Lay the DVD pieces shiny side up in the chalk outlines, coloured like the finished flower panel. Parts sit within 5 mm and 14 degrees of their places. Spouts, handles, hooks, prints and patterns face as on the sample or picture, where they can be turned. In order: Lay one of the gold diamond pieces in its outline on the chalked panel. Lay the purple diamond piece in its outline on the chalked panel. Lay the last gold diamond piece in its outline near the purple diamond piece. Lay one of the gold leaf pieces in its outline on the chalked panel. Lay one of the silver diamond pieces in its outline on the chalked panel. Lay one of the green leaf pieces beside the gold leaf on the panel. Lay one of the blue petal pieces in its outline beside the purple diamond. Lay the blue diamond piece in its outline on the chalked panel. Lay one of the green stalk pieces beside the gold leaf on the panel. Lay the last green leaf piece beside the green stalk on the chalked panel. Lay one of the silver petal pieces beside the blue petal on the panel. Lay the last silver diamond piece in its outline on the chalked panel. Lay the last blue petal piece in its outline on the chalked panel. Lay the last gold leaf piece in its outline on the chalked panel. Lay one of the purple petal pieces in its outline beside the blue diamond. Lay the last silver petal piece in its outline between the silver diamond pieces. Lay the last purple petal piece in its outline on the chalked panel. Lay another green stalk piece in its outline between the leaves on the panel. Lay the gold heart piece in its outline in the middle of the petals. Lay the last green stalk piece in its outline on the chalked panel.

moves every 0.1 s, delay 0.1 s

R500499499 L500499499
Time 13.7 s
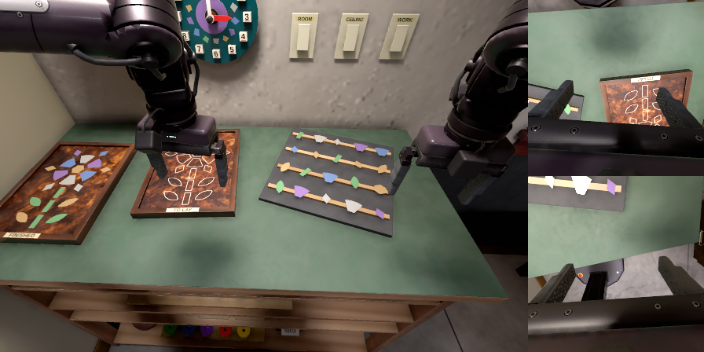C545 R572585324500600500598500482110e605505257 L466585335500600500402500518110e408502287 E510545

B501500496
B504502487
R500500499 L500500499 B507503473
B511505460
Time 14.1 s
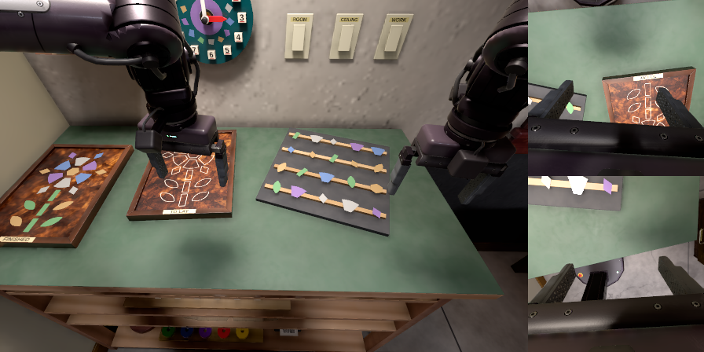C545 R572585324500600500598500482110e605505259 L466585335500600500402500518110e408502286 E510545

B514506449
B516507441
B518507433
B520507429
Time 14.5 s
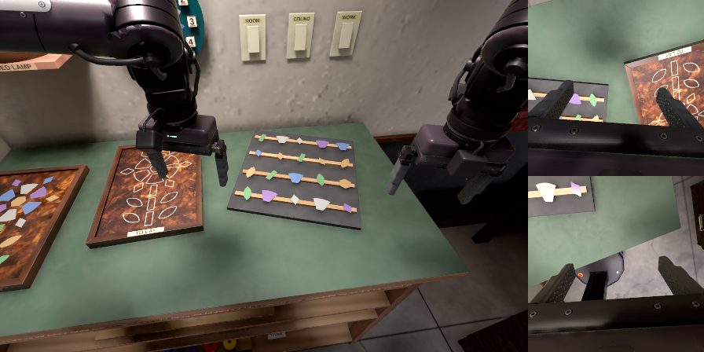C545 R572585324500600500598500482110e605505257 L466586335500600500402500518110e409502287 E510545

B520508426
B520508427
L500499498 B519507430
B518507435
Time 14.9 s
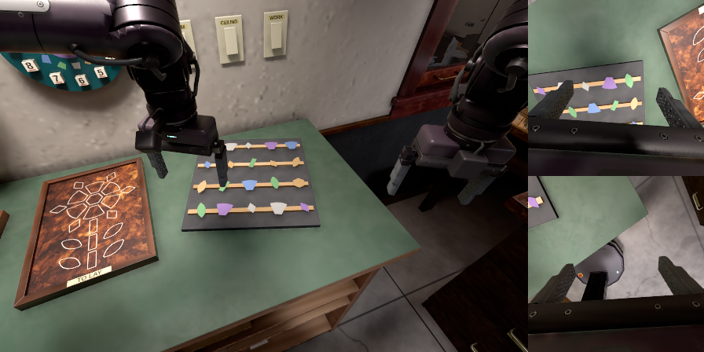C545 R572585324500600500598500482110e605505257 L466585334500600500402500518110e408502287 E510545

B516506442
B513505452
B510504463
B506503476
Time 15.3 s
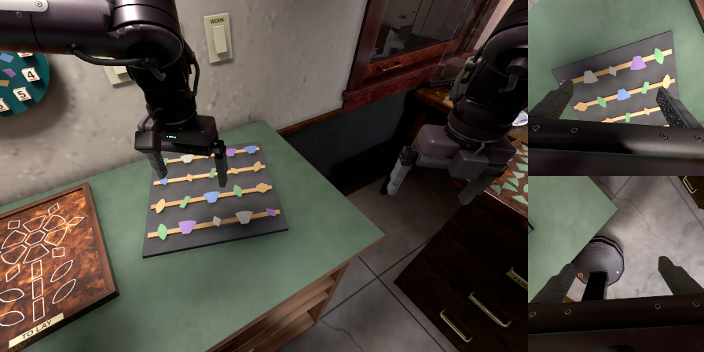C545 R572585324500600500598500482110e605505256 L466585334500600500402500518110e408502287 E510545

B503502489
hold
hold
hold
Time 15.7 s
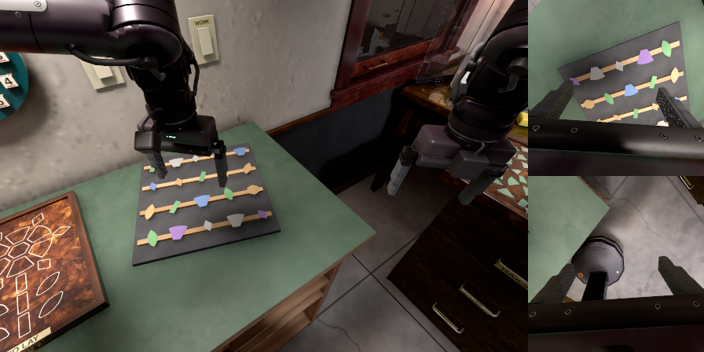C545 R572585324500600500598500482110e605505257 L466585334500600500402500518110e408502287 E510545

hold
hold
R500498499 L500498499
R500492498e499493502 L500492498e502493502
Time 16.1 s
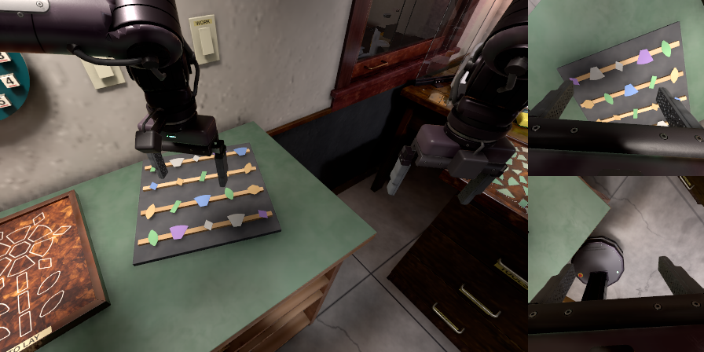C545 R572585324500600500598500482110e605505257 L466585334500600500402500518110e408502287 E510545

R499483498e499484503 L500483498e502484502
R499477498e498479503 L499477498e502478502
R500475498e497478502 L499475498e503478501
R500475499e497479502 L500476499e503479501
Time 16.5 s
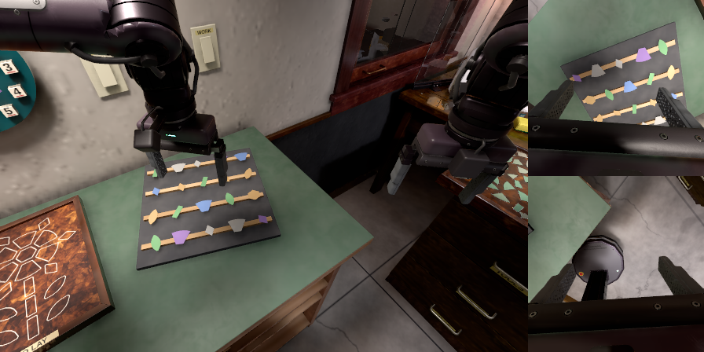C545 R572584324500600500598500482110e605505257 L466584334500600500402500518110e408502287 E510545

R500479499e498480503 L500479500e503480502
R500487499e500483504 L500486499e502482504
R500495499
hold
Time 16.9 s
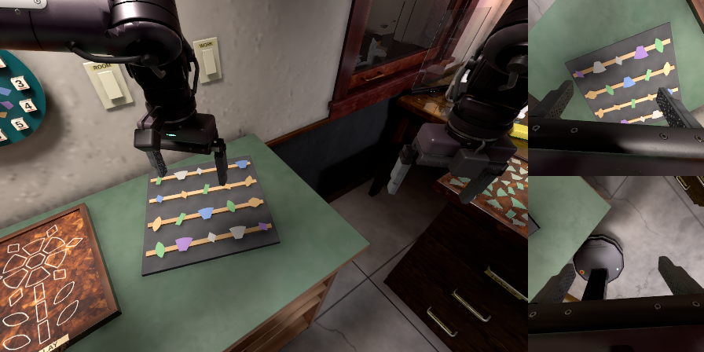C545 R572586324500600500598500482110e605505257 L466586334500600500402500518110e408502287 E510545

hold
hold
hold
E504500
E523503
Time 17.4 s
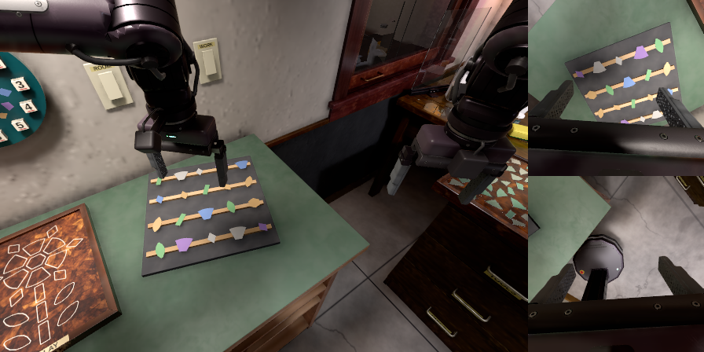C545 R573585324500600500598500482110e605505257 L466585334500600500402500518110e408502287 E510545

E554506
E587510
E613513
E623514
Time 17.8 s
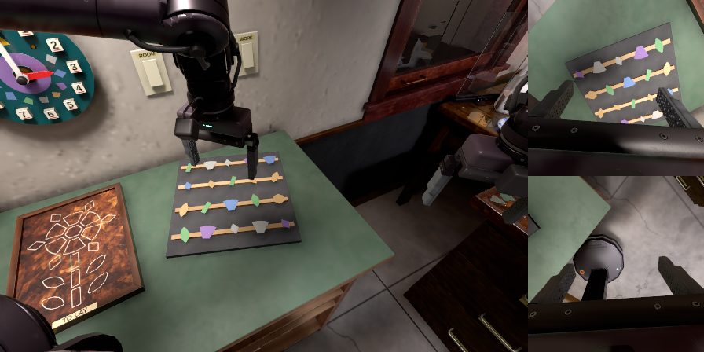C546 R593585304500600500591500458110e608505231 L492585340500600500409500542110e425501308 E525547

E616513
E591510
E556506
hold
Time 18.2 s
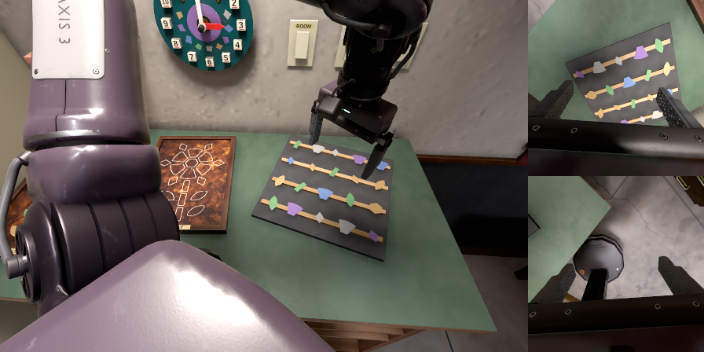C549 R616584254500600500562500422110e596504182 L543584332500600500438500578110e468500335 E552550

hold
hold
hold
hold
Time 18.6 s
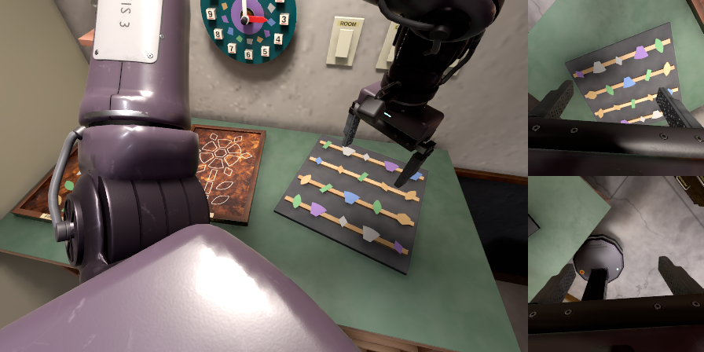C550 R617584247500600500557500418110e593504176 L549584329500600500443500582110e474500337 E555550

hold
L503503503500502500460
L507507507500505500460
L512512511500507500460
L516516513500508500500
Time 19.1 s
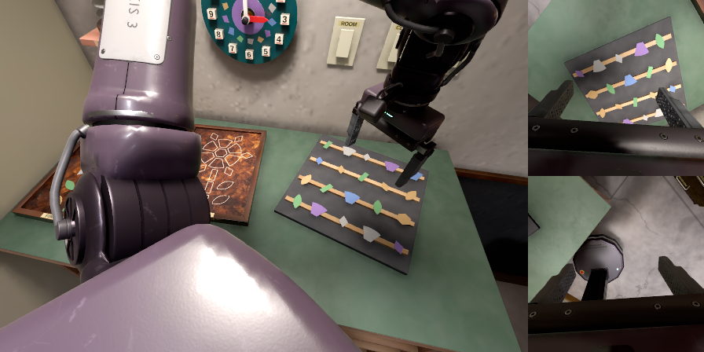C550 R617584247500600500557500418110e593504177 L552587332500600500448500586105e478501337 E555550

L520520516500508499460
L521522518501508499460e526515506
L521525519501509500470e528520508
L521527519500509500500e528522507
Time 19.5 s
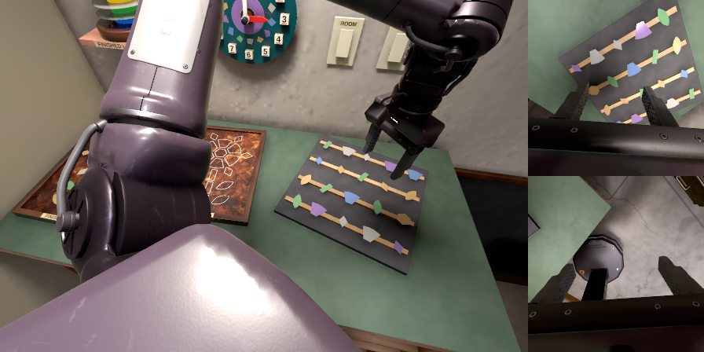C550 R617584247500600500557500418110e593504176 L563599341499600500462500592068e488507339 E555550

L521528519500508499500e528522505
L522529518500508499500e528526505
L522531518501508499500e529527502
L521533518501508500500e530530500
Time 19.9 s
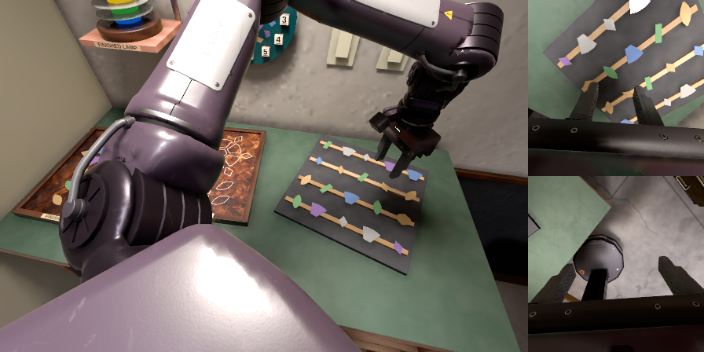C550 R617584247500600500557500418110e593504176 L572610349500600500472500596046e500517341 E555550

L521534519500508500500e530531498
L522535519500508499500e531532495
L522537519501509499500e531536492
L521538518501509499500e533541488
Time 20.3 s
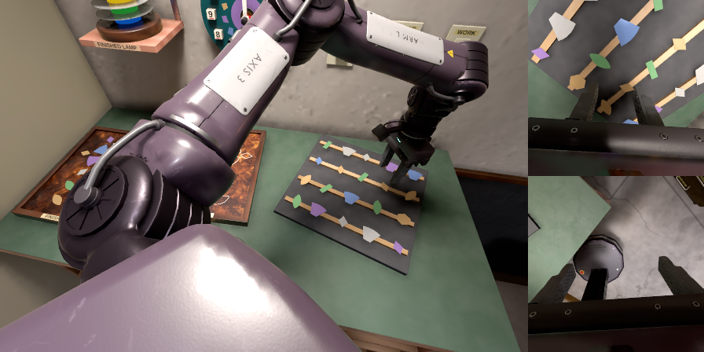C550 R617584247500600500557500418110e593504176 L582626358500600500484500599046e512532340 E555550

L519536516500508499500e532541484
L516531514500508499500e530539480
L511523510501507499500e525533479
Re501501504 L507514505501506500500e520526480
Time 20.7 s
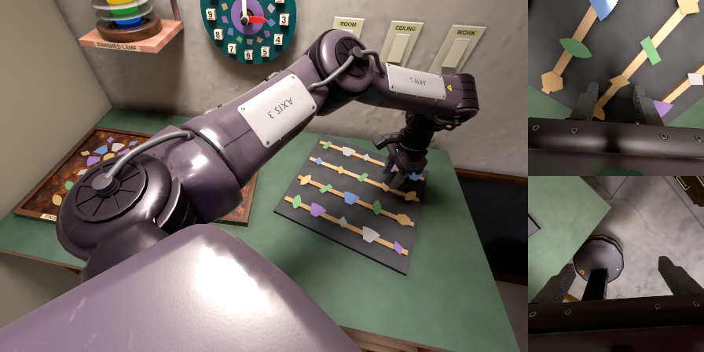C550 R616585247500600500557500418110e593504176 L589642364500600500496500600046e523548333 E555550

L502506502
hold
hold
hold
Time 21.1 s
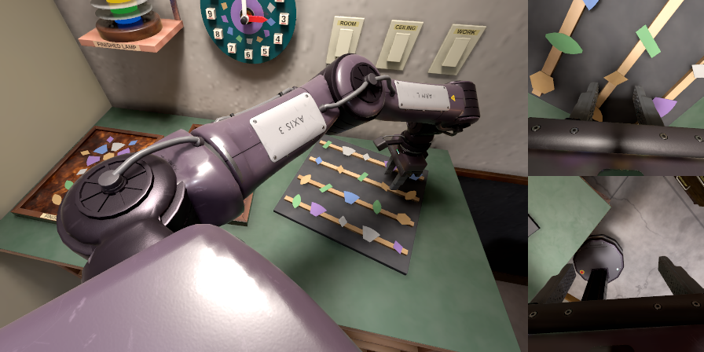C550 R616583247500600500557500418110e593504176 L590642365500600500499500600046e526550330 E555550

hold
hold
L496499498
L494499497
hold
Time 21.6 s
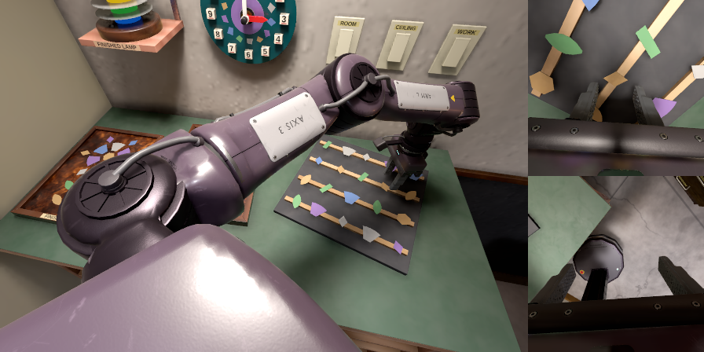C550 R617584247500600500557500418110e592504176 L590642365500600500499500600046e525549331 E555550

hold
hold
hold
L498510498
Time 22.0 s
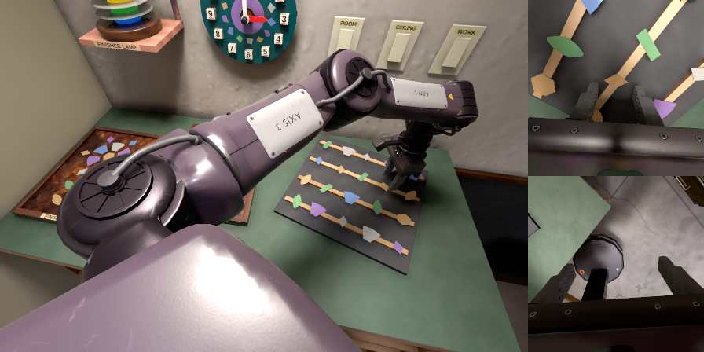C550 R617584247500600500557500418110e593504176 L590642365500600500499500600046e525549331 E555550

L498521498
L498518498
L497509499
L497503499500500499500
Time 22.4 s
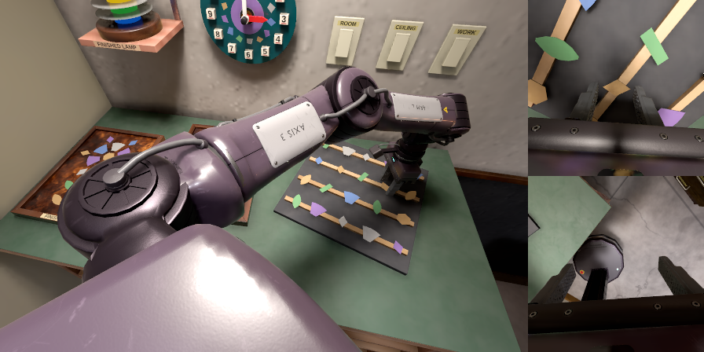C550 R617584247500600500557500418110e592504176 L590649365500600500499500600046e526555329 E555550

hold
hold
L497498498500500500497
hold
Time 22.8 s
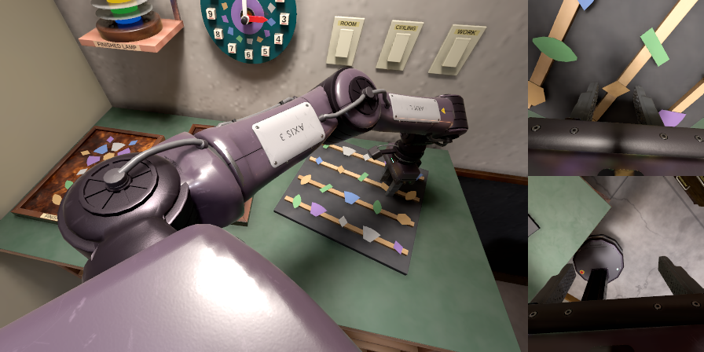C550 R617583247500600500557500418110e593504176 L590650365500600500499500600046e526555330 E555550

hold
hold
L496499499500500500497
hold
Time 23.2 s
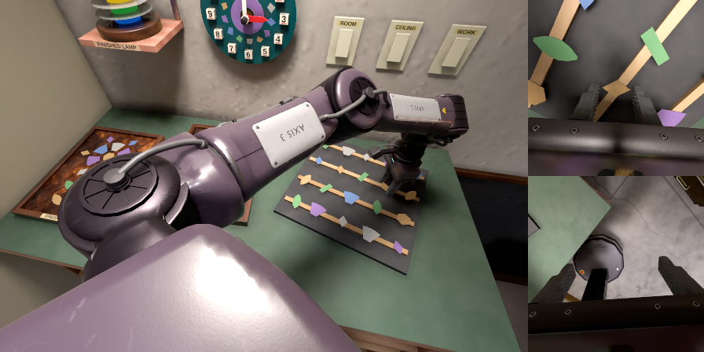C550 R617584247500600500557500418110e593504176 L590649365500600500499500600040e526555329 E555550

L497499498500500500497
L497500498
L497500498500500500497
hold
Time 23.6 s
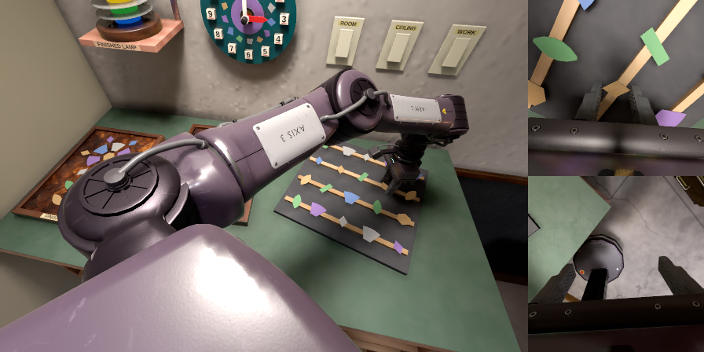C550 R617584247500600500557500418110e593504176 L590650365500600500499500600036e527555329 E555550

L497498498
L496495499
L495491500500499500500
L488488501500494500500
L478486504500489500500
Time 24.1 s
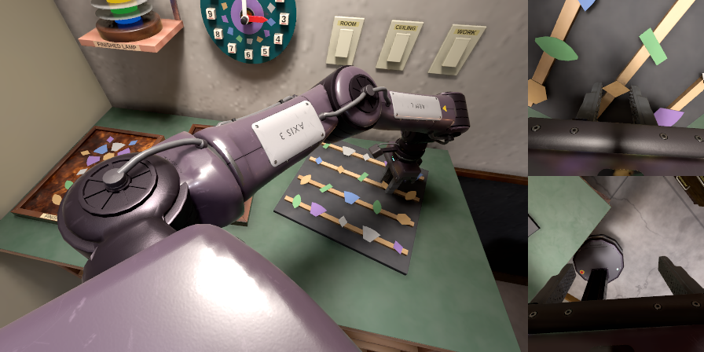C550 R617584247500600500557500418110e592504176 L589647365500600500498500600036e524552332 E555550

L466487509500486500500
L456489512500484500500
L451492514500482500500
L448494515500482500500e453493525
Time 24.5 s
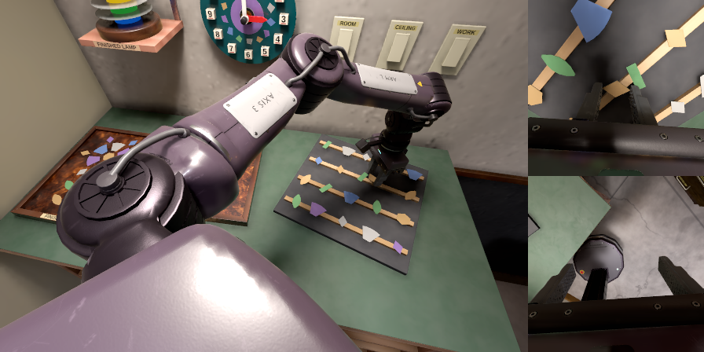C550 R616584247500600500557500418110e593504176 L574642369500600500475500597036e505547346 E555550

L448497515500483500500e455494519
L448499515499483500500
L449499515499482500500
L449499515500482500500
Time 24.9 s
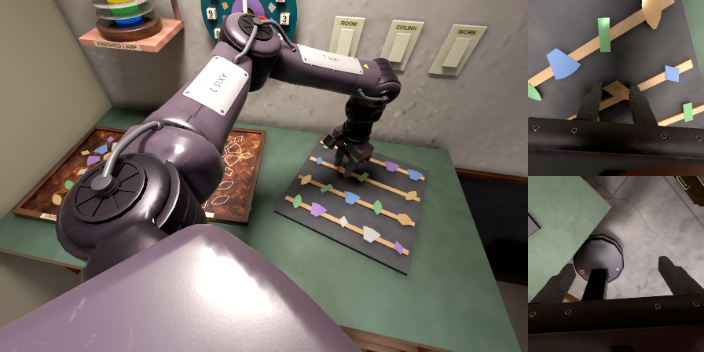C550 R617583247500600500557500418110e593504176 L552641377500600500450500587036e483545354 E555550

L448499515500482500500
L447499516500482500500
L448499516500483501500
L449499515500483501500
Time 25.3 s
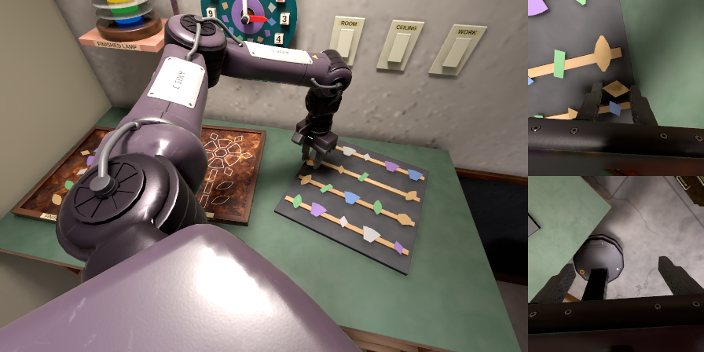C550 R617583247500600500557500418110e593504176 L529641384501600500428500570036e463546354 E555550

L449499515500482500500e467501494
L449500514500482500500e466501494
L449500514500483500500
L449502515500483501500
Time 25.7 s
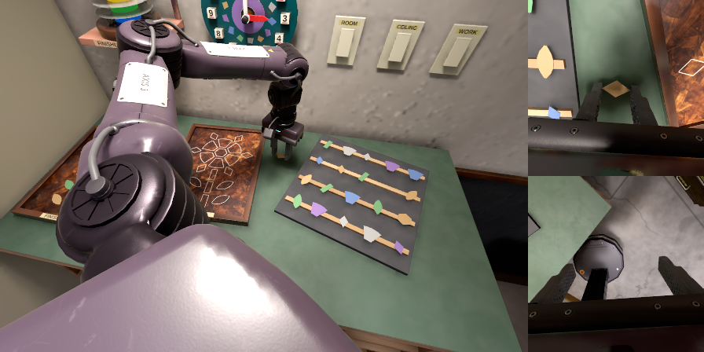C550 R617584247500600500557500418110e594504176 L507642391500600500412500548036e447548351 E555550

L454504514500482501500
L461505511500483500500
L472506507500485500500
L482506504501488500500
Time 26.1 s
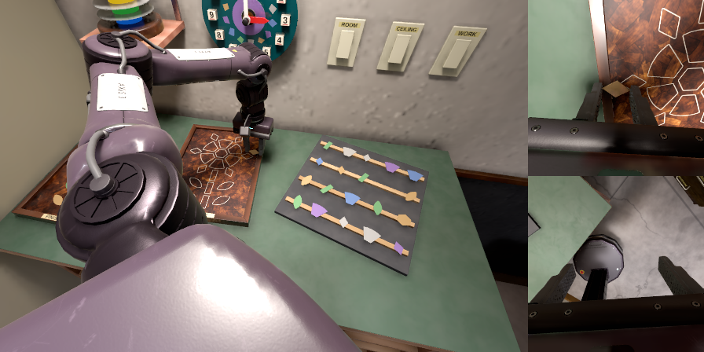C550 R617584247500600500557500418110e594504176 L487645398500600499402500521036e439550348 E555550

L491504501501493500500
hold
L500499499
L500498499500500500500
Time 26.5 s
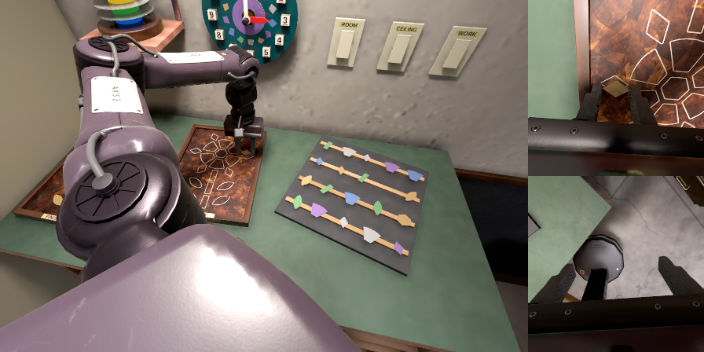C550 R617584247500600500557500418110e594504176 L485646398500600500401500515036e438551347 E555550

hold
L500500499
L501506499
L501510499
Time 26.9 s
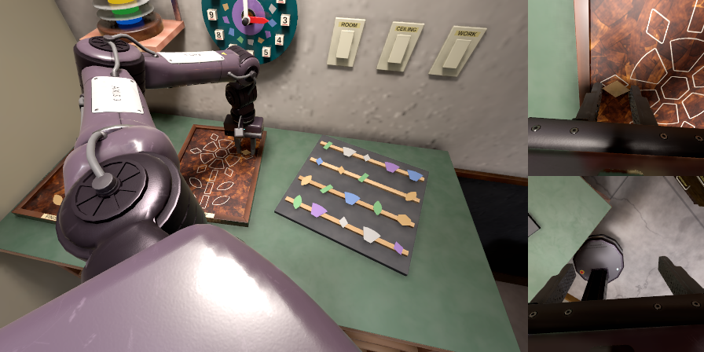C550 R617584247500600500557500418110e594504176 L485647399500600500401500514036e438551348 E555550

L500508499
L500504499500500500504
L499501498
hold
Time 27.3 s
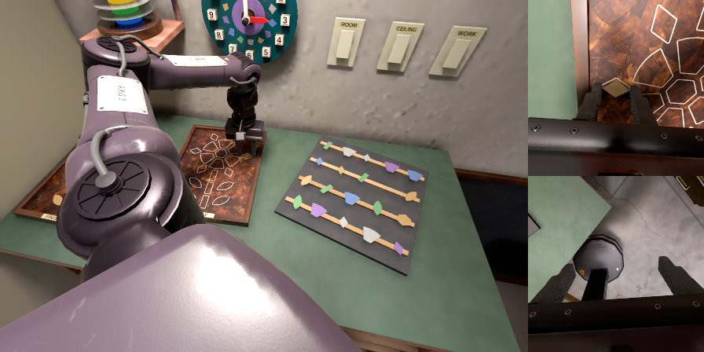C550 R617584247500600500557500418110e594504176 L485650399500600500401500514036e440551348 E555550

hold
hold
hold
L499496498
L500491497
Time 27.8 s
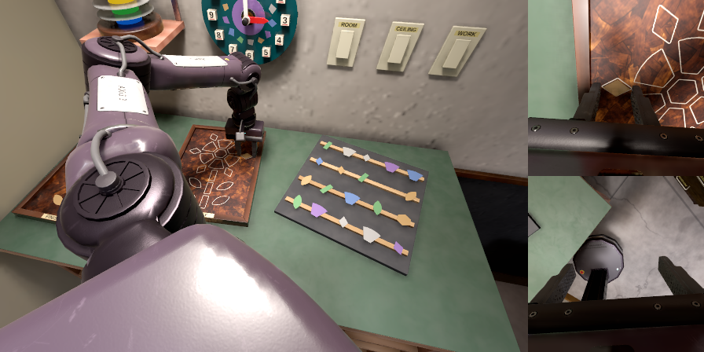C550 R617584247500600500557500418110e594504176 L485650399500600500401500515040e439551348 E555550

L507487492500504500500
L515486485500509500506
L526487477500513500500
L534489470500516500500
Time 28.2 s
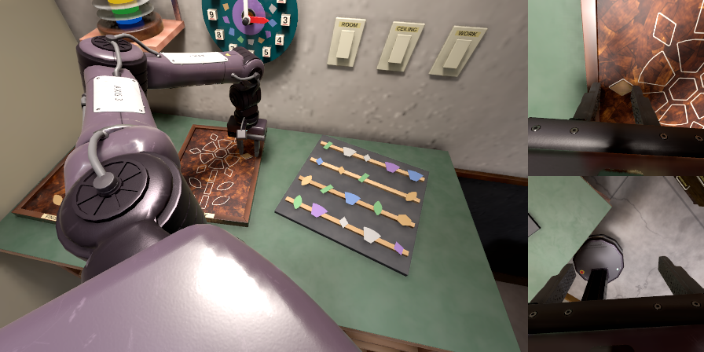C550 R617584247500600500557500418110e594504176 L490645395500600500403500523040e439550348 E555550

L539491466500517500500
Re500500503 L541494464500517500500e519494508
L542497463500516500500
L543498463500516500500
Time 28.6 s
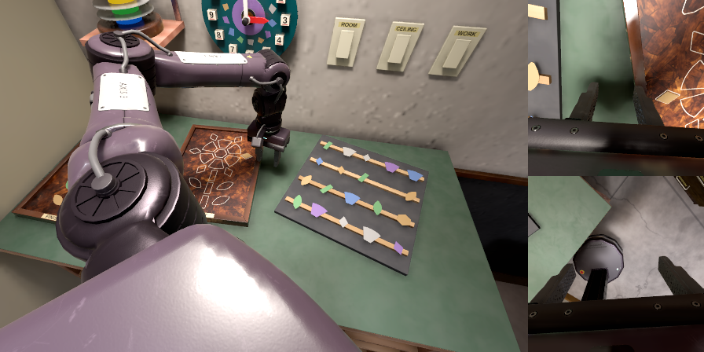C550 R617584247500600500557500418110e594504176 L510642378500600500413500550046e446548351 E555550

L542500462500516500500
L542499463500516499500
L542499462500516499500e538494507
L542499462500517500500e545494505
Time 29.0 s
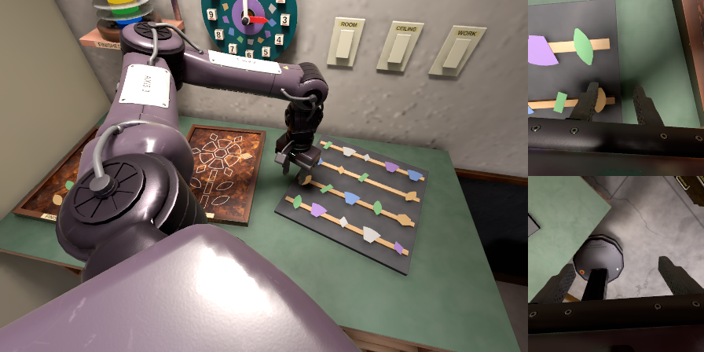C550 R617584247500600500557500418110e594504176 L528642362500600500428500570046e459547354 E555550

L542499463500517500500e546494503
L542498463500516500500
L543498463500516500500
L542500463499516500500
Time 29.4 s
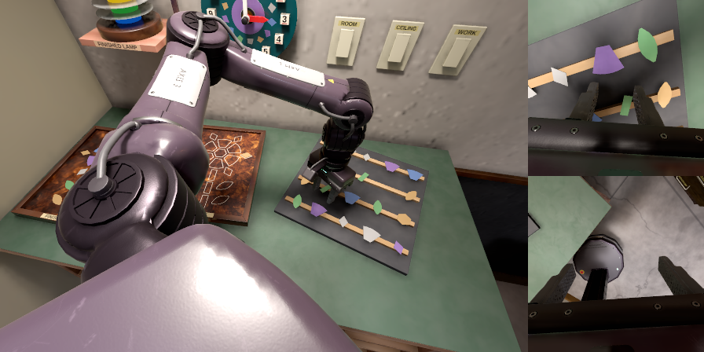C550 R617584247500600500557500418110e593504176 L545642348500600501445499584046e479545354 E555550

L542499463499516499500
L541499463500516499500e549499486
L542499464500516499500e551498481
L541500465500516500500
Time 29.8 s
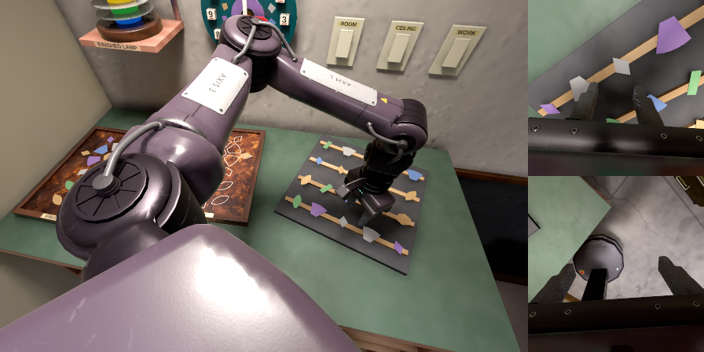C550 R617584247500600500557500418110e593504176 L564642332500600500468500595046e500545349 E555550

L537502467500517500500
L532502472500516499500
L522503480500514499500
L513502487500511500500
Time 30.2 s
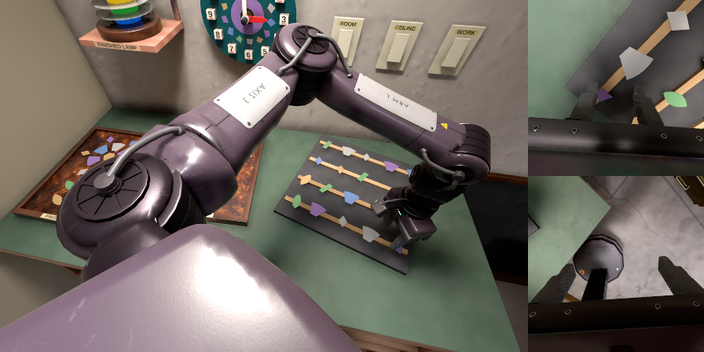C550 R617584247500600500557500418110e592504176 L579643319500600500492500600046e515546340 E555550

L505501494500507500500
hold
L499500501500500499500
hold
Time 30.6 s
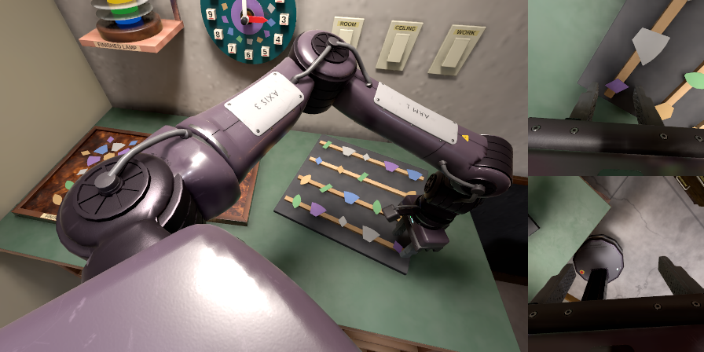C550 R617584247500600500557500418110e593504176 L582643317500600500501500600046e517546339 E555550

L499501500
L499509500
L499516500
L499515501e505506497
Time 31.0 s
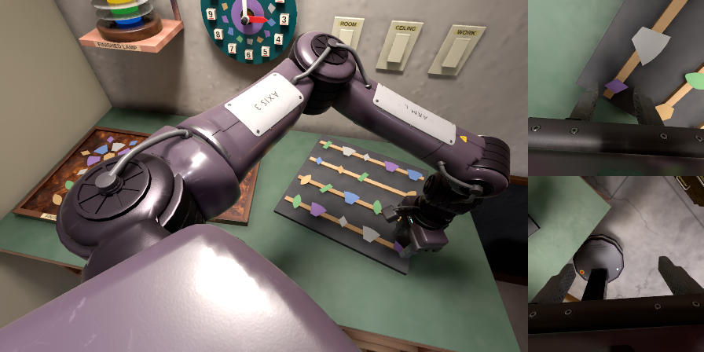C550 R617584247500600500557500418110e593504176 L582646317500600500500500600046e518548338 E555550

L499508501
L499502500
hold
hold
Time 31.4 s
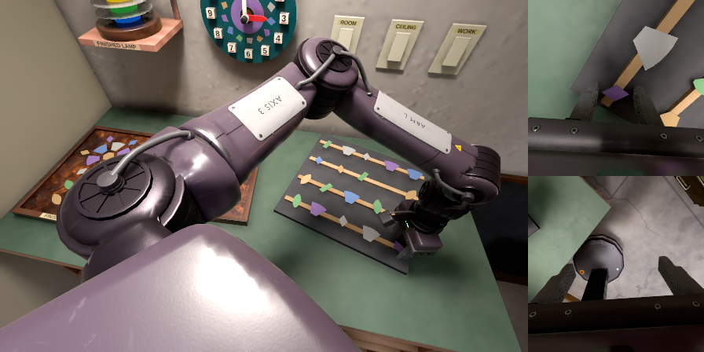C550 R617583247500600500557500418110e592503176 L582649317500600500500500600046e518548338 E555550

L498500500500500500497
hold
hold
hold
L499499500500500500497
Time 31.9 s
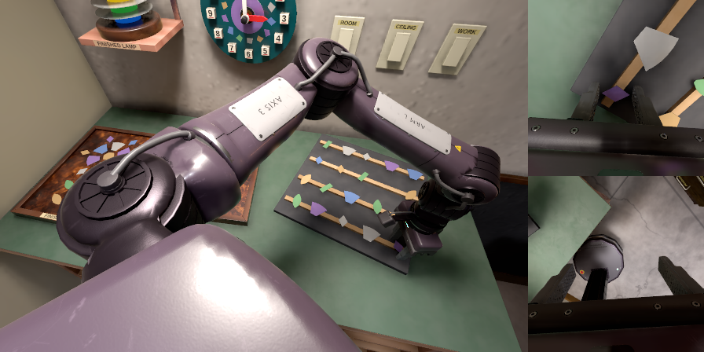C550 R617583247500600500557500418110e592503176 L582649317500600500500500600043e518548338 E555550

hold
L498499500500500500497
hold
L499499500500500500497
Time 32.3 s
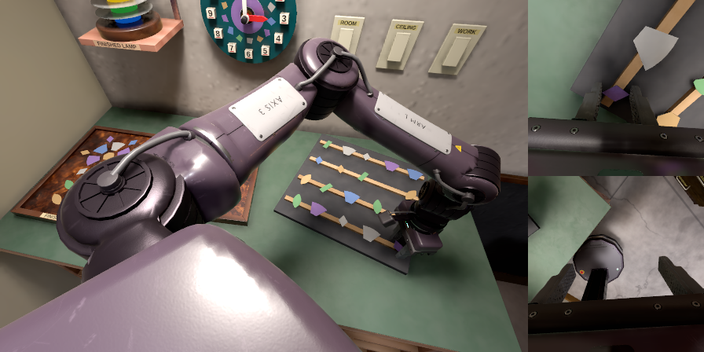C550 R617583247500600500557500418110e592503176 L582649317500600500500500600037e518548338 E555550

hold
hold
L498495499
L497490500
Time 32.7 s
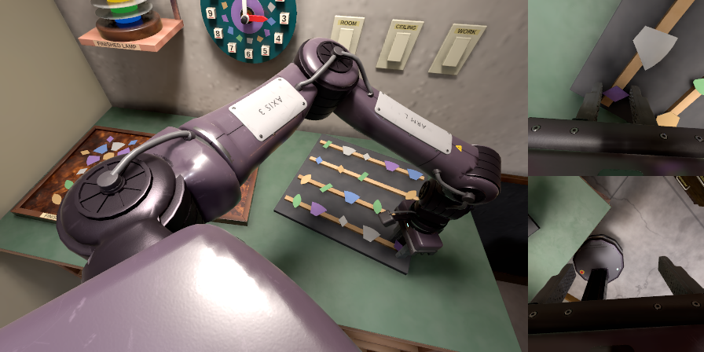C550 R617583247500600500557500418110e592503176 L582649317500600500500500600036e518548338 E555550

L492487505500499499500
L484487512500498499500
L474488520500497500500
L466490526500497500500
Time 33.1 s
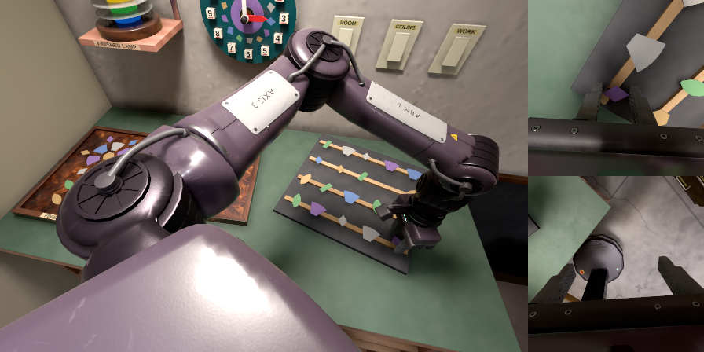C550 R617583247500600500557500418110e592503176 L578644321501600500498500600036e510545343 E555550

L461493530500497500500e463493520
L459495532500496500500e462492517
L458497532500496501500
L458499532500497501500
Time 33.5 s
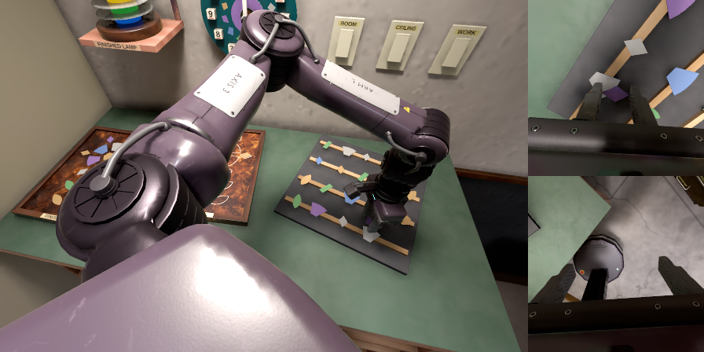C550 R617583247500600500557500418110e593504176 L561641334501600500493500600036e493542351 E555550

L459499532500497500500
L458499532500497500500
L458499532500497500500
L459500532500497500500e464499501
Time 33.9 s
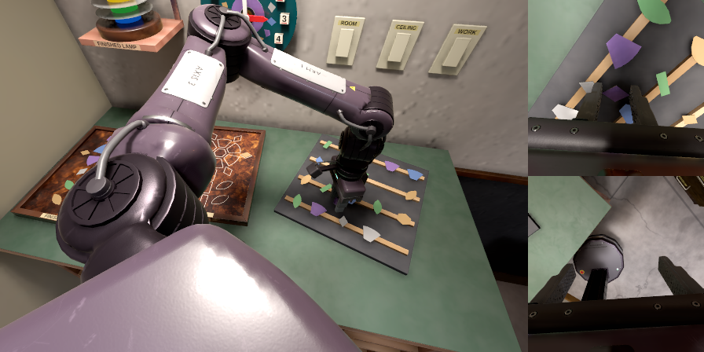C550 R617583247500600500557500418110e593503176 L541641351501600500488500599036e472543355 E555550

L459500532500497500500
L459499532500497500500
L459499532501496501500
L459499532501496501500
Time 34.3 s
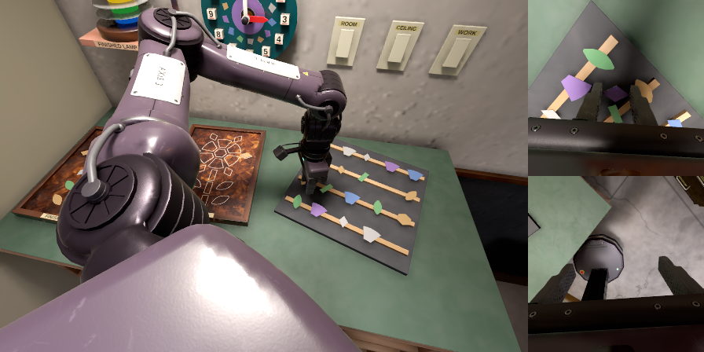C550 R617584247500600500557500418110e593504176 L525642363501600499483501599036e455544353 E555550

L459499531500497500500
L459499531500497500500
L459499531500497500500
L459499532501497501500
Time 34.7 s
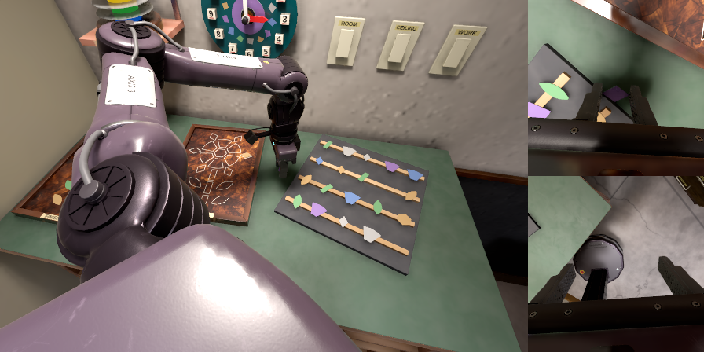C550 R617584247500600500557500418110e593504176 L505642380501600499478501598036e442548349 E555550

L460499532501496501500
L460499531500496500500
L459499531500497500500
L459499531501497500500
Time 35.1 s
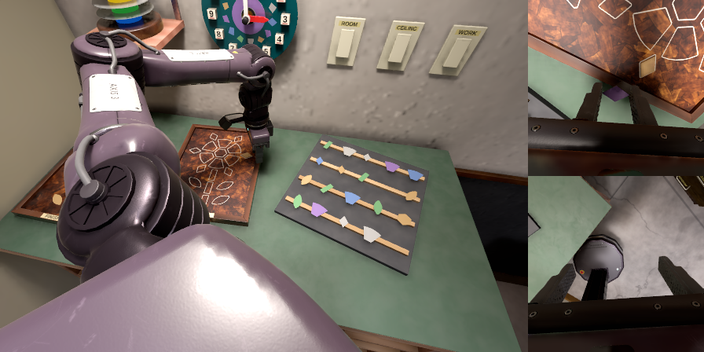C550 R617584247500600500557500418110e593504176 L487642394500600499473501596036e436550346 E555550

L460499531501497500500
L460499531501497500500
L459500532501497501500
L460501531500497501500
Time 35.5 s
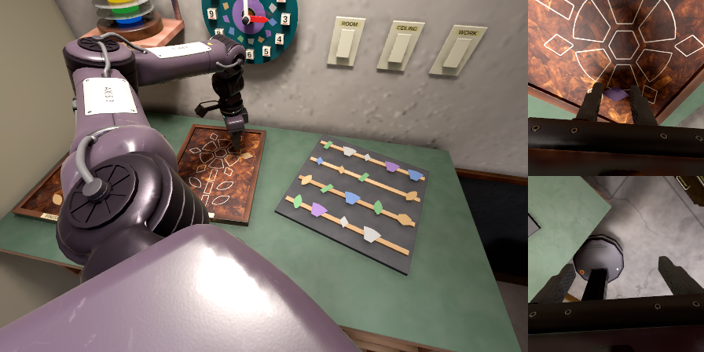C550 R617584247500600500557500418110e594504176 L470642409500600500468500595036e437550346 E555550

L464503527500496500500
L469505523501496500500
L477505517502497500500
L485505510502498500500
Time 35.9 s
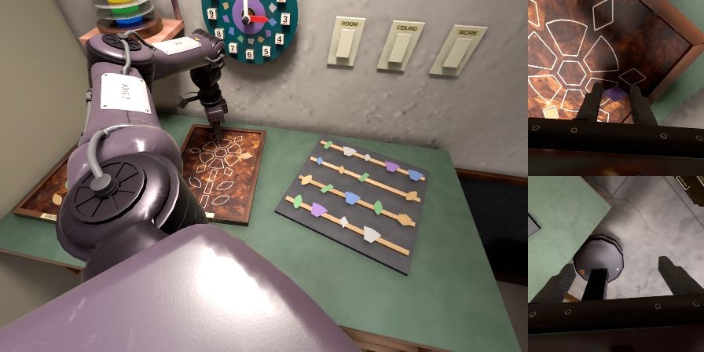C550 R617584247500600500557500418110e594504176 L456645420501600500464500593036e444551349 E555550

L492503503
hold
hold
hold
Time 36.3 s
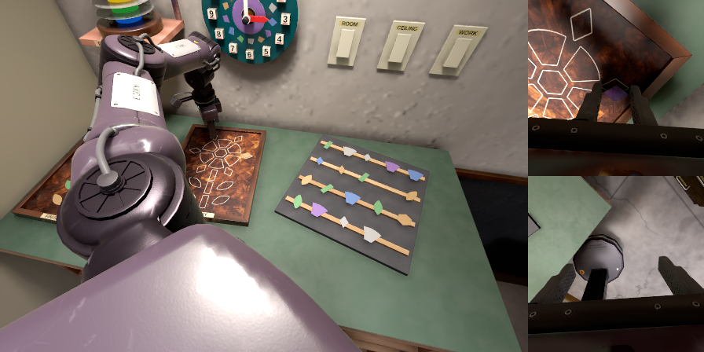C550 R617584247500600500557500418110e594504176 L454646421501600501463499593036e445551350 E555550

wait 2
L502498498
L503498498
hold
L500498497
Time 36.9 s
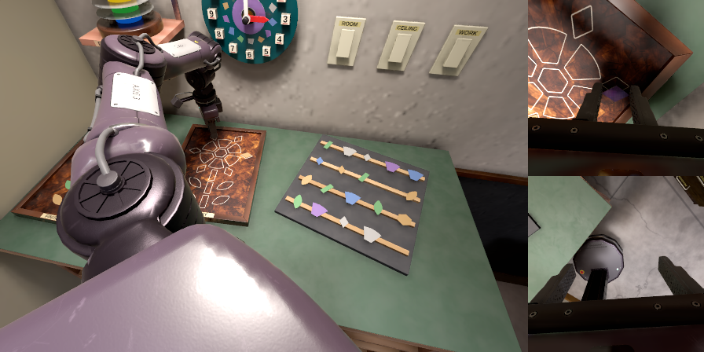C550 R617584247500600500557500418110e594504176 L455646421501600501463499593036e445551350 E555550

hold
hold
L498504497
L497510497500499500500
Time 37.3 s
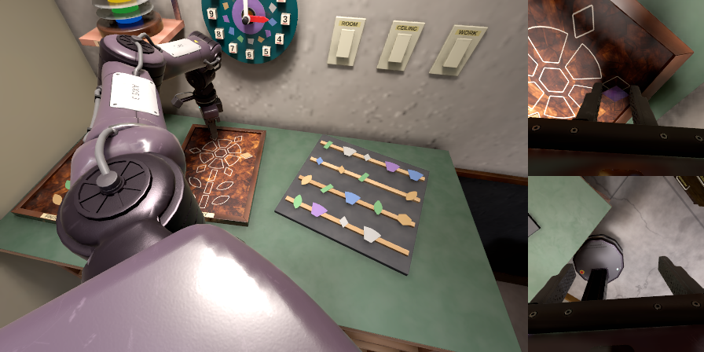C550 R617584247500600500557500418110e594504176 L455646421501600501463499593036e444551350 E555550

L498508497
L499504498501500500504
hold
hold
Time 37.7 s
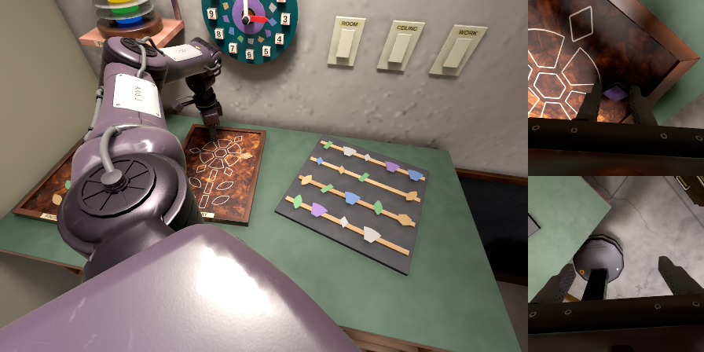C550 R617584247500600500557500418110e594504176 L454649421501600502462499593036e444552350 E555550

hold
L500498498
L500494498
L502490497
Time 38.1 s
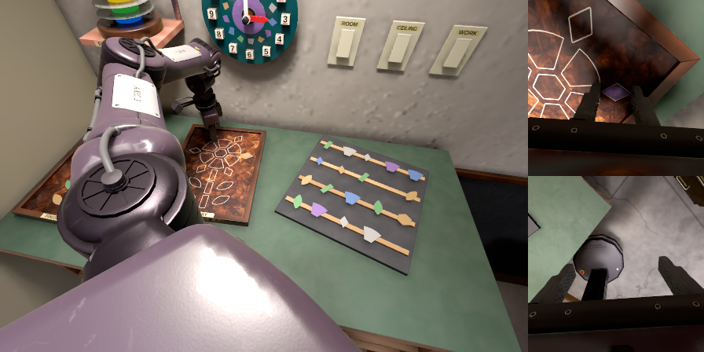C550 R617584247500600500557500418110e594504176 L454649421501600502462499593040e444552350 E555550

L509487495499503501500
L518486491498505501506
L531487487499507500500
L540489483500508500500
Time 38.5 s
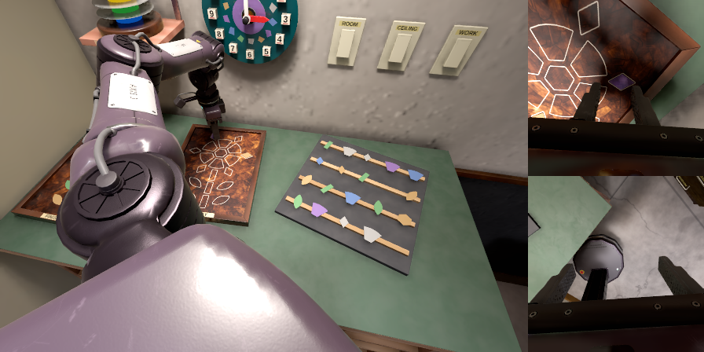C550 R617584247500600500557500418110e594504176 L460644418500600500467500594040e443550349 E555550

L546493481500508500500
L550496480500508500500
L552498479500508500500e516495505
L551499479500509500500e519493507
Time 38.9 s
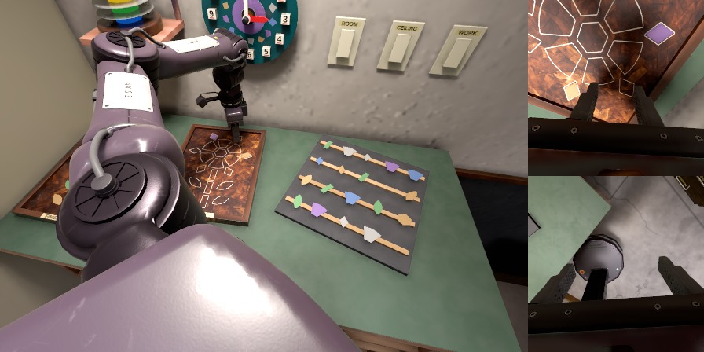C550 R617584247500600500557500418110e594504176 L481642411500600500479500598046e446549350 E555550

L552499479500509499500e523496507
L552499479499508500500
L551498479499508500500
L551498480500509499500
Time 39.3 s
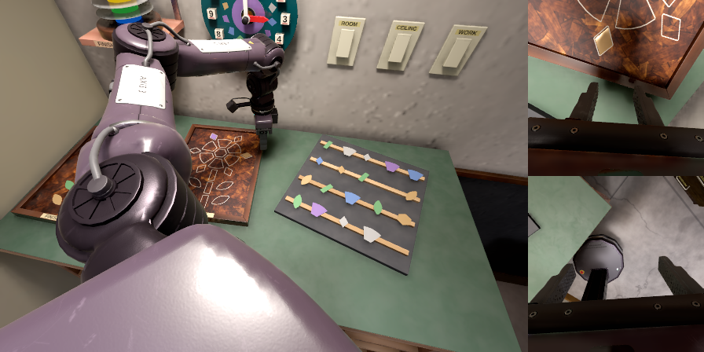C550 R617584247500600500557500418110e593504176 L504642402500600500492500600046e456547353 E555550

L551499480500509499500
L551499479500508500500
L551499479500508500500
L551499479500508500500
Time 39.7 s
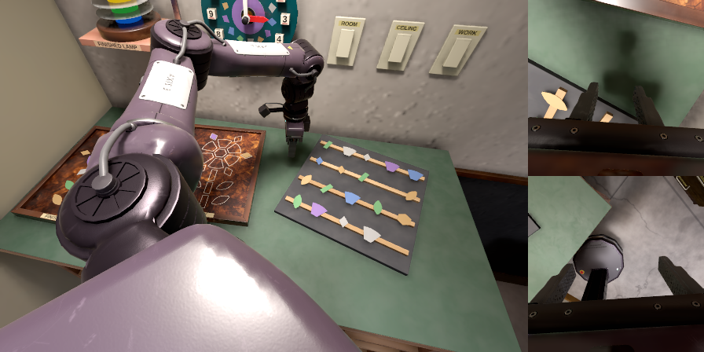C550 R617584247500600500557500418110e593504176 L527642394500600500505500600046e471547355 E555550

L551499480500508500500e546500497
L550500480501509500500e547499494
L546500482501509499500e543502491
L539502484500508499500e540503489
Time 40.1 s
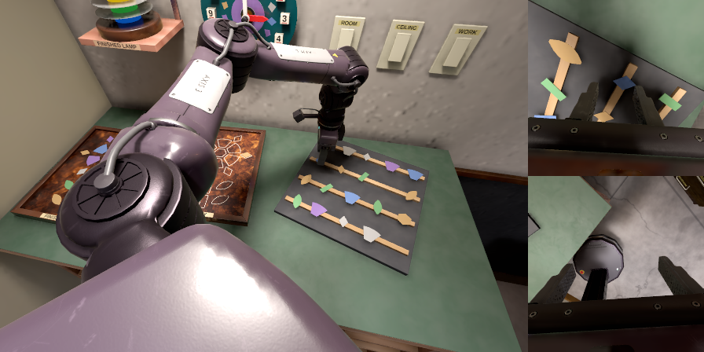C550 R617583247500600500557500418110e593504176 L549642386500600500518500598046e489547353 E555550

L527503488500507500500e533503490
L517502492500506500500e524503492
L508501495e514505495
hold
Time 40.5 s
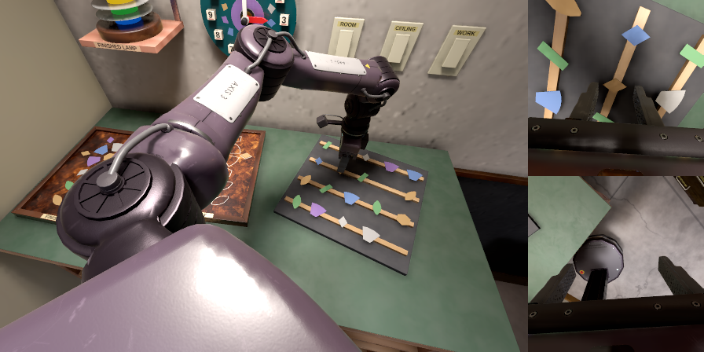C550 R617584247500600500557500418110e593503176 L560643382500600500528500596046e497548350 E555550

hold
hold
hold
hold
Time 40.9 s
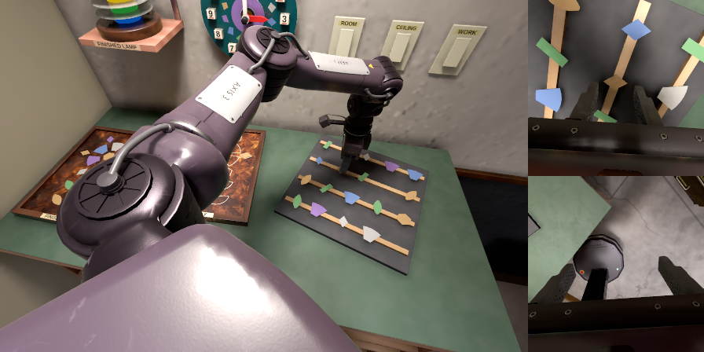C550 R617583247500600500557500418110e593503176 L561643382500600500528500596046e498548350 E555550

L498500499
hold
L498499499
hold
hold
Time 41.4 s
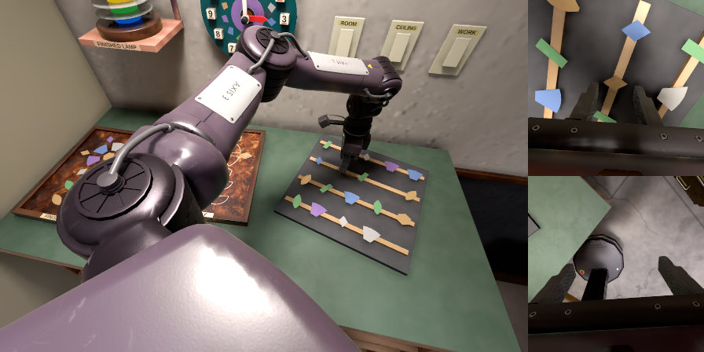C550 R617583247500600500557500418110e593503176 L560643382500600500528500596046e497548350 E555550

L499499499
L499504499
L499513498500501500500
L499516497
L499511498
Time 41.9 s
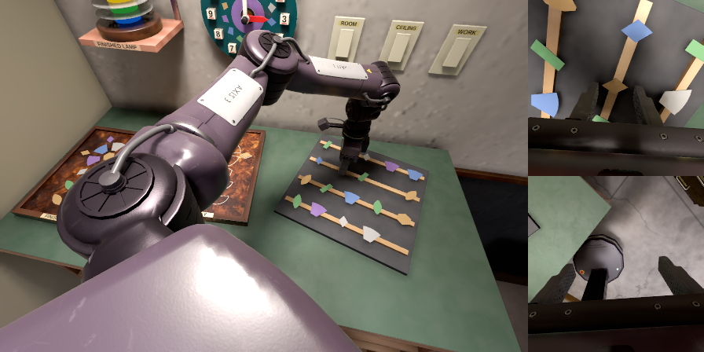C550 R617583247500600500557500418110e593503176 L560648382500600500529500596046e498551350 E555550

L499504499
L498501498
hold
hold
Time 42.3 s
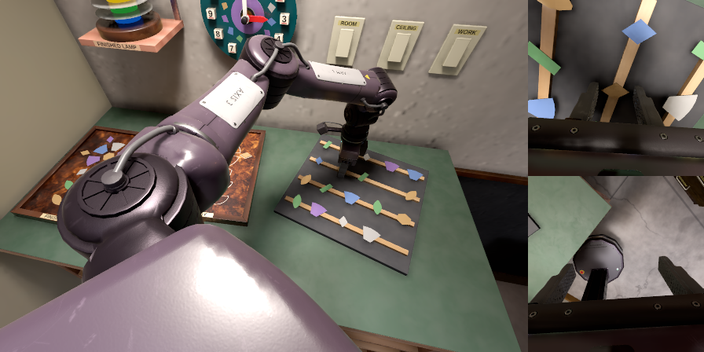C550 R617583247500600500557500418110e593503176 L560650382500600500529500596046e498552349 E555550

L499499499501500500497
hold
hold
hold
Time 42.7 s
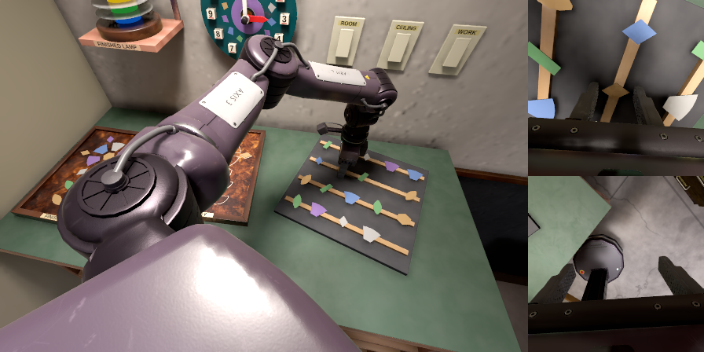C550 R617583247500600500557500418110e593503176 L560650382500600500529500596046e498552350 E555550

hold
L499499498500500500497
hold
L499499499500500500497
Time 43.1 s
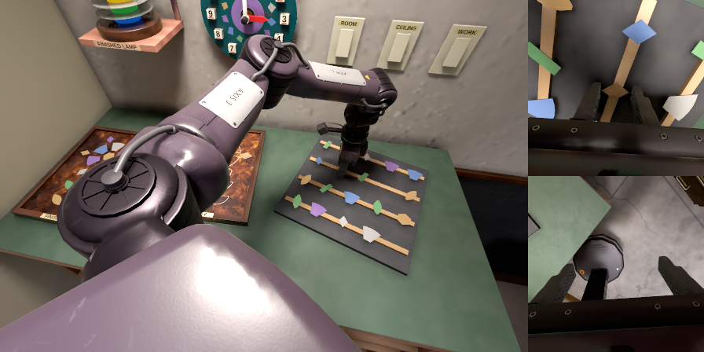C550 R617583247500600500557500418110e593503176 L560650382500600500529500596040e498552349 E555550

L499499499
L499499498500500500497
hold
hold
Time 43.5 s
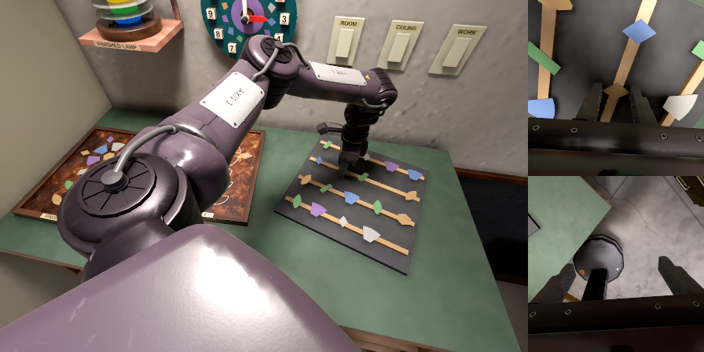C550 R617583247500600500557500418110e593503176 L560650382500600500529500596036e498552349 E555550

L499497499
L499492499
L494488499500502500500
L485487501500507500500
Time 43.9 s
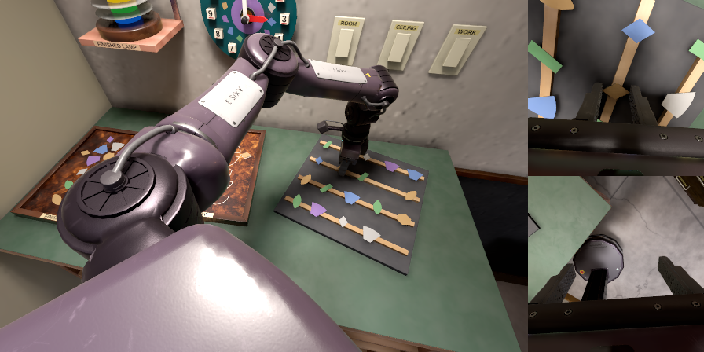C550 R617584247500600500557500418110e593503176 L559647382500600500530500595036e497550350 E555550

L473487504500512500500
L462488506500515500500
L454491507500516500500
L449494508500516500500
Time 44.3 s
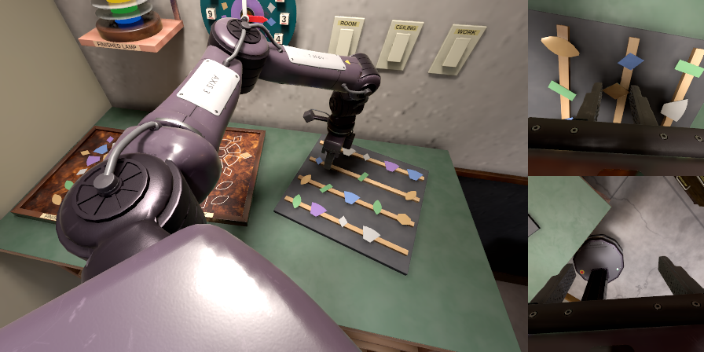C550 R617583247500600500557500418110e593503176 L542642385500600501552500585036e482546354 E555550

L447496509500516500500e458493503
L447498508499516500500
L448499508500516500500
L447499508500516500500
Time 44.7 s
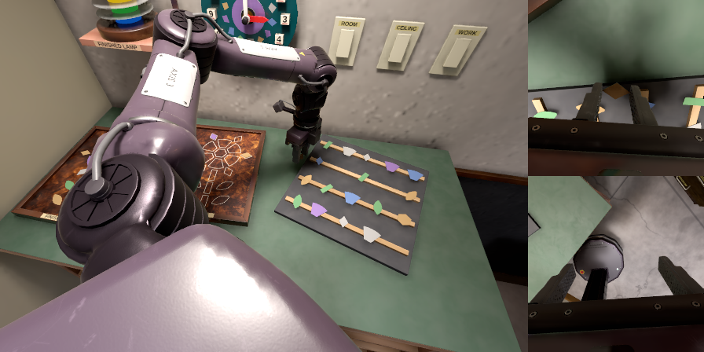C550 R617584247500600500557500418110e593504176 L522642389500600500569500572036e461544354 E555550

L448499508500516500500
L448499509500516501500
L447499508500516501500
L448499508500517500500
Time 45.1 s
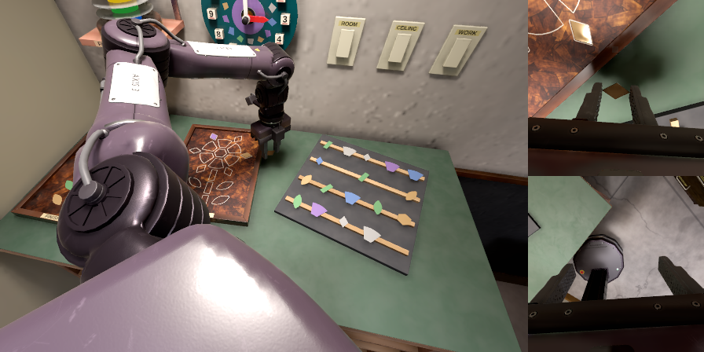C550 R617584247500600500557500418110e593504176 L499642393500600500584500554036e444547350 E555550

L448499508500517500500
L447498508501516500500
L448498508501516500500
L448499508500516501500
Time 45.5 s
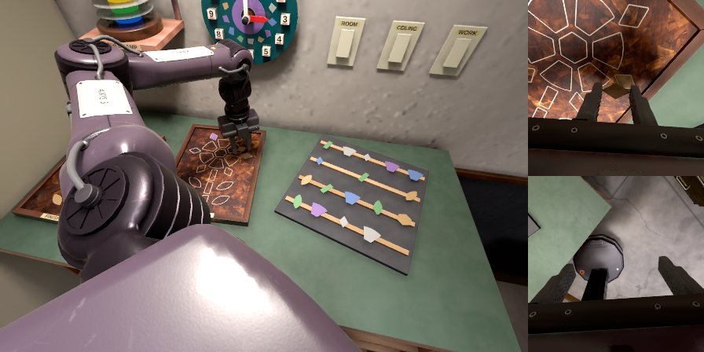C550 R617583247500600500557500418110e594504176 L473642398501600500596499528036e430552343 E555550

L448500509500517501500
L448501509500517500500
L451502507500516500500e489498493
L456504506500516500500
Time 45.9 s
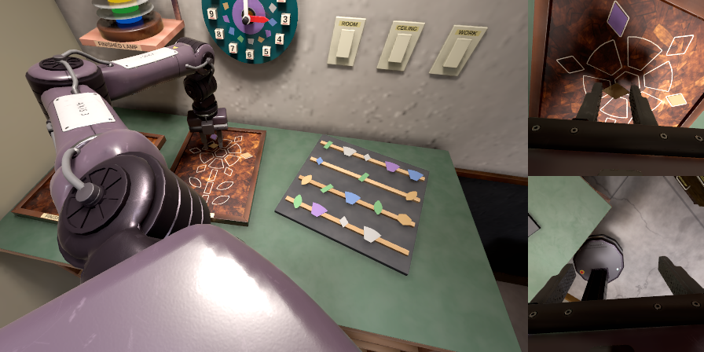C550 R617584247500600500557500418110e594504176 L454643402501600500600499507036e423554337 E555550

L465506505501516501500
L477506504501514500500
L486505501500509500500
L494502500
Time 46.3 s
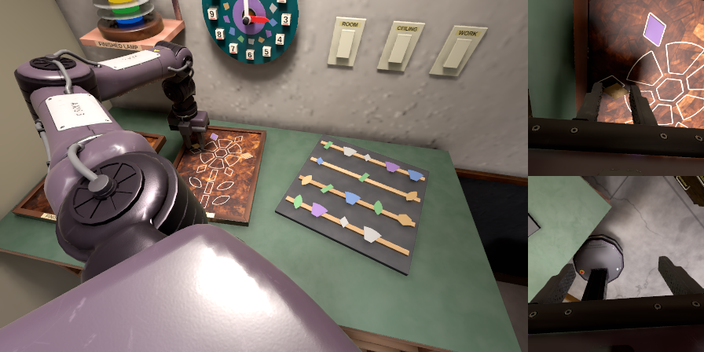C550 R618584247500600500557500418110e594504176 L442646404500600500599500487036e422553337 E555550

hold
hold
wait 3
L501499498
hold
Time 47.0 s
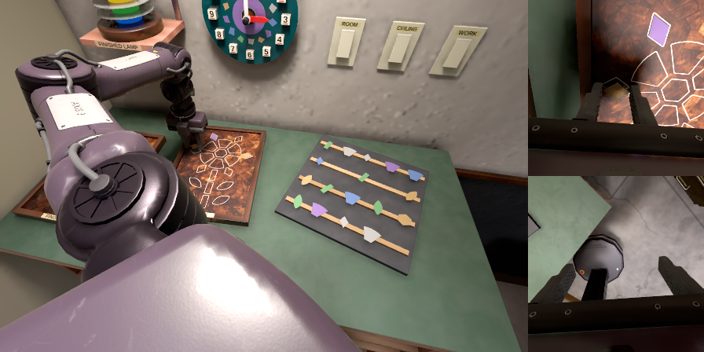C550 R617584247500600500557500418110e594504176 L442646404500600500599500487036e422553337 E555550

hold
L500498498
hold
L499502498
L498507498
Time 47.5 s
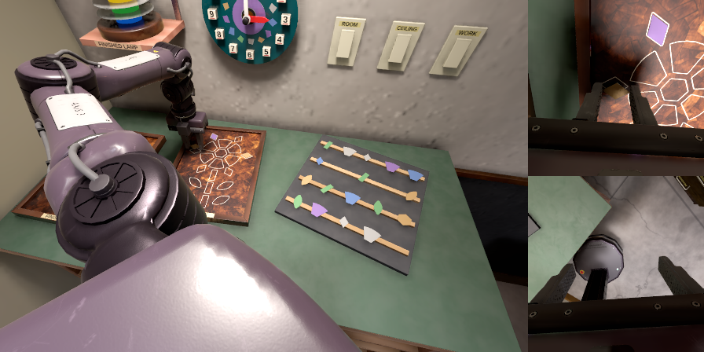C550 R617584247500600500557500418110e594504176 L442646404500600500599500487036e422553337 E555550

L499508498
L499506498
L500502499501500500504
L500500498
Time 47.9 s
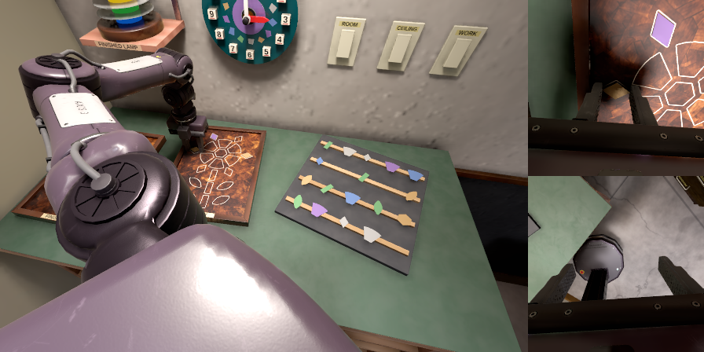C550 R617584247500600500557500418110e594504176 L442649404500600500599500487036e423553337 E555550

hold
hold
L499496499
L499492499
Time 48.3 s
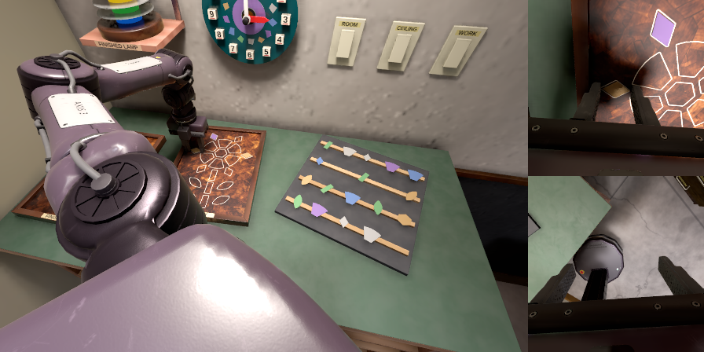C550 R617584247500600500557500418110e594504176 L442649404500600500599500487040e422553337 E555550

L504489497500498500500
L513486494500494500500
L524486490500491500518
L534488486500488500500
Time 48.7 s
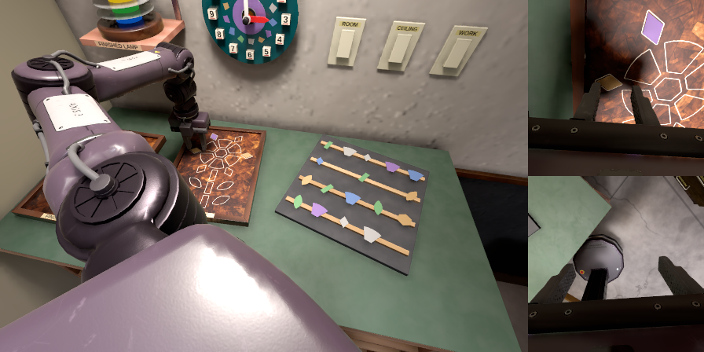C550 R617584247500600500557500418110e594504176 L449643401500600500600500497040e421553336 E555550

L542491484500487500500
L547495482500487500500
L549498481500487500500
L550499481500486500500
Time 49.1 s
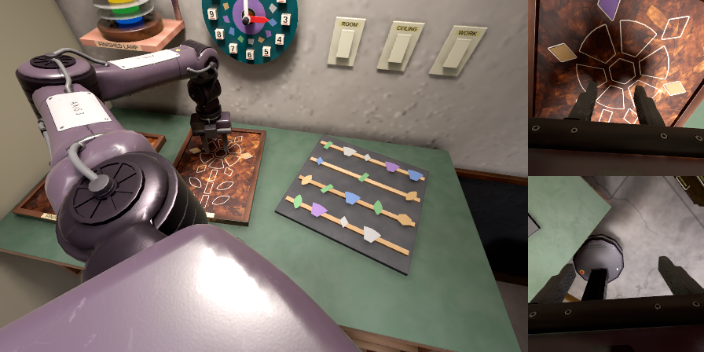C550 R617584247500600500557500418110e594504176 L467642395500600501599500514058e424552338 E555550

L549499481500486500500
L549498481500486499500
L549498481500487499500
L549499481499487500500
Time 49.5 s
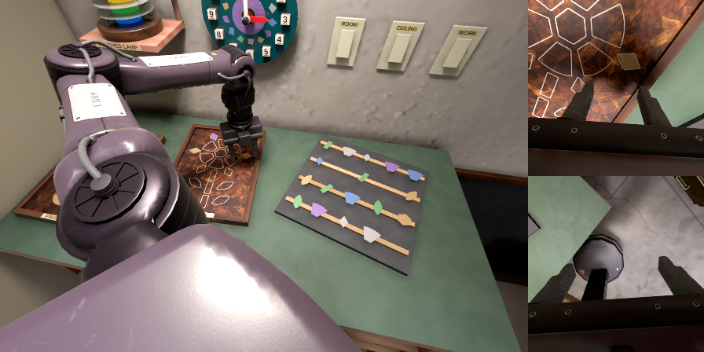C550 R617584247500600500557500418110e594504176 L489642387500600501594500534058e432551344 E555550

L549499481499486500500
L549499481500486500500e534493515
L548499481500486500500e537492514
L549499481500487499500e541494512
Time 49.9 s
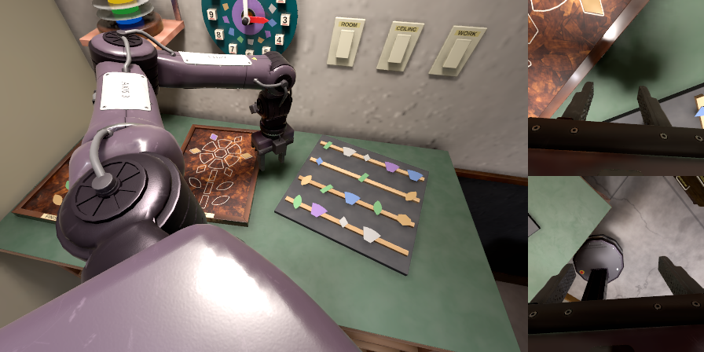C550 R617584247500600500557500418110e594504176 L511642379500600500585500553058e447549351 E555550

L546500482500487500500
L541501484500486500500
L532502487500487499500
L522503490500489499500
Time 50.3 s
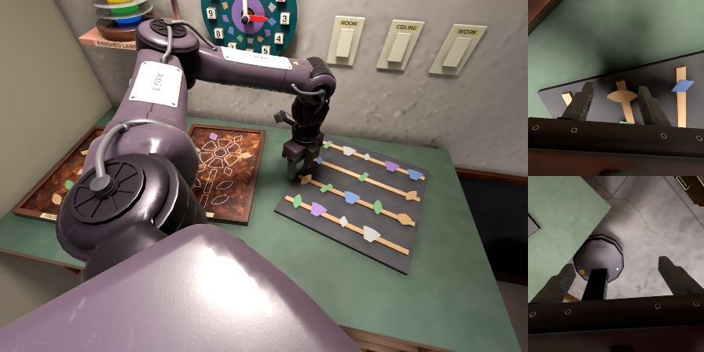C550 R617583247500600500557500418110e593503176 L530642372500600500571500570058e461547354 E555550

L512502494500492500500
hold
hold
hold
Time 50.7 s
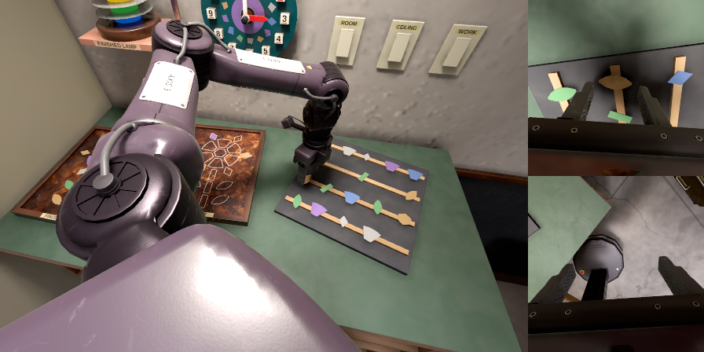C550 R617583247500600500557500418110e593503176 L532643371500600500567500574058e465548355 E555550

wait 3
L499499499
hold
L499499499
hold
L500501499
L500509498
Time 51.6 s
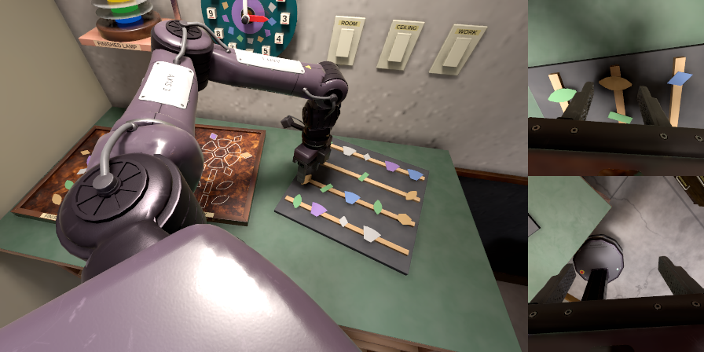C550 R617583247500600500557500418110e593503176 L532643372500600500567500574058e465548355 E555550

L499516498
L499514499
L499508499
hold
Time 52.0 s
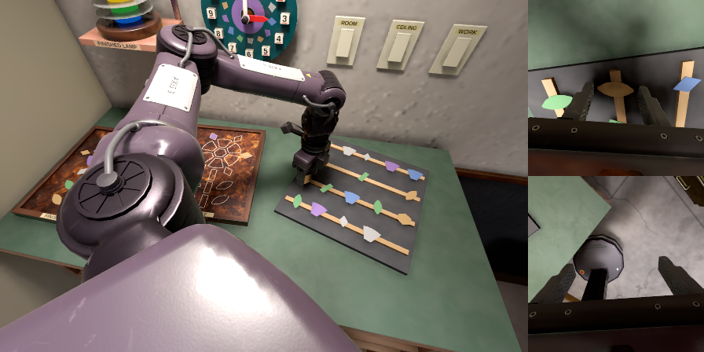C550 R617583247500600500557500418110e593503176 L532649372500600500567500574058e466550355 E555550

hold
L500499498501500500497
hold
hold
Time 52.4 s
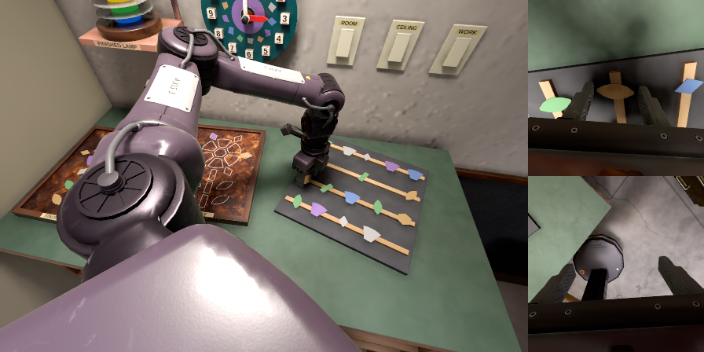C550 R617583247500600500557500418110e593503176 L532649371500600500567500574058e466550355 E555550

L499499499
hold
L499499499500500500497
hold
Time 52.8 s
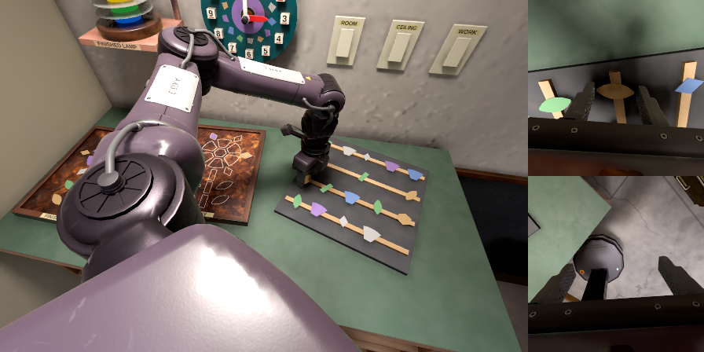C550 R617583247500600500557500418110e593503176 L532650372500600500567500574052e466550355 E555550

L499499498500500500497
hold
L500499499500500500497
L500498499
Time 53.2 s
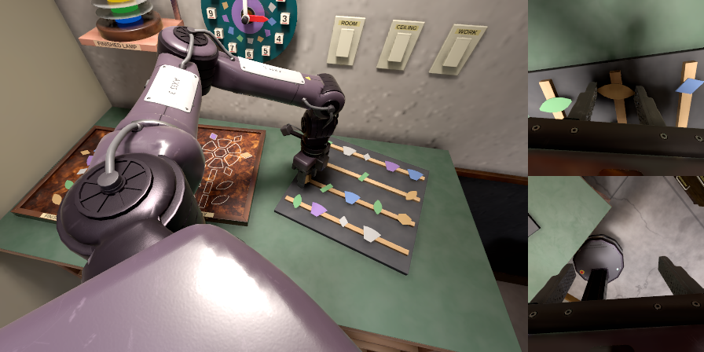C550 R617583247500600500557500418110e593503176 L532650371500600500568500574049e466550355 E555550

L500494499
L498490498
L493487497500495499500
L486486496500489499500
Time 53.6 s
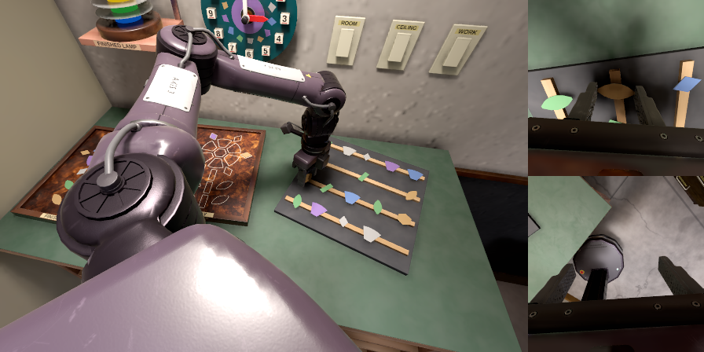C550 R617583247500600500557500418110e593503176 L531647371500600500567500574048e463549355 E555550

L477487495500485500500
L470490494500483500500
L465493493500483500500
L463495493500482500500
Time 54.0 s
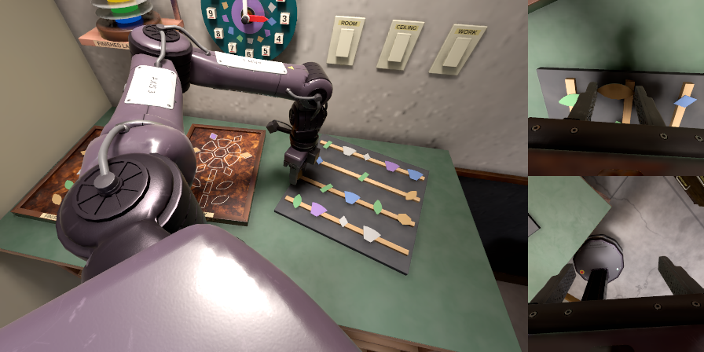C550 R617583247500600500557500418110e593503176 L521642369501600500548500588048e450549352 E555550

L461497492500482501500
L462498492500483501500
L462499492500482500500
L462499492500482500500
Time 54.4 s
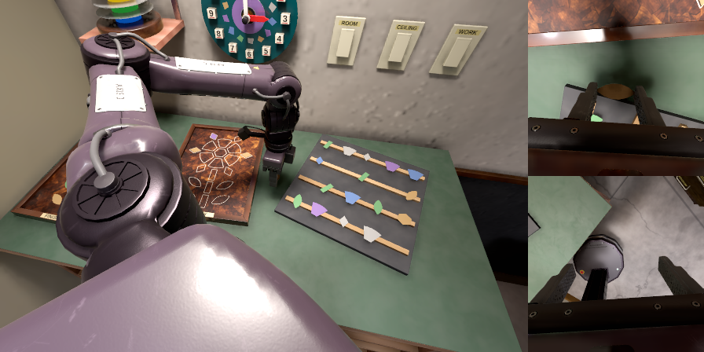C550 R617583247500600500557500418110e593503176 L502641366500600500519500598048e435551346 E555550

L461499492500482500500
L462500492500483500500
L462500492500483500500
L462499492500482500500
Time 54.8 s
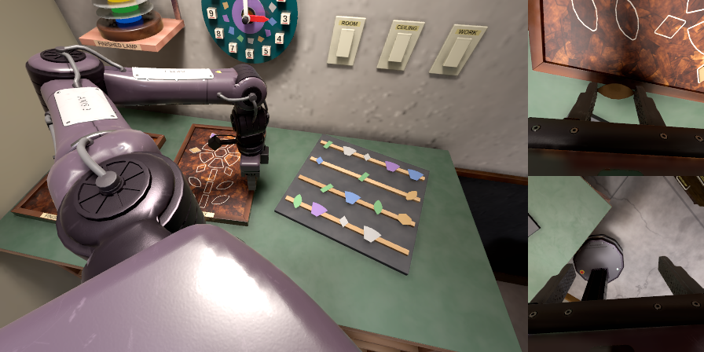C550 R617583247500600500557500418110e594503176 L487641364500600500495500600048e420552335 E555550

L462499492500482500500e475496475
L462500492500483500500e478490476
Re500499502 L463499492500483500500e481485476
L463499492500482500500e484483476
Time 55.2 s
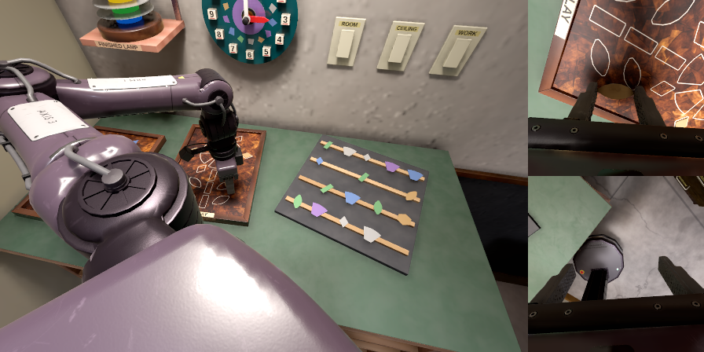C550 R617584247500600500557500418110e594504177 L469642361500600500465500594048e410548323 E555550

L461500492500482501500e485487475
L462501492500482500500
L466504493500482500500
L471506494500483500500
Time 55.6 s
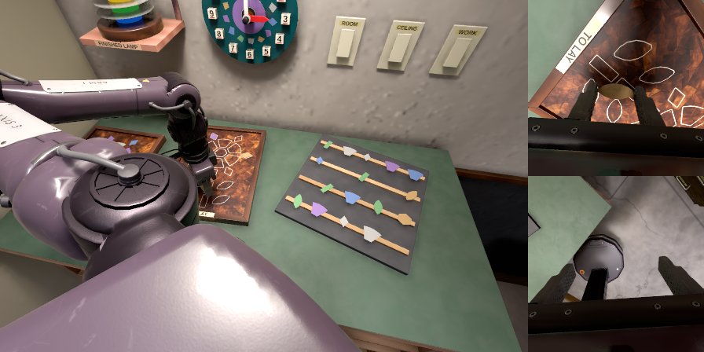C550 R617583247500600500557500418110e594503177 L453643358500600500441500580048e403543312 E555550

L479507495500485500500
L486506497500487500500
L493504498500493500500
hold
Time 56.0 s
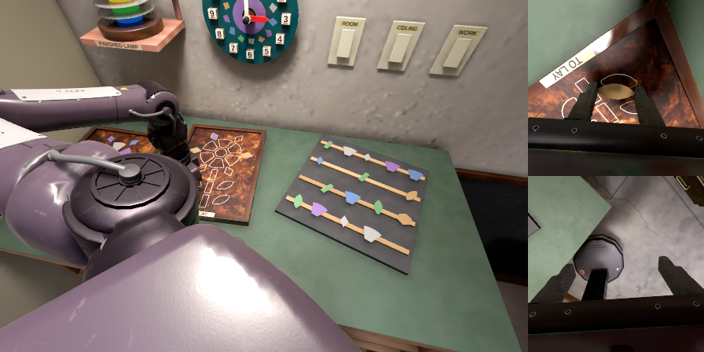C550 R618583247500600500557500418110e594503177 L446645357500600500427500568048e402543308 E555550

hold
hold
hold
L499504498500499500500
L499509498
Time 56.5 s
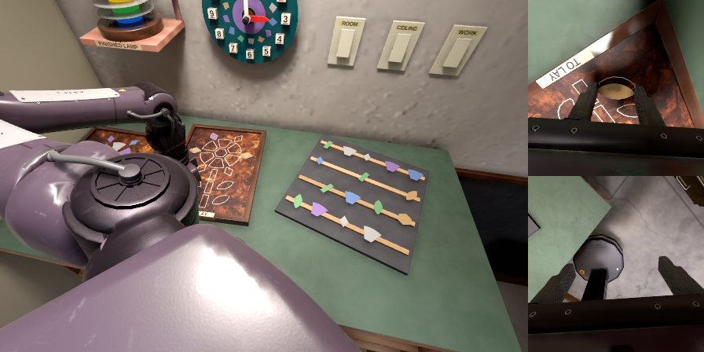C550 R617583247500600500557500418110e594503177 L446646357500600500427500568048e402543308 E555550

L499508498
L500504499500500500504
hold
hold
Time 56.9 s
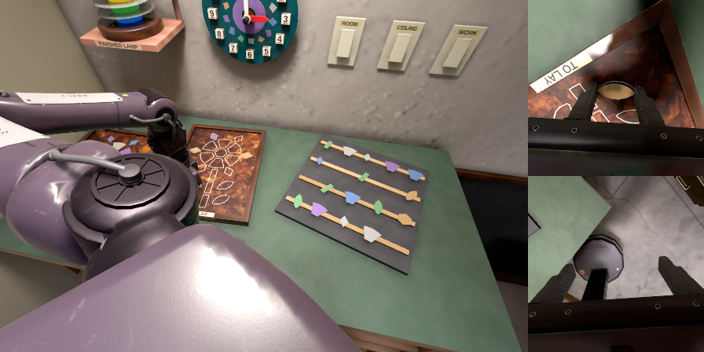C550 R617583247500600500557500418110e594503177 L446649357500600500426500568048e402543309 E555550

hold
hold
L499500499
L499499499
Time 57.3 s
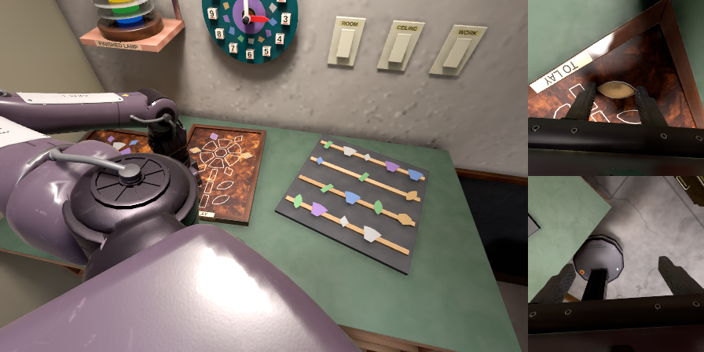C550 R617583247500600500557500418110e594503177 L446649357500600500426500568052e402543309 E555550

L500495499e499503499
L501490498501501500500
L509488496501504500500
L518487494500508500497
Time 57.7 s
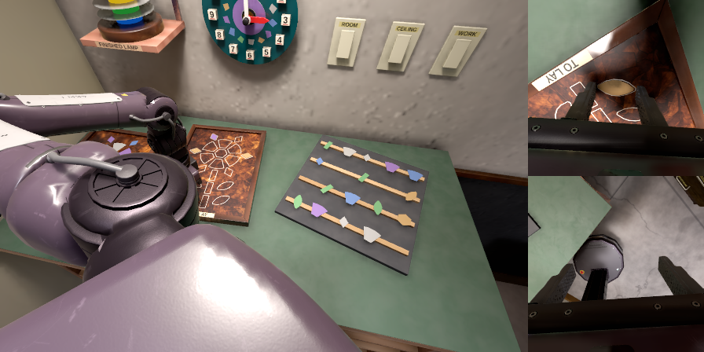C550 R618584247500600500557500418110e594504177 L446647357500600500427500569052e402544308 E555550

L531487493500511500500
L541490491500513500500
L548494490500514500500
L551497489500514500497e522511537
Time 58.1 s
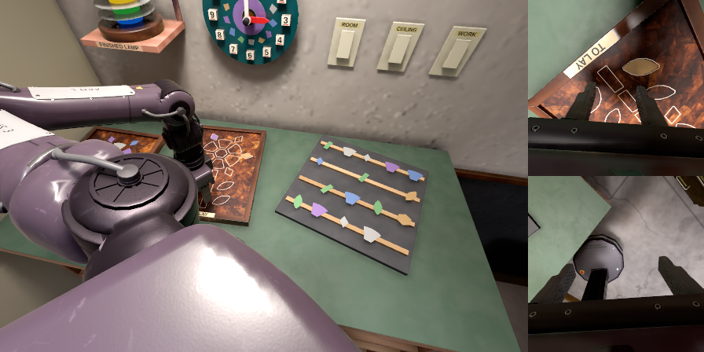C550 R618584247500600500557500418110e594504177 L461642354500600501440500580049e406545318 E555550

L552498488500514500500
L552498489500514500500
L552499488500514500500
L552499488500514500500
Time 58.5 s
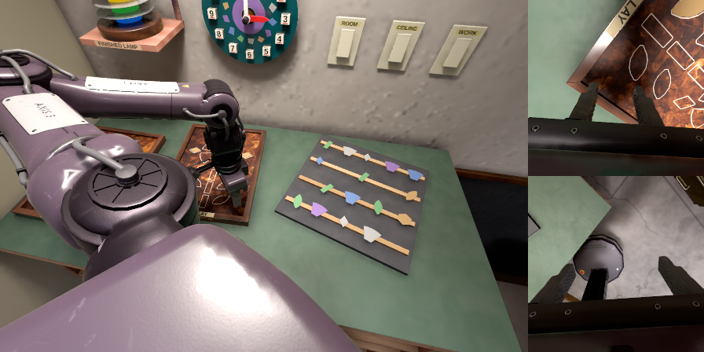C550 R617583247500600500557500418110e594503177 L484641349500600500459499591046e419549335 E555550

L552499488500514500500
L552499488500514499500
L552499489500514499500
L552499489500514500500
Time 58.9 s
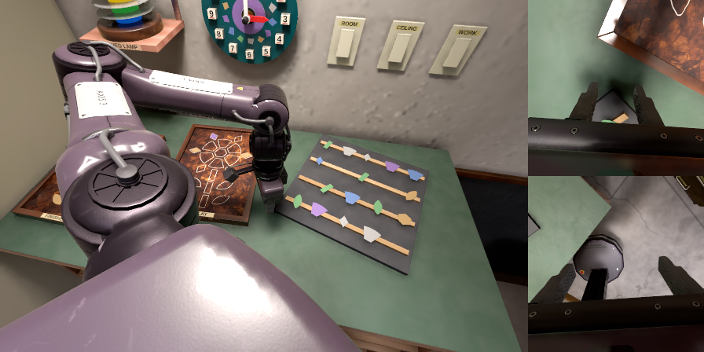C550 R617584247500600500557500418110e593503176 L507642345500600500480500598046e440552348 E555550

L552499488500514500500e559504519
L553499488500514500500e558497515
L552500488500514500500e559490510
L550500489500514499500e558486505
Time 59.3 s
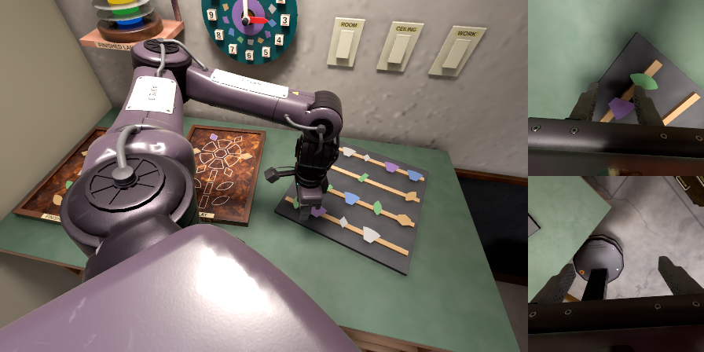C550 R617583247500600500557500418110e593503176 L530641340500600500501500600046e465551355 E555550

Re501496503 L546500490500514499500e553486499
L539502491500514500500e547492496
L527503493501512500500
L518502496500510499500
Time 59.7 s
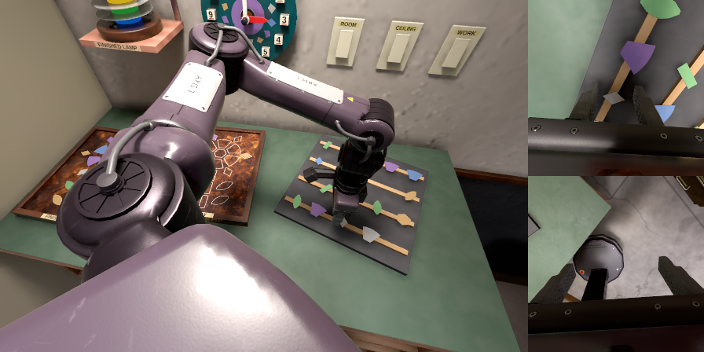C550 R617584247500600500557500418110e592503176 L549643336499600500522500597046e484548354 E555550

L508501498500506499500
hold
hold
hold
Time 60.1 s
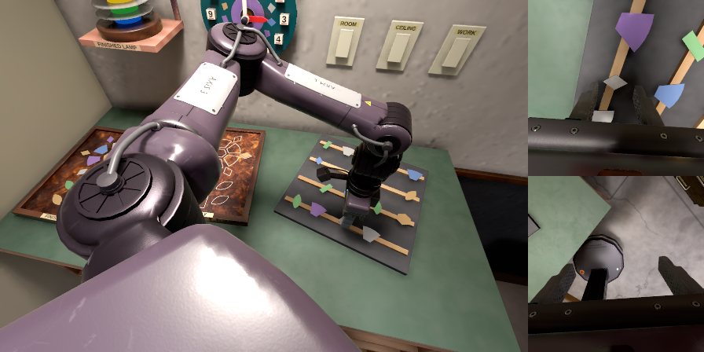C550 R617584247500600500557500418110e593503176 L553643336500600500529500596046e486548353 E555550

L499500499
hold
hold
L499500499
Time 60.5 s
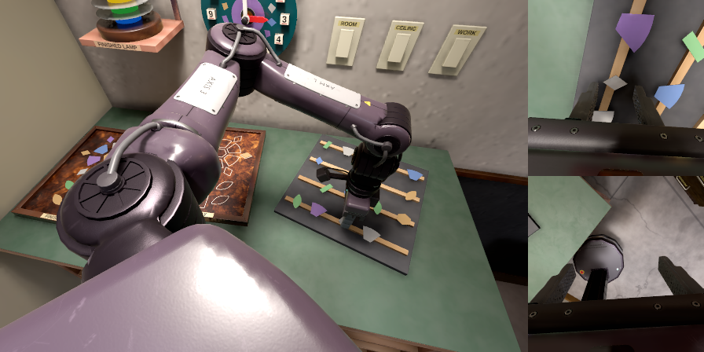C550 R617584247500600500557500418110e593503176 L553644336500600500529500596046e486548353 E555550

hold
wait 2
L499508499
L499516499
L499515499
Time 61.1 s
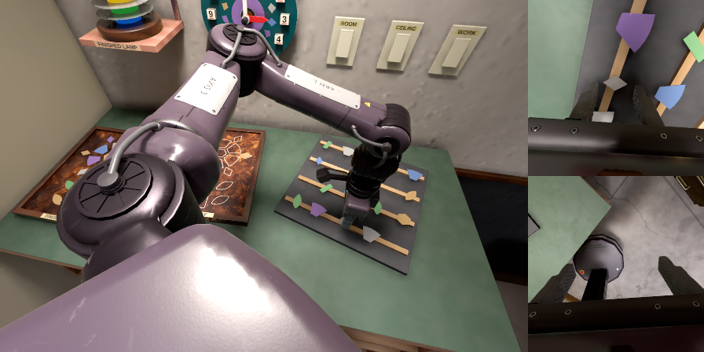C550 R617584247500600500557500418110e593503176 L553646336500600500529500596046e487550353 E555550

L499509500500499500500
hold
hold
L499499499500500500497
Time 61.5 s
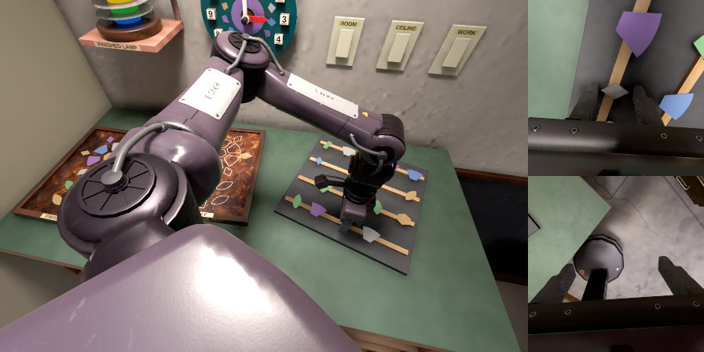C550 R617584247500600500557500418110e593503176 L553650336500600500528500596046e487551353 E555550

L499499499
hold
hold
hold
L499499499500500500497
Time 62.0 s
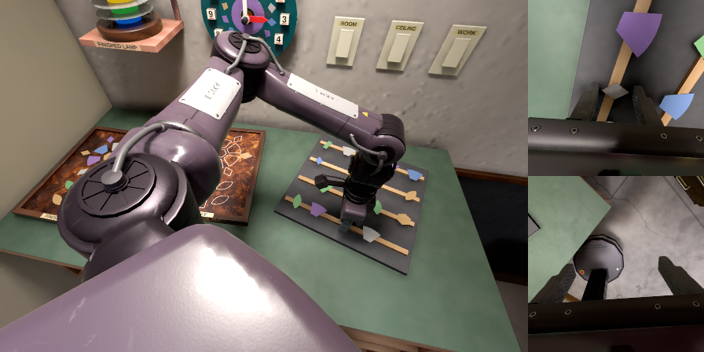C550 R617584247500600500557500418110e593503176 L553650336500600500528500596043e487551353 E555550

hold
L499499499500500500497
hold
L499500499500500500497
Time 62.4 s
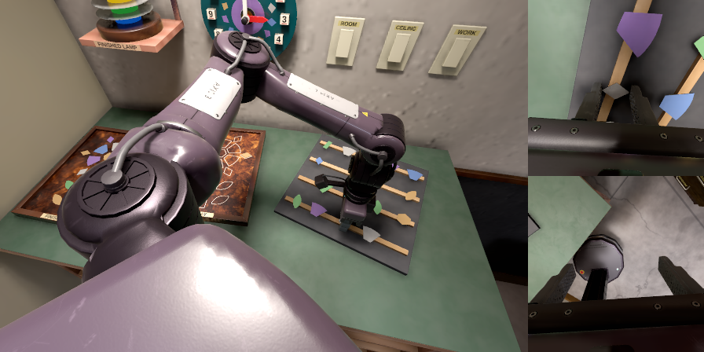C550 R617584247500600500557500418110e593503176 L553650336500600500528500596037e487551353 E555550

hold
hold
L499499499
L499495499
L498491500
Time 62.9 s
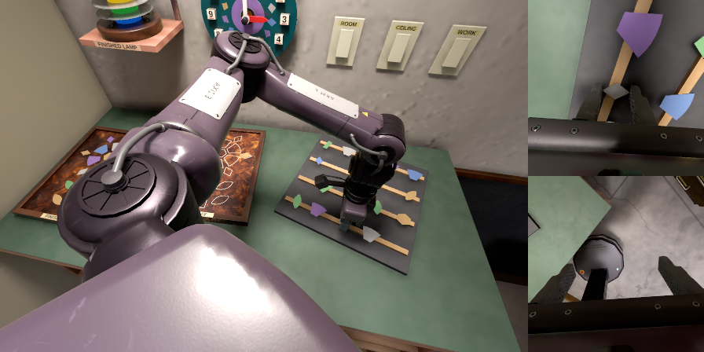C550 R617584247500600500557500418110e593503176 L553649335500600500528500596036e487551353 E555550

L492488504500498500500
L483486508500494500500
L473487514500492499500
L464490519500491500500
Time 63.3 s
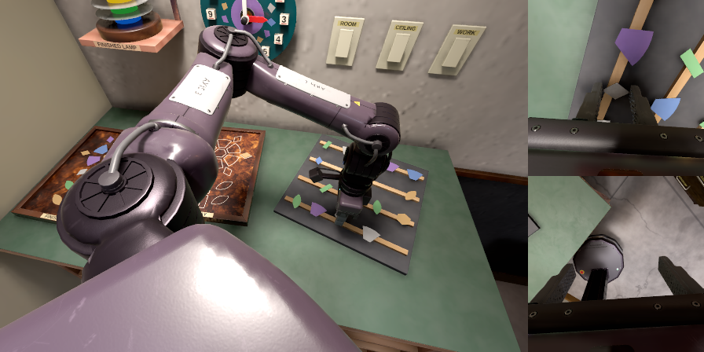C550 R617584247500600500557500418110e592503176 L546644339500600500521500598036e478549355 E555550

L458493522500491500500
L456495523500491500500e456498498
L455498523500491500500e457498495
L455499523500491500500
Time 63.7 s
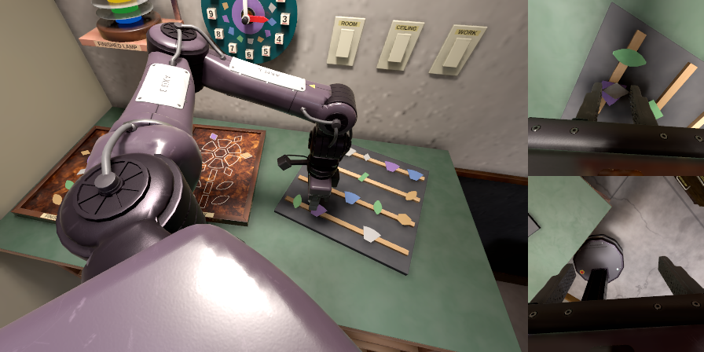C550 R617583247500600500557500418110e593503176 L527642350500600500507500600036e458548354 E555550

L455499523500491501500
L455499523500490501500
L456499523501490500500
L455500523501491500500
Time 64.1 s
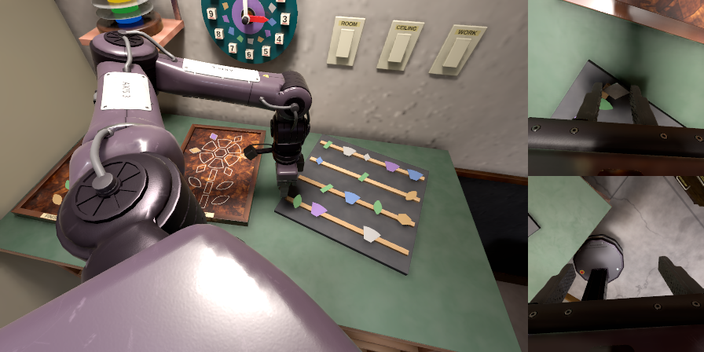C550 R617583247500600500557500418110e593503176 L508642360500600500493500600036e439550348 E555550

L455500523500491500500
L455499523500491500500
L456500523500491501500
L457502523501490501500
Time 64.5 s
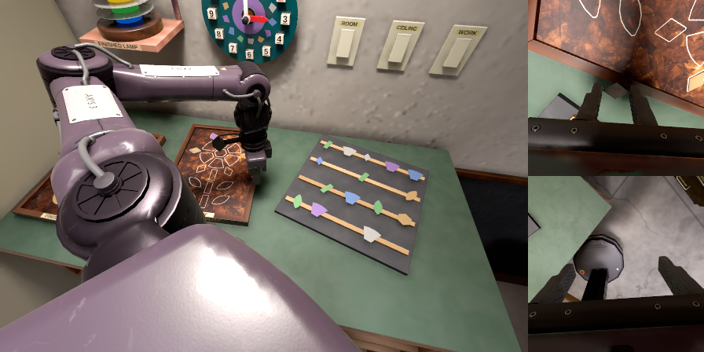C550 R617583247500600500557500418110e593503176 L488642371500600499479501598036e426552340 E555550

L461504520501490500500
L466505517500491500500e490503490
L475506512500492500500e494504494
L484506508501494500500
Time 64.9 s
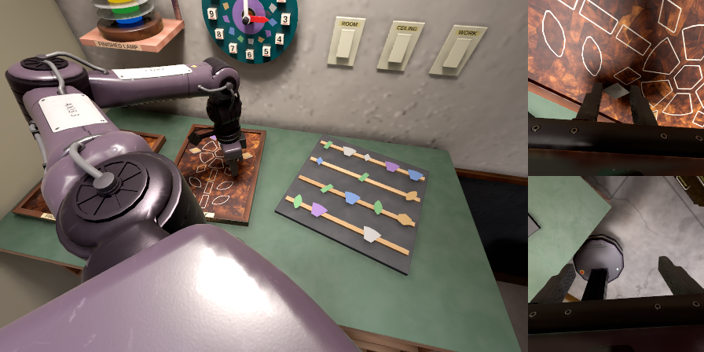C550 R617584247500600500557500418110e593503176 L474645379500600500466501594036e420553335 E555550

L492503503501496501500
hold
L500499498500500500500
hold
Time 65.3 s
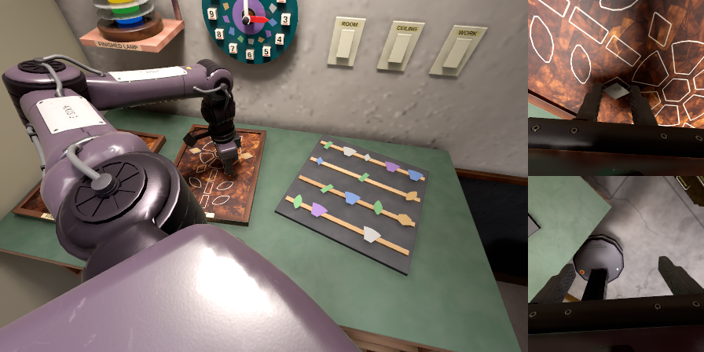C550 R617584247500600500557500418110e593503176 L472646380500600500462500593036e419553334 E555550

hold
L500499499
hold
L500502499
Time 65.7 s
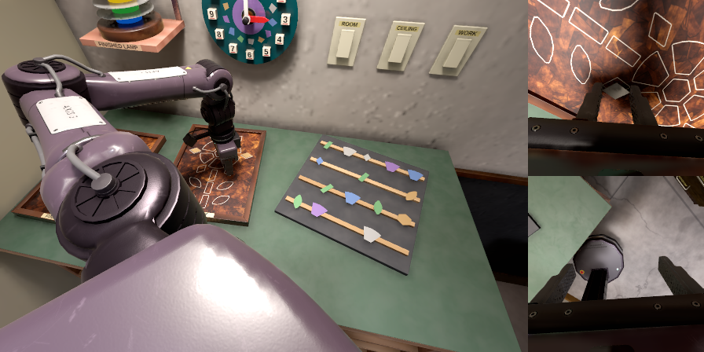C550 R617584247500600500557500418110e593503176 L472646380500600500462500593036e419553334 E555550

L500507499
L500508499
L500506499
L499503498500500500504
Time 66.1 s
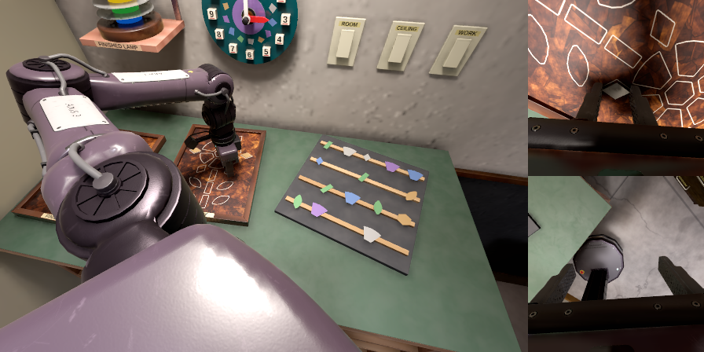C550 R617584247500600500557500418110e593503176 L472649381500600500462500593036e420553335 E555550

hold
hold
hold
hold
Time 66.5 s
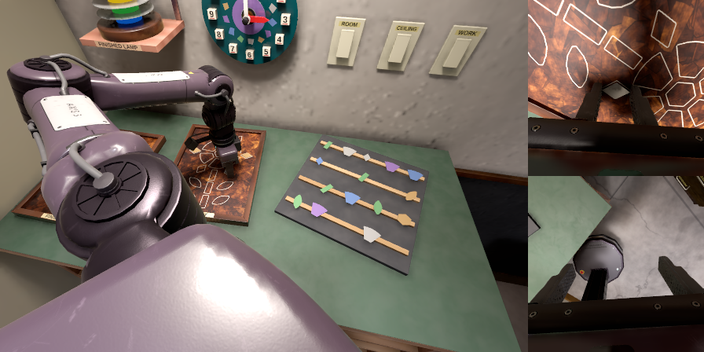C550 R617584247500600500557500418110e593503176 L472649381500600500462500593040e420553335 E555550

hold
L500497499
L500493499
L505489497500501500500
L513486494500504500500
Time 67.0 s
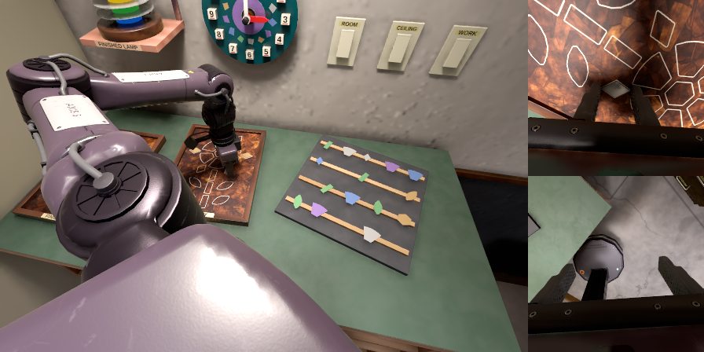C550 R617584247500600500557500418110e593503176 L472648380500600500463500593040e420553335 E555550

L525486491501506500518
L536488487500508500500
L545491485500509500500
L550495484500509500500
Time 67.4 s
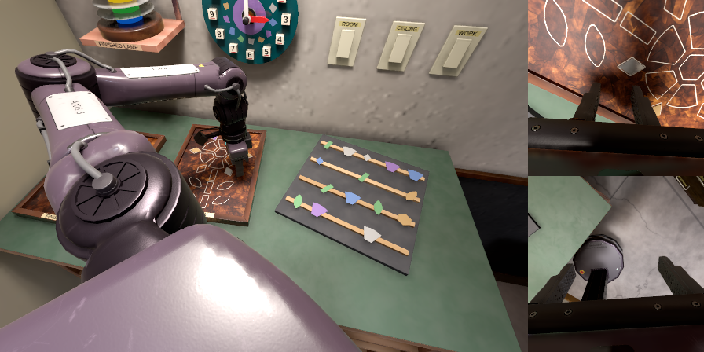C550 R617584247500600500557500418110e594503177 L485643377500600500472500596040e427552340 E555550

L552498483500509500500
L552499482500509500500
L551499482500509500500
Re501501502 L552498482500509499500e546494518
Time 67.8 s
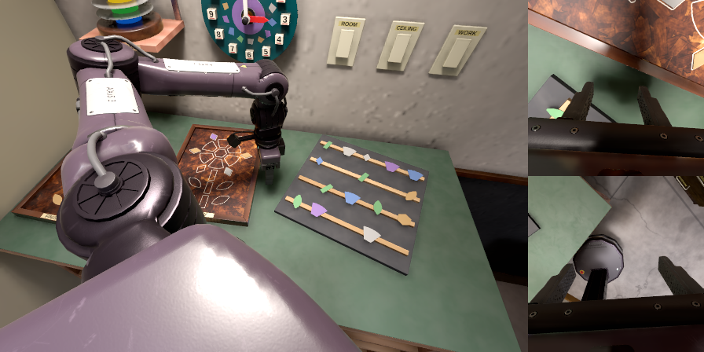C550 R617584247500600500557500418110e593503176 L507642369499600500486500599058e443550350 E555550

L552498482500509499500e550493514
L552498483500509500500
L551499482500509500500
L552499482500509499500
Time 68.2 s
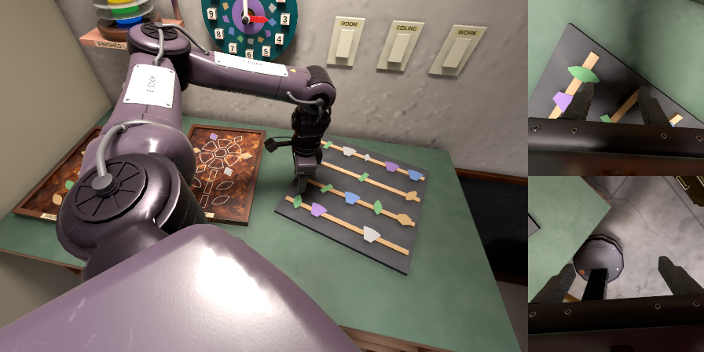C550 R617584247500600500557500418110e593503176 L530642362499600500500500600058e464548355 E555550

L552499482500509499500
L551499483500509500500
L551499483500509500500e556497491
L552500482500509500500e556494487
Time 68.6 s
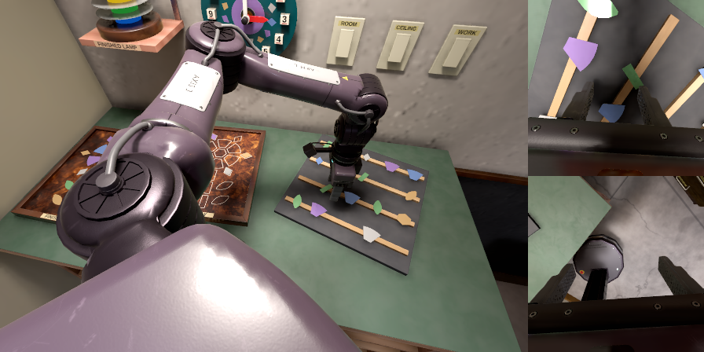C550 R617584247500600500557500418110e593503176 L553642355499600499513501599058e487547353 E555550

L549500483501509499500e552494483
L543501485501509499500e546499481
L534501489500508499500e537503482
L522503492500507500500e528504485
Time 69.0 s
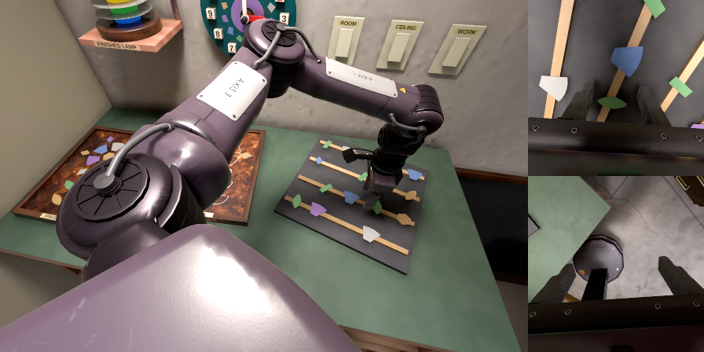C550 R617583247500600500557500418110e592503176 L574642349500600500527500596058e506546346 E555550

L512502496500505500500
L504500498500503499500
hold
L498499500
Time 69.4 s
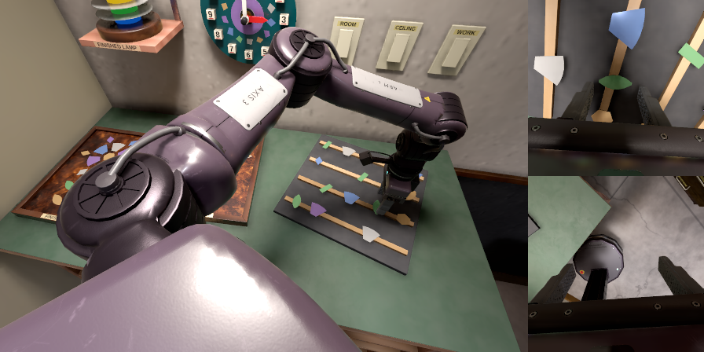C550 R617584247500600500557500418110e592503176 L579644347500600500533500594058e509547344 E555550

hold
hold
L498509499
L498517499500499500500
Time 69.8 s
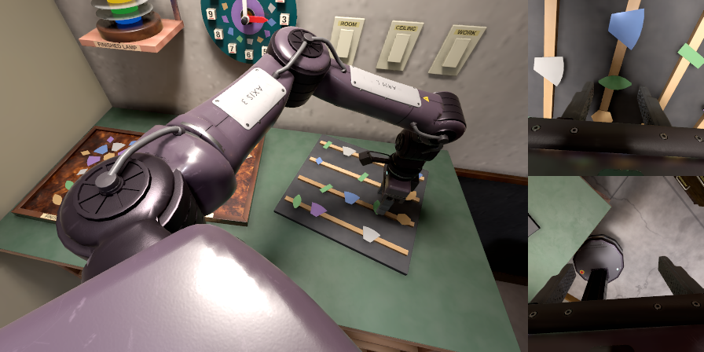C550 R617584247500600500557500418110e593503176 L579645347500600500533500594058e509548344 E555550

L498515499
L499508500
L499503500
L499500499
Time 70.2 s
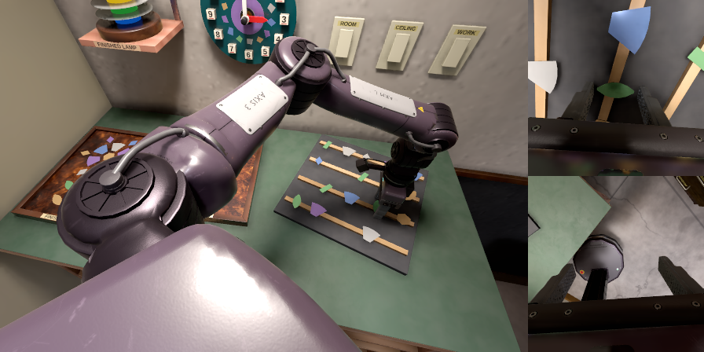C550 R617584247500600500557500418110e592503176 L579650347500600500532500595058e510550343 E555550

hold
L498499499500500500497
hold
hold
L499499500
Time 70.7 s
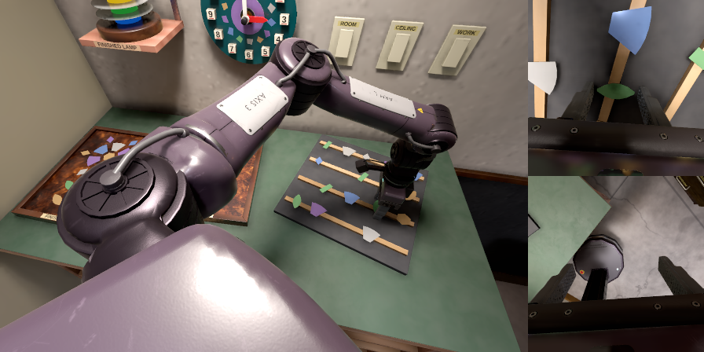C550 R617584247500600500557500418110e592503176 L579650347500600500532500595058e510550344 E555550

hold
L499499499500500500497
hold
L499499499500500500497
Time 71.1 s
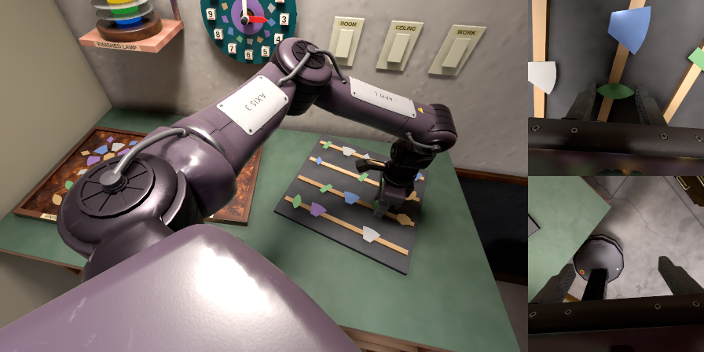C550 R617584247500600500557500418110e592503176 L579650347500600500532500595052e510550343 E555550

hold
L498499500500500500497
L498497500
L499493499
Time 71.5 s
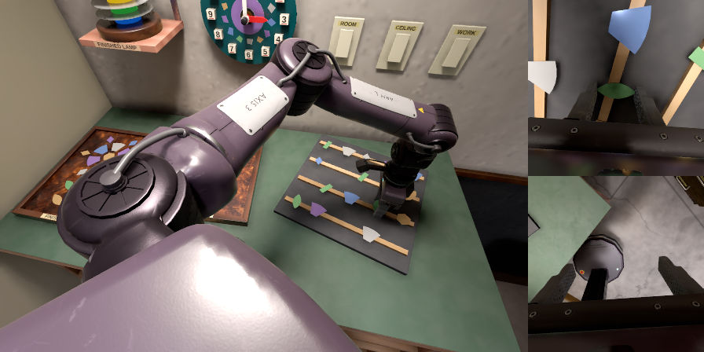C550 R617584247500600500557500418110e592503176 L579650347500600500532500595048e510550344 E555550

L494489500500498500500
L485487502500495500500
L473487504500492500500
L461489506500489500500
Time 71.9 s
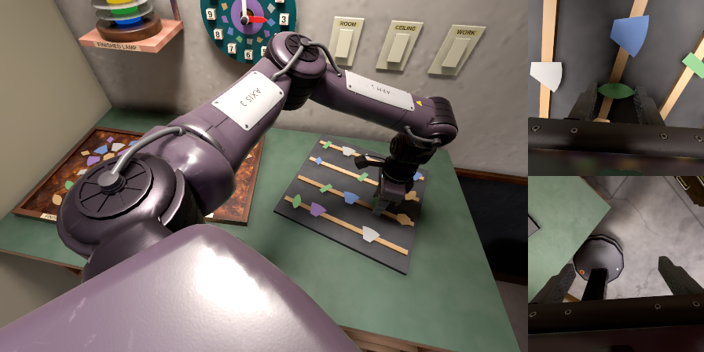C550 R617584247500600500557500418110e592503176 L574645348500600500527500596048e503548347 E555550

L453491507500488500500e460493516
L448494508500488500500
L447496508500488500500
L446499508500488500500
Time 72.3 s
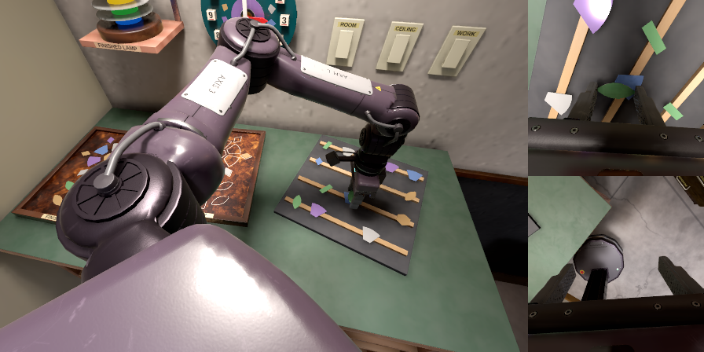C550 R617584247500600500557500418110e593503176 L554643351500600500510500600048e482546354 E555550

L447499508500488500500
L447499508500488501500
L447499508500488501500
L446500508500488500500
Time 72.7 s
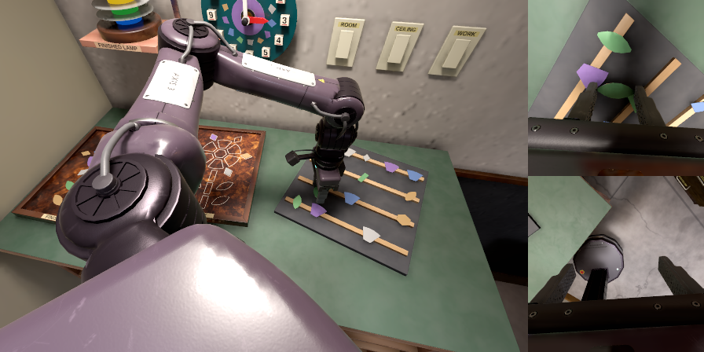C550 R617584247500600500557500418110e593503176 L531642355500600500491500600048e459548354 E555550

L447500508500488500500
L447499508500488500500
L447499508500488500500
L447499508500488501500
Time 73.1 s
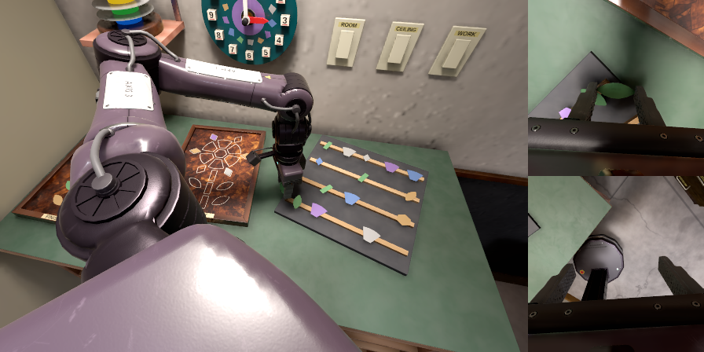C550 R617584247500600500557500418110e593503176 L508642359501600500473500596048e436550346 E555550

L447499507500488501500e459509473
L447500507500488500500e461511470
L447500507500488500500e465505470
L447499508500488500500e471495472
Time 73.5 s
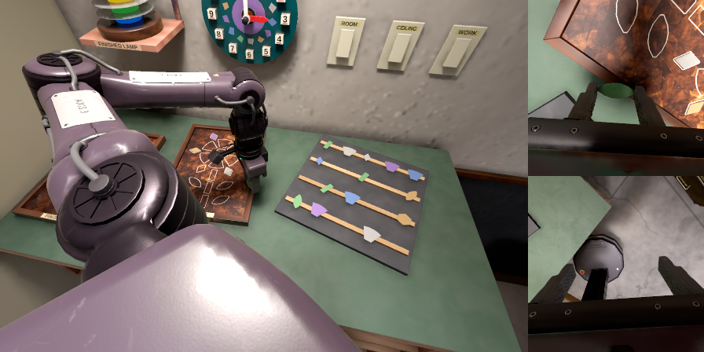C550 R617584247500600500557500418110e593503176 L485642363501600500455500589048e418553333 E555550

L447500508500488501500e476487474
Re501498502 L448501508500488501500e481483476
L451502507500488500500e485486478
L455504506500488500500
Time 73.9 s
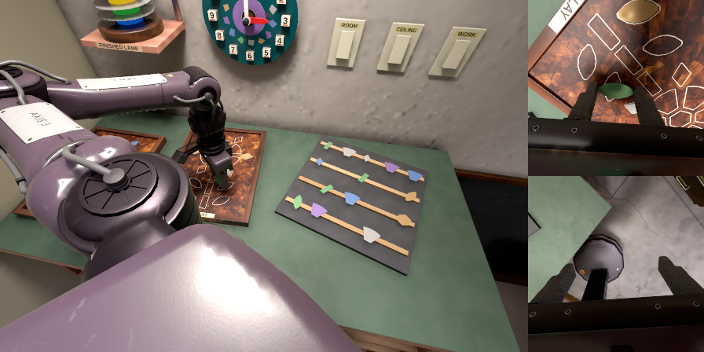C550 R617584247500600500557500418110e594504177 L462643367500600500439500580048e408548321 E555550

L465505505501489500500
L476507503501490500500
L486506501500493501500
L495502500
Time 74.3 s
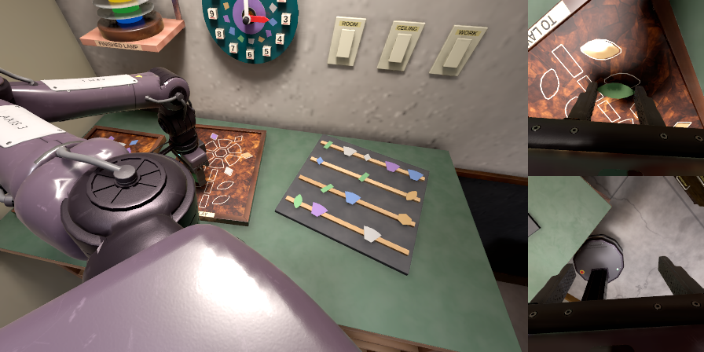C550 R618583247500600500557500418110e594503177 L448645370500600500428500569048e406546317 E555550

hold
hold
hold
L499499498
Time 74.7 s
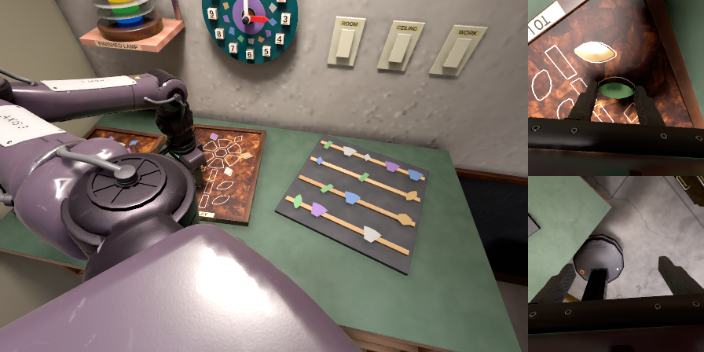C550 R617584247500600500557500418110e593503177 L447646370499600500427500568048e406546317 E555550

hold
L500498498
L500498498
hold
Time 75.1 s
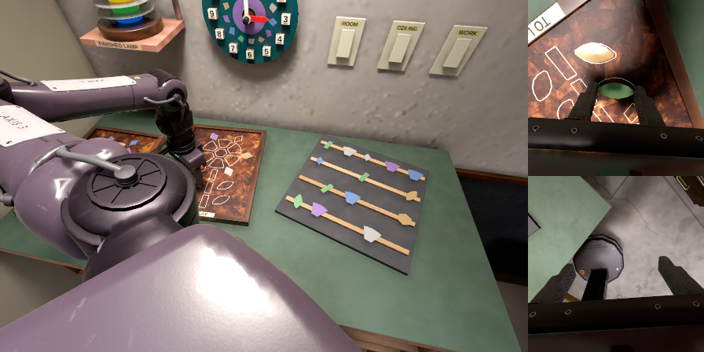C550 R617583247500600500557500418110e594503177 L448645370500600500427500568048e406546317 E555550

hold
L499505499500499499500
L499510499500498499500
L500509499
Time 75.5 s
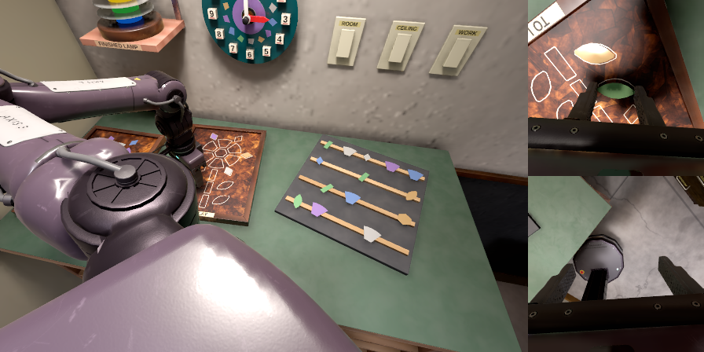C550 R617583247500600500557500418110e594503177 L447648370500600500426500567048e406546317 E555550

L500505499500500500504
hold
L500499499
hold
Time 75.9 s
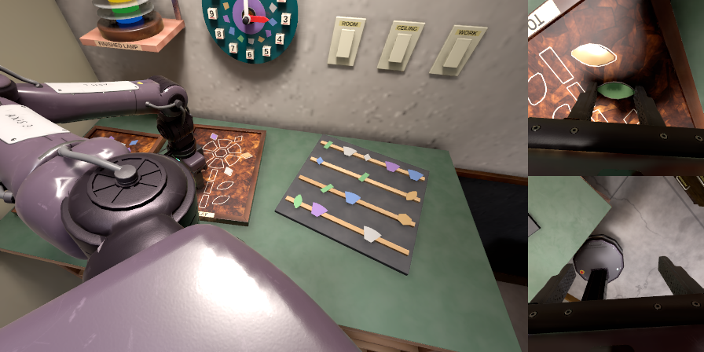C550 R617583247500600500557500418110e594503177 L447649370500600500426500567048e406546318 E555550

hold
hold
L500498499
L500495499
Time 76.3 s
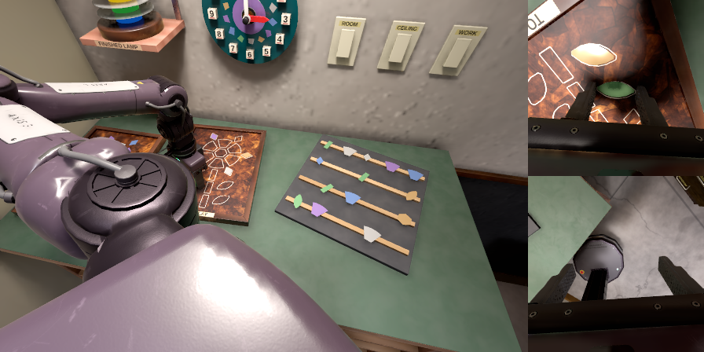C550 R617583247500600500557500418110e594503177 L447649370500600500426500567052e406546318 E555550

L501491498
L508487497501504500500
L518486496500509500497
L530487495500513500500
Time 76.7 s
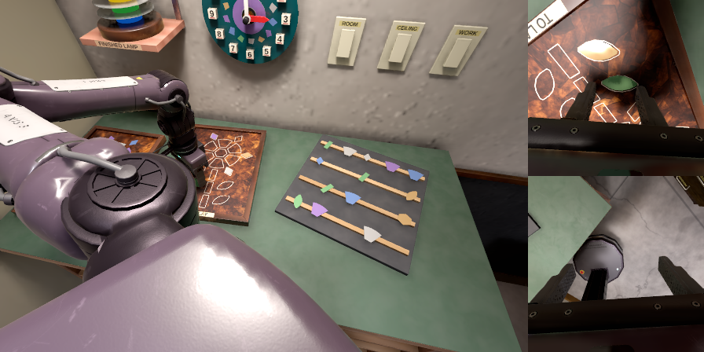C550 R618583247500600500557500418110e594503177 L451644370500600500430500572052e407546318 E555550

L540490493500515500500
L546494492500515501500
L549497493500515500500
L550498492500515500500
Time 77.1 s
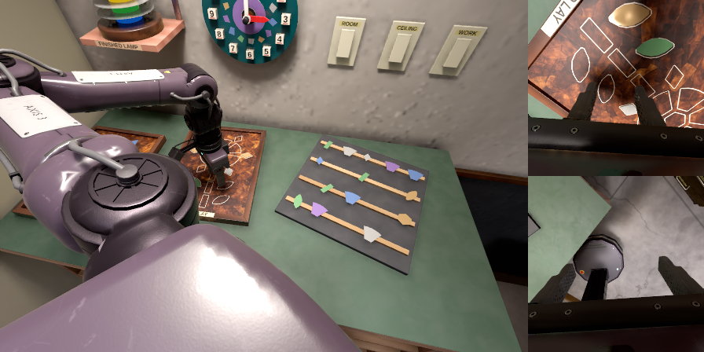C550 R617584247500600500557500418110e593503177 L471642367500600500449500586049e413547328 E555550

L550498491500515500500
L550499491500515500500
L550499492500516500500
L550499492500516499500
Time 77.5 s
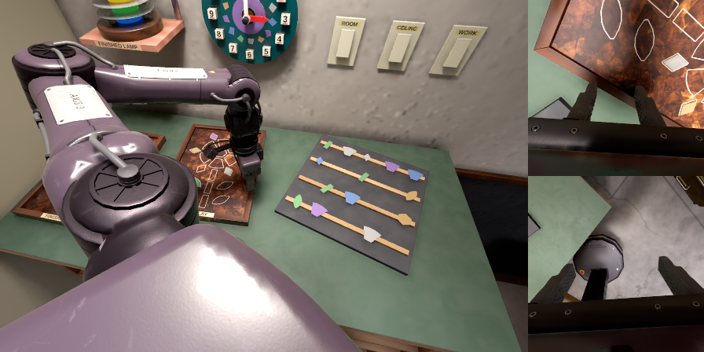C550 R617583247500600500557500418110e593503176 L496642363500600500473500596049e427550341 E555550

L550499492500515499500
L549499492500515500500
L550499492501515500500e546505520
L550498492501515500500e549502517
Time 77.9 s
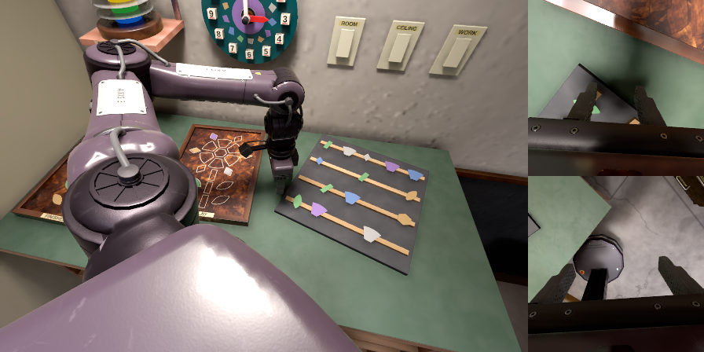C550 R617584247500600500557500418110e593503176 L515642361500600500493500600049e445553350 E555550

L550498492500515500500
L550499491500515500500e552497510
L550499491500515499500e554490507
L550499492500515499500e554483502
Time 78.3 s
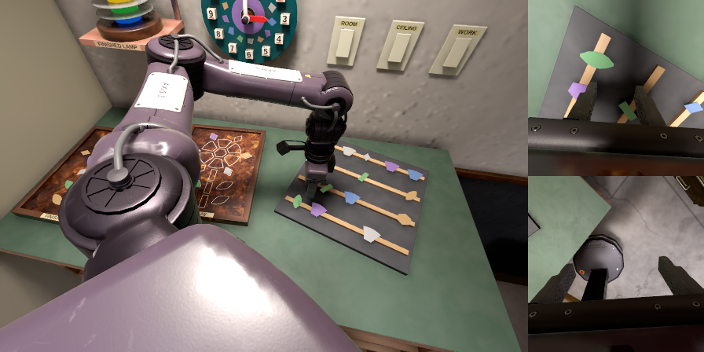C550 R617584247500600500557500418110e593503176 L537642357500600500517500599049e467551355 E555550

L548500493500515500500e556485497
L544500494501516500500
L538501494501515499500
L527502495500513499500
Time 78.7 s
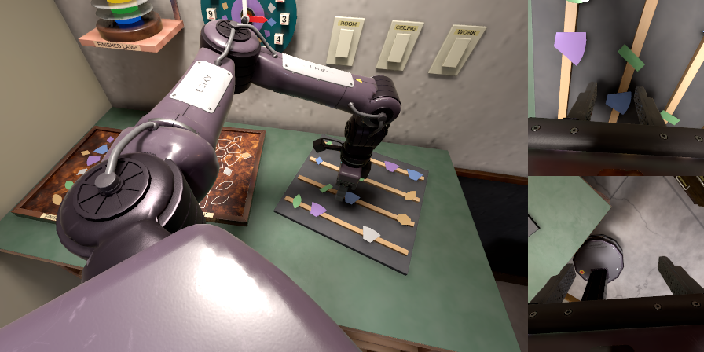C550 R617584247500600500557500418110e592503176 L557642355500600500539500592049e487547353 E555550

L516503496500511500500
L507502498500506500500
hold
hold
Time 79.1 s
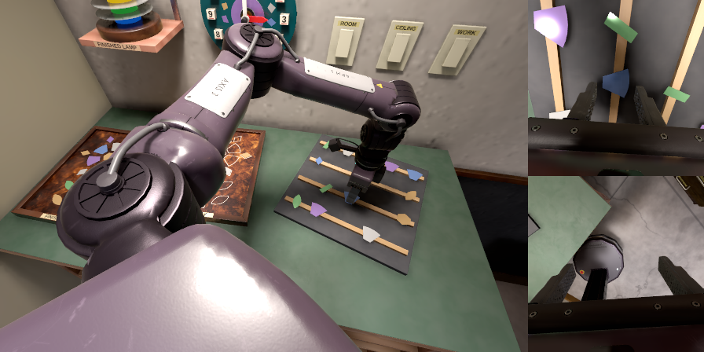C550 R617584247500600500557500418110e592503176 L562643354500600500548500588049e493548352 E555550

hold
hold
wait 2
L499499500
hold
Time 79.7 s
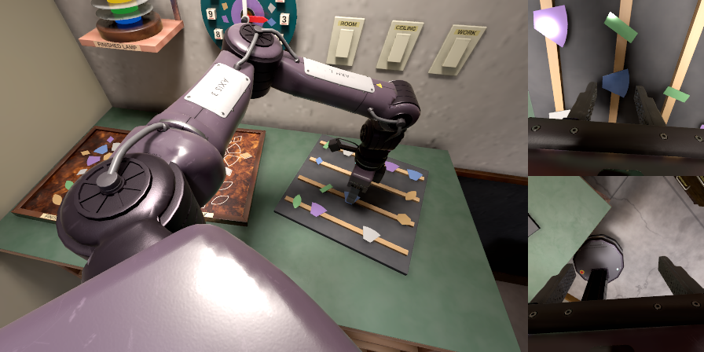C550 R617584247500600500557500418110e592503176 L562643355500600500548500588049e492548352 E555550

hold
hold
L499509499
L499517498
L499515498
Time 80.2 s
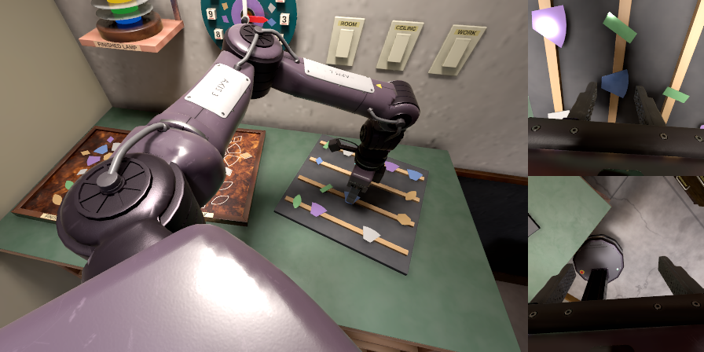C550 R617584247500600500557500418110e593503176 L562646355500600500548500588049e493550352 E555550

L500508499
L500503500
hold
L498499499
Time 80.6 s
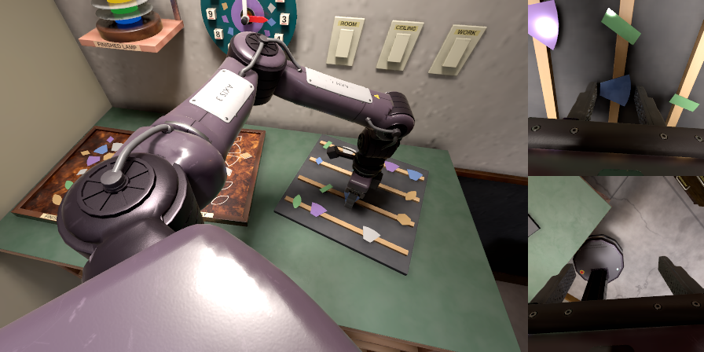C550 R617584247500600500557500418110e592503176 L562650355500600500548500588049e494551351 E555550

L498499498500500500497
L499499499
hold
L499499499500500499497
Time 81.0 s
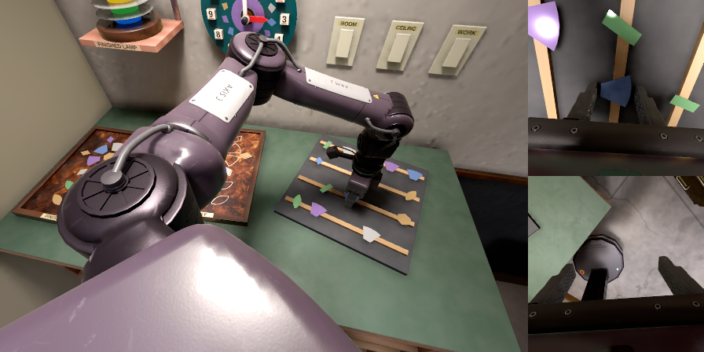C550 R617584247500600500557500418110e593503176 L562650355500600500548500588046e494551351 E555550

hold
L499499499500500500497
hold
L499500499500500500497
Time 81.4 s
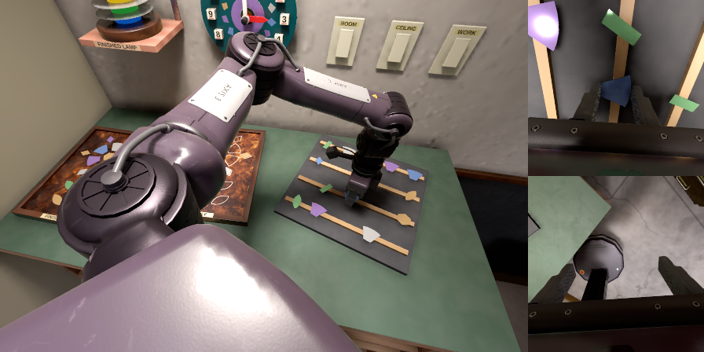C550 R617584247500600500557500418110e593503176 L562650354500600500548500588040e493551351 E555550

hold
hold
L499499499
L499495499
L498491500500499500500
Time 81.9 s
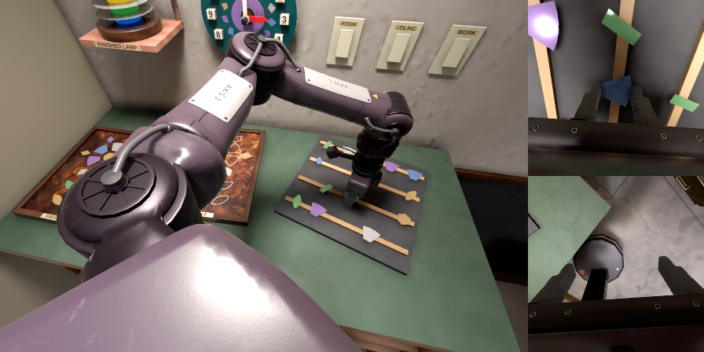C550 R617584247500600500557500418110e593503176 L562649354500600500548500588039e493551352 E555550

L491487503500495500500
L482486507500490500500
L471487513500487500500e475494506
L461490518500485500500e467495506
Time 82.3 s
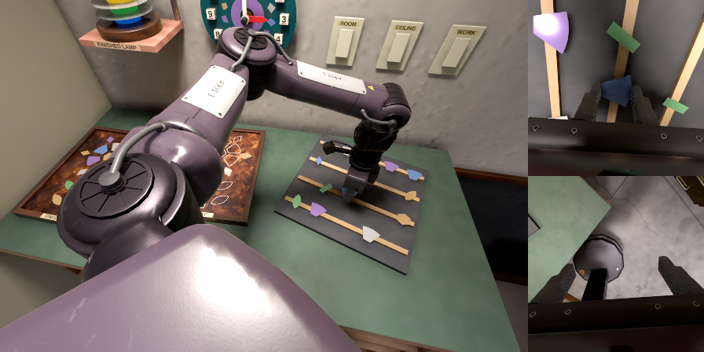C550 R617584247500600500557500418110e592503176 L555644358500600500536500593039e485548354 E555550

L455493521500484500500e460497506
L452495522500484500500
L452497523500484500500
L453498522500484500500
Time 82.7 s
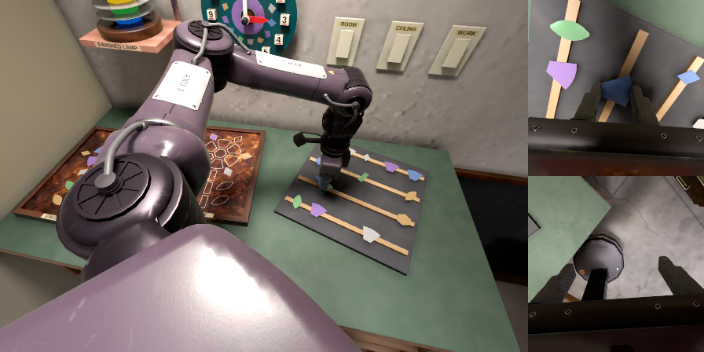C550 R617584247500600500557500418110e593503176 L537642367500600500516500599039e466548355 E555550

L452499522500484501500
L452499522500484501500
L452499522500484500500
L452499522501484500500
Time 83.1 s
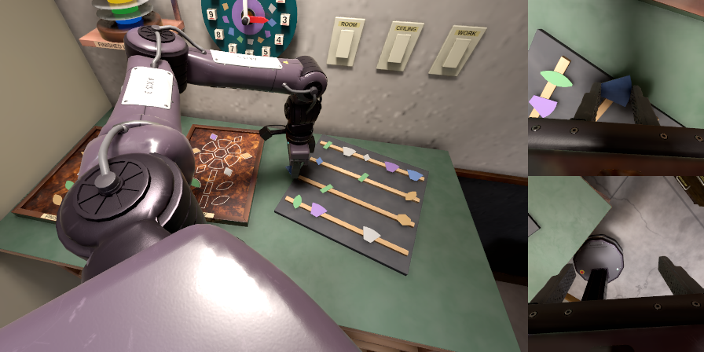C550 R617584247500600500557500418110e593503176 L516642377500600500491500600039e448550352 E555550

L452499522501484500500
L452499522500484500500
L453499522500484500500
L453499522500484501500
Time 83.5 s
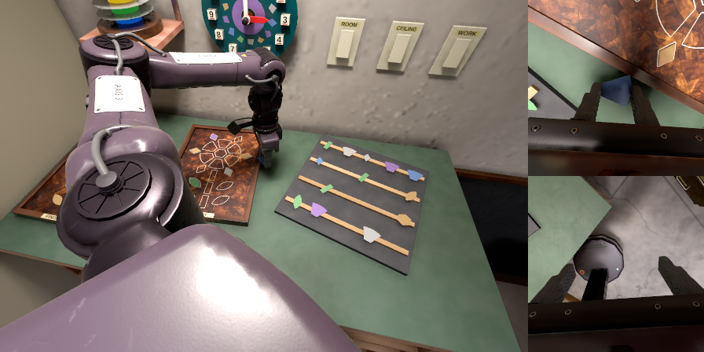C550 R617584247500600500557500418110e593503176 L493642389501600500464500593039e436551346 E555550

L453499522500484501500
L453499522500484500500
L452500521501484500500
L453502521501484500500
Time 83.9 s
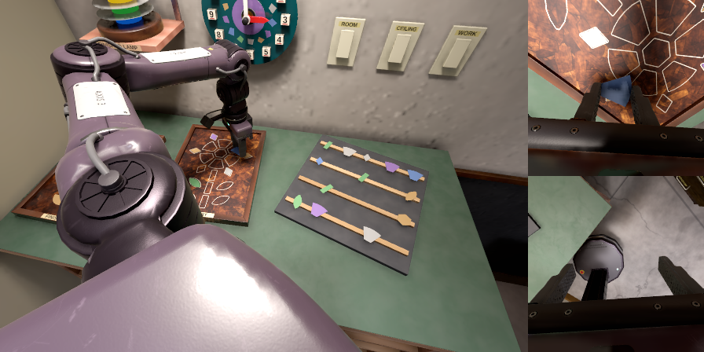C550 R617584247500600500557500418110e593503176 L475642398500600500445501583039e429551342 E555550

L457503520500484500500
L464505517500485500500
L474506512501487501500
L483506507501489501500
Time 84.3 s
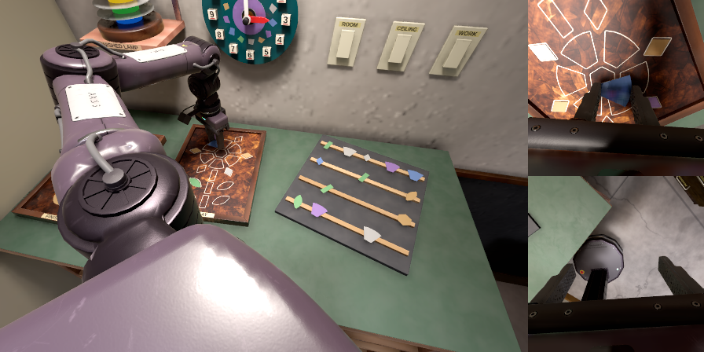C550 R617584247500600500557500418110e594503176 L457644406500600500427501568039e429551342 E555550

L492503502500493500500
hold
hold
hold
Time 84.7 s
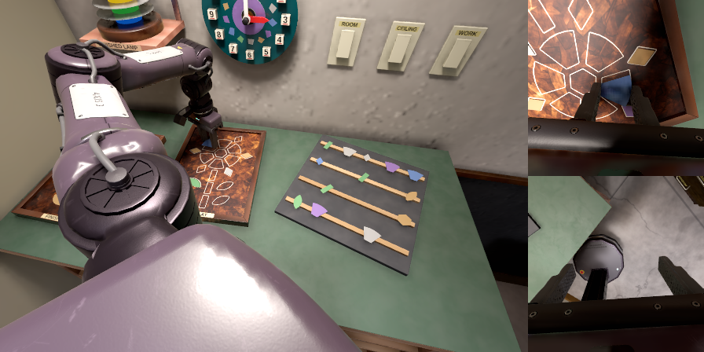C550 R617584247500600500557500418110e594503176 L454646408500600500421500562039e430551342 E555550

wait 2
L501499498
hold
L500498498
hold
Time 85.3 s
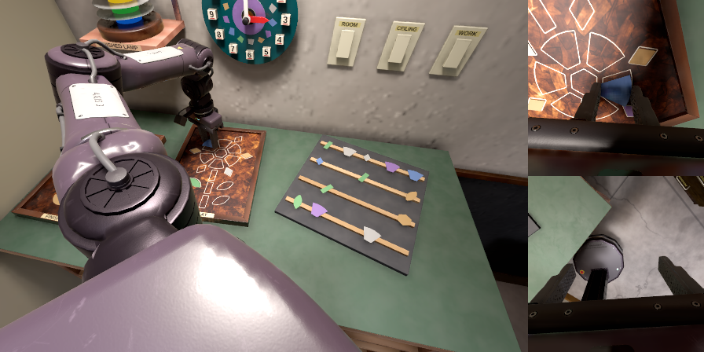C550 R617584247500600500557500418110e593503176 L454646408500600500421500562039e430551342 E555550

hold
L499505499
L499511500
L500509500
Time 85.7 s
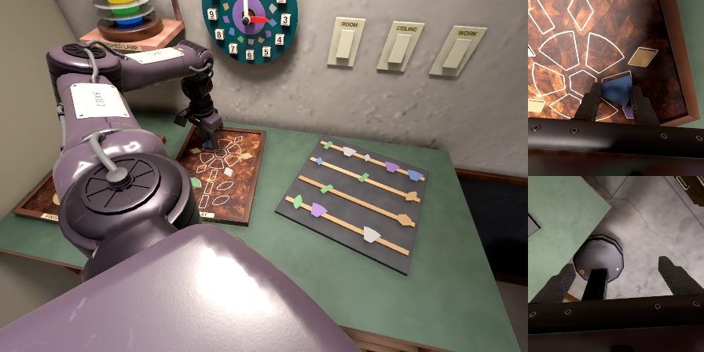C550 R617584247500600500557500418110e594503176 L454648408500600500421500562039e431551343 E555550

L500504499501500500505
hold
hold
hold
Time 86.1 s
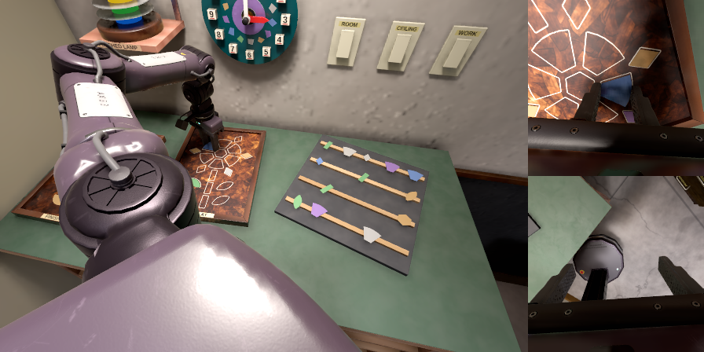C550 R617584247500600500557500418110e594503176 L454650408500600500421500562043e431552343 E555550

hold
hold
hold
L500495498
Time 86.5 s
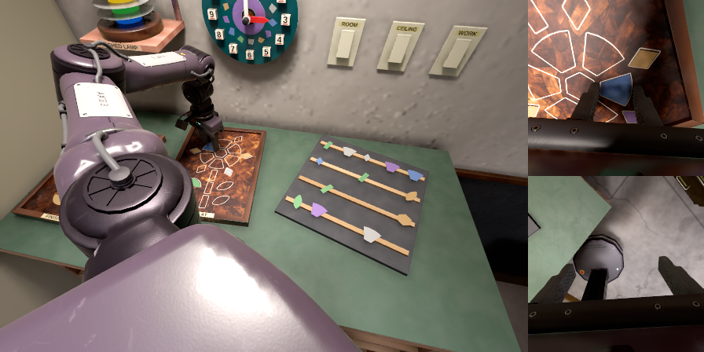C550 R617584247500600500557500418110e593503176 L454650408500600500421500562044e431552343 E555550

L501490498500501500500
L508486497500505500500
L518485495500509500500
L529487493500513500500
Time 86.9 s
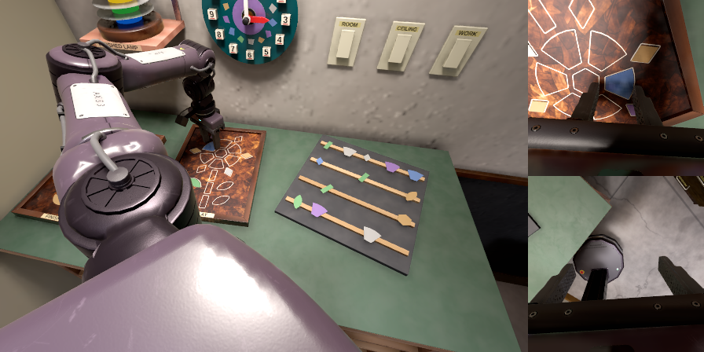C550 R617584247500600500557500418110e594503176 L458645407500600500426500567044e430551343 E555550

L539490491500516500500
L545493490500516500500
L548496490500516500500
L549498489500516500500
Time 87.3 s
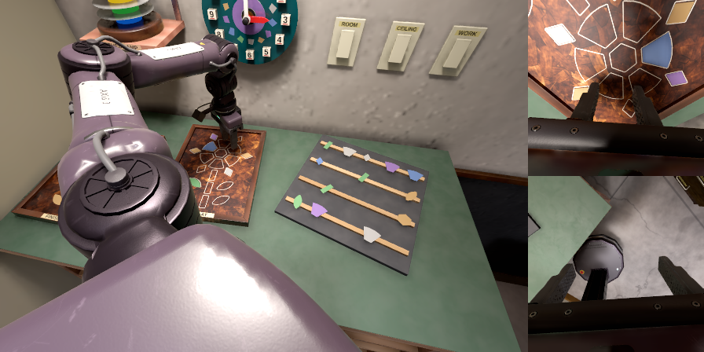C550 R617584247500600500557500418110e593503176 L477642404500600500444500583044e436551346 E555550

L549498489500516500500
L549498489500516500500
L549499489500516500500
L549499489500516500500e534498510
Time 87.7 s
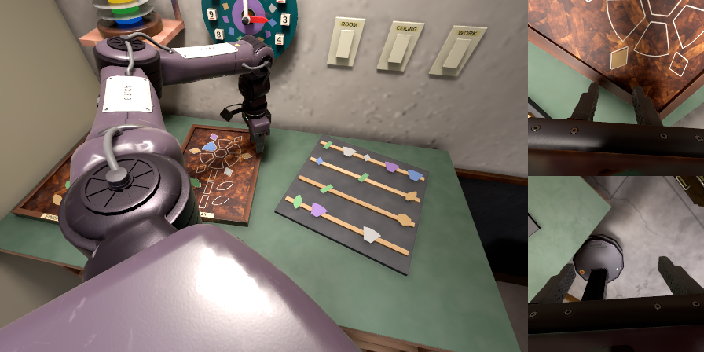C550 R617584247500600500557500418110e593503176 L499642400500600500466500594044e447552351 E555550

L548499489500517500500
L549498490500516499500
L549499489500516499500
L548499489500516500500
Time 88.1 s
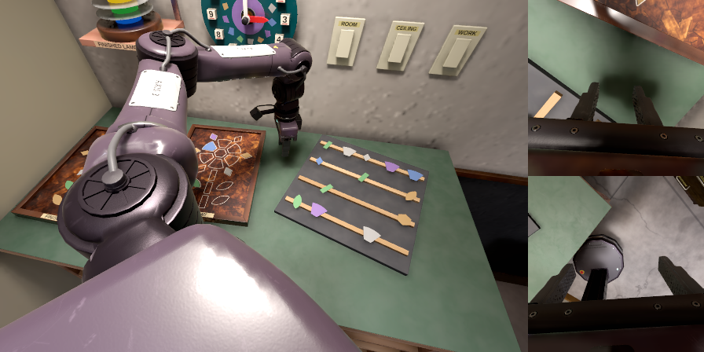C550 R617584247500600500557500418110e593503176 L520642396500600500491500600044e462551354 E555550

L547500489500516500500e546496502
L544501490501516500500e545493500
L538501492501516500500
L526502493500514500500
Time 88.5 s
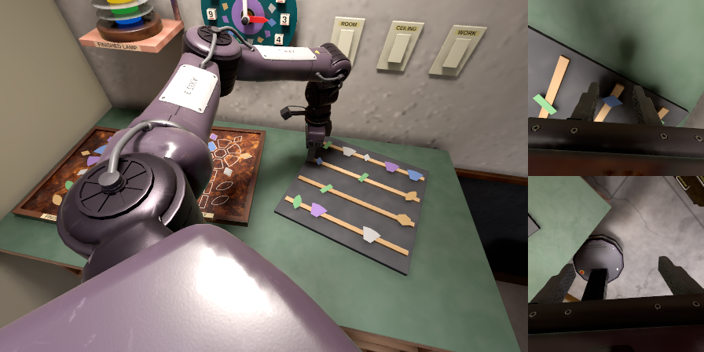C550 R617584247500600500557500418110e593503176 L541643392500600500519500598044e480550354 E555550

L516503495500511499500
L507501498500507499500
L501499498
hold
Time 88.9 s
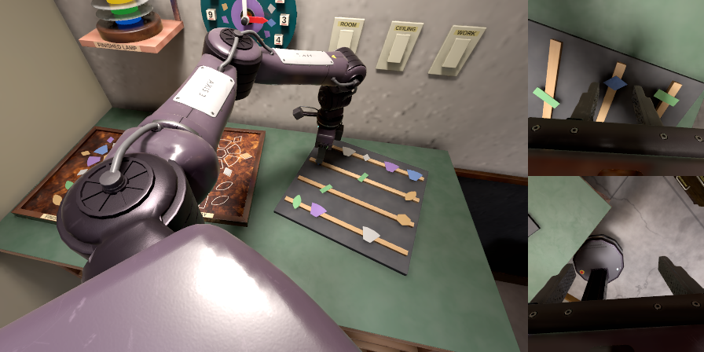C550 R617584247500600500557500418110e593503176 L544644391500600500527500596044e484550354 E555550

hold
L500508498
L500517498
L499515498
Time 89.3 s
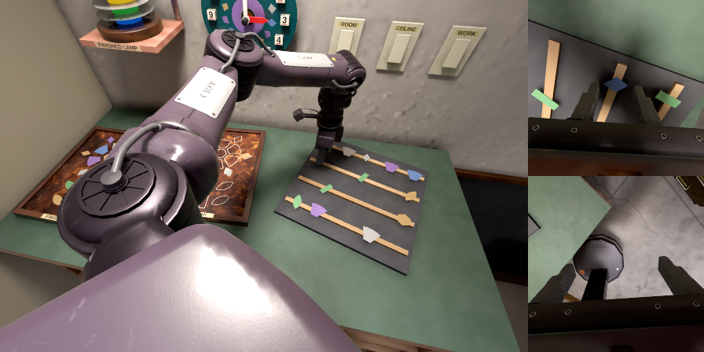C550 R617584247500600500557500418110e593503176 L544649391500600500527500596044e485552353 E555550

L500508499501499500500
L499503498
hold
hold
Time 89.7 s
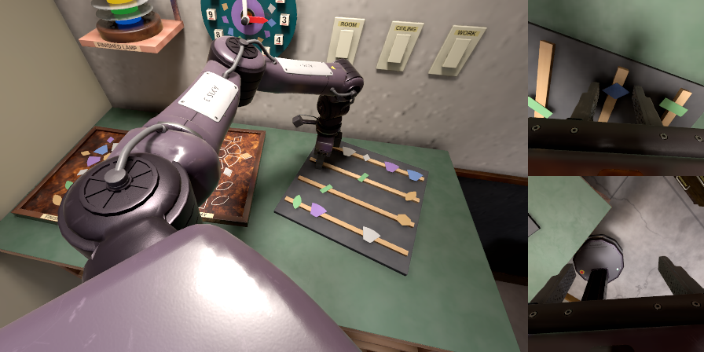C550 R617584247500600500557500418110e593503176 L544650391500600500526500597044e485553353 E555550

L500498499500500500497
hold
hold
L499499498
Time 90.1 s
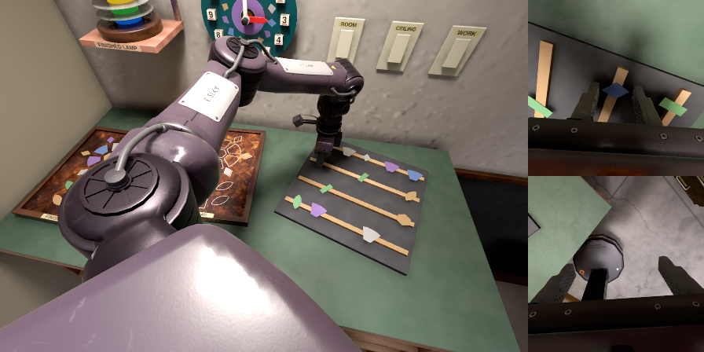C550 R617584247500600500557500418110e593503176 L544650391500600500526500597044e486553353 E555550

hold
L499499498500500500497
hold
L499499498500500500497
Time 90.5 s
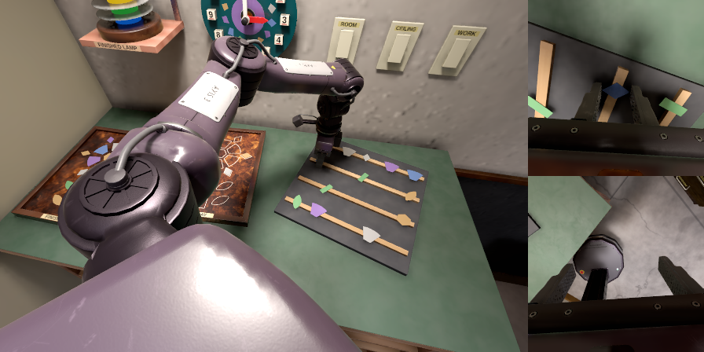C550 R617584247500600500557500418110e593503176 L544650391500600500526500597036e486553353 E555550

hold
L499499499500500500497
L499498499
L499495498
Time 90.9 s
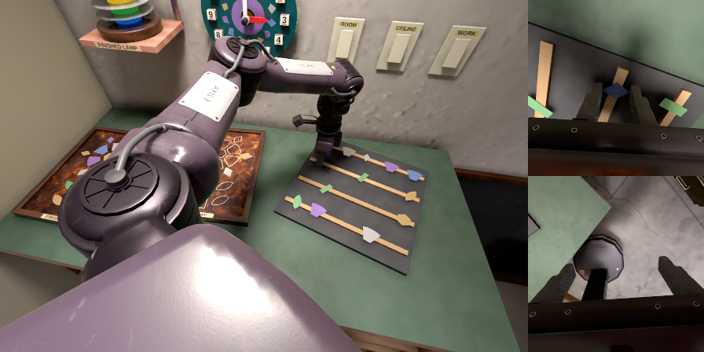C550 R617584247500600500557500418110e593503176 L544650391500600500526500597036e486553353 E555550

L498490499
L491487501500502500500
L482486505500505500500
L470487510500506500500
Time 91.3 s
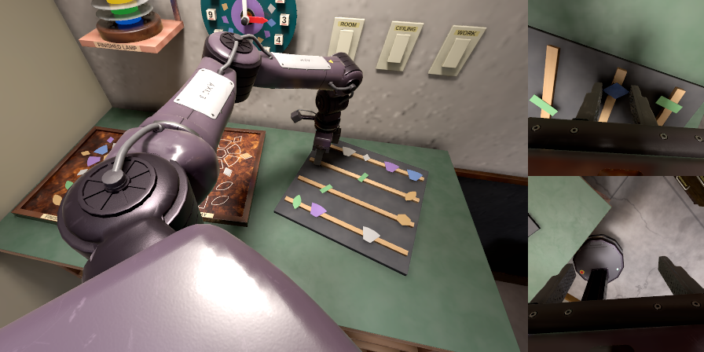C550 R617584247500600500557500418110e593503176 L540645393500600500529500596036e481551354 E555550

L460490514500506500500
L454492517500507500500
L452494517500507500500
L451497517500507500500
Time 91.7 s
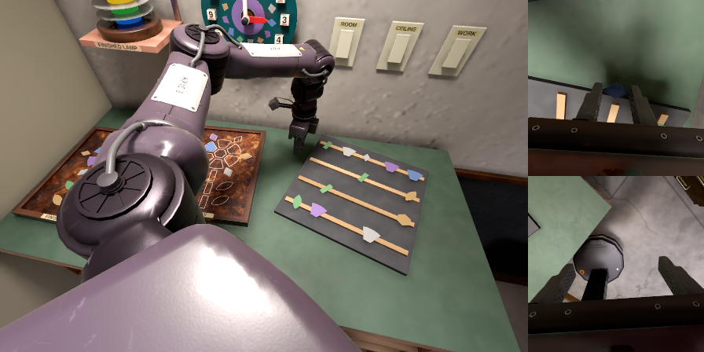C550 R617584247500600500557500418110e593503176 L522642400500600500539500592036e468549355 E555550

L451499518500507500500
L451499518501507500500
L451499518501507500500e481497496
L451500517500507500500
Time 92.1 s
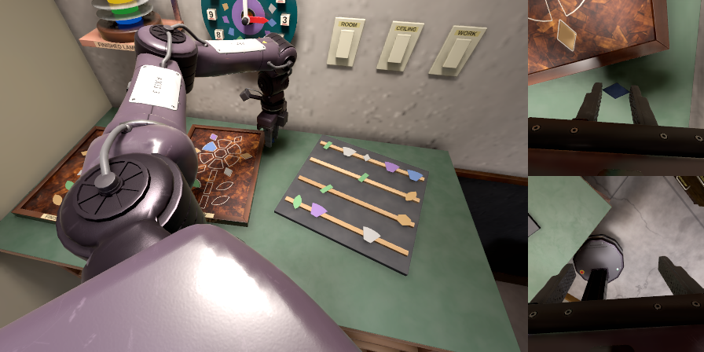C550 R617584247500600500557500418110e593503176 L500642408500600500549500587036e456548353 E555550

L453500517500507500500
L457503516500507501500
L463506513501506501500
L473506509501506500500
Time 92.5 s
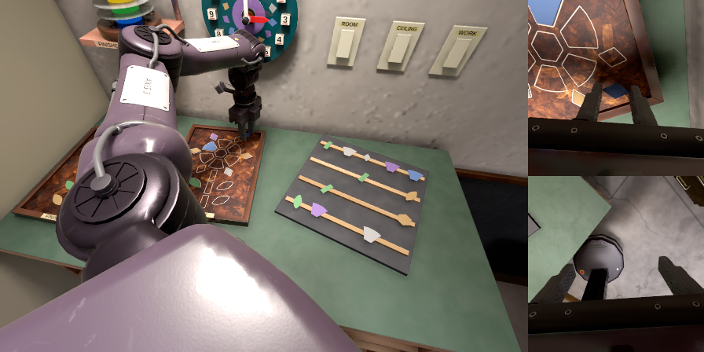C550 R617584247500600500557500418110e593503176 L482644416500600500558500582036e452549352 E555550

L481506505500505500500
L491503502500503500500
L498500499
hold
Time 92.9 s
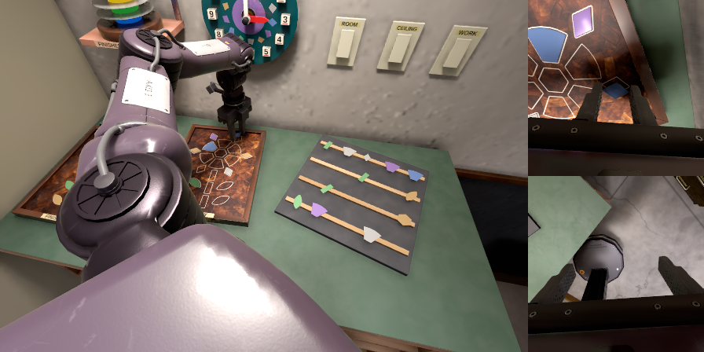C550 R617584247500600500557500418110e593503176 L477646418500600500562500579036e452550352 E555550

hold
L500504497
L500510497500499500500
L500509498
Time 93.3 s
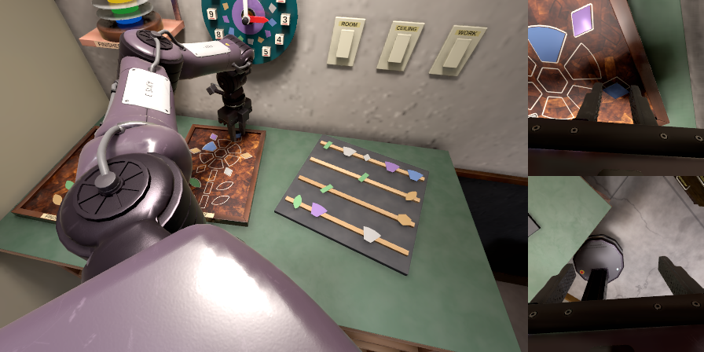C550 R617584247500600500557500418110e593503176 L477648418500600500561500579036e452551352 E555550

L500504498500500500505
hold
L500499498
hold
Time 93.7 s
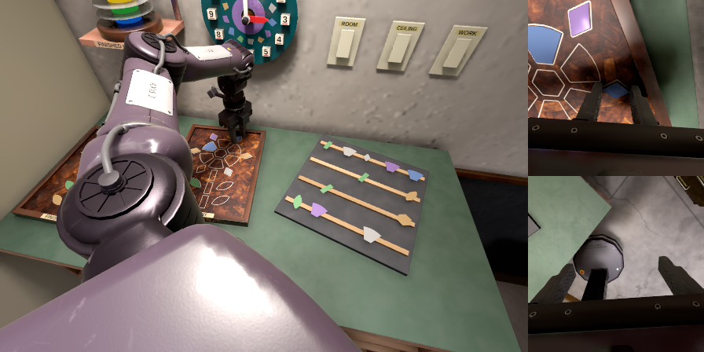C550 R617584247500600500557500418110e593503176 L477650418500600500561500579041e452551352 E555550

hold
hold
L499498498
L499494498
L501490497
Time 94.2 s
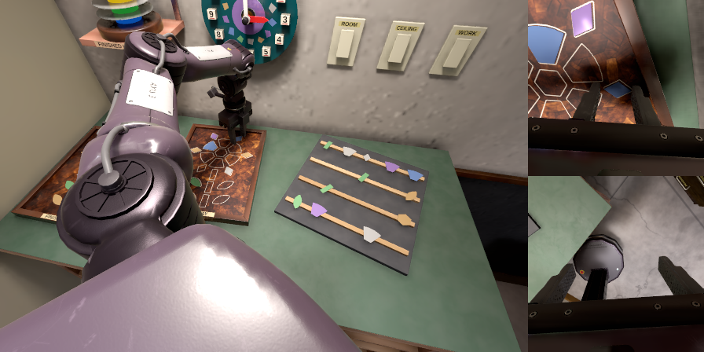C550 R617584247500600500557500418110e593503176 L477649418500600500561500579041e452551352 E555550

L508487494
L517486491501501500509
L528487486500502500500
L538489481500502500500
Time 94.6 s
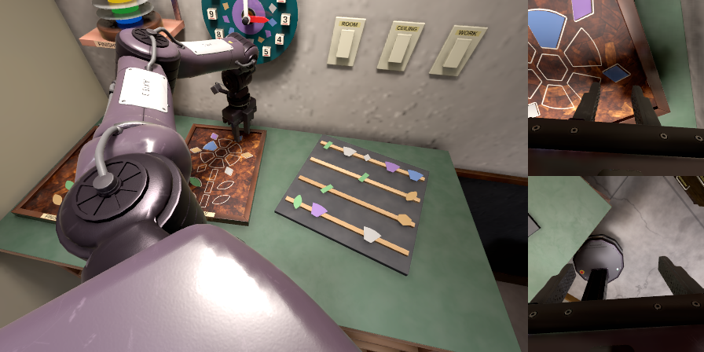C550 R617584247500600500557500418110e593503176 L484644415500600500562500578041e451549352 E555550

L544492478500502500500
L547495478500502500500e520494504
L548498477500502500500
L548499477500503500500
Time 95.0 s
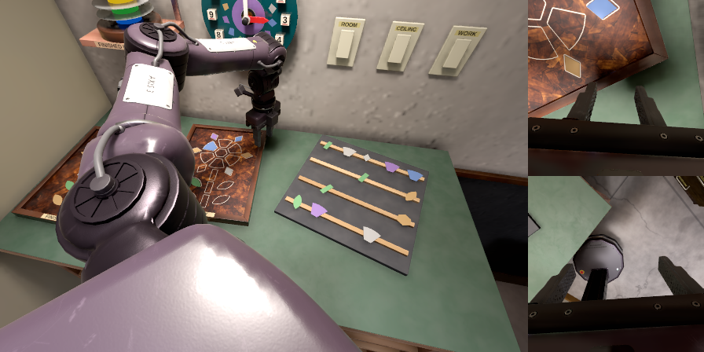C550 R617584247500600500557500418110e593503176 L505642406500600501565500576050e457548354 E555550

L547499477
L548498477500502500500
L547498477500502500500
L547499477500502500500
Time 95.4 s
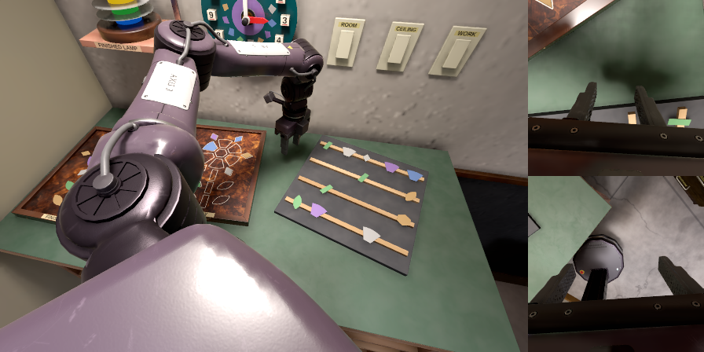C550 R617584247500600500557500418110e593503176 L526642396500600500567500574050e469548355 E555550

L547499477500502499500
L548499477500503499500e540499496
L548499477
L547498478500502500500
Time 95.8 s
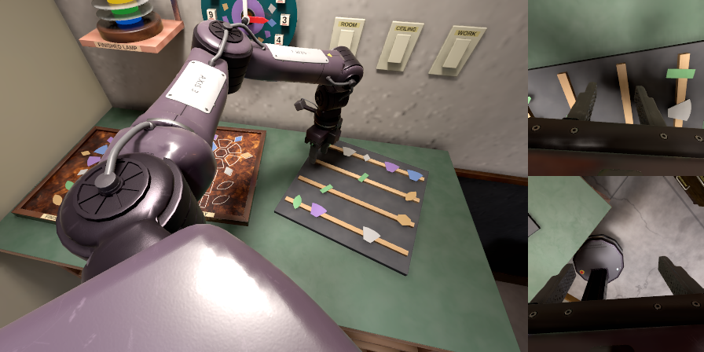C550 R617584247500600500557500418110e593503176 L547642387500600500570500572050e485547353 E555550

L547499477500502500500
L546500478500502500500
L542501480500502500500
L536502482500503500500
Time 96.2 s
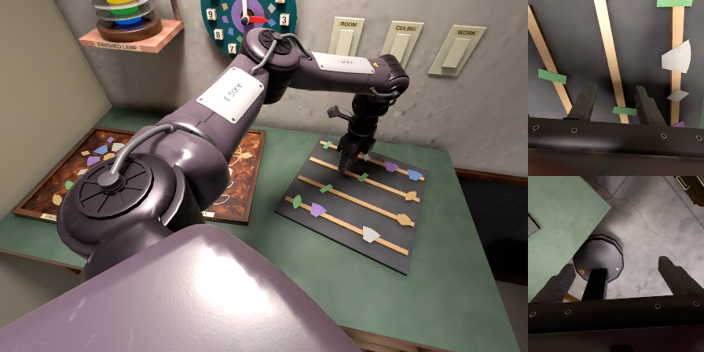C550 R617584247500600500557500418110e592503176 L567642378500600500572500569050e503550347 E555550

L525503487
L516502491501501499500
L506501495501501499500
hold
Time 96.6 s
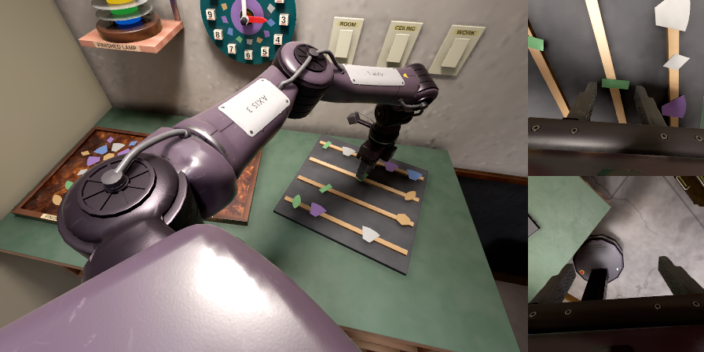C550 R616584247500600500557500418110e592503176 L576644374500600500574500568050e511551343 E555550

hold
hold
hold
hold
L498499499
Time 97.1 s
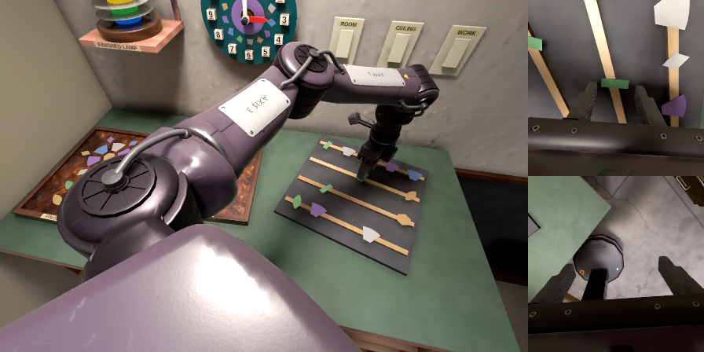C550 R617584247500600500557500418110e592503176 L576644374500600501574500567050e511551343 E555550

L497499499
hold
hold
hold
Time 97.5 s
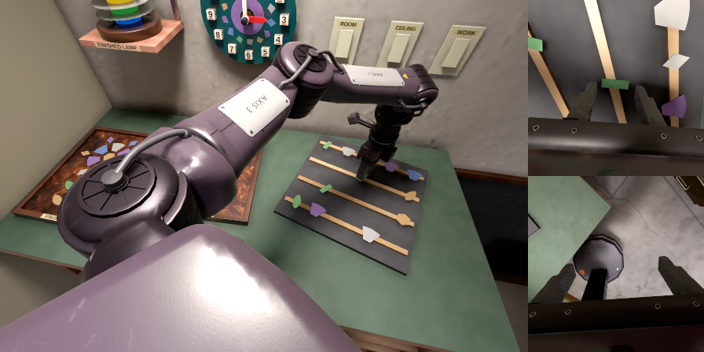C550 R617584247500600500557500418110e592503176 L575644374500600501574500567050e511551343 E555550

L498509498
L498518498
L498516498
L499508498
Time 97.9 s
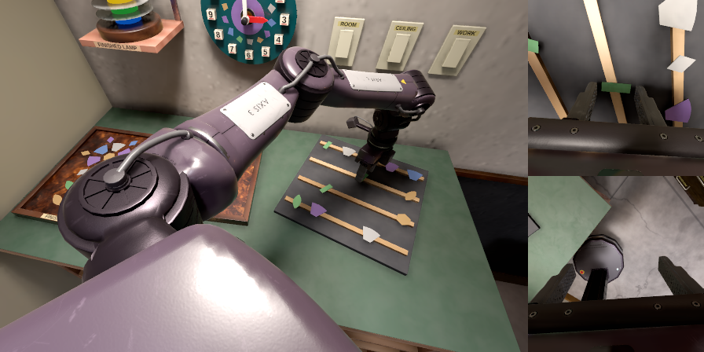C550 R617584247500600500557500418110e592503176 L575649374500600500574500567050e512555342 E555550

hold
hold
L498499499500500500497
hold
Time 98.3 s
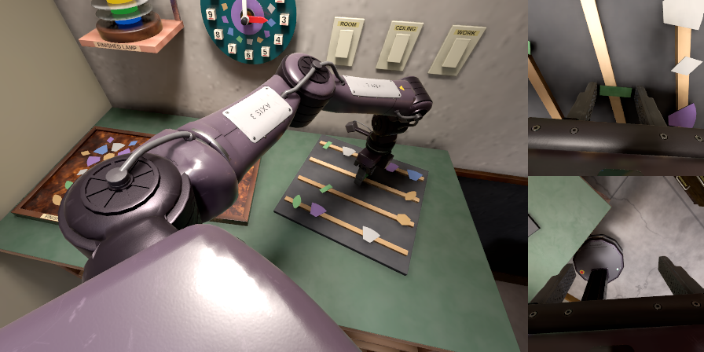C550 R617584247500600500557500418110e592503176 L576650374500600500574500567050e513555342 E555550

hold
hold
hold
L498499498500500500497
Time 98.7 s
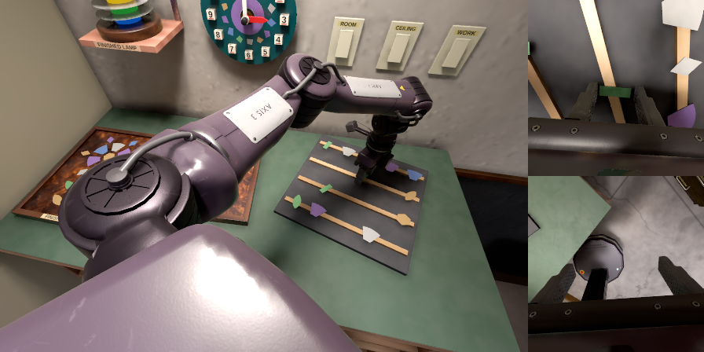C550 R617584247500600500557500418110e592503176 L576650374500600500574500567047e513555342 E555550

hold
L498499498500500500497
hold
L498499499500500500497
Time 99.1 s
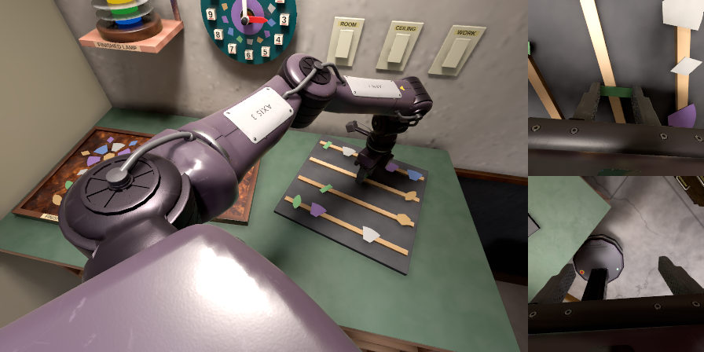C550 R617584247500600500557500418110e592503176 L576650374500600500574500567041e513555342 E555550

L498498499
L498495498
L496490498
L488487497500497500500
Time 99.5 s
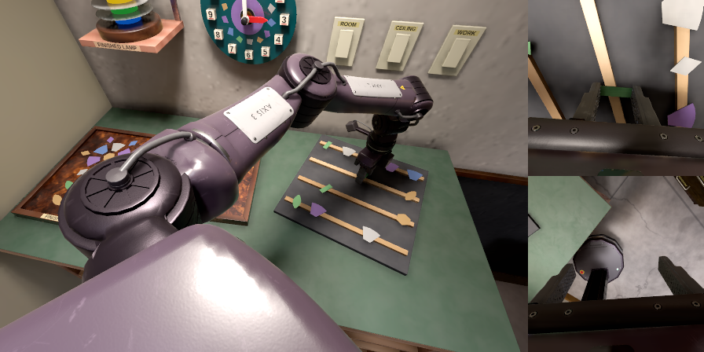C550 R617584247500600500557500418110e592503176 L576649374500600500574500567040e512554342 E555550

L479486496500495500500
L467488493500494500500e466488519
L457490491500493500500
L450492490499492500500
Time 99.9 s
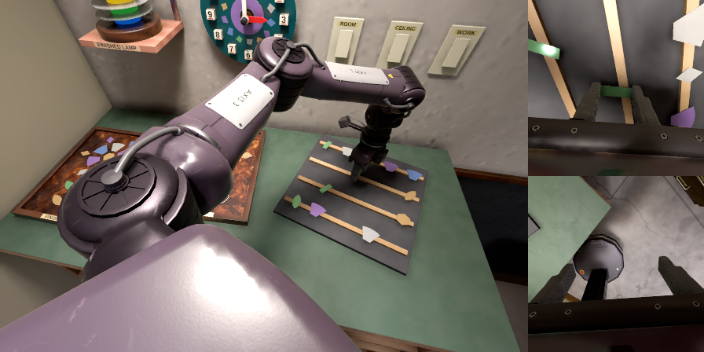C550 R616584247500600500557500418110e592503176 L565644372500600501569500573040e495549351 E555550

L448494490499492500500
L447496489500492500500
L448498489500492500500
L447499489499492500500
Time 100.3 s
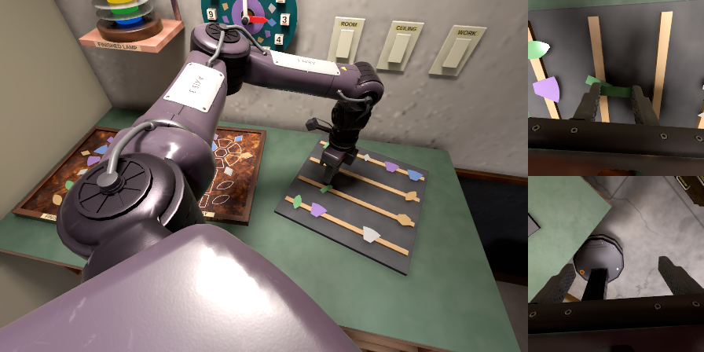C550 R617584247500600500557500418110e593503176 L543642368500600501559499581040e471549355 E555550

L447500488499492500500
L447500488500492500500
L447499489500493500500
L447499489500493501500
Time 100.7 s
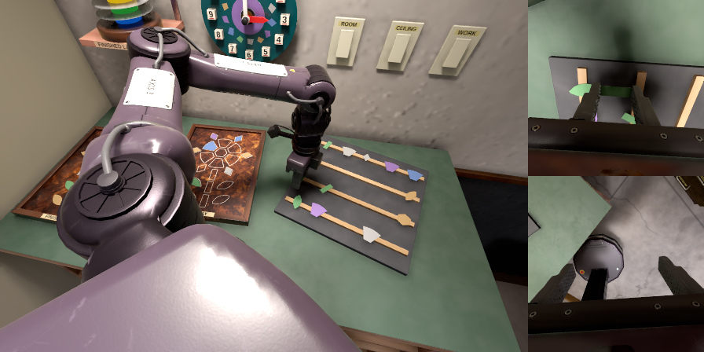C550 R617584247500600500557500418110e593503176 L516642363501600500547499588040e447550351 E555550

L448500489500492501500
L448500489500492500500
L447500489499492500500
L447499489499492500500e458504466
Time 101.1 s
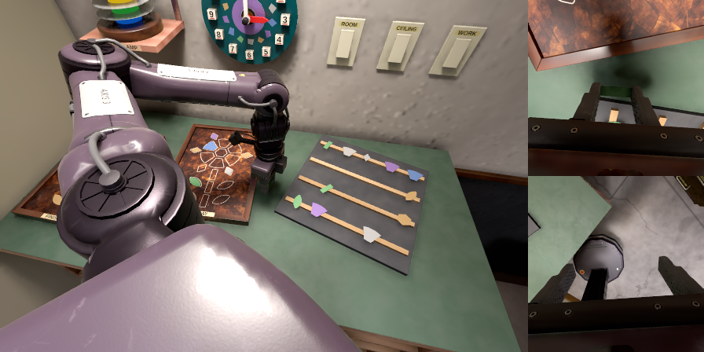C550 R617584247500600500557500418110e593503176 L494642359500600500536500593040e426551340 E555550

L447500489500492500500e460502464
L448501488500492500500e465491464
Re500499503 L448502489500492501500e472480465
L454503491500492501500e479482469
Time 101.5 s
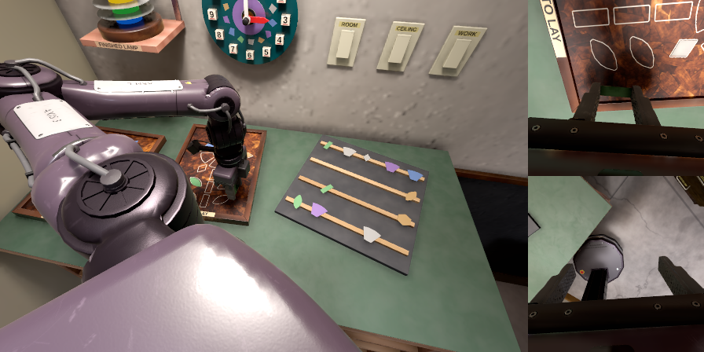C550 R617584247500600500557500418110e594503177 L471643355500600500524500597040e410548323 E555550

L460505492500493500500e483489471
L471507494500494500500e488494479
L481507496500494500500e494499488
L491504497e498499496
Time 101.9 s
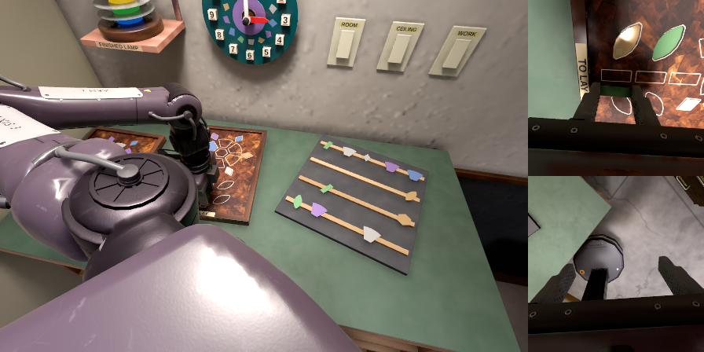C550 R617584247500600500557500418110e594503177 L458645353500600500516500599040e404545313 E555550

Le500500500
hold
hold
L499499498
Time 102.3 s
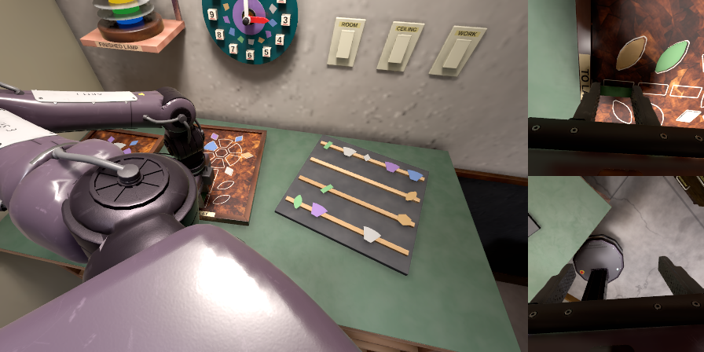C550 R617584247500600500557500418110e593503177 L457646352500600500514500599040e404544312 E555550

hold
L499502499
L500508501501499500500
L501509501
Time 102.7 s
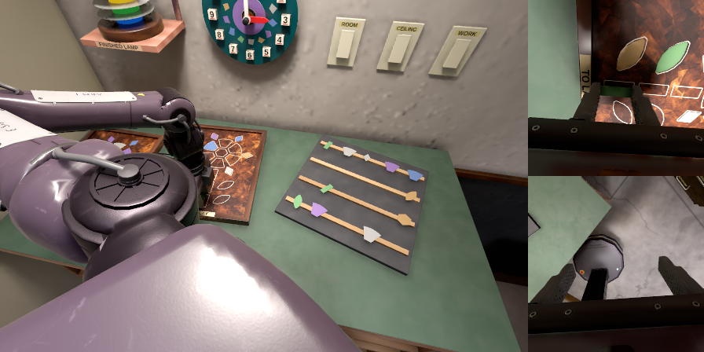C550 R617584247500600500557500418110e594503177 L456647353500600500514500599040e404544313 E555550

L501506500
L500502499500500500505
hold
hold
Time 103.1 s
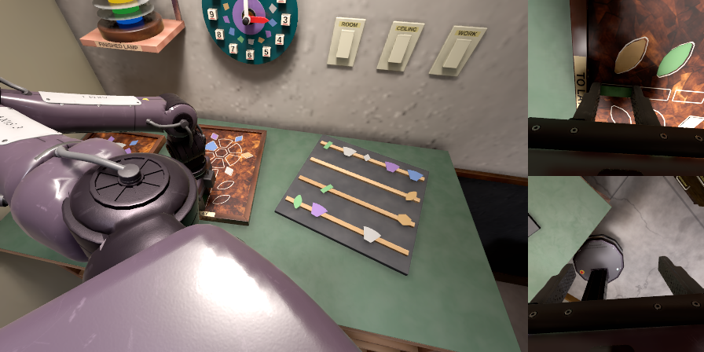C550 R617584247500600500557500418110e593503177 L457650353500600500513500599040e404545314 E555550

hold
hold
L500500499
L500497499
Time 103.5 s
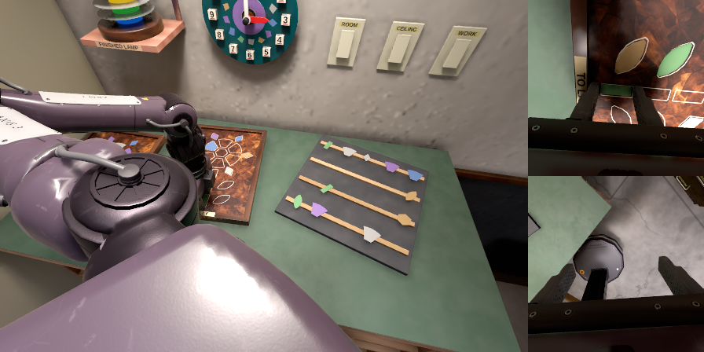C550 R617584247500600500557500418110e594503177 L457650353500600500513500599045e404545314 E555550

L500493499
L504489498500501500500
L511487498500502500500
L522487498500502500513
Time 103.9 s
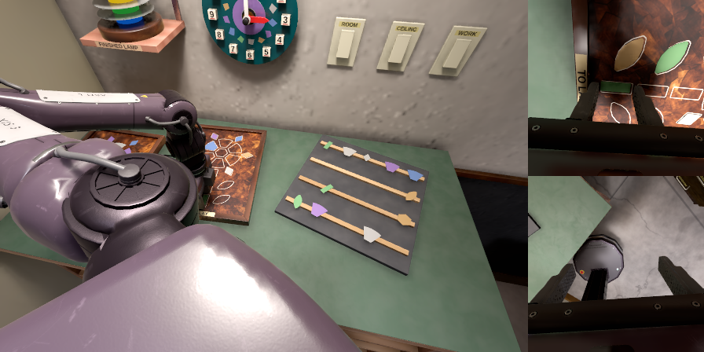C550 R617584247500600500557500418110e594503177 L459646353500600500515500599045e405544314 E555550

L534488498500503500500
L542491499500504500500
L546495499500503500500
L547498498500503500500
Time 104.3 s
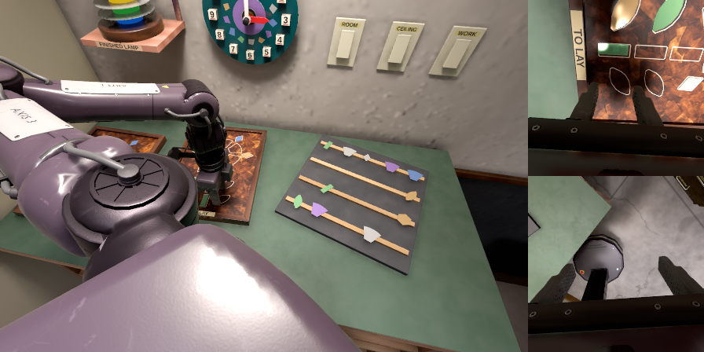C550 R617584247500600500557500418110e593503177 L476642353500600500519500598058e413547327 E555550

L547499497500504500500
L547499498500504500500
L547499498500503500500
L548499498500503500500
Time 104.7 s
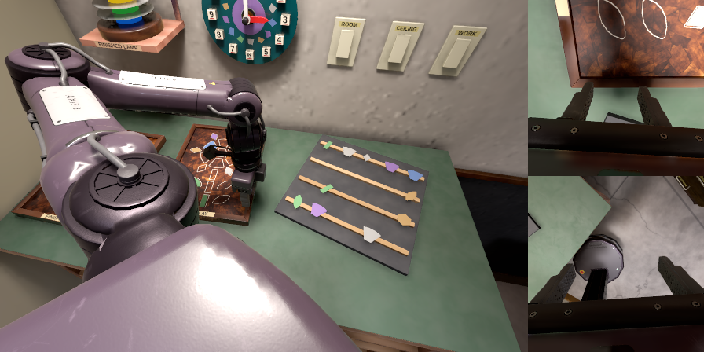C550 R617584247500600500557500418110e593503177 L495642352500600500524500597058e428550342 E555550

L548500498501504500500
L545501498501504500500e543504522
L539501497500503500500
L531501498500503499500
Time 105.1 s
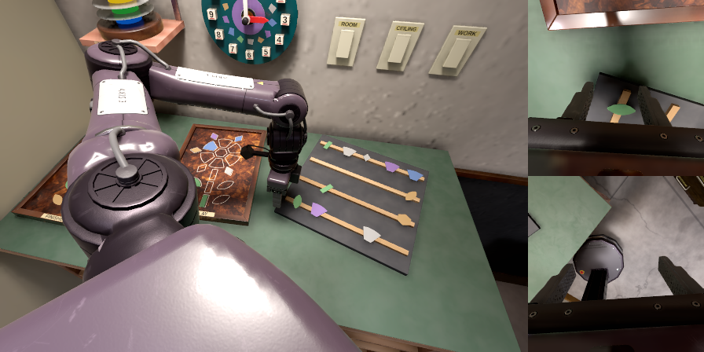C550 R617584247500600500557500418110e593503176 L515643352499600500529500596058e447553351 E555550

L521503498500503499500
L511502499
L504501499
hold
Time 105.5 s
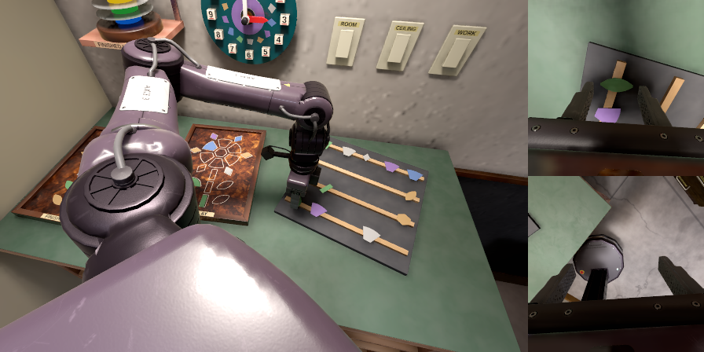C550 R617584247500600500557500418110e593503176 L523644352500600500532500595058e453553353 E555550

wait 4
L500499499
hold
hold
L501508498
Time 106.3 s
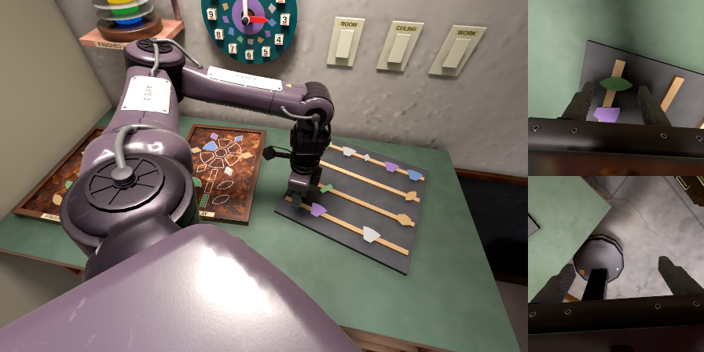C550 R617584247500600500557500418110e593503176 L523644352500600500532500595058e453553353 E555550

L501516498
L500514499
L500508500
L499503499
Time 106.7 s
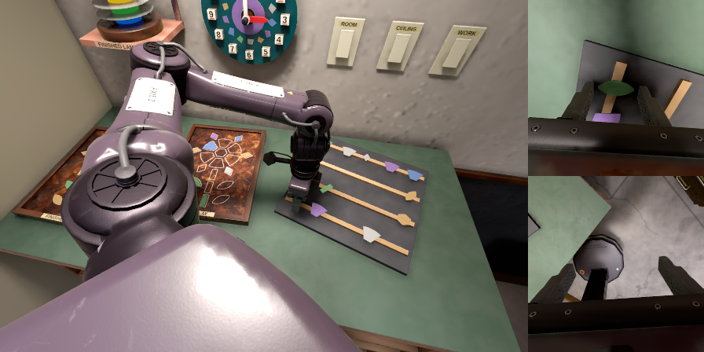C550 R617584247500600500557500418110e593503176 L524649352500600500532500595058e454555353 E555550

hold
hold
L500499499500499500497
L500499499
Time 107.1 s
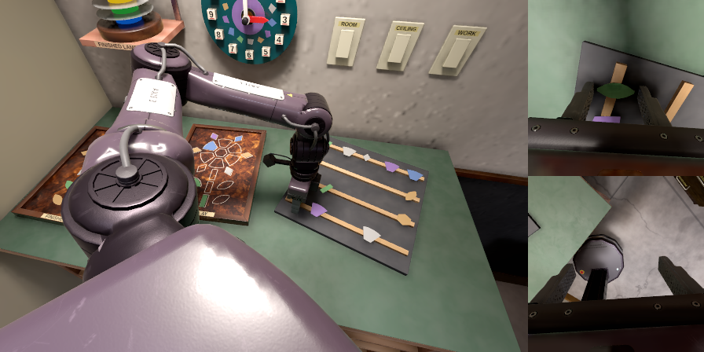C550 R617584247500600500557500418110e593503176 L524650352500600500531500595058e455555353 E555550

hold
hold
L499499498501500500497
hold
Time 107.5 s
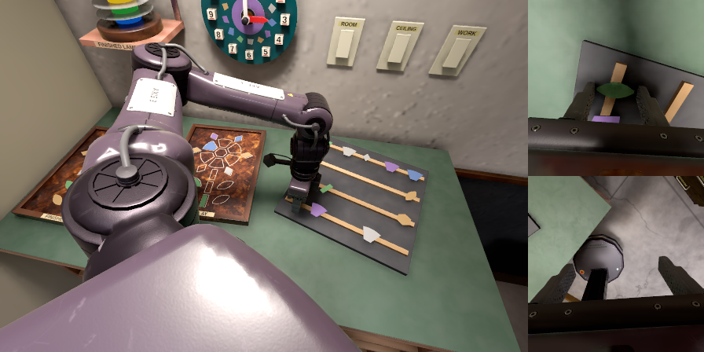C550 R617584247500600500557500418110e593503176 L524650352500600500531500595052e454555353 E555550

L499499499500500500497
hold
L500499499500500500497
hold
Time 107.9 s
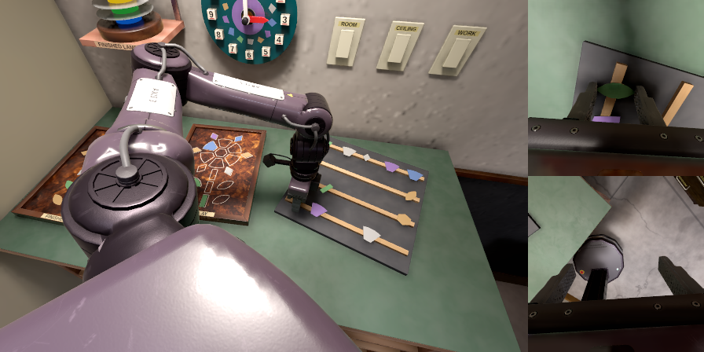C550 R617584247500600500557500418110e593503176 L524650352500600500531500595048e455555353 E555550

hold
L499495499
L498490499500501500500
L492487499500505500500
L482487499500510500500
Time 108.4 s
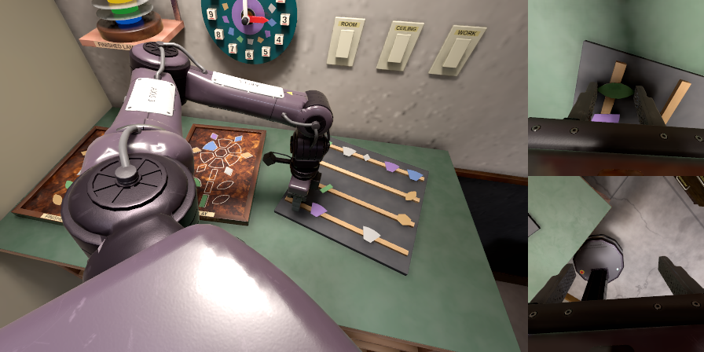C550 R617584247500600500557500418110e593503176 L523647352500600500533500594048e452554353 E555550

L471488499500513500500
L463489499500515500500
L457492500500516500500
L453495500500516500500
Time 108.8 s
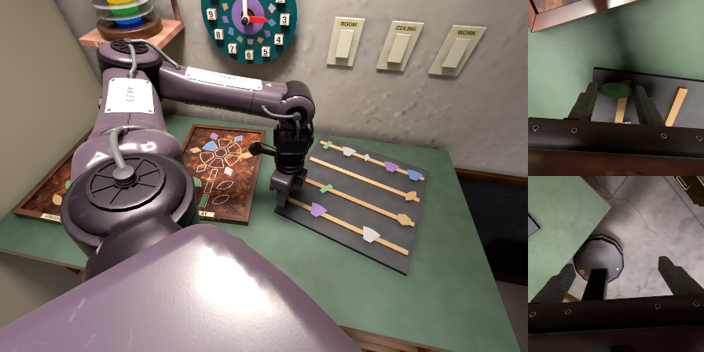C550 R617584247500600500557500418110e593503176 L510642352500600500552500586048e437552347 E555550

L452498500500515500500
L453499500500515500500
L453501500500516501500
Re501500504 L454502500500516501500e469496470
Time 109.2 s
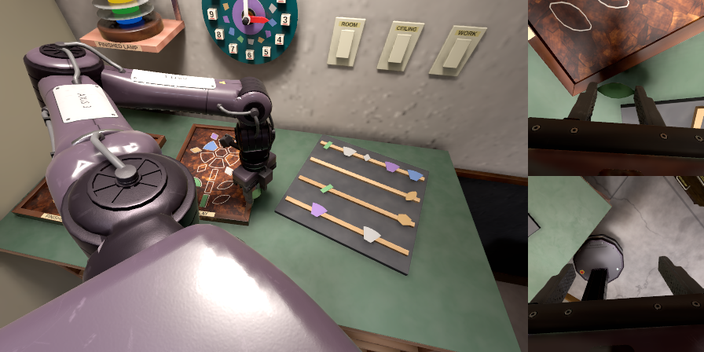C550 R617584247500600500557500418110e593503177 L487642353500600500572500569048e420548335 E555550

L458504499500516500500
L464505500500516500500
L473507499500514500500
L483507499500511500500
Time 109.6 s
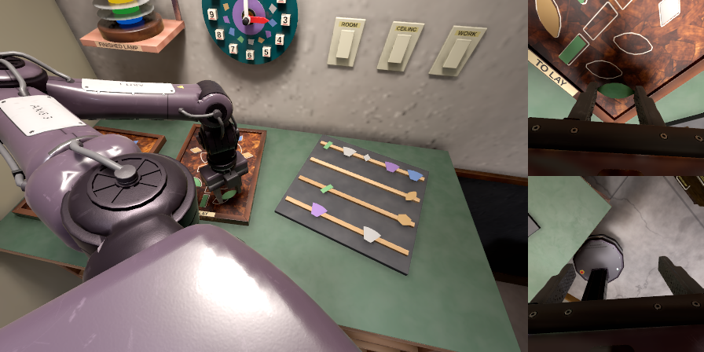C550 R617584247500600500557500418110e594503177 L471645353500600500586500551048e410546324 E555550

L492504500501507500500
hold
hold
hold
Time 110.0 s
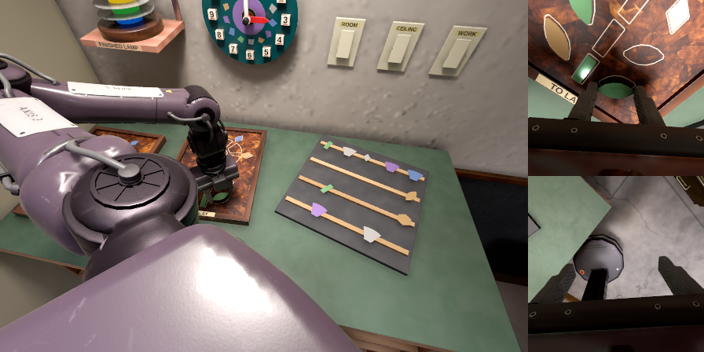C550 R617584247500600500557500418110e593503177 L469646354500600500589500545048e409546322 E555550

L499504499
L499509499
L500509499
L501504499500500500504
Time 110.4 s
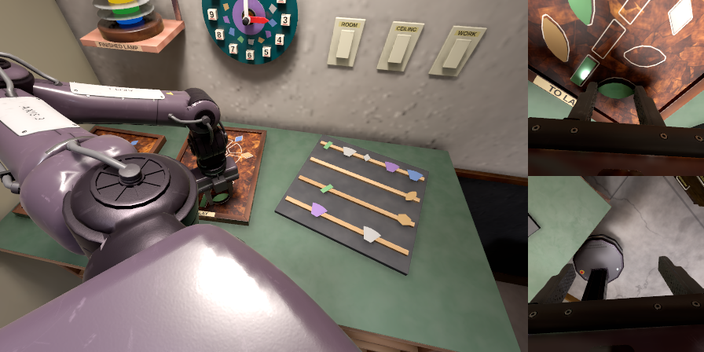C550 R617584247500600500557500418110e593503177 L469649354500600500589500545048e410546324 E555550

L500501499
hold
hold
hold
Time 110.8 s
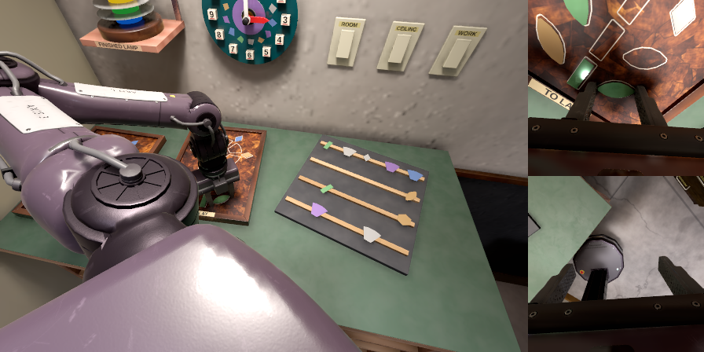C550 R617584247500600500557500418110e593503177 L469650354500600500589500545052e410546324 E555550

L500495498
L501490498
L508487496500499500500
L517486494500497500497
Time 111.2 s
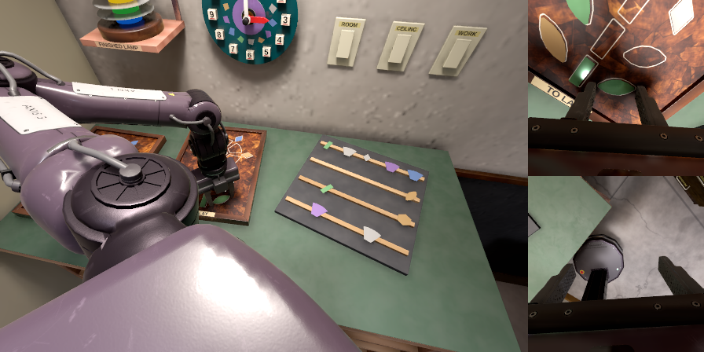C550 R617584247500600500557500418110e593503177 L469647354500600500589500546052e410546324 E555550

L529488491500495500500
L538490489500494500500
L544493487500494500500
L547496485500494500500
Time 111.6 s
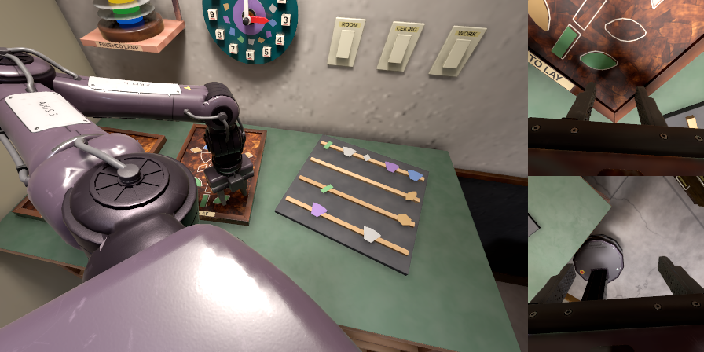C550 R617584247500600500557500418110e594503177 L483642350500600500585500552049e419548334 E555550

L549498485500494500500
L548499485500494500500
L548499485500494500500
L548499485500494500500e552505526
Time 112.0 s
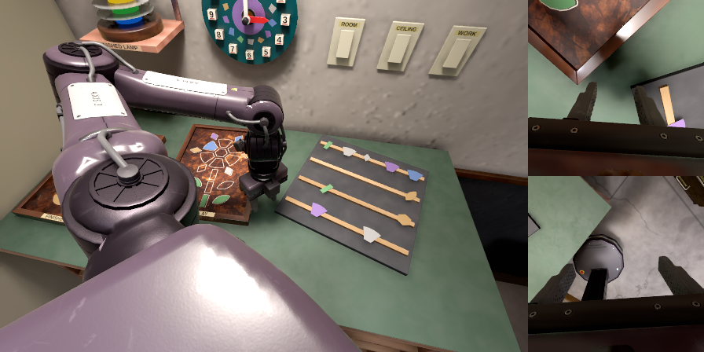C550 R617584247500600500557500418110e593503177 L505642344500600500580500560049e437552347 E555550

L548499485500494500500
L548499486500494500500
L548500484500494500500e556498512
L548499484500494499500e557490507
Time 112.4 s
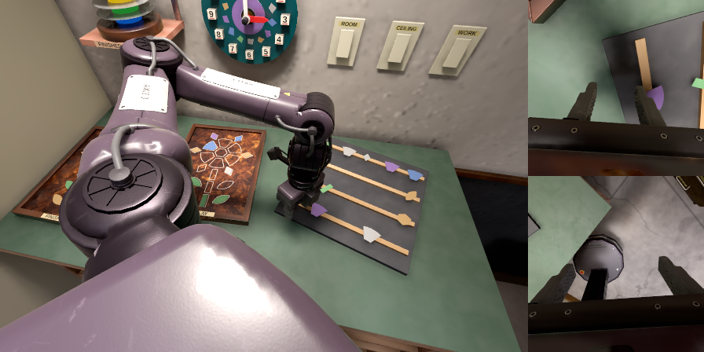C550 R617584247500600500557500418110e593503176 L526642338499600500574501567049e461552354 E555550

Re501498503 L548498485500494499500e557485502
L547499486500494500500e557488497
L547500486500494500500e554495493
L547500485500494499500e551494489
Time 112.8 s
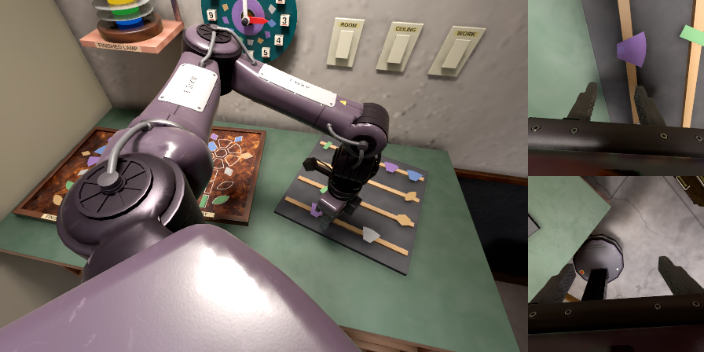C550 R617584247500600500557500418110e593503176 L547643332499600500568501574049e485548354 E555550

L542501487500494499500e545496487
L536501490501494500500e537500488
L526502492500495500500e528503490
L516503494500496499500
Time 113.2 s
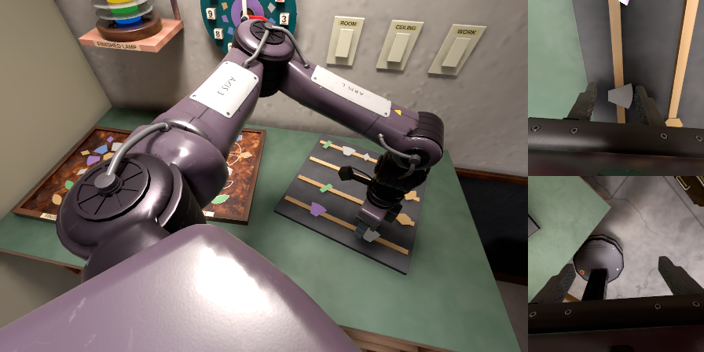C550 R617584247500600500557500418110e592502176 L565643327499600500561500579049e501547349 E555550

L506503497
hold
L499499500
hold
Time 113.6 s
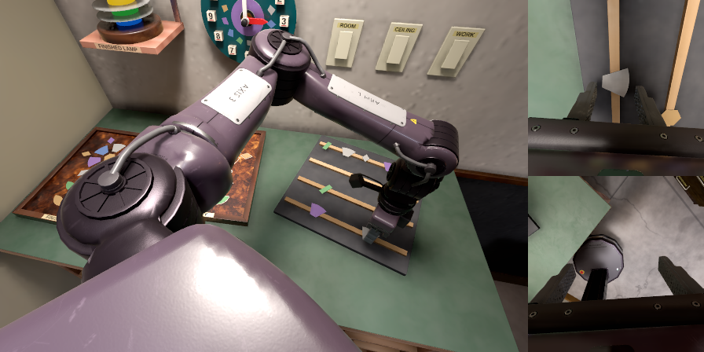C550 R617585247500600500557500418110e593503176 L568645326500600500559500581049e503549348 E555550

hold
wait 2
L498499500
hold
hold
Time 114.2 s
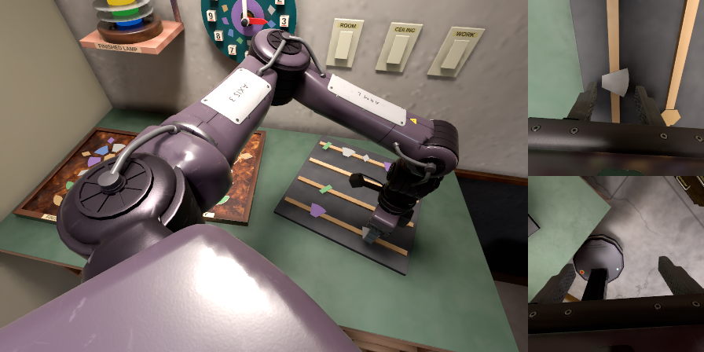C550 R617585247500600500557500418110e592503176 L568645326500600500559500581049e502549348 E555550

hold
L499509500500499500500
L499517500
L498515499
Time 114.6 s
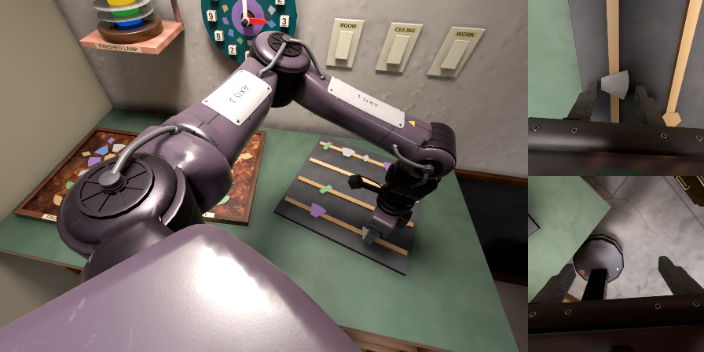C550 R617585247500600500557500418110e593503176 L568649326500600500558500581049e503551348 E555550

L499508499
L499504499
hold
hold
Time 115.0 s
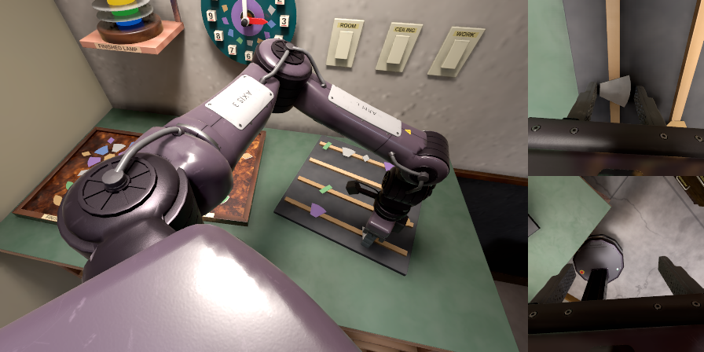C550 R617585247500600500557500418110e593503176 L568651326500600500558500581049e504552347 E555550

L499499500500500500497
L499499500
hold
hold
L499499499500500500497
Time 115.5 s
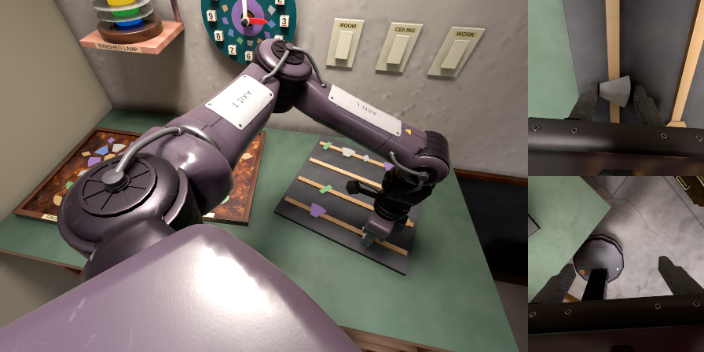C550 R617585247500600500557500418110e592503176 L568651326500600500558500581044e504552347 E555550

hold
L499499499500500500497
hold
L499499500500500500497
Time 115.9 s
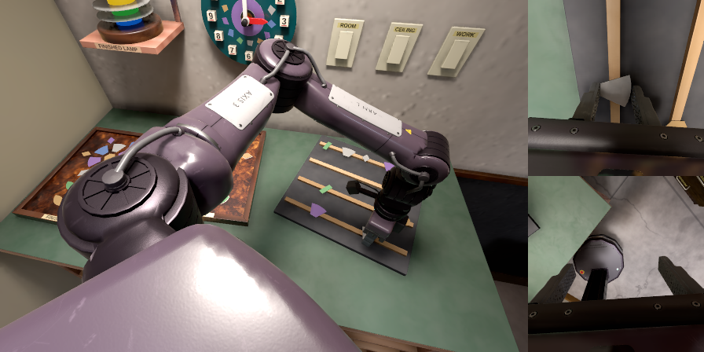C550 R617585247500600500557500418110e593503176 L568651326500600500558500581039e504552347 E555550

hold
L498499500500500500497
hold
L499499499
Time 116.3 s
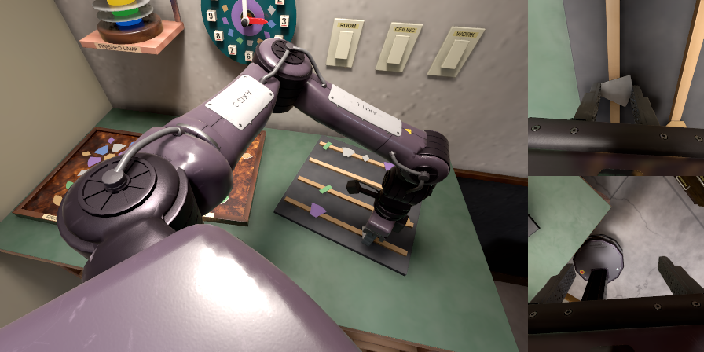C550 R617585247500600500557500418110e593503176 L568651326500600500558500581039e504552347 E555550

L499495499
L498491500
L492488505500499500500
L484487512500497500500
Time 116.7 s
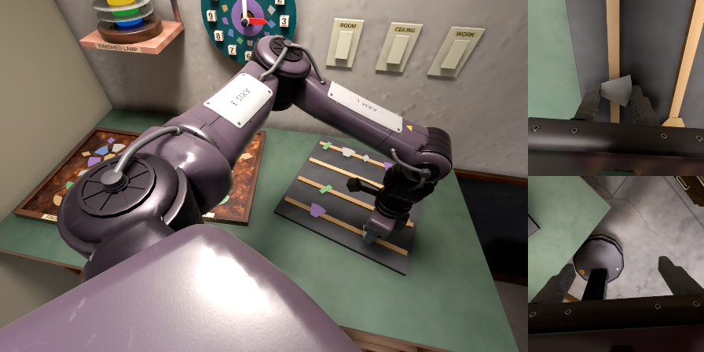C550 R617585247500600500557500418110e592503176 L567648327500600500558500582039e502550348 E555550

L474487521500496500500
L466489527500495500500
L460493531500495500500e460493511
L458495533500495500500
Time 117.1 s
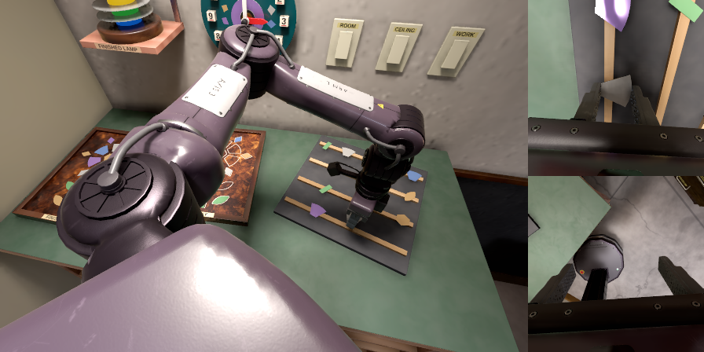C550 R617584247500600500557500418110e592503176 L553643338500600500552500586039e486547353 E555550

L458497534500495500500
L458499534500495500500
L457500534500495500500
L458499534500495500500
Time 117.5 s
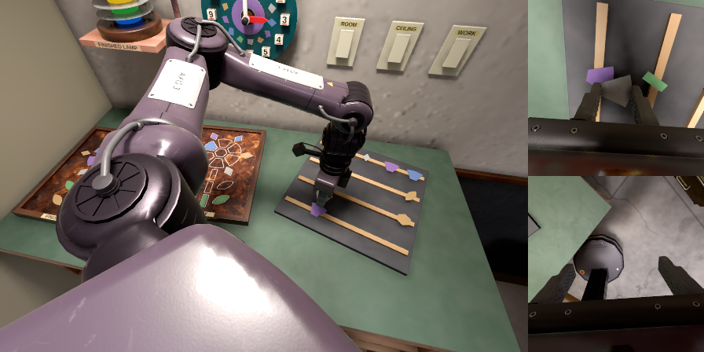C550 R617584247500600500557500418110e593503176 L535642353500600500545500589039e466547355 E555550

L458499534500495500500
L458499533501495501500e468500494
L459499533501495501500e471500494
L459499534500494500500e473502492
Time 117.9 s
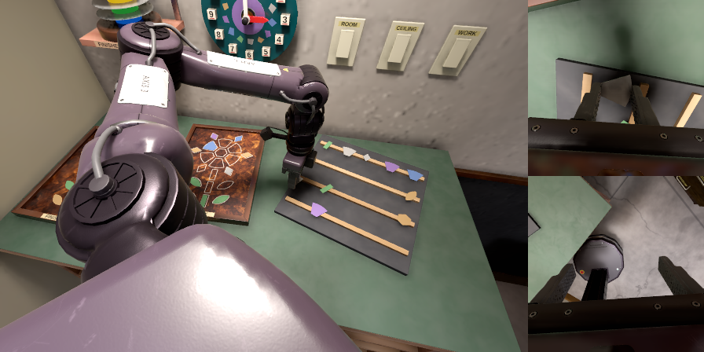C550 R617584247500600500557500418110e593503176 L517642369500600500538500592039e450548352 E555550

L458500533500494500500
L458499533501495500500
L458499533501495500500
L459499533500495501500
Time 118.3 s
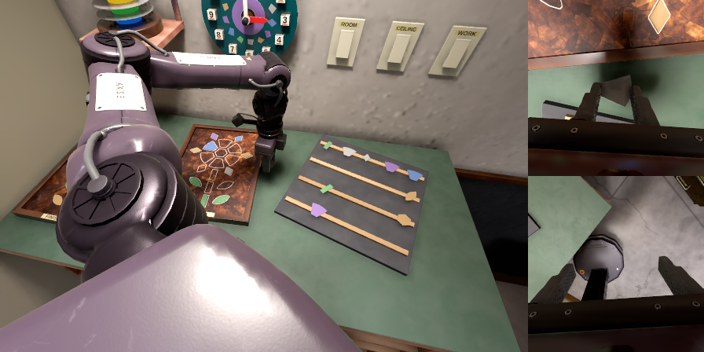C550 R617584247500600500557500418110e593503176 L499642384500600500530500595039e438550348 E555550

L459499533500495501500
L459499533501495500500
L458500533501495500500
L460501533501495500500
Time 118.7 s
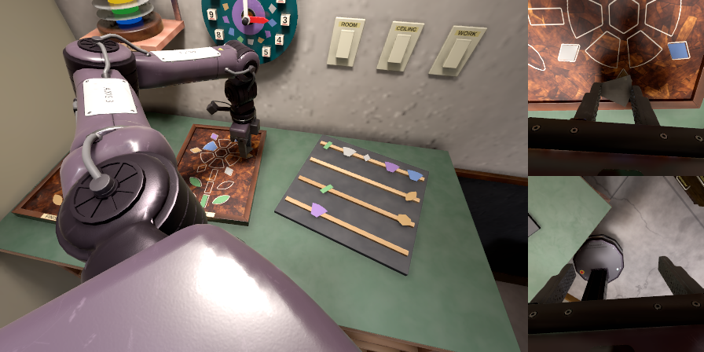C550 R617584247500600500557500418110e593503176 L480642399500600500523500597039e435551346 E555550

L463503529500495500500
L468505525500495500500
L477506518501496501500
L486506511501497501500
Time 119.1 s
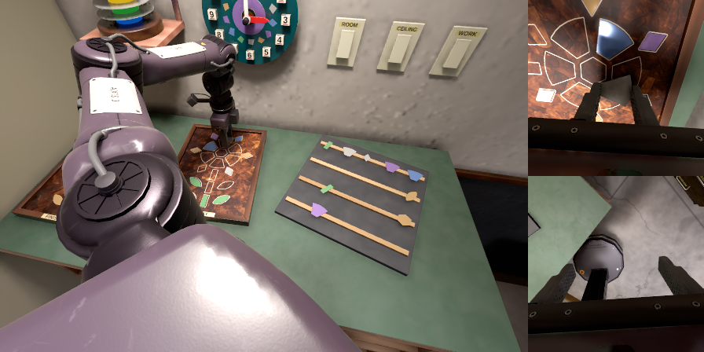C550 R617584247500600500557500418110e593503176 L467645411500600500516500599039e438551347 E555550

L493503504501498500500
hold
hold
hold
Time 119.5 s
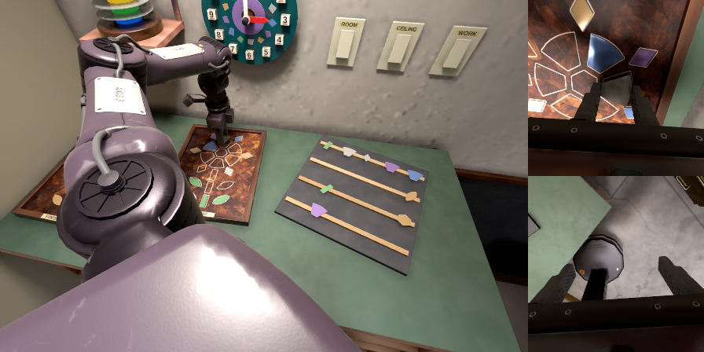C550 R617584247500600500557500418110e593503176 L465646412500600500514500599039e438551347 E555550

hold
hold
L501499498
L501499497
hold
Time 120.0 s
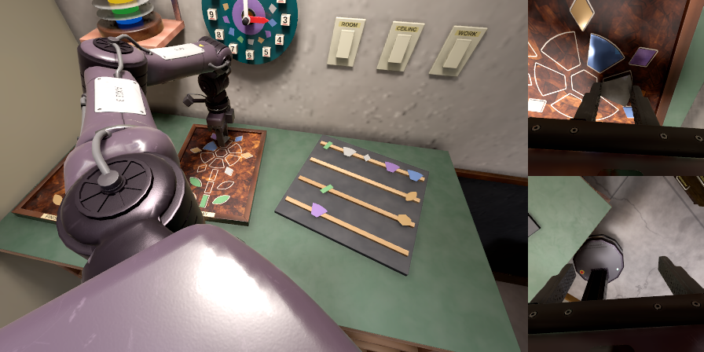C550 R617584247500600500557500418110e593503176 L465646412500600500514500599039e438551347 E555550

hold
hold
L500504499
L501510500
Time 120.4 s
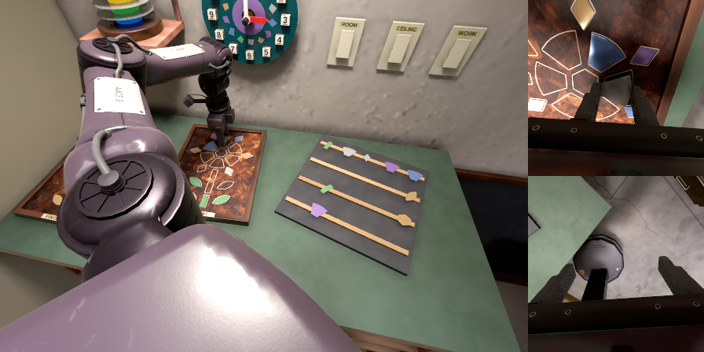C550 R617584247500600500557500418110e593503176 L465647412500600500514500599039e439551348 E555550

L500509500
L500504499500500500504
hold
L500499498
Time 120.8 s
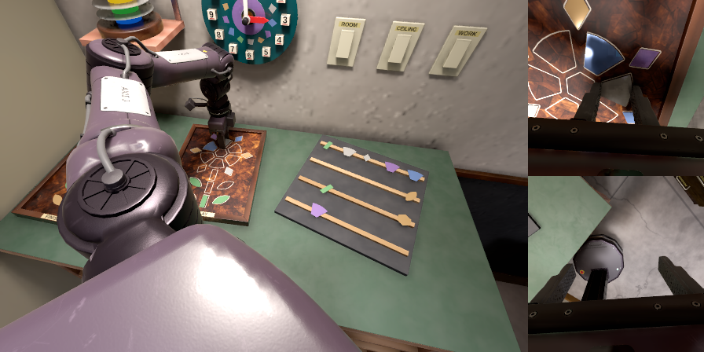C550 R617584247500600500557500418110e593503176 L465650413500600500514500599039e440552348 E555550

hold
L500498499
L500495499
L502490498500501500500
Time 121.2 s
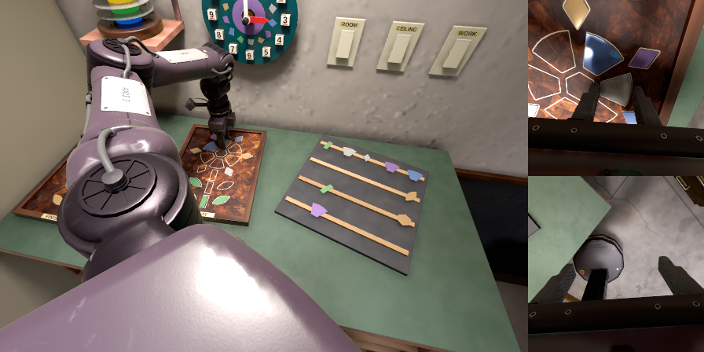C550 R617584247500600500557500418110e593503176 L465649413500600500514500599043e440552348 E555550

L509487497500502500500
L519486496500503500503e508495504
L532487495500504500500e515493506
L543489495500504500500
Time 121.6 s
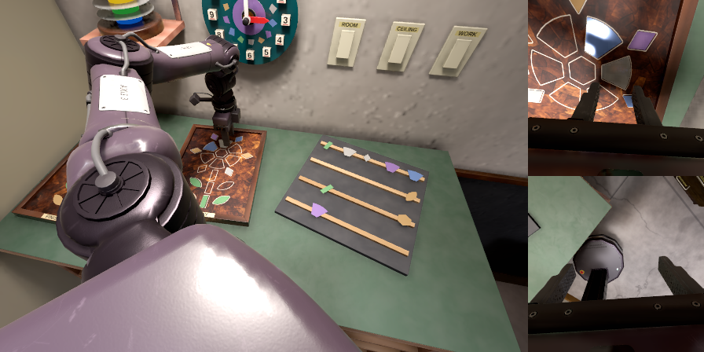C550 R617584247500600500557500418110e593503176 L474644412500600500518500598043e443550349 E555550

L550492494500505500500
L553496493500505500500
L554498493500505500500
L554498492500505500500
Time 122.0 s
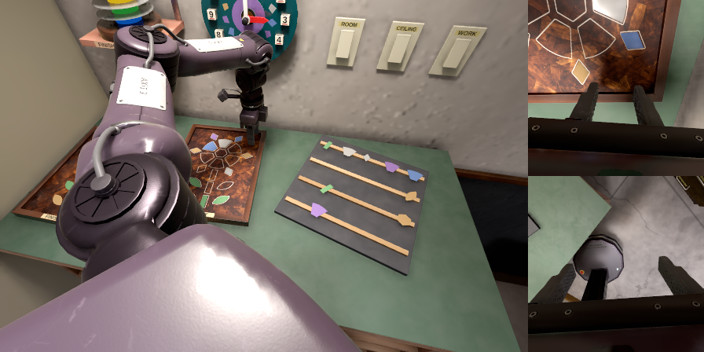C550 R617584247500600500557500418110e593503176 L497642410500600500526500597046e455549353 E555550

L554498492500505500500
L554498493500505500500
L554499493500505500500
L553499493501505500500e552502498
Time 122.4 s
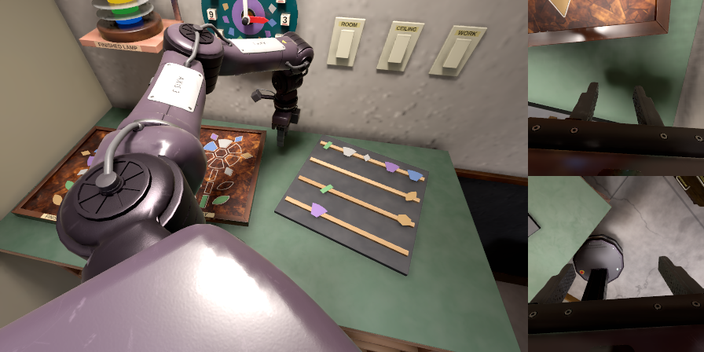C550 R617584247500600500557500418110e593503176 L524642407499600499534501594046e474549355 E555550

L548499494501505499500e550502494
Re502502503 L541499495500505499500e548505491
L529501495500504500500
L518500496501504500500
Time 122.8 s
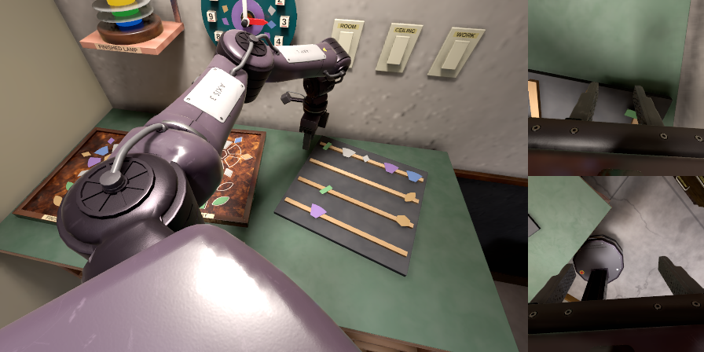C550 R617584247500600500557500418110e592503176 L540642406500600500540500592046e492551352 E555550

L508498497
hold
hold
hold
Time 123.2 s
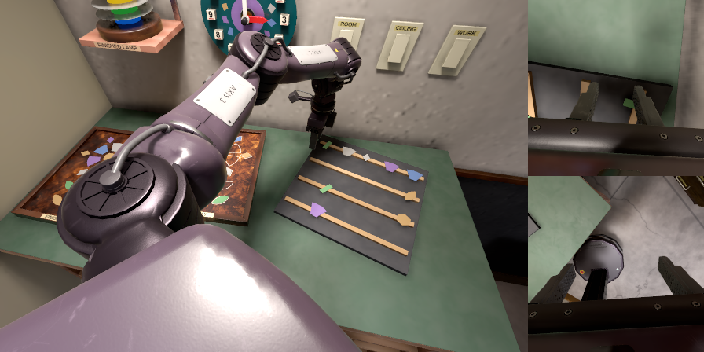C550 R617584247500600500557500418110e593503176 L541643406500600500542500591046e494551351 E555550

hold
hold
hold
L498499497
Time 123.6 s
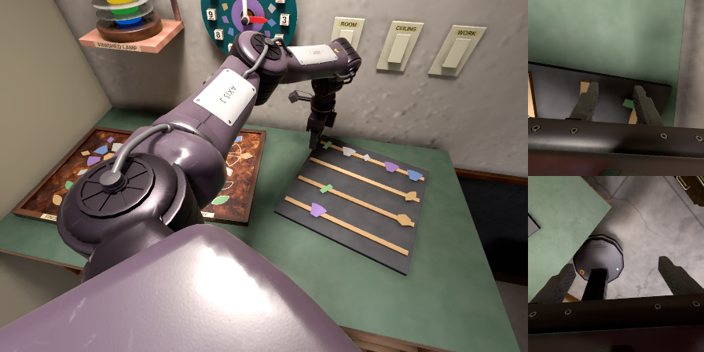C550 R617584247500600500557500418110e593503176 L541643406500600500542500591046e494551351 E555550

hold
hold
hold
hold
B502497500
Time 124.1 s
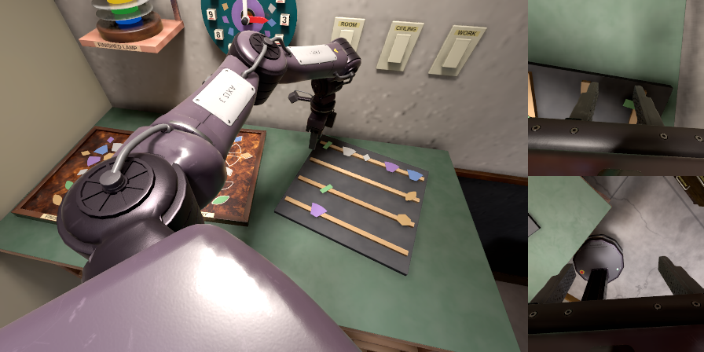C550 R617584247500600500557500418110e593503176 L541643406500600500542500591046e494551351 E555550

B509489500
B519478500
B528468500
B535461500
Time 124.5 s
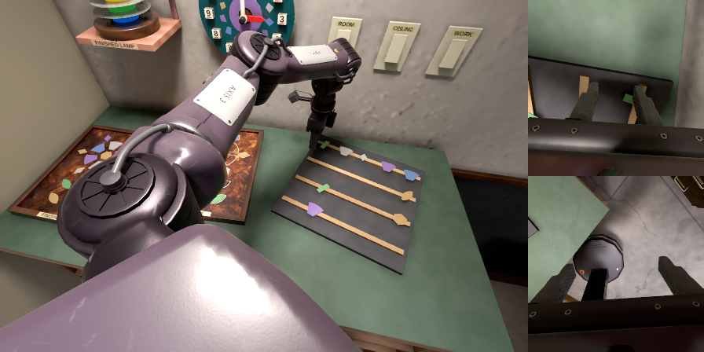C550 R618583246501600500557499418110e596503175 L543643405501600500542500591046e498551350 E555550

B538458500
B537458500
B534461500
B528468500
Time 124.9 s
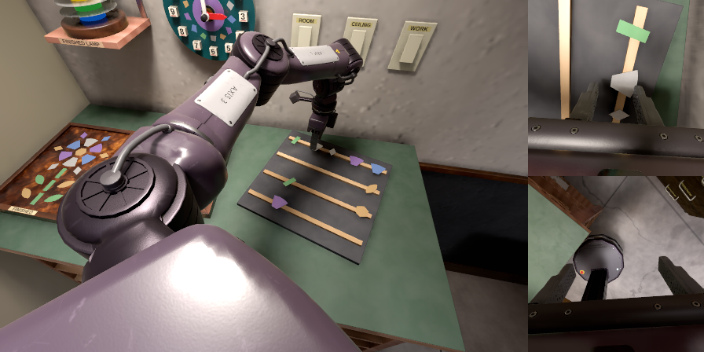C550 R616585247499600500557500418110e593503175 L541643406499600500542500591046e494551351 E555550

B520478500
B509489499
hold
hold
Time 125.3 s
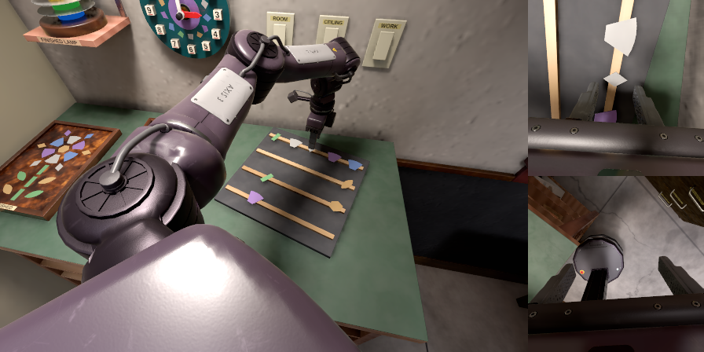C550 R616584247499600500557500418110e590503176 L540642406499600500542500591046e490550352 E555550

hold
hold
hold
hold
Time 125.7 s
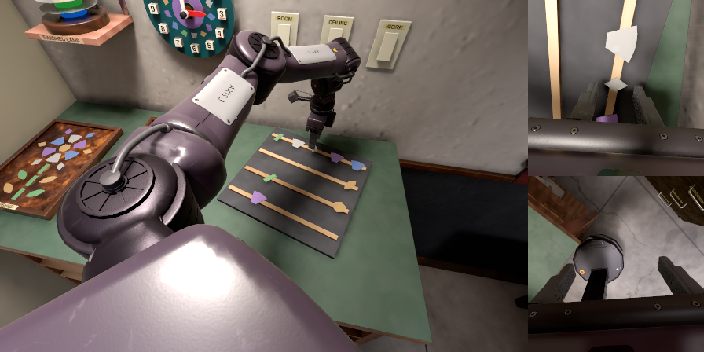C550 R617584247500600500557500418110e594503176 L542643405500600500542500591046e495551351 E555550

L500498497
hold
hold
L498500498
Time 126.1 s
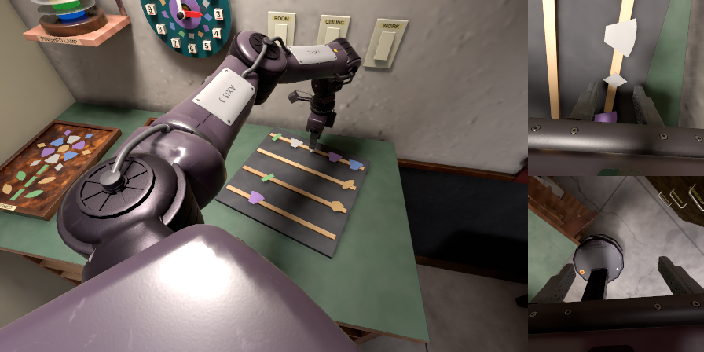C550 R617584247500600500557500418110e592503176 L541643406500600500542500591046e493551351 E555550

L499511498
L499521497500499500500
L499518497
L499508498
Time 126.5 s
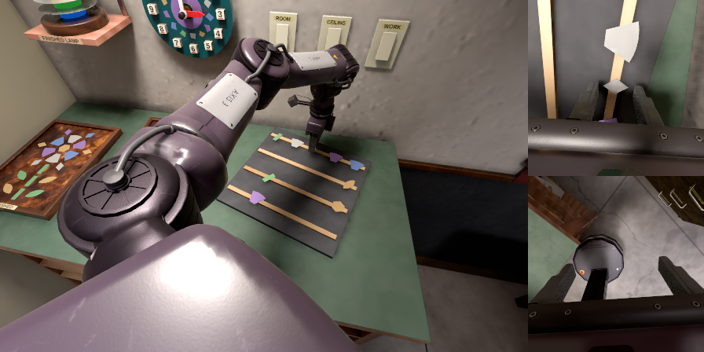C550 R617584247500600500557500418110e593503176 L541649405500600500541500591046e496555350 E555550

hold
L498499497
hold
L499499497500500500497
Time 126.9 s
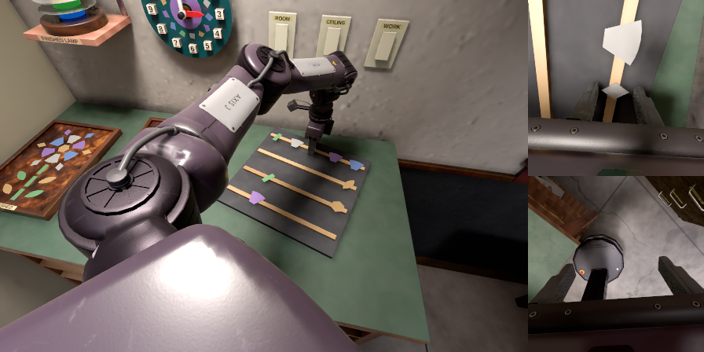C550 R617584247500600500557500418110e593503176 L541650406500600500541500591046e496555350 E555550

hold
hold
hold
hold
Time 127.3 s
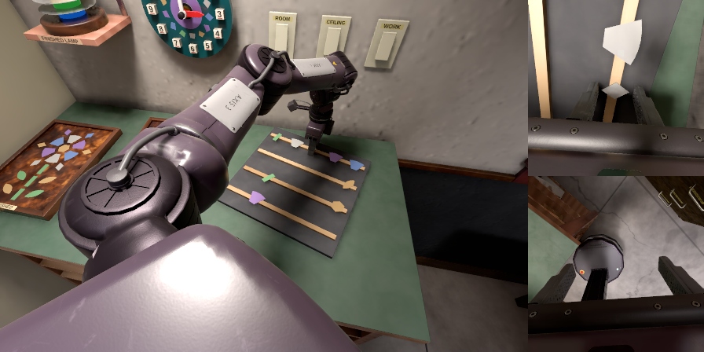C550 R617584247500600500557500418110e593503176 L541650405500600500541500591043e496555350 E555550

L498498498500500500497
hold
L499499497500500500497
hold
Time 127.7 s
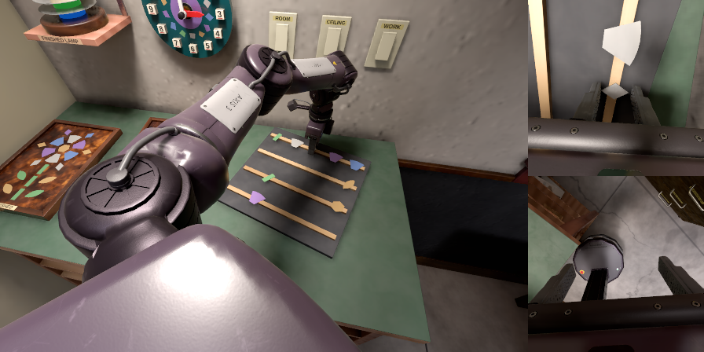C550 R617584247500600500557500418110e593503176 L541650406500600500541500591037e496555350 E555550

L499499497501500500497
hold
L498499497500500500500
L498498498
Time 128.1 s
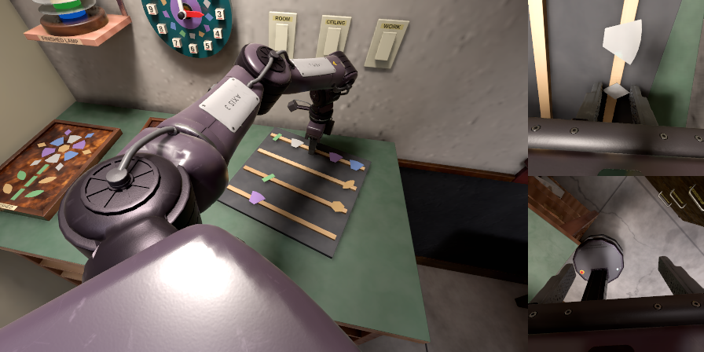C550 R617584247500600500557500418110e593503176 L541650406500600500541500591036e496555350 E555550

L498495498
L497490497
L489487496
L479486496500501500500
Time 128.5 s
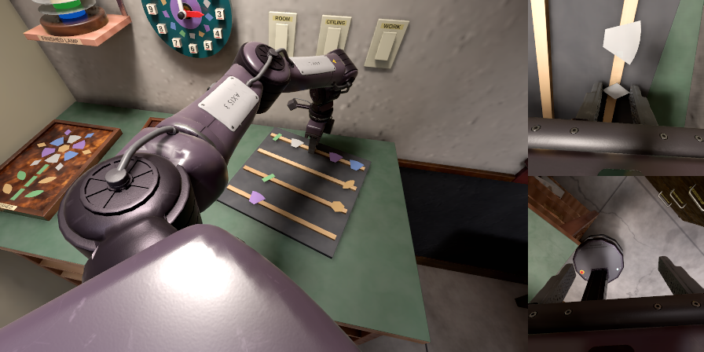C550 R617584247500600500557500418110e592503176 L540648405500600500541500591036e492553351 E555550

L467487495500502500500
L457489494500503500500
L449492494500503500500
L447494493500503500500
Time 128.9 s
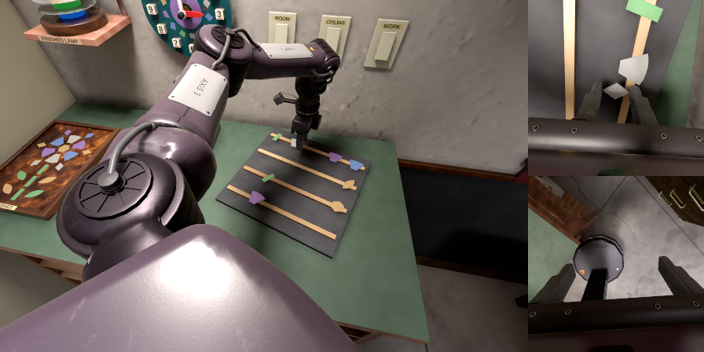C550 R617584247500600500557500418110e593503176 L522643404500600500544500590036e471548355 E555550

L446497493500502500500
L446498493500502500500
L446499493500503500500
L447499494500503500500
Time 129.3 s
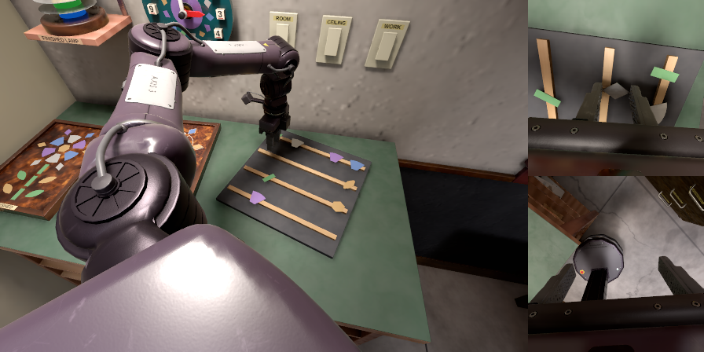C550 R617584247500600500557500418110e593503176 L501642402500600501547499588036e448549351 E555550

L446500494499502500500
L446499494499502500500
L446499494500503500500
L446499493
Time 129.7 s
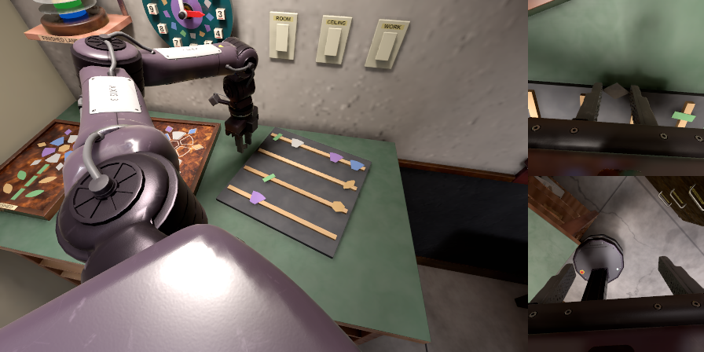C550 R617584247500600500557500418110e593503176 L478642400500600500551500586036e431551343 E555550

L446499493500502501500e473507480
L447499493500503501500
L447500494500503500500e478500480
L446500494500502500500e481491482
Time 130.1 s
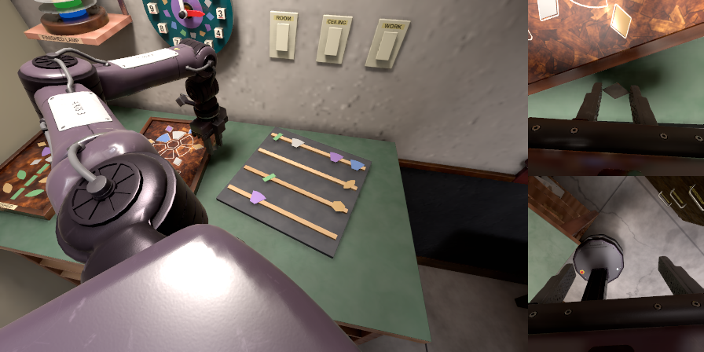C550 R617584247500600500557500418110e594503176 L454642397500600500554500584036e419553334 E555550

L446499494500502500500e485486485
L447499494500503500500e488485487
L447500494e491487489
L447502494501502501500e491493489
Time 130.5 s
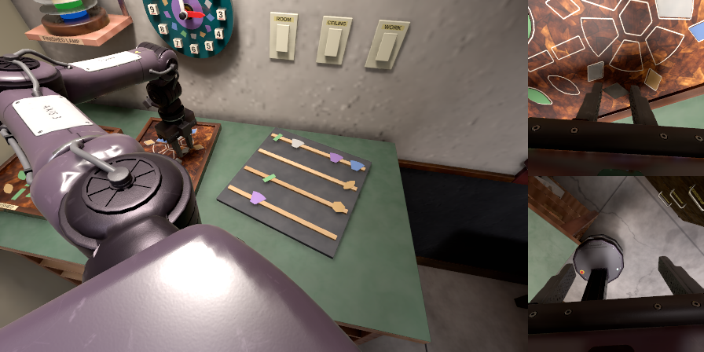C550 R617584247500600500557500418110e594503176 L431643395500600500557500582036e413547327 E555550

L452503495501503501500
L459505495500503500500
L470506496
L480507497500501500500
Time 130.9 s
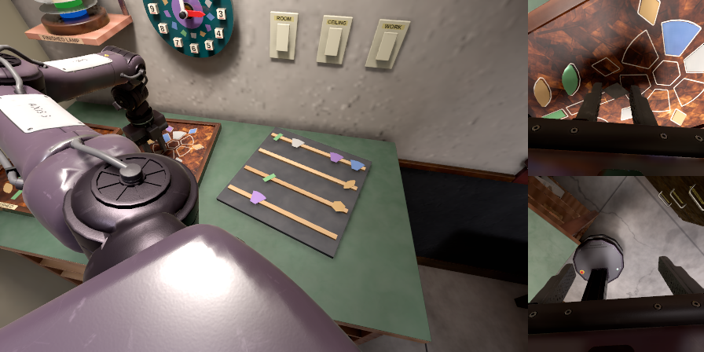C550 R618584247500600500557500418110e594503177 L410645394500600500560500580036e412546325 E555550

L491504497
hold
hold
hold
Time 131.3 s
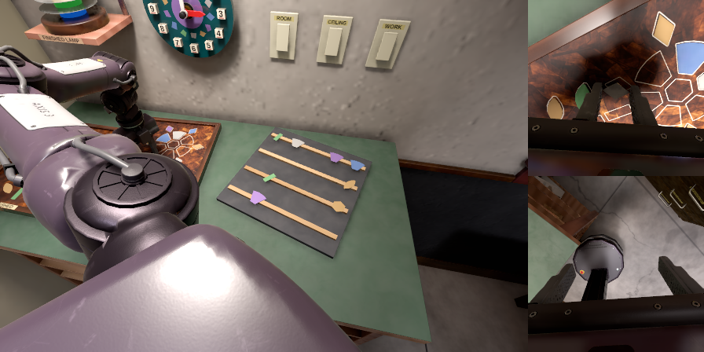C550 R618584247500600500557500418110e594503176 L407646393500600500561500579036e411546325 E555550

L500499499
hold
L501502499
L501507500500499500500
L501508501
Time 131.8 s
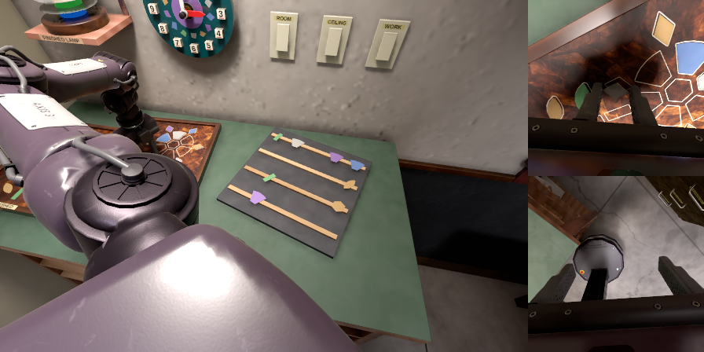C550 R618584247500600500557500418110e594503176 L407647393500600500561500579036e412546326 E555550

L501505500
L500502498500500500504
hold
hold
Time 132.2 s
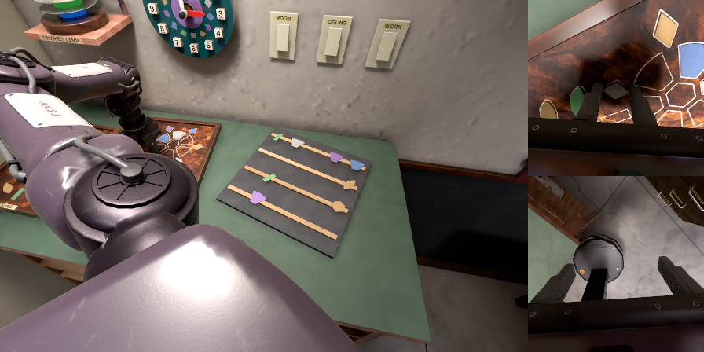C550 R618584247500600500557500418110e594503176 L408650394500600500560500580036e413547327 E555550

hold
hold
hold
L499497499
L499493499
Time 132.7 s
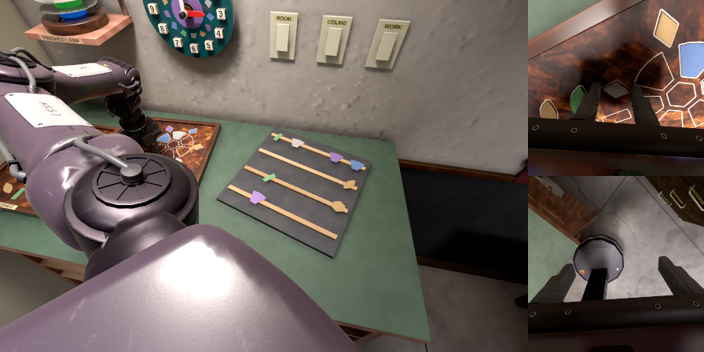C550 R618584247500600500557500418110e594503176 L408650394500600500560500580040e413547327 E555550

L504489498
L514486498501499500500
L525486497501499500509
L536488496500499500500e499503499
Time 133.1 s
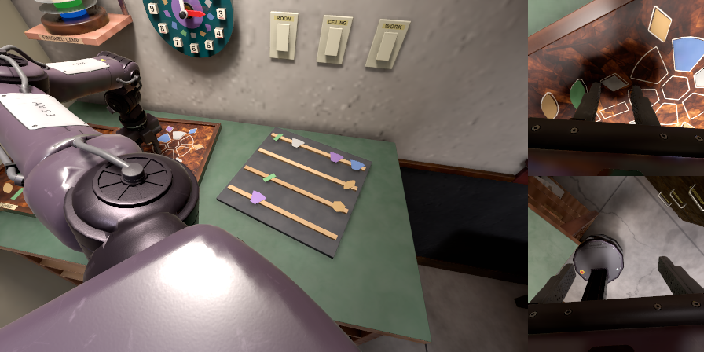C550 R618584247500600500557500418110e594503176 L412645394500600501560500580040e411545324 E555550

L545492497
L550495497500499500500
L552498497
L552499496500499500500
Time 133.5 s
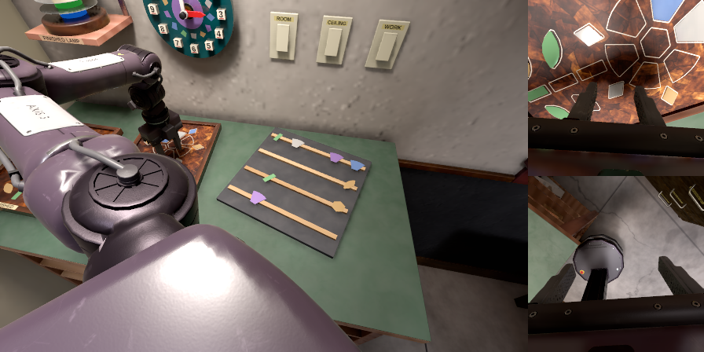C550 R618584247500600500557500418110e594503177 L432642393500600500559500581049e413547327 E555550

L552499496
L552499496500499500500
L552499496
L552499496500499499500
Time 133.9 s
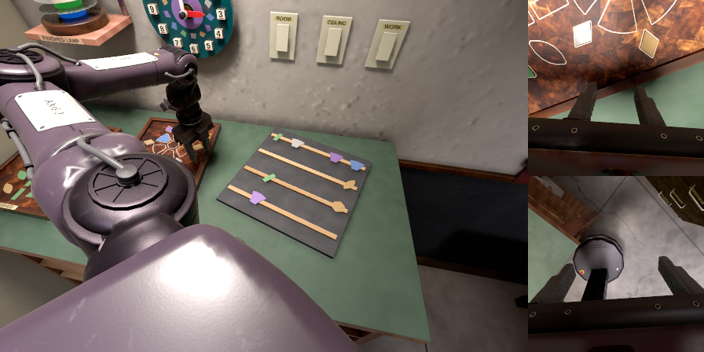C550 R617584247500600500557500418110e594503176 L455642392499600500557500582049e419548334 E555550

L552499496500498499500
L552498496
L552498496
L551499497500499500500
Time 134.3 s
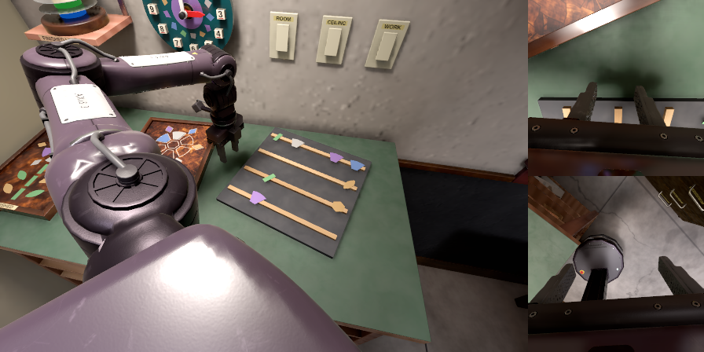C550 R617584247500600500557500418110e593503176 L481642390500600500556500583049e429550342 E555550

L552499497
L552499496500499500500
L552499496e541502518
L552498496500499500500
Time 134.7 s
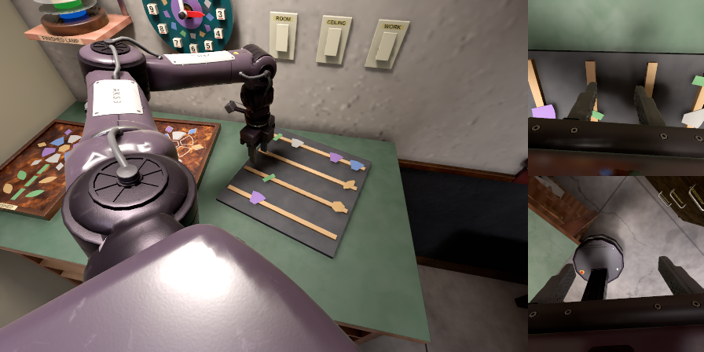C550 R617584247500600500557500418110e593503176 L504642389500600500555500584049e445552350 E555550

L552497497
L552499495500499500500e549501510
L551500495e552495508
L551499496e553490503
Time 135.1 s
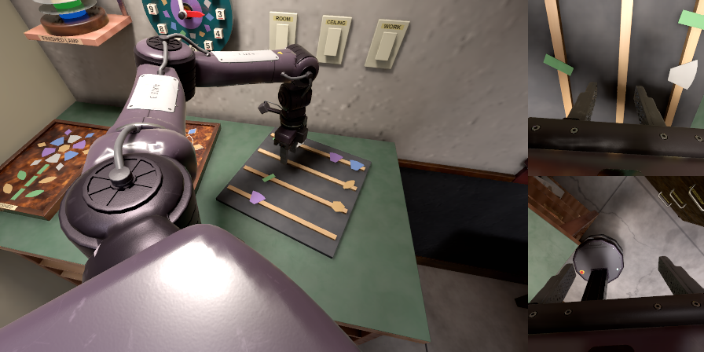C550 R617584247500600500557500418110e593503176 L524643388500600500553501585049e465552355 E555550

Re500501504 L552498497501499499500e555491499
L552497497e556497495
L551498496500499500500e559504489
L551501495500499500500e563506484
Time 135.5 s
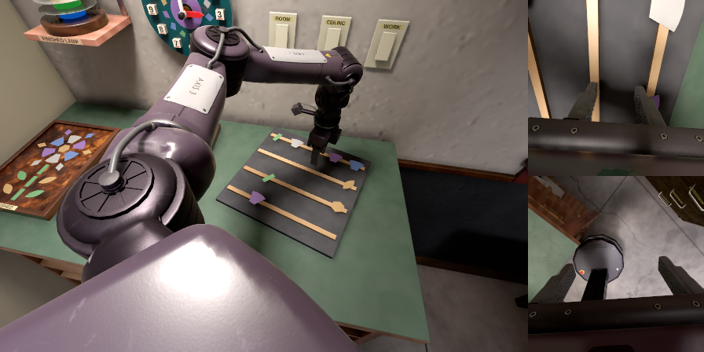C550 R617585247500600500557500418110e593504176 L547643388500600500552500585049e489551353 E555550

L548501496501499500500
L543501497501499500500
L532503496500499500500
L522502497e545513468
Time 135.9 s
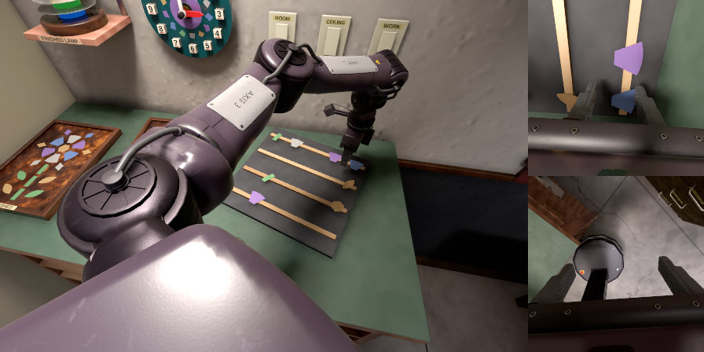C550 R617584247500600500557500418110e592503176 L567643387499600500551501586049e513554341 E555550

L512500498501499499500
hold
L497499498
hold
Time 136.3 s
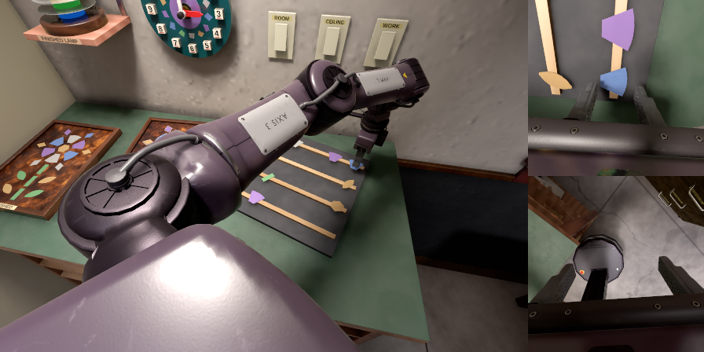C550 R616584247500600500557500418110e592503176 L573643387500600500550500587049e519555337 E555550

hold
L496509497
L495518496500499500500
L496516495
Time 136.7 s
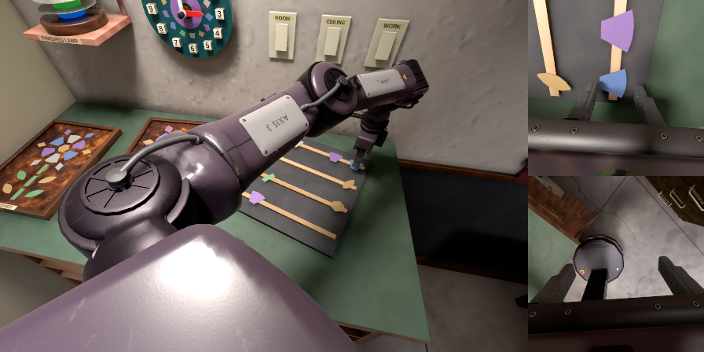C550 R617584247500600500557500418110e592503176 L573646387500600500550500587049e520558335 E555550

L497507497
L497502497
L496499497
hold
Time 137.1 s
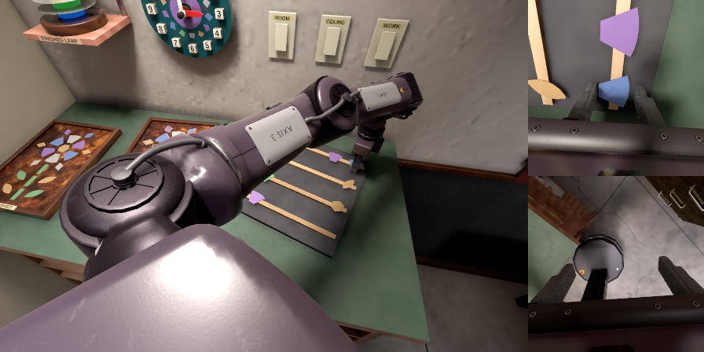C550 R617584247500600500557500418110e592503176 L573650387500600500549500587049e521560334 E555550

L496498497500500500497
hold
hold
L497499496
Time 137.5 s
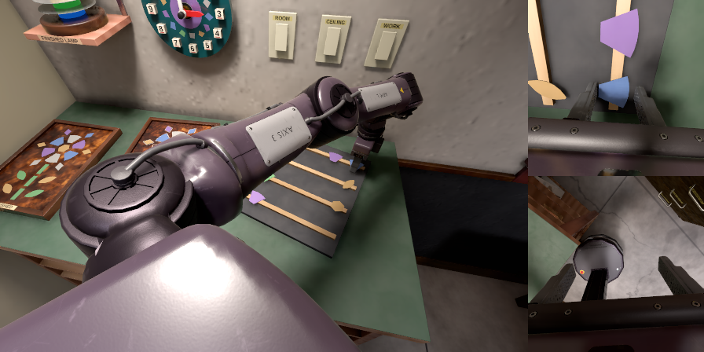C550 R617584247500600500557500418110e592503176 L573650387500600500549500587046e521560334 E555550

L497499496500500500497
hold
L496499497500500500497
hold
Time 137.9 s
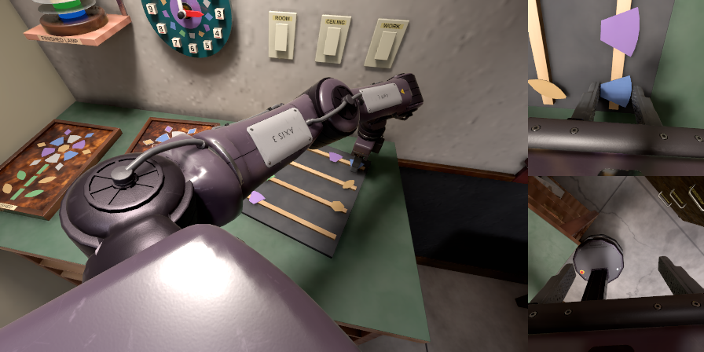C550 R617584247500600500557500418110e592503176 L573650387500600500549500587040e522561333 E555550

L496498497500500499497
hold
hold
L497494497
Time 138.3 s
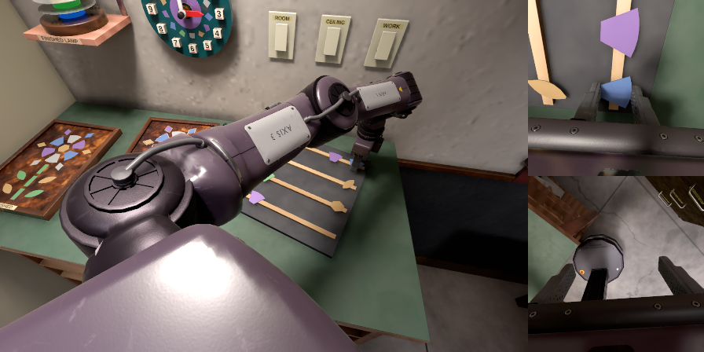C550 R617584247500600500557500418110e592503176 L573650387500600500549500587039e521560334 E555550

L495490497501501500500
L487488498500505500500
L477487499500510500500
L465487501500513500500e456478530
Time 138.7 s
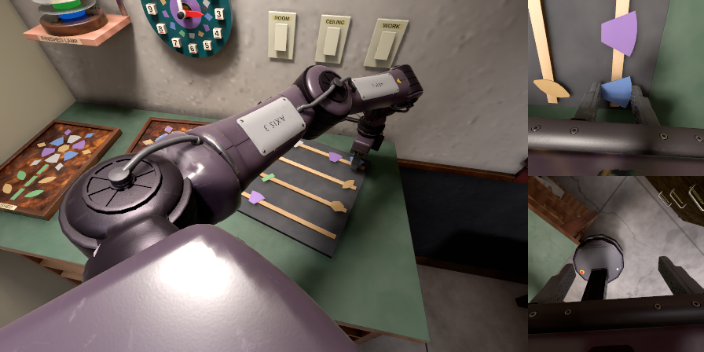C550 R616584247500600500557500418110e592503176 L568646387500600500556500583039e511554343 E555550

L455488502500516500500
L449492503500517500500
L448495503499517500500
L447497504499517501500
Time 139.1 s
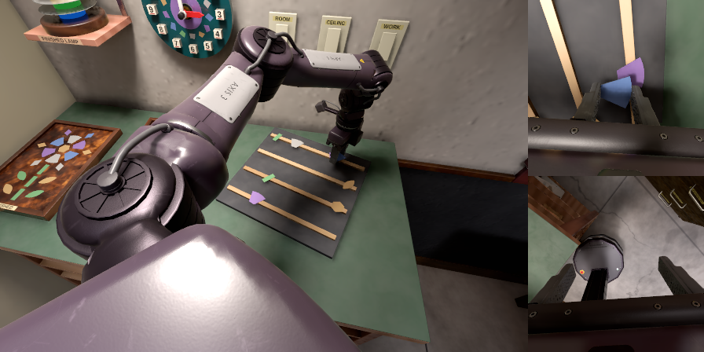C550 R617584247500600500557500418110e593503176 L551642389500600501572499569039e487547353 E555550

L447499504500517501500
L447499504500516500500
L447499504500516500500
L447499505500517500500
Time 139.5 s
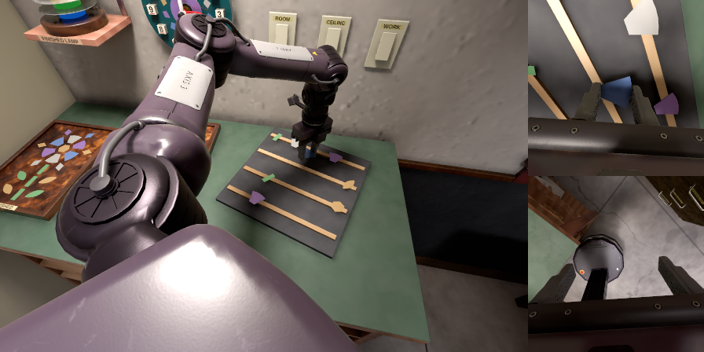C550 R617584247500600500557500418110e593503176 L525642392500600500589500546039e466545355 E555550

L447499505500517500500
L447499505500516500500
L448499505500516501500
L447499504500517501500
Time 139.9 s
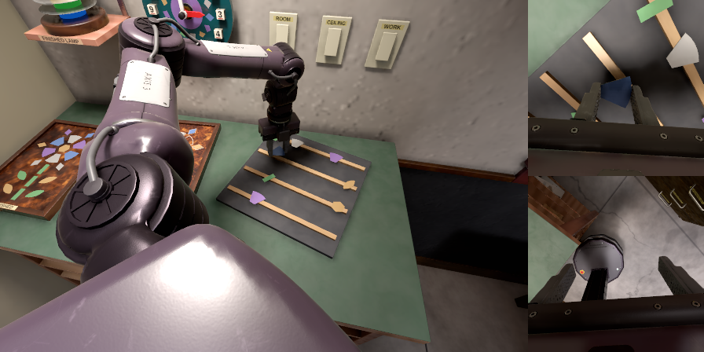C550 R617584247500600500557500418110e593503176 L502642395500600500598500522039e447547351 E555550

L448499505500517500500
L447499504500517500500
L448499505500517500500
L447500505500517500500
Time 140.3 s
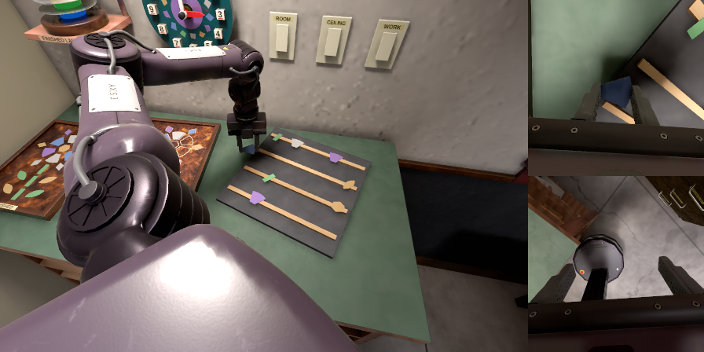C550 R617584247500600500557500418110e593503176 L481642397500600500600500499039e432551344 E555550

L447499505500517500500
L448499504500517501500
L448499505500517501500
L447500505500516500500e487497490
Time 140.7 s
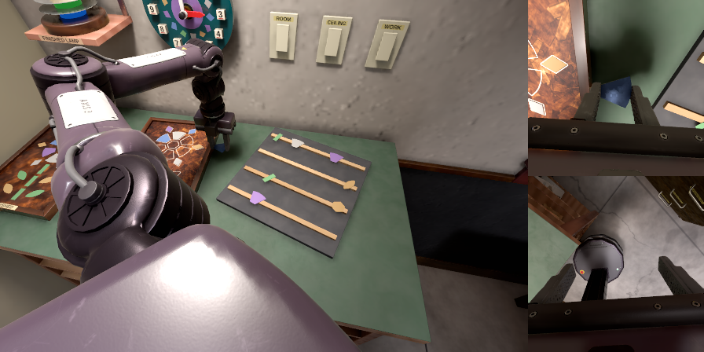C550 R617584247500600500557500418110e594503176 L459643400500600500597500474039e423554337 E555550

L448501505500516500500
L453503504501517501500
L461505504501517500500
L470507502500515500500
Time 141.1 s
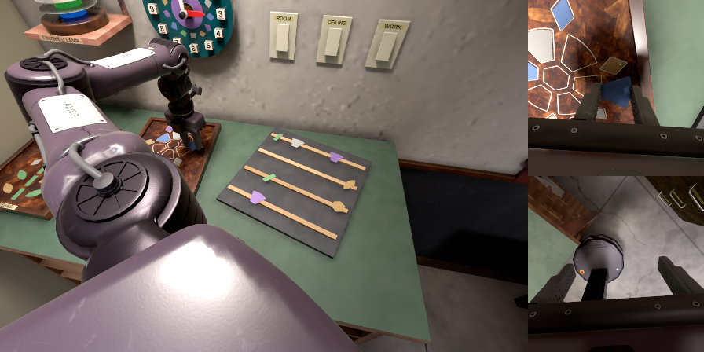C550 R617584247500600500557500418110e594503176 L437644403500600500587500451039e420552334 E555550

L482506501500512500500
L492503500500507500500
L497500499
hold
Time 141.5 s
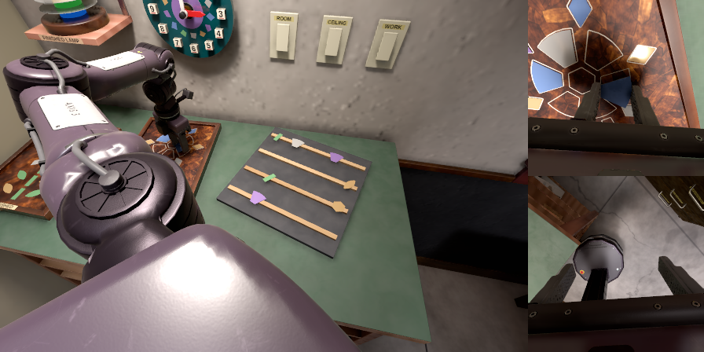C550 R618584247500600500557500418110e594503176 L430646404500600500579499438039e420552335 E555550

hold
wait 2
L501499499
L502499499
hold
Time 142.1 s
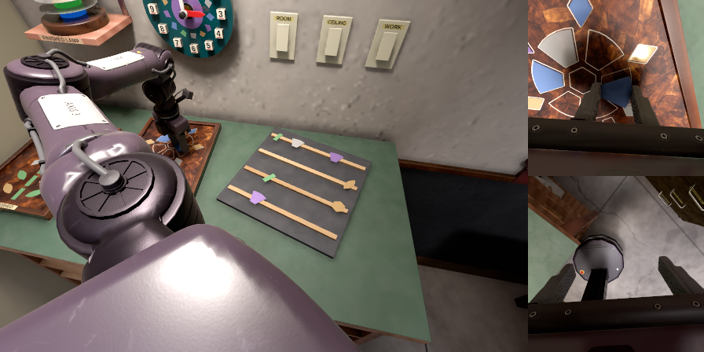C550 R617584247500600500557500418110e594503176 L430646404500600500579500439039e420552335 E555550

hold
hold
L500504499
L500509500501500500500
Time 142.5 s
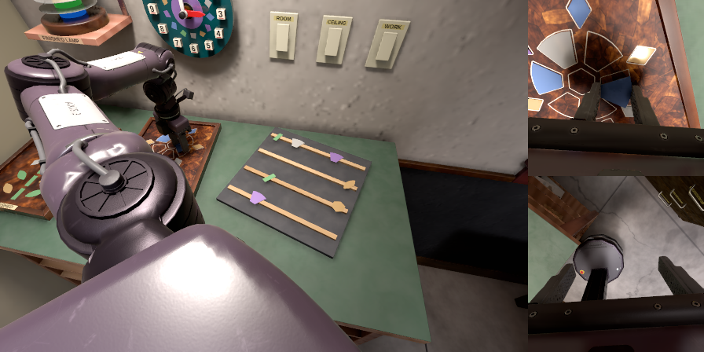C550 R617584247500600500557500418110e594503176 L430647404500600500579499439039e421552335 E555550

L501508500
L501504499500500500505
hold
hold
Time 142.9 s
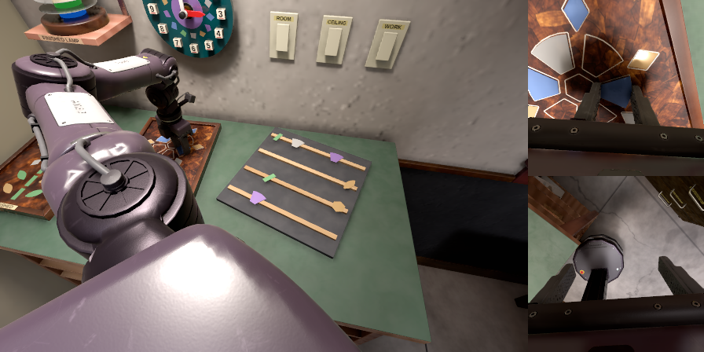C550 R617584247500600500557500418110e594503176 L431650404500600500579500439039e421552336 E555550

hold
hold
hold
hold
L499495499
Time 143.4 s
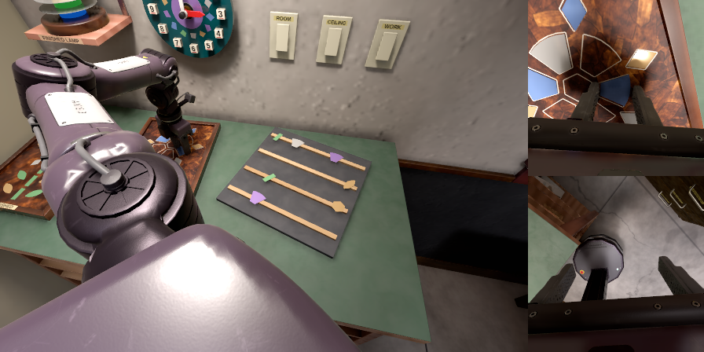C550 R617584247500600500557500418110e594503176 L431650404500600500579500439044e421552336 E555550

L501490498
L509487496500496500500
L519486493501492500514
L532487490501489500500
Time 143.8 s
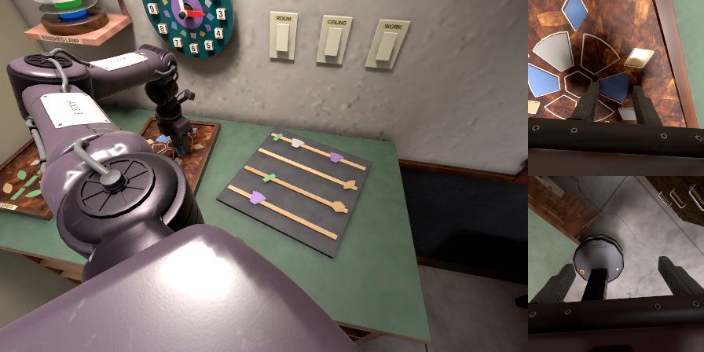C550 R617584247500600500557500418110e594503176 L433646403500600500581500442044e420552334 E555550

L542489487500487500500
L549493485499486500500
L553497484500486500500
L553498484500486500500
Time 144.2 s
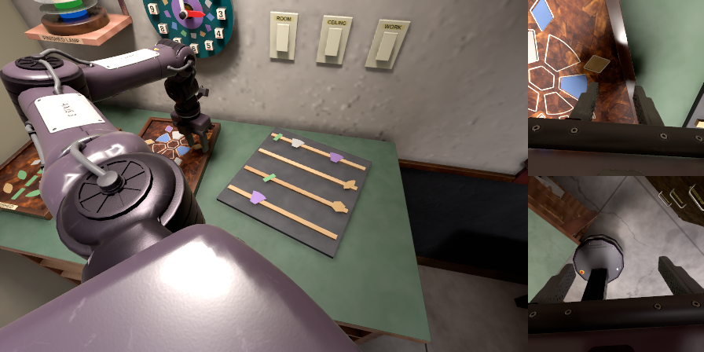C550 R618584247500600500557500418110e594503176 L452642398500600500591500459058e421552336 E555550

L553498484500487500500
L553499484500486500500
L553499483500486500500
L553499483500486499500
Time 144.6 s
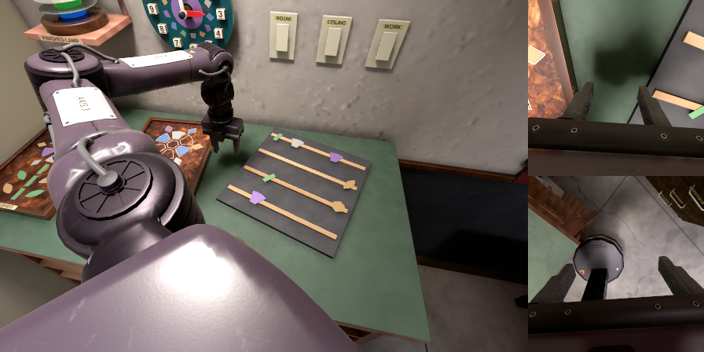C550 R617584247500600500557500418110e593503176 L476642392499600500598501479058e429551342 E555550

L553499484500486499500
L552499484500486500500
L553499484500486500500e537496518
Re501498503 L553498484500486499500e540494516
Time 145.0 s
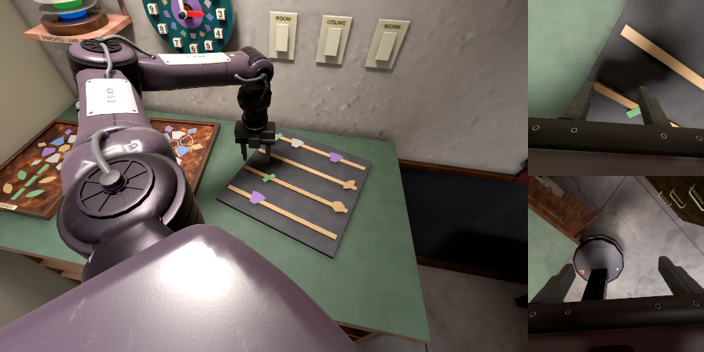C550 R617584247500600500557500418110e593503176 L499642385499600500600501500058e442550349 E555550

L553498484500486499500
L553499483500486500500
L552499484500487500500
L553499484500487500500
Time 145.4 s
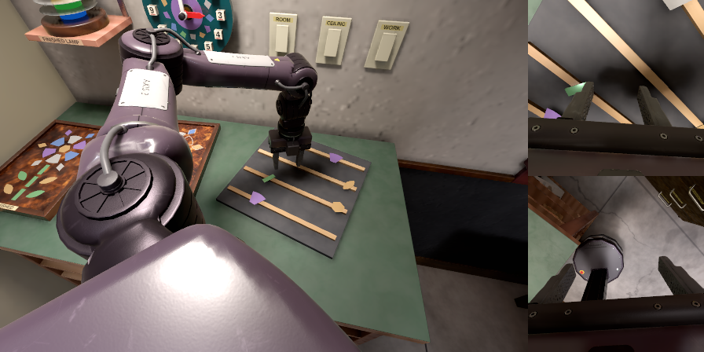C550 R617585247500600500557500418110e593503176 L523643379499600500598500521058e460550354 E555550

L553499484500486500500e551499502
L553499484500486499500e551497500
L552499484501486499500e552495494
L546501485501486500500e550497492
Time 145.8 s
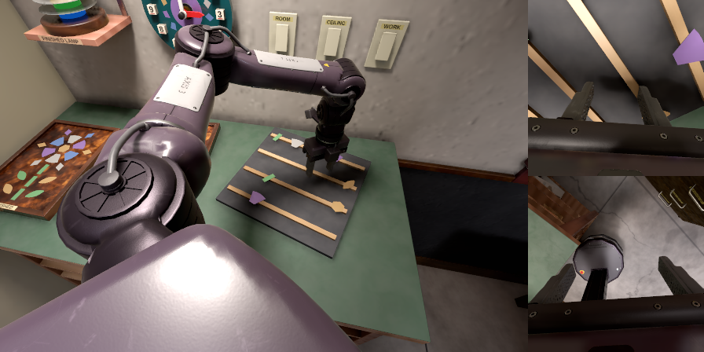C550 R617584247500600500557500418110e593503176 L546642372500600500591500541058e481548354 E555550

L540501488500487500500e545501490
L528502491500488500500
L518503493500490499500
L508502496500495499500
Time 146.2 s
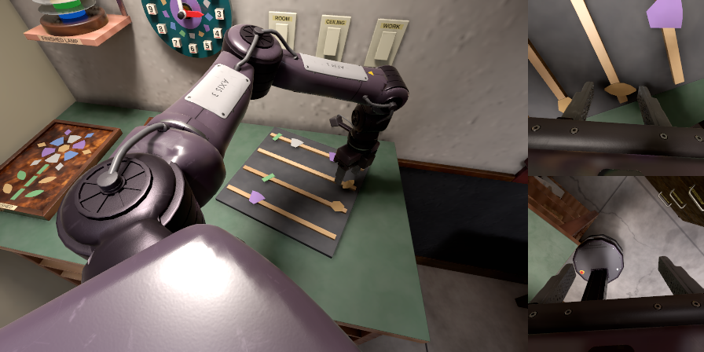C550 R617584247500600500557500418110e592503176 L562643368499600500582501557058e494549351 E555550

hold
hold
hold
hold
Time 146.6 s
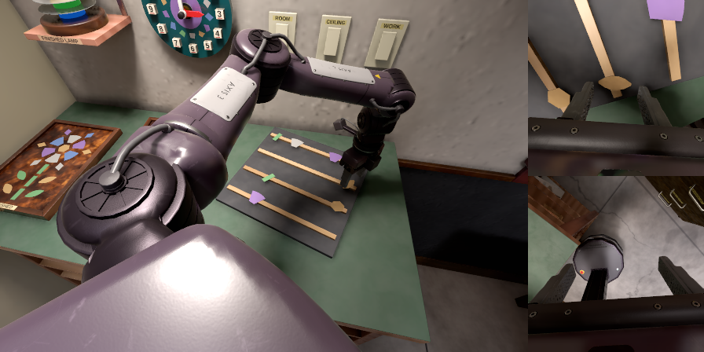C550 R617584247500600500557500418110e592503176 L564644367500600500580500560058e495549351 E555550

hold
L498499500
hold
hold
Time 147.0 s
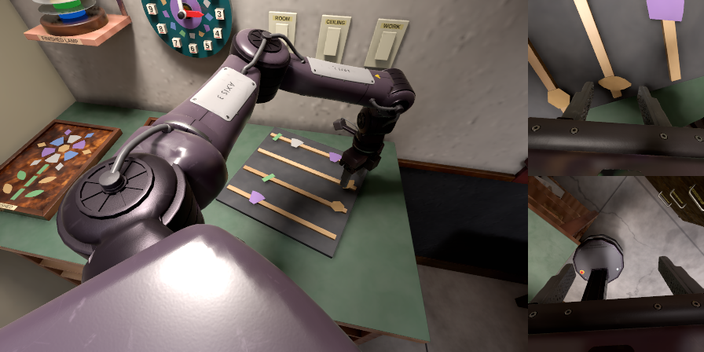C550 R617584247500600500557500418110e592503176 L563644368500600500580500560058e495549351 E555550

hold
L499508498
L499517498
L499515499
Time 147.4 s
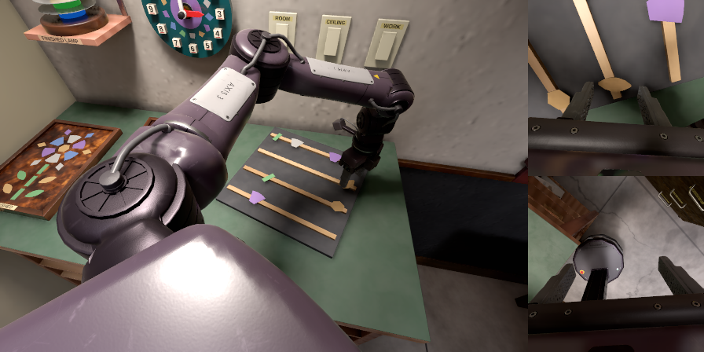C550 R617584247500600500557500418110e592503176 L563647367500600500580500559058e496551351 E555550

L499508499
hold
hold
hold
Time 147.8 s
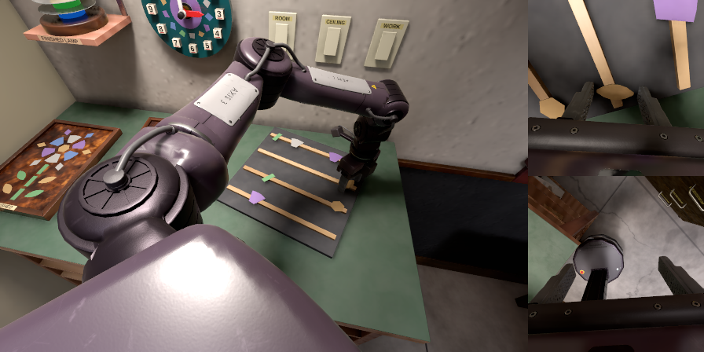C550 R617584247500600500557500418110e592503176 L563650367500600500580500559058e496552350 E555550

L499499499500500500497
hold
hold
hold
hold
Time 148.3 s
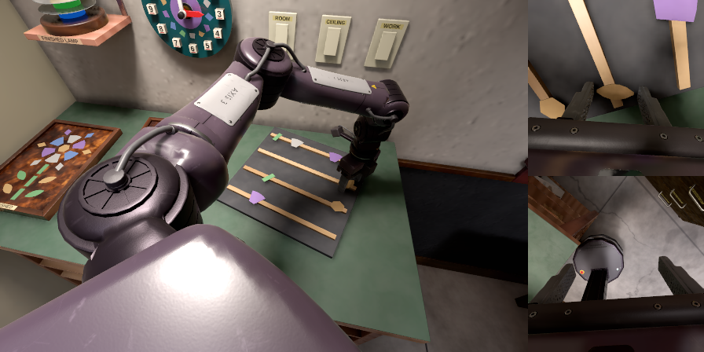C550 R617584247500600500557500418110e592503176 L563650367500600500580500559055e496552350 E555550

L499499499500500500497
hold
L499499499501500500497
hold
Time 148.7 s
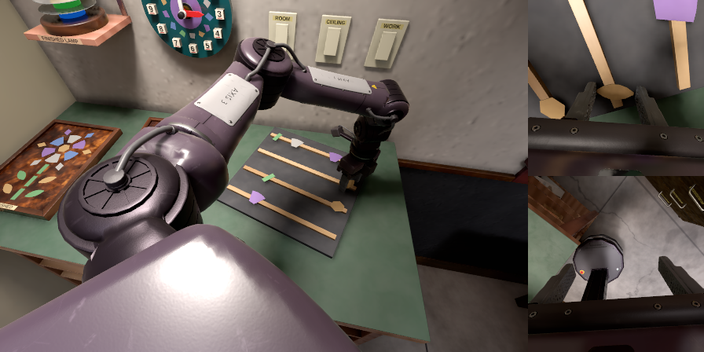C550 R617584247500600500557500418110e592503176 L563650367500600500580500559049e496552350 E555550

L499499499500500500497
L499498499
L499495498
L497491498
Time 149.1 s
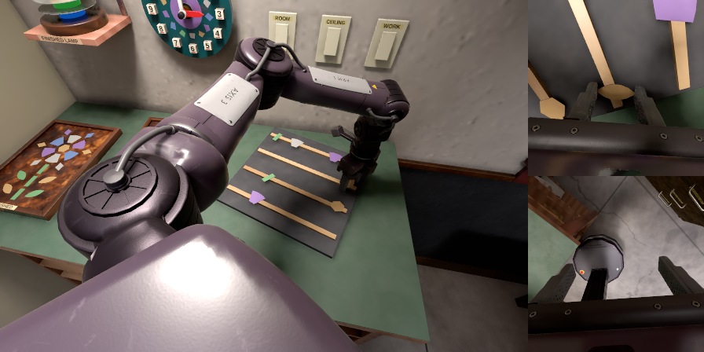C550 R617584247500600500557500418110e592503176 L563649367500600500580500559048e496552350 E555550

L489487499
L479486501500501500500
L467488502
L456490503500501500500
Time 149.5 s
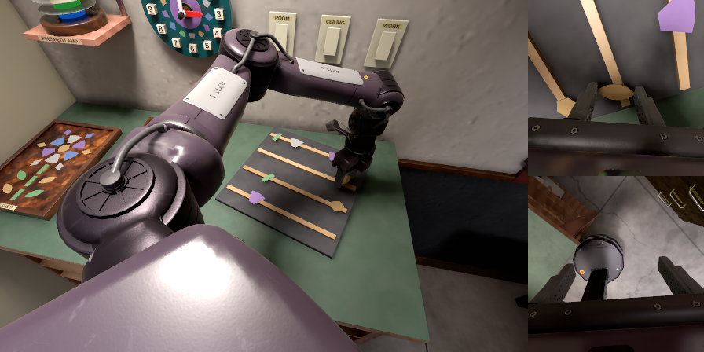C550 R617584247500600500557500418110e592503176 L555644368500600500581500559048e486549353 E555550

L449492503500502500500
L446495502500502500500
L445497502500502500500e451498499
L445499502e454498495
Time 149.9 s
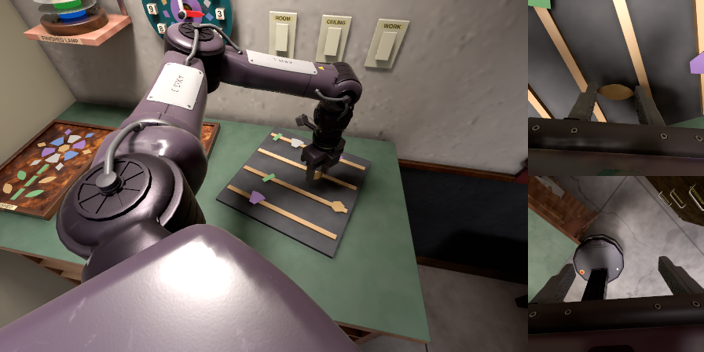C550 R617584247500600500557500418110e593503176 L532642369500600501583500556048e464548355 E555550

L446499503500502500500
L446499503
L445500502499502501500
L445500502
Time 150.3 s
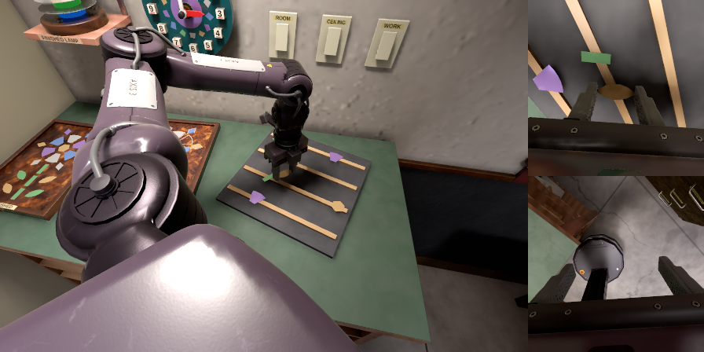C550 R617584247500600500557500418110e593503176 L505642371500600500584500554048e442549349 E555550

L445499502500502500500
L446499503
L446499502500502500500
L446500502
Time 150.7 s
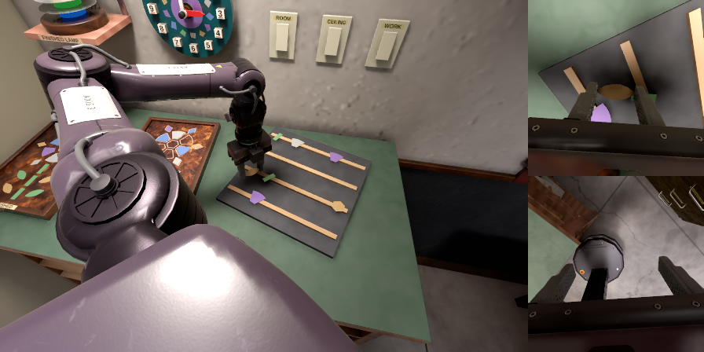C550 R617584247500600500557500418110e593503176 L484642373500600500586500552048e423552338 E555550

L445500502500502501500e471498473
L446499502e476488476
Re501500503 L446499503500501500500e480480477
L446499503500502500500e482481477
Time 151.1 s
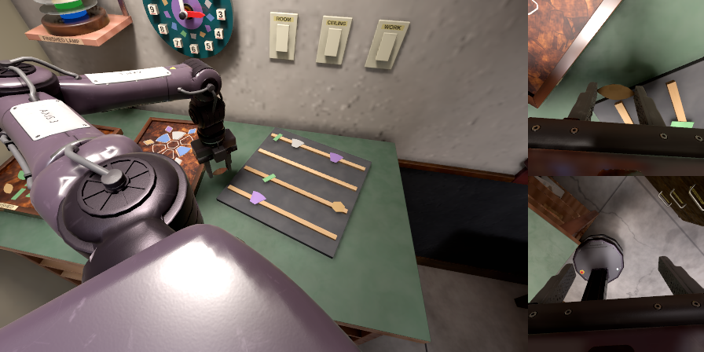C550 R617584247500600500557500418110e594503177 L461643375500600500587500550048e411549326 E555550

L445500503501502501500e485487478
L446501503
L451504502500502500500
L459505502
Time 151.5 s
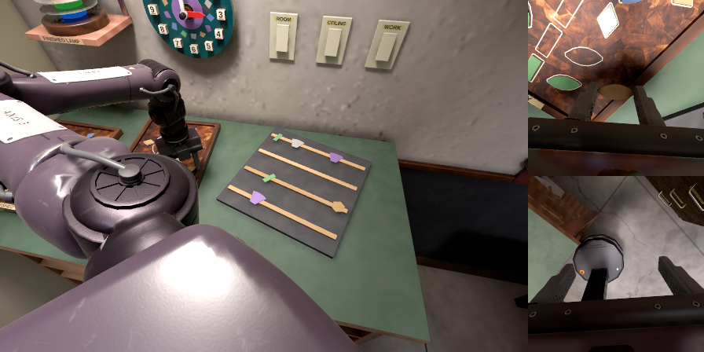C550 R617584247500600500557500418110e594503177 L437644376500600500588500547048e406544317 E555550

L470506501500501500500
L481506500500501500500
L491503499
L497501498
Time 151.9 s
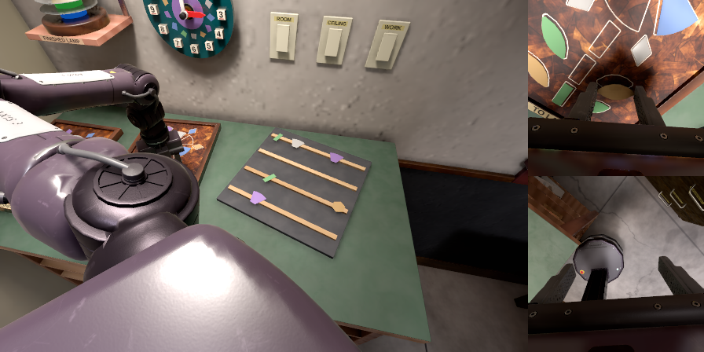C550 R618584247500600500557500418110e594503177 L428646377500600500589500546048e405543315 E555550

hold
hold
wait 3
L501498499
hold
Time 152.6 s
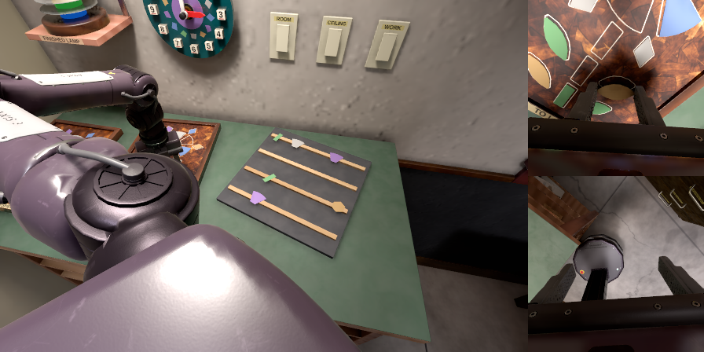C550 R618584247500600500557500418110e594503177 L428646377500600500589500546048e405543315 E555550

L500499498
hold
hold
L499505500500501500500
L499510501e502506505
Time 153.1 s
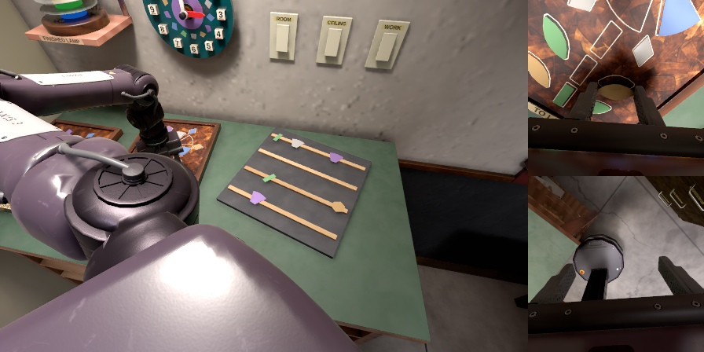C550 R618584247500600500557500418110e594503177 L428647377500600500589500546048e406543316 E555550

L499508500500501500500
L499504499500501500504
hold
hold
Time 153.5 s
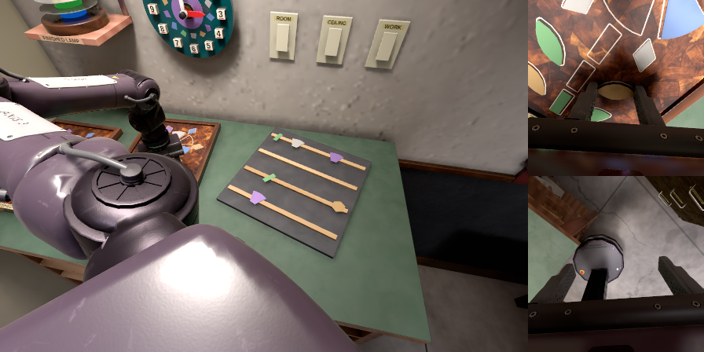C550 R618584247500600500557500418110e594503177 L428650378500600500590500544048e406544316 E555550

hold
L500499499
L500495499
L502490499501499500500
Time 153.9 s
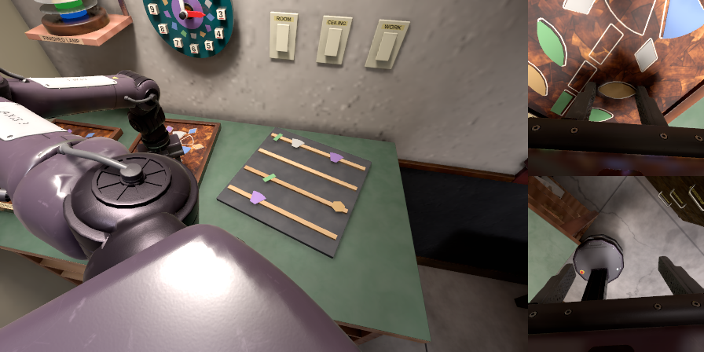C550 R618584247500600500557500418110e594503177 L428650378500600500590500544052e406544316 E555550

L508487496501497500500
L516486492500495500497
L528487489500494500500
L538490486500493500500
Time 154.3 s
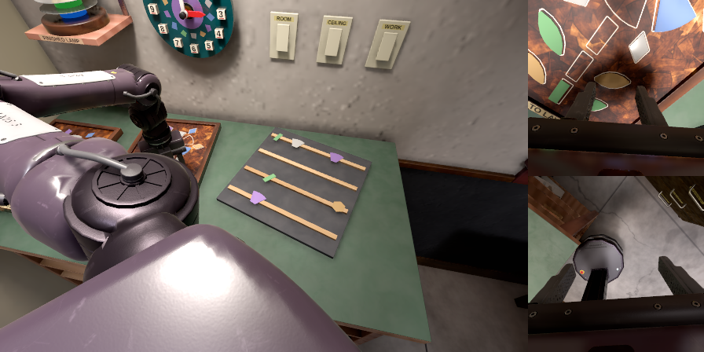C550 R618584247500600500557500418110e594503177 L433644376500600500587500549052e405543315 E555550

L544494484500492500500e504506508
L546497483500492500500e506508512
L547499483500492500500e510509517
L547499482499492500500
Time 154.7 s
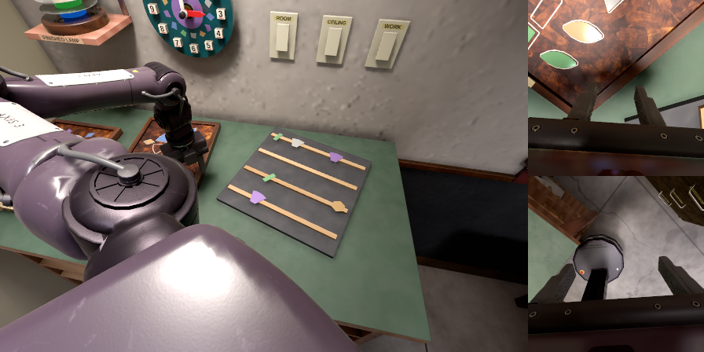C550 R618584247500600500557500418110e593503177 L452642369499600501581500559049e407546319 E555550

L548499482500492499500
L548499483500492499500
L547500483500492500500
L546500483500492500500
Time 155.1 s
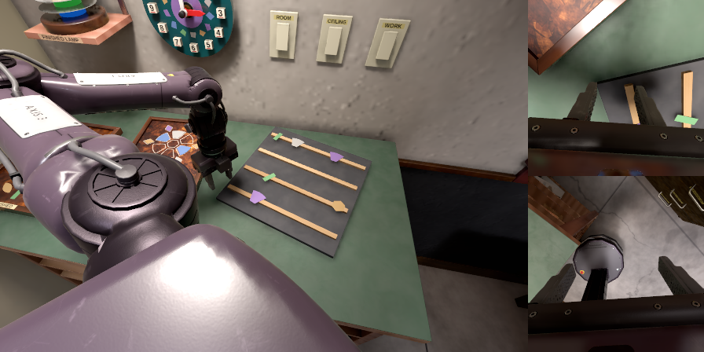C550 R617583247500600500557500418110e593503177 L474642362500600500573500568049e415548330 E555550

L543501484500492500500
L536502486500492500500
L526502489500493500500
L517502492500494499500
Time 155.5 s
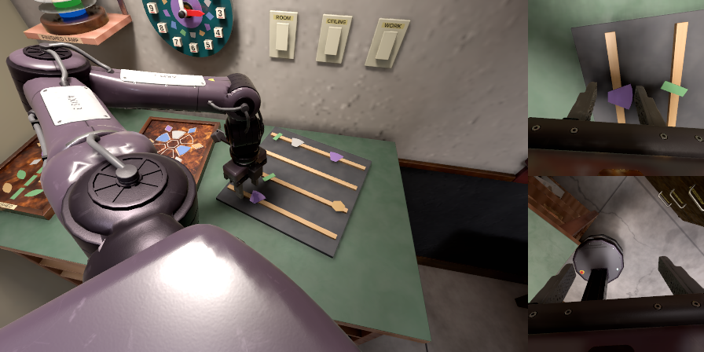C550 R617583247500600500557500418110e593503176 L491643356499600500564500577049e425550339 E555550

hold
L501500498
L499499499500500500500
hold
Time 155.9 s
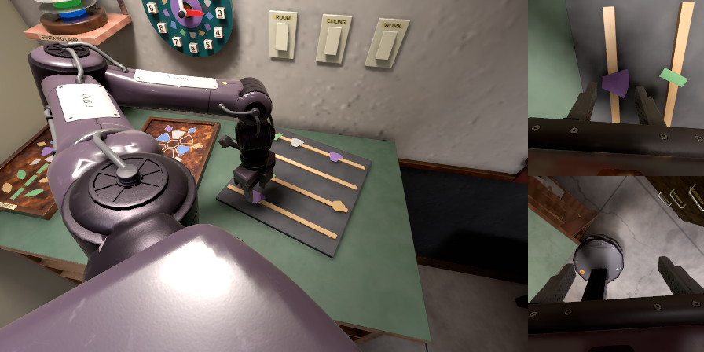C550 R617583247500600500557500418110e593503176 L494643355500600500561500579049e426550340 E555550

L500501499
L500509498
L500515498
L500513499
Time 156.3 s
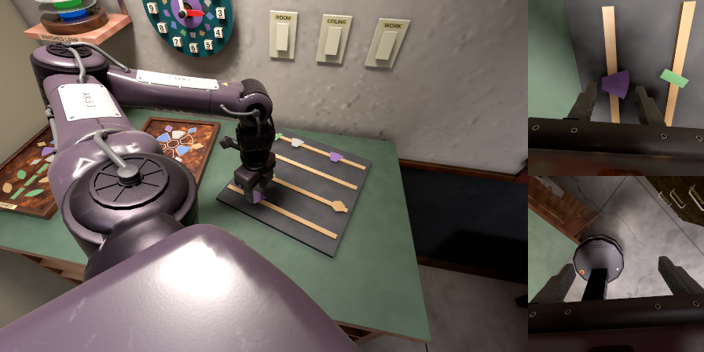C550 R617583247500600500557500418110e593503177 L494647355500600500561500579049e427550341 E555550

L500508499
hold
hold
hold
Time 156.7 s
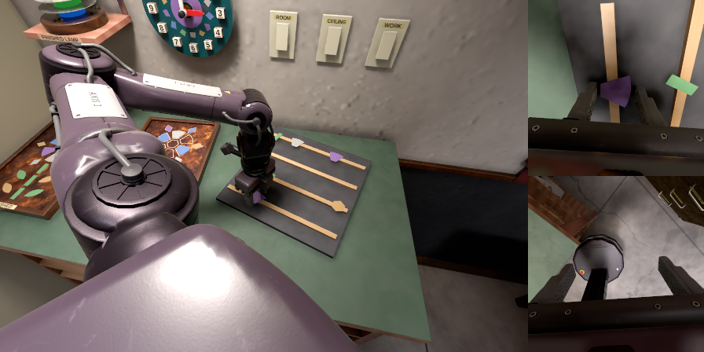C550 R617583247500600500557500418110e593503176 L494650355500600500561500579049e428551342 E555550

L500499499500500500497
hold
hold
L499499498500500500497
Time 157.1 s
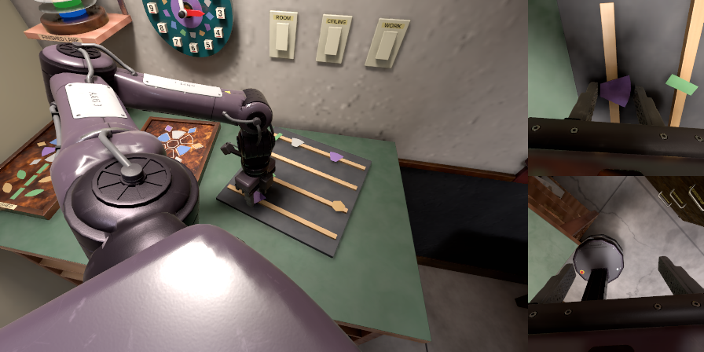C550 R617583247500600500557500418110e593503177 L494650355500600500561500579046e428551342 E555550

hold
L500499498500500500497
L500499499
L500499499500500500497
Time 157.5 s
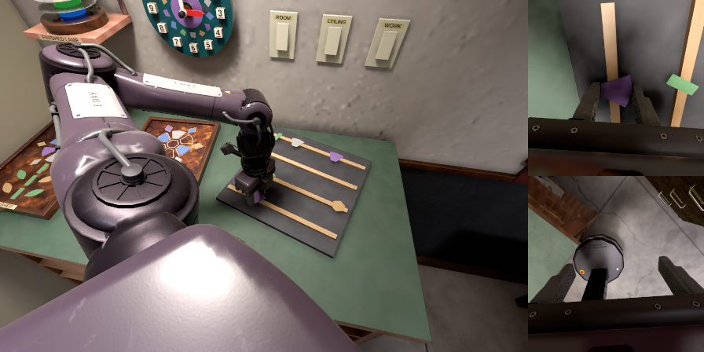C550 R617583247500600500557500418110e593503177 L494649355500600500561500579041e428551342 E555550

hold
L500499499500500500497
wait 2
L499497498
L499493498
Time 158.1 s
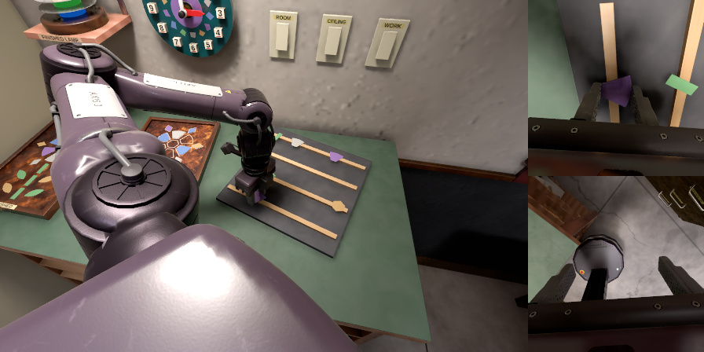C550 R617583247500600500557500418110e593503177 L494649355500600500561501579039e428551342 E555550

L496489502501501500500
L490486508500503500500
L481486516500505500500
L472489525500507500500
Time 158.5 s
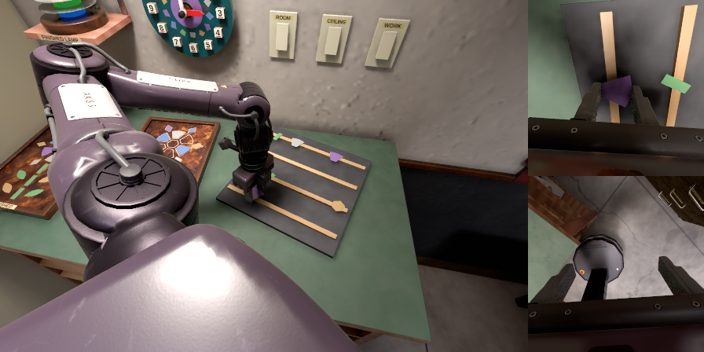C550 R617583247500600500557500418110e593503177 L490644359500600500565500576039e424549339 E555550

L467492531500508500500
Re502500503 L463494534500509500500e488500489
L461496536501509500500e491502491
L461498537501508500500
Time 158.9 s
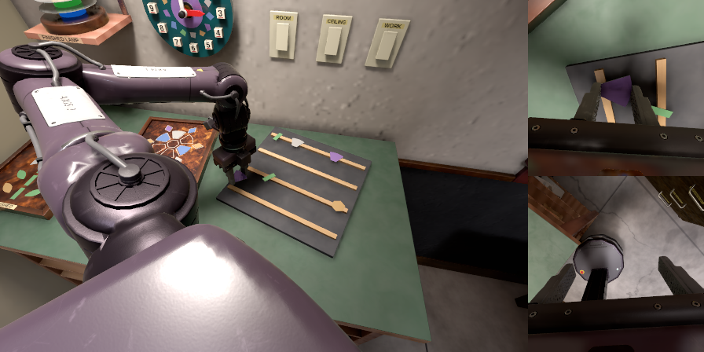C550 R617584247500600500557500418110e594503177 L476642372500600500573500569039e418549333 E555550

L460500536500508500500
L461499536500508500500
L462499536501508500500
L462499536501509501500
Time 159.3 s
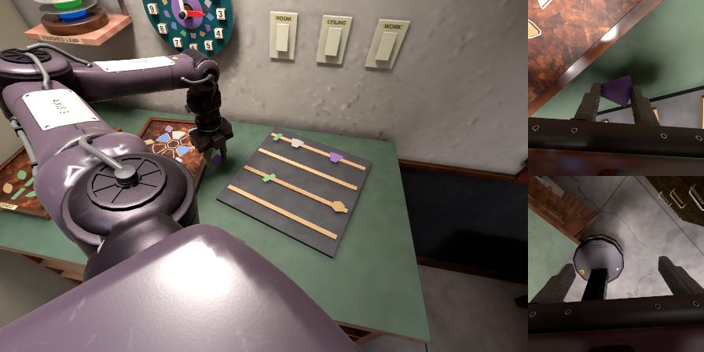C550 R617584247500600500557500418110e594503176 L457642391500600500581500558039e418548333 E555550

L461499536501509501500
L461500536500508500500
L463502534500508500500
L467504530501508500500
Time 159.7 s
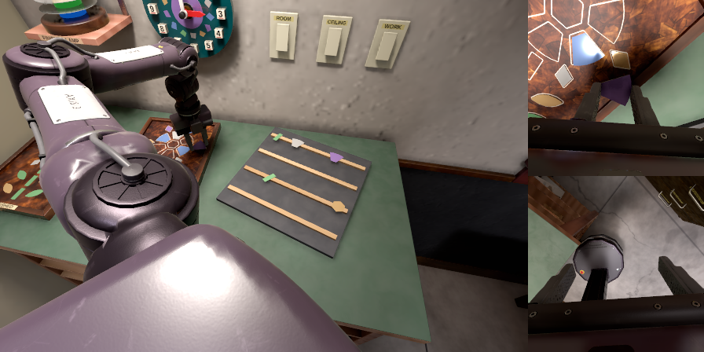C550 R617584247500600500557500418110e594503176 L442643405500600499587500549039e425549339 E555550

L474505523501508500500
L482505515501507501500
L490504508501505501500
L495501502
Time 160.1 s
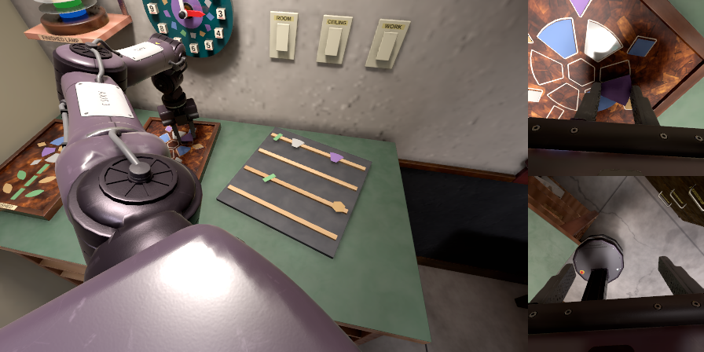C550 R617584247500600500557500418110e594503176 L432645415500600500592500538039e433552344 E555550

L498499499
hold
hold
L500505498
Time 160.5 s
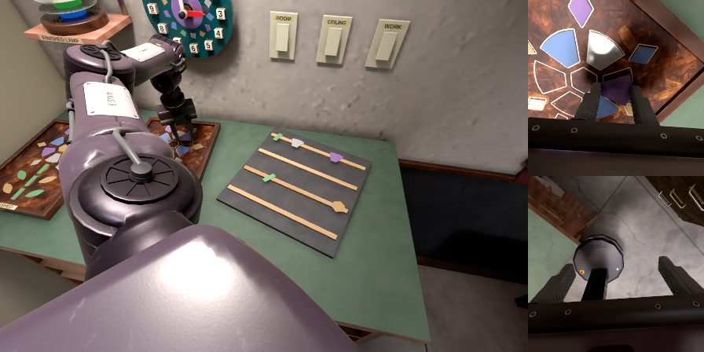C550 R617584247500600500557500418110e594503176 L432646415500600500593500537039e433552345 E555550

L500511498500499500500
L500509498
L500504498500500500504
L499500498
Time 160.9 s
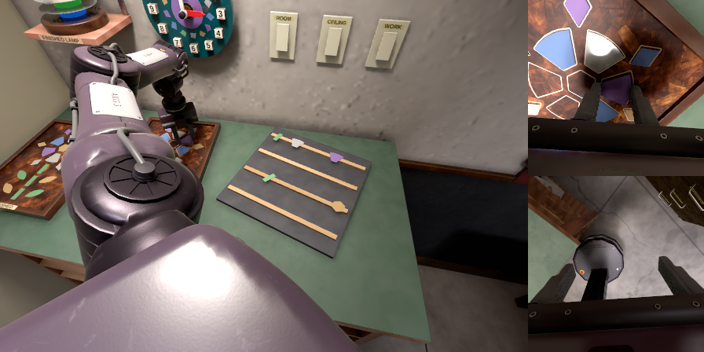C550 R617584247500600500557500418110e594503176 L432650415500600500592500538039e435553345 E555550

hold
hold
hold
hold
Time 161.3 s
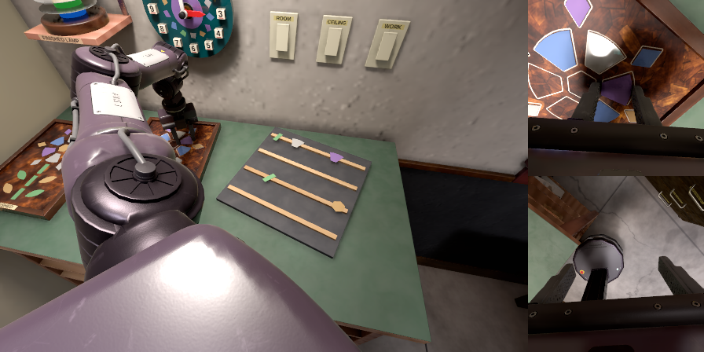C550 R617584247500600500557500418110e594503176 L431650415500600500593500538043e435554345 E555550

hold
L500495498
L502490498500499500500
L508487498500497500500
L518486497501495500506
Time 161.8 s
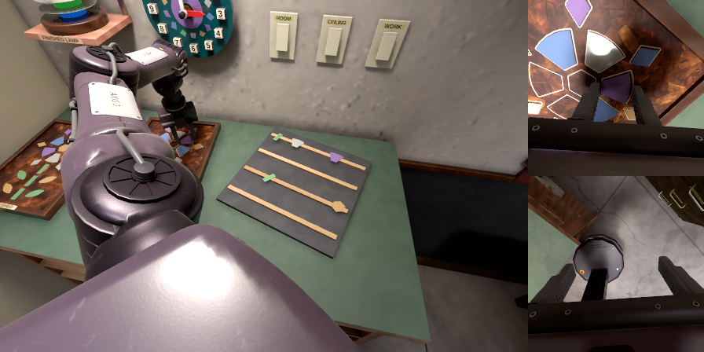C550 R617584247500600500557500418110e594503176 L433646415500600500592500540043e434553345 E555550

L531487496500493500500
L541489496500491500500
L548493497500491500500
L551497497500491500500
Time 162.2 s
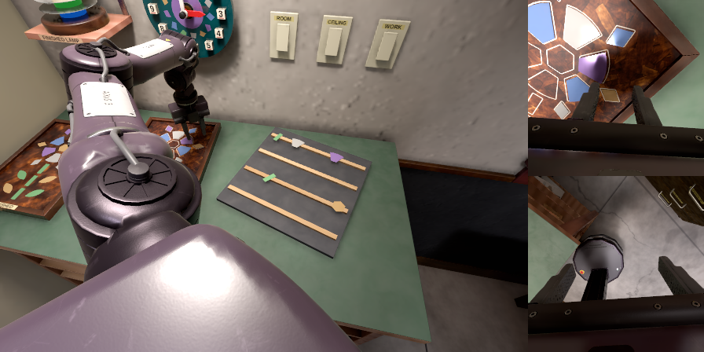C550 R618584247500600500557500418110e594503176 L450642415500600500586500551049e435552345 E555550

L553499497500491500500
L552499496500491500500e523501512
L552498497500491500500
L552497497500491500500
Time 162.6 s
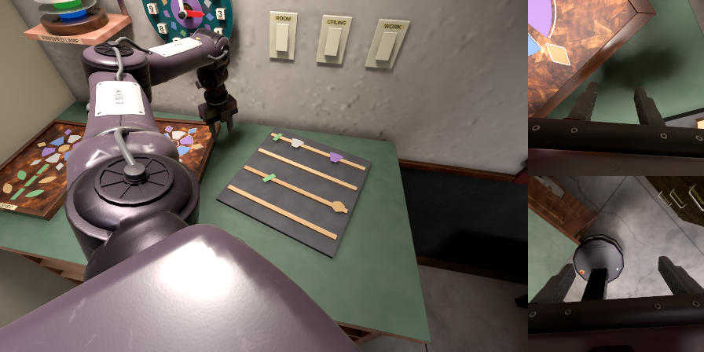C550 R617584247500600500557500418110e594503176 L470642414500600500579500561049e443553349 E555550

L551499496500491500500
L552499496500491499500
L551499496500491500500
L551500496500491500500e543499507
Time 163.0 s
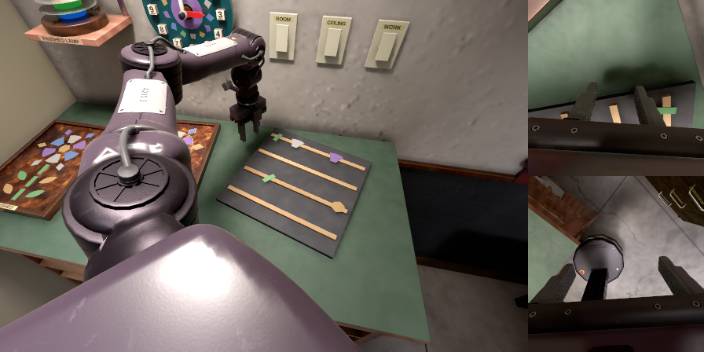C550 R617584247500600500557500418110e593503176 L493642413500600500570500571049e457555353 E555550

L553500496500491500500e548494504
L551498497501491500500e550495503
L546499497501491500500e550500500
L539501497501491499500
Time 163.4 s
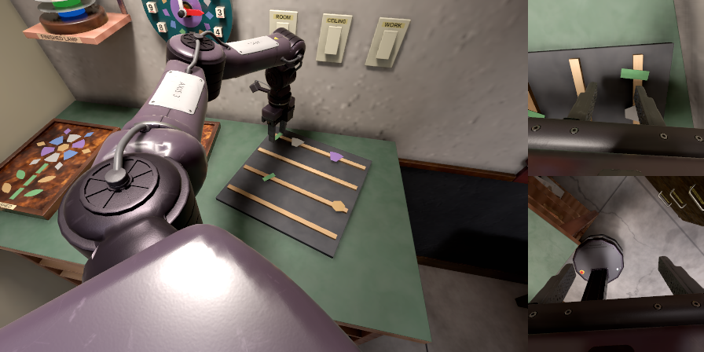C550 R617584247500600500557500418110e593503176 L516642413499600500559500581049e476553354 E555550

L527503497500492500500
L517502497500494500500
L508501497500496500500
hold
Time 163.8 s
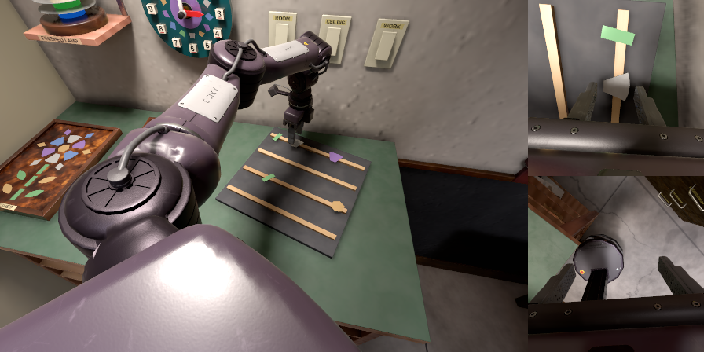C550 R617584247500600500557500418110e593503176 L527644412500600500550500586049e487555353 E555550

hold
hold
hold
hold
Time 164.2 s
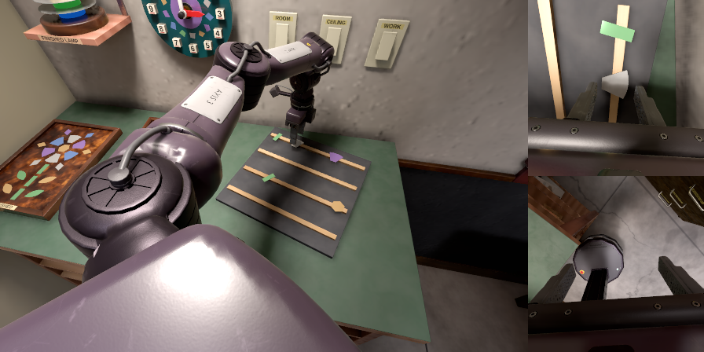C550 R617584247500600500557500418110e593503176 L527644413500600500549500587049e488555353 E555550

L499499496
L498498495
hold
hold
hold
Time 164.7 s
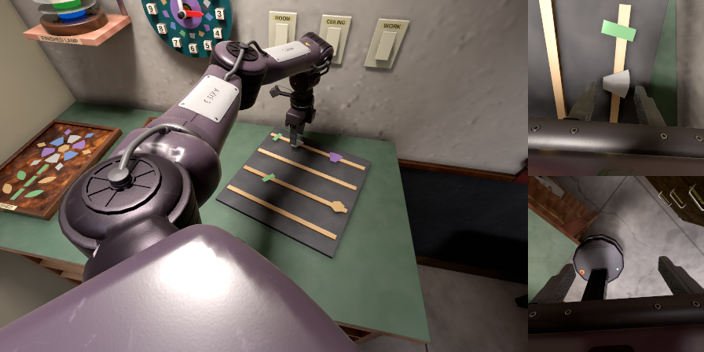C550 R617584247500600500557500418110e593503176 L527644412500600500550500587049e486555353 E555550

hold
L500509497
L500517497
L500515497
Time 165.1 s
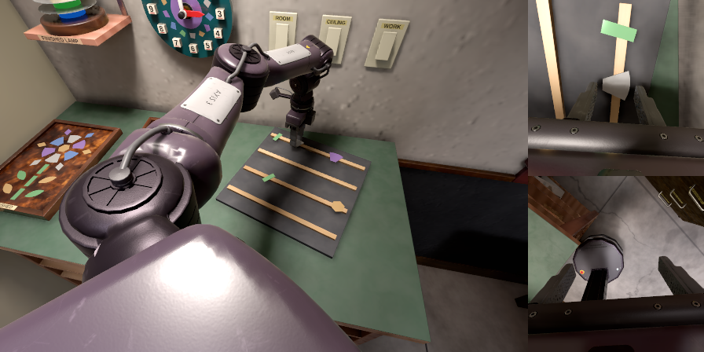C550 R617584247500600500557500418110e593503176 L527648412500600500549501587049e488557352 E555550

L500507498
L498502497
hold
hold
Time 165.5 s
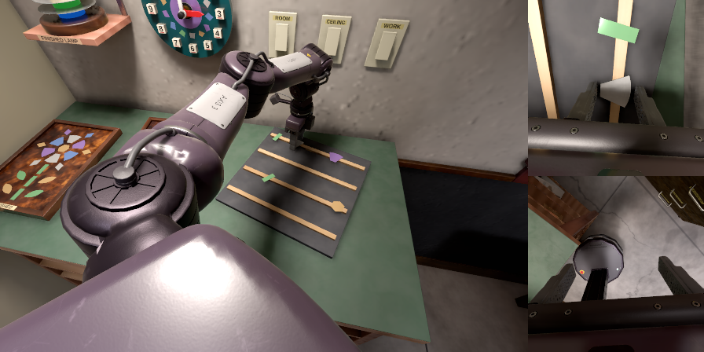C550 R617584247500600500557500418110e593503176 L527650412500600500550501587049e489558352 E555550

L499498497501500500497
hold
hold
hold
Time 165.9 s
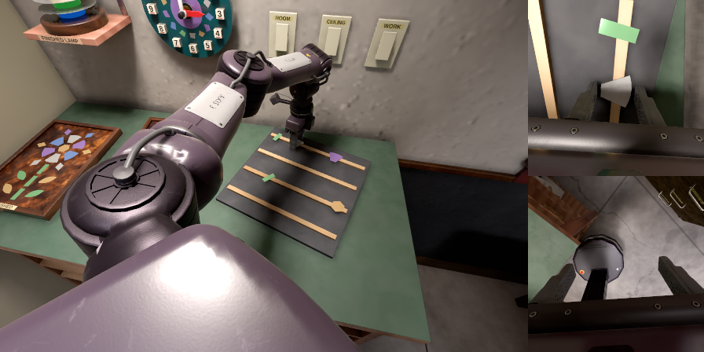C550 R617584247500600500557500418110e593503176 L527650412500600500550500587046e488558352 E555550

L499499497500500500497
hold
L499498497500500500497
L499498497
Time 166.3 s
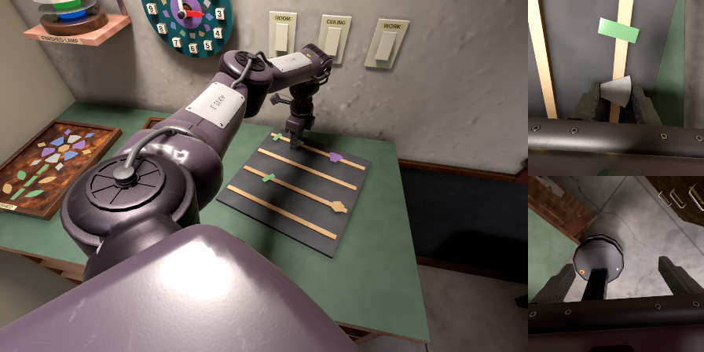C550 R617584247500600500557500418110e593503176 L527650412500600500550500587040e489558352 E555550

L499498497500500500497
hold
hold
L498495497
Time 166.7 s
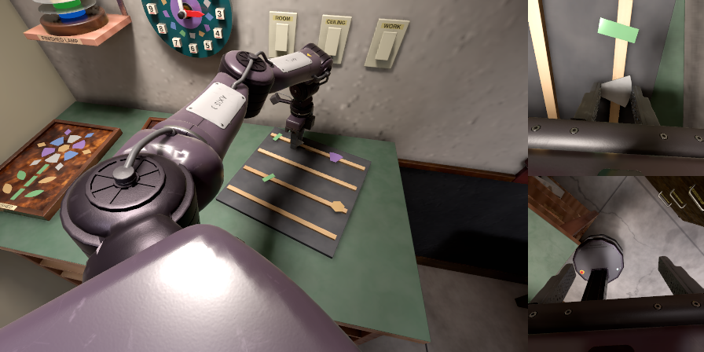C550 R617584247500600500557500418110e593503176 L527650412499600500550500587039e489558352 E555550

L498490496500501500500
L494486496500505499500
L489486495500511500500
L483487495500515500500
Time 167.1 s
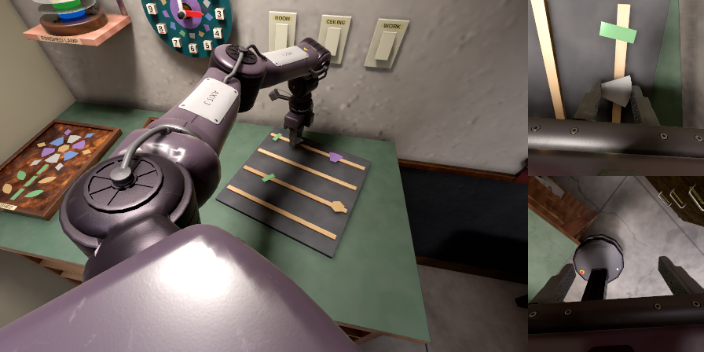C550 R617584247500600500557500418110e593503176 L525645412500600500557500582039e483555353 E555550

L478489495500517500500
L474492495500518500500
L473495495500519500500
L473497495500519500500
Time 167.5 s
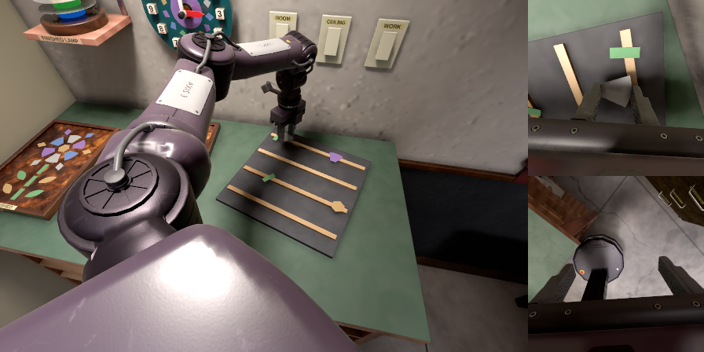C550 R617584247500600500557500418110e593503176 L515642410500600500577500564039e470552355 E555550

L473498494500518500500
L473498495500518500500
L473499495500519500500
L473499495500518500500
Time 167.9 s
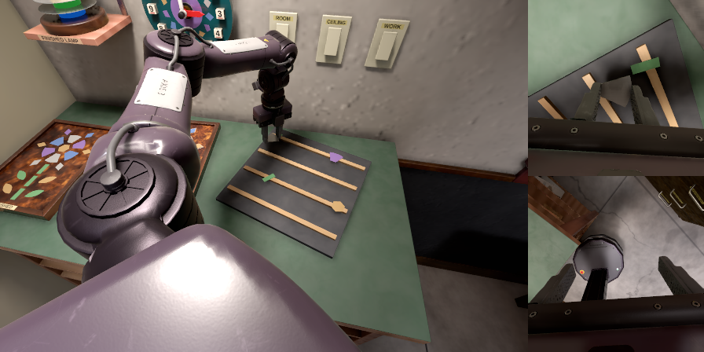C550 R617584247500600500557500418110e593503176 L503642409500600500592500539039e458550354 E555550

L473499495500518500500
L473499495500518500500
L473499495500518500500
L472498495500519500500
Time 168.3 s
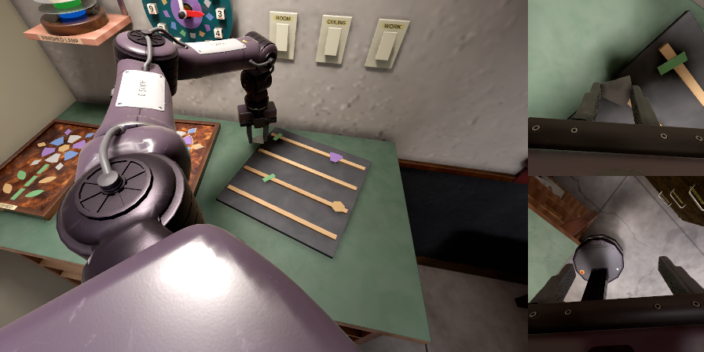C550 R617584247500600500557500418110e593503176 L491642407500600500599500513039e448550351 E555550

L472498495500519500500
L473499495500518500500
L473499495500518500500
L474499495500519500500
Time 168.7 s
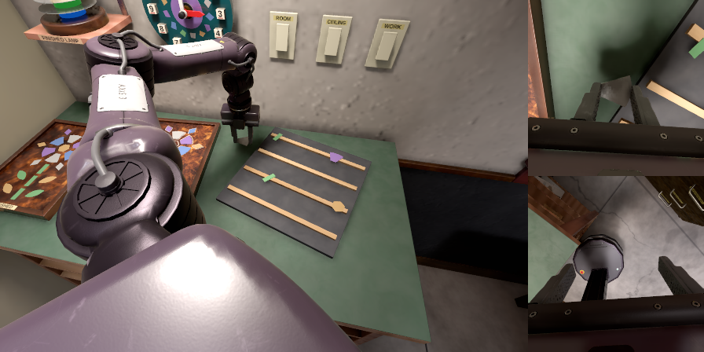C550 R617584247500600500557500418110e593503176 L478642406500600500598500480039e439550348 E555550

L473499495500519500500
L473499495500518500500
L473499495500518500500
L473499496500518500500
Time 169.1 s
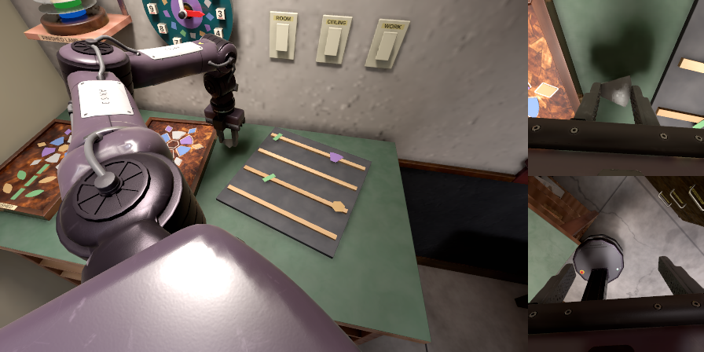C550 R617584247500600500557500418110e593503176 L468642404500600500590500457039e432551344 E555550

L473499496500519500500
L473499495500519500500
L473499495500518500500
L473499495500518500500
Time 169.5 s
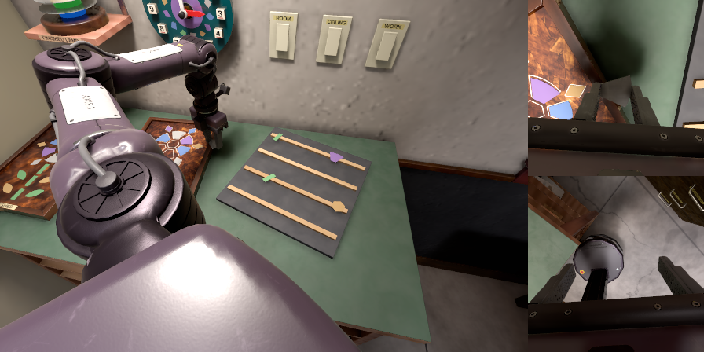C550 R617584247500600500557500418110e594503176 L456642403500600500575500433039e425551339 E555550

L473499495500519500500e490503491
L473499495501519500500e490504491
L473499495500518501500e492499491
L474499496500518500500e494493494
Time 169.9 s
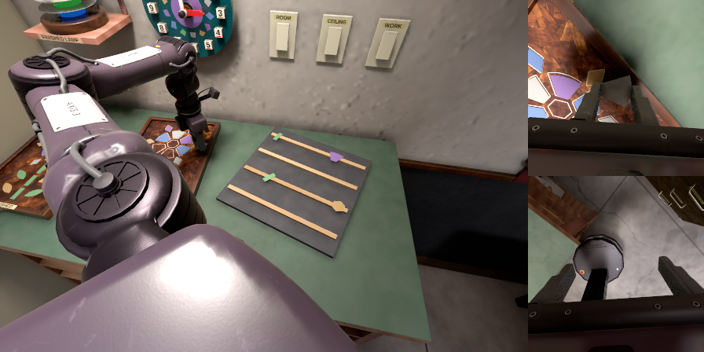C550 R617584247500600500557500418110e594503176 L444642402500600500553500415039e420552335 E555550

L473499495500519500500e493491495
L473498495500519500500e494490495
L473499496500518500500e495488496
L473500496500518500500e496492497
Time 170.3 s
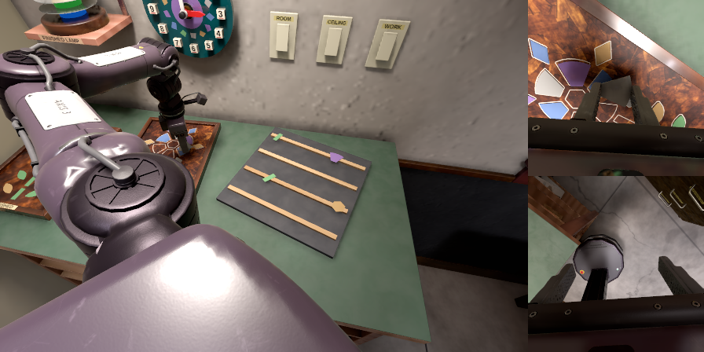C550 R617584247500600500557500418110e594503176 L432642400500600500527500404039e417548332 E555550

L474501495500519500500
L476503496501518500500
L479506496500518500500
L485506496500516500500
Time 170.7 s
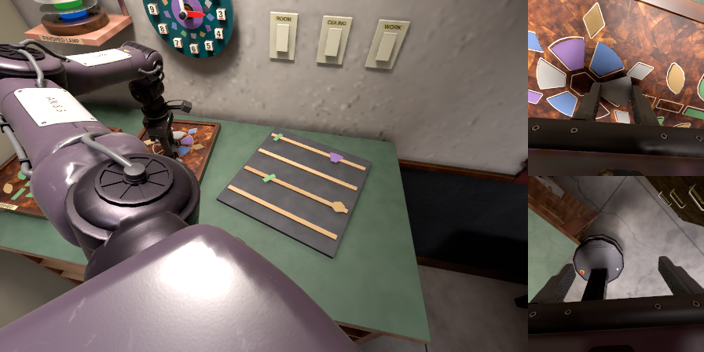C550 R618584247500600500557500418110e594503176 L422644399500600500499500400039e416546331 E555550

L491506497500513500500
L495503498500508500500
hold
hold
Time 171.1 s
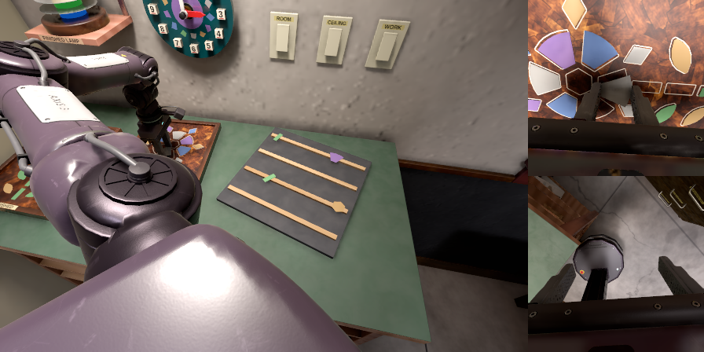C550 R618584247500600500557500418110e594503176 L419646399500600500486500401039e416546331 E555550

hold
hold
hold
L501499500
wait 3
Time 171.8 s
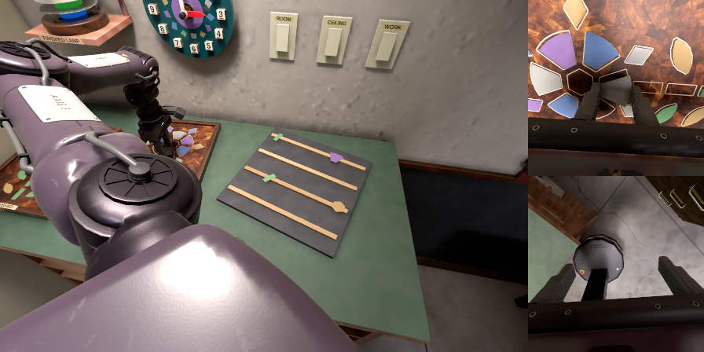C550 R618584247500600500557500418110e594503176 L419646399500600500486500401039e416546331 E555550

L501504498
L501508498
L501507499
L500504499500500500505
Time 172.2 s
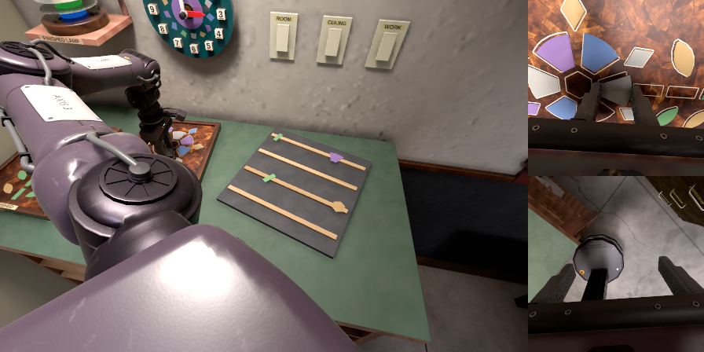C550 R618584247500600500557500418110e594503176 L420649399500600500486500401039e417546332 E555550

hold
hold
hold
L500498498
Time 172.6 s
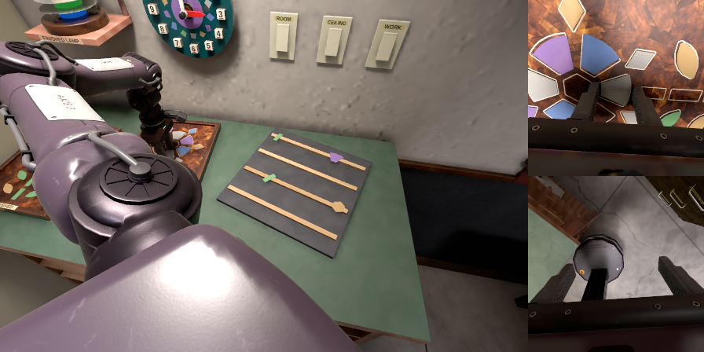C550 R618584247500600500557500418110e594503176 L420649399500600500486500401044e418546332 E555550

L500495498
L501490499
L509487498501501500500
L520486497500502500505
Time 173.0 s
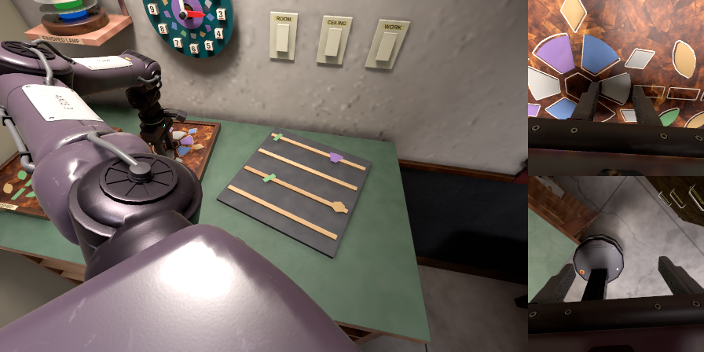C550 R618584247500600500557500418110e594503176 L420647399500600500486500401044e416545331 E555550

L533488497500503500500
L544491498500504500500
L550495498500504500500
L554498497500504500500
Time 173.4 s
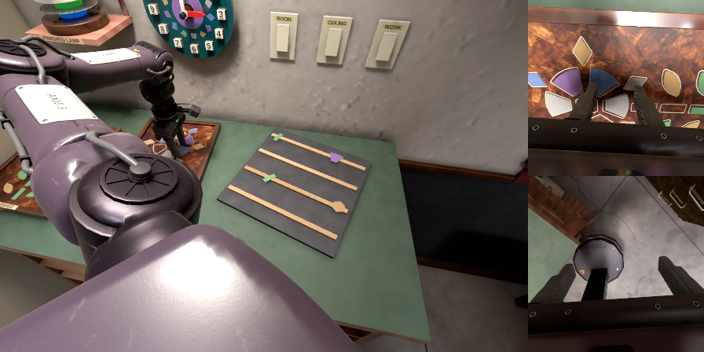C550 R618584247500600500557500418110e594503177 L439642399500600500480500402049e418546333 E555550

L555499497500504500500
L555498497500504500500
L555499496500504500500
L555499496500504500500
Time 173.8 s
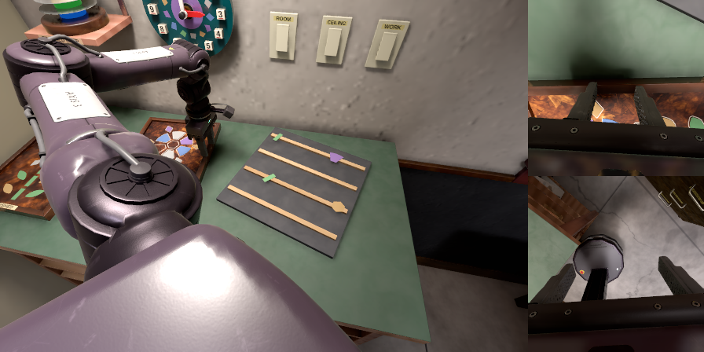C550 R617584247500600500557500418110e594503176 L461642398500600500475500403049e425548339 E555550

L555499497500504500500
L555499497500504500500
L555499497500504500500
L555498497500504499500
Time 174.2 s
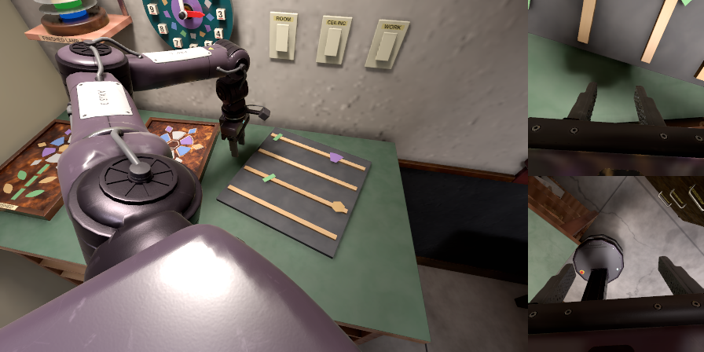C550 R617584247500600500557500418110e593503176 L485642397499600500469500405049e438553347 E555550

L555498497500504500500
L555498496500504500500
L555499496501504500500e546502512
L555500496501504500500e549496509
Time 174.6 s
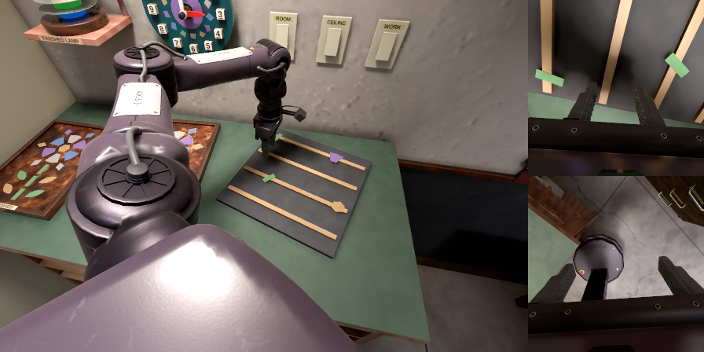C550 R617584247500600500557500418110e593503176 L509642396500600500463499407049e456556353 E555550

L555498497500504499500e552493506
L554499496500504500500e558491503
L554499497501504500500e561491499
L554499497500504500500e563491492
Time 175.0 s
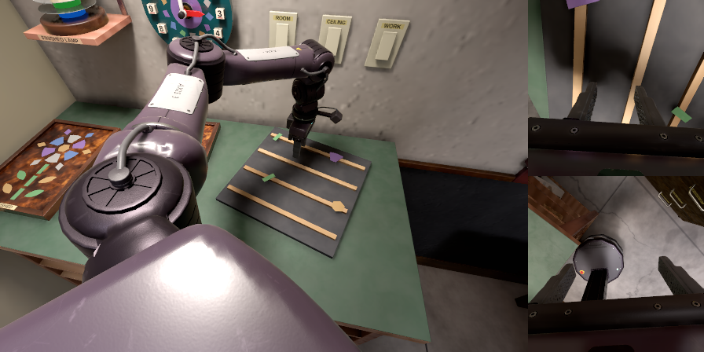C550 R617584247500600500557500418110e593503176 L537642395499600500457500410049e479552354 E555550

Re501501504 L549500497500504500500e562494486
L542499499501504500500e557501481
Re503497504 L530502497501503499500e544506483
L517503497501503499500
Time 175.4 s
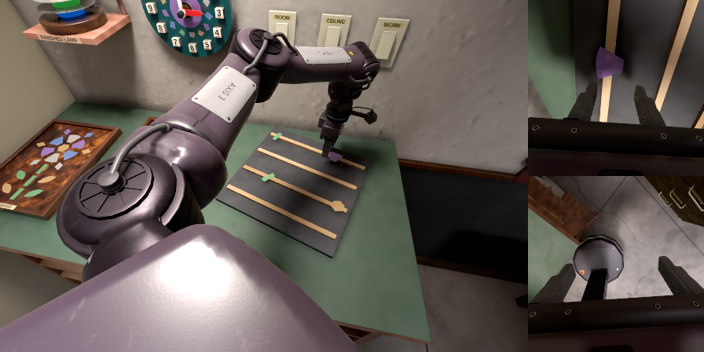C550 R617583247500600500557500418110e592502176 L554642395499600500452500412049e501550348 E555550

L507501498
hold
L498499498500500500500
hold
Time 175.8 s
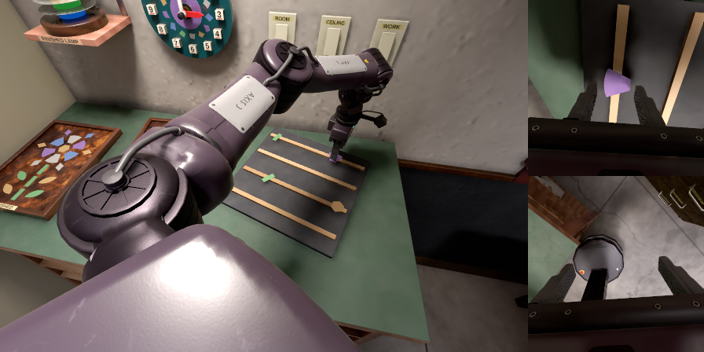C550 R617584247500600500557500418110e593503176 L558644395500600500450500413049e504552347 E555550

hold
hold
hold
L497499497
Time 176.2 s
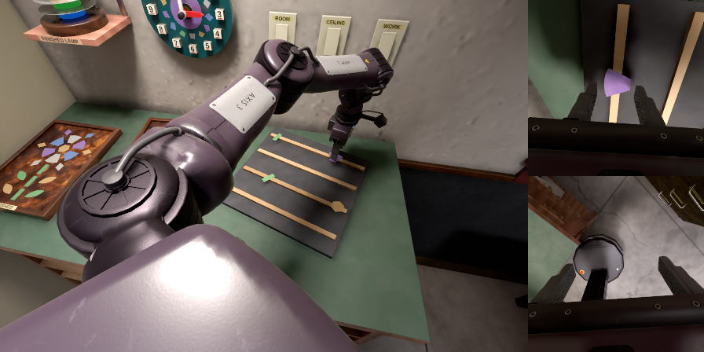C550 R617584247500600500557500418110e593503176 L558644395500600500450500413049e504552347 E555550

L496499497
hold
hold
hold
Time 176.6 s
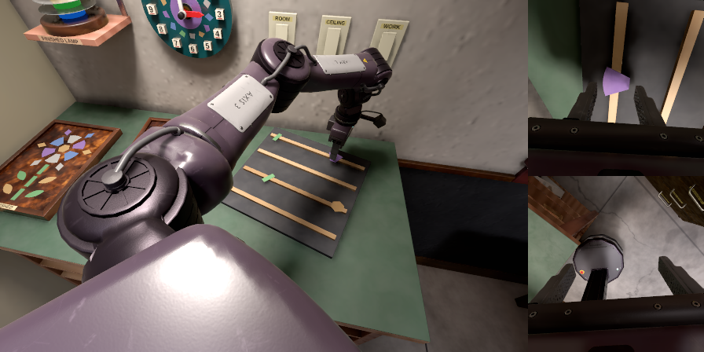C550 R617584247500600500557500418110e593503176 L557644395500600500450500413049e503552347 E555550

L498509498
L498518498500499500500
L499515498
L499508498
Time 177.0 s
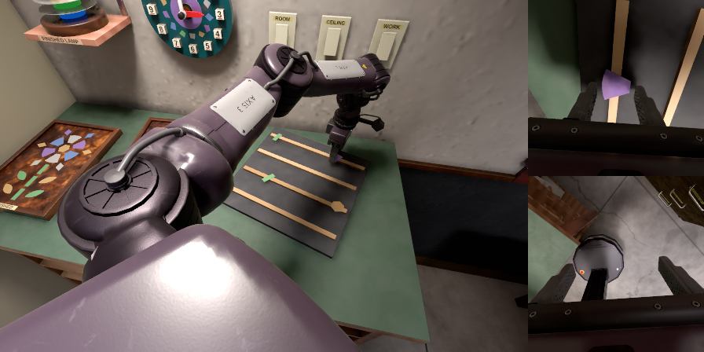C550 R617584247500600500557500418110e593503176 L557649395500600500451500413049e505555346 E555550

hold
hold
L497498497500500500497
hold
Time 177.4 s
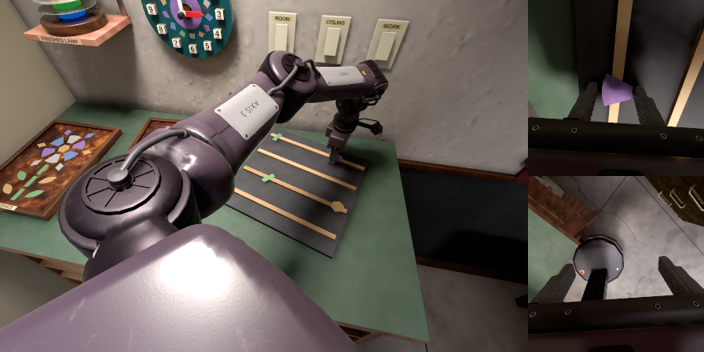C550 R617584247500600500557500418110e593503176 L557650395500600500451500413049e505556346 E555550

hold
hold
L498499498500500500497
hold
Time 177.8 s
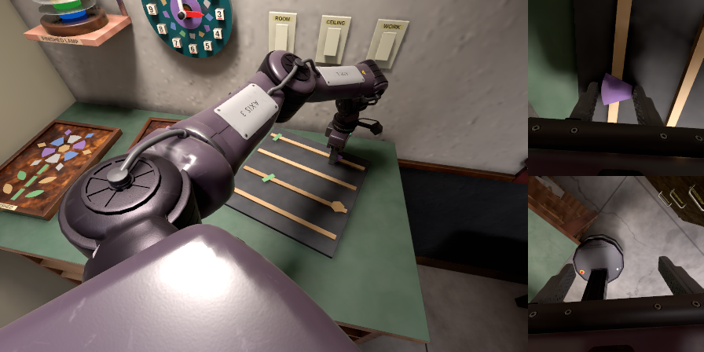C550 R617584247500600500557500418110e593503176 L557650395500600500451500413043e505556346 E555550

L498499497500500500497
hold
L498499497500500500497
hold
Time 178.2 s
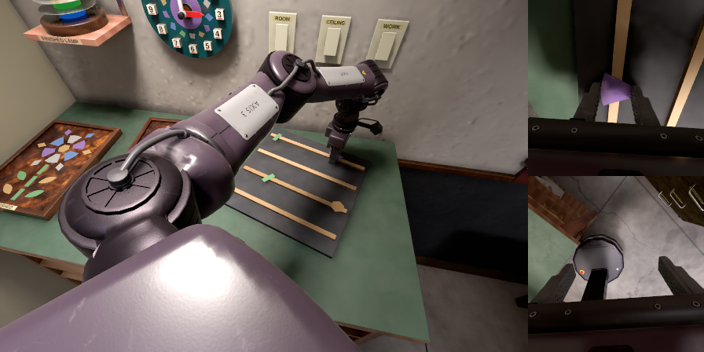C550 R617584247500600500557500418110e593503176 L557650395500600500451500413039e506556346 E555550

L498498498
L498494498
L497490498500499500500
L491487498500494500500
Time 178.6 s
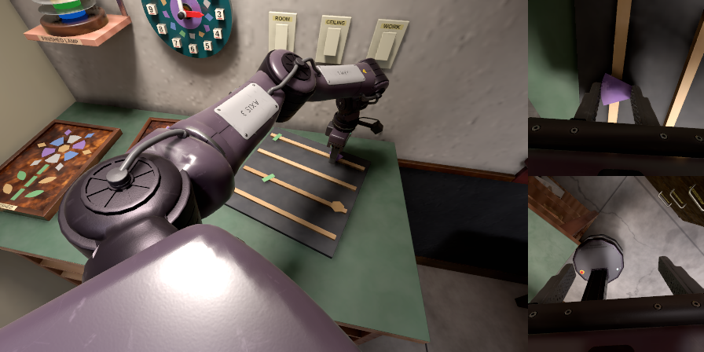C550 R617584247500600500557500418110e593503176 L556648395500600500452500412039e505555346 E555550

L484486498500489500500
L473487500500485500500
L465490500500483500500
L460492501500482500500
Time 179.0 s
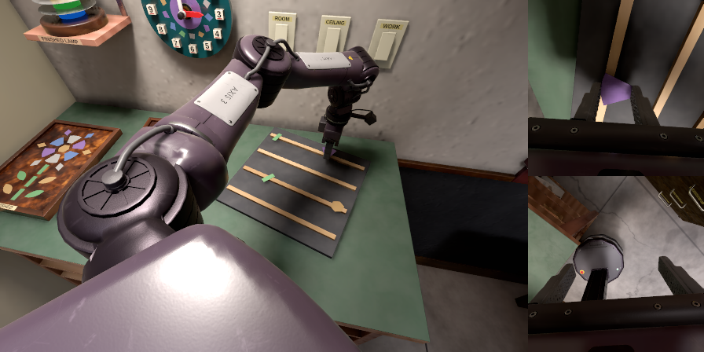C550 R617584247500600500557500418110e593503176 L545643396500600500474500403039e491551352 E555550

L459495501500482500500
L459497501500481500500
L459498501500481500500
L459499501500482500500
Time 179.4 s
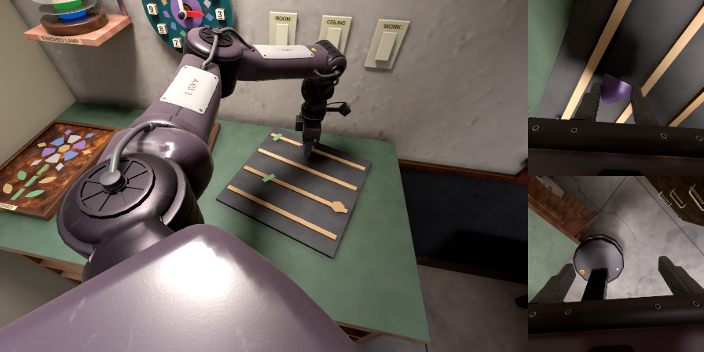C550 R617584247500600500557500418110e593503176 L529642397500600500499500400039e472550355 E555550

L458499502500482500500
L458499502500482500500
L458499501500482500500
L459499501500481500500
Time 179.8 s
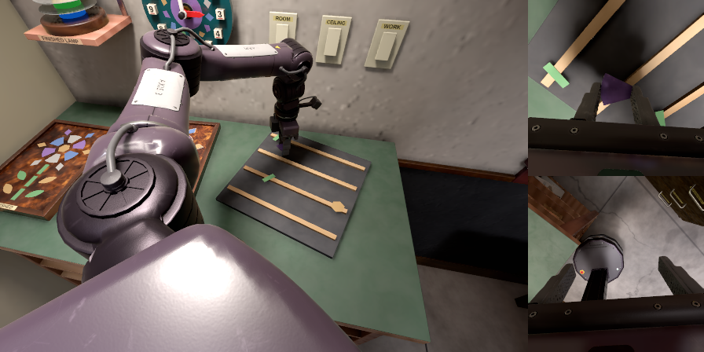C550 R617584247500600500557500418110e593503176 L511642398500600500527500404039e456551353 E555550

R500500498 L459499501500481500500
L459499501500482500500
L459499502500482500500
L459499502500482501500
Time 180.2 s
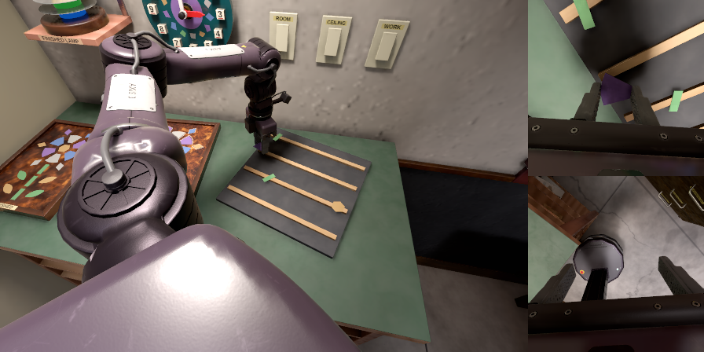C550 R617584247500600500557500418110e593503176 L493642400500600500553500415039e443551349 E555550

L459499501500482501500
L459499501500482500500
L459499502500482500500
L459499502500482500500
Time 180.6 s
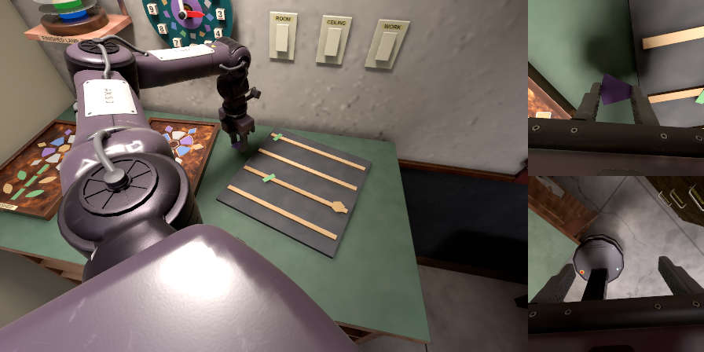C550 R617584247500600500557500418110e594503176 L473642401500600500577500436039e433551345 E555550

L459499501500481500500
L459499501500481500500
L459499502501482500500
L459499502501482500500
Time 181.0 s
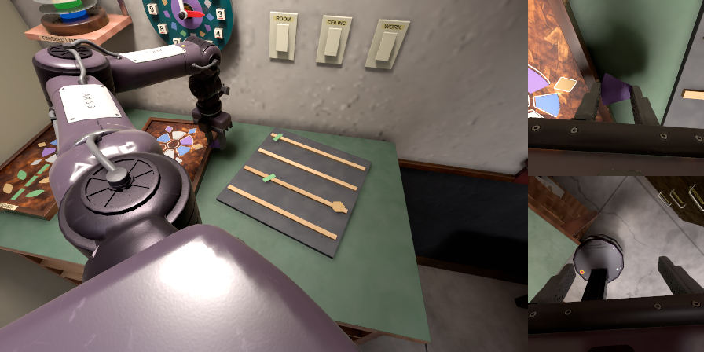C550 R617584247500600500557500418110e594504176 L457642403500600500590500457039e425551339 E555550

L458498502500482500500e491503493
L459498502500482500500e493503494
L459499501500482501500e495502494
L459499501500482501500
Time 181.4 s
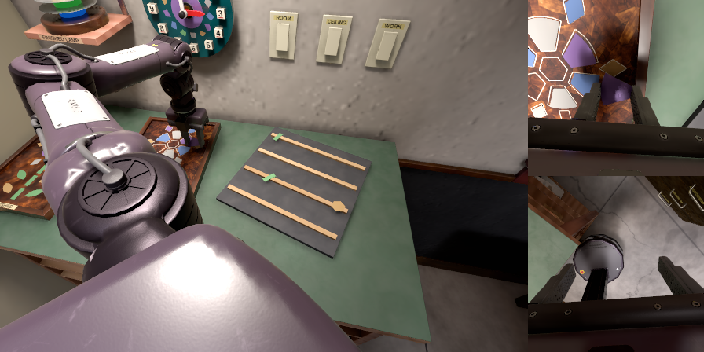C550 R617584247500600500557500418110e594503176 L439642404500600500599500484039e421551336 E555550

L459500501500481500500
L459500502501481500500
L460501502501482500500
L463503501500482500500
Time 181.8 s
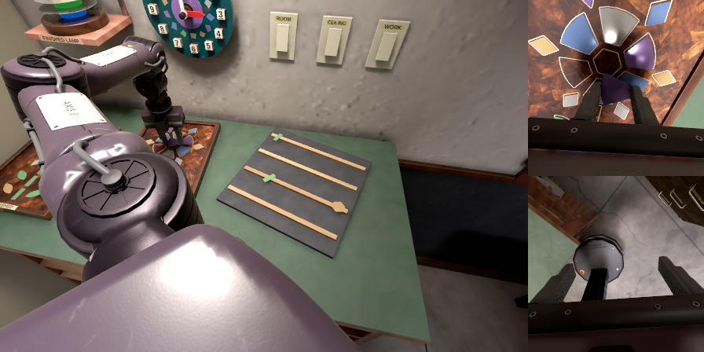C550 R618584247500600500557500418110e594504176 L421643405500600500599500512039e420551335 E555550

L468505501500482500500
L478506501500484500500
L486505500500487501500
L493502499501493501500
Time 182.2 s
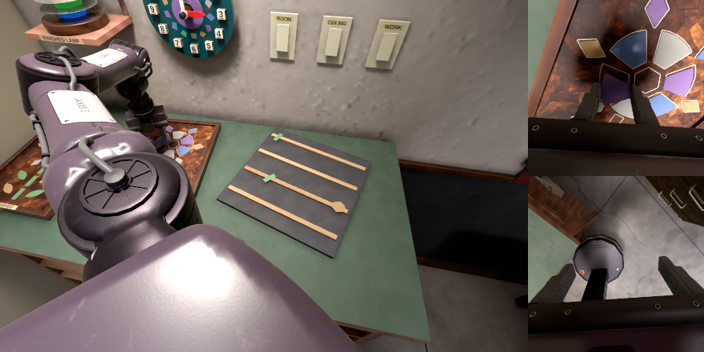C550 R618584247500600500557500418110e594504176 L410646406500600500593500536039e423552337 E555550

L498500498
L499499498
L500499498500500500500
hold
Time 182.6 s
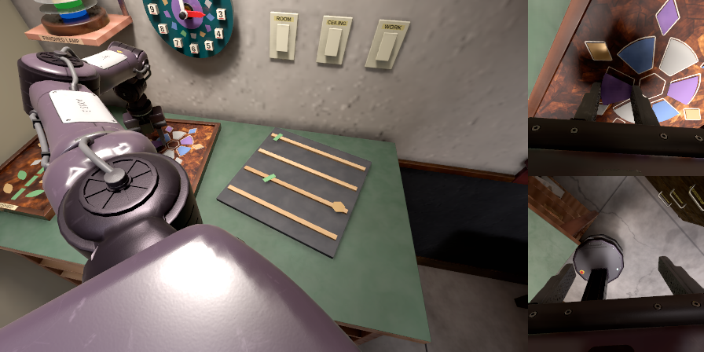C550 R618584247500600500557500418110e594504176 L409646406500600500593500538039e423552337 E555550

L500500499
L501505500
L501509500
L501507499
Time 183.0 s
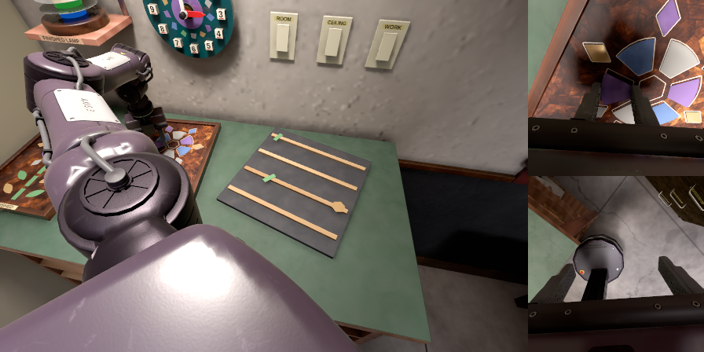C550 R618584247500600500557500418110e594504176 L410649407500600500593500538039e424552338 E555550

L500503498500500500505
L500500498
hold
hold
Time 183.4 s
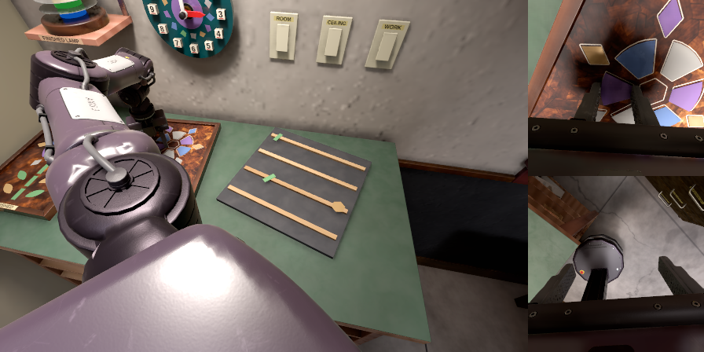C550 R618584247500600500557500418110e594504176 L410650407500600500593500538044e424552339 E555550

hold
L500495498
L501490498
L509487495500499500500
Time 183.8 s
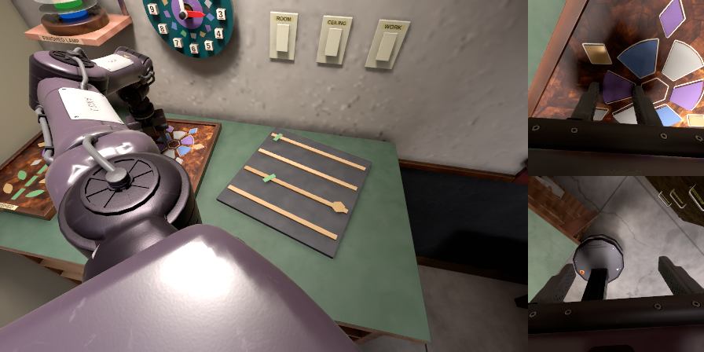C550 R618584247500600500557500418110e594504176 L410648407500600500593500538044e424552338 E555550

L519486491500498500506e489501489
L530487487500498500500
L539489484500498500500e487496489
L546493482500498500500e492490492
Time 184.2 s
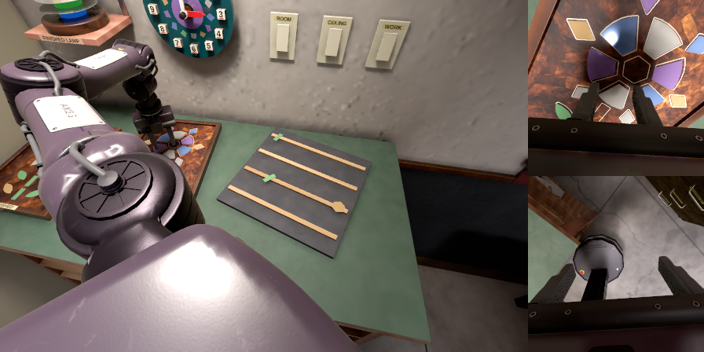C550 R618584247500600500557500418110e594504176 L423643403500600500591500540048e418551332 E555550

L550497481500498500500e497490496
L552498481500497499500e500492500
L551499480500497499500
L551500480499498499500
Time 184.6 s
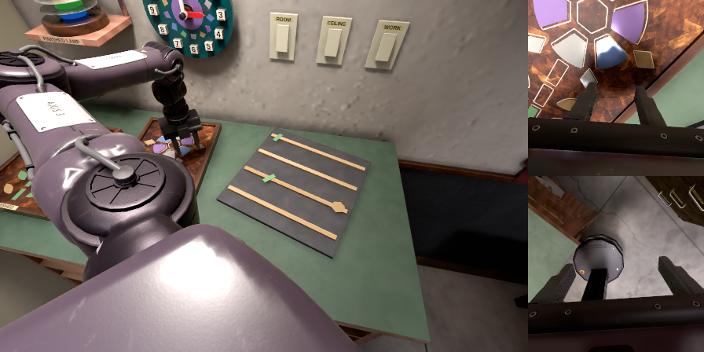C550 R618585247500600500557500418110e594504176 L444643395500600500590500544050e416549331 E555550

L551499480500498500500
L551498480500497500500
L551499481
L550499481500498500500
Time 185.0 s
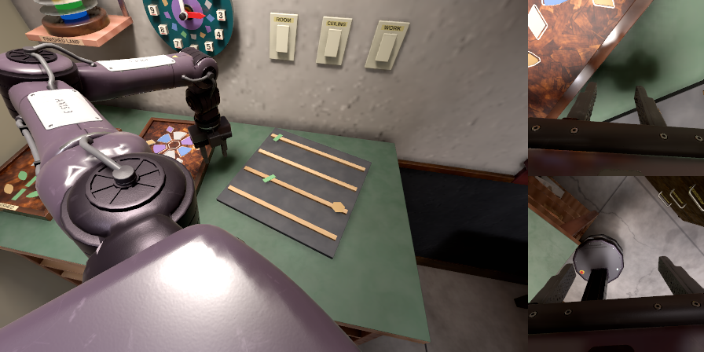C550 R617585247500600500557500418110e594504176 L470643386499600500588500547050e420549335 E555550

L550499480500497500500
L550499480500497499500
L550500481500498499500
L545501483500498500500
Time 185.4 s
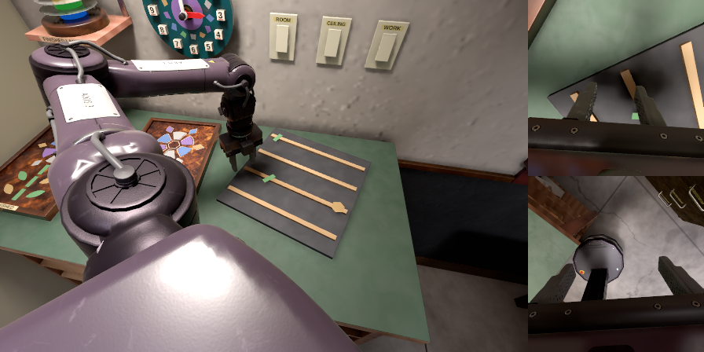C550 R617585247500600500557500418110e594504176 L489643379500600500586500550050e429551342 E555550

L539502485500497500500
L528503489
L517502492500498500500
L508501495
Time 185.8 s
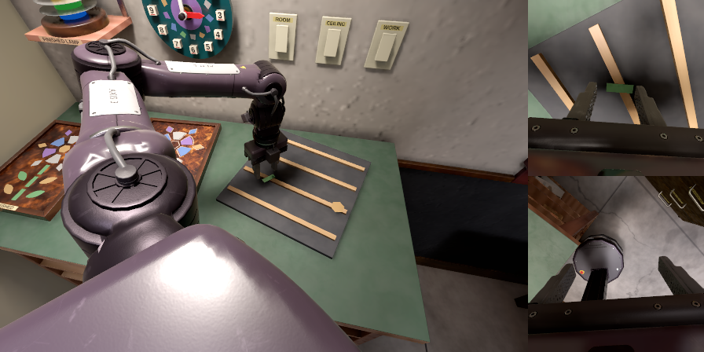C550 R617585247500600500557500418110e593504176 L503645374499600500584500554050e438552347 E555550

hold
hold
hold
hold
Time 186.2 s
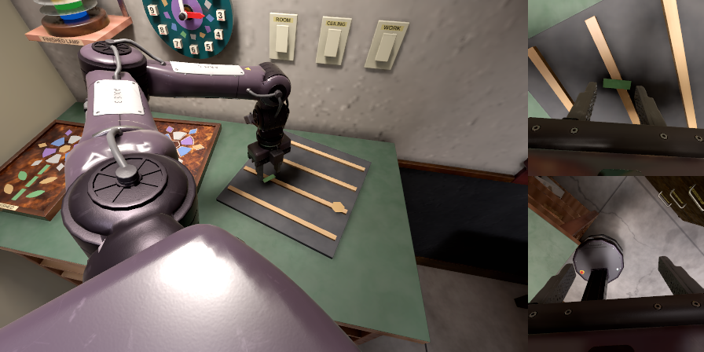C550 R617585247500600500557500418110e594504176 L503645374499600500584500554050e439552348 E555550

hold
L501498499
L501498500
hold
hold
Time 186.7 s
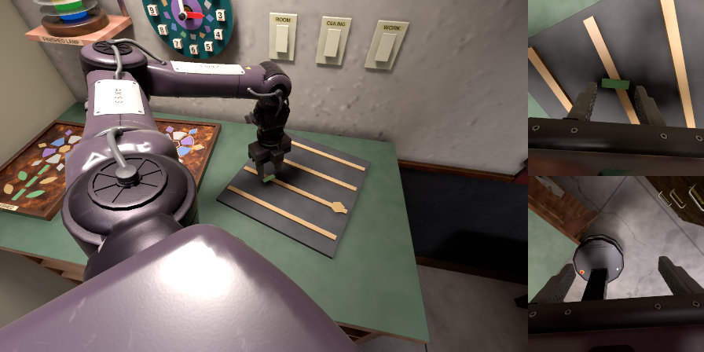C550 R617585247500600500557500418110e594504176 L503644374500600500584500554050e439552348 E555550

L500499498
hold
L500503498
L499512499
L499516499500500499500
L499512499
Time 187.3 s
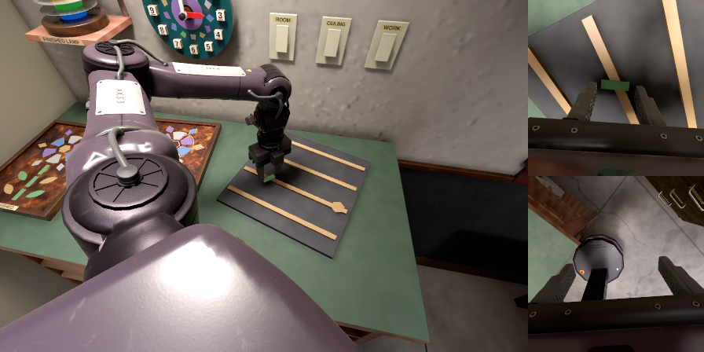C550 R617585247500600500557500418110e594504176 L503649374500600500584500554050e439553348 E555550

L499506499
hold
L500499498
L500499498500500500497
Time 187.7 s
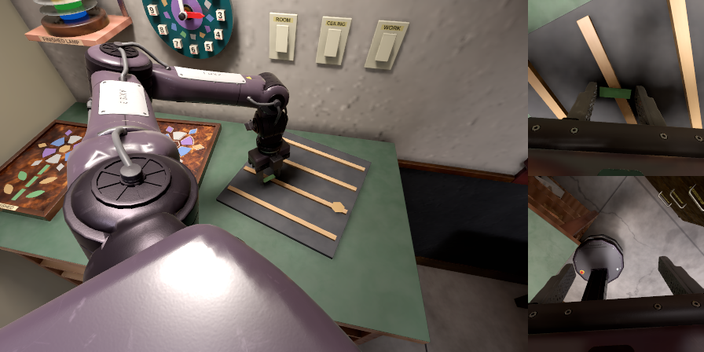C550 R617585247500600500557500418110e594504176 L503651374500600500584500554050e440553348 E555550

hold
hold
hold
L500499498500500500497
hold
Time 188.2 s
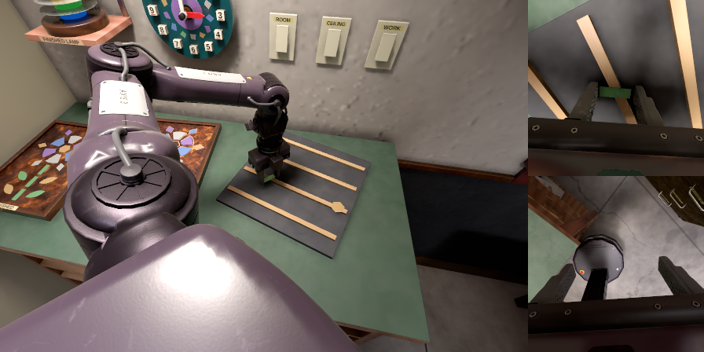C550 R617585247500600500557500418110e594504176 L503651374500600500584500554044e440553348 E555550

L500499498500500500497
L499499499
L499498499500500500497
L499495499
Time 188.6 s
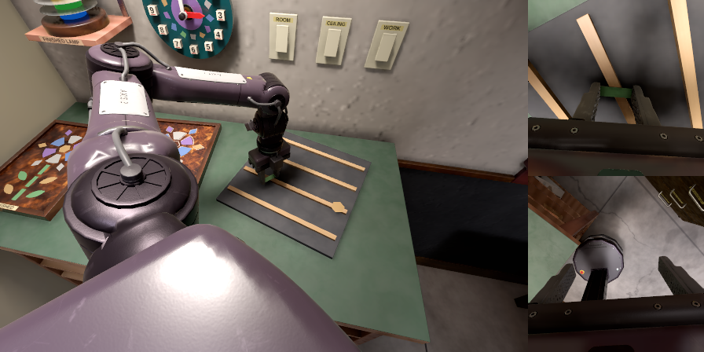C550 R617585247500600500557500418110e594504176 L503651374500600500584500554040e440553348 E555550

L499491498
L492487498501497500500
L482486499501492500500
L468487499500489500500
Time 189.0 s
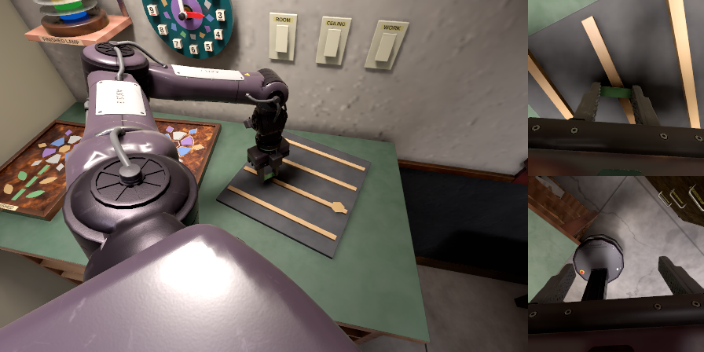C550 R617585247500600500557500418110e593504176 L501647374500600500582500557040e435552346 E555550

L457489499500488500500e471496482
L450492499500487500500e467497478
L447494499500486500500e467498474
L446497499500486500500e469498473
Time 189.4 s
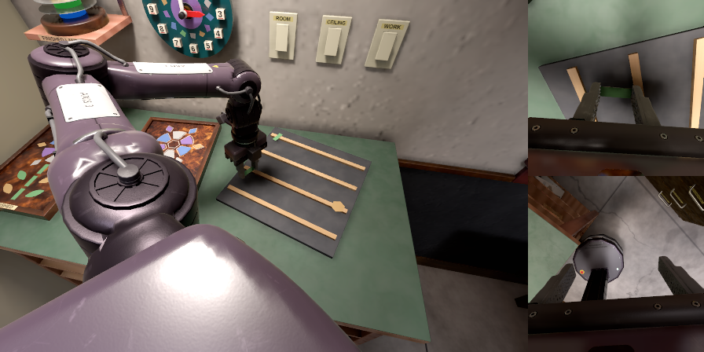C550 R617584247500600500557500418110e593503176 L482642374500600500570500571040e420549336 E555550

L446499499500487500500e473497472
L446500499500487500500e477493473
L445500499500487501500e480488474
L445499500500487500500
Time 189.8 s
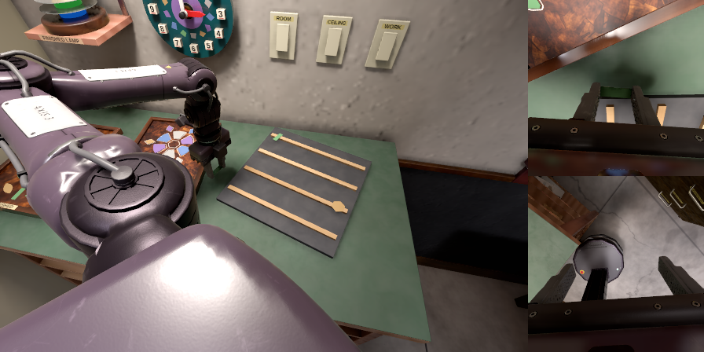C550 R617584247500600500557500418110e594504176 L458643375500600500554500584040e409547323 E555550

L446499500500487500500
L445500499500486500500
L446501499500486500500
L450503499500487501500e493500486
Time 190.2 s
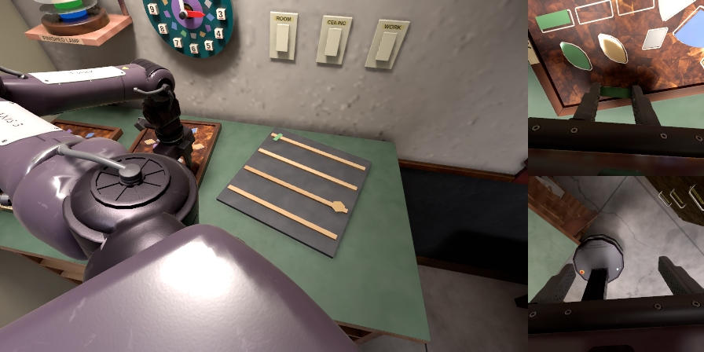C550 R618584247500600500557500418110e594504177 L431643375501600500533500595040e404543313 E555550

L458505499500487501500
L469506499500488500500
L479506499500490500500
L489504499
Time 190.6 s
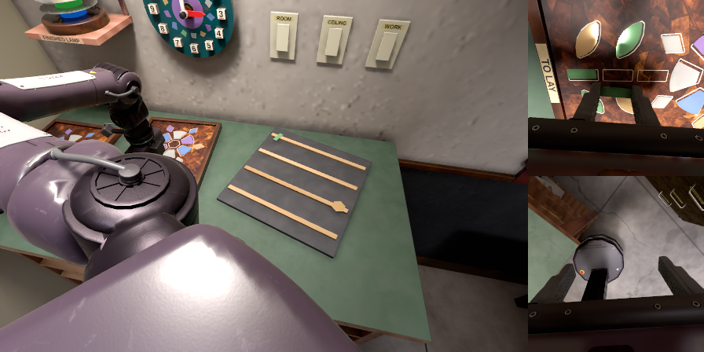C550 R618584247500600500557500418110e594503177 L418645375500600499517500599040e403543310 E555550

L497501499501498500500
hold
hold
L501499500
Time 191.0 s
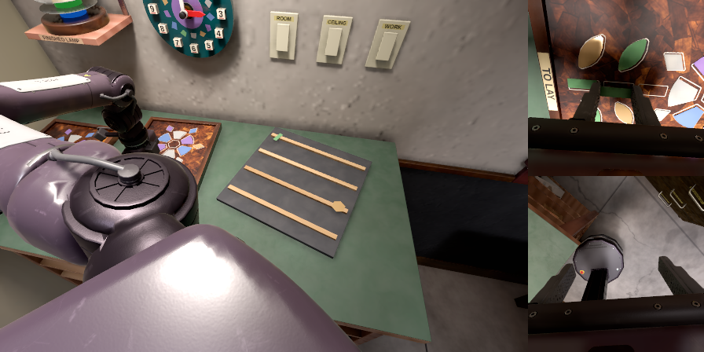C550 R618584247500600500557500418110e594503177 L416646375500600500514500599040e402544310 E555550

L502500502500499501500
L502504501
L501507500
L500506499
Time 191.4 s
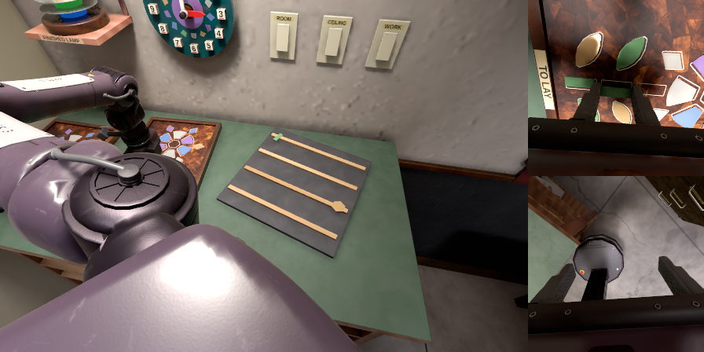C550 R618584247500600500557500418110e594503177 L417647376500600500513500599040e403544311 E555550

L499503498500500499505
hold
L500499498500500500500
hold
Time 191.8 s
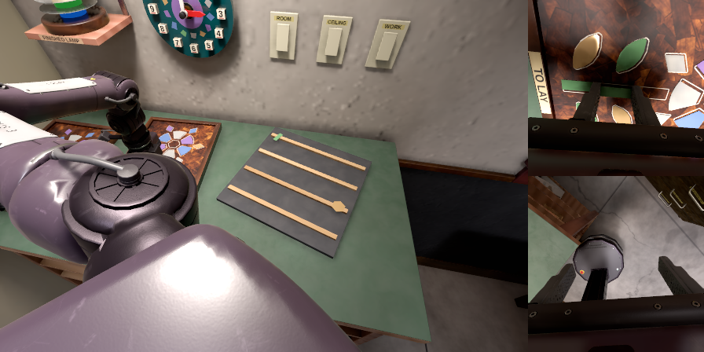C550 R618584247500600500557500418110e594503177 L416649376500600500513500599040e403545312 E555550

hold
hold
hold
L499495499
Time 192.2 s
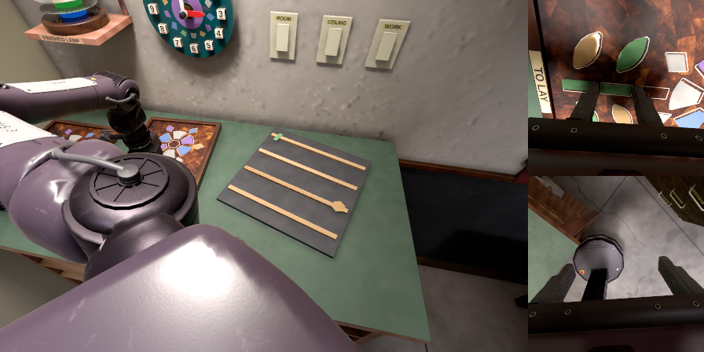C550 R618584247500600500557500418110e594503177 L417649376500600500513500599045e403545312 E555550

L501490498
L509487497500501500500
L519487495500503500503
L532489492500504500500
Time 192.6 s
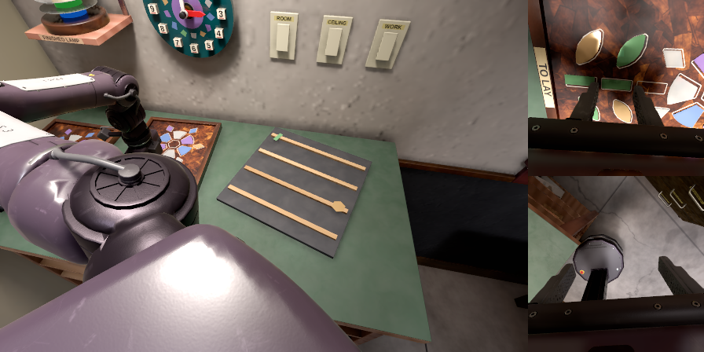C550 R618584247500600500557500418110e594503177 L419645376500600500514500599045e403543311 E555550

L543491490500504500500
L550495489500504500500
L553498488500504500500e507499515
L554499487500504500500
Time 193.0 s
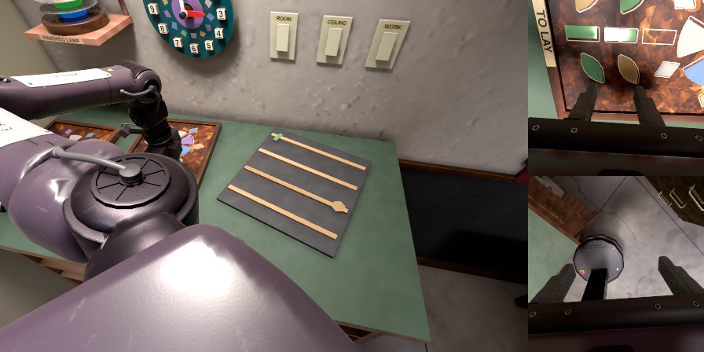C550 R618584247500600500557500418110e594503177 L439642372500600500520500598048e405543315 E555550

L554499487500504500500
L554499487500504499500
L554499488500505499500
L554499487500505500500
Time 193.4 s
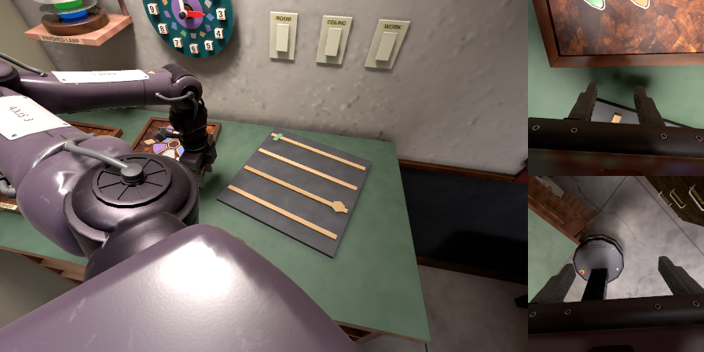C550 R617584247500600500557500418110e594503177 L463642367500600500526500597048e411545325 E555550

L554499487500504500500
L554499488500504500500
L554499488500504500500
L554499488500504499500
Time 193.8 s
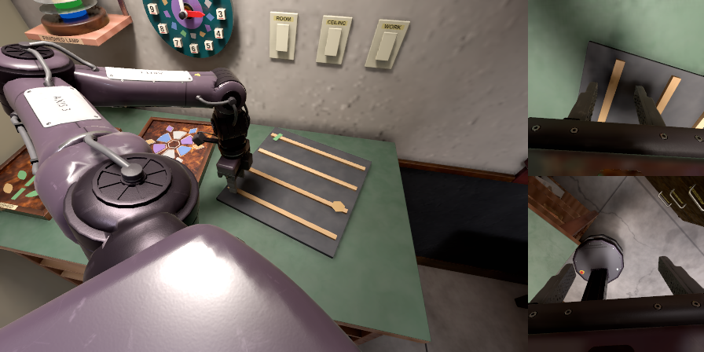C550 R617584247500600500557500418110e594503177 L487642362499600500533500595048e424549339 E555550

L553499487500504499500
L554499487500505500500
L553499487500505500500e551507524
L554499488500504500500e552503520
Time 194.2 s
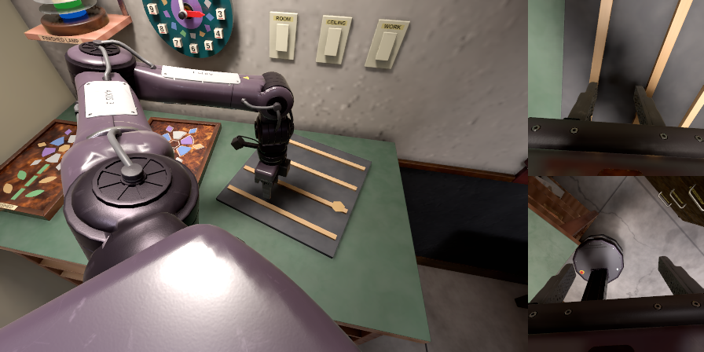C550 R617584247500600500557500418110e594503176 L510642357500600500539500592048e443553350 E555550

L554499488500504500500
L554500487500504500500e555503511
L553500487500504499500e556495507
L548501488501504499500e553487503
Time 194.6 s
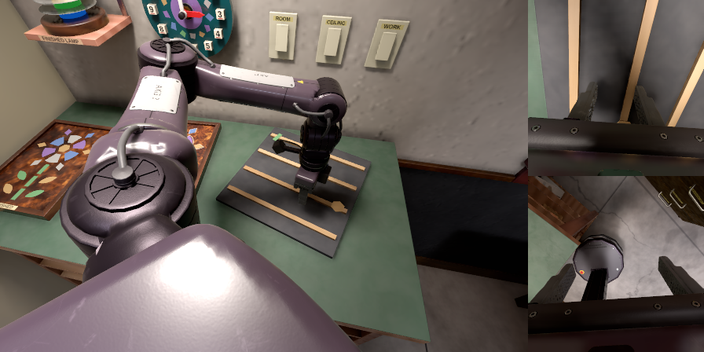C550 R617584247500600500557500418110e593504176 L534643352500600499545501590048e467553355 E555550

L540501491501504500500e548490500
L529501493500504500500
L518502495500503499500
L508502498500502499500
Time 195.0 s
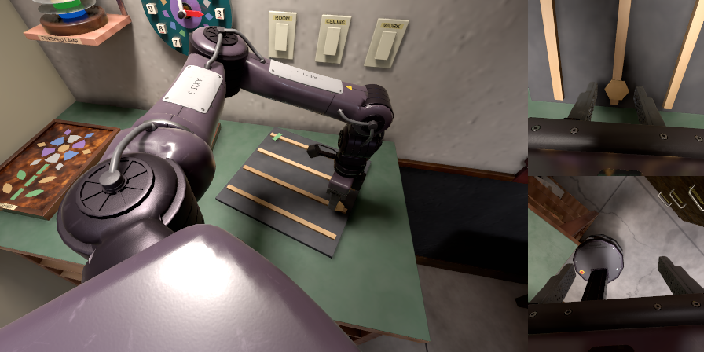C550 R617584247500600500557500418110e592503176 L550643348499600500550500587048e481550354 E555550

hold
hold
hold
hold
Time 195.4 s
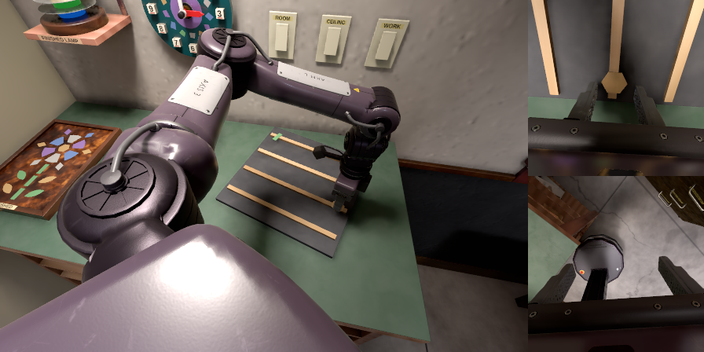C550 R617584247500600500557500418110e593503176 L552644348500600500551500586048e482550354 E555550

hold
L499508498
L498516498
L498515498
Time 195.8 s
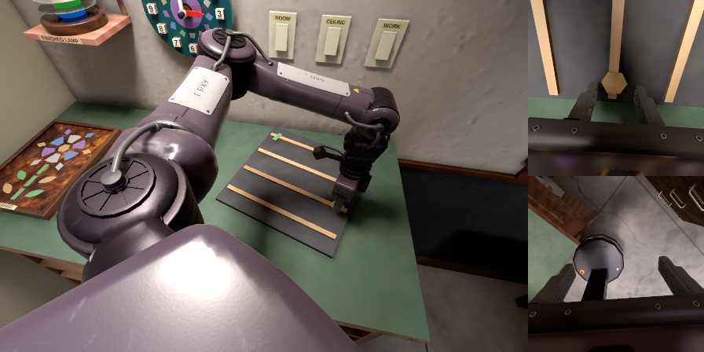C550 R617584247500600500557500418110e593503176 L552646348500600500551500586048e483552354 E555550

L499508499
L500503499
hold
hold
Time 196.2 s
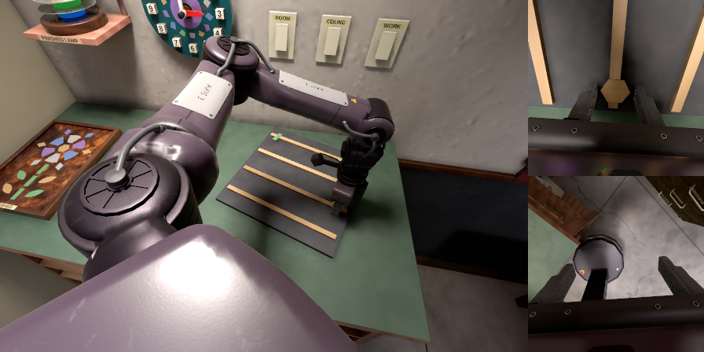C550 R617584247500600500557500418110e593503176 L551650348500600500551500586048e483553354 E555550

L499499499500499500497
hold
hold
L499499499500500500497
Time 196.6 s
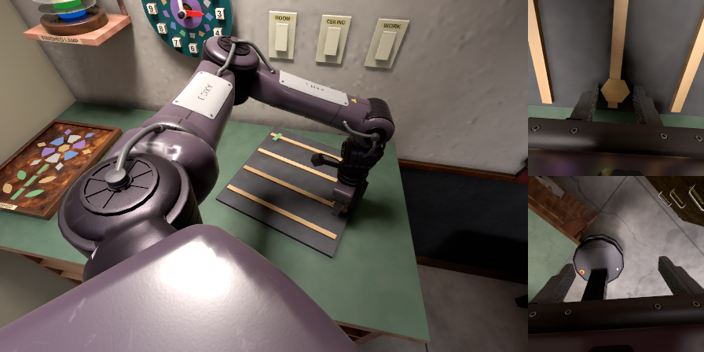C550 R617584247500600500557500418110e593503176 L551650348500600500550500587045e483553354 E555550

hold
L499499499501500500497
hold
L500499499500501500497
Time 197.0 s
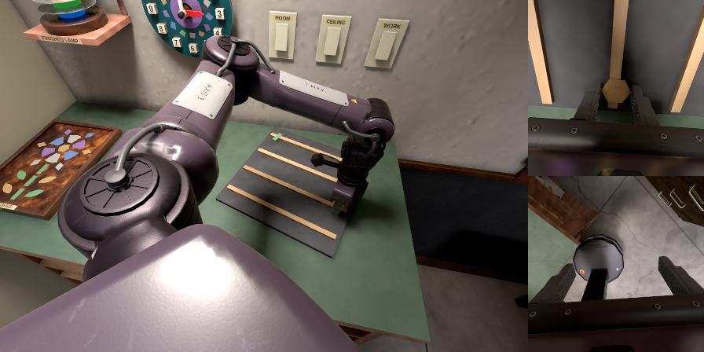C550 R617584247500600500557500418110e593503176 L551650348500600500550500586038e483553354 E555550

hold
hold
hold
L499495499
L497490499
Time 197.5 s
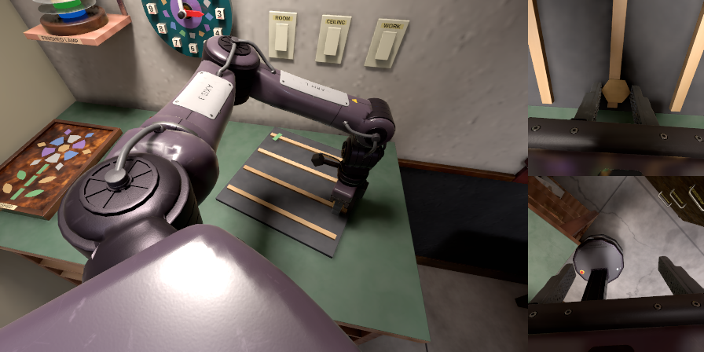C550 R617584247500600500557500418110e593503176 L551650348500600500551500586038e483553354 E555550

L491487502
L482487507
L470488513500501500500
L461490518
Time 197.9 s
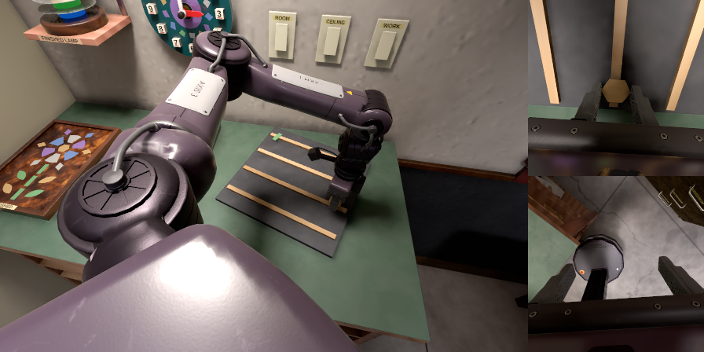C550 R617584247500600500557500418110e593503176 L546644350500600500551500586038e474551355 E555550

L454493521500501500500e458493499
L452495522500501500500
L452497522500502500500
L451499523
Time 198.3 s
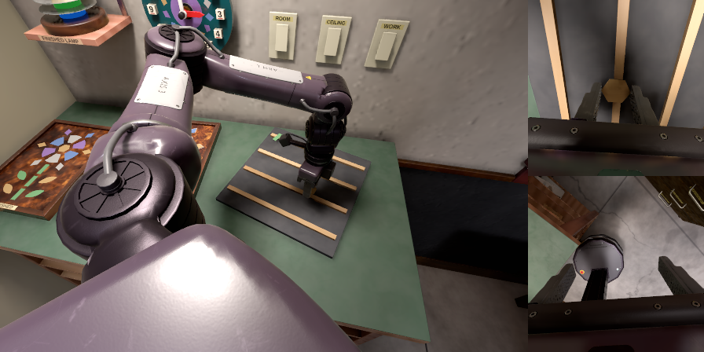C550 R617584247500600500557500418110e593503176 L527642360500600500553500585038e455549353 E555550

L452500523
L452499523500501501500
L452499522
L452499522500501500500
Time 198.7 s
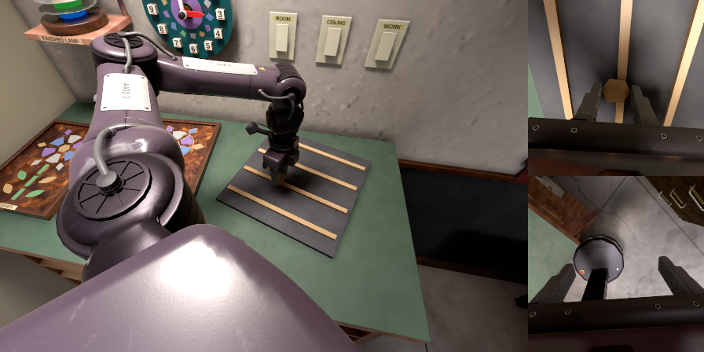C550 R617584247500600500557500418110e593503176 L506642371500600500554500584038e437551347 E555550

L451499522500502500500
L451499522
L452499522501501500500
L452499522501501500500
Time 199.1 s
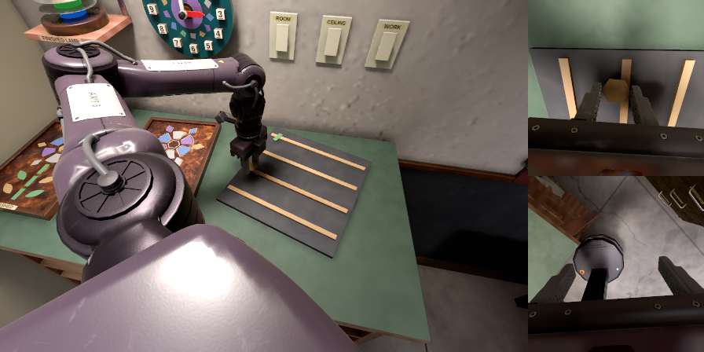C550 R617584247500600500557500418110e594503176 L484642381500600499556500583038e426551340 E555550

L452499522e487502489
L452499522500501500500e490504491
L452499522500502500500
L452499522
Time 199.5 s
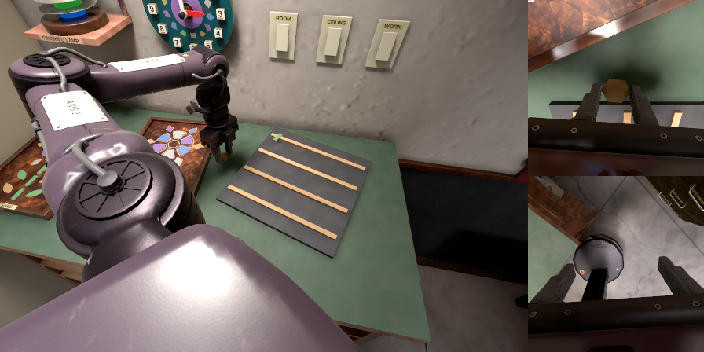C550 R617584247500600500557500418110e594503176 L463642391501600499557500582038e420552335 E555550

L452499522501501501500
L452499522501501501500
L452500522
L454501522500501500500
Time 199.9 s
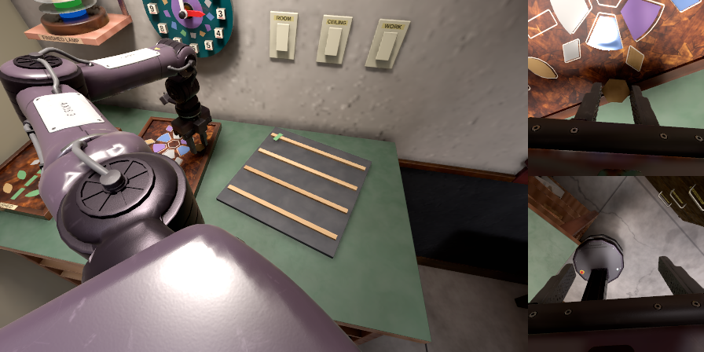C550 R617584247500600500557500418110e594503176 L442642402500600500559500581038e420551335 E555550

L458503520500502500500
L463505517
L472506511501501501500
L482505507
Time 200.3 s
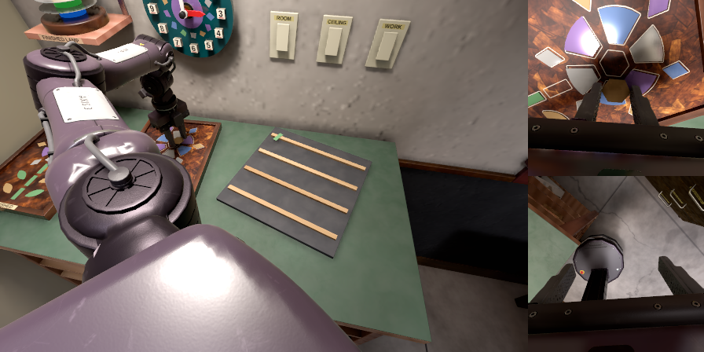C550 R618584247500600500557500418110e594503176 L423645410500600499561500580038e427551340 E555550

L492502503
L498500499
hold
hold
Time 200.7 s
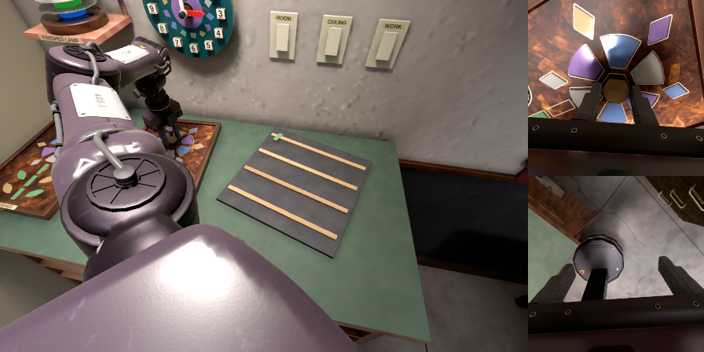C550 R618584247500600500557500418110e594503176 L421646412500600500561500579038e428551341 E555550

L500503498
L500508498
L501507498
L500503498500500500504
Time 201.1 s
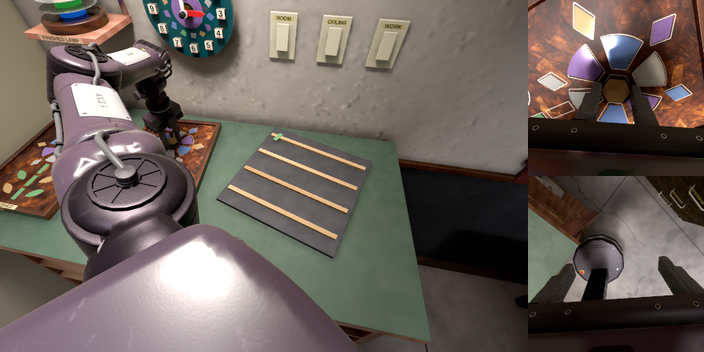C550 R618584247500600500557500418110e594503176 L421648412500600500561500579038e429552342 E555550

L500501498
hold
hold
hold
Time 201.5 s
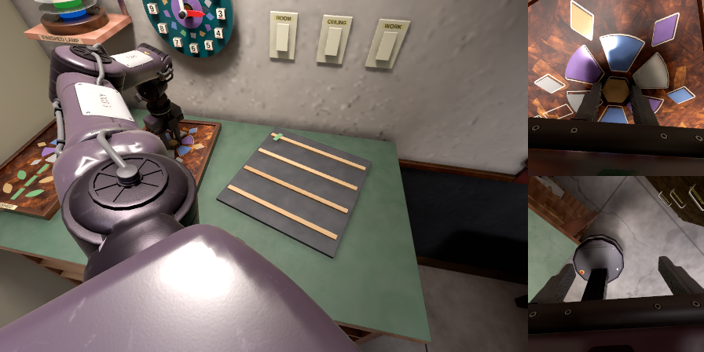C550 R617584247500600500557500418110e594503176 L421649412500600500561500580042e429552342 E555550

hold
L500498498
L500494498
L501490498
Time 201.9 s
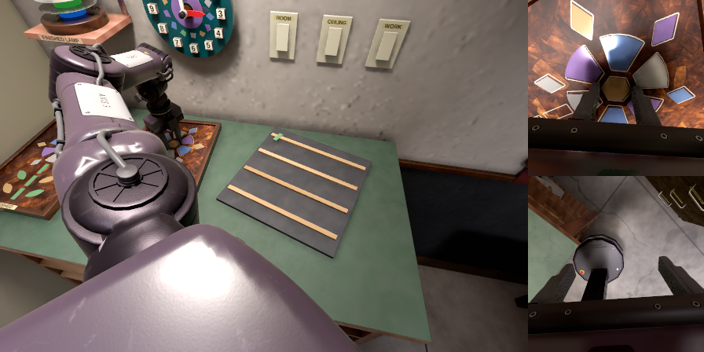C550 R617584247500600500557500418110e594503176 L421648412500600500561500580042e429552342 E555550

L508487499
L517486500500500500508
L529488501
L539490502
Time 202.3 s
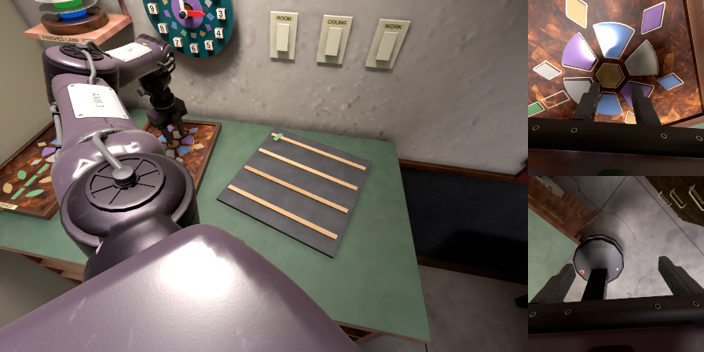C550 R618584247500600500557500418110e594503176 L429643413500600500561500580042e429551342 E555550

L546494502500501500500
L549497502
L549499503
L549499503
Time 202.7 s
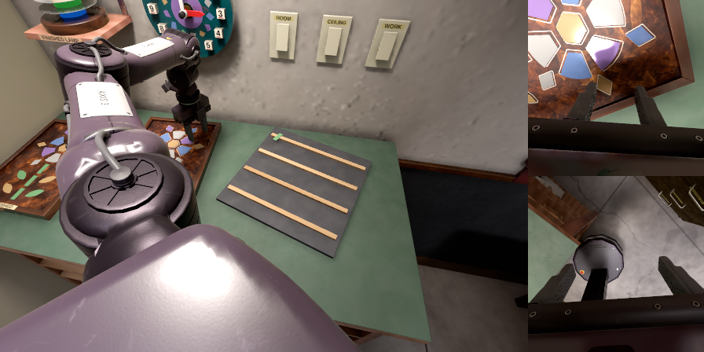C550 R617584247500600500557500418110e594503176 L450642414500600500561500579050e434551345 E555550

L548499503500501500500
L549499503e530499513
L549498503
L549497504501501499500
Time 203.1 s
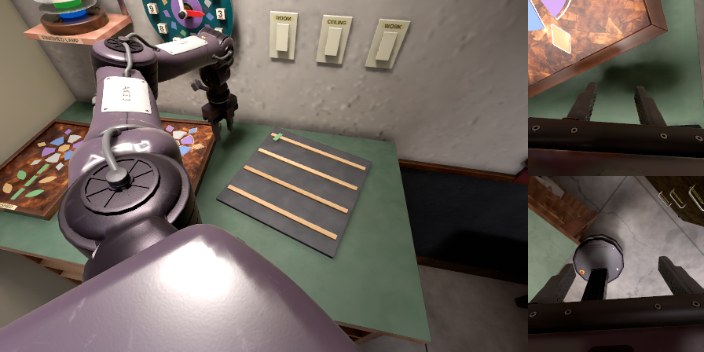C550 R617584247500600500557500418110e594503176 L471642417500600500562500578050e446552350 E555550

L548499502
L548499503
L549499503
L548500502500501500500
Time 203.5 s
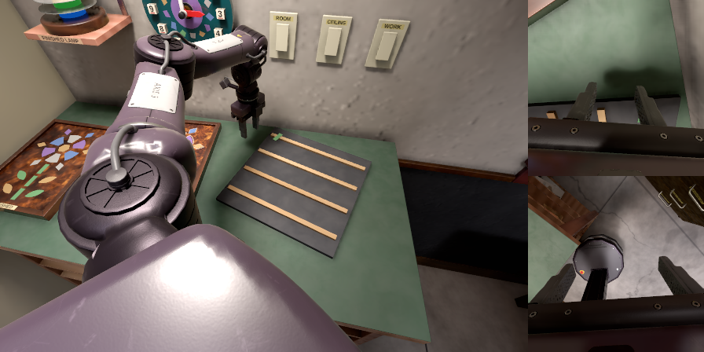C550 R617584247500600500557500418110e593503176 L493642419500600500563500578050e462553354 E555550

L544501502
L537502501
L527502500e542504496
L516501499e530503495
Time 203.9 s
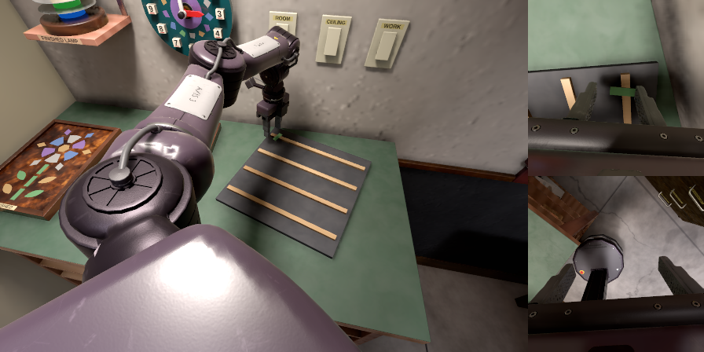C550 R617584247500600500557500418110e593503176 L510644420500600500563500577050e481555354 E555550

L507499499501501500500e518502497
hold
hold
hold
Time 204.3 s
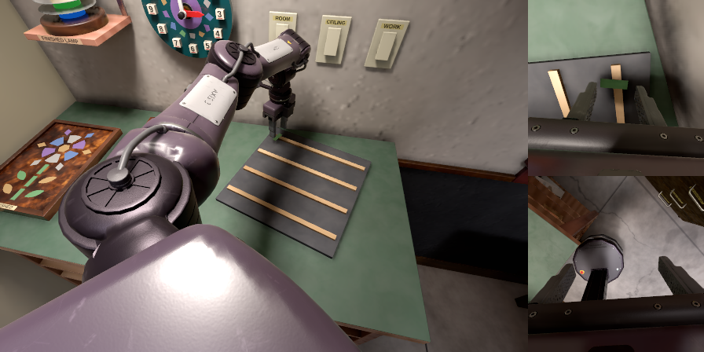C550 R617584247500600500557500418110e593503176 L512644421500600500564500577050e484555353 E555550

hold
hold
L499499495
L498498494
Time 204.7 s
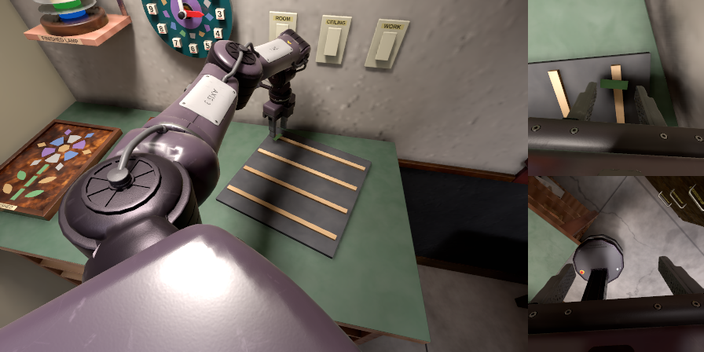C550 R617584247500600500557500418110e593503176 L511644421500600500564500577050e483555353 E555550

hold
hold
hold
hold
L499509496
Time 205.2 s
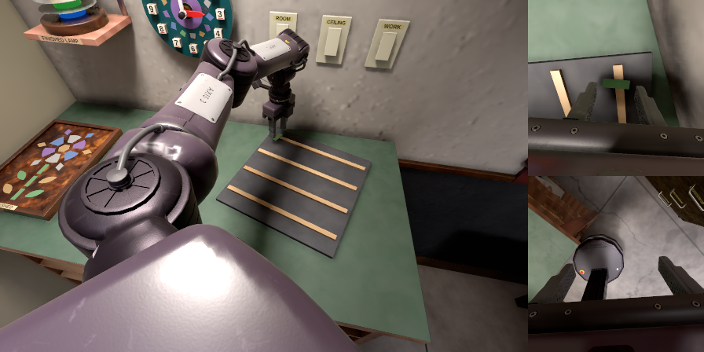C550 R617584247500600500557500418110e593503176 L511644420500600500564500577050e482554354 E555550

L499517496
L500515497
L500508497
hold
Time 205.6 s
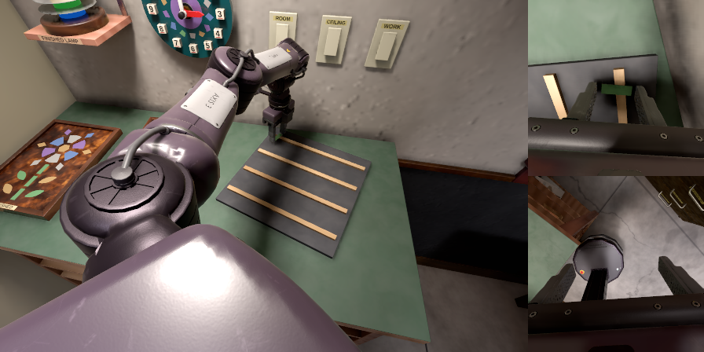C550 R617584247500600500557500418110e593503176 L511650420500600500564500577050e485559353 E555550

hold
hold
L498498496500500500497
hold
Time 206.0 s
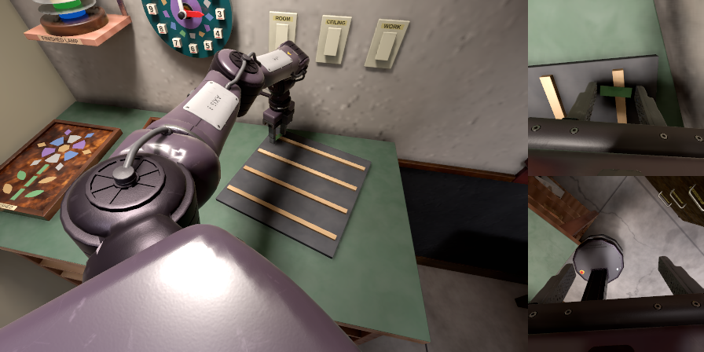C550 R617584247500600500557500418110e593503176 L511650420500600500564500577050e485559353 E555550

L499499497
hold
hold
L499498496500500500497
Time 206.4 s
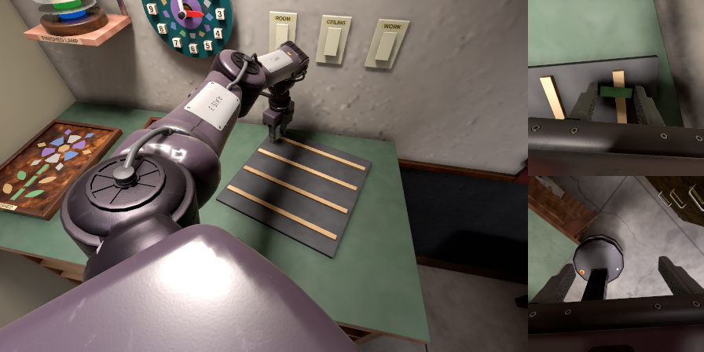C550 R617584247500600500557500418110e593503176 L511650420500600500564500577047e485559353 E555550

hold
L499498497500500500497
hold
L499498496500500500497
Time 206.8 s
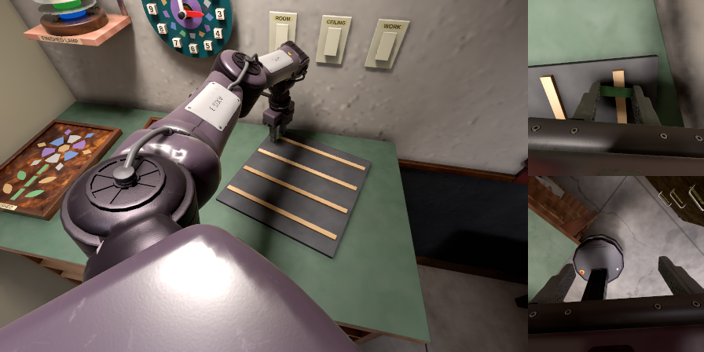C550 R617584247500600500557500418110e593503176 L511650420500600500564500577041e487559352 E555550

hold
L499494496
L497490496
L490487494500497500500
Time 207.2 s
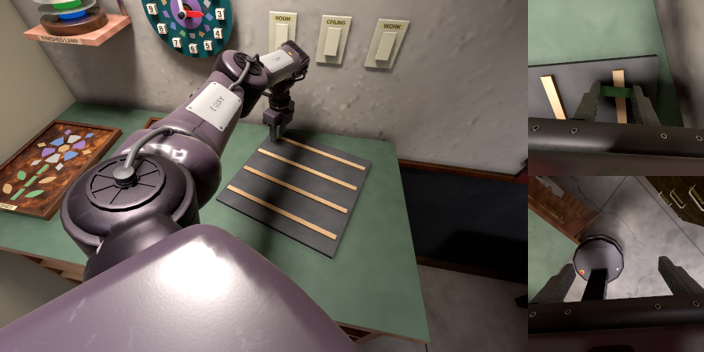C550 R617584247500600500557500418110e593503176 L511649420500600500564500577040e485558353 E555550

L480486490500495500500
L468487486500494499500
L459489483500493499500
L452491481500492500500
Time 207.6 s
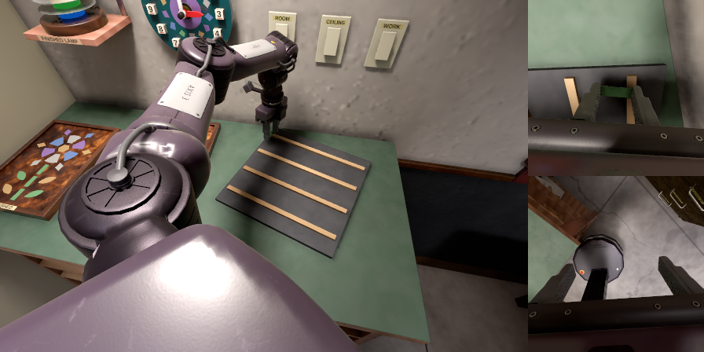C550 R617584247500600500557500418110e593503176 L501644416500600500558500581040e461552354 E555550

L451494480500492500500
L451497480500492500500
L450499480500492500500
L449499480500492500500
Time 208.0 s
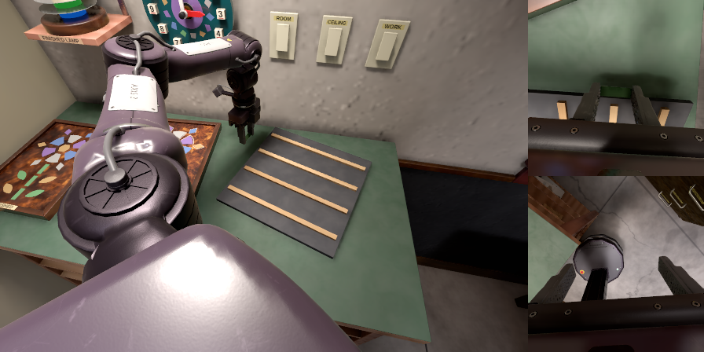C550 R617584247500600500557500418110e594503176 L480642409500600500547500588040e439551347 E555550

L448499481499493500500
L448499481499493500500
L449499481500492500500e469501477
L449500480500492500500e471499475
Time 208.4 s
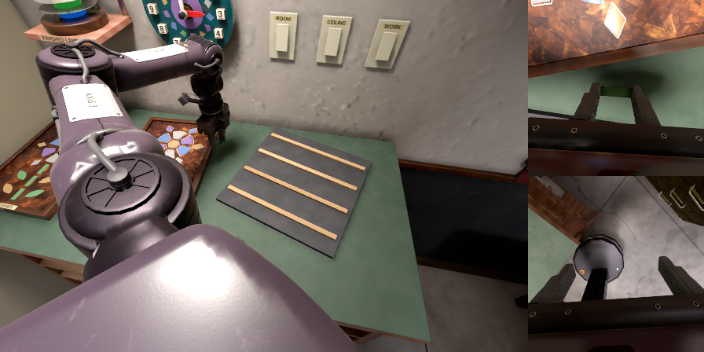C550 R617584247500600500557500418110e594504176 L457642401500600500537500593040e422551337 E555550

L450500480500492500500e475492476
L449500481500492500500e480487477
L449501481500493500500e482491478
L455503483500493500500
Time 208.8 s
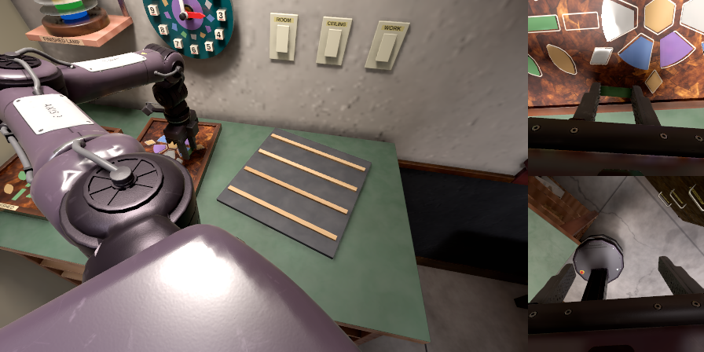C550 R618584247500600500557500418110e594504176 L434643393500600500525500597040e412547326 E555550

L462505486500492500500
L471506489500493501500
L481506492500495500500
L491504495500497500500
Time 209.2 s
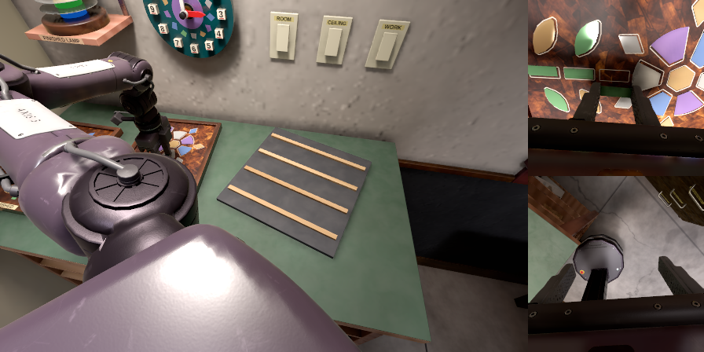C550 R618584247500600500557500418110e594504177 L419646388500600500514500599040e408546321 E555550

hold
hold
hold
hold
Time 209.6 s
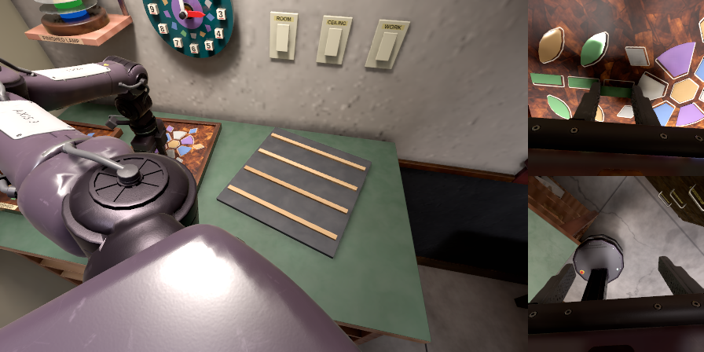C550 R618584247500600500557500418110e594504177 L418646387500600500513500599040e408546320 E555550

hold
L500499500
L501499501
hold
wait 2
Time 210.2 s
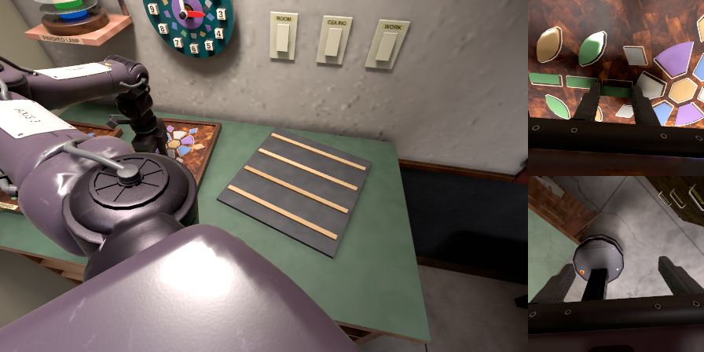C550 R618584247500600500557500418110e594504176 L418646388500600500513500599040e408546321 E555550

L499503499
L499507499500499500500
L500507500
L500504500501500500505
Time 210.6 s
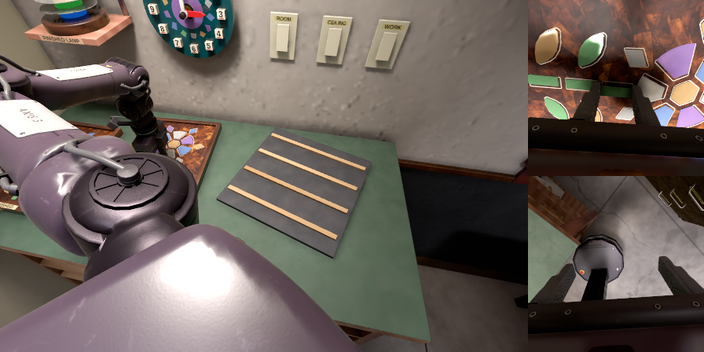C550 R618584247500600500557500418110e594504177 L418648388500600500512500599040e409547322 E555550

hold
L500499498
hold
L500498498
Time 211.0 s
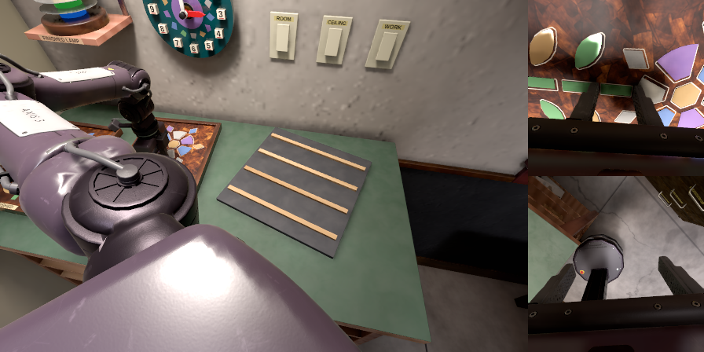C550 R618584247500600500557500418110e594504176 L418649388500600500512500599045e409547322 E555550

L500495499
L499491498
L496487495
L491486491500500500540e495498491
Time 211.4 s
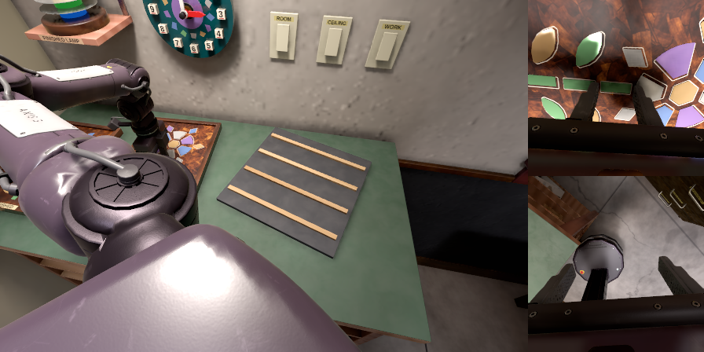C550 R618584247500600500557500418110e594504176 L418647388500600500512500599045e408546320 E555550

Re500499502 L486487487500500500540e493499488
L483488484500500500540
L482488483500500500540e494489487
L483484484500500500540e495486487
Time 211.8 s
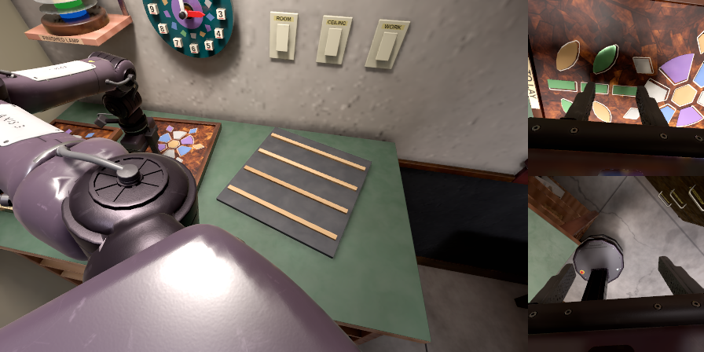C550 R618584247500600500557500418110e594504177 L412642383500600500512500599068e404543313 E555550

L488469488e497478487
L492459492e502469492
L496471495e504477498
hold
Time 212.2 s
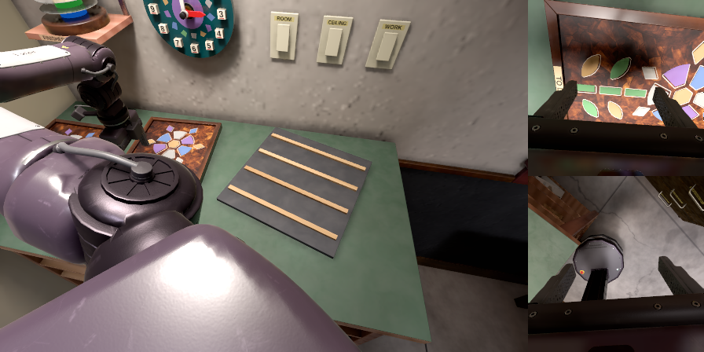C550 R618584247500600500557500418110e594503177 L407628379500600500512500599101e404532309 E555550

hold
hold
hold
hold
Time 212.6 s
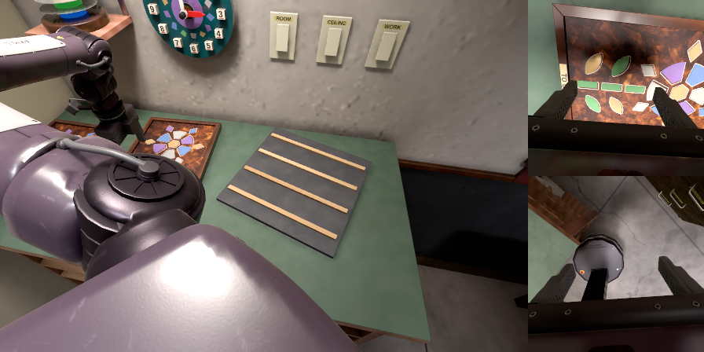C550 R618584247500600500557500418110e594503177 L407628379500600500512500599101e404532308 E555550

L500498497
hold
hold
hold
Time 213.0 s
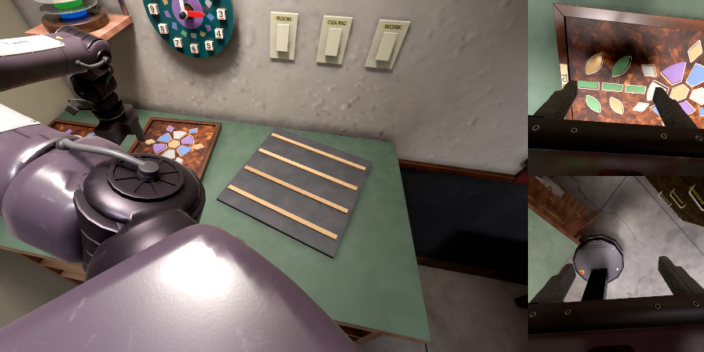C550 R618584247500600500557500418110e594503177 L407628378500600500512500599101e404532308 E555550

hold
hold
hold
hold
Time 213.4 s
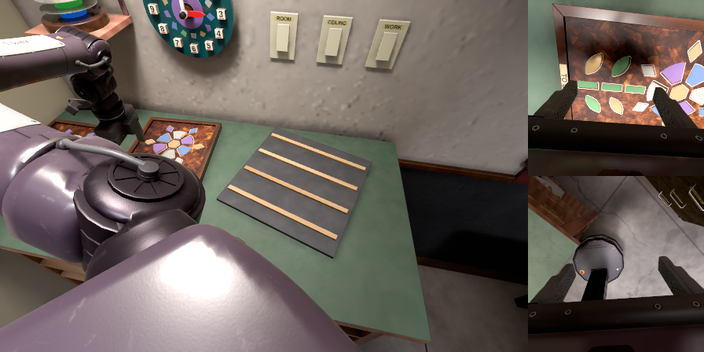C550 R618584247500600500557500418110e594503177 L407628378500600500512500599101e404532308 E555550

hold
hold
hold
hold
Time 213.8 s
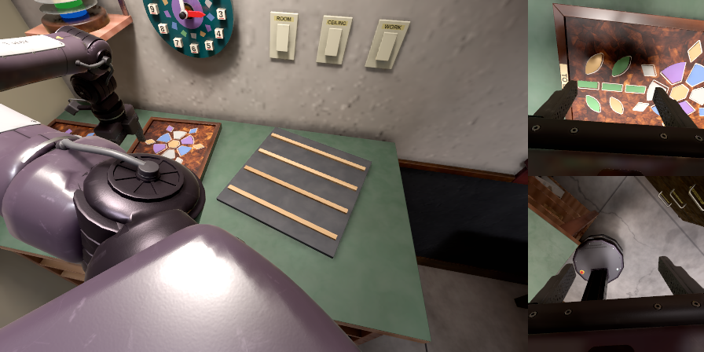C550 R618584247500600500557500418110e594503177 L407628378500600500512500599101e404532308 E555550

done
